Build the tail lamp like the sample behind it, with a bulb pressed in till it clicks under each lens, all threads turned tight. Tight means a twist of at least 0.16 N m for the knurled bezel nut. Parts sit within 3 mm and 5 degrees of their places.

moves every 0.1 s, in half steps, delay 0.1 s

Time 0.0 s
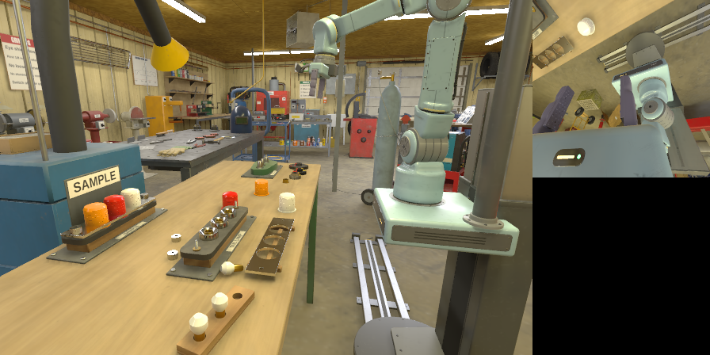C515 R545500503490599496545508589072e618438461

hold
B500503500
B500512500
B500524500
B499536500
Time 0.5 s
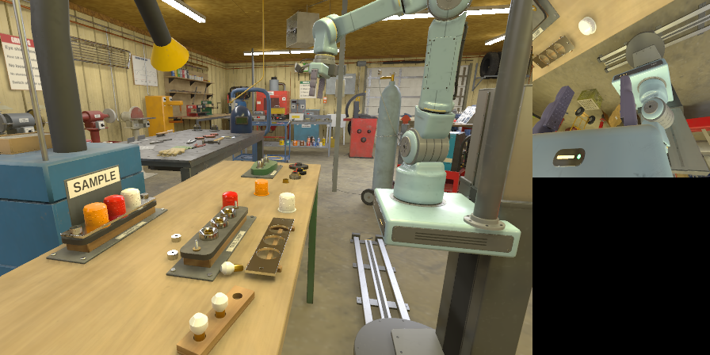C515 R543500499490599496545508589072e617438456

B499545501
B500553501
B499558500
B499561500
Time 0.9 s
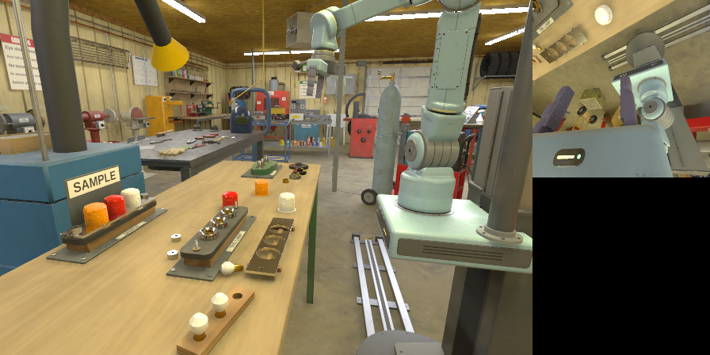C515 R538500476490599496545508589072e612438434

B499562501
B499559501
B500555501
B499548500
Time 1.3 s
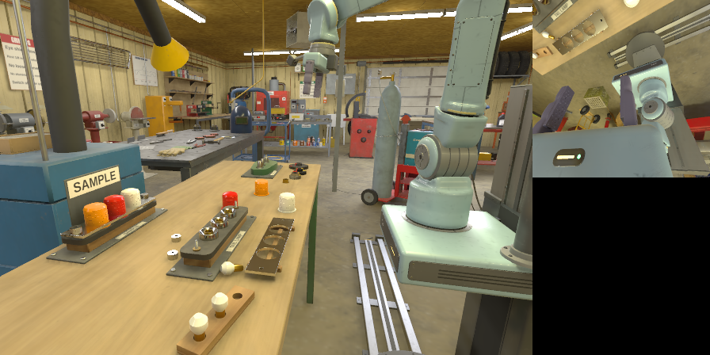C515 R533500450490599497545508589072e606438408

B499540500
B500530500
B500519500
hold
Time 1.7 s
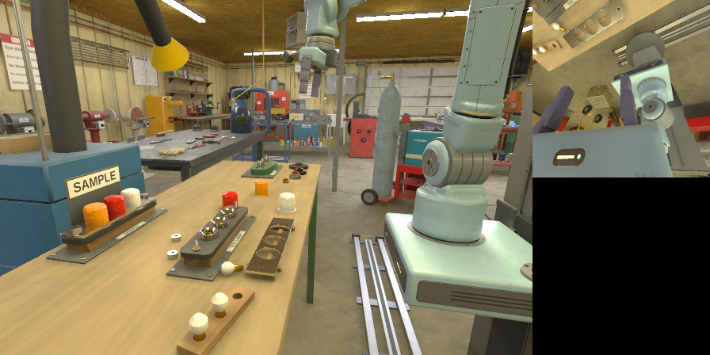C515 R530500437490599497545508589072e604438396

hold
hold
hold
hold
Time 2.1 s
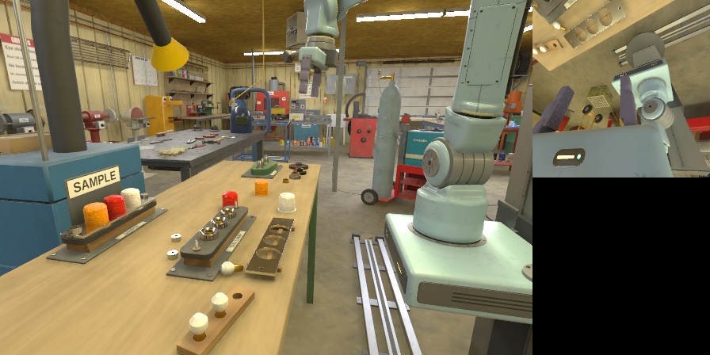C515 R530500437490599496545508589072e603438395

hold
R492504490
R481510477500498500465
R462518461500494500500
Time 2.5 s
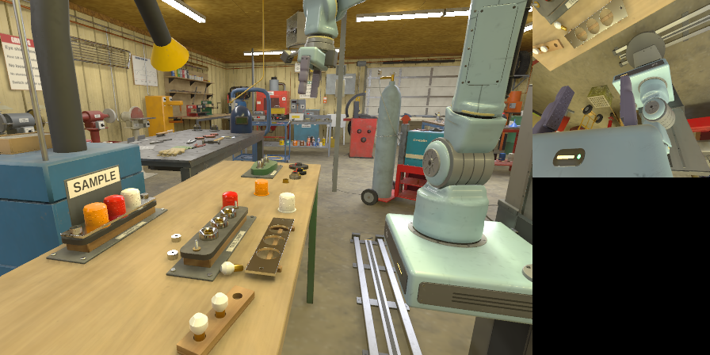C515 R528500435490599496545508589072e603438395

R451524446500492498500
R447526443502488498500e470502508
R451526446502484498500e456512470
R454528449502484498500e447522443
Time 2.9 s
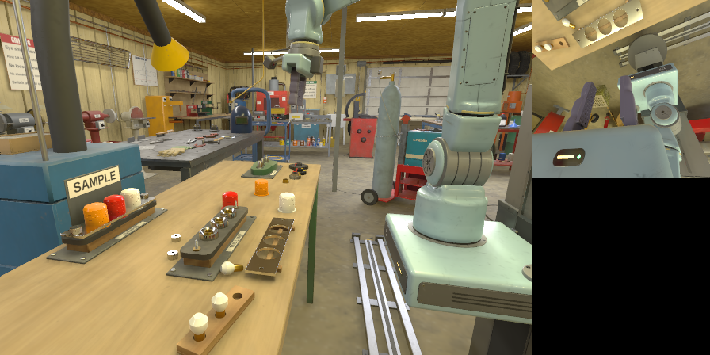C515 R517506422492600497537506593037e596439395

R449534443502482498500e443526442
R436546430502476498500e435532444
R429556425503472497500e428540447
R427566422503470497500e426546446
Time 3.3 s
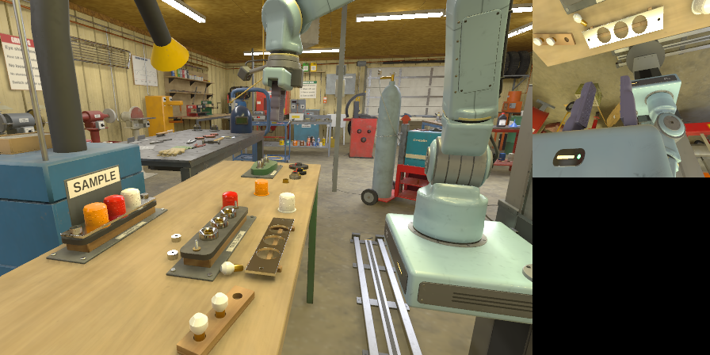C515 R505514410493600498523504597037e586444385

R433572425502468498500e429550449
R438578431502470498500e432552454
R443588436501470496500e433556460
R449596443501470496500e436558465
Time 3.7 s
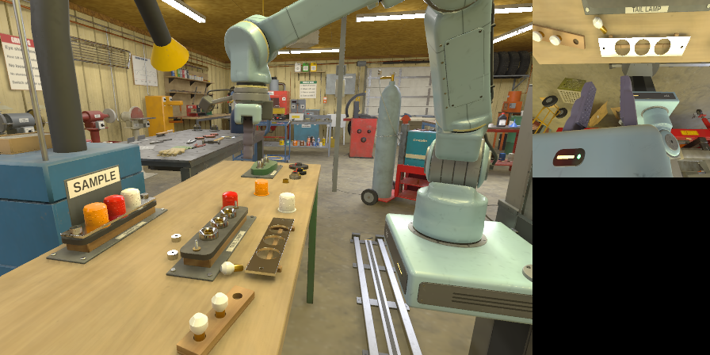C515 R489533392498600499497501600037e565458372

R457602453502470498500e442558468
R466610462502472498500e443560469
R475608474500478498500e453568461
R487598485500484500500e463564463
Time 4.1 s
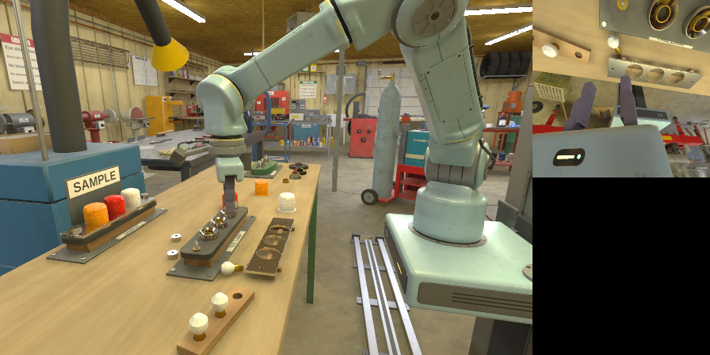C515 R482553384500600500479500598037e556468367

R494578490500490500500e474546478
R497552497
R498530500
hold
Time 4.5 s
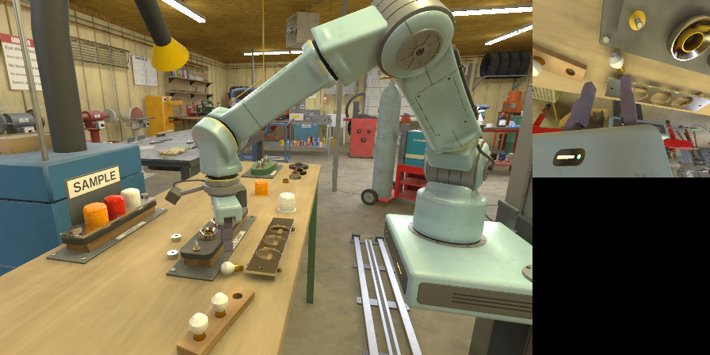C515 R480569383500600500473500596037e549480361

hold
hold
R500500500
hold
R500510502500494500500
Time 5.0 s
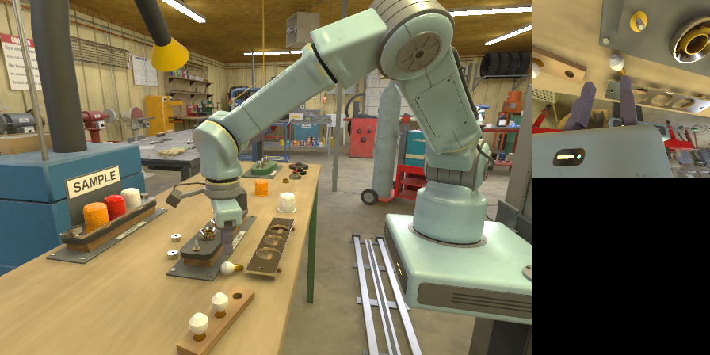C515 R480569383500600500473500596037e549480361

R499520506500488500500e491514494
R498534508500486500500e489526487
R497544505500486500500
R497546503e485534486
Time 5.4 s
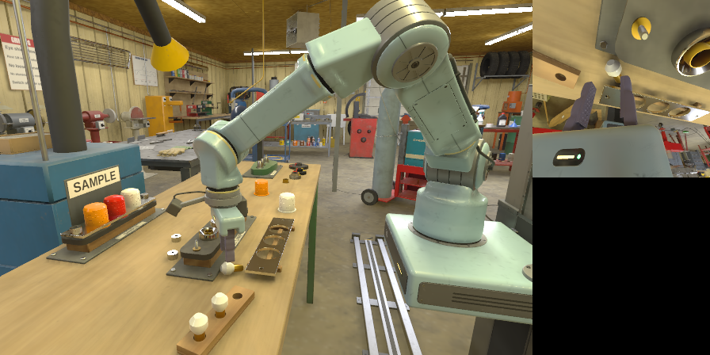C515 R480575384500600500465500594037e547483360

R500538502e490536479
R502528500e496528483
R500518500e497514493
R500508500
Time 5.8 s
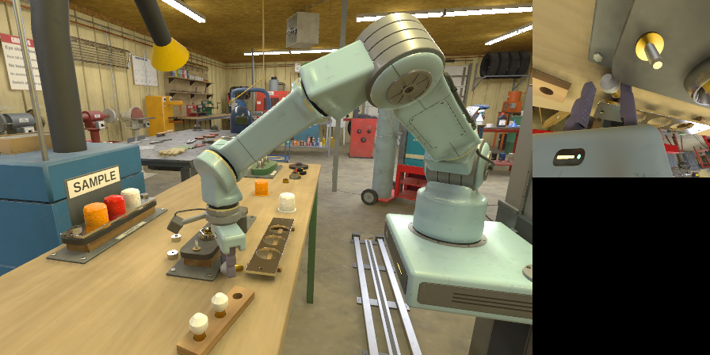C515 R480583384500600500463500593037e544490356

R500504500500498500500
hold
R500500500500500500475
hold
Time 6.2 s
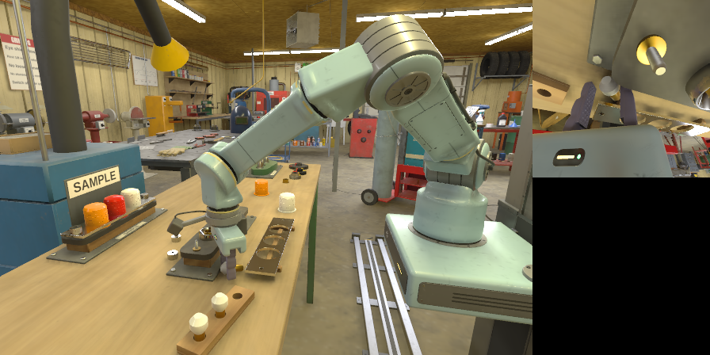C515 R480583384500600500462500593035e544491357

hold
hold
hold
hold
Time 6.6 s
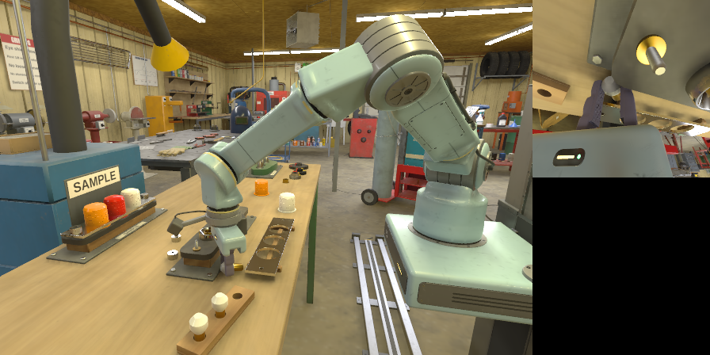C515 R480583384500600500463500593024e544491357

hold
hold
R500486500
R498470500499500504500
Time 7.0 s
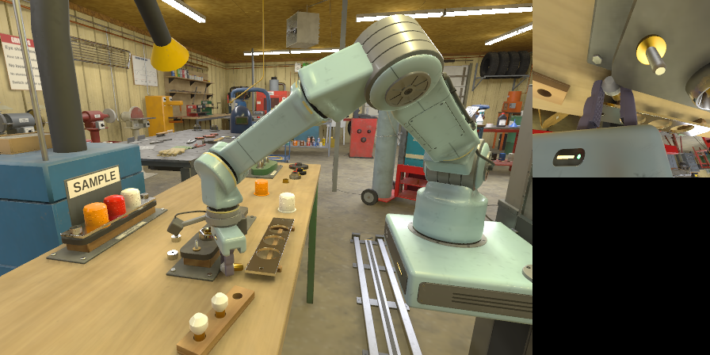C515 R480583384500600500463500593023e544491357

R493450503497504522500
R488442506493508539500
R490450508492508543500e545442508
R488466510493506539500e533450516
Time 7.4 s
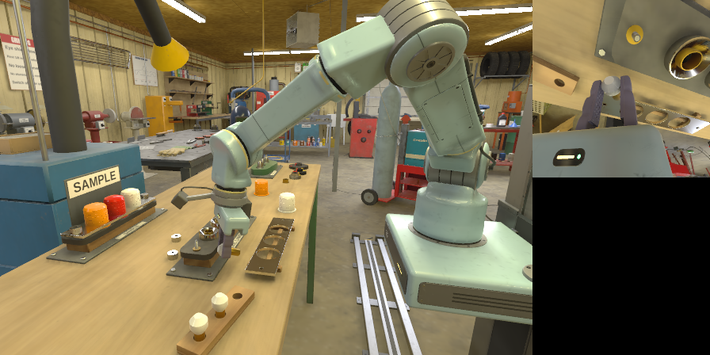C515 R478571385476597496467496594025e553479357

R488474510494506536500e522450528
R489474512494506536500
R491474514492506535500e516468520
R491480512491506531500e514496493
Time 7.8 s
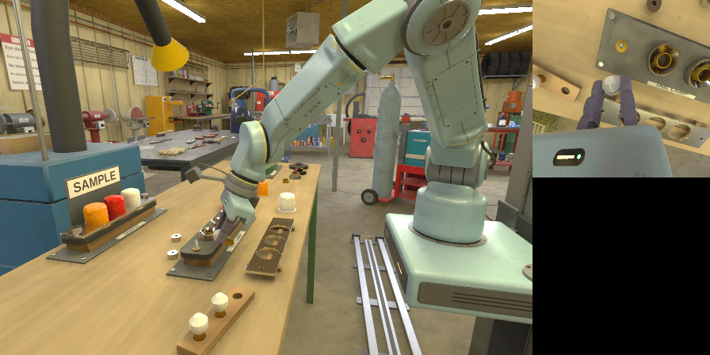C515 R476566388454588494472492596023e556471362

R489482514493506529500e511518470
R486480515493504531500e511536453
R486480515493504533500e506550446
R483480523488506542500e495562448
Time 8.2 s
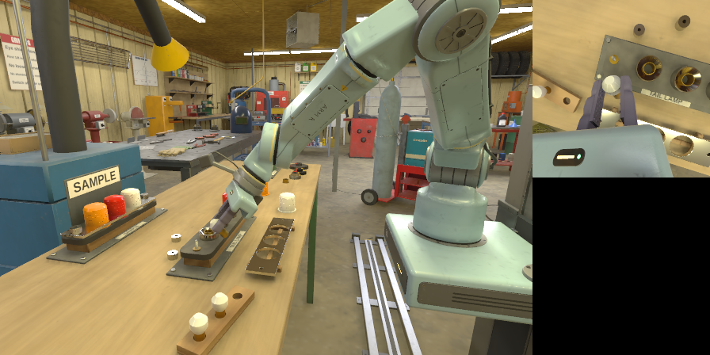C515 R473562391432573491479492597023e559477354

R479476530484506554500
R477478538482506560500e461576475
R476484542482504562500e440564503
R480496545483504558500e429558523
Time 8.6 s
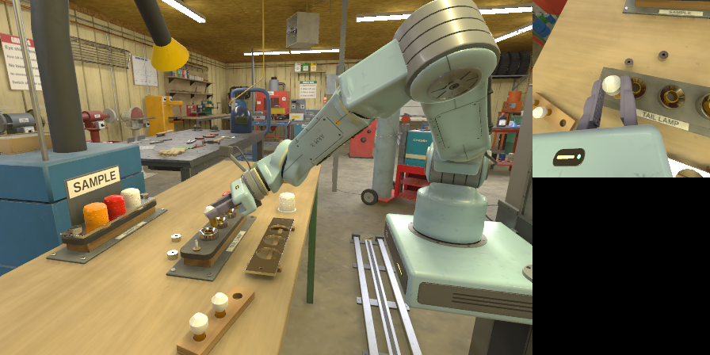C515 R469557399408537487485497599023e551491349

R486512536489504539500e443558518
R494520519494502519500
R497514505496500507500
hold
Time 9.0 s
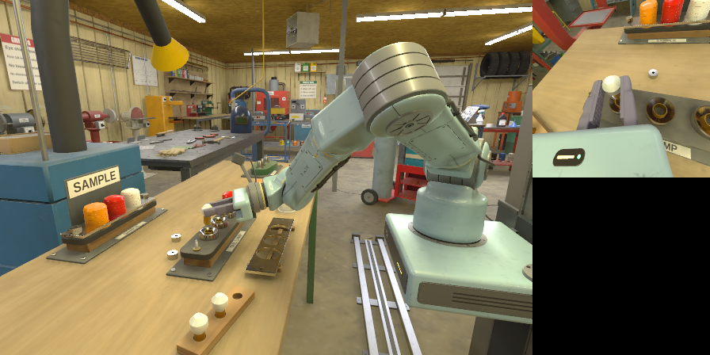C515 R467559404402518488487500599023e543501351

hold
R504512499500500498500
R507522497499500496500
R505526497499500496500
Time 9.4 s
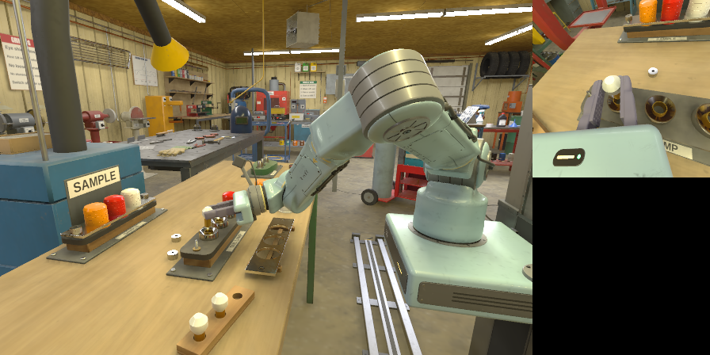C515 R467562404403520488487500599023e543502350

R502526500
R500522500
R500520500
R502516500
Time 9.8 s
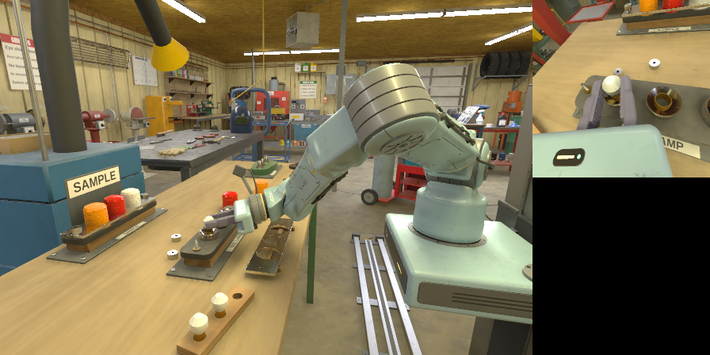C515 R467566403403520488487500599023e541506350

R502520500
hold
hold
R500522500
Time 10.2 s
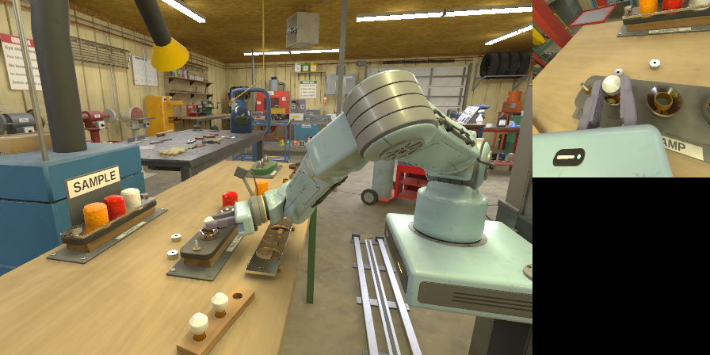C515 R468566404402518487487502599023e541508350

R500524500
hold
hold
R500528500
R500530500
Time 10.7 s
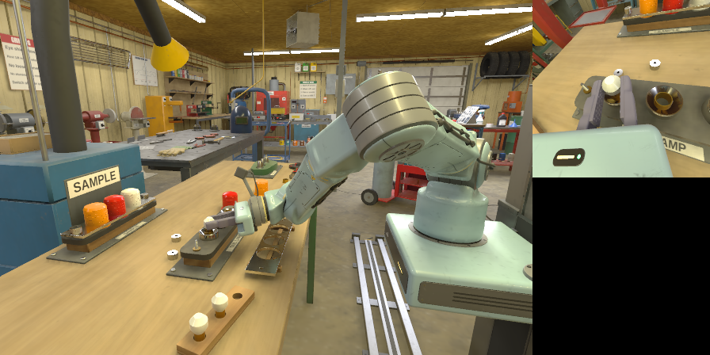C515 R467566404402517487487502599023e540509350

hold
hold
hold
R502514500
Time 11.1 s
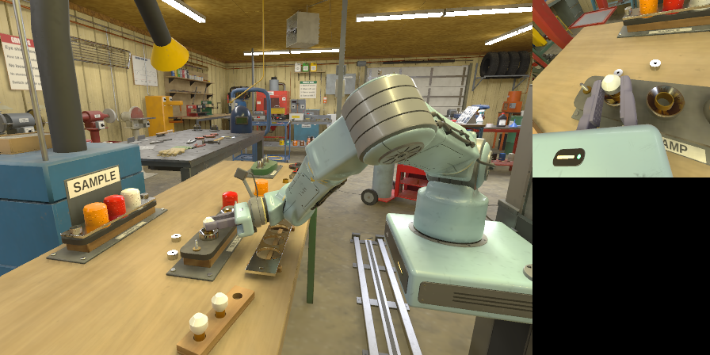C515 R467567403402516487487502599023e540509350

R502502500
R504500501
hold
hold
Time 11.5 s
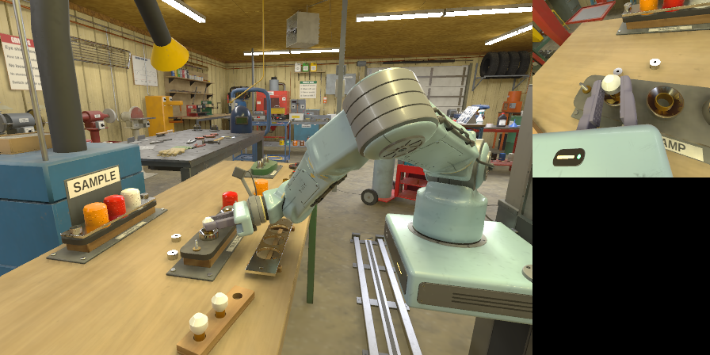C515 R467567403403520488487500599023e541507350

R504498501
hold
hold
R500500500500500500500
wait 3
R500500500500500500511
hold
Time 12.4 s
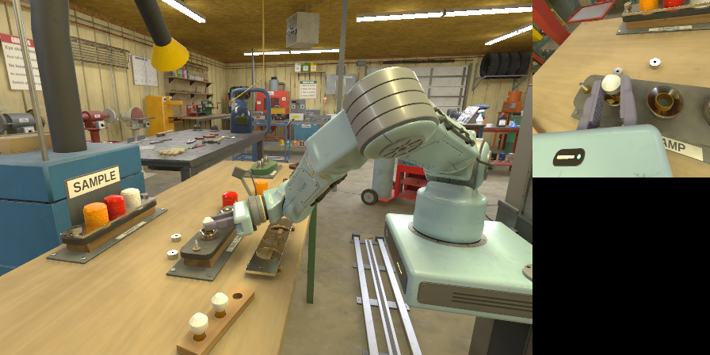C515 R467567403403520488487500599023e541507350

hold
hold
R502498500
R503496505
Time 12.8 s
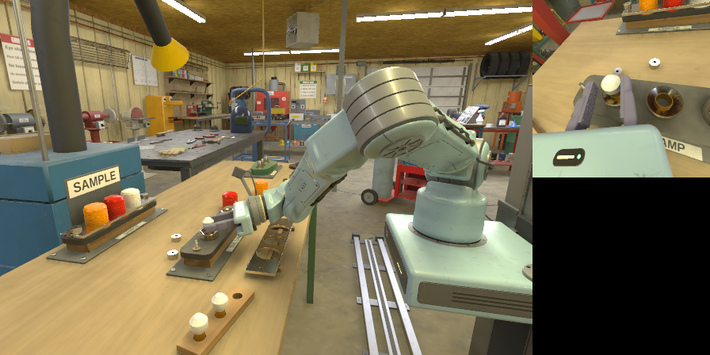C515 R467567404403520488487500599034e541507350

R503486507
R501470506
R503454495503498497503
R509450469505496489500
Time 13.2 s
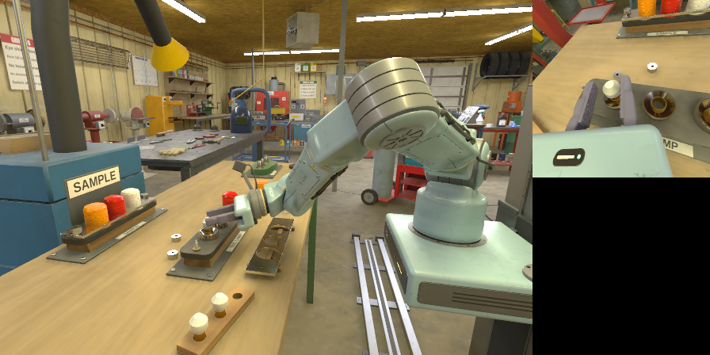C515 R467562404403521487487500599034e542504350

R516458440509494477500e574416482
R526474414516488458500e599432461
R531490400520484447500e603454453
R533500401520484447500e587448479
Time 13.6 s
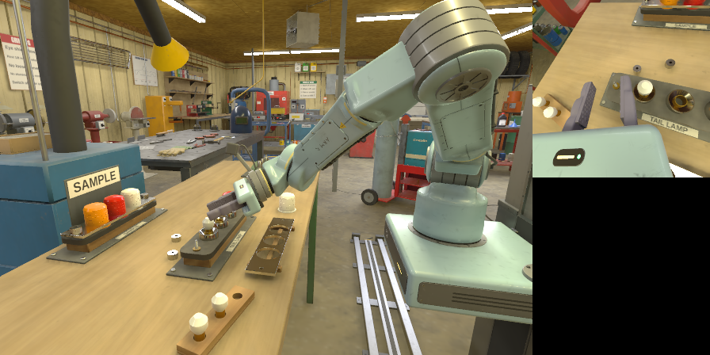C515 R473554387414549483477495597037e562487344

R532506411518484449500e562428516
R528508422514484454500e536428539
R524510430511484461500
R523512435508484465500
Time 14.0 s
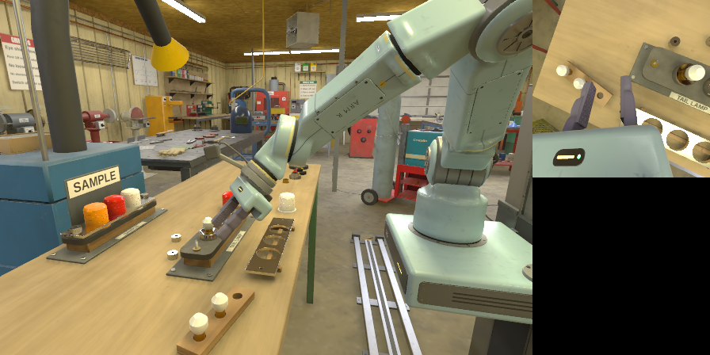C515 R479556369438576481464494593037e572473349

R520514437507484467500
R521522435507484469500
R518530436506486473500
R512530454502492482500
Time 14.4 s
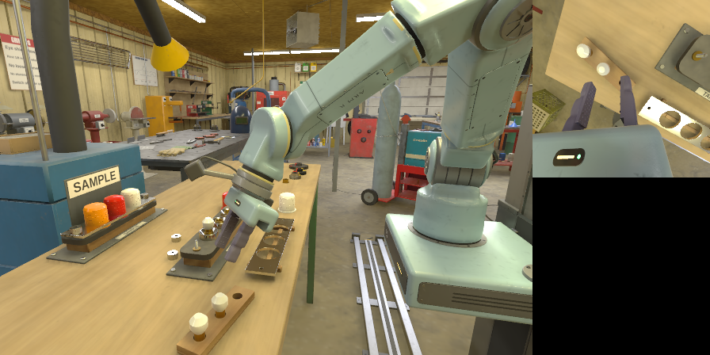C515 R482560356457588479453498588037e572472350

R505524479500498492500
R502514492
R500504498
R500500500
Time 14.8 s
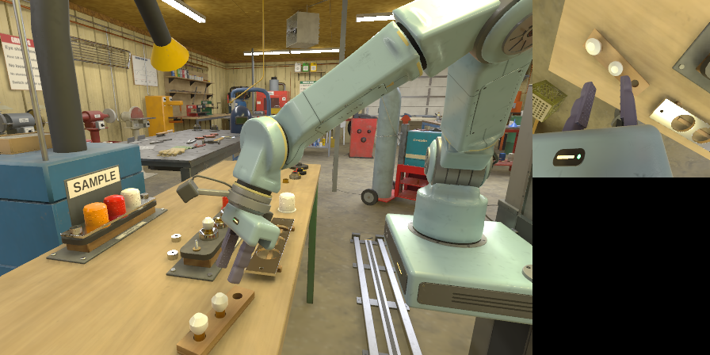C515 R483564352463590479451500587037e571476347

hold
R498502500
R496512499e492504500
R492526498e486512497
R488538497e481524492
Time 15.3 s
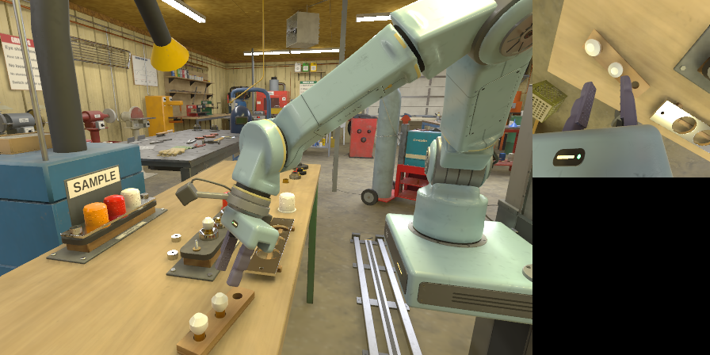C515 R482567351463590479451500587037e569477347

R487546495e478532487
R489546495e480530487
R493538496e483524492
R496528499e489518493
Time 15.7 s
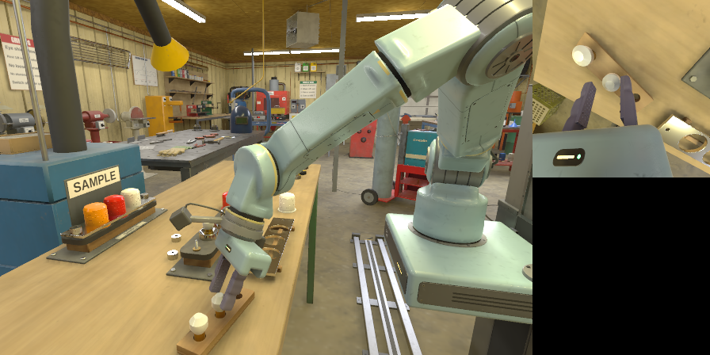C515 R480575350463590479451500587037e565482345

R496516499502502502500e495512495
hold
R500502498500500500500
R500500500500500500475
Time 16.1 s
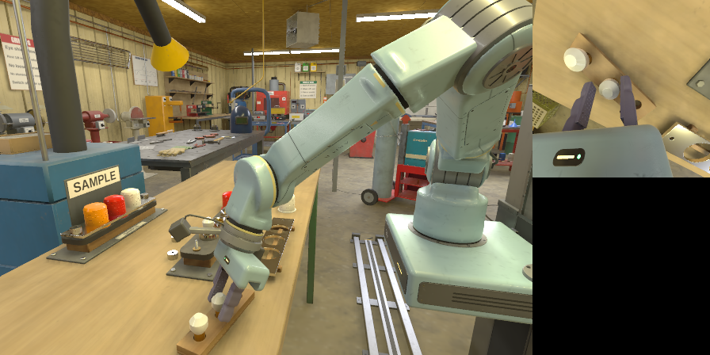C515 R480578350462590480452499588037e564485344

hold
hold
hold
hold
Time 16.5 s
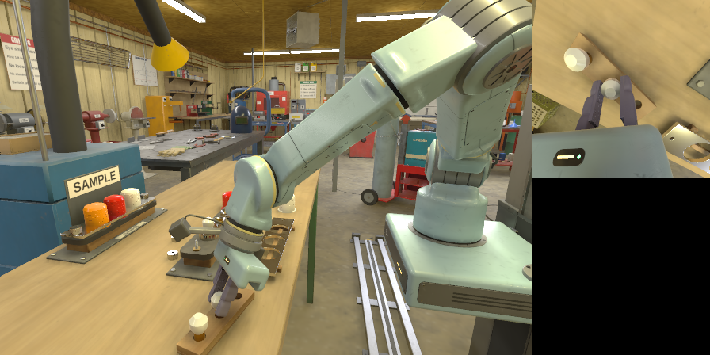C515 R480578350462590480452499588024e564485344

hold
hold
hold
R500486500
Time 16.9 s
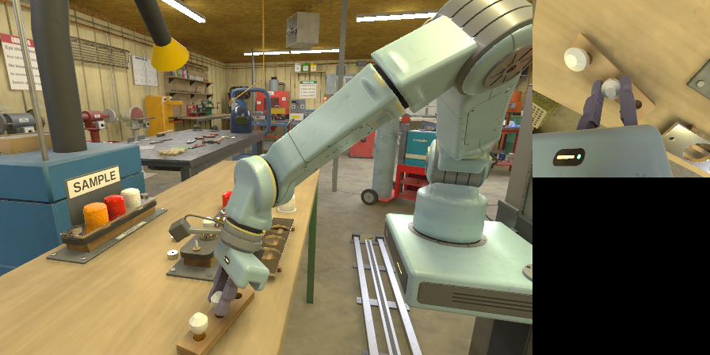C515 R480578350462590480452499588023e564485344

R500468502
R499446514500502500500
R495434530500506498500
R490430561500514498500
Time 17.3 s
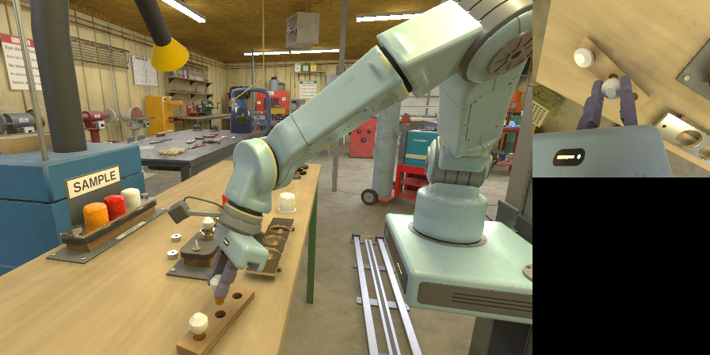C515 R479567353462590481454500589023e566479346

R488436592500520498500e495458540
R484450615500526498500e482464545
R482462627500528498500e474476541
R481476629500528500500e466488540
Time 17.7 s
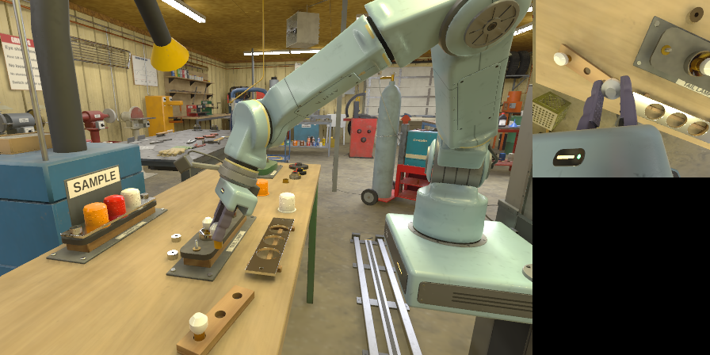C515 R476556377460591488471500596023e563472355

R482486627500528500500e460494540
R482496627502528500500e454500541
R482506625502526502500e450508542
R485518613500522502500e448514542
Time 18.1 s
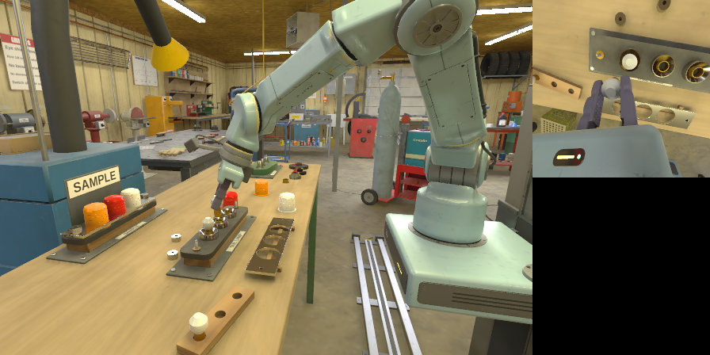C515 R472555405458591497491500600023e553472365

R488526592500516502500e450516538
R492530556
R496528526
R498516508
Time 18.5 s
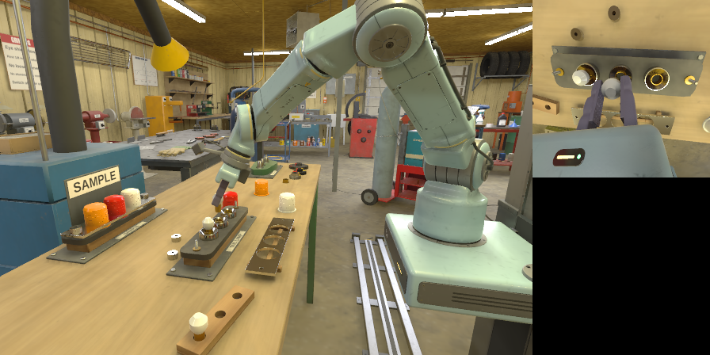C515 R471560419457590499498500600023e546474370

R500506502
hold
R500500500
R500500500
R500510500
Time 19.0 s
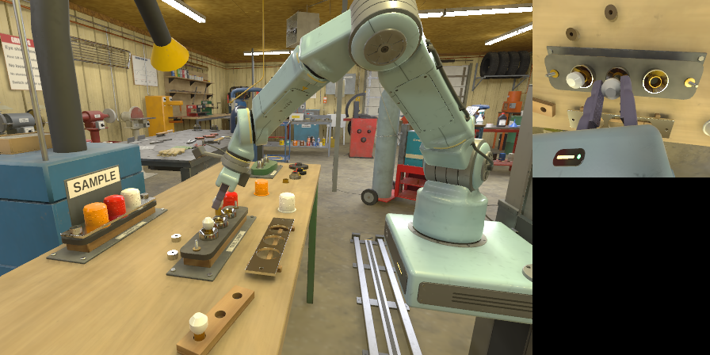C515 R471562419457590499498500600023e544476371

R502520502
R502526502
R502526500
R500522498
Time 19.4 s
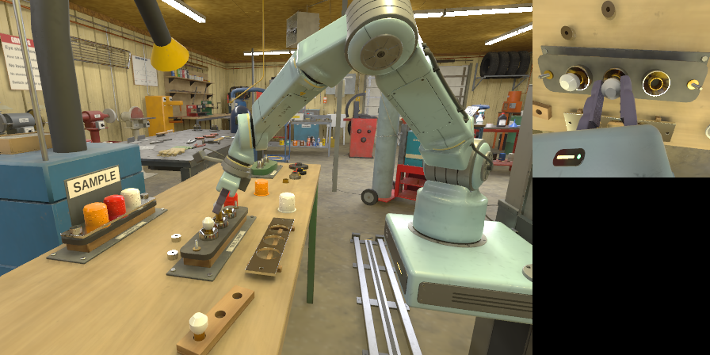C515 R471566420457590499498500600023e542479370

R500520500
R500518500
R500520500500502500500e493506503
R500524500
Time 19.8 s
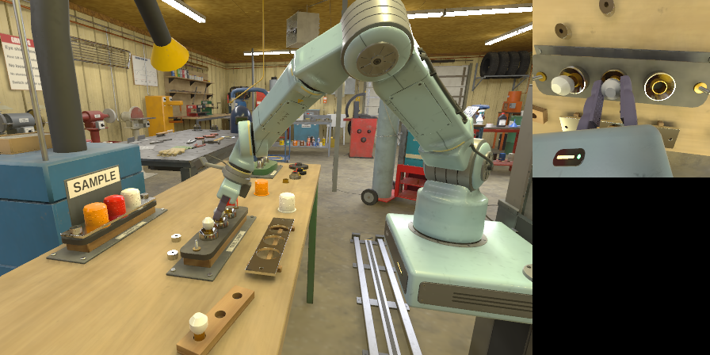C515 R471569420456590499498500600023e541480370

R500528500
R500530500
hold
R500528502
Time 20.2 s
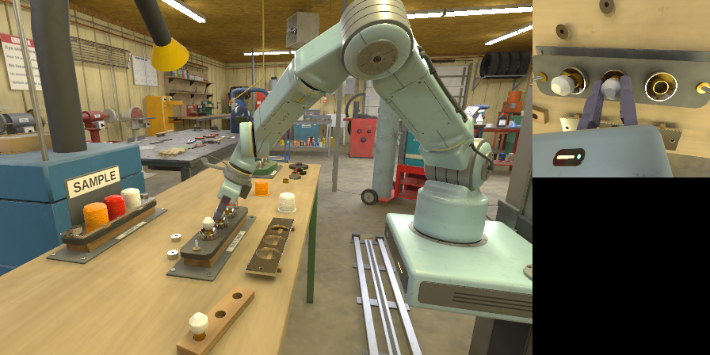C515 R471569419455589498499501600023e541479371

hold
R500524502
R500512502
R500500502
R500498502
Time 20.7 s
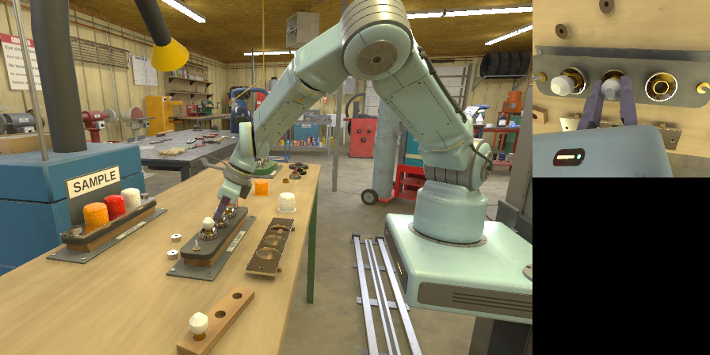C515 R471569419456590499499500600023e541479371

hold
hold
R500496502500500500511
hold
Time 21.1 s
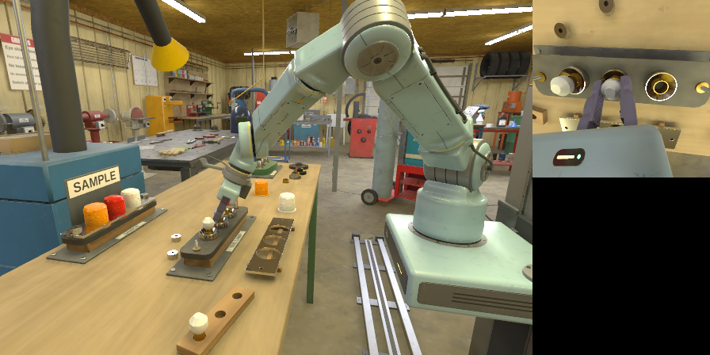C515 R471569419456590500499500600025e541479370

hold
hold
R500500502
R501498506
R503486507
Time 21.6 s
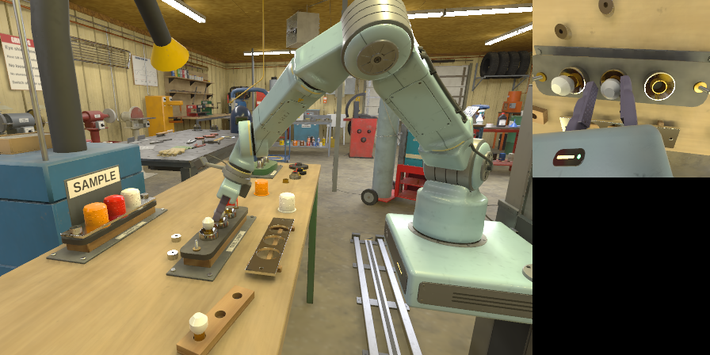C515 R471568420456590500499500600034e541479371

R507468504
R513452487500498500500
R514444464500496500500
R514450436500492498503e554466477
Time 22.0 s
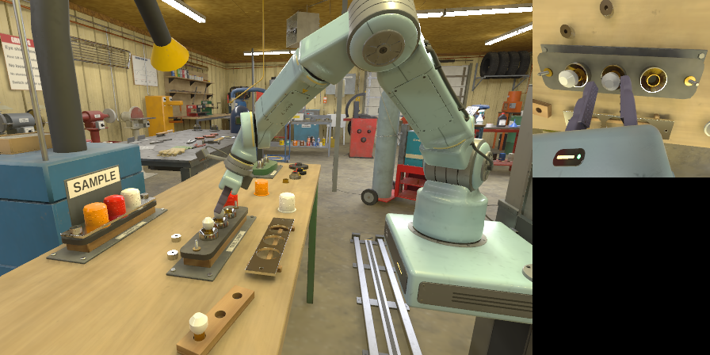C515 R473560419456590499498500600034e548473369

R515462407500484498500e558472470
R513474388500478498500e556482461
R510486381500474498500e548492460
R509494379500474500500e543500463
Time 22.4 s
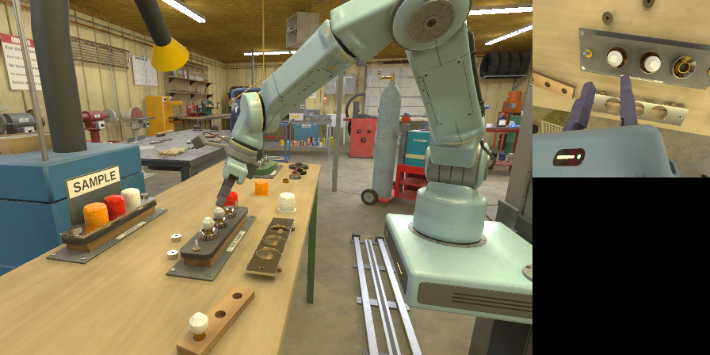C515 R476553398458590494485500599037e560469362

R511500379500474500500e539504464
R509504379500474500500e533508464
R506510380498474500500e526514467
R504516382498474502500e520520468
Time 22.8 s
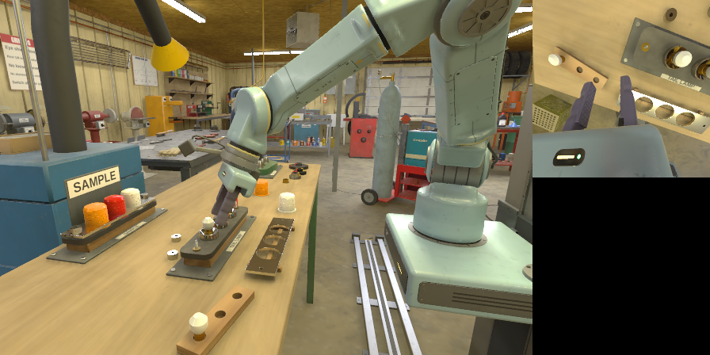C515 R477553371460590486465500594037e567471354

R504522382500476502500e516526467
R501528396500480502500
R499534414498486502500
R497534442498492502500
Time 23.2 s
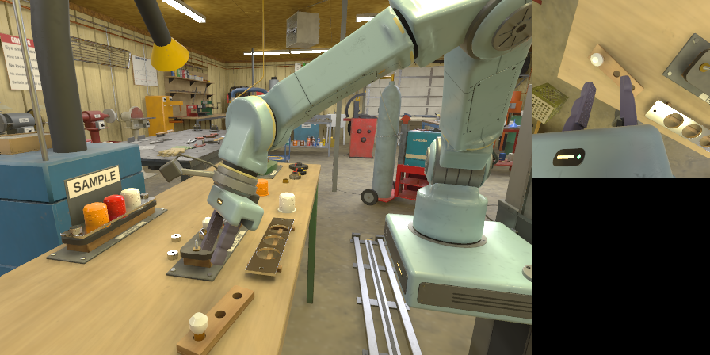C515 R478558347462590479450500587037e570477346

R497532467
R497522485
hold
hold
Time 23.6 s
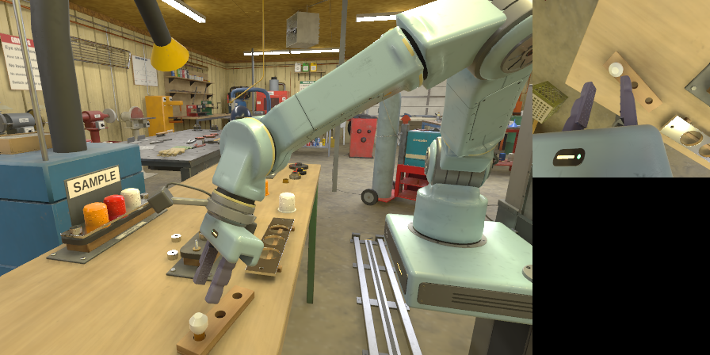C515 R477564340462590477448500585037e569481344

hold
hold
R496512501
R494524501
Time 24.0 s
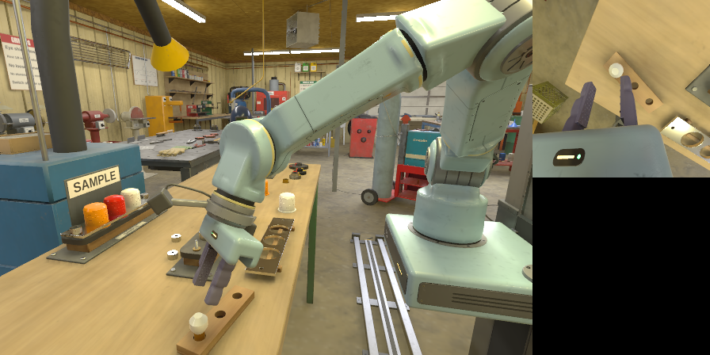C515 R477564340462589477448500585037e569481344

R492540498e480520496
R491546496e477524495
R491546496e479528493
R493540494
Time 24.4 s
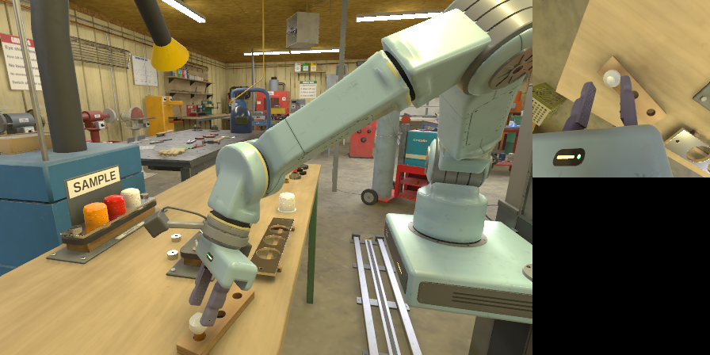C515 R475574340462590477448500586037e564487342

R495526497
R496516499
hold
hold
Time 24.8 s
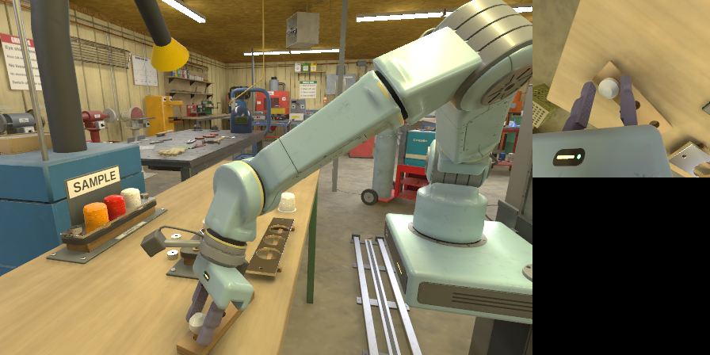C515 R474578339462590477448500585037e562490341

R500500500
R500500500500500498475
hold
hold
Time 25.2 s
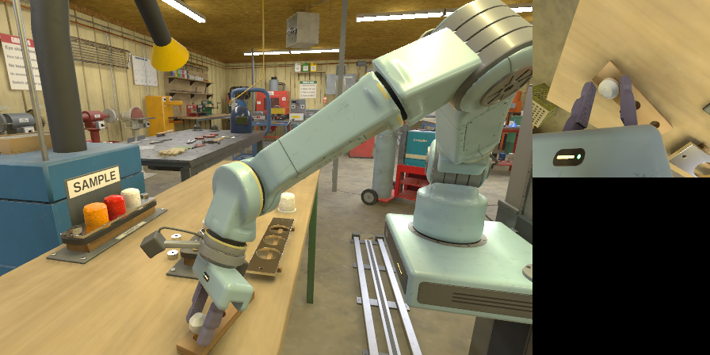C515 R474578339463590477448500585029e562490341

hold
hold
hold
hold
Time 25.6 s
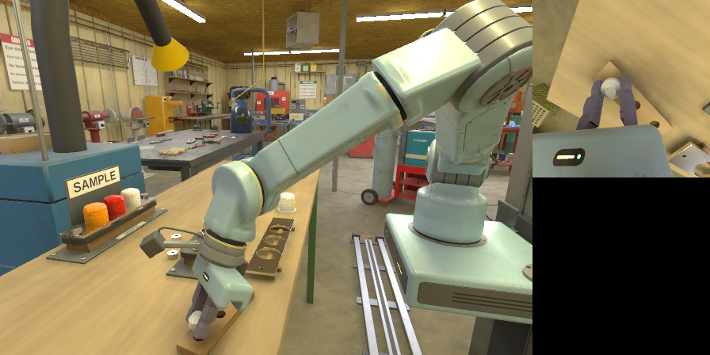C515 R474578339463590477448500585024e562490341

hold
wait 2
R500486500
R500470502
R499450512
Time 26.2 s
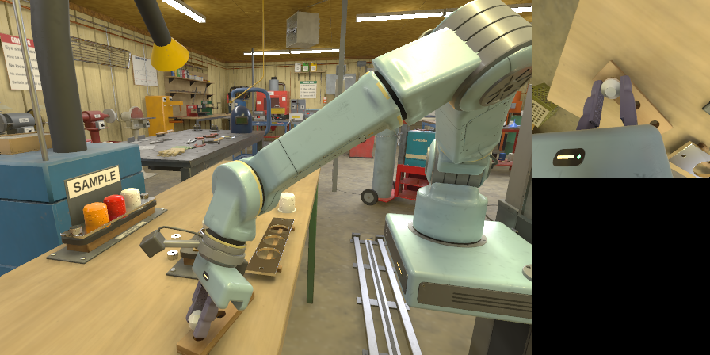C515 R474576339463590477448500585023e563489342

R499438531500504500500
R500434564500512498500e509450531
R499438594502518498500e504448538
R499450615502524498500e498456536
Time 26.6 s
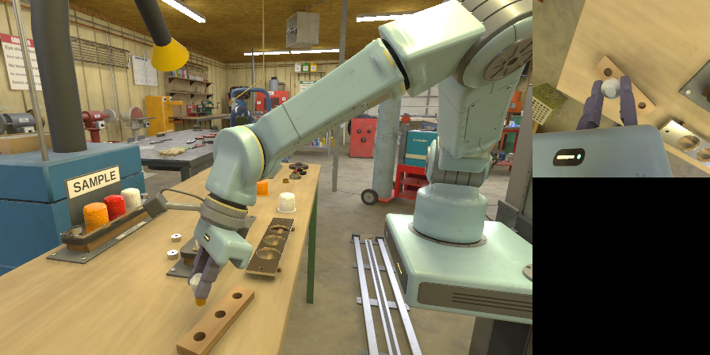C515 R474563349462590479453500588023e565479348

R499462621500528498500e492466535
R499474625500528498500e486474536
R500480627502528498500e480480536
R500484629502528500500e475482537
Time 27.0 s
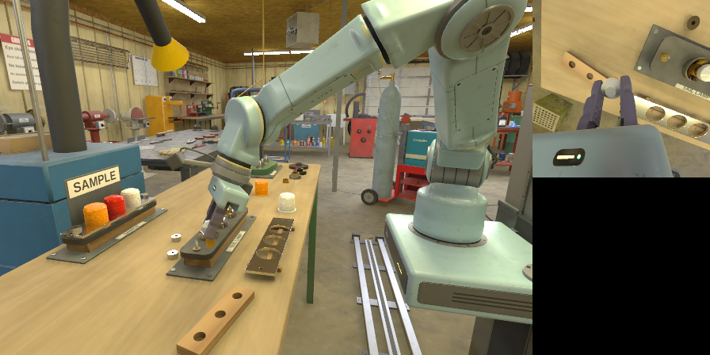C515 R474555376460591488472500596023e562472356

R500490627500528500500e471488539
R500496629500528500500e464494541
R502500630502528502500e460498542
R501506625502526502500e457502544
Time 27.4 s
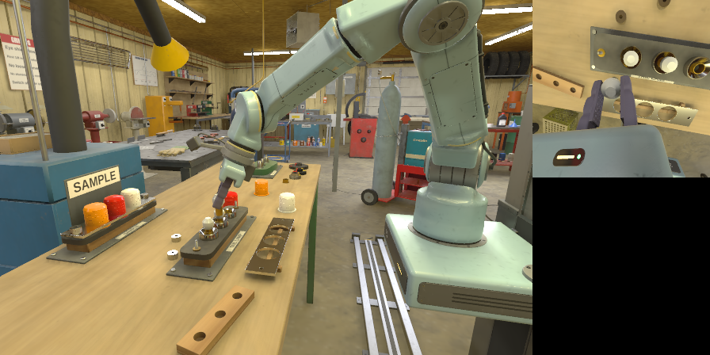C515 R475553401458591496491500600023e557470363

R501514623500524502500e450508548
R501522607500518502500e453512547
R501528588502512502500e455514545
R500530553
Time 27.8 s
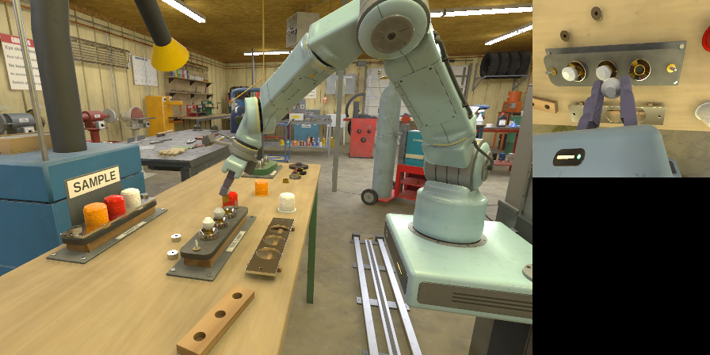C515 R475557430456590504509500600023e544472376

R500526529
R500516510500500500500
hold
hold
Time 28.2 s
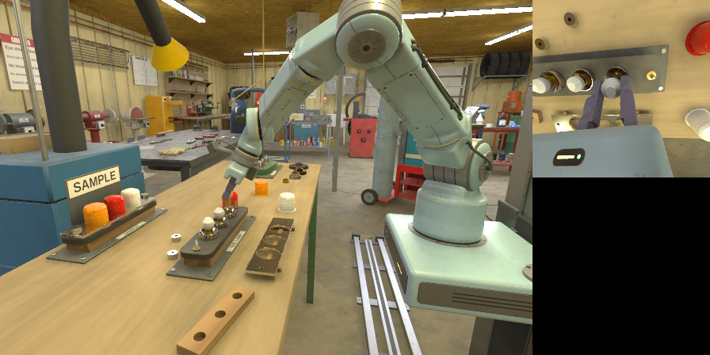C515 R475562435456590505510500599023e541474378

hold
R500512498
R502524498
R500530500
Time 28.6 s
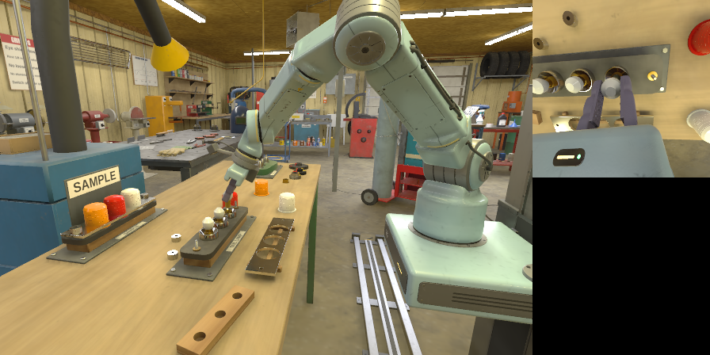C515 R475564435456590505510500599023e540476378

R500528500
R500524500
R500520498
R500518498
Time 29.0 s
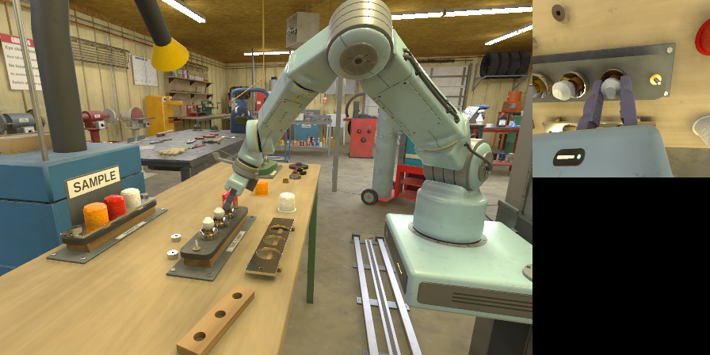C515 R475569435455589505510500599023e538479377

R500524500
R500524500
hold
hold
R500528500
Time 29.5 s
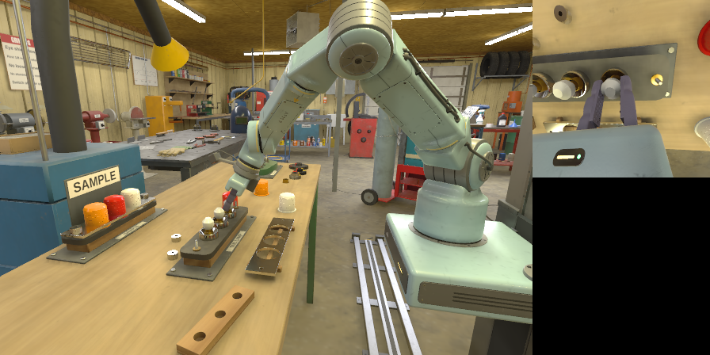C515 R475569435454589504510501599023e537479378

R500530500
hold
hold
R500514500e498502502
R500500500e503494503
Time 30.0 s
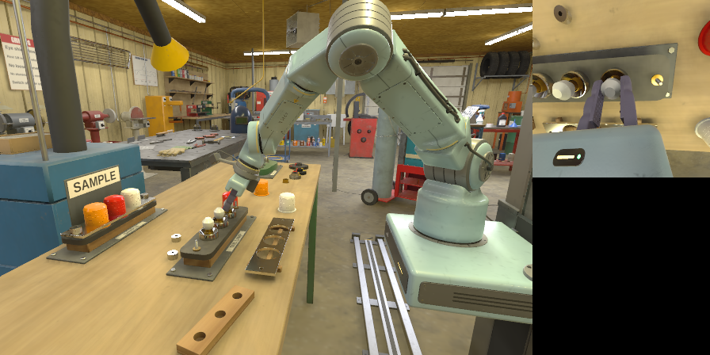C515 R475569435454589504510501599023e537479378

R502496500e502498500
hold
hold
R500500500500500500500
hold
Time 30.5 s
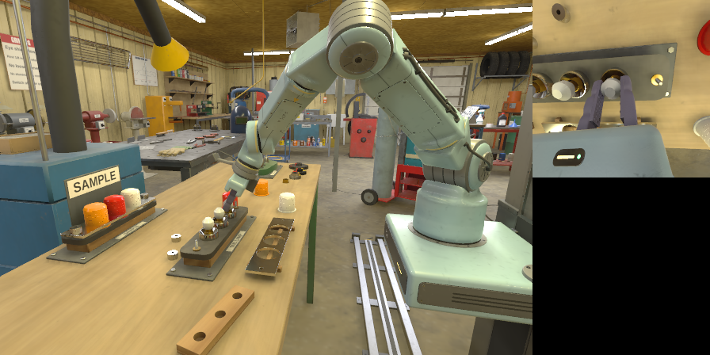C515 R475569435456590505510500599023e538478378

hold
hold
R500500500500500500511
hold
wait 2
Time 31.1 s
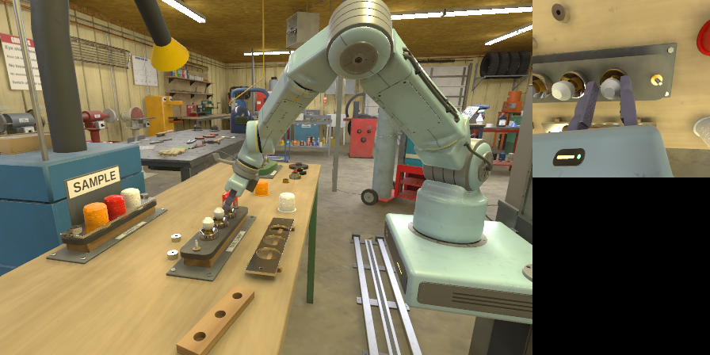C515 R475569435456590505510500599034e538478378

R502498500
R501496504
R503486507
R507466504
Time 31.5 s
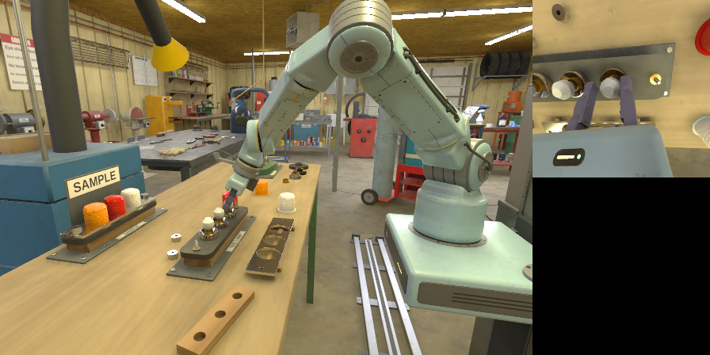C515 R475568436456590505510500599034e538478378

R521452507498502500528
R540448523498506498500
R560454544501512496500e536452522
R578468563499520496500
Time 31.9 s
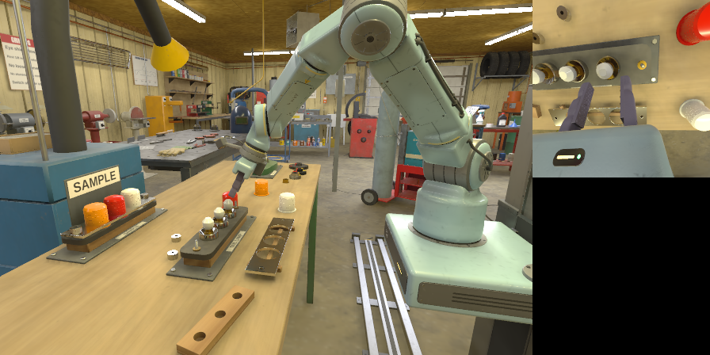C515 R484557441457590506515500599053e545468381

R591480578499526496500
R596494585499526496500
R596504585499528496500e504480546
R592512584499528496500e495486550
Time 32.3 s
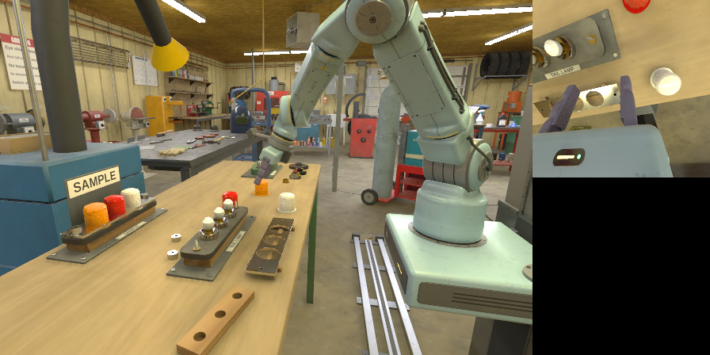C515 R504555458462591513534501594062e548462389

R586520583500526498500e484496554
R574528574500520498500e473506555
R555534555500514498500e471514549
R529532533e472518535
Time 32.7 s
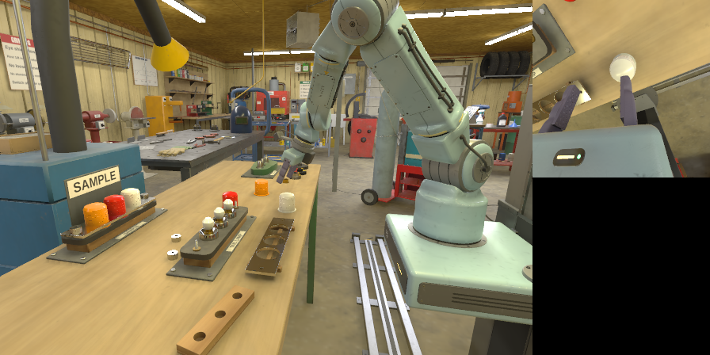C515 R519560473465592518548500588062e545462398

R511524515e477516519
R503514505e488508508
R500504502
hold
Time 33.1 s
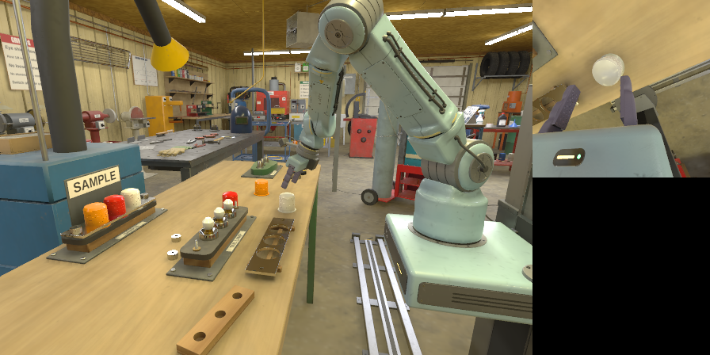C515 R522564476466592519549500587062e540465404

hold
hold
R498512500500502500500
R496526501
R493540503
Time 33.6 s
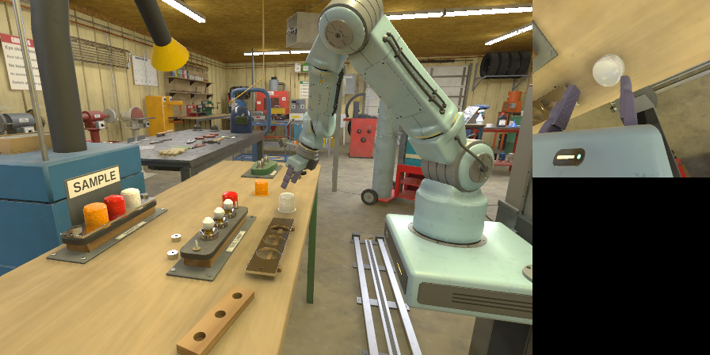C515 R522565476466592519549500587062e540465404

R493546505
R493546503e466536513
R493540503
R495526503
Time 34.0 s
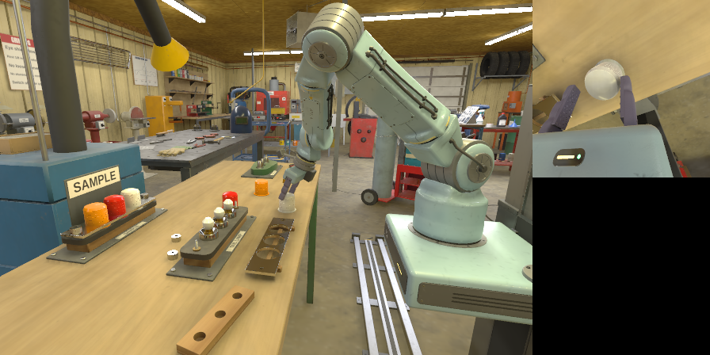C515 R520575477466592520550500587062e531475406

R498516502
R500508502
hold
hold
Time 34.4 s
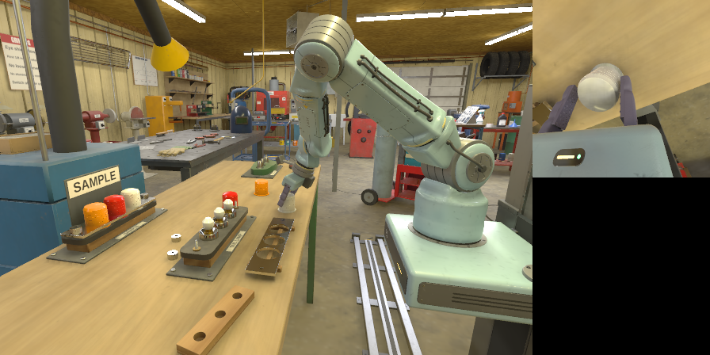C515 R519579477466592520550500587062e529478406

R500500498500500500483
hold
R500500500
hold
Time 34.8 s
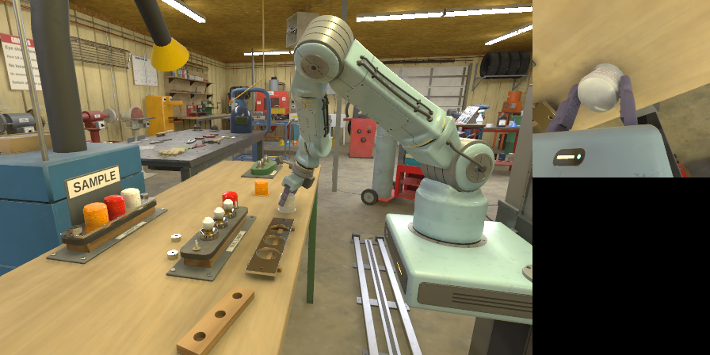C515 R519579477466592520550500587050e529478406

R500500500500500500494
hold
hold
R500486500
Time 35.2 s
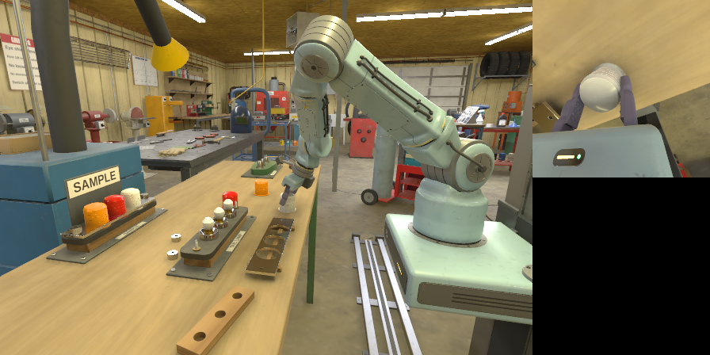C515 R519579477466592520550500587048e529478406

R498472500
R493450494500498500500
R483434486500494498500
R464424467498486498500e562440469
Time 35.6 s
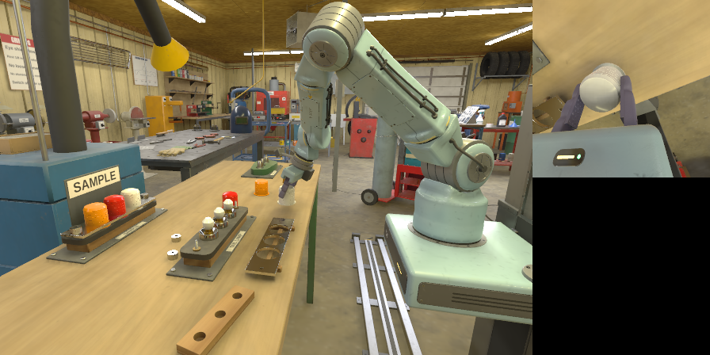C515 R518568475466592519548500588048e536469403

R445424451498480500500e562448461
R430434439500478500500e548468451
R421448431500478500500e530488449
R414462425500476500500e517500453
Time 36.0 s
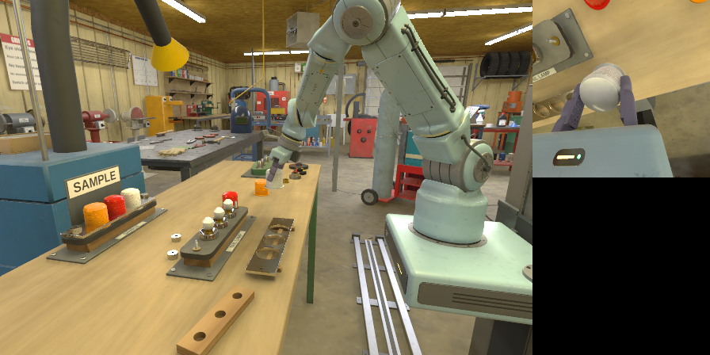C515 R503554463464592513533500594048e547462393

R415474423500476500500e507510459
R415486423500478500500e498518465
R418496426500478502500
R427510434500482502500
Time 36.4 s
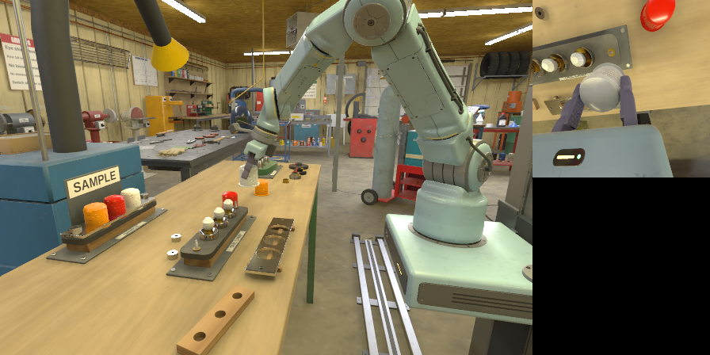C515 R487550448463592507518500598048e547464386

R442520450500490502500
R462524467500494502500
R483522484
R495514497
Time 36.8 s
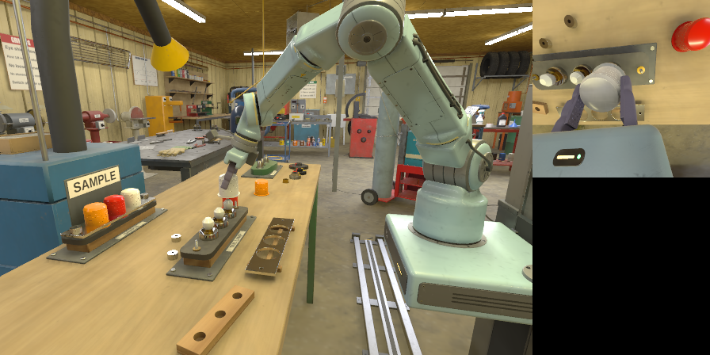C515 R476554439461592505511500599048e543471381

hold
hold
hold
R502514498
R503530497498500500500e491508504
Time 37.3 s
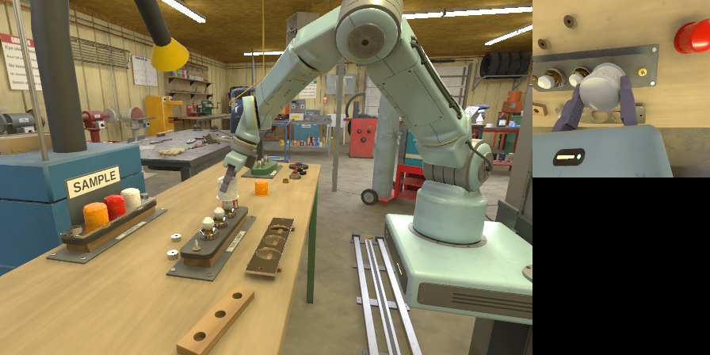C515 R475555439461592504511500599048e542472381

R502540498e485512505
R502540502e483516502
R502534500e485516501
R500524500e490512500
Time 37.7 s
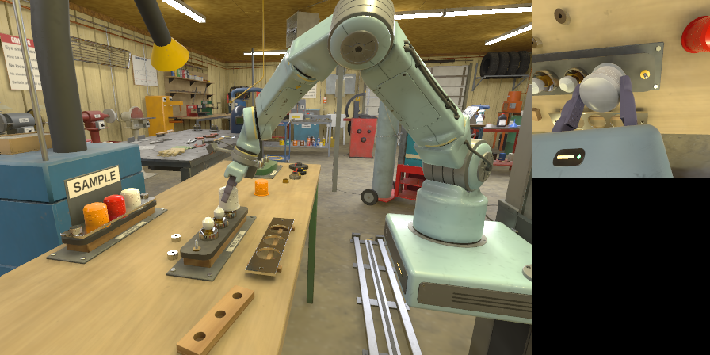C515 R476564438461592504511501599048e538476381

R500518500e492510500
R502518500e494508501
hold
hold
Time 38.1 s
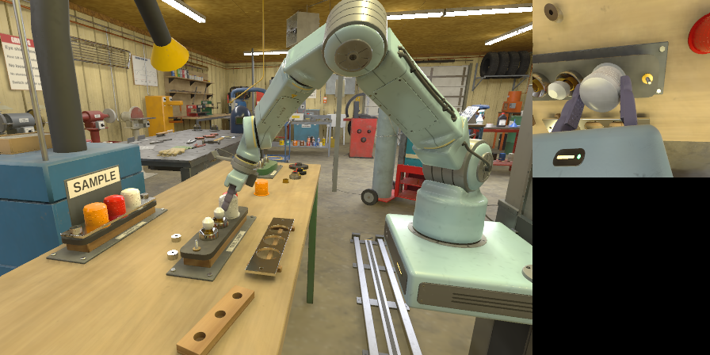C515 R475568438461592504511501599048e537477381

hold
R502500500500500498510
R502500500500500498507
hold
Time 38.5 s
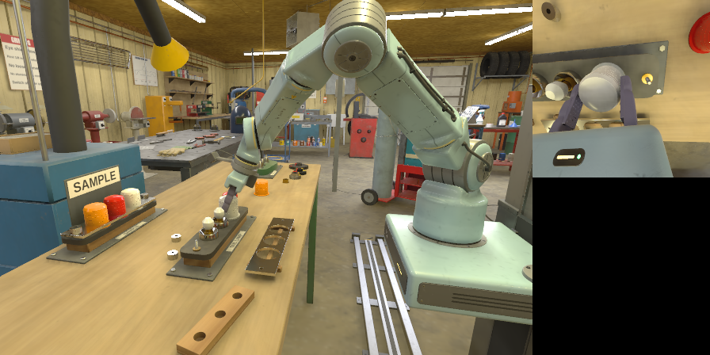C515 R476568438461592504511500599059e537477381

hold
hold
R500498502
R503484503
R508464502
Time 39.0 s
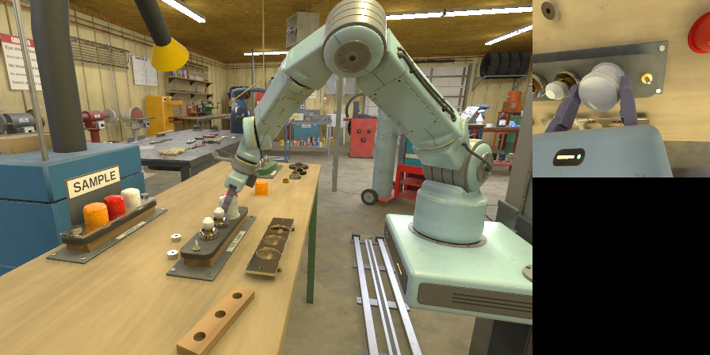C515 R476568439462592504511500599056e537477381

R510450508500500500507
R509446525500502500500
R507456553500508502500e506476530
R505476589502518502500e484494546
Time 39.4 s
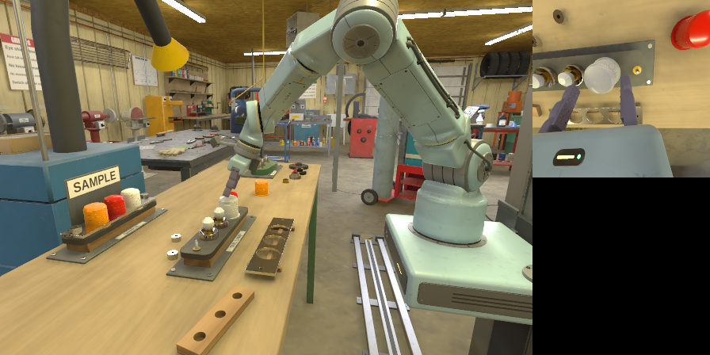C515 R478556444461592505514501599063e541471385

R499498613502524502500e465514556
R496512618501526504500e453528561
R495522612501524504500e453534561
R493532595501518504500
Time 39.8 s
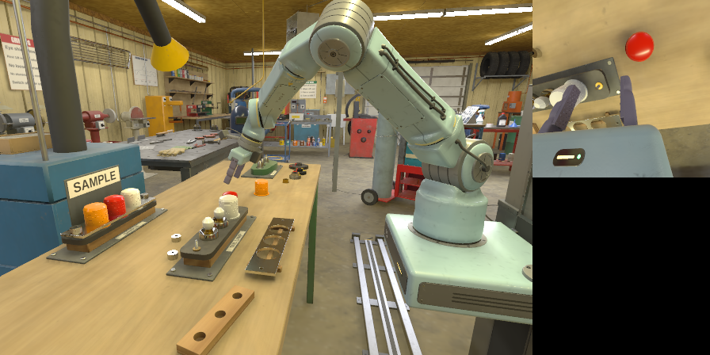C515 R478557467460591512530500595063e534474394

R493534568502512502500
R494530538502506502500
R495520513
R499510504
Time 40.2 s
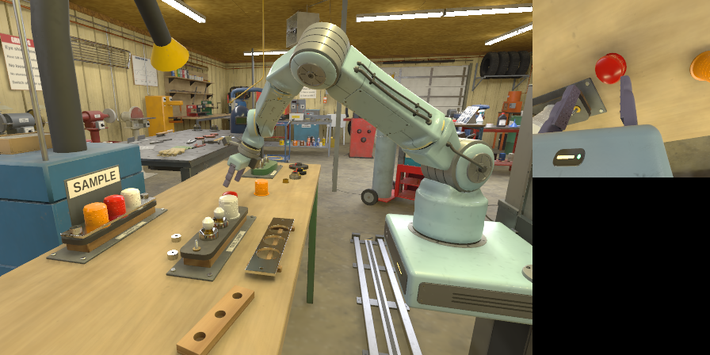C515 R476564479460590516537500593063e526482404

hold
hold
hold
R498510502500502500500
R493524503
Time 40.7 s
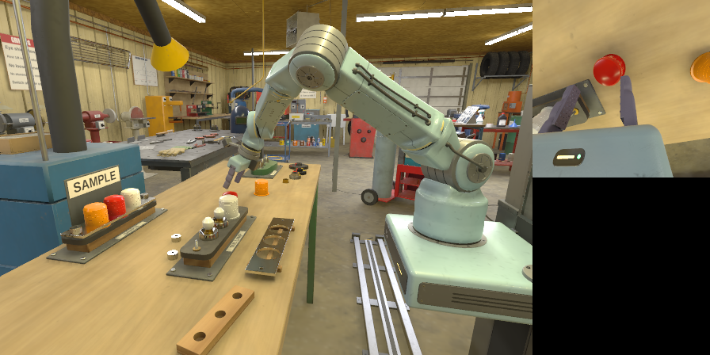C515 R476564479459590516537500593063e526482404

R491538504
R490546506
R489546504e474550496
R491538502e477546493
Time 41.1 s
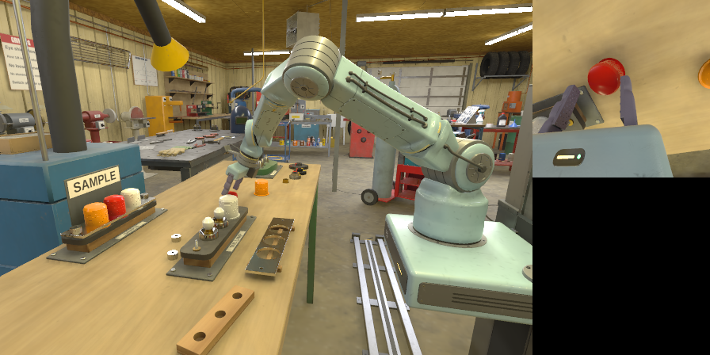C515 R475572480460590516538500593063e522488405

R494526501
R497516503
R498510502
hold
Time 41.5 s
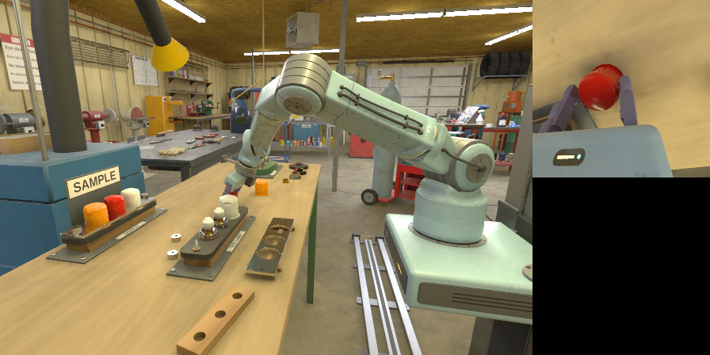C515 R473578481460590516538500593063e519495405

hold
R502498500500500500483
hold
R500500498
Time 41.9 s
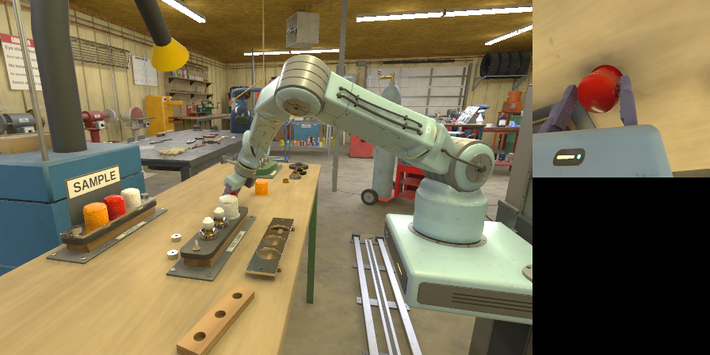C515 R473578481460590516538500593062e519495405

hold
R500502500500500500494
hold
hold
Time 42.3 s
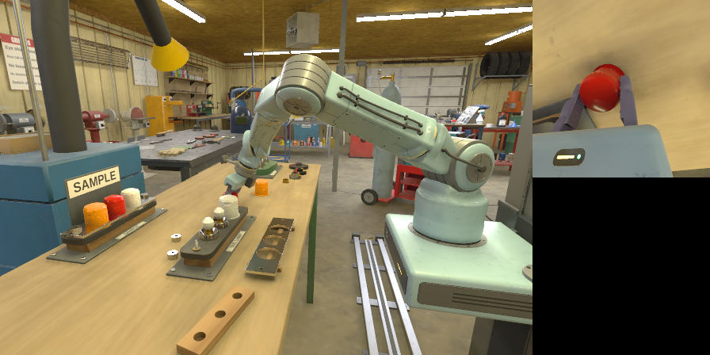C515 R473578481459590516538500593049e519495405

hold
R500488500
R498472498500498498500
R498450489500492498500
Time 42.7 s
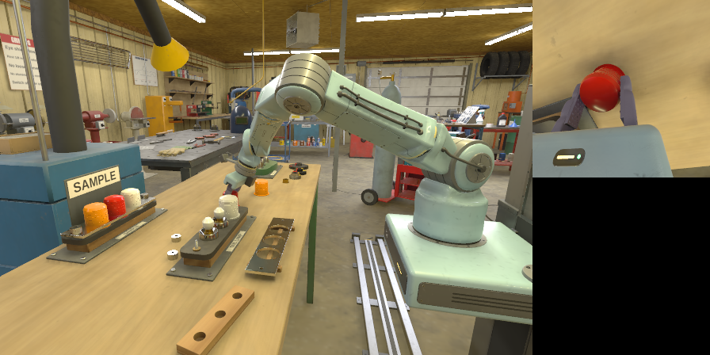C515 R473577481460590516538500593049e519495404

R497432477501482496500
R494422452500462492500e541432493
R492424424498446489500e549426493
R491434404497438493500e550432489
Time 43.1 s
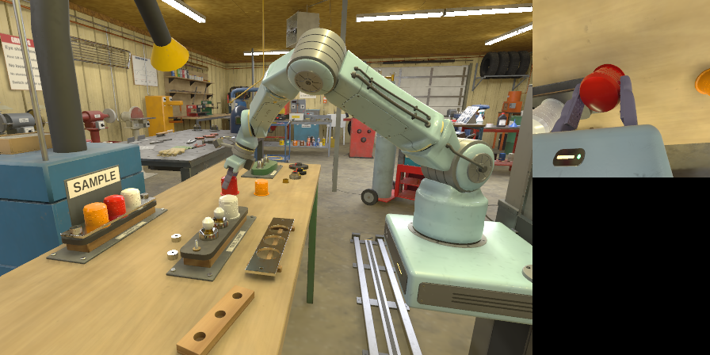C515 R472560470462592506511499599048e528480402

R490448391497434495500e546442486
R488460382497432497500e535464473
R488472380496432501500e526480467
R487484376495432505500e519490463
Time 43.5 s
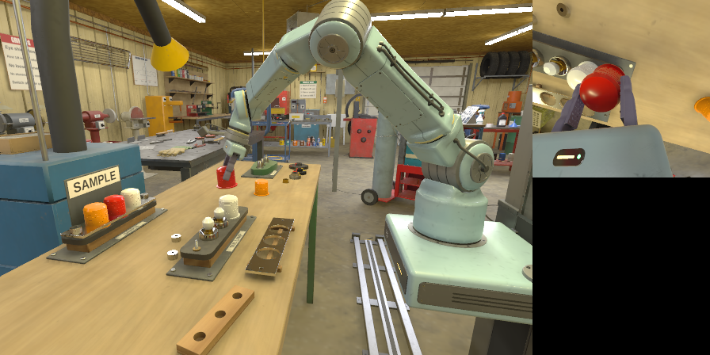C515 R470551449465593488468500595048e535472399

R488494380494436507500e515494469
R491510395494452507500e506508462
R492520416497468505500e501516461
R493524447497484503500e496516474
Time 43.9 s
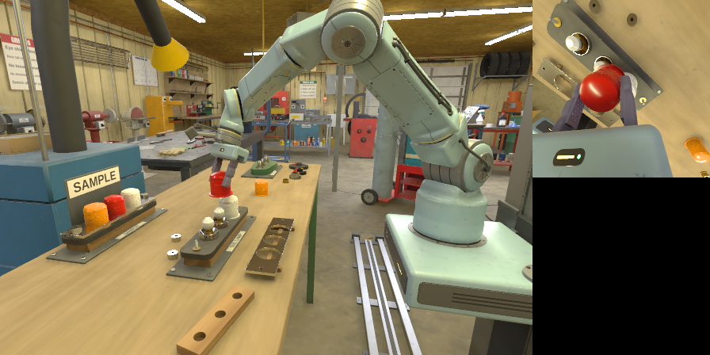C515 R467552423470591470430500572048e538472388

R497522477498494502500e494512488
R499514494e497506495
R500506498e500502498
Re500498500
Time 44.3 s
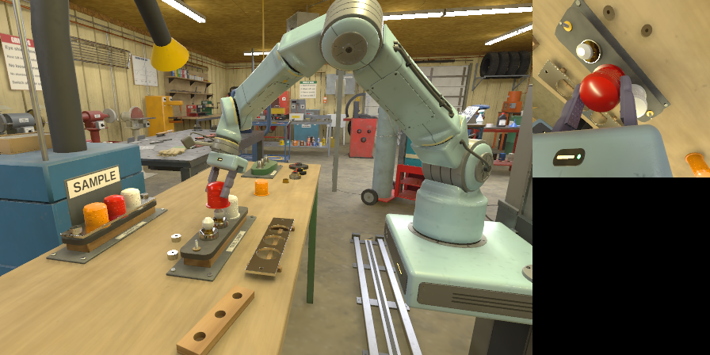C515 R467555420470590469429500570048e537474387

hold
R500502502
R502516502502500500500
R502528502
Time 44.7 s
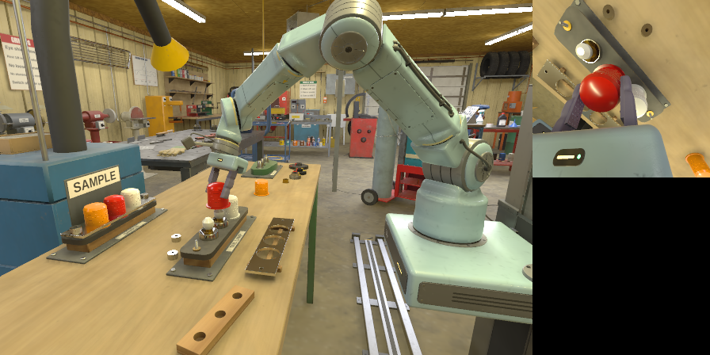C515 R467557420470590469429500570048e536475387

R500538500
R500542500e482530490
R502536500e485532484
R500526500e489526485
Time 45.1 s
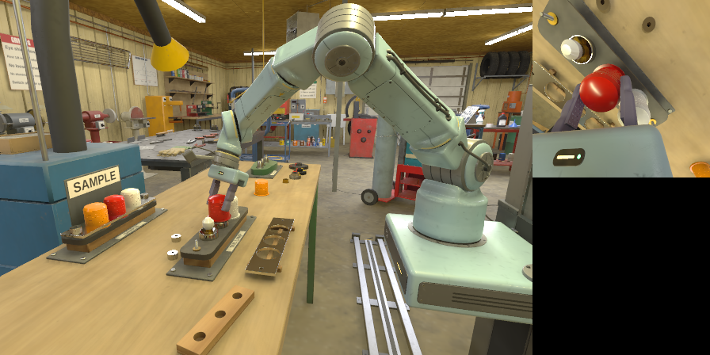C515 R467565420470590469428500570048e533480384

R500518500
R500516502
hold
hold
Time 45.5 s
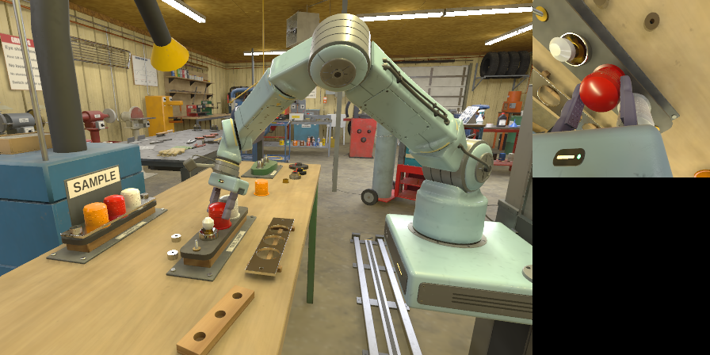C515 R467568420470590469429500570049e531483384

hold
R500500502502500500510
R500500502502500500507
hold
hold
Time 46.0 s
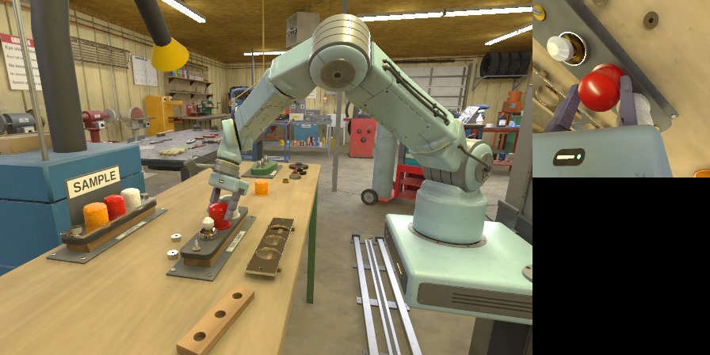C515 R467568420470590470429499570056e532483383

hold
R498498502
R499484504
R505462507
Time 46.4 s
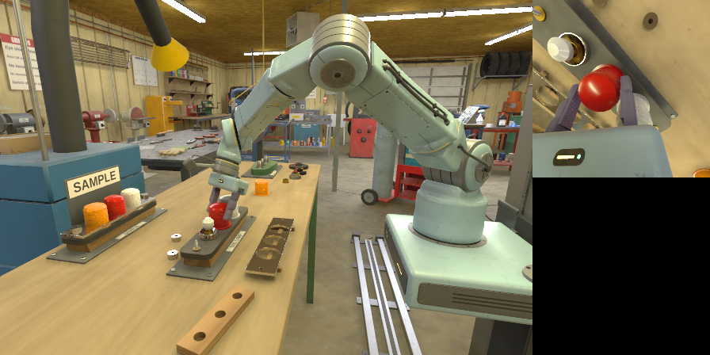C515 R467567421470590470429499570056e532483384

R513446517500502498500
R518442531500506498500
R526446557501518494507
R538460588503536488500e507478524
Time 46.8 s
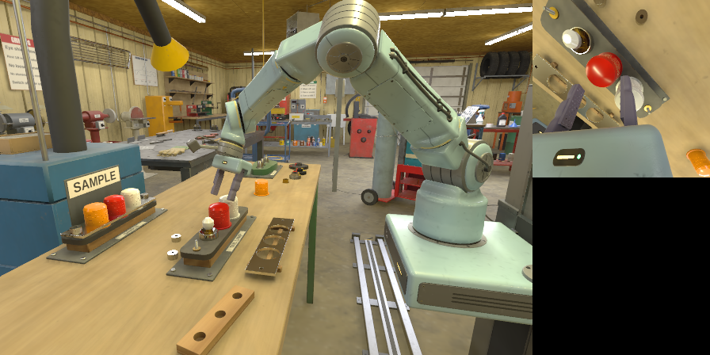C515 R471555428470591472433500575056e536476386

R543474610504554484500e497492522
R547484619505568485500e487510513
R547492619507574487500e477524509
R547498621508574490500
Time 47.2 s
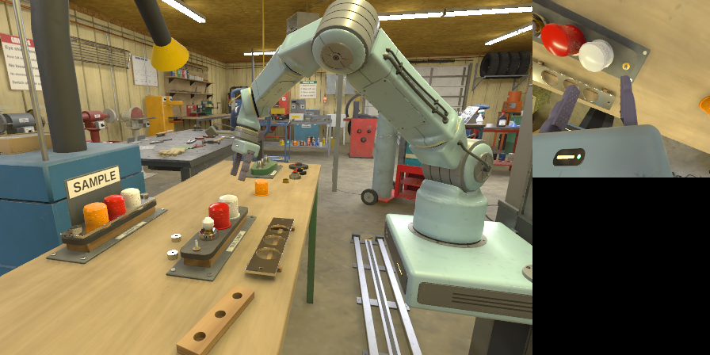C515 R481550453470595490476503597063e534477390

R546502625507576495500
R544506623508576500500
R544510623510576502500
R543514620509574506500
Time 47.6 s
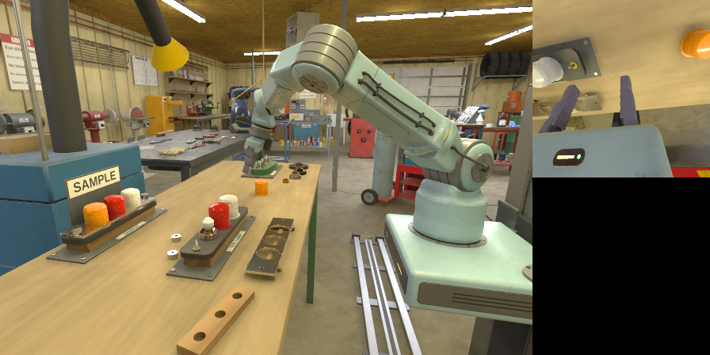C515 R490551477472596509526498596063e527484394

R542520622510572512500
R541526620509570516500e461566557
R535532608507558514500
R530538595506538512500e479538565
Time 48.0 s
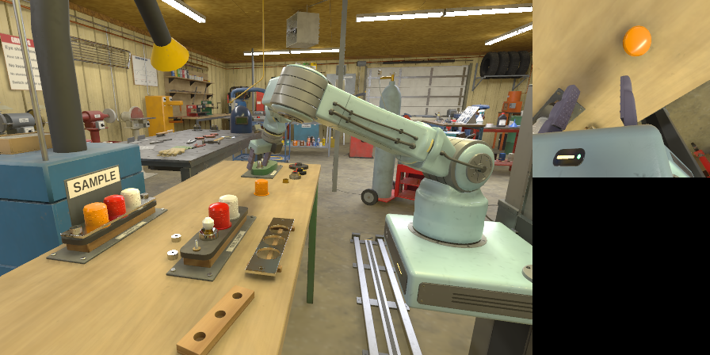C515 R500556506475592531576499565063e516502408

R518540568505520507500e490516553
R508534537503508503500e494512534
R501526515502502500500
R499512506
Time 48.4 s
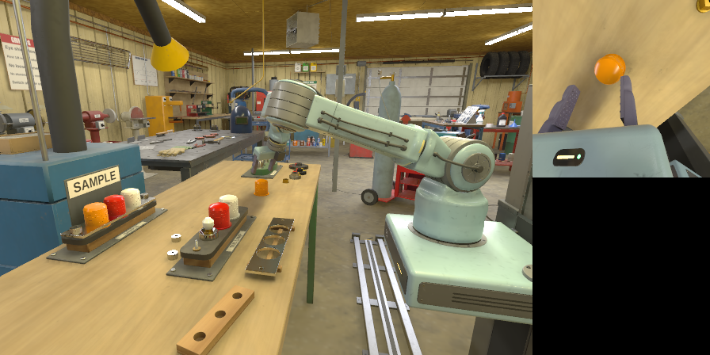C515 R503564516475590536582500557063e514506417

hold
hold
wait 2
R498512500
R498524502
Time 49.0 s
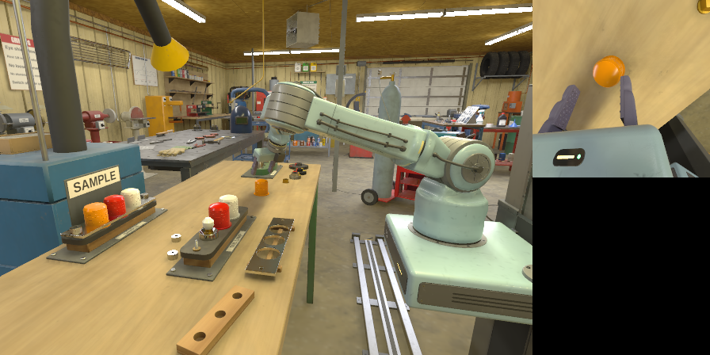C515 R503564516475590536582500557063e513507417

R495538505498500502500e497508512
R494546509e500500520
R494544509e498508518
R494538507e495518511
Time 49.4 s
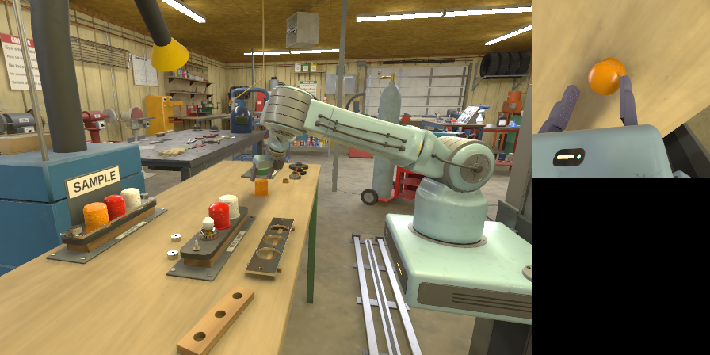C515 R502572517475590535582501557063e513508419

R495528503
R497516503
R500508502
hold
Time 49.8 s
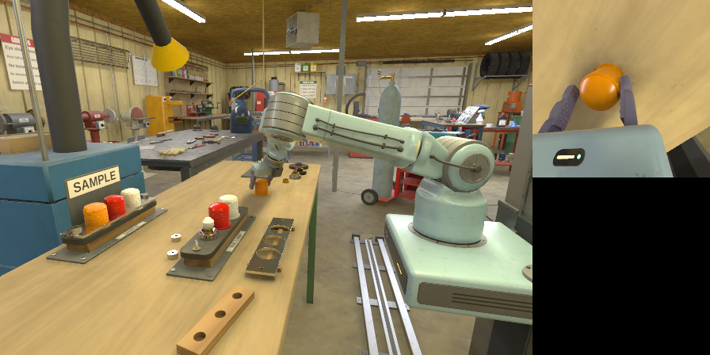C515 R501578518475590535582501557063e512512421

hold
R500500500500500500483
hold
hold
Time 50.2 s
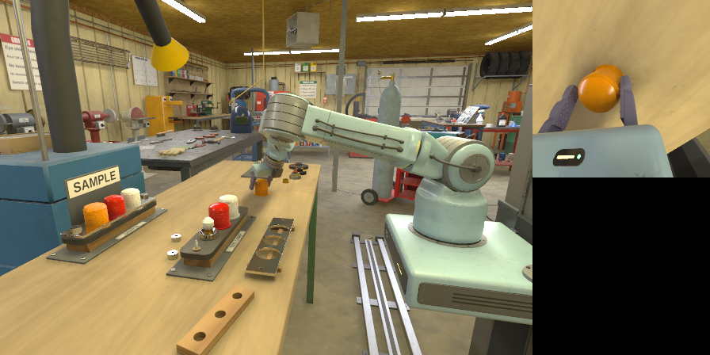C515 R501578518475590535582501557056e512512421

hold
R500500500500500500493
hold
hold
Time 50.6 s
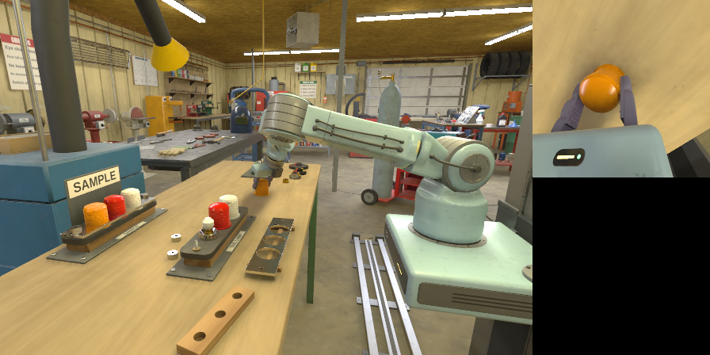C515 R501578518475590535582501557049e512512421

hold
R500484498
R499466496500498500500
R495444478500494498500
R485428456499486496500
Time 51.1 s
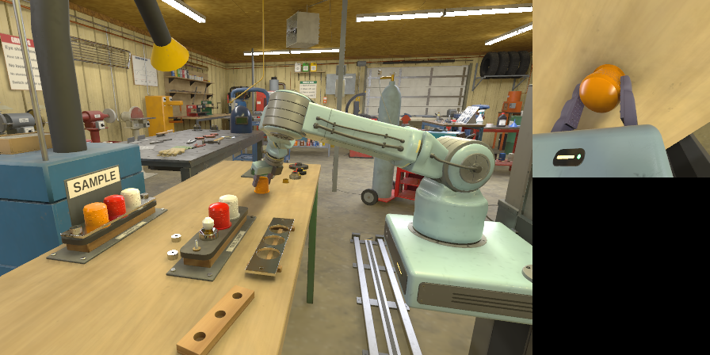C515 R501573517474590535581501558049e514507419

R474424424495472493500
R467432400494458488500
R462446385494450488500
R460458376494444490500
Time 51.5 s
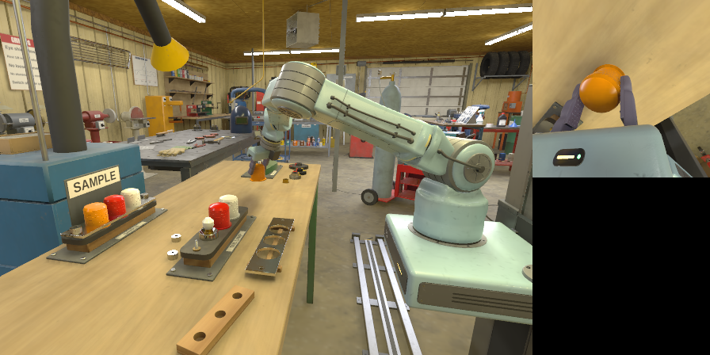C515 R496559503473592528568498573049e518495409

R459466372494442492500e548434441
R459472372493440494500e550438450
R459478372493440496500e547448453
R458482370494440501500e545458457
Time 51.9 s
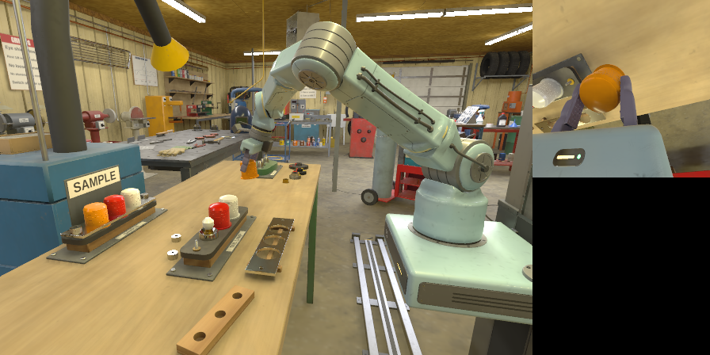C515 R487551476470595511531499595049e528481396

R458486370495442503500e541464462
R458490368495442505500e540468468
R458494368496442507500e535474473
R458498370495442511500
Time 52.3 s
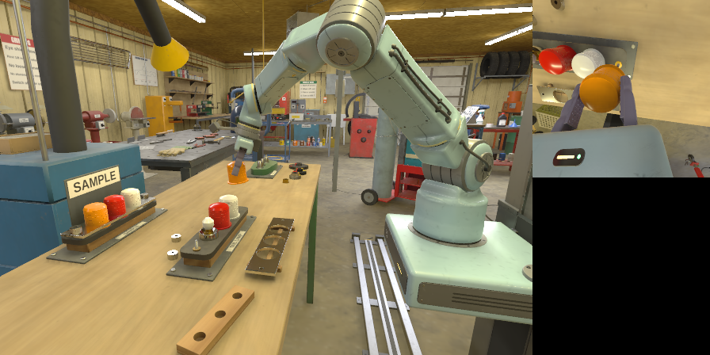C515 R477548443467594491481502598049e540472385

R459502372495446513500
R461508374497452512500
R466518388498466510500e507508471
R471524409499480506500e502514474
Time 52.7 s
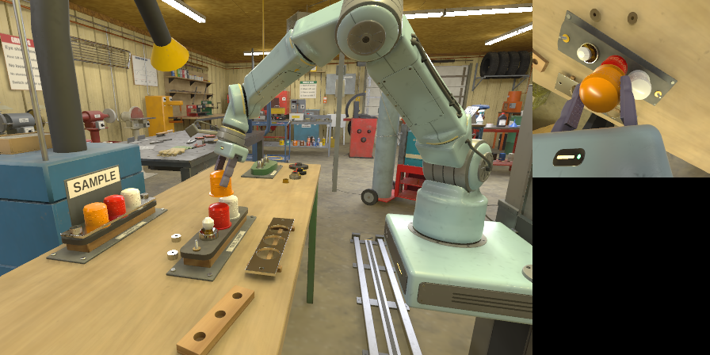C515 R469549419465591478448501585049e543471380

R482526445499490504500e497518479
R490524471
R496516489
hold
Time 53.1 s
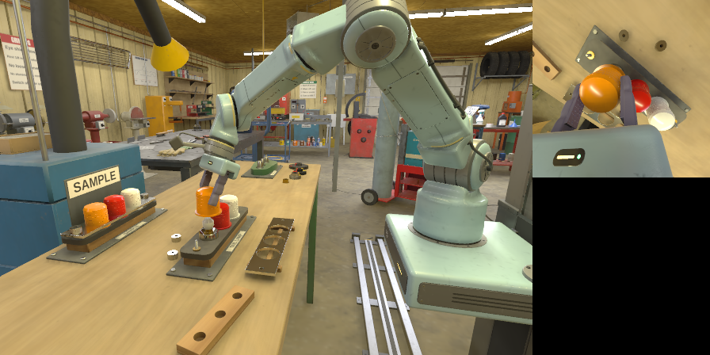C515 R464555405465590474440500580049e542475375

hold
hold
R499514504
R499530504500500498500
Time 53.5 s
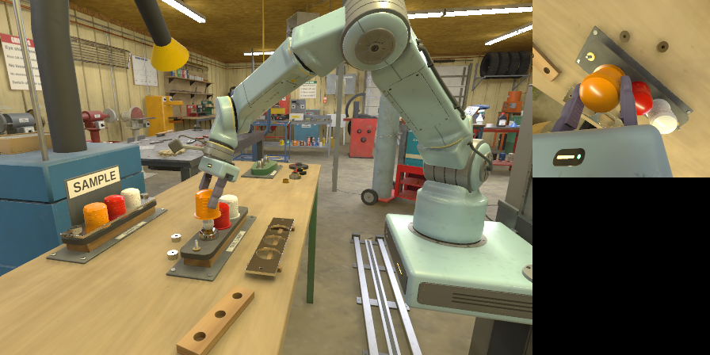C515 R464555405465590474440500580049e542475375

R500542502
R502544500
R502536500
R500526500
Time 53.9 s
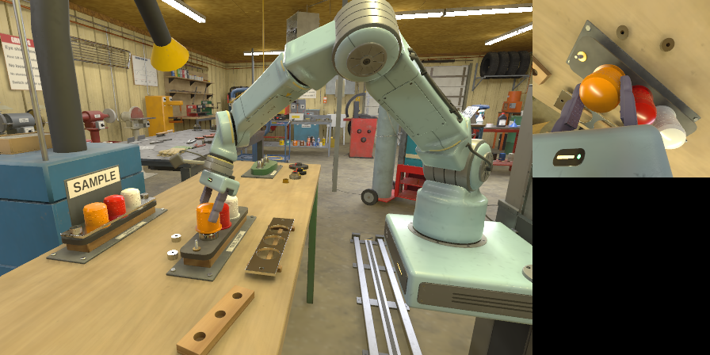C515 R464565405466590474440500580049e538481374

R500518500
R500516502
R500510502
hold
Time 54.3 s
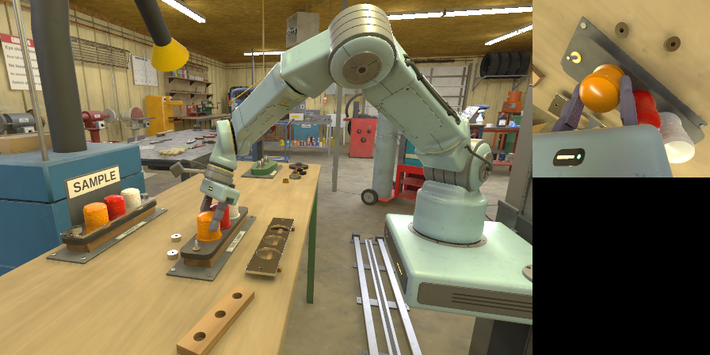C515 R464568405466590474440500580049e537483374

hold
R500500502500500500510
R500500502500500500506
R500500500
hold
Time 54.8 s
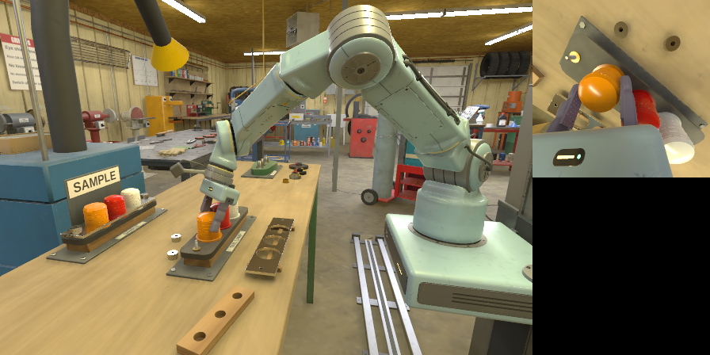C515 R464568405466590474440501580055e537483374

R500500500
R499498504
R501486506
R503466507e514474509
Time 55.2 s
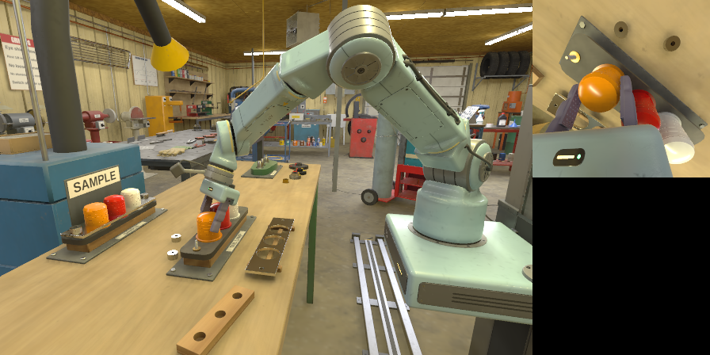C515 R464568406466590474440501580055e537483374

R515452507502498498514e524462510
R531450509507492497500
R549464509516478493500
R572486510527460488500
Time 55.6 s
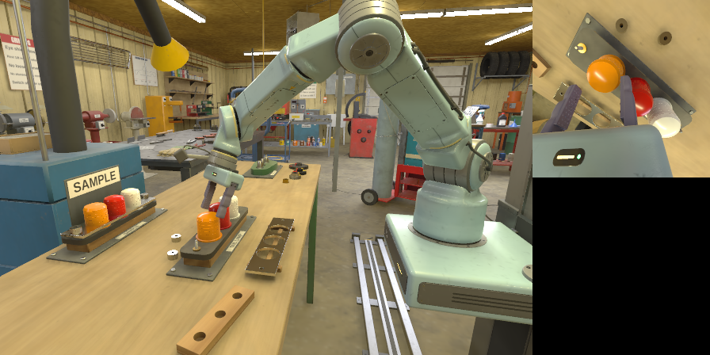C515 R467559407467591475438499578066e541475376

R584504511535448483500
R588514510535442479500e534478485
R584526511530444478500e525486487
R576536509526448477500e514498485
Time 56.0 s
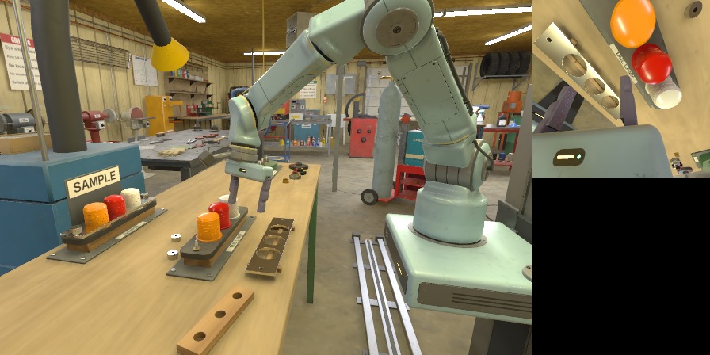C515 R485558409485598488414493550069e550469373

R556538506518460482500
R532534503511478488500
R514524503
R504512499500498498500
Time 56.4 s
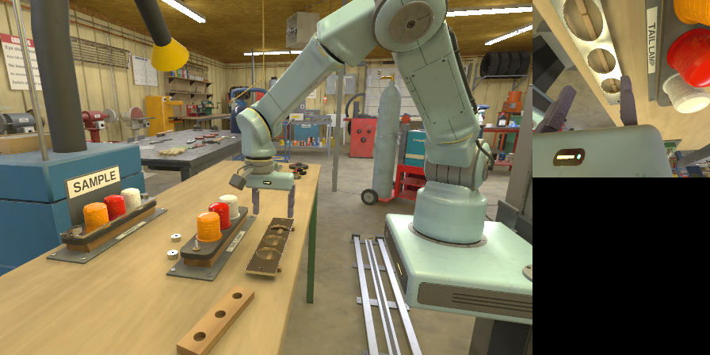C515 R497566411500600500402500522069e551470370

hold
R500500500
hold
R500506500
R500518500
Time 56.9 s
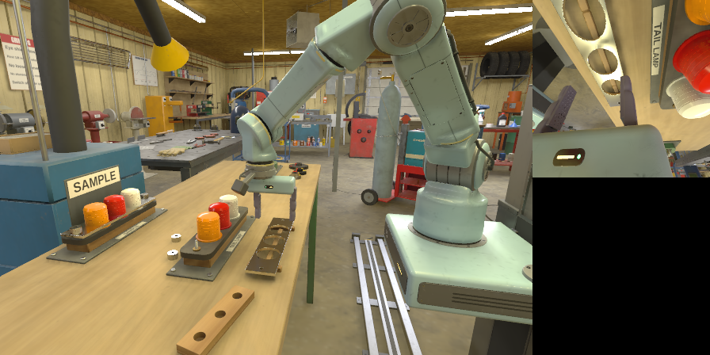C515 R497567411500600500402500522069e550470370

R500532500
R500546500502502500500
R500550500
R500546500
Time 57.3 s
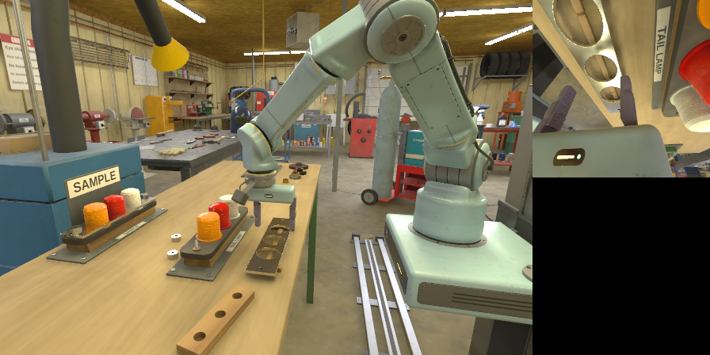C515 R497574411500600500403500522069e547474369

R500534502e483516504
R500522500
R500512500
hold
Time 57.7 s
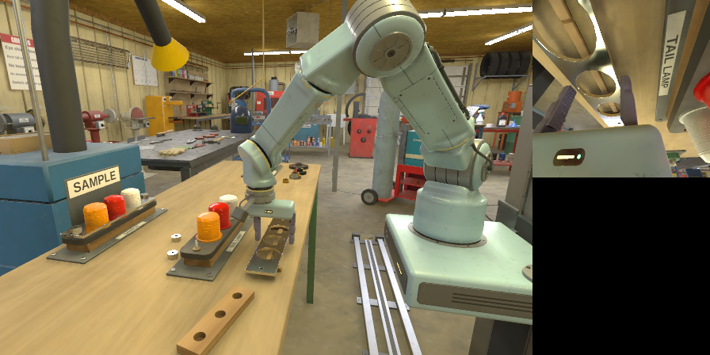C515 R497582411500600501403500522069e543479369

hold
R500500500500500500480
hold
hold
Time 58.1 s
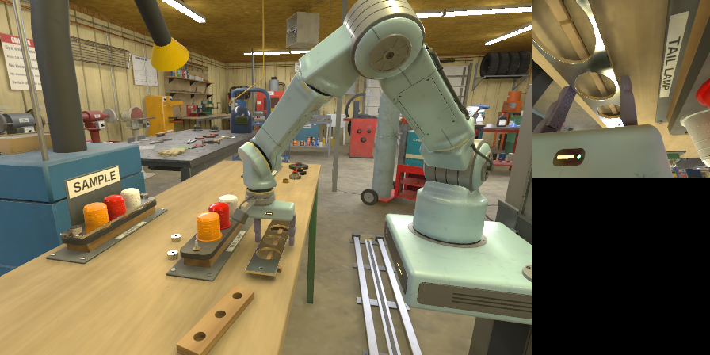C515 R497582411500600501403500522062e543479369

hold
hold
hold
hold
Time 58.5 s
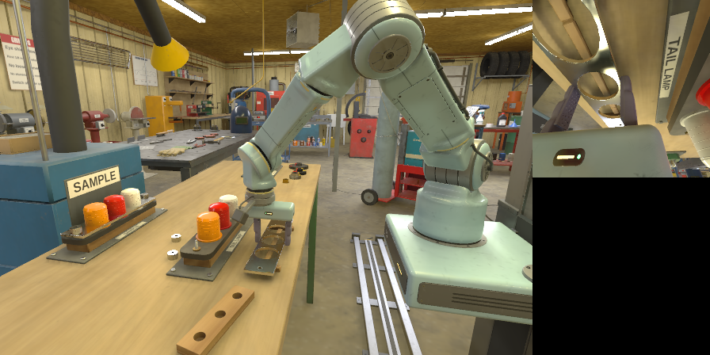C515 R497582411500600501403500522060e543479369

hold
R500488500
R498472500
R494448501
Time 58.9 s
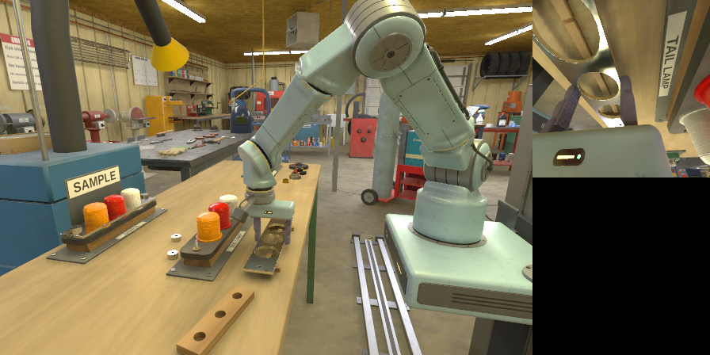C515 R497581411500600501403500522059e544479368

R481428504
R459418509
R433418516e491486531
R414434520e469504538
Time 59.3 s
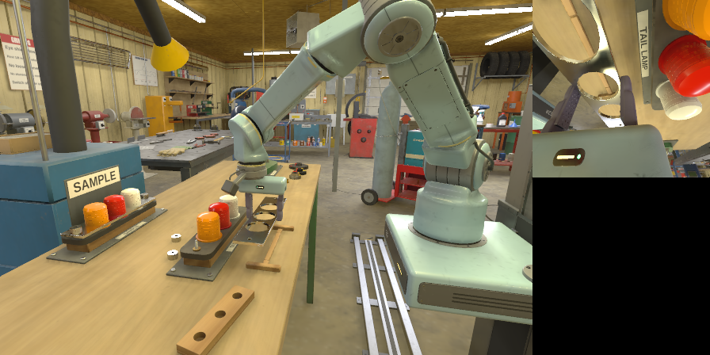C515 R490565412500600501403500522059e547473370

R405452522498500500500
R407476520
R420494519
R448510511
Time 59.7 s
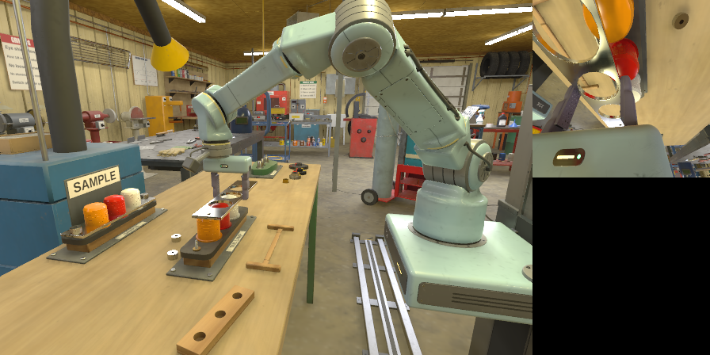C515 R468557418500600500403500523059e536480379

R474516504
R491512502
hold
hold
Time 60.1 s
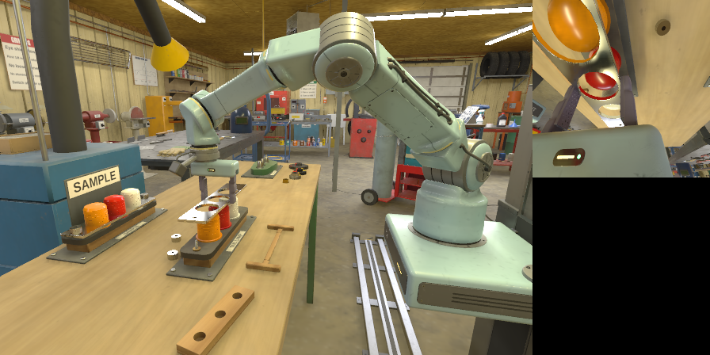C515 R465559418500600500403500523059e533483381

hold
R500508500
R498518502
R498528502
R500532500
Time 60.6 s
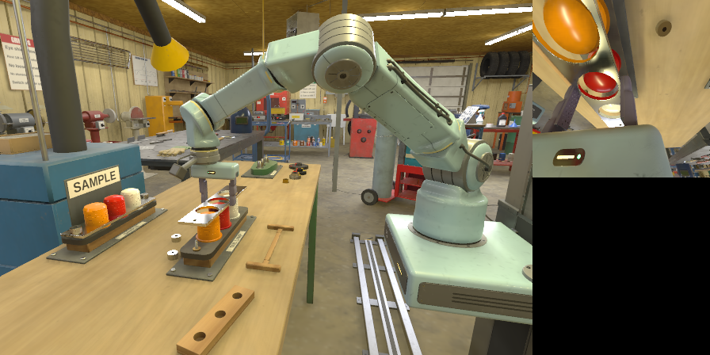C515 R465561418500600500403500522059e532484380

R502534500e489528487
R500546500500498502500
R498548500
R502522500
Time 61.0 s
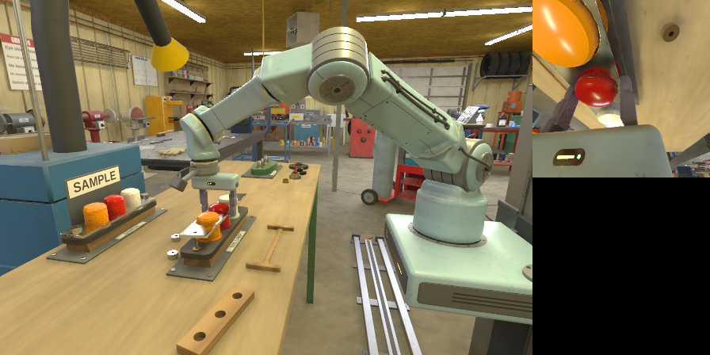C515 R465569419500600500402501522060e530490379

R500516500
R500514500
hold
hold
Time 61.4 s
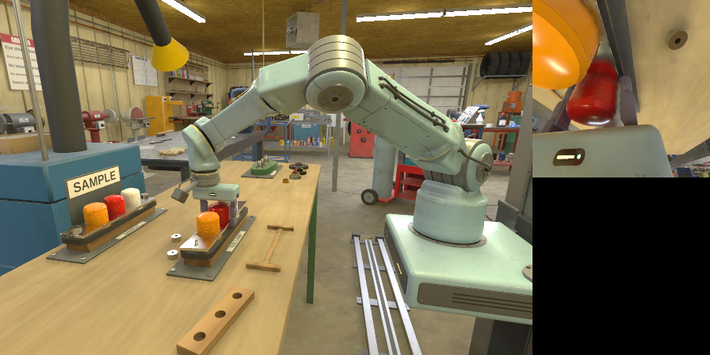C515 R465574418500600500402500522060e528492378

hold
R500502500500500498510
R500502500500500498508
hold
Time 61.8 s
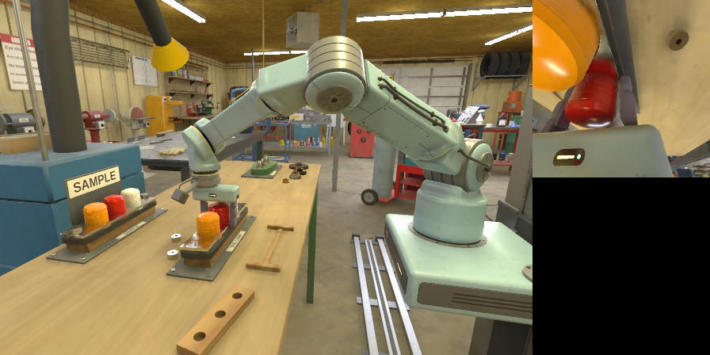C515 R465574419500600499402500522067e528493378

hold
R500500500
R498498500
R496494501
R496476501
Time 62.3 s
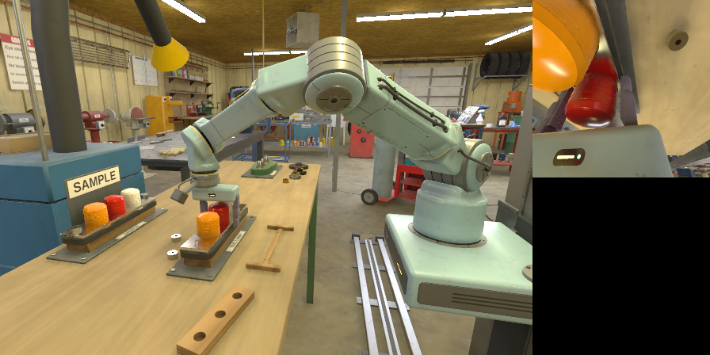C515 R464574418501600500402501522068e528493378

R498456502
R500442500
R496438499500498500465
R476442497500488500500
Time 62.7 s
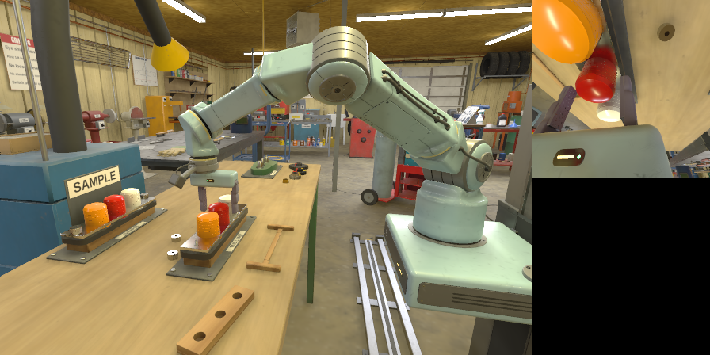C515 R464564419501600500402501522068e530489379

R450454495500476502500
R427486496500464500500e463536537
R415514493500454500500e448566542
R418538492500452500500e446582541
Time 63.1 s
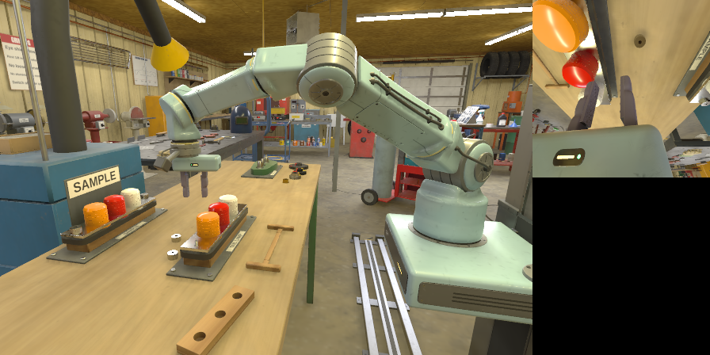C515 R449558417501600500400501495033e523494387

R436554494500456502500e452578538
R456554496500466502500
R478542499498484502500
R494524499
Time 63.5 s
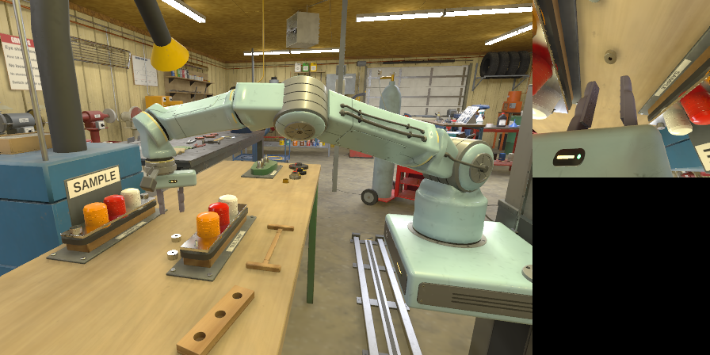C515 R439568417500600500404500472033e516507394

R500510500500498500500
hold
R500500500
hold
R504506499500502500500
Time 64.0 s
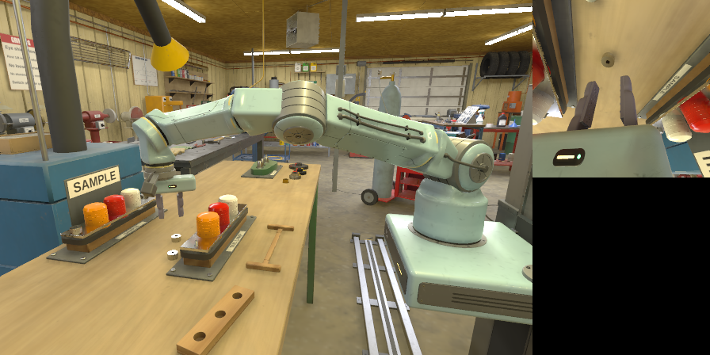C515 R439569417501600500404500471033e516508394

R512518501
R514530501500502502500
R510542500
R506550499
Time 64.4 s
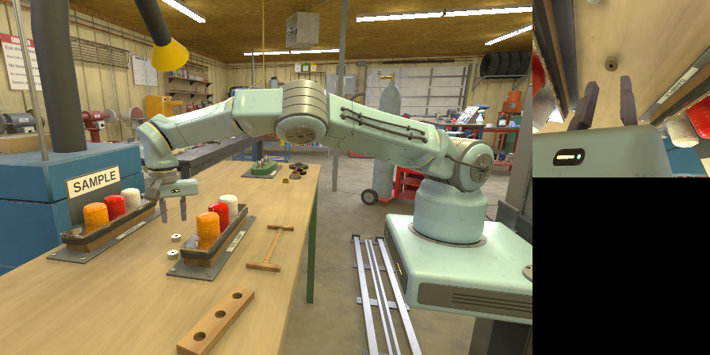C515 R441574417500600500404500472033e517509390

R502550498
R500536500
R500524502
R500512500
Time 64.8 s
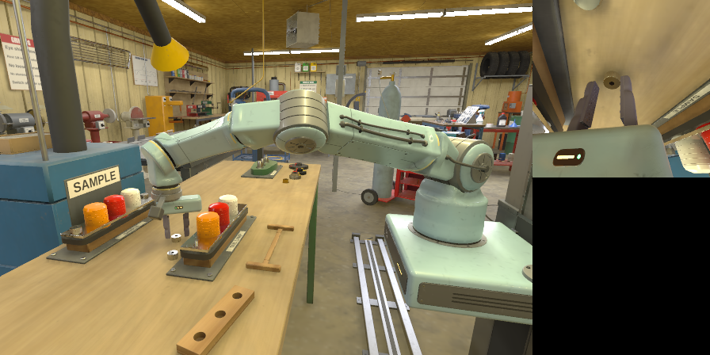C515 R442583416500600500404500472033e516512389

R500504500
hold
R500500500502500500485
hold
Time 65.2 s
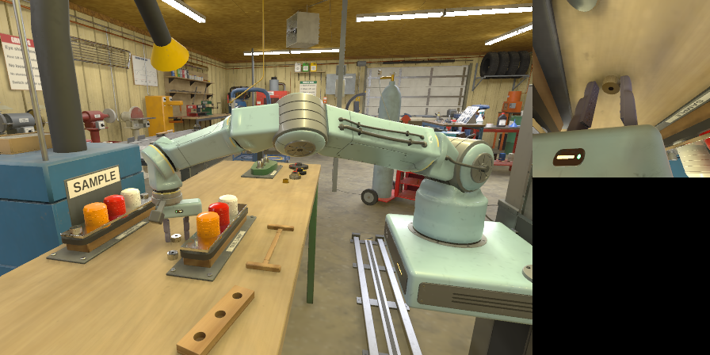C515 R442584417500600500404500472033e516513389

R500500500500500500500
hold
R500500500500500500493
R500500500
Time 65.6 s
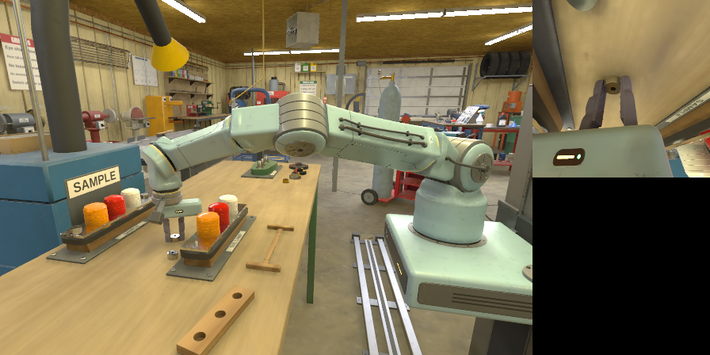C515 R442584417500600500404500472021e516513389

hold
hold
hold
R500486500
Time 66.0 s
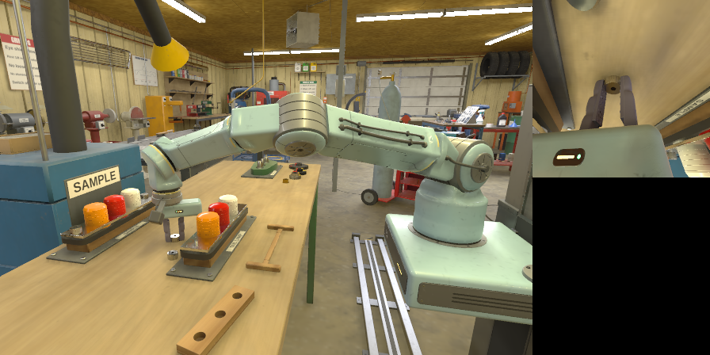C515 R442584417499600500404500472021e516513389

R502470500500496500500
R507448504500478500500
R512434509500458500500
R519436515500442500500
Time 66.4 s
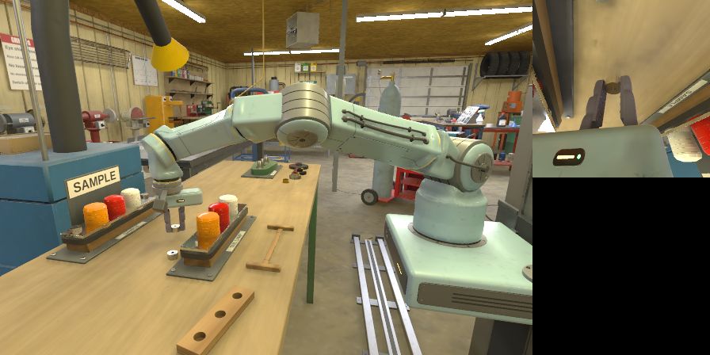C515 R443576417499600500408500461021e517509389

R526446520500434500500e517454498
R532456524500430500500e518460492
R534460524500428500500e520462492
R539466527500426500500e520462492
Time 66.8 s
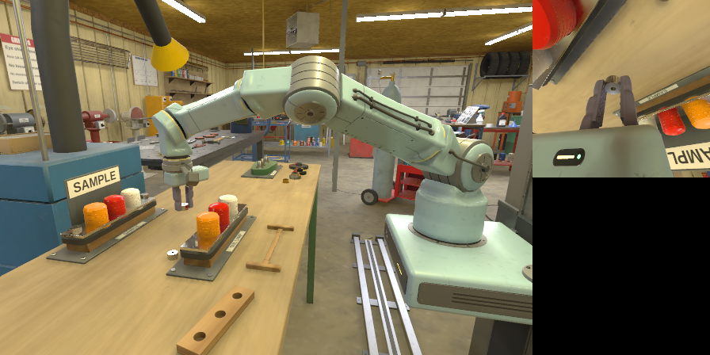C515 R449565422499600500438499421021e521498389

R540470530500426500500e520462494
R542476532502430500500e520464494
R544480534502428500500e522462501
R546484533500426500500e522464503
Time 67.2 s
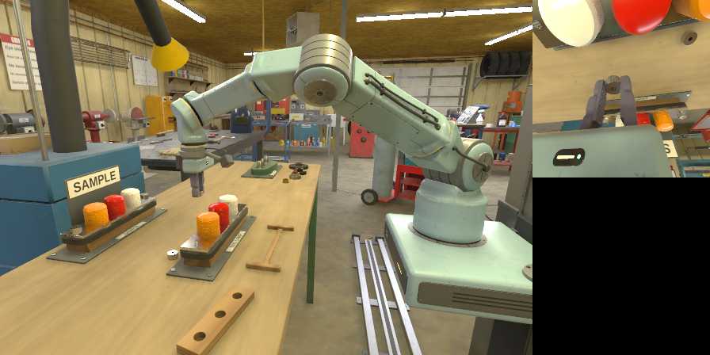C515 R458559429499600500489500401021e526490388

R545490535500428500500e521462509
R546494533500428500500e519466508
R547498535500426500500e518468512
R545506535502428500500e516474510
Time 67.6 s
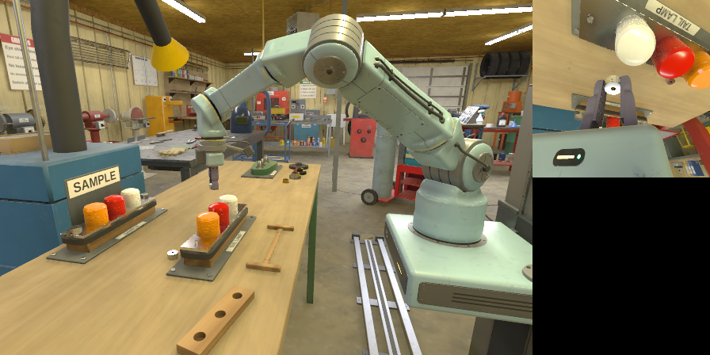C515 R470557437500600500549500413021e531480390

R547514535502430500500e512480509
R546526533500436500500e505490507
R542538530500446500500e498500508
R528540521500466500500e490512500
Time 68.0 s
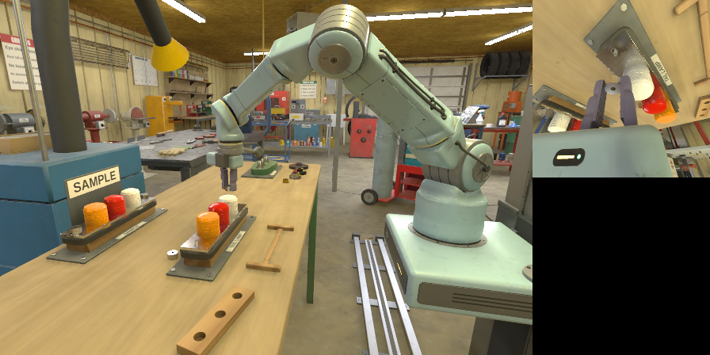C515 R480562444500600500584500445021e532477392

R512532509500486500500e489516495
R503516503e494510499
Re498504500
hold
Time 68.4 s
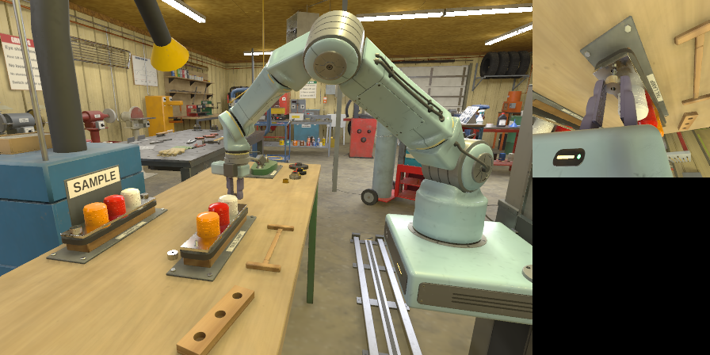C515 R481567446500600500587500451021e531480392

hold
R500506502
R502510502
R502512502
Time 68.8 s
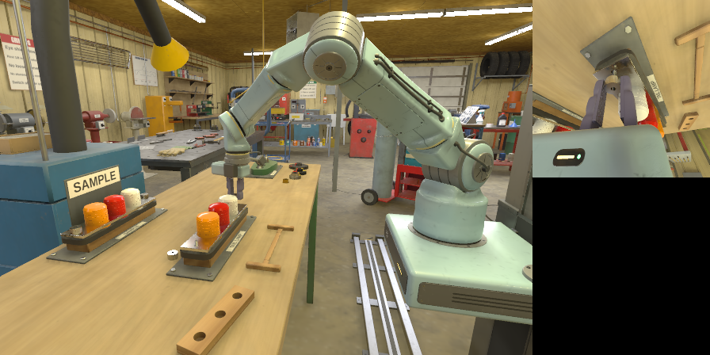C515 R481567446500600500587500451021e531480392

R500512500
R500514500
R500512500
R500506500
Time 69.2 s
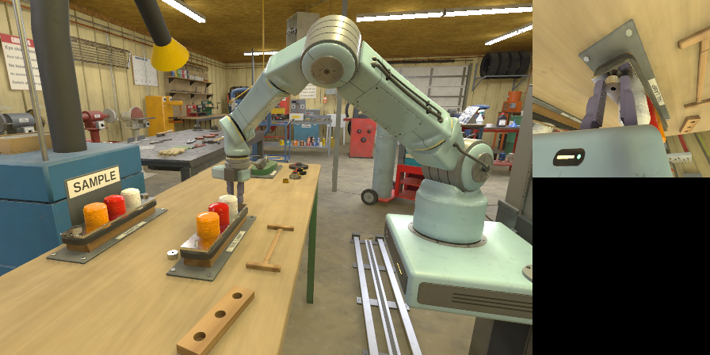C515 R481570446500600500587500451021e529482392

R500502500
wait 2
R498502498500530500500
R497502495500564498500
R495502495500588498500
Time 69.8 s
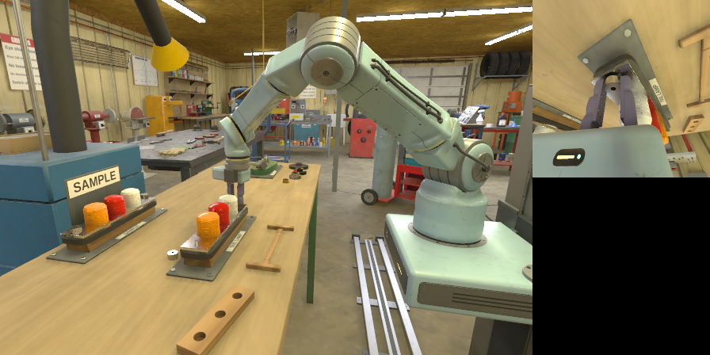C515 R481571445500600500578500438021e528484389

R493502494500602500500
R493502496500606498500
R492502498500608498500
R492502500500608498500
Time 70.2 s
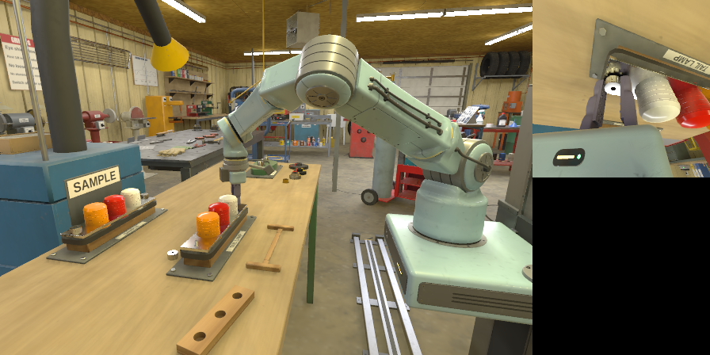C515 R480571444500600500513500401021e525495381

R491502502500608498500
R491504504500608498500
R493504505500606500500
R494504507500606498500e484564490
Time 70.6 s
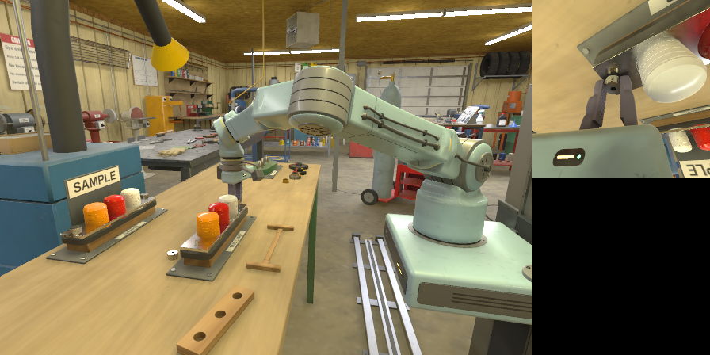C515 R478571445500600500437500422021e522507378

R496504509500608498500
R496504509502610498500
R498504510502608498500
R500504510500604500500
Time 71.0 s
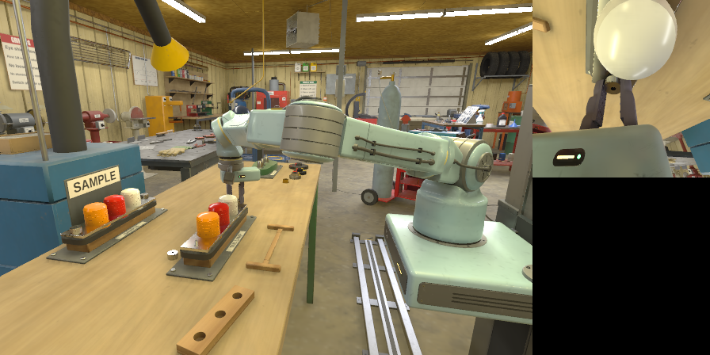C515 R477570446500600500402500482021e520517377

R502504511500600500500
R504504509500602498500e495528503
R504504509500602498500e497508505
R506504508500602500500e500502500
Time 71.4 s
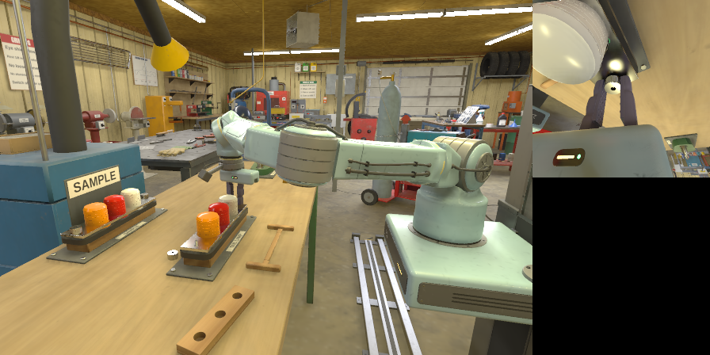C515 R477570448500600500423500564021e518525378

R507504506500602500500e500500500
R509504506500602498500e500502500
R509504504500604498500e500504498
R510504502500602498500e500502498
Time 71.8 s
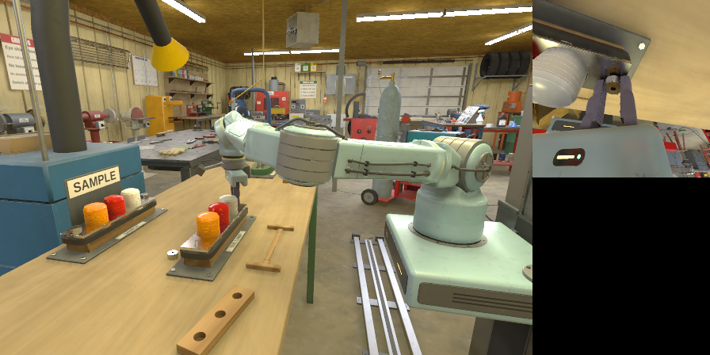C515 R478571449500600500480500598021e518525378

R508504500502604498500e501504496
R509504498502602498500e501502496
R507504497500600500500e504502491
R507504497500596500500e504498493
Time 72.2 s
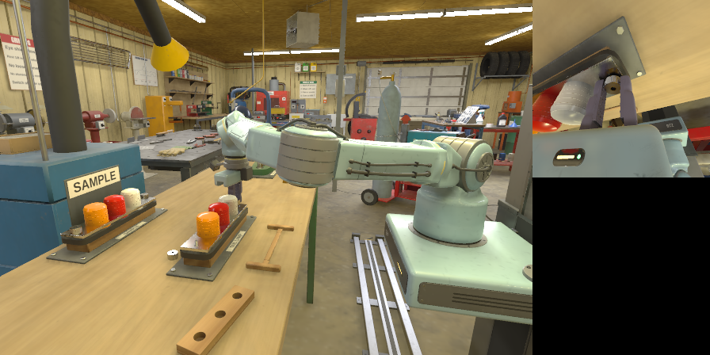C515 R480571449500600500561500579021e518525377

R505504497500588498500e506484493
R503504497500570498500e507468495
R502504498500540498500
hold
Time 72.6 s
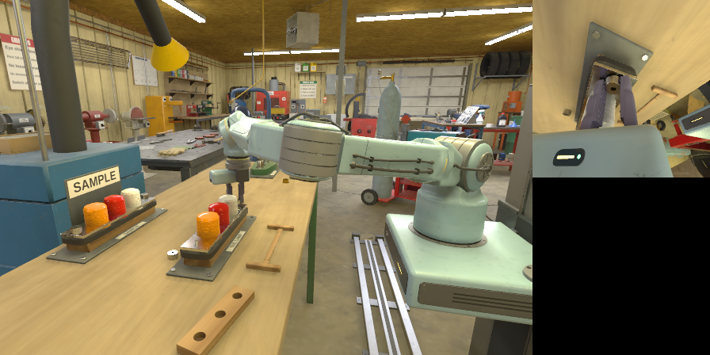C515 R481571448500600500595500532021e519521376

hold
R500500500500500500500
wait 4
R500500500500500500510
hold
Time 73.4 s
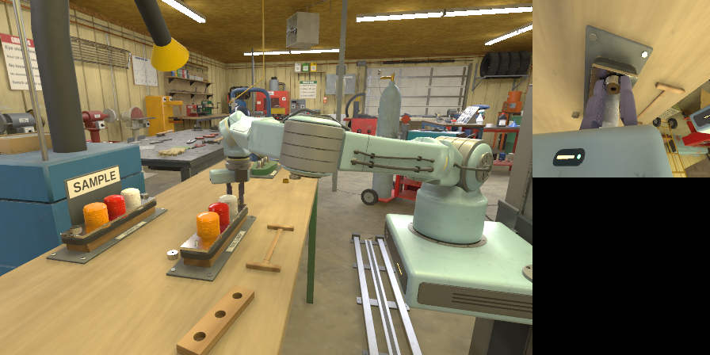C515 R481571448500600500595500530021e520521375

hold
hold
R502500502500482500500e501482504
R503502507500452500500
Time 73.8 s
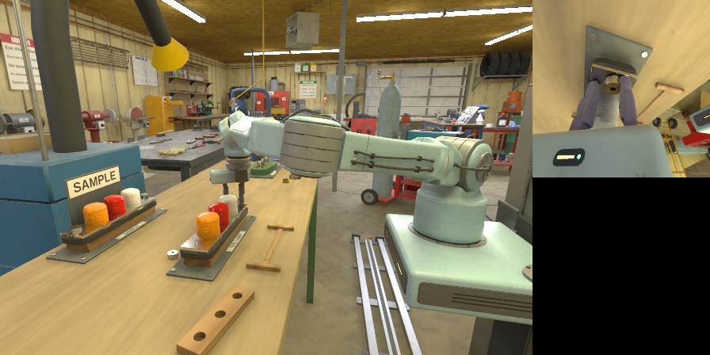C515 R482571448500600500595500530031e520521375

R502502509500424500500e505452513
R496500509500402500500e506442520
R490498508500392500500e507442524
R486500507500390502500
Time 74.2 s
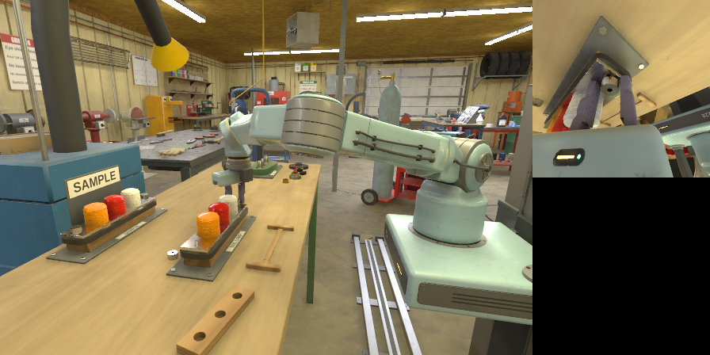C515 R482571449500600500566500575031e521511378

R487500503500392502500
R487498501500390500500
R486498497500390500500
R487500495500390500500e511448533
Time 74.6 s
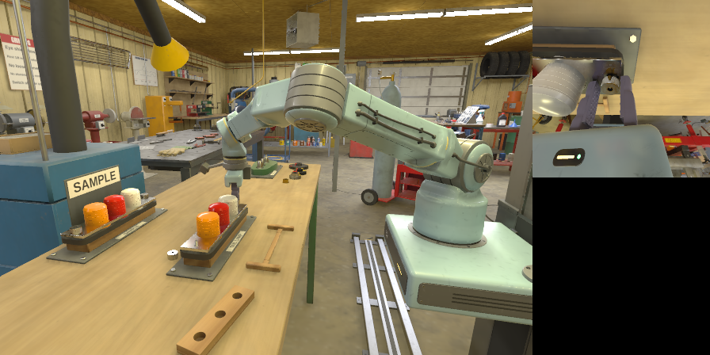C515 R478571450500600500478500597031e523498385

R488500491498392500500
R490498492498390500500
R492498488500390500500
R495498487500390502500e516456530
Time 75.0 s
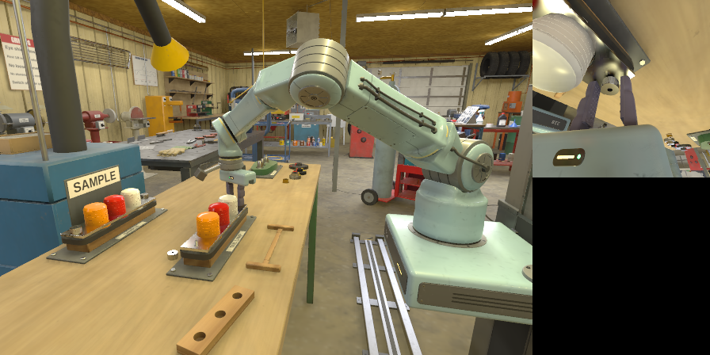C515 R476571449500600500412500548031e525488392

R499500485500390502500e517456535
R501500488500390500500e517460535
R503500486500390500500e517464535
R507498487500388500500e519464535
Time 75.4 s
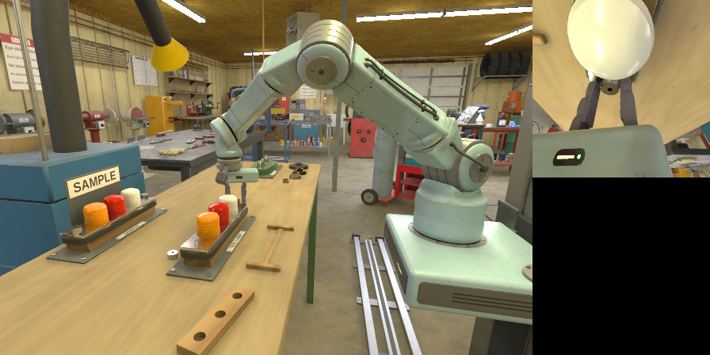C515 R476571446500600500406500467031e529479400

R510498490500390500500e518466537
R510500492500392500500e518470537
R512500494500394500500e515474532
R513500497500400500500e511484515
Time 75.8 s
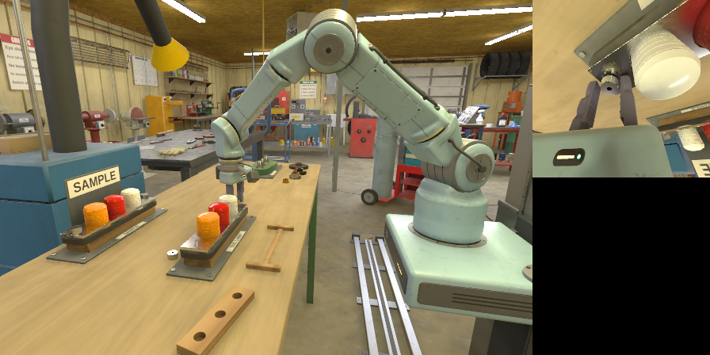C515 R477571444500600500453500412031e532473406

R513500499500402500500e507490504
R512500501500406500500e506494499
R511500505500406502500e504494499
R506500508500412502500e499500494
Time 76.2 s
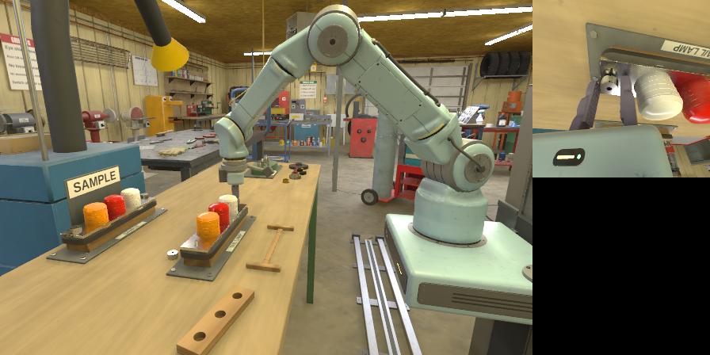C515 R480571443500600500534500406031e534470408

R504500509500422500488e496506489
R503500505500450500500e496506491
R502500502500482500500
hold
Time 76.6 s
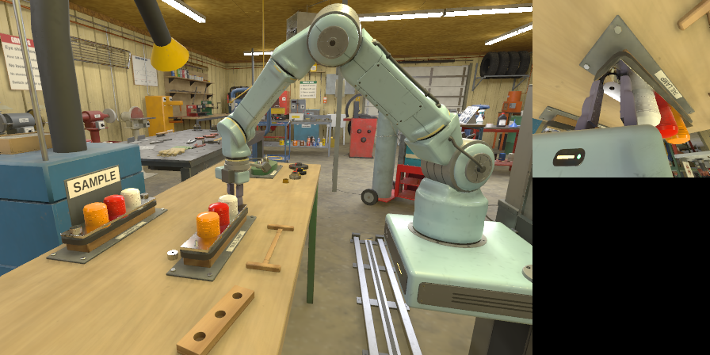C515 R481571445500600500572500431022e534471407

R502500498500500500496
hold
hold
R498500498500534498500e492516474
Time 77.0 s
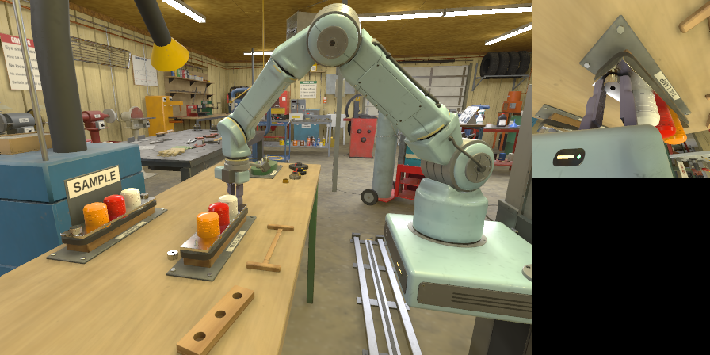C515 R481571445500600500574500432021e534471407

R495500495500570498500
R493500496500594500500
R493502496500604500500
R490502498500610498500
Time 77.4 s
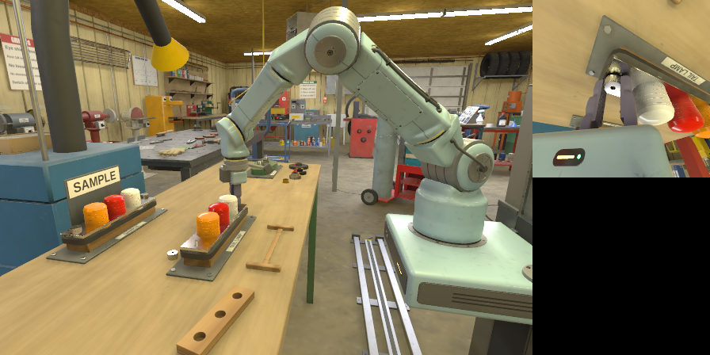C515 R480571444500600500538500407021e532475400

R492502500500610498500e482542461
R491502502500612500500e483544465
R493502505500610500500e483548465
R495502505500612498500
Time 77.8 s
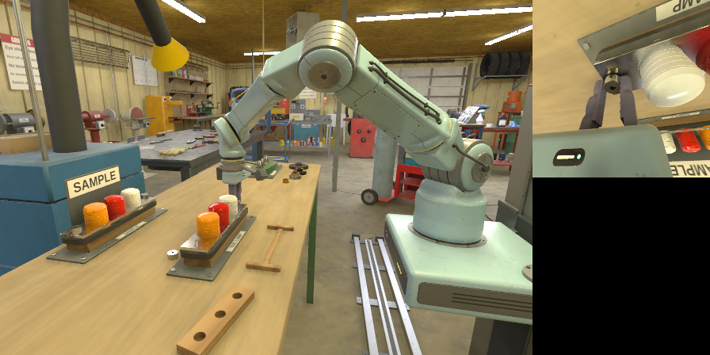C515 R478571445500600500448500415021e527487389

R494502507500612498500
R496502507500612498500
R498502508500610500500
R500502508500610500500
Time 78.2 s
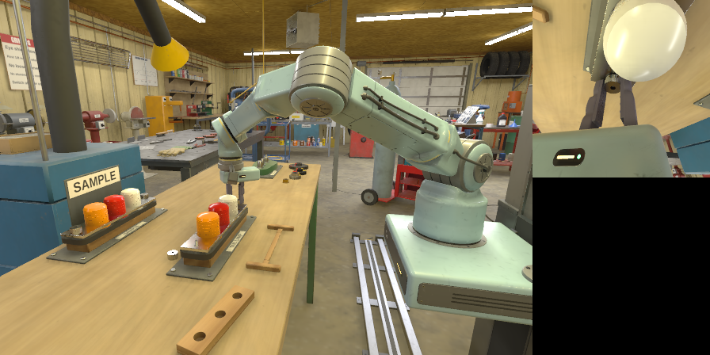C515 R477571446500600500402500482021e523499383

R502504509500612498500
R505504507500610498500
R506504508500608500500
R507504506500612500500
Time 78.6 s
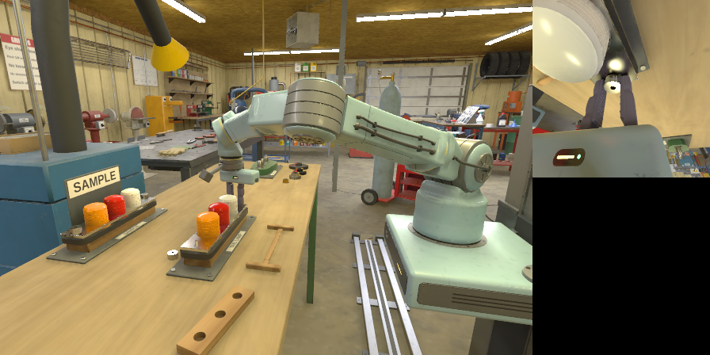C515 R477571448500600500415500553021e521508380

R509504504500610498500
R510504502500610498500
R510504500500612498500
R508504500502606500500e495542495
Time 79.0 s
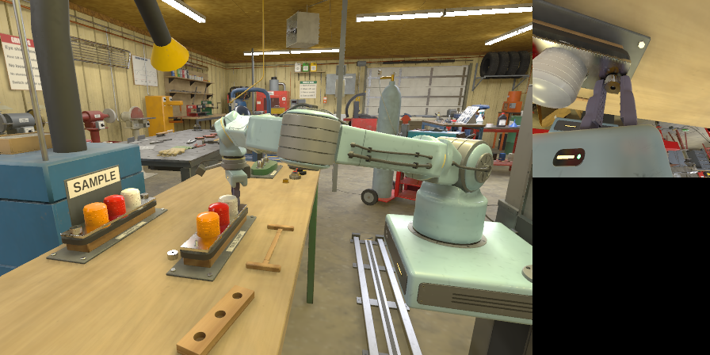C515 R479571449500600500483500599021e519520378

R509504498502602500500e499522494
R507504495500592500500e504496493
R505504495500580498500e505476497
R503504497500552498500e504474499
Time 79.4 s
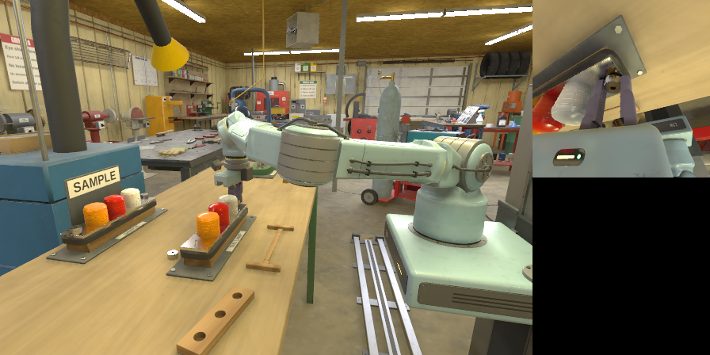C515 R481571449500600500562500579021e519523376

R500504498500522500500
R500504500500504500500
hold
R500500500500500500500
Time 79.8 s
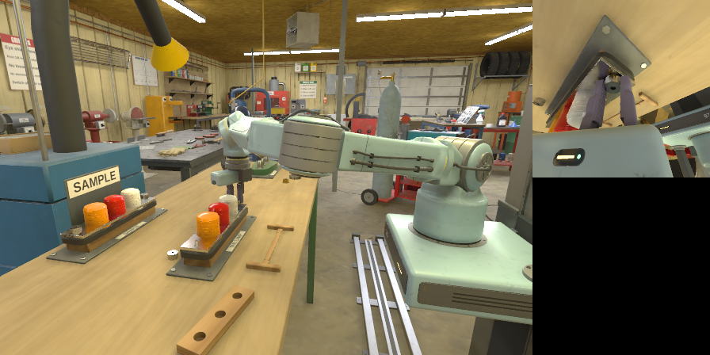C515 R481571448500600500574500567021e519521376

hold
hold
hold
R500500500500500500510
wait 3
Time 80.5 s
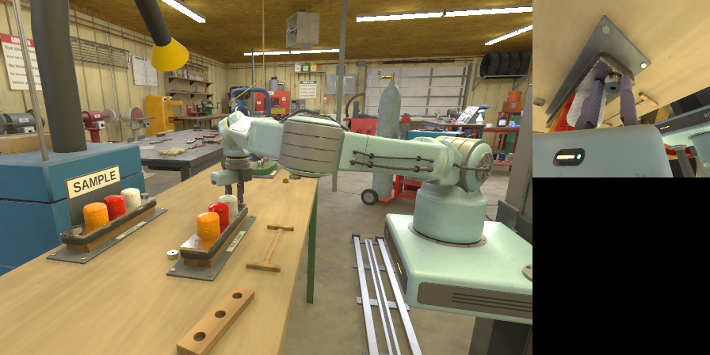C515 R481571448500600500574500567031e519521376

hold
R499502504500478500500e500478508
R500502508500446500500
R498500510500418500500
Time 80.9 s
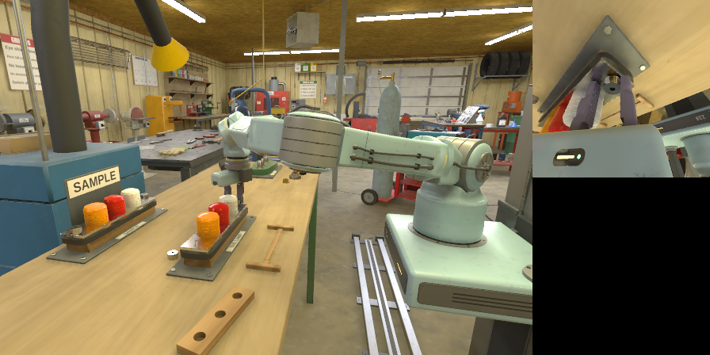C515 R481571449500600500560500580031e520517377

R490500508500400500500
R487500505498390500500
R487500501498388500500
R487500495500390502500e511444523
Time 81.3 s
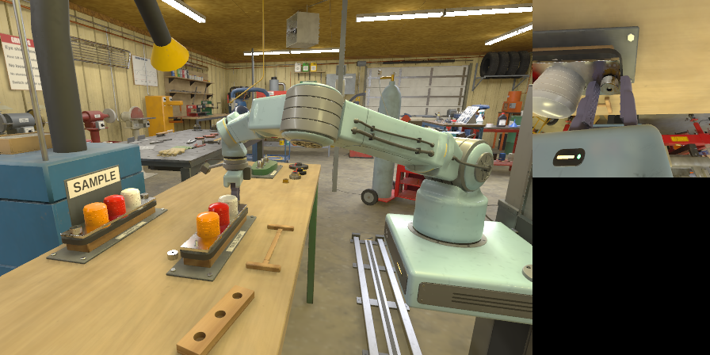C515 R479571451500600500494500600031e520509381

R487500493500388502500e513442525
R488498491500388500500
R490498490500388500500
R492498488500388500500
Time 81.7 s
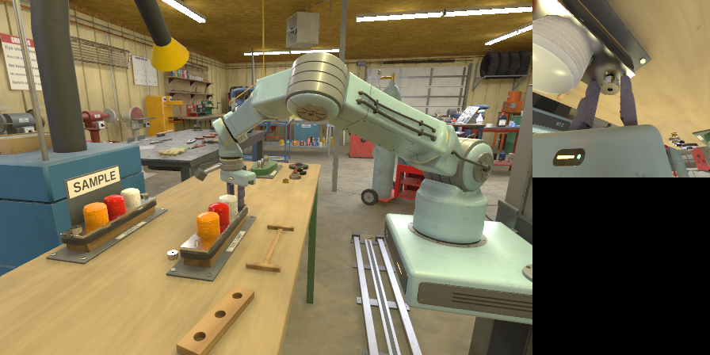C515 R476571448500600500414500552031e523494387

R497498487500390500500e516452528
R499500485500390500500e518452531
R501500486500390500500e518456531
R505500487500390500500
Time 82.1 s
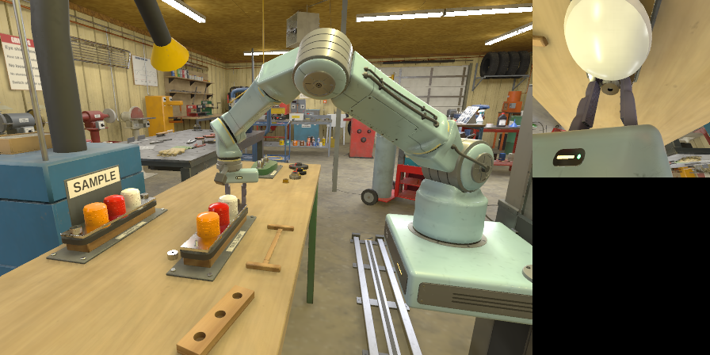C515 R476571446500600500405500470031e527484394

R509498488498390500500
R510498490500388500500
R510500492500388500500e519460541
R512500494500392500500
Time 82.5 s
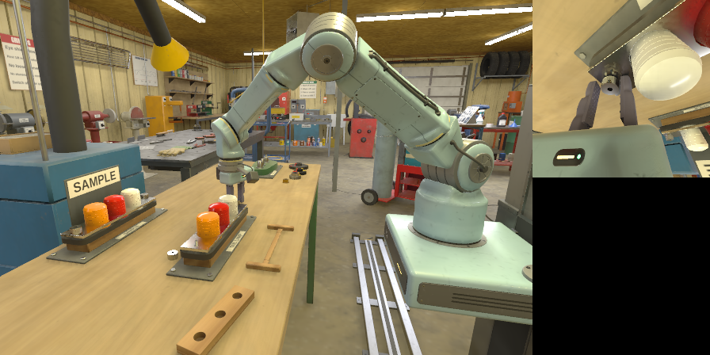C515 R478571443500600500461500408031e531475402

R513498499500394502500
R512498501500396502500
R514500503500398500500
R511500505500404500500e502498498
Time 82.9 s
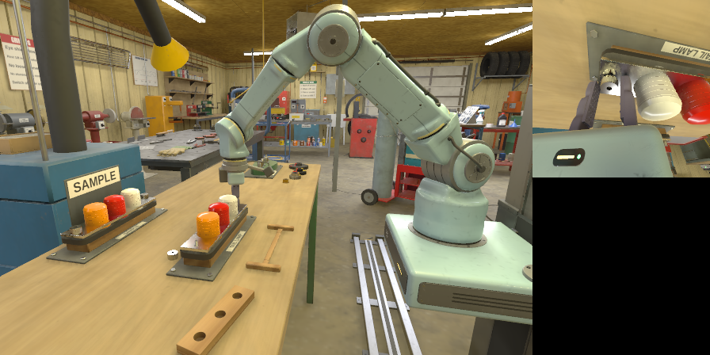C515 R481571444500600500538500408031e534470409

R507500506500412500500e497506487
R504500509500430500488e495508487
R501500506500462500500e495506493
hold
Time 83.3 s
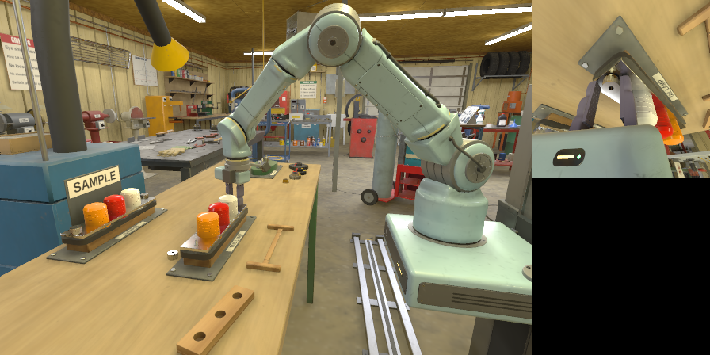C515 R481571445500600500578500438023e534471407

hold
R502500498500500500495
hold
hold
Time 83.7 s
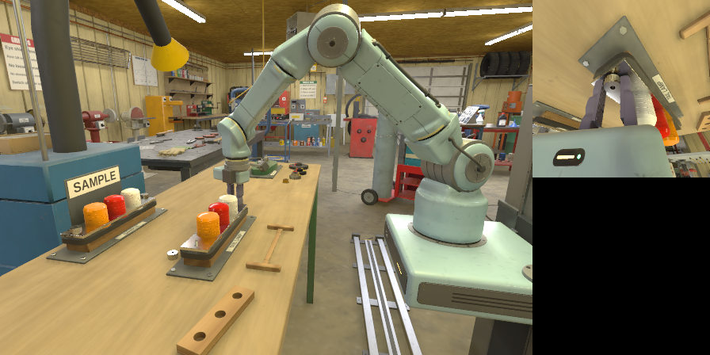C515 R481571445500600500579500439021e534471407

R500502498498536500500e492516474
R497502495500572500500
R493502494500594498500e485530456
R493502496500606498500e483534459
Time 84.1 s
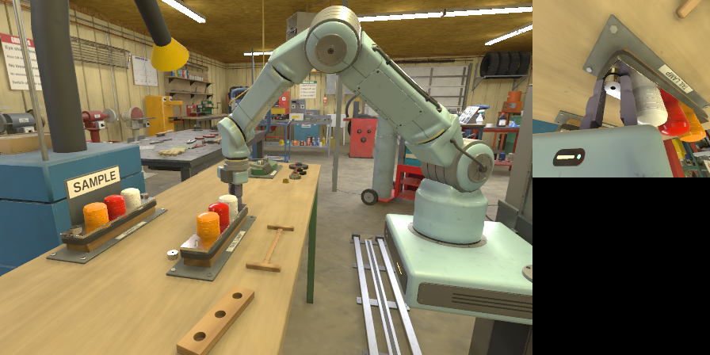C515 R480571445500600500545500411021e532475400

R490502498500614498500
R490502500500614498500
R491502502500614500500
R491502504500616500500
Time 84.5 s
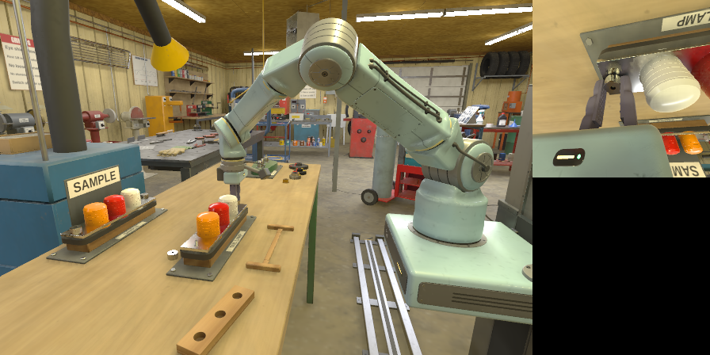C515 R478571444500600500473500404021e529482392

R493502505500614498500
R494504507500612498500e483550474
R496504507500616500500
R498504510500616500500
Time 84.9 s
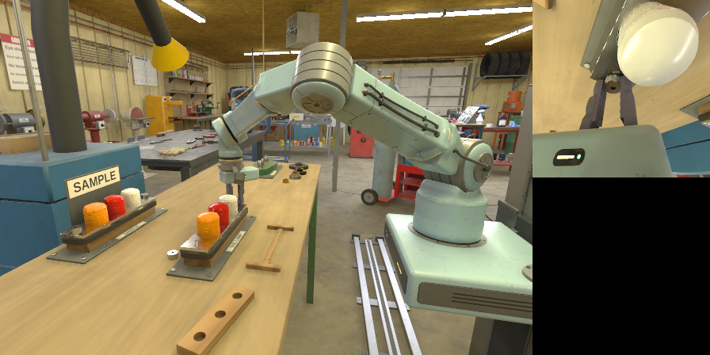C515 R477571446500600500405500468021e524496384

R502504509500614498500
R502504509500614498500
R504504509500614498500
R506504508500614498500
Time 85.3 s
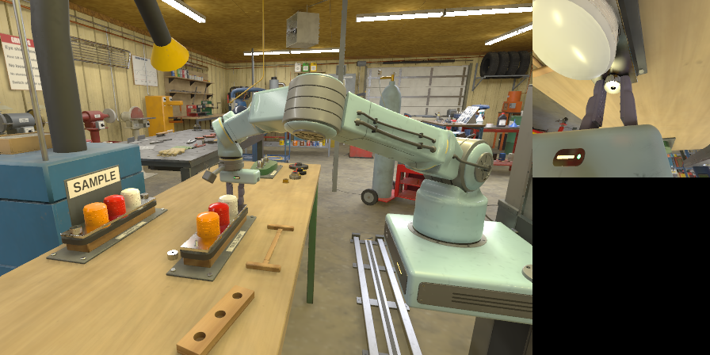C515 R477571448500600500409500541021e521505381

R509504506500614498500
R509504506502614498500
R511504505502616498500
R512504503500614500500
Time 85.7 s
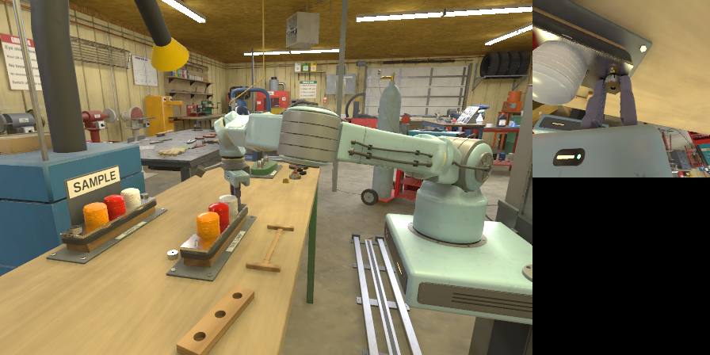C515 R478571449500600500471500596021e519517378

R510504500500608500500e498542491
R511504498502600498500e502516490
R509504496500598498500e501508494
R507504495500600498500e504502491
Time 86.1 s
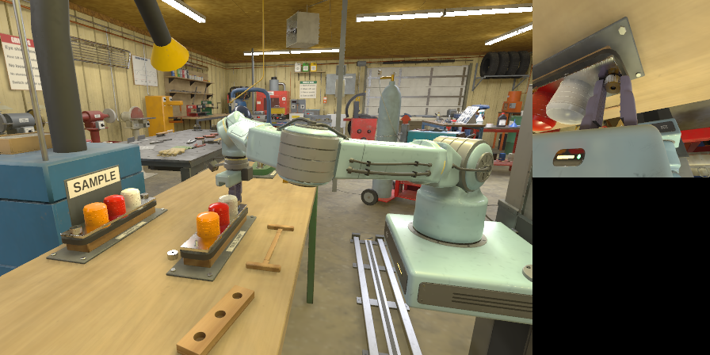C515 R480571449500600500548500588021e518525377

R508504494500598498500e504496493
R506504493500588500500e508478490
R503504495500566500500e508472494
R502504498500534498500
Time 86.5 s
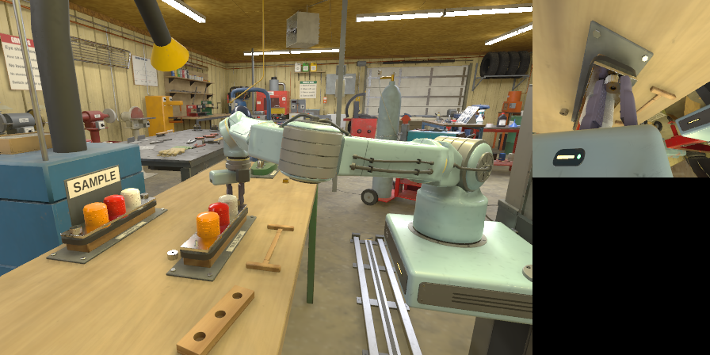C515 R481571448499600500592501538021e519523375

hold
hold
R502504500500500500510
hold
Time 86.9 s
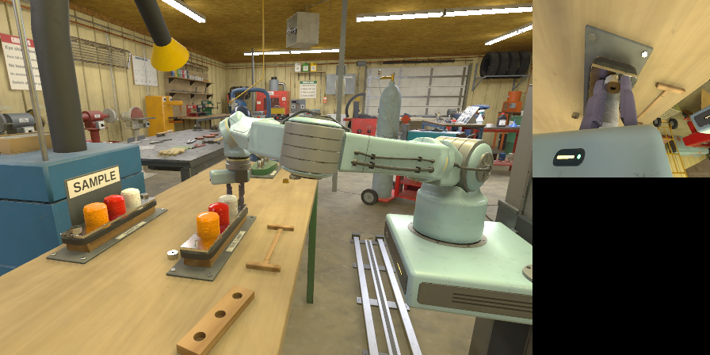C515 R482571447499600500595501530021e520521375

hold
hold
R500500500500498498500e502488500
R501500504500470500500e502466509
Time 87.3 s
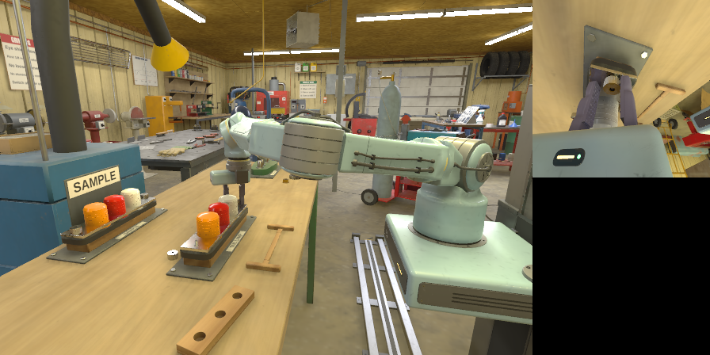C515 R482571447500600500595500530031e520522375

R502498511500438500500
R499498512500412500500
R492500508500394500500
R488500506500388502500
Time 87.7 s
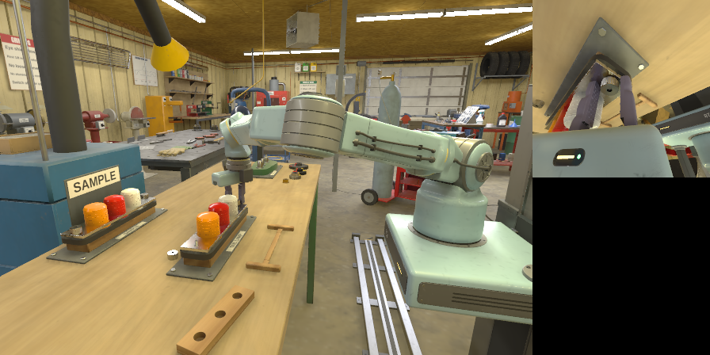C515 R481572450500600500559500581031e521510379

R487498505500386502500e508440530
R487498503500388500500e509440533
R486498499500386500500e509446533
R485500495498386500500e509452533
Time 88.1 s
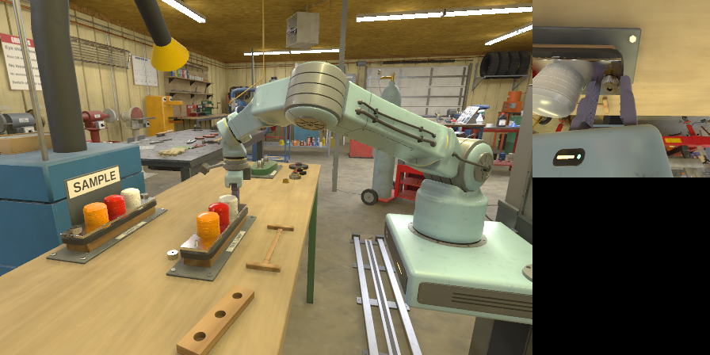C515 R478571450500600500477500597031e522498385

R487500493498386500500e511454531
R490498492500386500500e513454532
R492498488500388500500e514456530
R495500487500388500500e516458530
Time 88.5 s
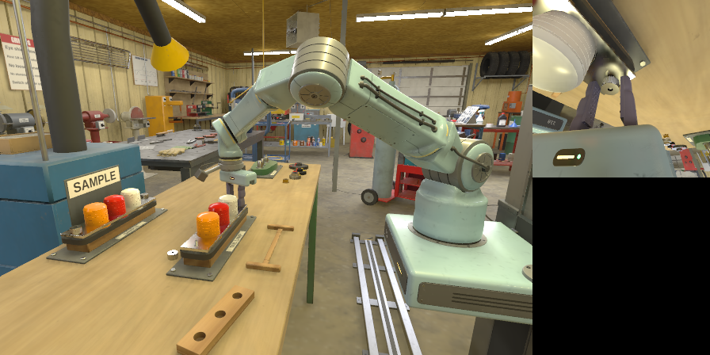C515 R476571448500600500411500545031e525488392

R497500487500388502500e515460532
R499500485500388500500e517460533
R503498486500388500500
R507500487498386500500
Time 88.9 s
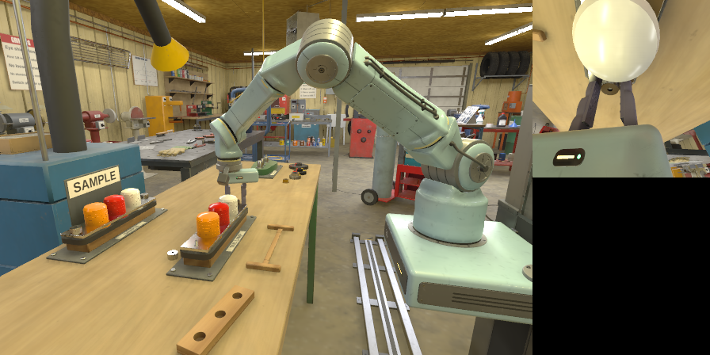C515 R476571445500600500408500462031e529479399

R508500490500388500500
R510500490500392500500e518468539
R512498492500400500500e518470537
R511498498500404502500e512482519
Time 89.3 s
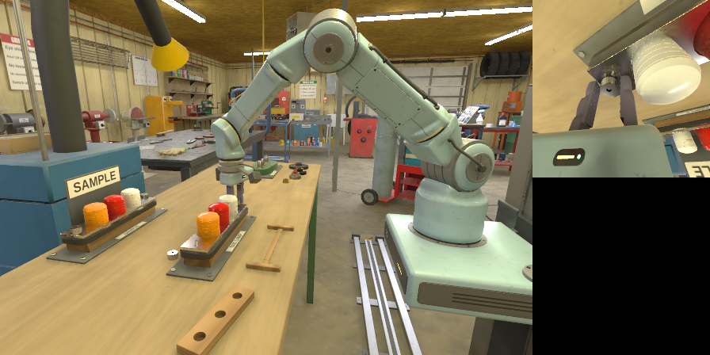C515 R478571443500600500466500406031e533472407

R511500498500406502500e507490504
R513500499500406500500e506494499
R512500503500406500500e504494501
R509500504500406500500e504496501
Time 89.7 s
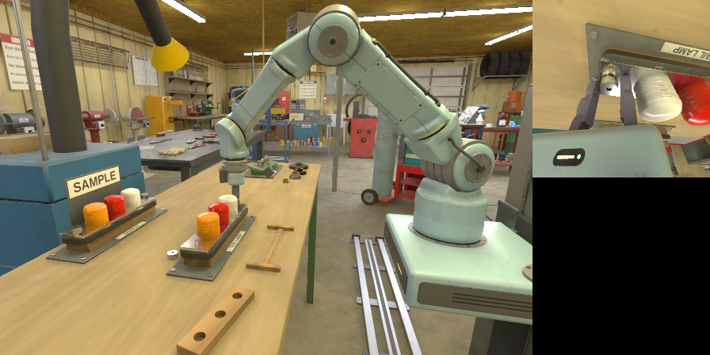C515 R480571443500600500528500404031e534471408

R506500508500412500500e501500496
R506500512500418500488e496506489
R503500507500448500500e496506491
R500500502500480500500
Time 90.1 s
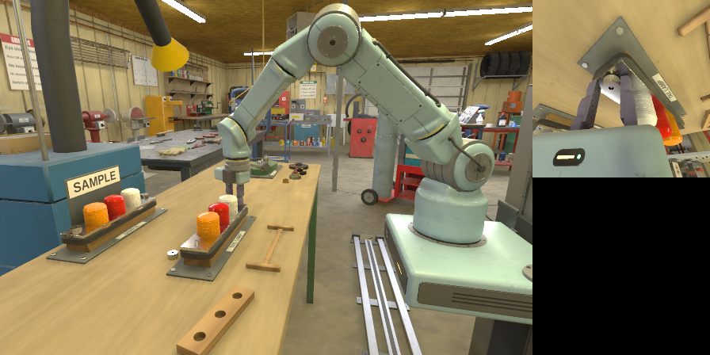C515 R482571445500600500579500439027e534471407

R500500500
R502500498500500500496
hold
hold
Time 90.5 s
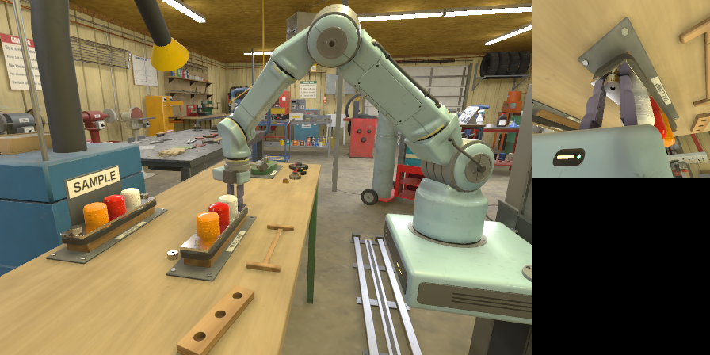C515 R481571445500600500582500443021e534471407

R499500496500534500500e492514472
R497500495500570500500
R493502494500592500500
R493502494500606500500
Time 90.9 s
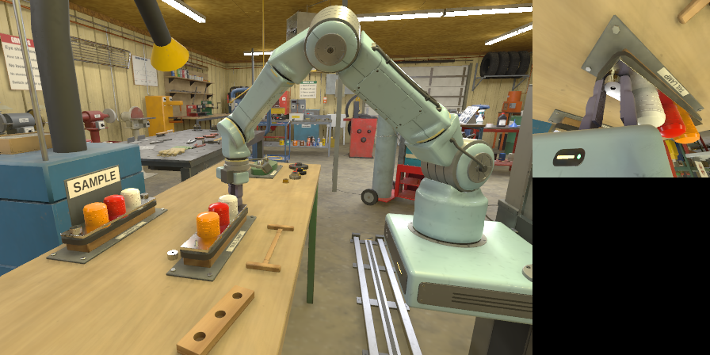C515 R481571445500600500558500419021e532474402

R491502496500612498500
R490502498500614498500e483544459
R492502500500614500500
R491502502500614500500
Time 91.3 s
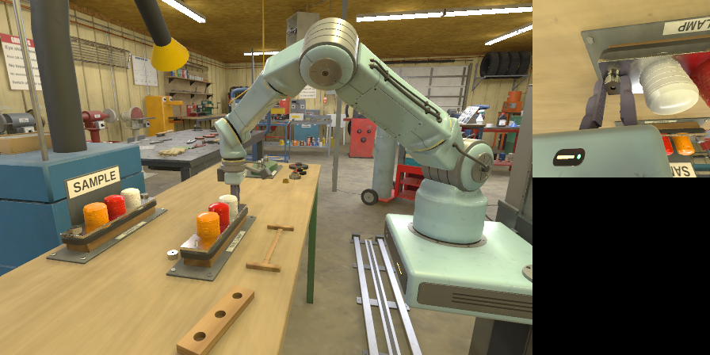C515 R479571444500600500479500402021e529482392

R493502505500614498500
R494502507500614498500
R496504507500614500500
R498504510500614500500
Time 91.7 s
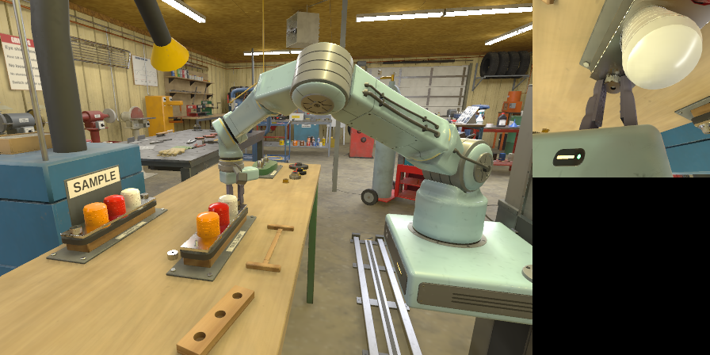C515 R477571446500600500408500461021e524496383

R500504510500614498500
R502504509500614498500
R504504509500614500500
R506504508500614500500
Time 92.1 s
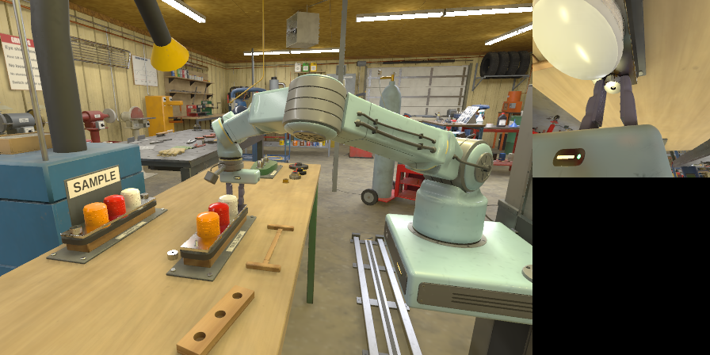C515 R477571448500600500406500534021e521506381

R508504508500612498500
R511504507500616498500
R511504505500616498500
R512504503500612498500
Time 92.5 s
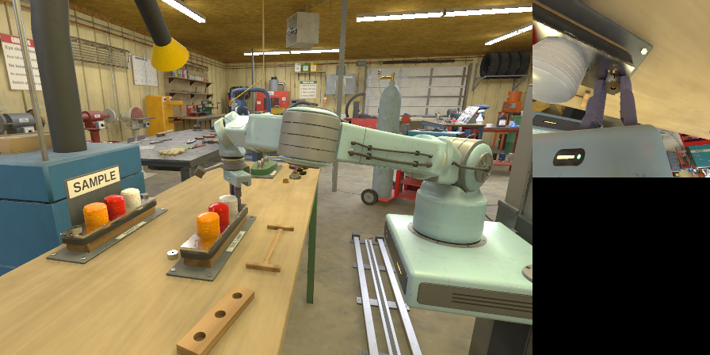C515 R478571449500600500474500597021e519520378

R512504501500610498500e498540491
R511504498502606498500e502518490
R509504496500602498500e501508494
R509504496500600498500e504502491
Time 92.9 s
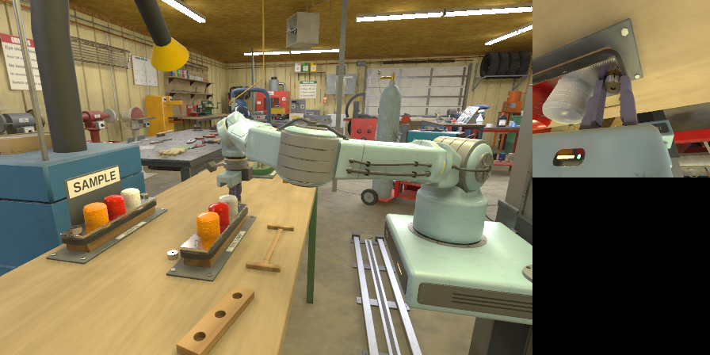C515 R480571449500600500550500586021e518526377

R508504494500596500500e504494493
R506504493500588500500e508474492
R503504495500564498500e508472494
R503504497500530498500
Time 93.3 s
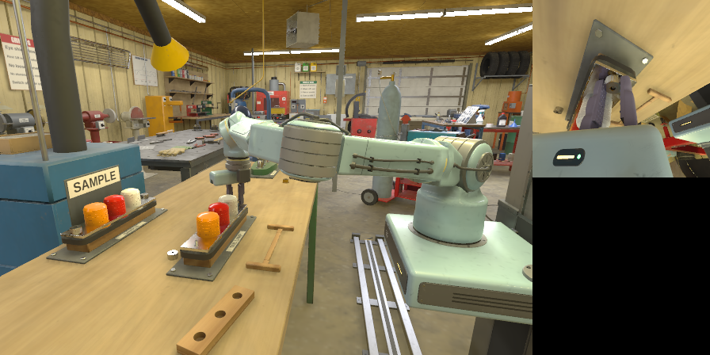C515 R481571448500600500589500545021e519523376

hold
hold
R500500500500500500500
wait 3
R500500500500500500510
hold
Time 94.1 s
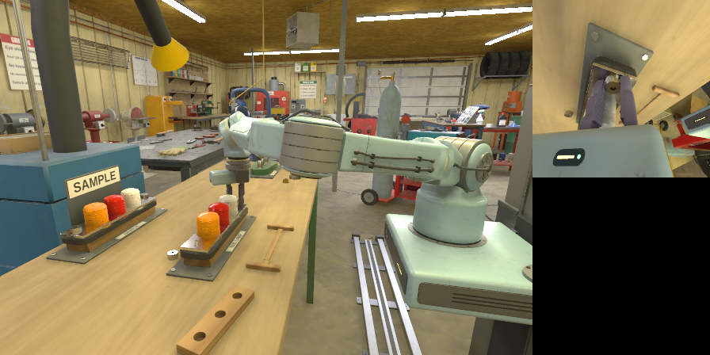C515 R481571448500600500592500538021e520521375

hold
hold
R500500500500498500500
R501502504500474500500e503474505
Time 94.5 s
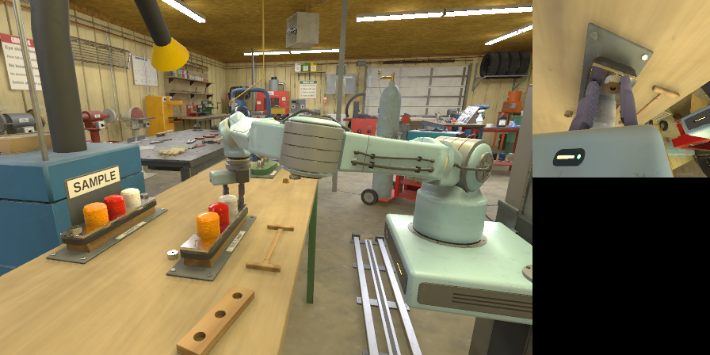C515 R481571448500600500592500539031e520521375

R502502509500442500500
R499500512500414500500
R492500508500396500500
R488500506498390500500
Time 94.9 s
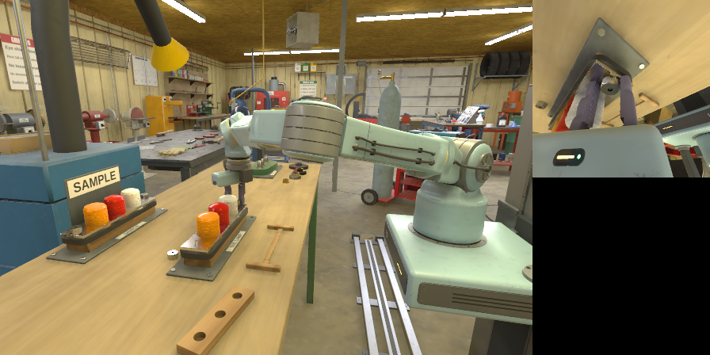C515 R482571449500600500570500571031e520514378

R487500505498388500500
R485500501500388502500e508444528
R486498497500386502500e512442529
R487498495500388500500e512448529
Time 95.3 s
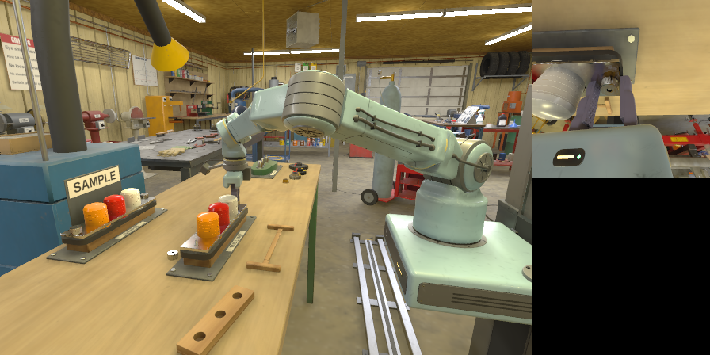C515 R478572450500600500482500598031e522499385

R487500493500390500500e512454529
R490500490500388500500e512454529
R492498488500388500500
R495498487500390500500
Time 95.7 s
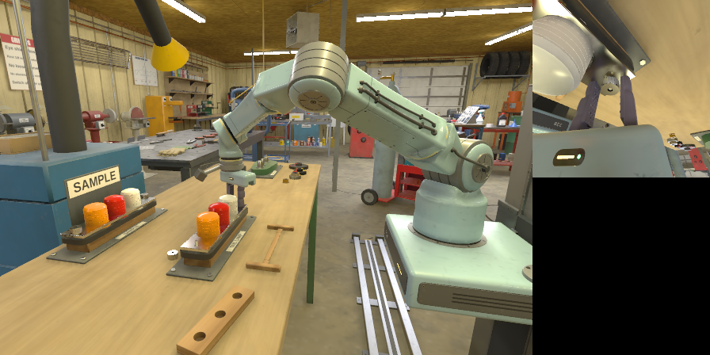C515 R476572448500600500413500550031e525489391

R497500487500390500500
R501500486498390500500e516458536
R505500487498390500500e520456539
R507498489500390500500e520462537
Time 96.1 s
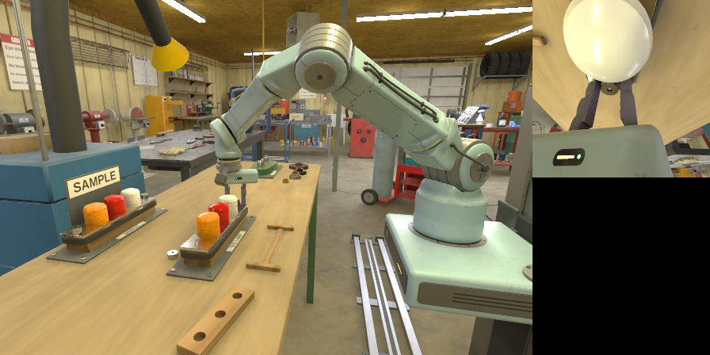C515 R476572446500600500405500468031e529480399

R509498488500390500500e519464535
R510498490500392502500e519466535
R512500494500398502500e517472535
R513500497500400500500e513480525
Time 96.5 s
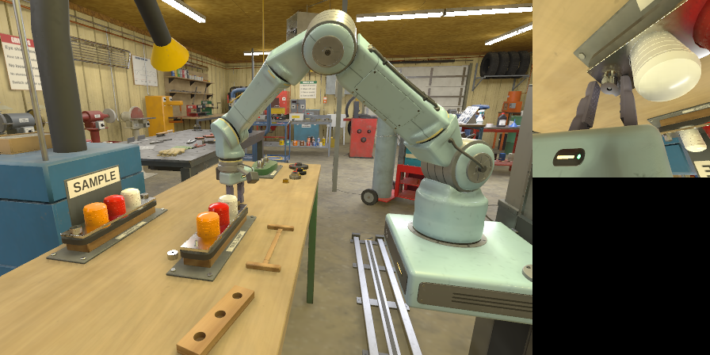C515 R477571443500600500451500413031e532474405

R513500499500400500500e508488510
R512500501500402500500e506494501
R511500505500404500500e504496501
R509500506500408500500e504496501
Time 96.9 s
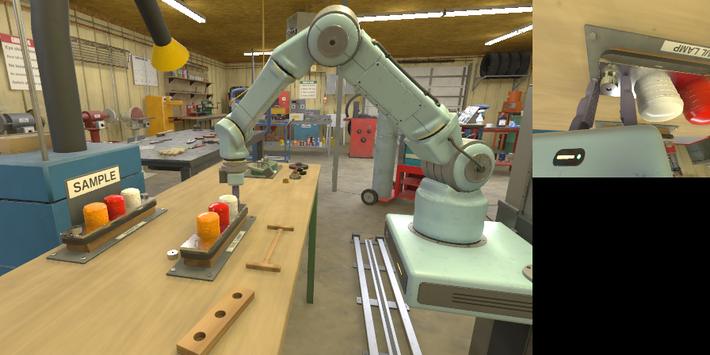C515 R480572443500600500525500403031e534471408

R506500508500414502500e501500496
R504500509500422502486e496506489
R501500506500450500500e496506489
R500500502500482500500
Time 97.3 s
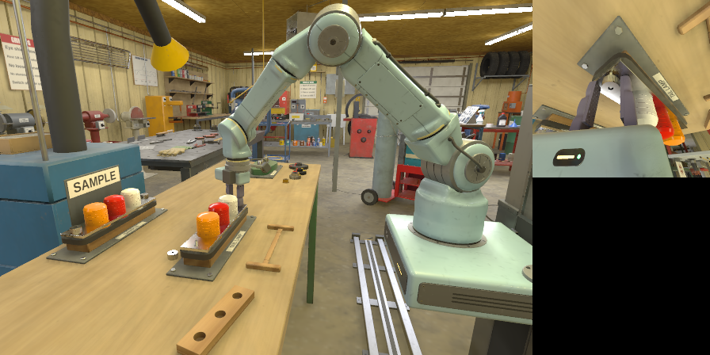C515 R482571445500600500582500442023e534471407

hold
R502500498500500500493
hold
hold
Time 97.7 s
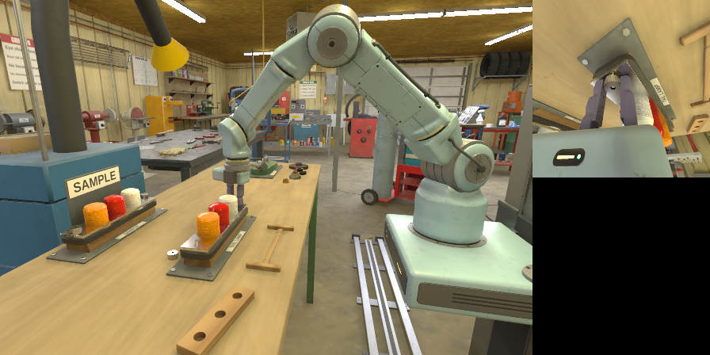C515 R481571445500600500584500446021e534471407

hold
R501502496500534498500e492516472
R497502493500570498500
R495502493500594498500
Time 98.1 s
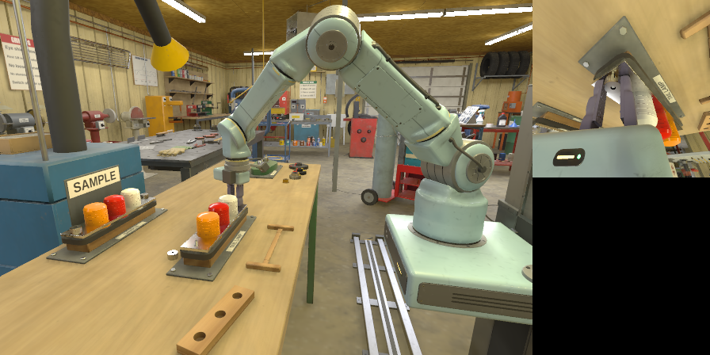C515 R481571445500600500573500432021e533473405

R493502494498608500500
R493502496500616500500
R492502498500614498500e481542459
R492502500500616498500
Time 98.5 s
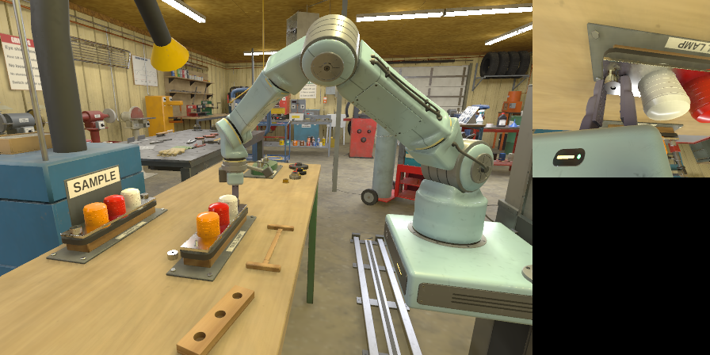C515 R479571444500600500502500400021e530480394

R491502502500616498500
R493502505500614498500
R495504505500614500500
R496504507500616500500
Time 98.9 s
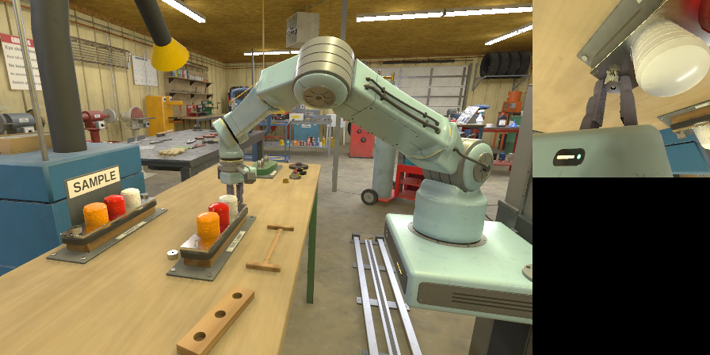C515 R477571445500600500425500433021e526491386

R498504508500614498500
R500504508500616498500
R502504509500616500500
R504504509500616500500
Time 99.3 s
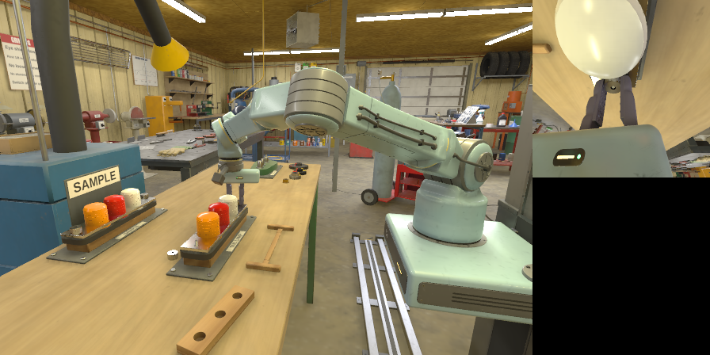C515 R477571447500600500403500523021e521506380

R506504508500614498500
R506504508500616498500
R509504506500616500500
R509504504500614500500
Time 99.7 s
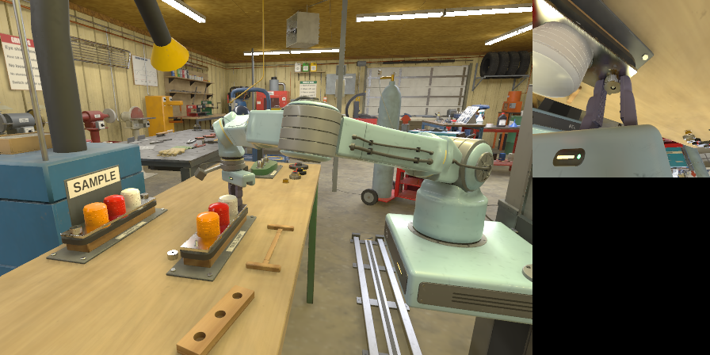C515 R478571449500600500455500589021e519518378

R510504502500614498500
R510504500500610498500e497536495
R508504500502602500500e502516492
R509504498502600500500e501508494
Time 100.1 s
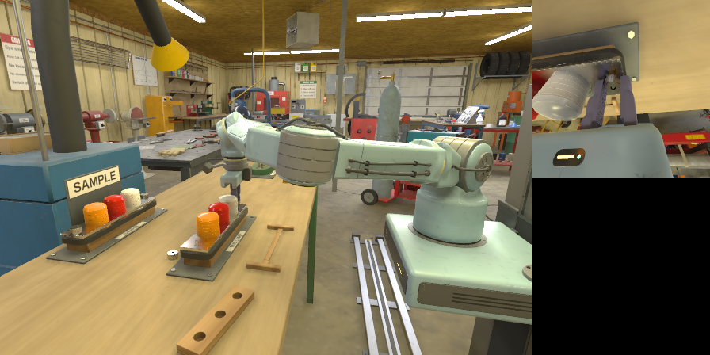C515 R480571449500600500534500594021e518526377

R507504495500600498500e504500493
R507504495500598498500e503492495
R505504495500590500500e506482493
R503502495500570500500e505476497
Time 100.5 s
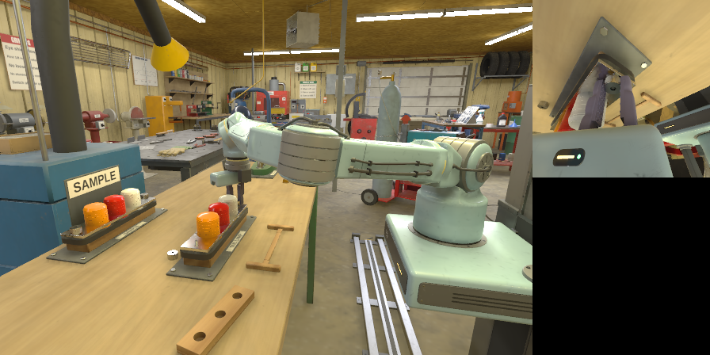C515 R481571448500600500583500556021e519525376

R501502496500534500500
hold
R500502500
hold
R500502500500502500510
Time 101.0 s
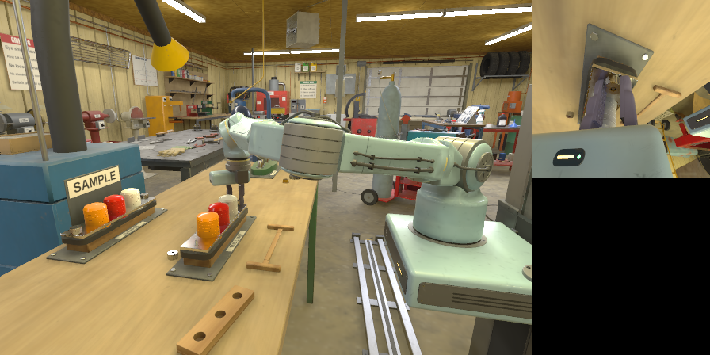C515 R481572448500600500593500537021e519522375

R500502500500502500508
hold
hold
R500500500e502490500
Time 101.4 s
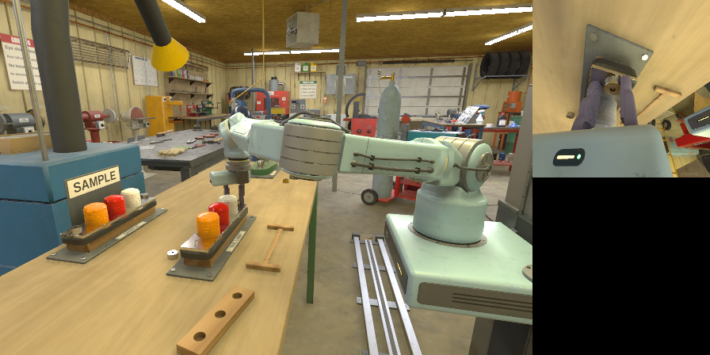C515 R482572448500600500593500536029e519522375

R504498501e504480499
R504484501500498500500e505464503
R500460500500494500500e509448504
R494442492500478500504e513438505
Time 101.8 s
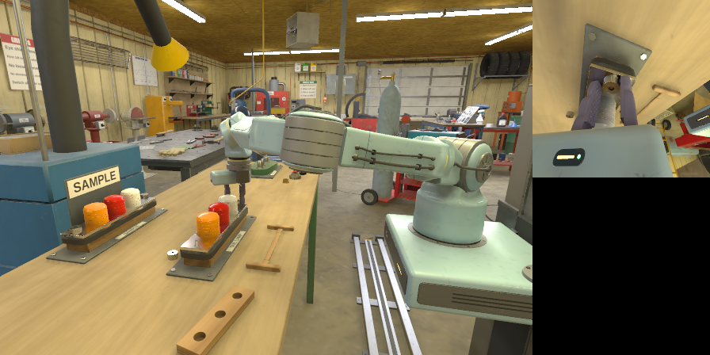C515 R482570448500600500593500536029e520518376

R485434476500448500500e523428499
R479440465500424500500e530424496
R478454462500414500500e529430498
R476468462500412500500
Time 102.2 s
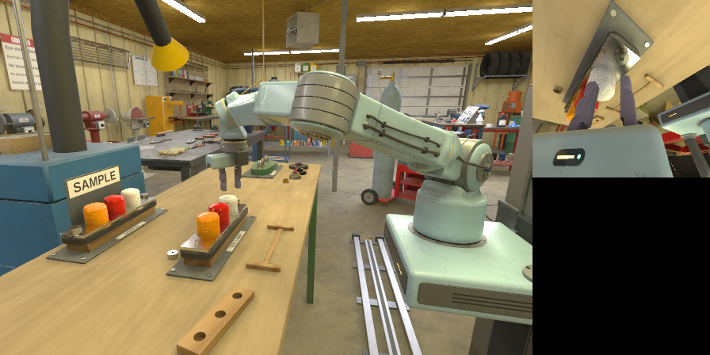C515 R479556442500600500569500572033e526499376

R474476459500410500500
R477482458500410500500
R475486457500410500500
R473488457500408500500e520458513
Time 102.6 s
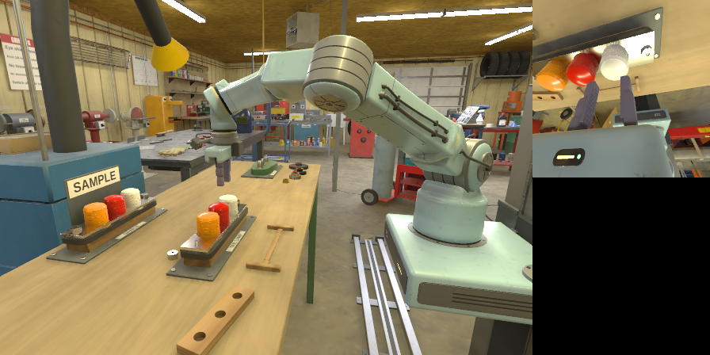C515 R473551434500600500507500600033e531489376

R473492457498408500500
R475494455498408500500
R475498455500410500500
R473500455500412502500
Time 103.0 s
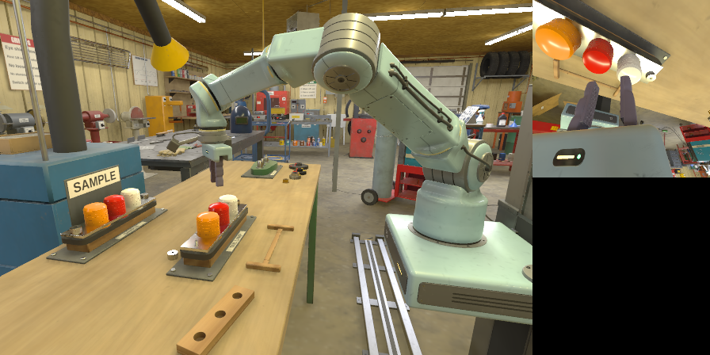C515 R467550424500600500441500581033e534483379

R473502457498410500500e503482521
R474504459498412500500e499494514
R475506457500412502500e493512494
R475510455500410500500e491522486
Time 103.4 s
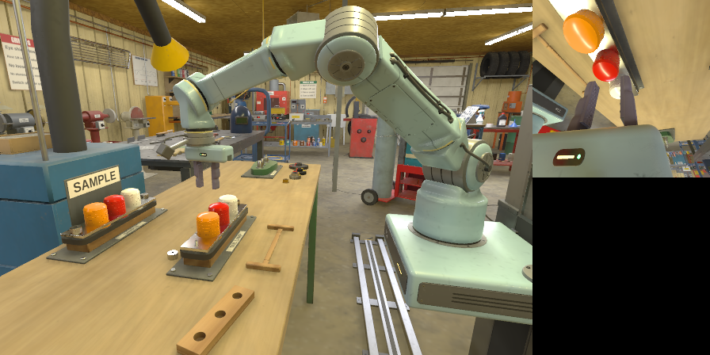C515 R462550415500600500403500525033e534482381

R475514455500410500500e489526487
R474516459500410500500e488526489
R475518457500408500500e488528489
R476522460500408500500e487530487
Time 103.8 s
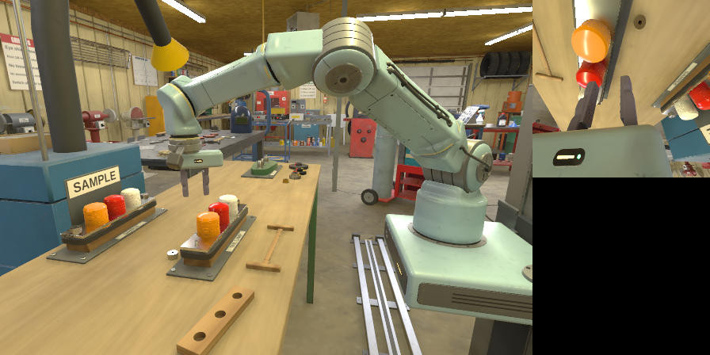C515 R457553406500600500406500466033e532486379

R478528462498410502500e487534487
R478536462498414502500e486536489
R478552462500420500500e484542490
R482556471500440500500e485536495
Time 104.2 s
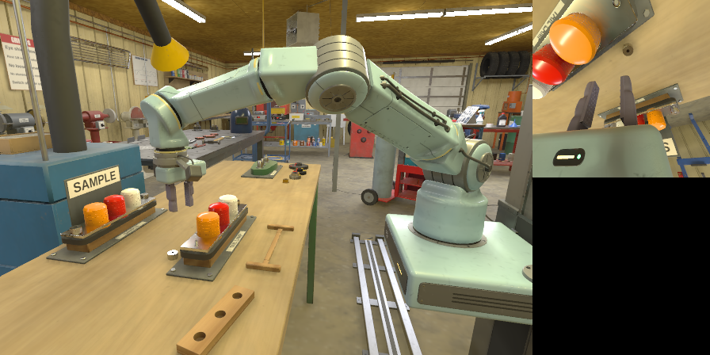C515 R451560396500600500456500410033e527496376

R491546484500468502500
R497528495500488502500
R500514498
hold
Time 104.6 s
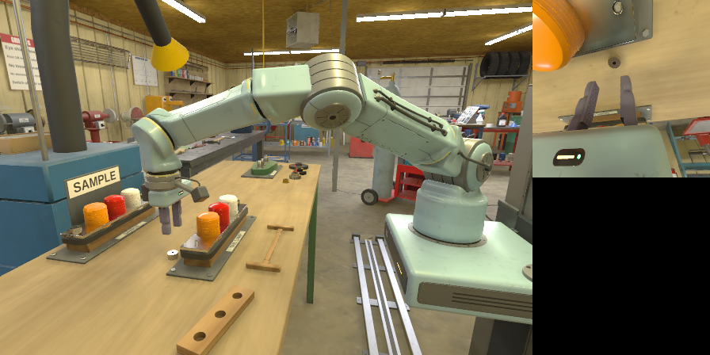C515 R449569393500600500477500403033e526499375

hold
hold
R498512502
R498526502
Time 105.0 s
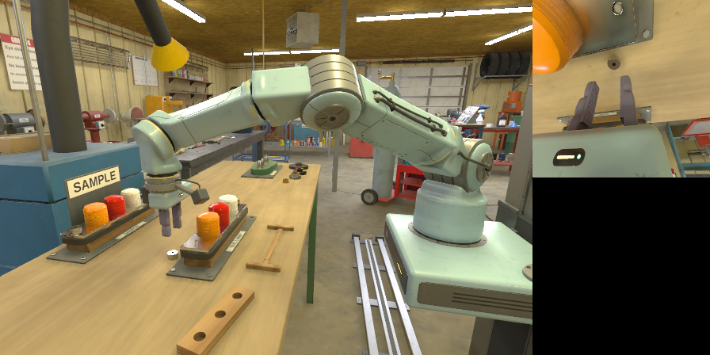C515 R449569393500600500477500403033e526500375

R496540501
R495548503500502500500
R497550503
R500542502
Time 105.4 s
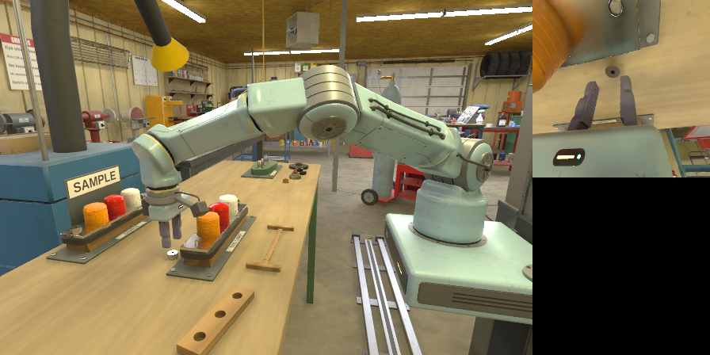C515 R448579394500600500477500403033e524506375

R502528500
R500516500
R500508500
hold
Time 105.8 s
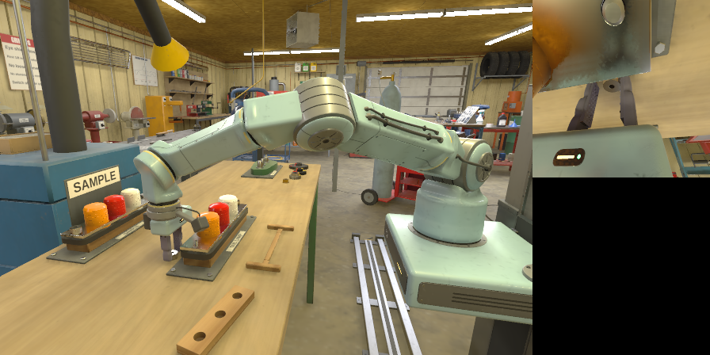C515 R448584394500600500477500403033e523508375

hold
R500500500500500500485
hold
hold
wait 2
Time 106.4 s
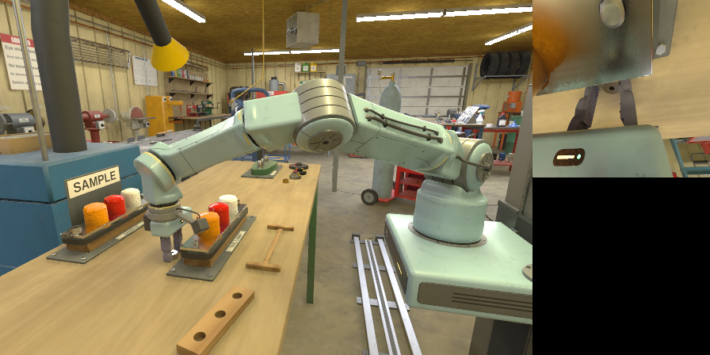C515 R448584394500600500476500403032e523509375

hold
R500500500500500500492
hold
hold
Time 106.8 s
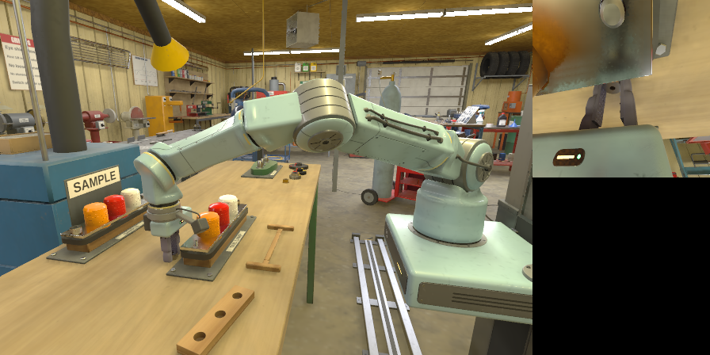C515 R448584394500600500476500403021e523509375

R500500500500500500504
hold
hold
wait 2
R500486500500498500500
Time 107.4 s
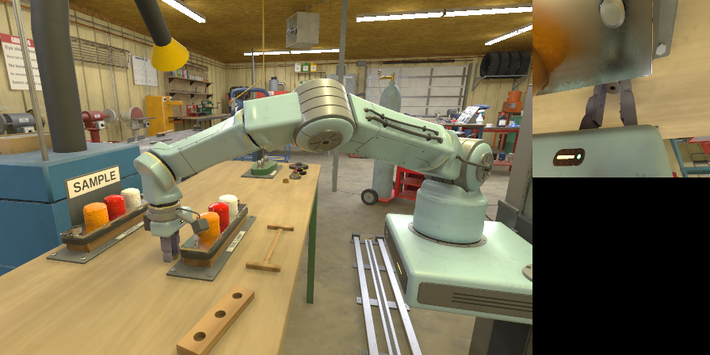C515 R448584394500600500476500403021e523509375

R500472498500492500500
R505460497500472500500
R507456497500448500500e512470501
R509456498500434500500e513474495
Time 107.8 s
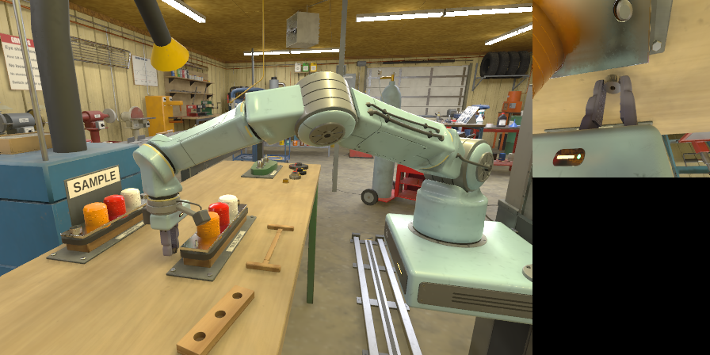C515 R448579393500600500486500401021e524505375

R512462494500430500500e514476493
R516466493500428500500e517476487
R520468494500430500500e519470490
R523470491500428500500e521470488
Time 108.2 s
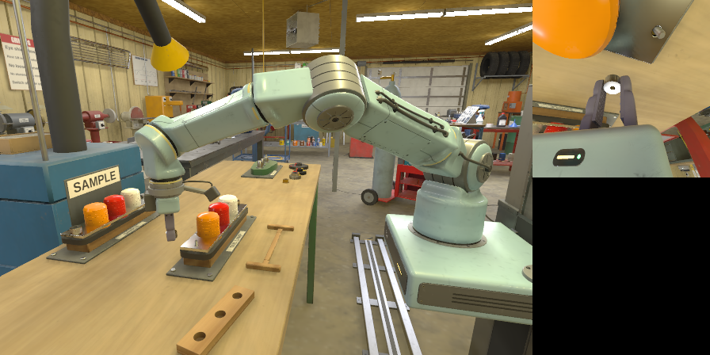C515 R451570392500600500544500410021e528497373

R525474489500428500500e522474482
R529478488500426500500e524472483
R529480490500428500500e526472483
R531486489500428500500e526472485
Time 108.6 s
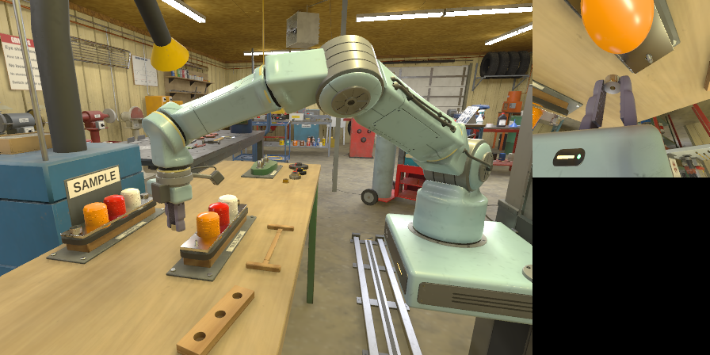C515 R457564390500600500585500447021e534491369

R534490487500430500500e529466490
R536500488498432500500e528474486
R534508487498436500500e523480487
R525518489500456500500
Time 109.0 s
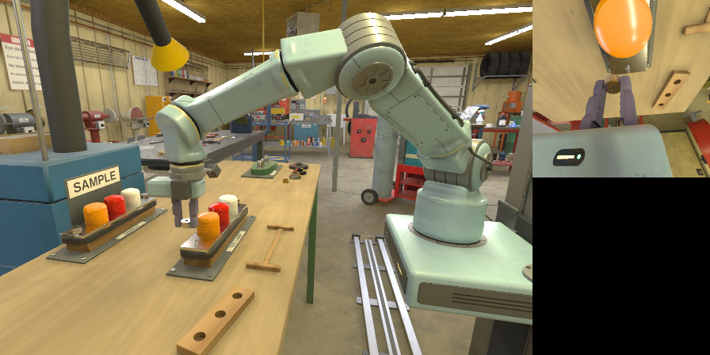C515 R465563387500600500600500496021e539486367

R516520493500478500500
R507516497500492500500
R502506500
hold
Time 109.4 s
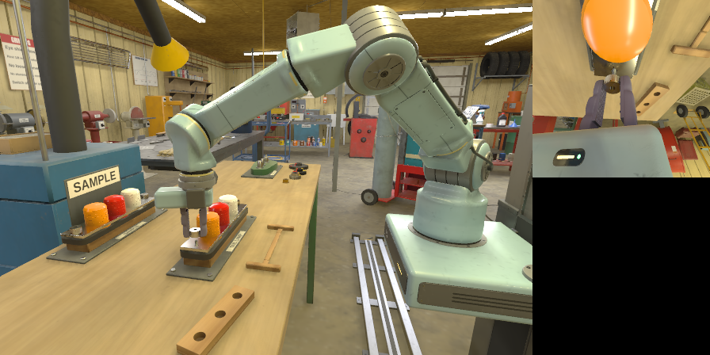C515 R468567386500600500599500512021e540485366

hold
R500504502
R499508504
R499512504
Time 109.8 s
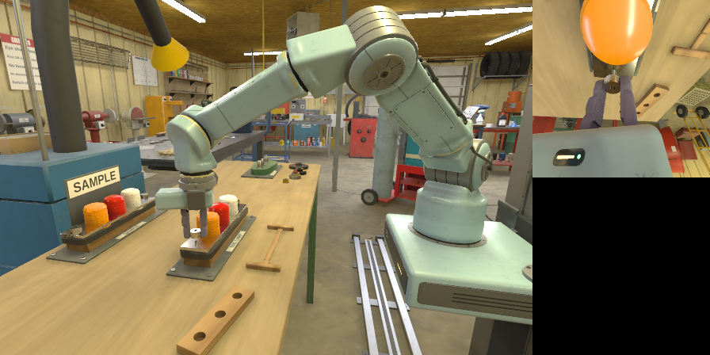C515 R468567386500600500599500512021e540485366

R500512500
R500512498
R500510500
R500510500500500500500
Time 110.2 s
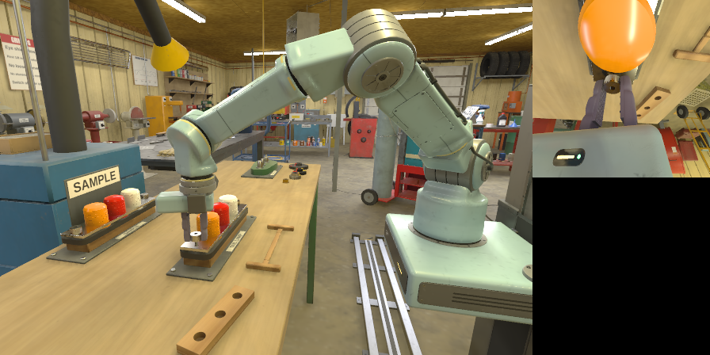C515 R468569387500600500599500512021e539486366

hold
hold
R500502498
R500494498
R500486500
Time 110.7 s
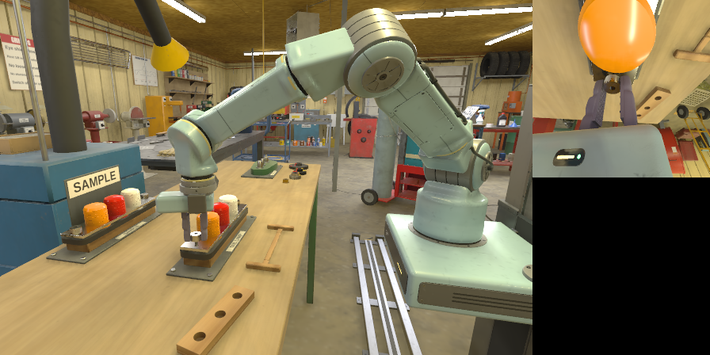C515 R468569387500600500599500512021e540486366

R500482500
R500490500
hold
hold
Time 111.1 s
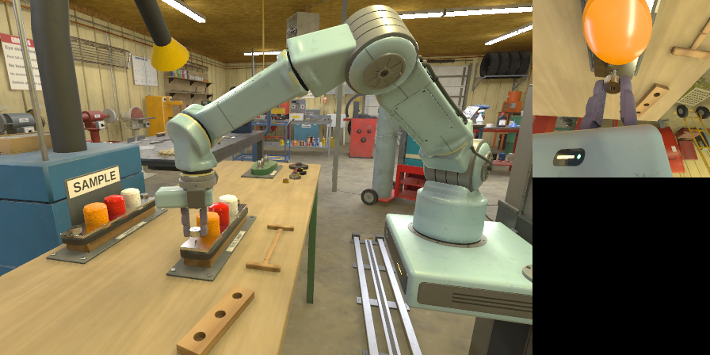C515 R468566387500600500599500512021e540485366

R500504500
R500508500
R500512500
R500514500
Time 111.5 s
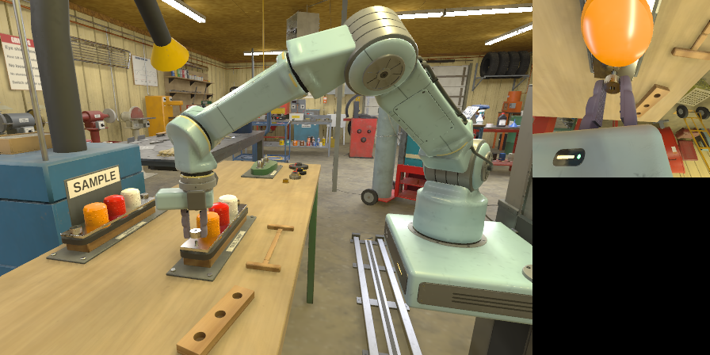C515 R468568387500600500599500512021e540486366

R500514500
R500512500
hold
hold
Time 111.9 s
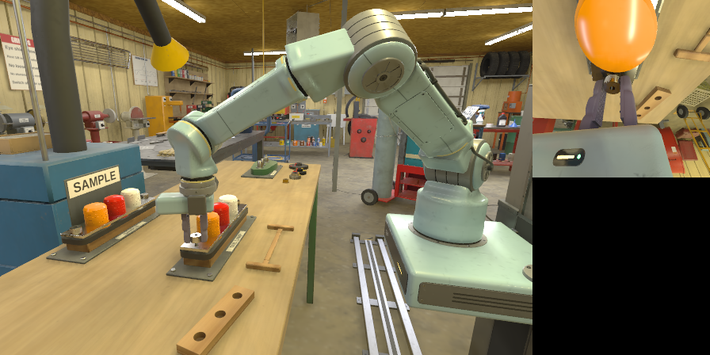C515 R468570386500600500599500512021e539487365

hold
hold
R500500500500532500500
R499500496500566500500
R497500495502590500500
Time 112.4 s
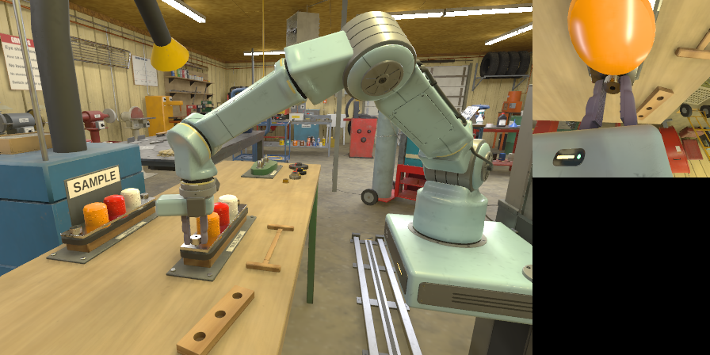C515 R468570386500600499600500496021e540489363

R495500493502604498500
R493500494502610498500
R493502496500610500500
R493502496500610500500
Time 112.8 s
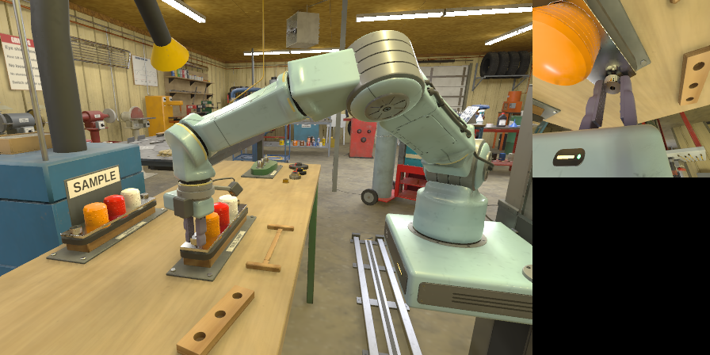C515 R467570384500600500569500427021e540499355

R490500498500610498500
R492500500500610498500
R491500502502608498500
R491500504502610498500
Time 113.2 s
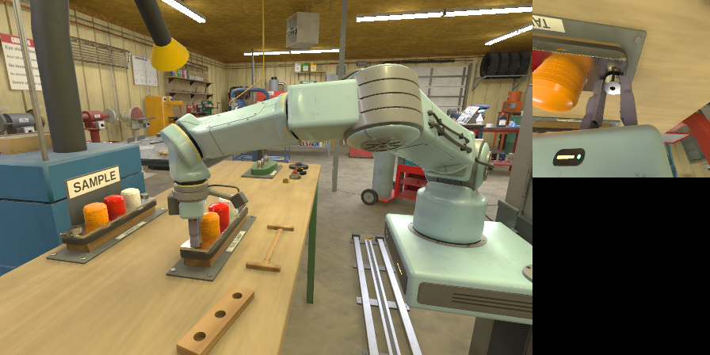C515 R465570383500600500493500400021e539509351

R492502506500610500500
R492502508500608500500
R494500509500608498500
R495500511500606500500e488554499
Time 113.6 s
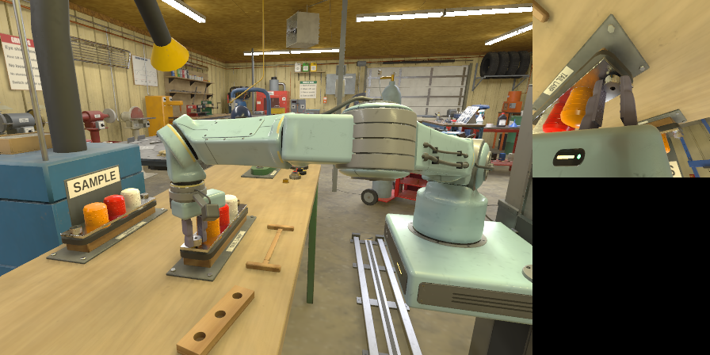C515 R463571384500600500428500430021e537517350

R497500512500602500500e492546500
R499500512500598500500e493524503
R502500511502598500500e498504502
R502500511502600498500e500498502
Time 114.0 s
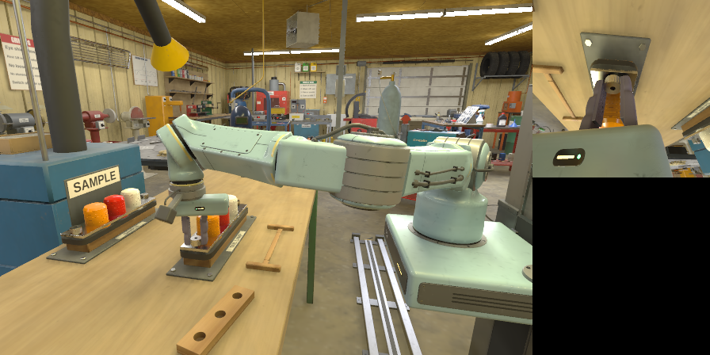C515 R462570386500600500401500511021e536526350

R504500511500600498500e497500503
R504500509500598500500e500500500
R506500508500598500500e500502498
R506500508500598500500e503500497
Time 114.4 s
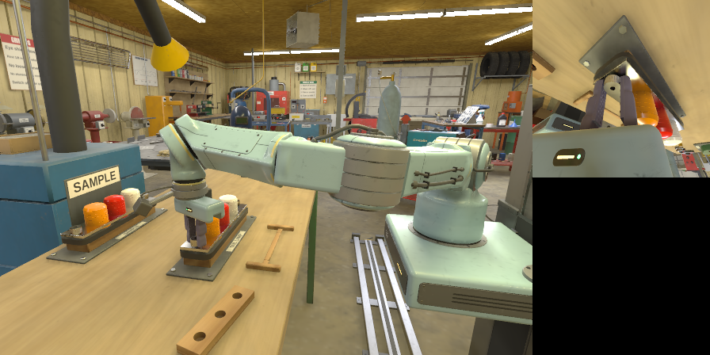C515 R463571388500600500429500570021e536526350

R507500506500600500500e503500497
R507500504500598500500e505500495
R508500502502598498500e505498495
R508500502500600498500e505498495
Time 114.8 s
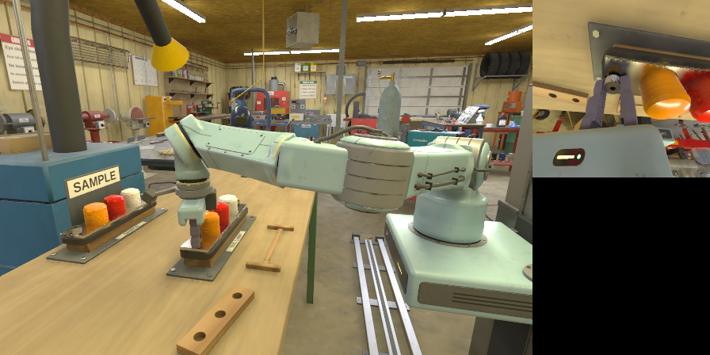C515 R465571388500600500505500600021e537526349

R506500499500592500500e507484495
R506498499502580500500e507470497
R504498501502552500500e506472499
hold
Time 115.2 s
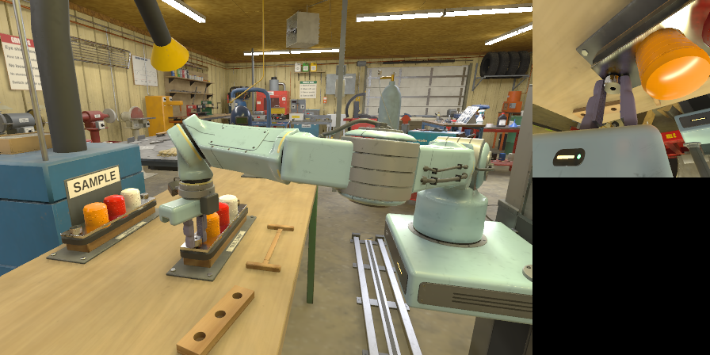C515 R467571388500600500560500580021e538523348

R499498504500502500500
hold
R500500500
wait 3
R500500502500500500510
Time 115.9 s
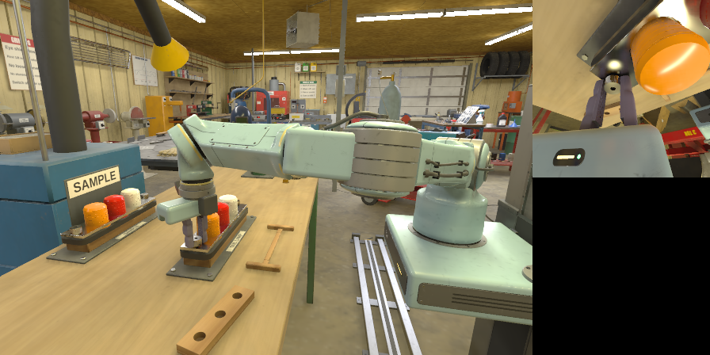C515 R467571388500600500567500574021e538521348

hold
R500500500
hold
hold
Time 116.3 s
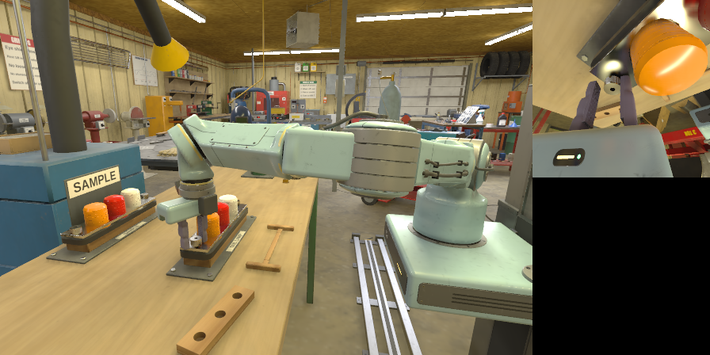C515 R467571388500600500567500574031e538522348

R499500504500480500500e501480504
R498498508500448500500
R496496509500418502500
R490500506500400502500
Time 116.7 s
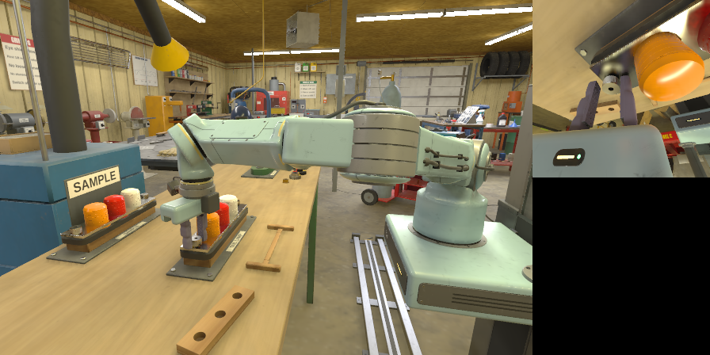C515 R466570389500600500537500593031e538515350

R487500503500392500500e491448529
R485498501500390500500
R487498495500388500500
R487500493500388500500
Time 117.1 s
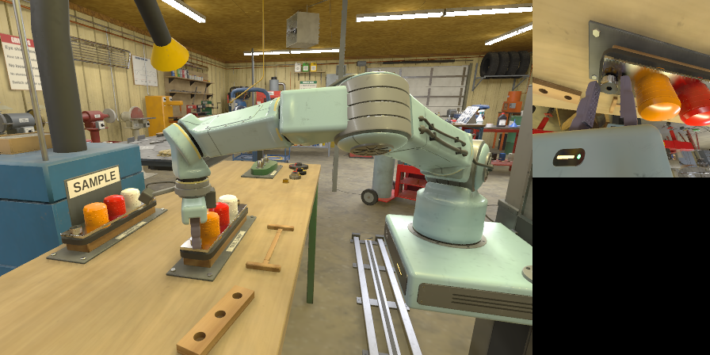C515 R464570389500600500455500590031e537505356

R488500491500390500500
R492498490500390500500e495458530
R495498487498388500500e497458532
R497498487498390500500e499462531
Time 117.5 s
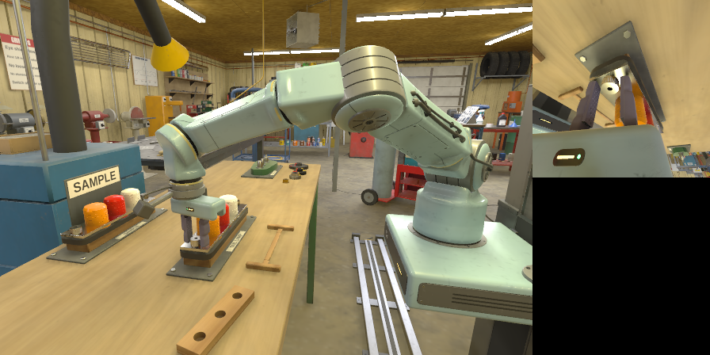C515 R462570387500600500403500526031e536497362

R499500485500390500500e500466527
R503498486500388502500e502464527
R507500487500390502500e502466527
R508500490500390500500e502468529
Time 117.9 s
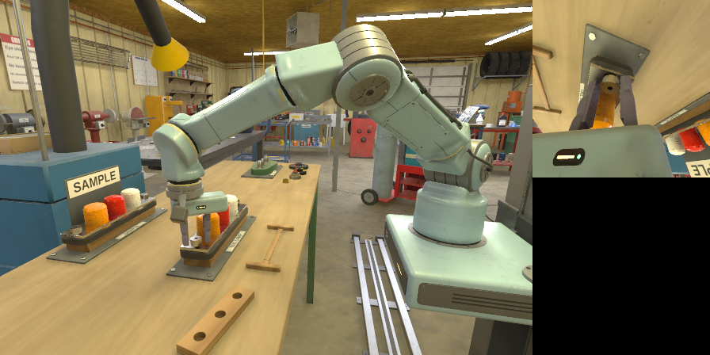C515 R462570384499600500412499453031e536491367

R510498490500392500500e501468531
R512498494500392500500e503468531
R513500497500394500500e501472533
R511500498500400500500e503478523
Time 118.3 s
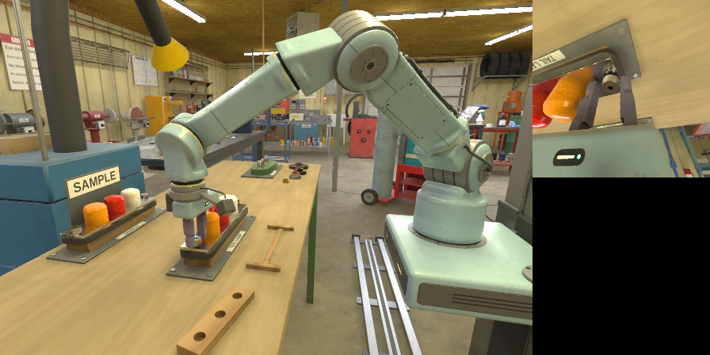C515 R465570383500600500485500401031e536482375

R512500501500404502500e504486509
R514500503500402502500e508488502
R511500505500402500500e506492499
R508500508500404500500e504494501
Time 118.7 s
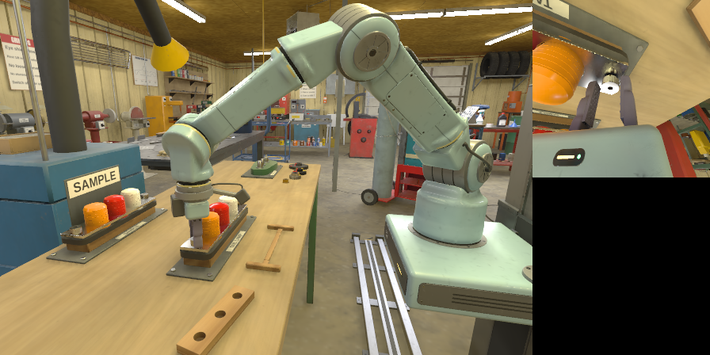C515 R467570383500600500556500417031e538479377

R506500508500406500500e506494501
R504500511500410502500e503500497
R500500510500418502488e503506488
R498500508500444500500e501508488
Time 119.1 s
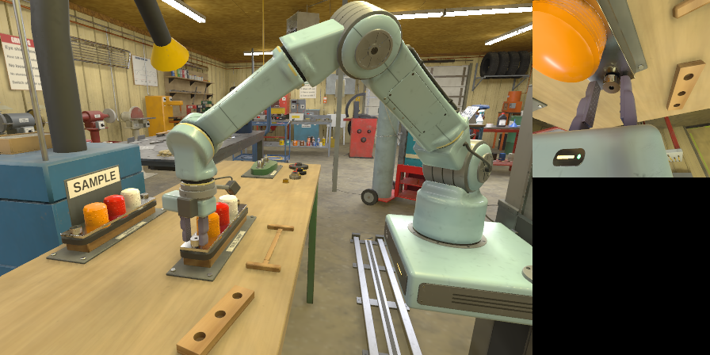C515 R468570385500600500593500464031e538479377

R500500502500478500500
hold
R502500500500500500495
hold
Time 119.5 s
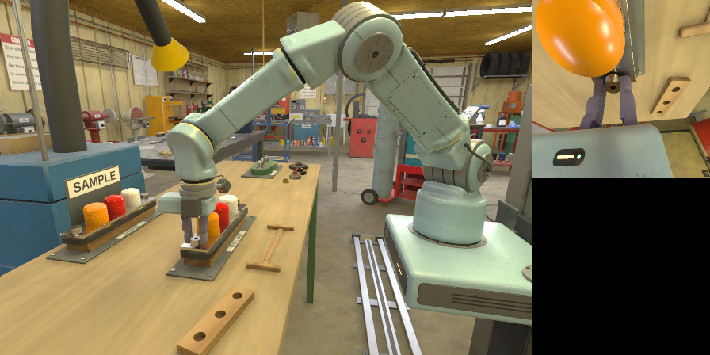C515 R468570386499600500598500481021e538480375

hold
hold
R500500498500534498500e503514476
R497500495500570498500
R495500493500594500500
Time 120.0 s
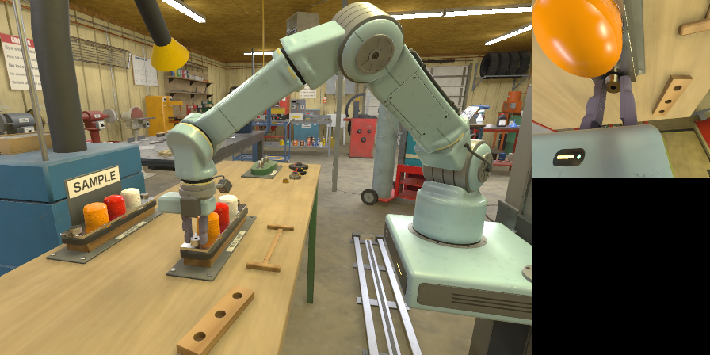C515 R468570385500600500596500471021e539481373

R494502492500606500500
R493502494502612498500
R491502496500612498500
R490502498500614498500
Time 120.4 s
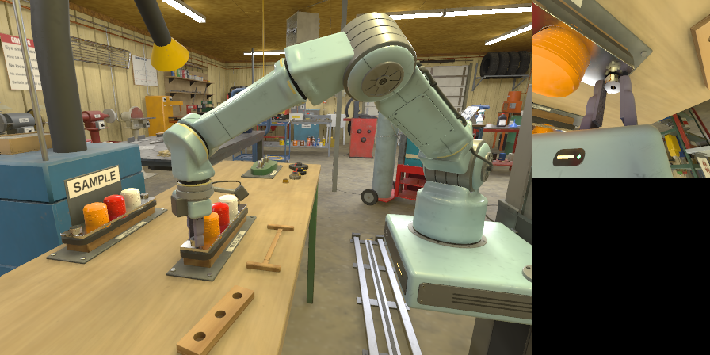C515 R466570384500600500549500413021e539489364

R490502500500612498500e496544474
R491502502500612500500e495542478
R491502504500612500500
R492502506500612498500
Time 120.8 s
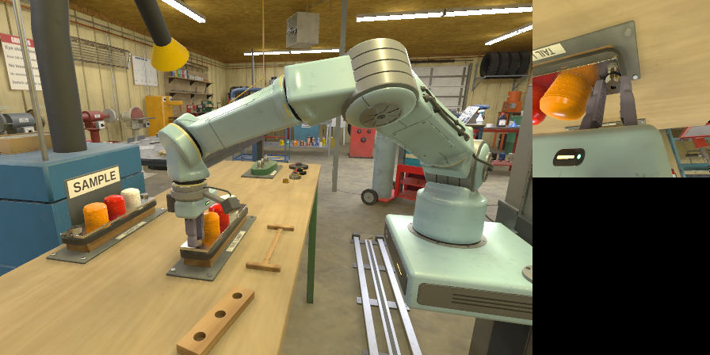C515 R464570384500600500456500410021e538501356

R494504509500612498500
R496504509500612498500
R497504512502612498500
R499504512502612498500
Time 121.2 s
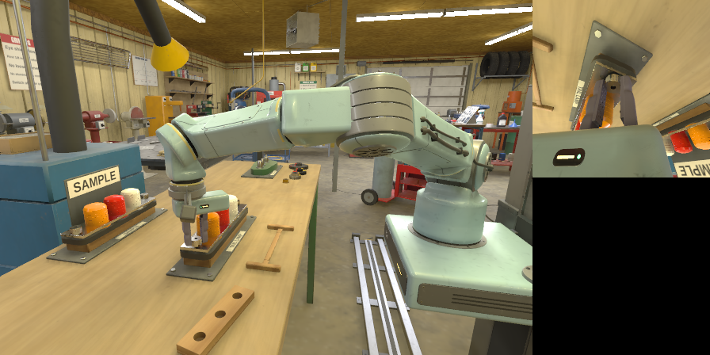C515 R463570385500600500403500474021e537512353

R501504513500612500500
R504504511500612500500
R506504510500610498500
R508504508500606498500
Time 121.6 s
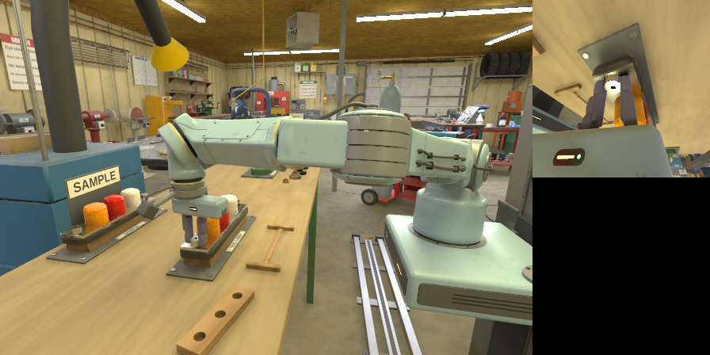C515 R463570387500600500412500547021e536520351

R508504508502606498500e499534494
R509504506502602498500e503514495
R509504504500602500500e503506495
R510504502500594500500e508492494
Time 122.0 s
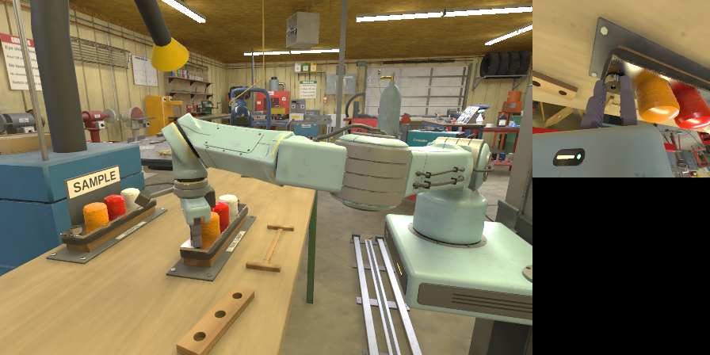C515 R465570388500600500481500598021e536526349

R508504500500586498500e509474496
R506504499500560498500e506472499
hold
R502504500500506500500
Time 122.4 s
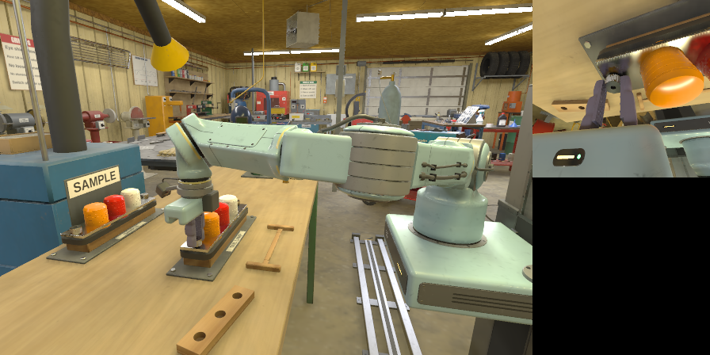C515 R466570388500600500533500595021e537522349

hold
R500500500500500500500
hold
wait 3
R500500500500500500510
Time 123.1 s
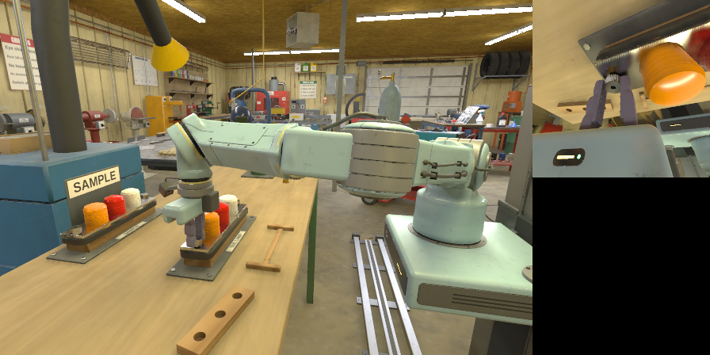C515 R466570388499600500536500593021e538522349

hold
hold
hold
R500500502500482500500e499480506
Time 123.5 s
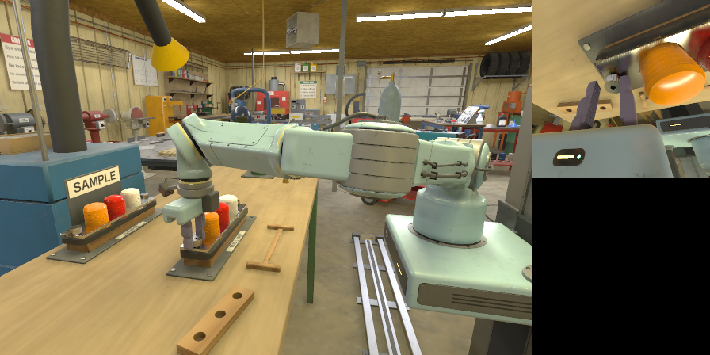C515 R466570388499600500536500593031e538522349

R496502507500452500500
R492502508500424500500
R487502503500402500500
R486498497500388500500
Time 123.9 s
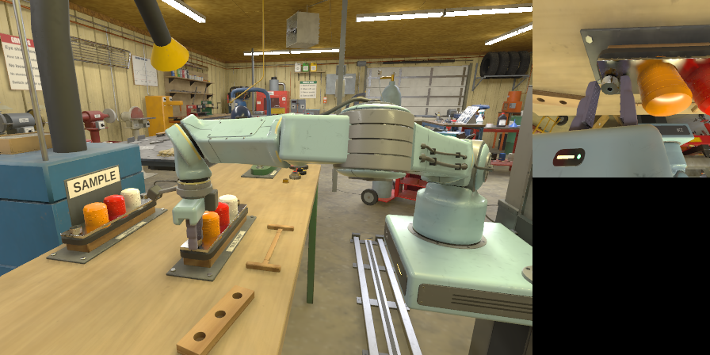C515 R464571389500600500483500599031e537514352

R487498493500386500500e496448526
R490500492500388500500
R492498490498388500500
R492498488498388500500
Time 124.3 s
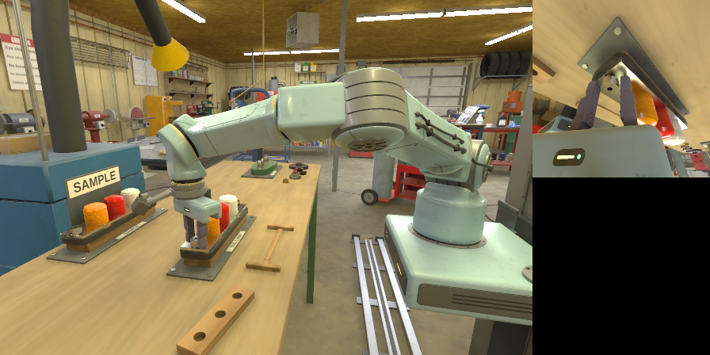C515 R462571388500600500414500551031e536504357

R495498487500386502500
R499500485500388502500e503458523
R503500486500388500500e502458527
R505500489500388500500e502460527
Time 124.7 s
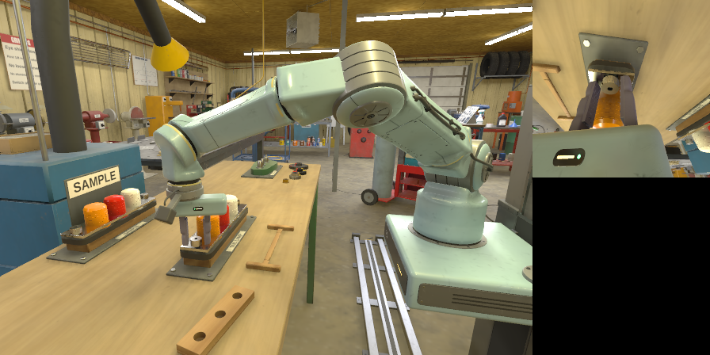C515 R462571385500600500406500466031e536495363

R509500488500388500500e504462526
R510498490500386500500e506462528
R512498492500388500500e506464530
R513498495500386500500e505462534
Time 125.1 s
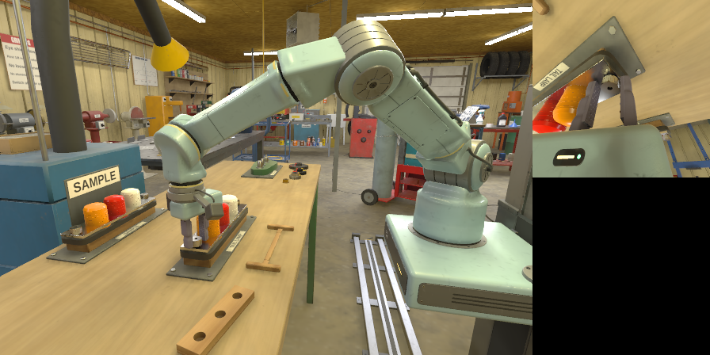C515 R464571383500600500464500407031e537487369

R515500499500388502500e504464536
R514500501500390502500e502468535
R513500505500400500500e503478525
R511498505500404500500e504486511
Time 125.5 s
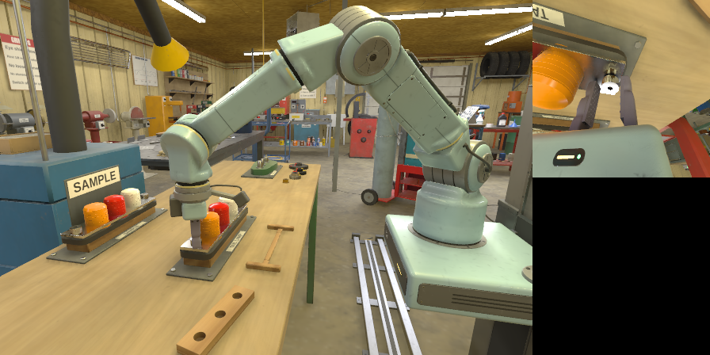C515 R466571383500600500536500407031e537481375

R509500506500406500500e505492503
R508500508500404502500e504494501
R504500511500408500500e503498497
R500500510500416500487e500506490
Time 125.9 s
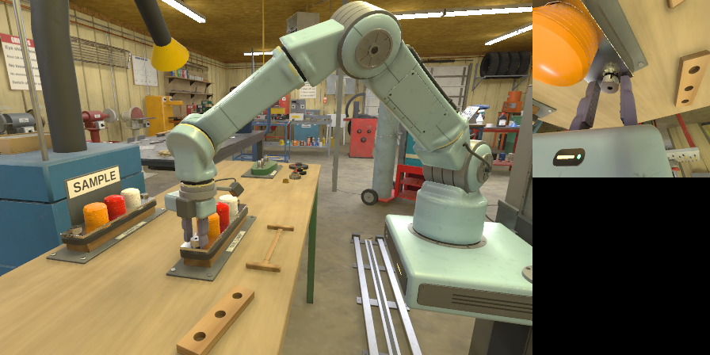C515 R468570385500600500592500461031e538479377

R496502507500440500500e501508488
Re501504494
R500498502500496500500
hold
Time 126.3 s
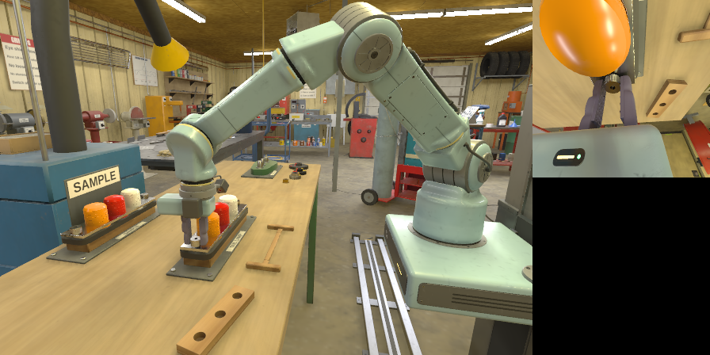C515 R468571386500600500599500487022e538480375

hold
R502498500500502500495
hold
hold
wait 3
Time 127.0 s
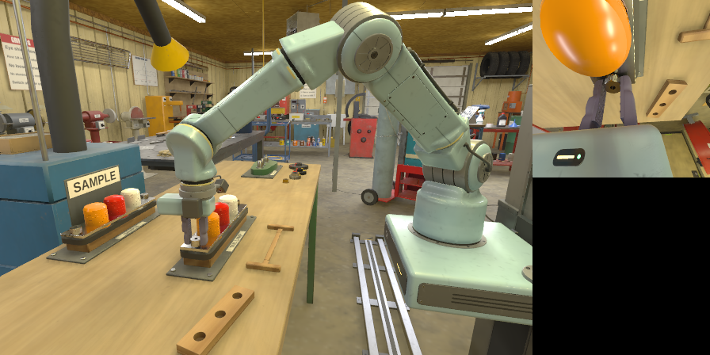C515 R468571386500600500599500487021e538480375

hold
R500500498500534500500e505514477
R499500496500568500500
R497500493500592500500
R495500493500606500500
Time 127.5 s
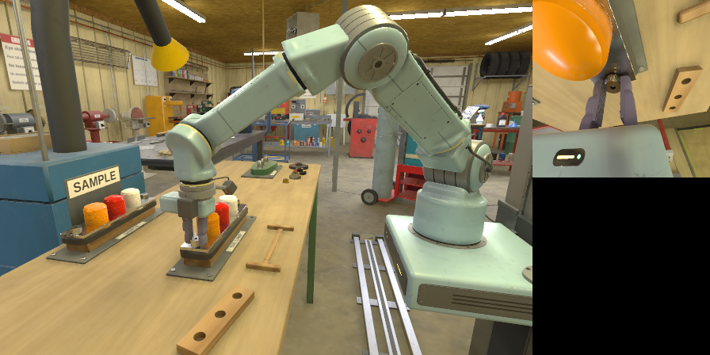C515 R467571385500600500585500447021e539484369

R493500494500610498500
R493500496500608498500
R492500498502610498500
R492500500500610498500
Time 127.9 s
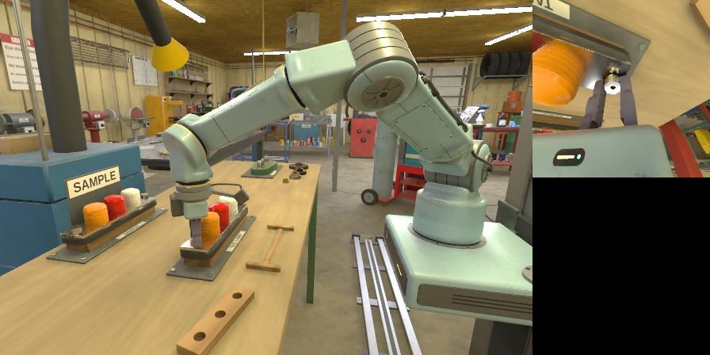C515 R465571383500600500516500401021e539494360

R491502502500610498500e495542476
R491502504500610498500
R492502506500610498500
R494502507502610500500
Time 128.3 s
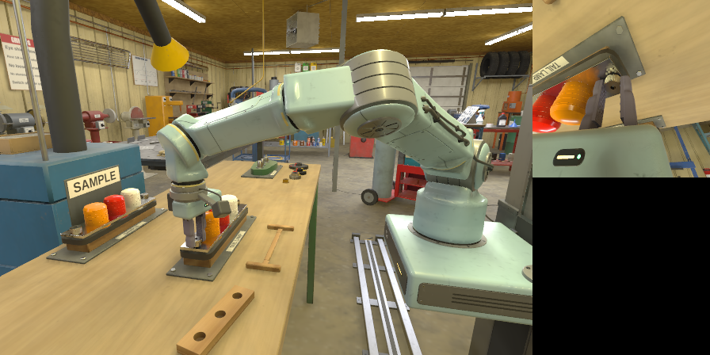C515 R464570384500600500445500416021e538501356

R496502509502608500500
R498502510500608498500
R500502510500610498500
R502502511500610500500
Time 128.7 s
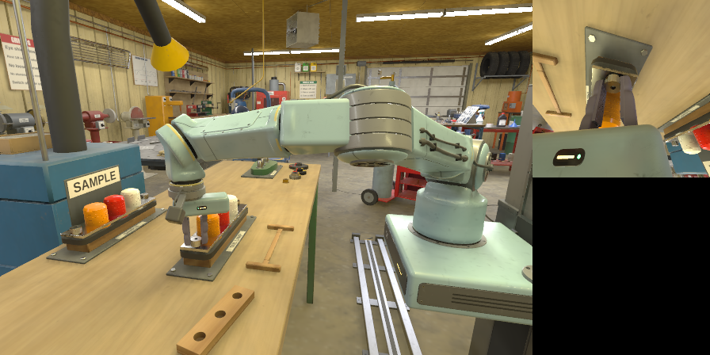C515 R462570386500600500400500495021e537514352

R504502511500610500500
R504504509500610498500
R506504510500608498500
R506504508500604500500e499536494
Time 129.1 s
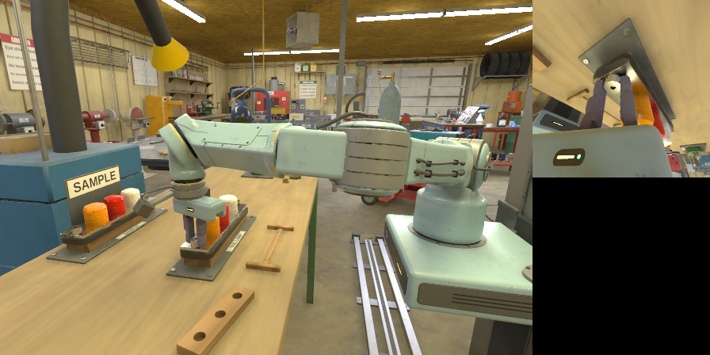C515 R463570388500600500429500571021e536524350

R507504506500600500500e503518495
R509504504500600498500e503506497
R508504502500600498500e505500495
R508504500502600500500e506500493
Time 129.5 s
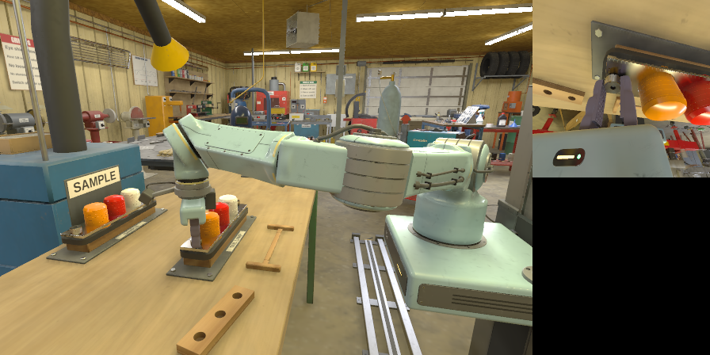C515 R465570388500600500498500600021e536526349

R508502500500596500500e508492494
R507502497500586500500e507480495
R505502497500564498500e506472499
R502502498500530498500
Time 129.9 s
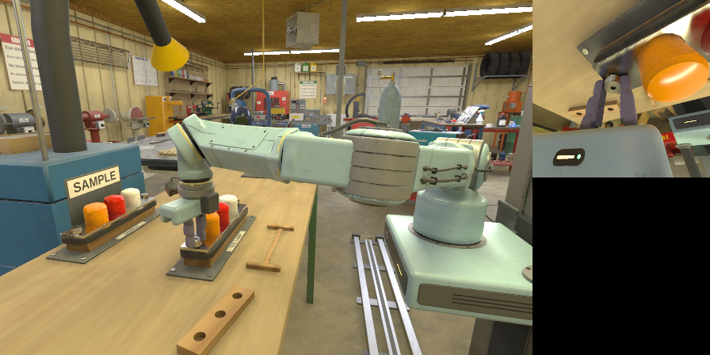C515 R466570388500600500557500582021e538522348

R500502500500508500500
hold
hold
R500502500500500500510
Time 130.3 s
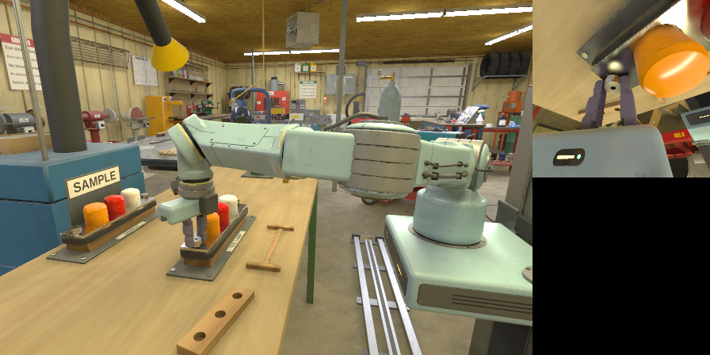C515 R467570388500600500560500580021e538522348

R500502500500500500509
hold
hold
R500500502500484500500e499482504
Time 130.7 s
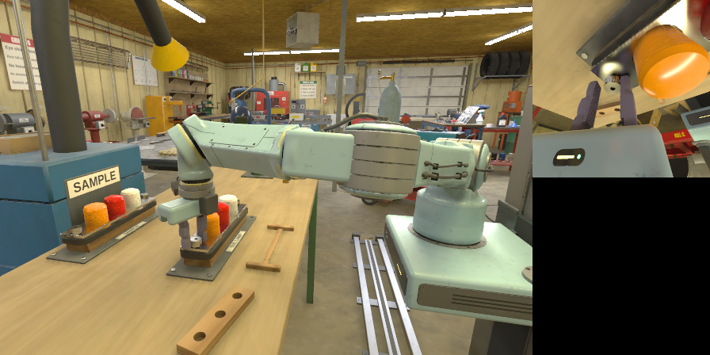C515 R467571388500600500560500580030e538522348

R498500508500454500500
R496498509500424500500
R490500506500404500500e495450521
R487498503500394502500
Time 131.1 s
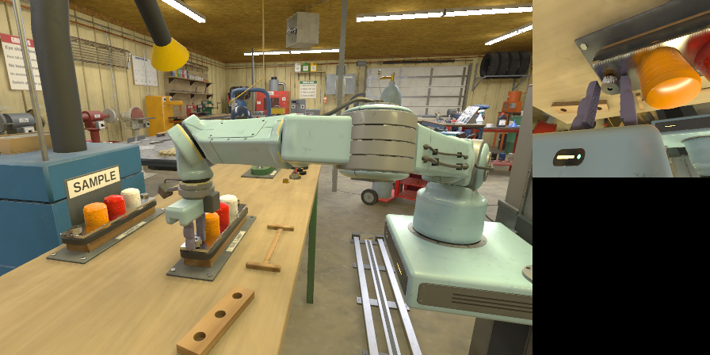C515 R466571389500600500512500599030e537513351

R486498499498390502500
R487500495500388500500
R487500493500388500500
R490498490500390500500
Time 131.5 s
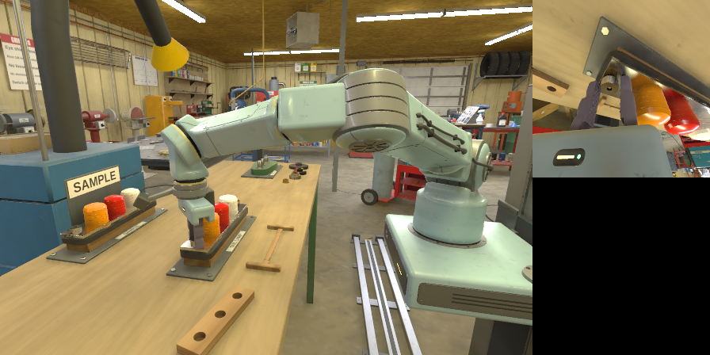C515 R463571389500600500433500575030e536504357

R492498488500390500500e497456530
R495500487500390500500
R499498487498388500500
R501500486500390500500
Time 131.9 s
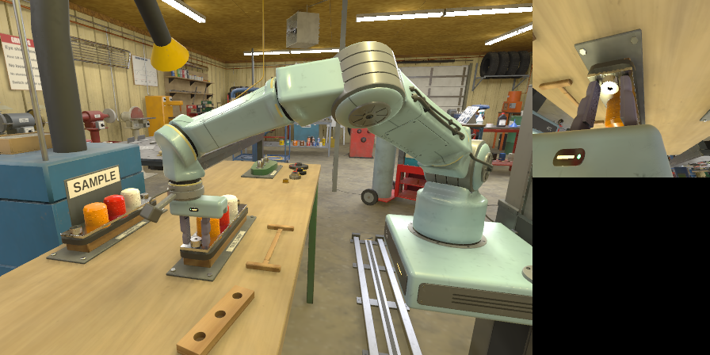C515 R462571386500600500400500499030e536496363

R503498486500390502500e502464527
R507498487500390500500e501462531
R508498490500388500500e501464531
R510500490500390500500e501466531
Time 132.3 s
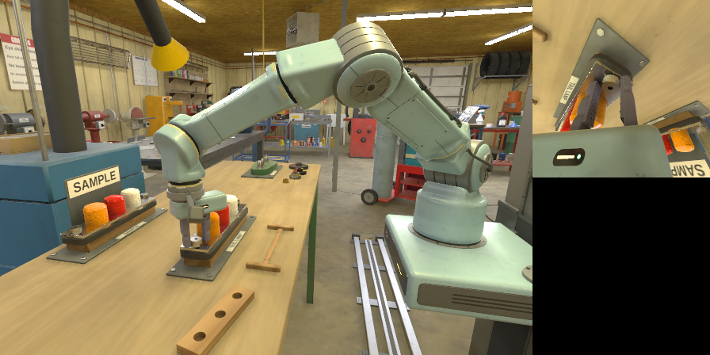C515 R463571383500600500434500425030e536488369

R513500495500388500500e503466533
R513500497500392500500e505468534
R513500499500400502500e504476526
R512500501500402502500e506484512
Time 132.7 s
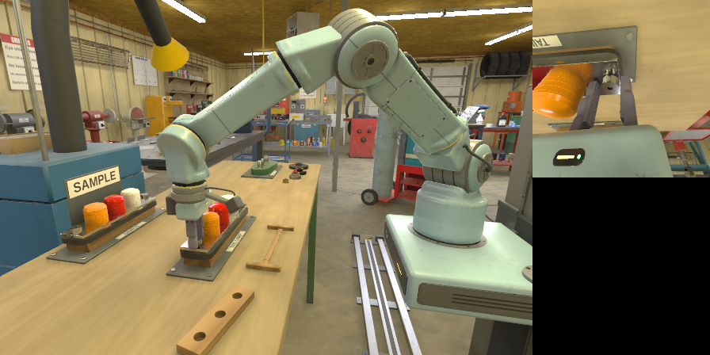C515 R465571382500600500501500400030e537482375

R512500503500404500500e505490503
R511500507500404500500e506492501
R510500510500404500500e506492501
R508498510500404500500e503492503
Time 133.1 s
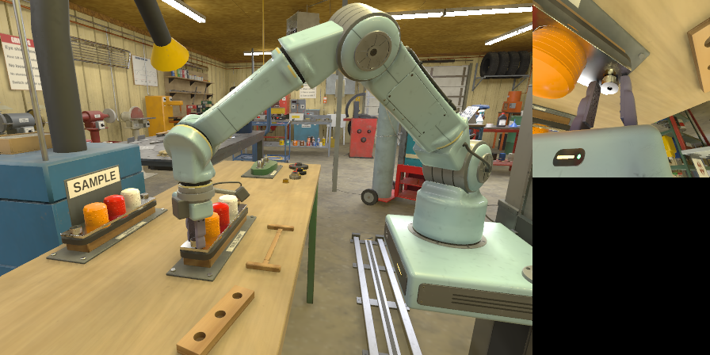C515 R468571384500600500568500427030e538480377

R504500509500410500500e502498498
R500502510500416500500e501508488
R496500507500436500488e501510486
R497500503500472502500e501504494
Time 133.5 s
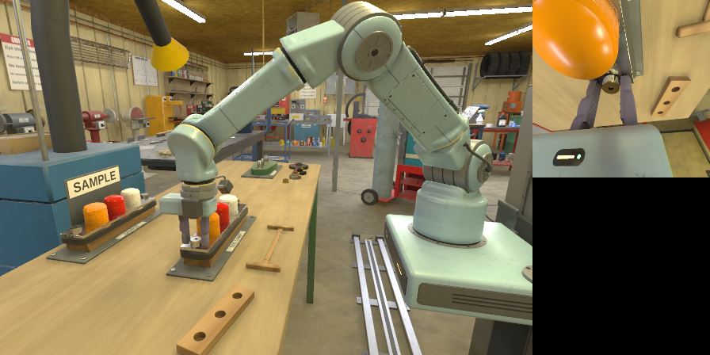C515 R468571386500600500599500484030e538479376

R500500502
R502500500500500500500
hold
R502500500500500498495
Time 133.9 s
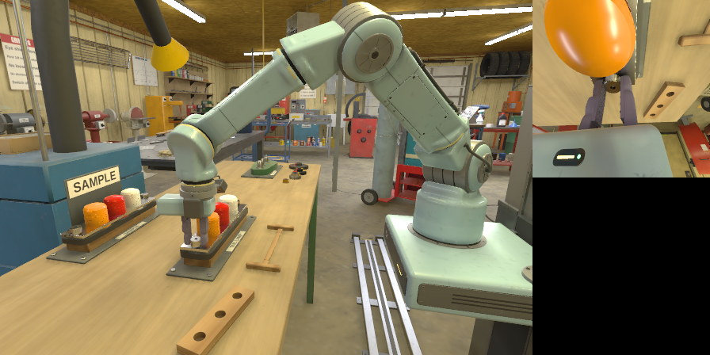C515 R468571386499600500600501491021e538480375

hold
hold
R503500497500534500500e503512476
R499500494500570500500
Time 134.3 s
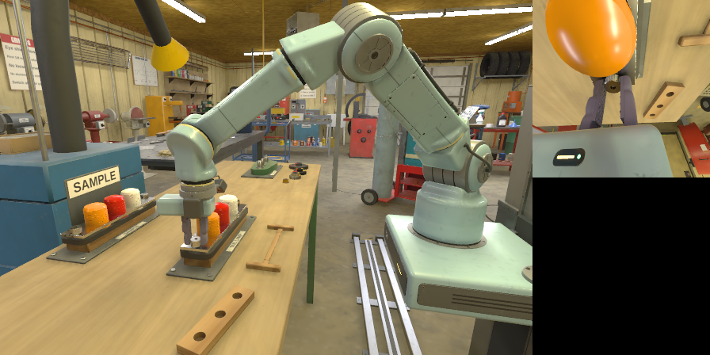C515 R468571386500600500599500489021e538480375

R497500493500594498500
R495500493500606498500
R495500495500610498500
R493502494500612500500
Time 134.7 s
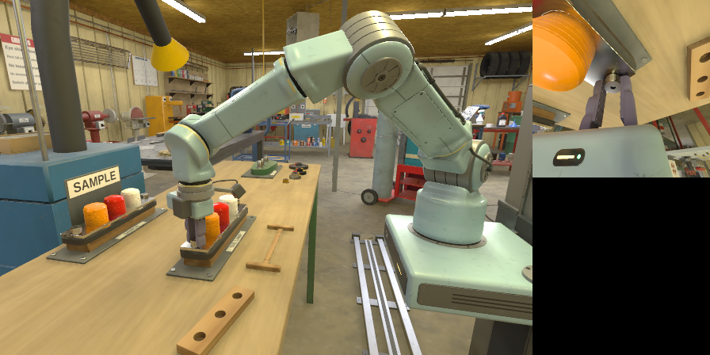C515 R467571384500600500558500419021e539489364

R492502498500610500500
R492502498500612498500
R491502502500610498500
R491502504500612498500
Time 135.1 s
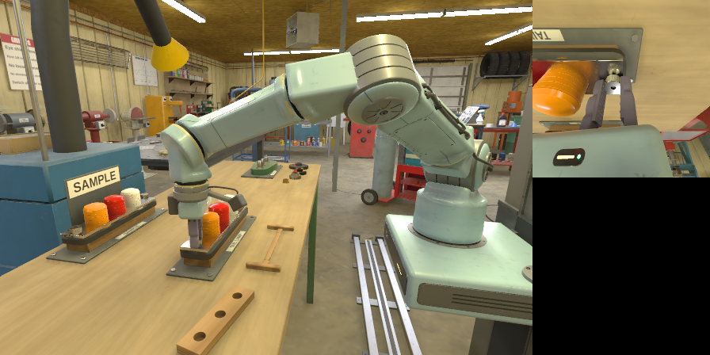C515 R465571383500600500489500401021e539496358

R490502506500612498500e491546484
R492504508500610498500e493544486
R494504509502612498500
R495504511502612498500
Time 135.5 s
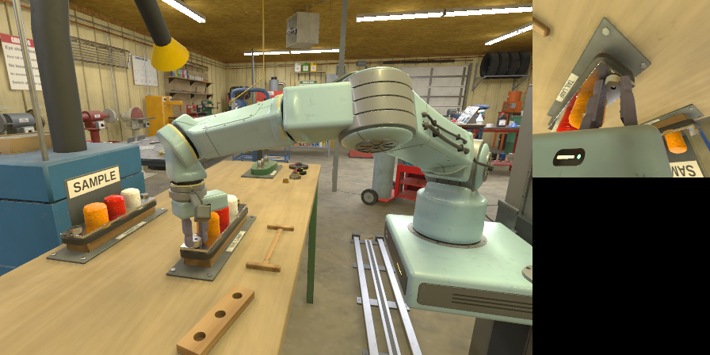C515 R463571384500600500418500443021e538506354

R497504512500610500500
R501504513500612500500
R503504513500610500500
R506504512500610498500
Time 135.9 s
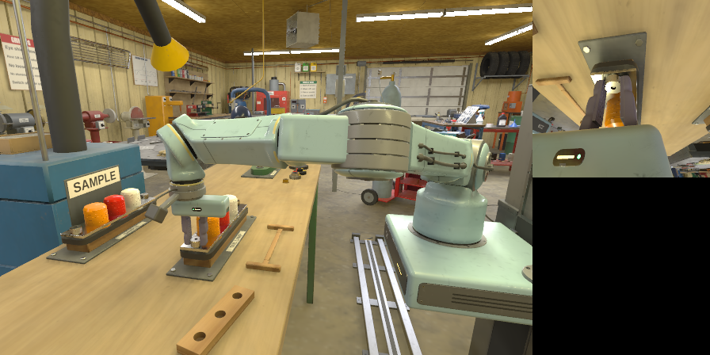C515 R463570386499600500406500533021e536519351

R506504512500606498500
R508504510502604498500e497540495
R508504508502602498500e503518495
R511504507500600500500e503506495
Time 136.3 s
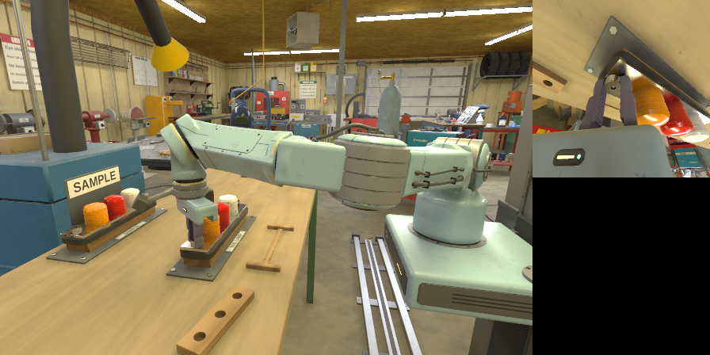C515 R464570388500600500458500591021e536526350

R511504505500602500500e506502493
R510504502500602498500e505500495
R510504500500596498500e505494495
R509504498500588498500e509474496
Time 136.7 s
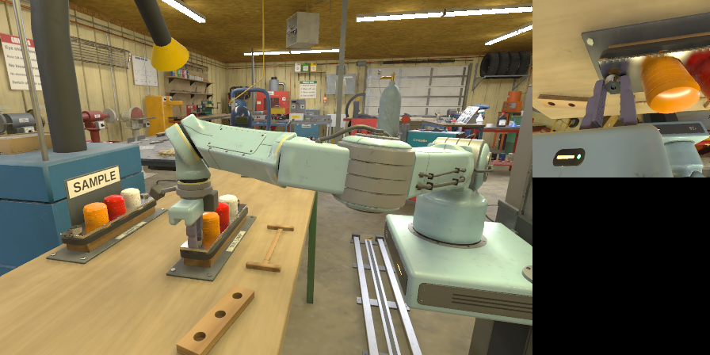C515 R465571388499600500523500597021e537526349

R507504497500566498500e509470498
R504504499500530498500
hold
hold
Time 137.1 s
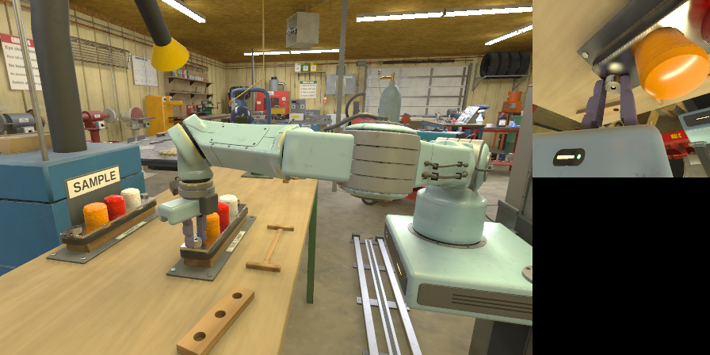C515 R466571388499600500558500581021e538522348

R502504500500500500510
hold
hold
hold
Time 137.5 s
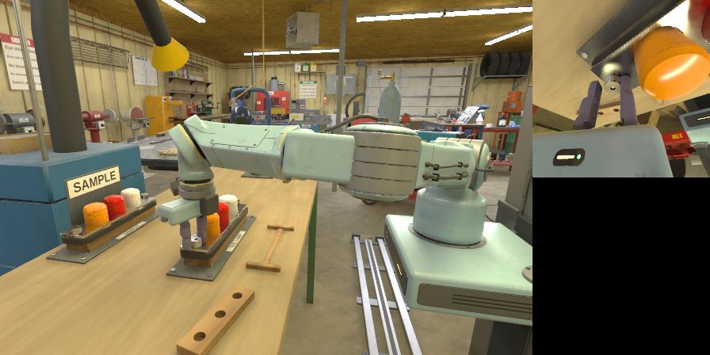C515 R467571388499600500558500581031e538522348

R500500500500496498500
R497500505500470498500e498470510
R495500511500438500500
R492498508498412502500
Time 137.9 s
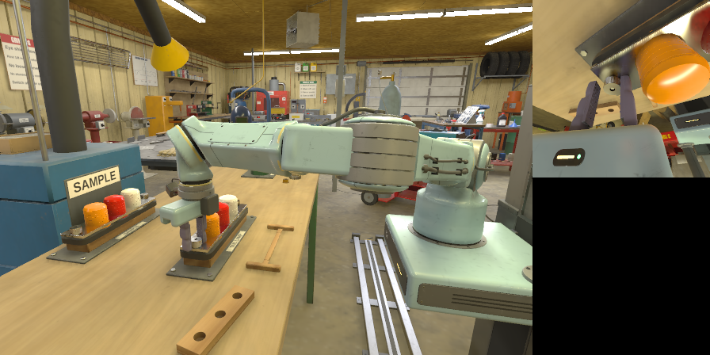C515 R466571389500600500538500592031e538517350

R489500504500396502500
R488498499500390500500
R487498495500390500500e493450529
R487498495500388500500
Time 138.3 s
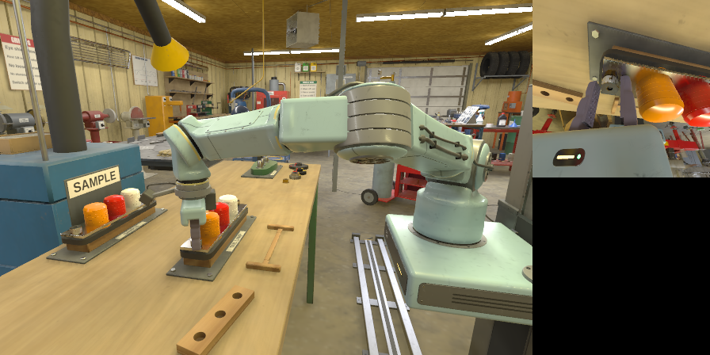C515 R463571389500600500458500591031e537507355

R490498492500390500500
R492500488500388500500
R494500488498390500500
R497500487498390500500e500460529
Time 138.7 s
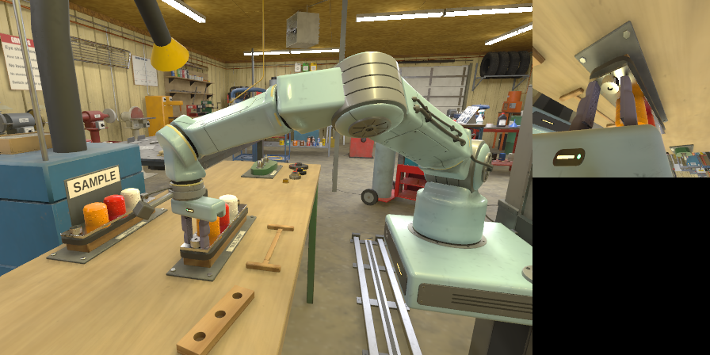C515 R462571387500600500404500528031e536499360

R499500487500390502500e500460529
R504498484500390502500e502462527
R505498487500390500500e502464529
R508498490500390500500e502466529
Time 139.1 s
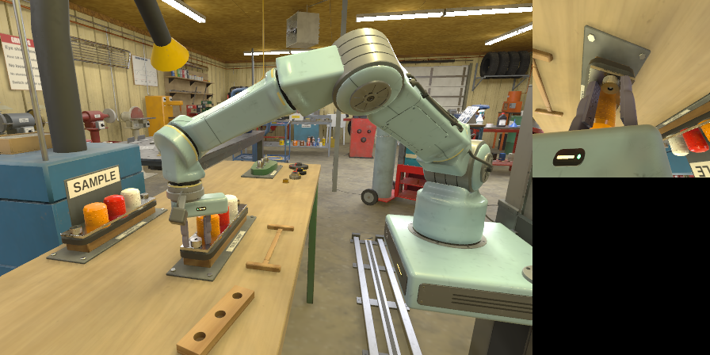C515 R462571384500600500415500447031e536490367

R510500490500390500500e504466528
R512500492500390500500e506466530
R513500497500390500500e505466534
R515500499500394500500
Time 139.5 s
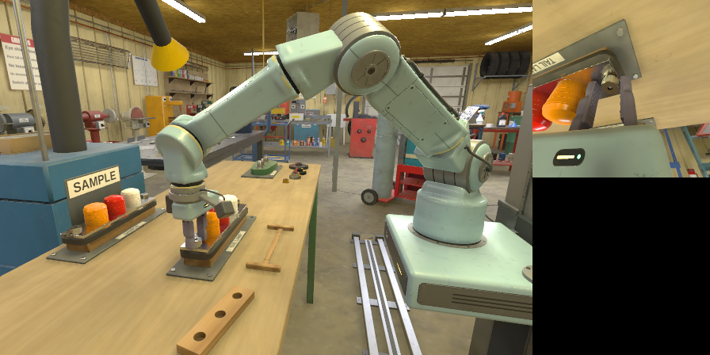C515 R464571383500600500474500404031e536485372

R513498499500402502500
R512500503500404502500
R511500505500404500500
R511500507500404500500
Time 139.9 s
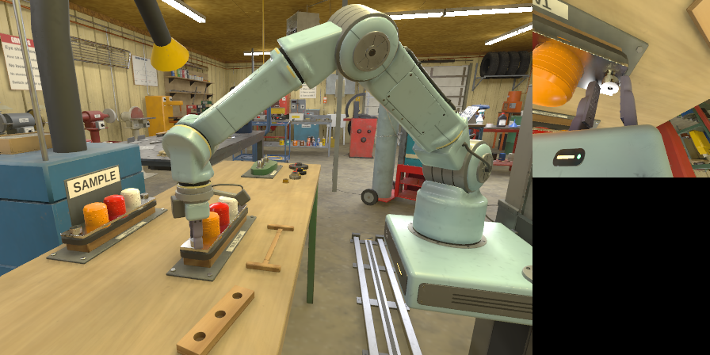C515 R467571383500600500556500417031e538479377

R508500510500404500500
R506500512500406500500
R502500511500412502500e503504488
R498500510500424502485e502510480
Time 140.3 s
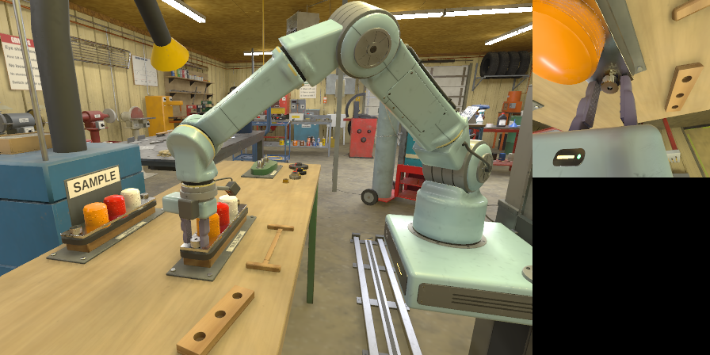C515 R468571385500600500596500473031e538479377

R499500504500454500500e501508488
hold
R500500500500498500500
hold
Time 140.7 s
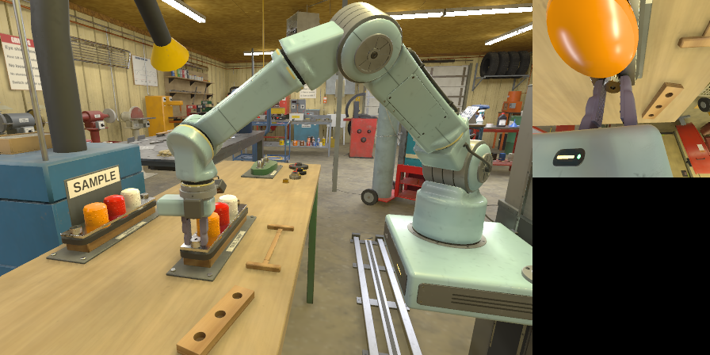C515 R468571386500600500600500493021e538480375

R504500499500502500491
hold
hold
R503500497500534498500e503514478
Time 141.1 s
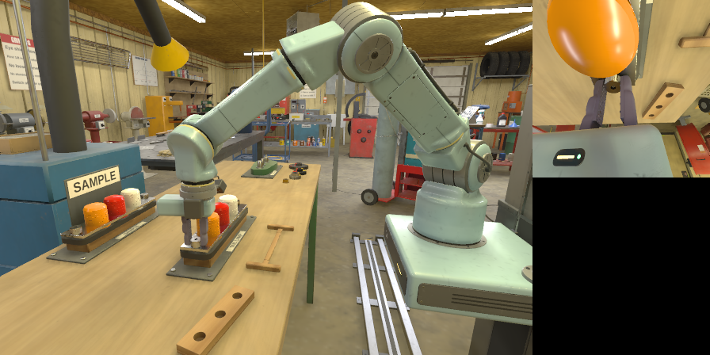C515 R468571386499600500600501493020e538480375

R499500494500568498500
R497500493500592498500
R495500493500606498500
R494500492500612498500
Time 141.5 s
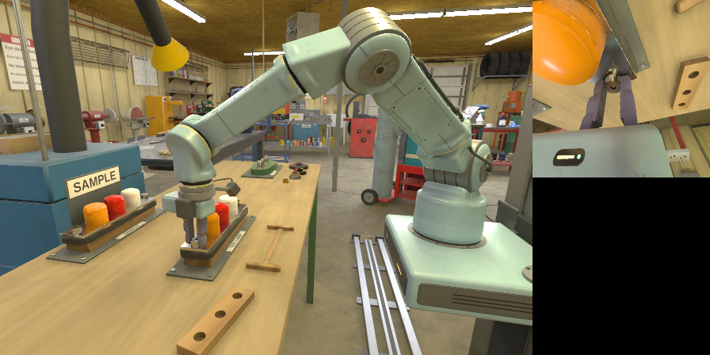C515 R467571384500600500575500434020e539487366

R493500494500610500500
R493502496500612500500
R492502498500610498500
R491502502500608498500
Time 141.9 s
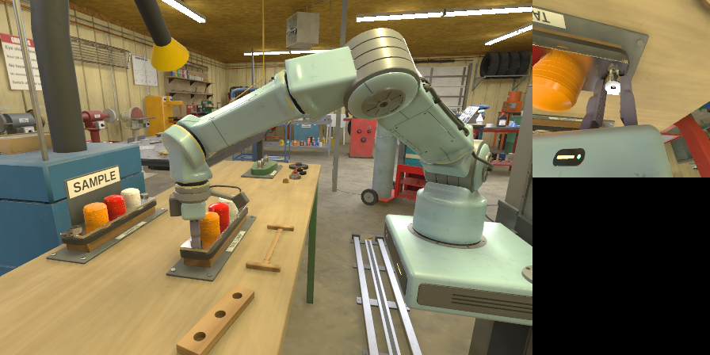C515 R465571383500600500500500400020e539496358

R491502504500610498500
R493502505500610498500
R492502506500612498500
R494502509500612498500
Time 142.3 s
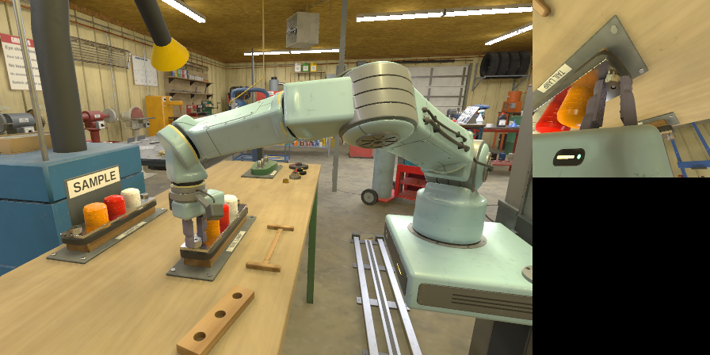C515 R463571384500600500433500426020e538504354

R496502509500610498500
R498502510502612498500
R500502510502610498500
R502502511500612500500
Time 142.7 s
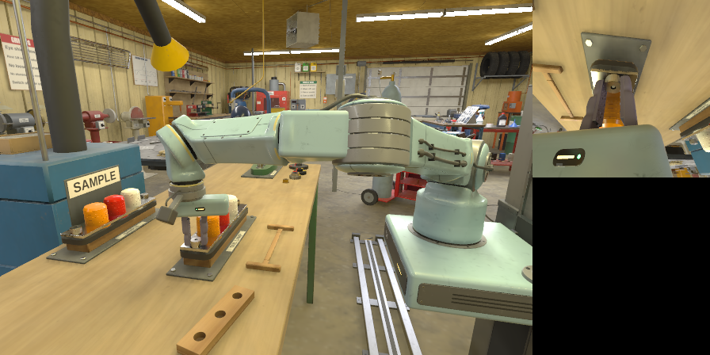C515 R463571386500600500400500501020e537515352

R504502511500612500500
R504504509500604498500
R506502508500600498500e498524498
R506502508502600500500e501510496
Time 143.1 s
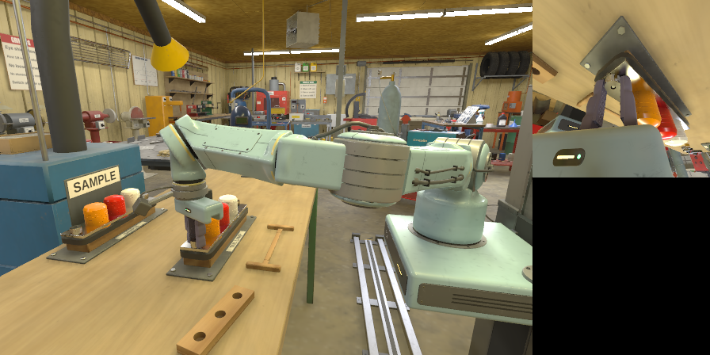C515 R464571388500600500440500580020e536526350

R507502506502602500500e501506496
R507502504500600500500e505500495
R508502502500602500500e505498495
R506502499500596498500e507490495
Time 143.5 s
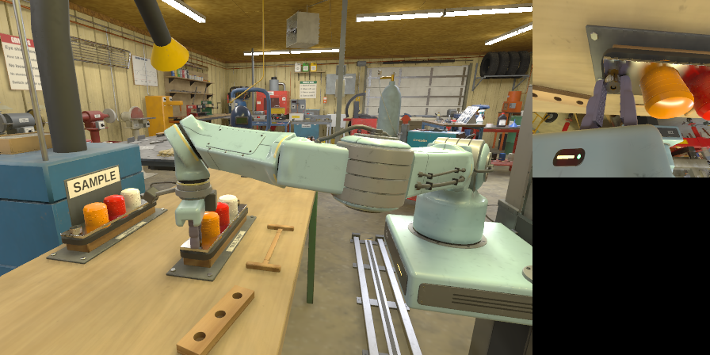C515 R465571388500600500503500600020e536526349

R506502499500586498500e507478497
R504502499500566500500e504476499
R500502500500532500500
hold
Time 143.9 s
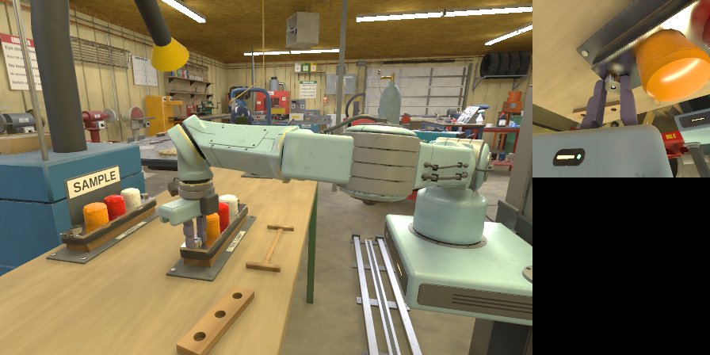C515 R467571388500600500557500582020e538522348

hold
R500502500500522500500e502488500
R500502500500540500500e504480501
R500502500500530500500
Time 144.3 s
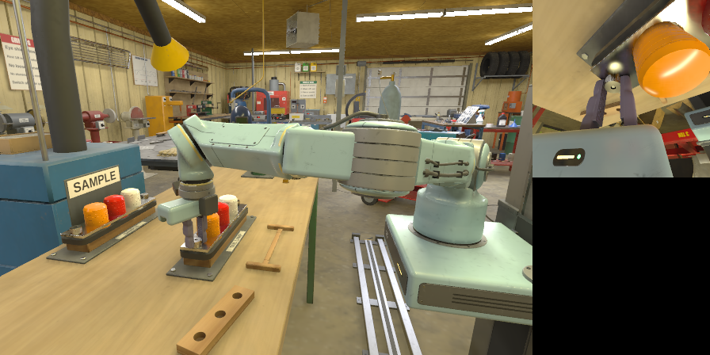C515 R467571388500600500569500572020e538520348

hold
hold
R500500500
hold
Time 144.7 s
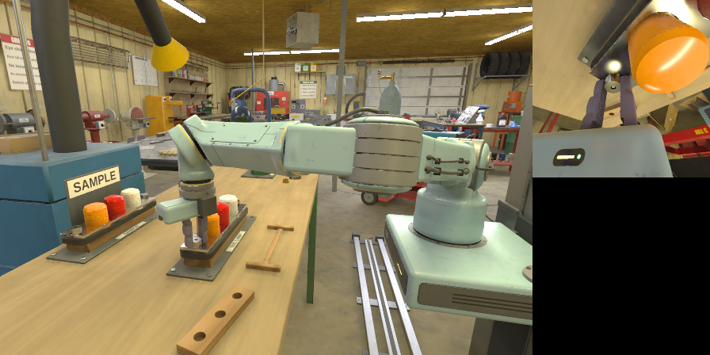C515 R467571388500600500573501569020e538520348

hold
hold
R500500500500500500510
hold
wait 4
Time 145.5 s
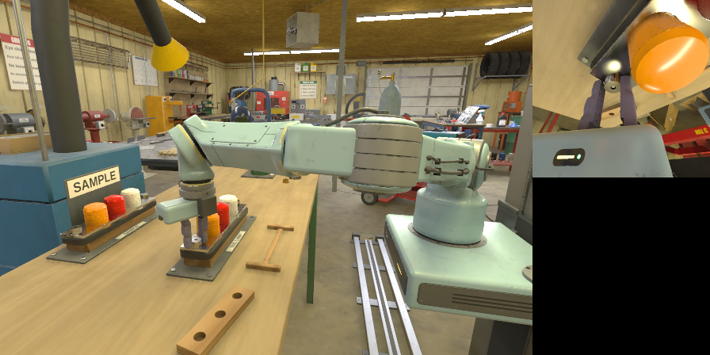C515 R467571388500600500573500569028e539520348

R500500500500498500500
R499502506500472500500e500472508
R500502510500440500500e498446518
R496500509500414500500e497444522
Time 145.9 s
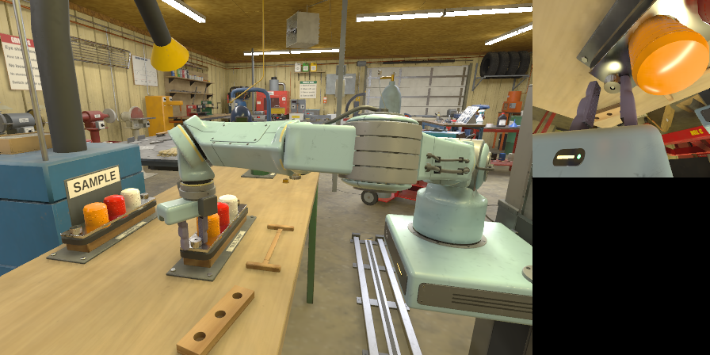C515 R467571388500600500561500579031e538514350

R490498506500398500500e494452525
R485500503500390502500e491454529
R486498499500390502500e493456529
R487498495500390500500e493458531
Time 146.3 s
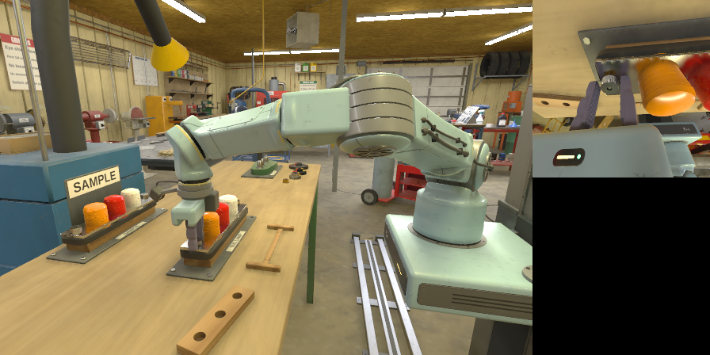C515 R465571390500600500498500600031e537506354

R487500493500388500500
R489498493500396500500
R494500492500408500500
R494500490500412500500
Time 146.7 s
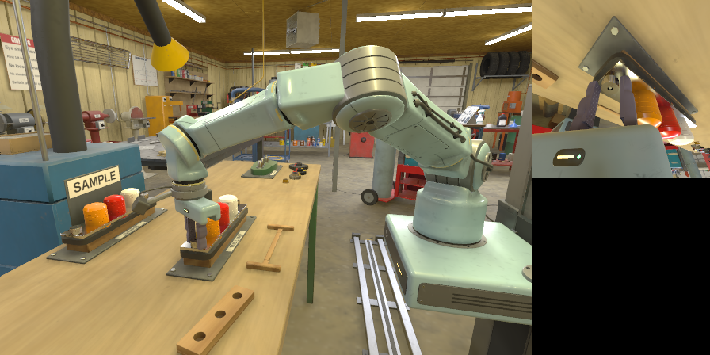C515 R462571388500600500420500560031e536497362

R497500487498402500500
R499498487498392500500
R501498486500388500500
R503500486500388500500e500468529
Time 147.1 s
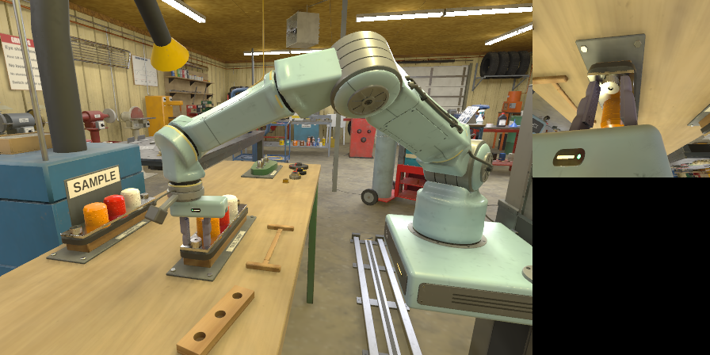C515 R462571386500600500401500487031e536491367

R507500487500390502500e501466531
R508498492500390502500e503468531
R512500490500388500500e501470531
R512500494500392500500e501472531
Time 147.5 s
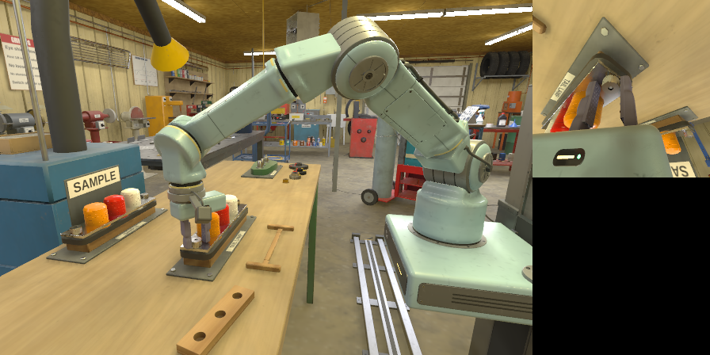C515 R463571383500600500444500417031e536484374

R513500497500396500500e504480519
R513500499500400500500e507488506
R512500501500402500500e509490498
R511500505500402502500e509490498
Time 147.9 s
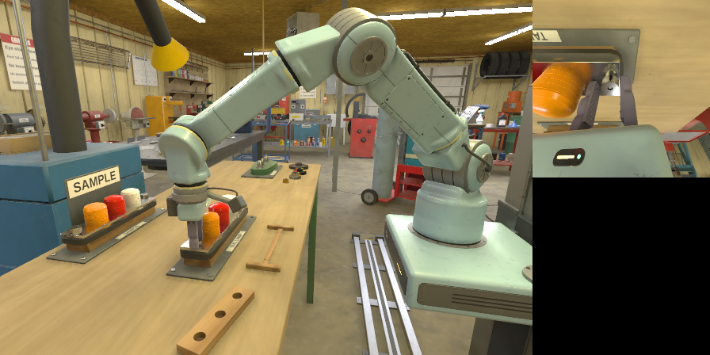C515 R466571382500600500509500400031e537481377

R511500507500402502500e508490500
R509500506500406500500e506492501
R508498508500406500500e503494503
R508500512500404500500e503494505
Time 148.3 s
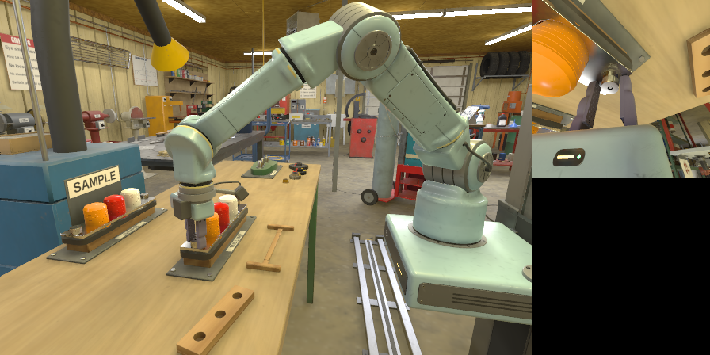C515 R468571384500600500574500433031e538479377

R504500511500408500500e501496504
R498500510500414500500e499504496
R496500509500424502485e499510485
R497500505500450502500e501508488
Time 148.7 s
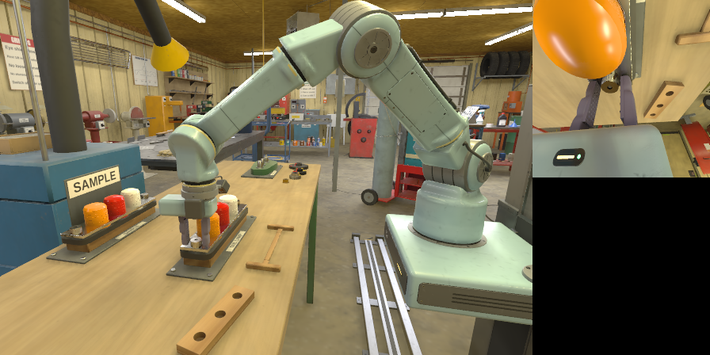C515 R469571386500600500600500496031e538479377

R498500502
hold
hold
hold
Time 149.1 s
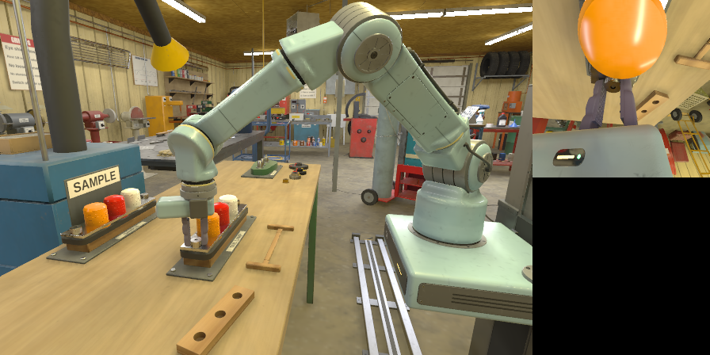C515 R468571386499600500598501519021e538480375

R504500501500500498492
hold
hold
hold
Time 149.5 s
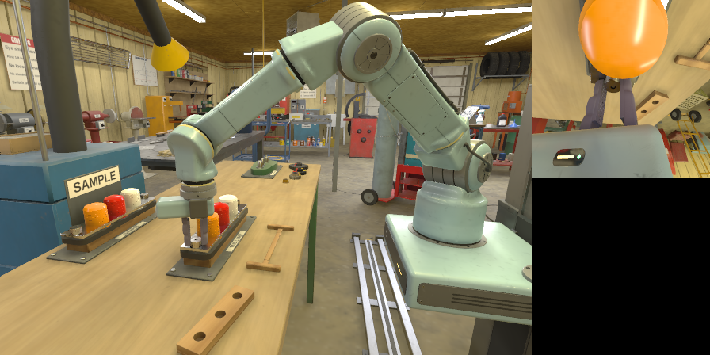C515 R468571386499600500598501519021e538480375

hold
R502500498500534498500e503512478
R501500494500568498500
R500500492500590498500
R498502491500602498500
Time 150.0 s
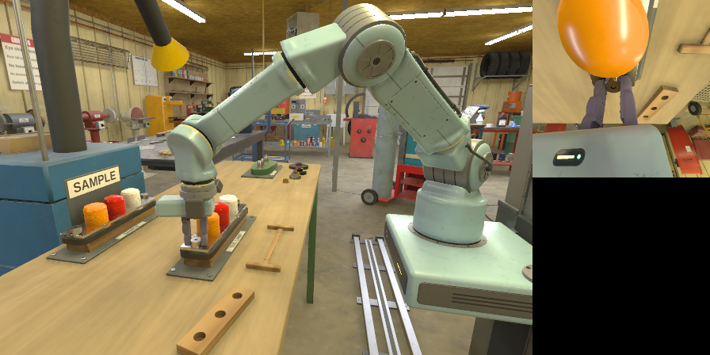C515 R468571386500600500600500494020e538482371

R497502493500606498500
R495502493500608498500
R493502494500608498500
R493502496500606498500
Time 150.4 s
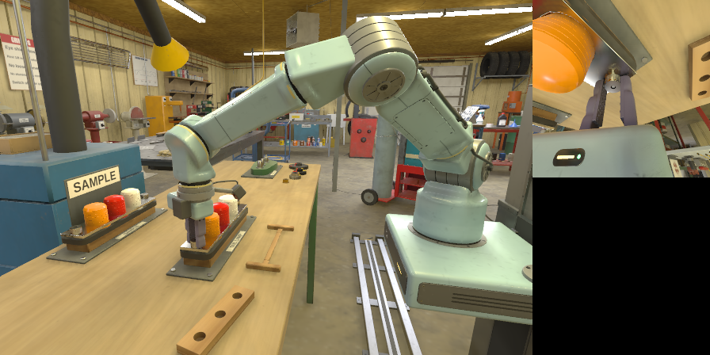C515 R467571384500600500558500418020e539493360

R492502498500608498500
R492502500500610498500
R491502502500612498500
R491502504502610498500
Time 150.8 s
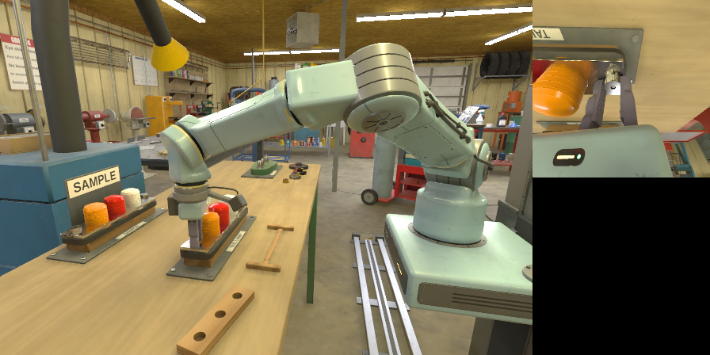C515 R465571383500600500480500402021e539503354

R492504506502608500500
R494504509500610500500
R493504511500610498500
R495504513500610498500
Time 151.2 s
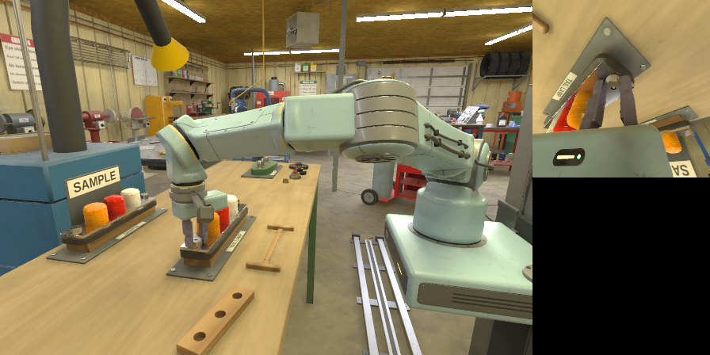C515 R463571384499600500421500439021e538511352

R499504514500610500500
R501504513500608500500
R504504511500612498500
R506504512500612500500
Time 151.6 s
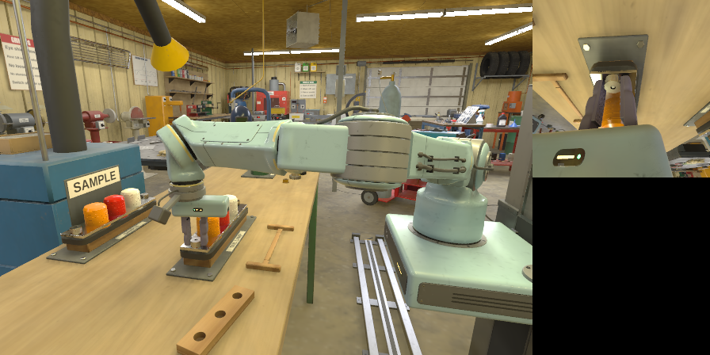C515 R462571386500600500401500516021e536521350

R508504510500608500500e498520498
R508504508500604500500e503506497
R509502506500602500500e503500497
R509502504500602498500e503502497
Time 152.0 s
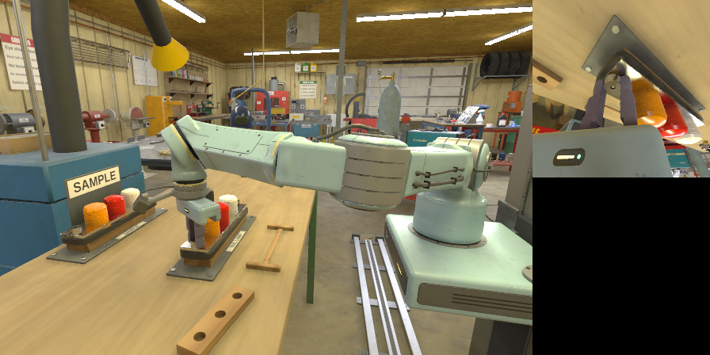C515 R464571388499600500451500587021e536526350

R510502502500600498500e505500495
R508502500500600500500e506502493
R508502500500594500500e508494494
R507500497500586500500e507474497
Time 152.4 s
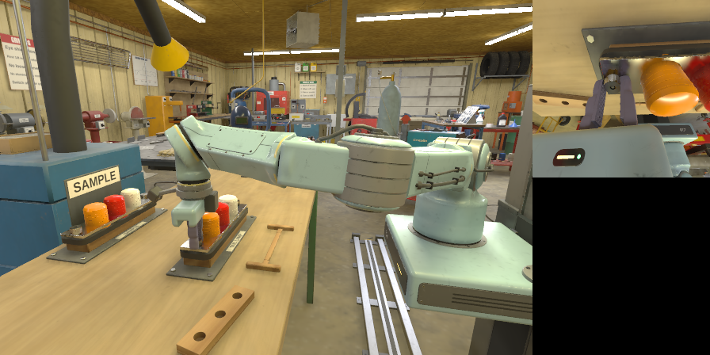C515 R466571388500600500515500599021e537526349

R504500499500562500500e506470499
R502500500500530500500
hold
hold
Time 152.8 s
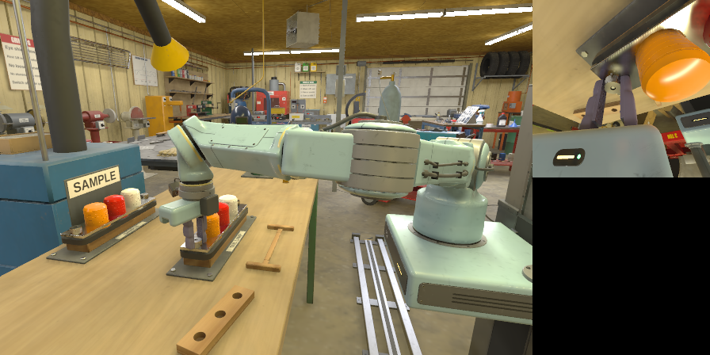C515 R467571388500600500556500583021e538522348

R500500500500502500510
R500500500500502500507
hold
R500500500
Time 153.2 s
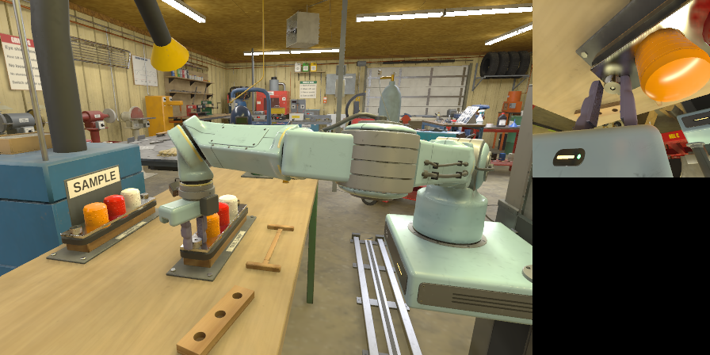C515 R467571388500600500557500582028e538522348

hold
R502498502e502490500
R503492503500500500532e503476503
R503474503e505458507
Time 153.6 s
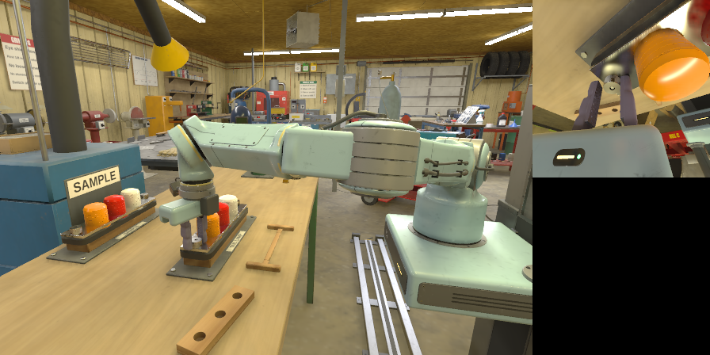C515 R467571389500600500557500582028e538520349

R500454500e506442512
R500432500e510438512
R502418500499500504500e512442511
R506412501497500512500e524444501
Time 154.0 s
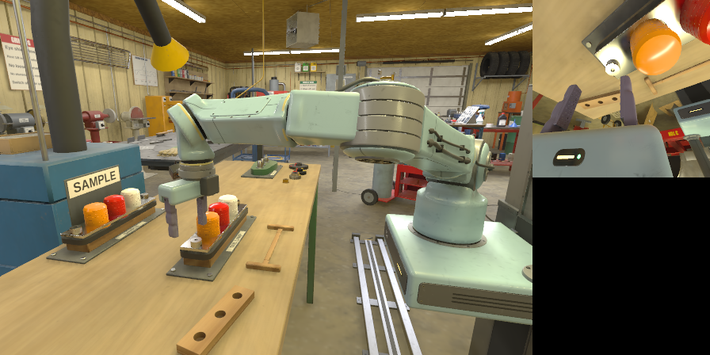C515 R467559389499600500557501582060e539510350

R510416502498500520500e535448489
R514426501496500528500
R516436504493500529500
R514450503494500525500
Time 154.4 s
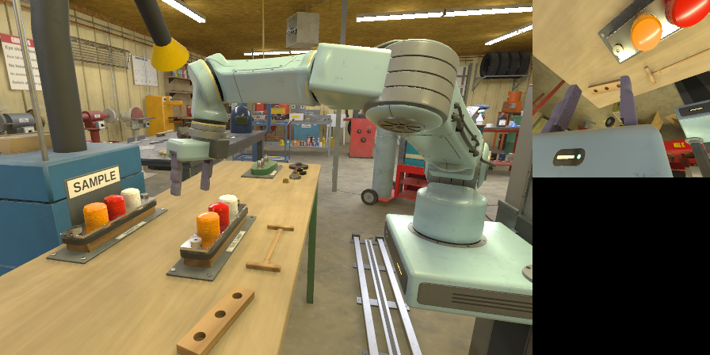C515 R470540389480598496555515582060e549497348

R508466502496500520500
R504484501498500510500
hold
R500500500
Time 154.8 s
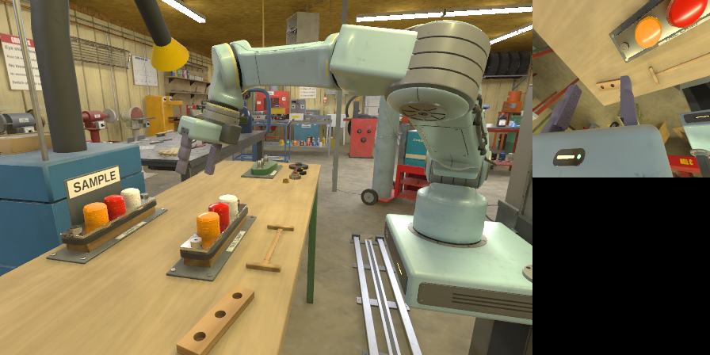C515 R472535390471596494554522582060e553495346

hold
hold
hold
hold
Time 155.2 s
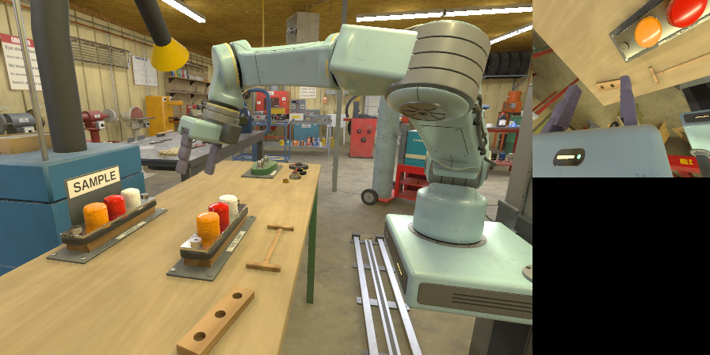C515 R472535390471596494554521582060e553495346

hold
hold
hold
hold
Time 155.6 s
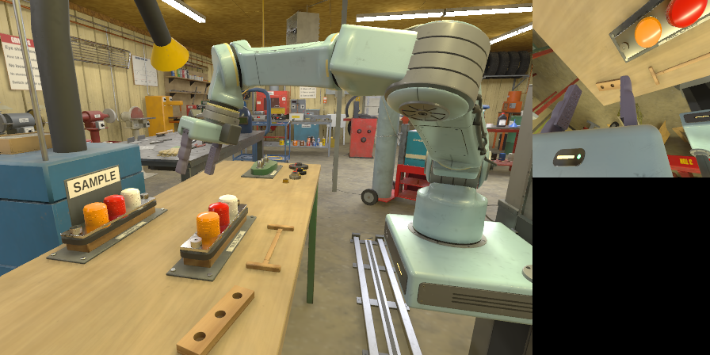C515 R472535390471596494554521582060e553495346

done
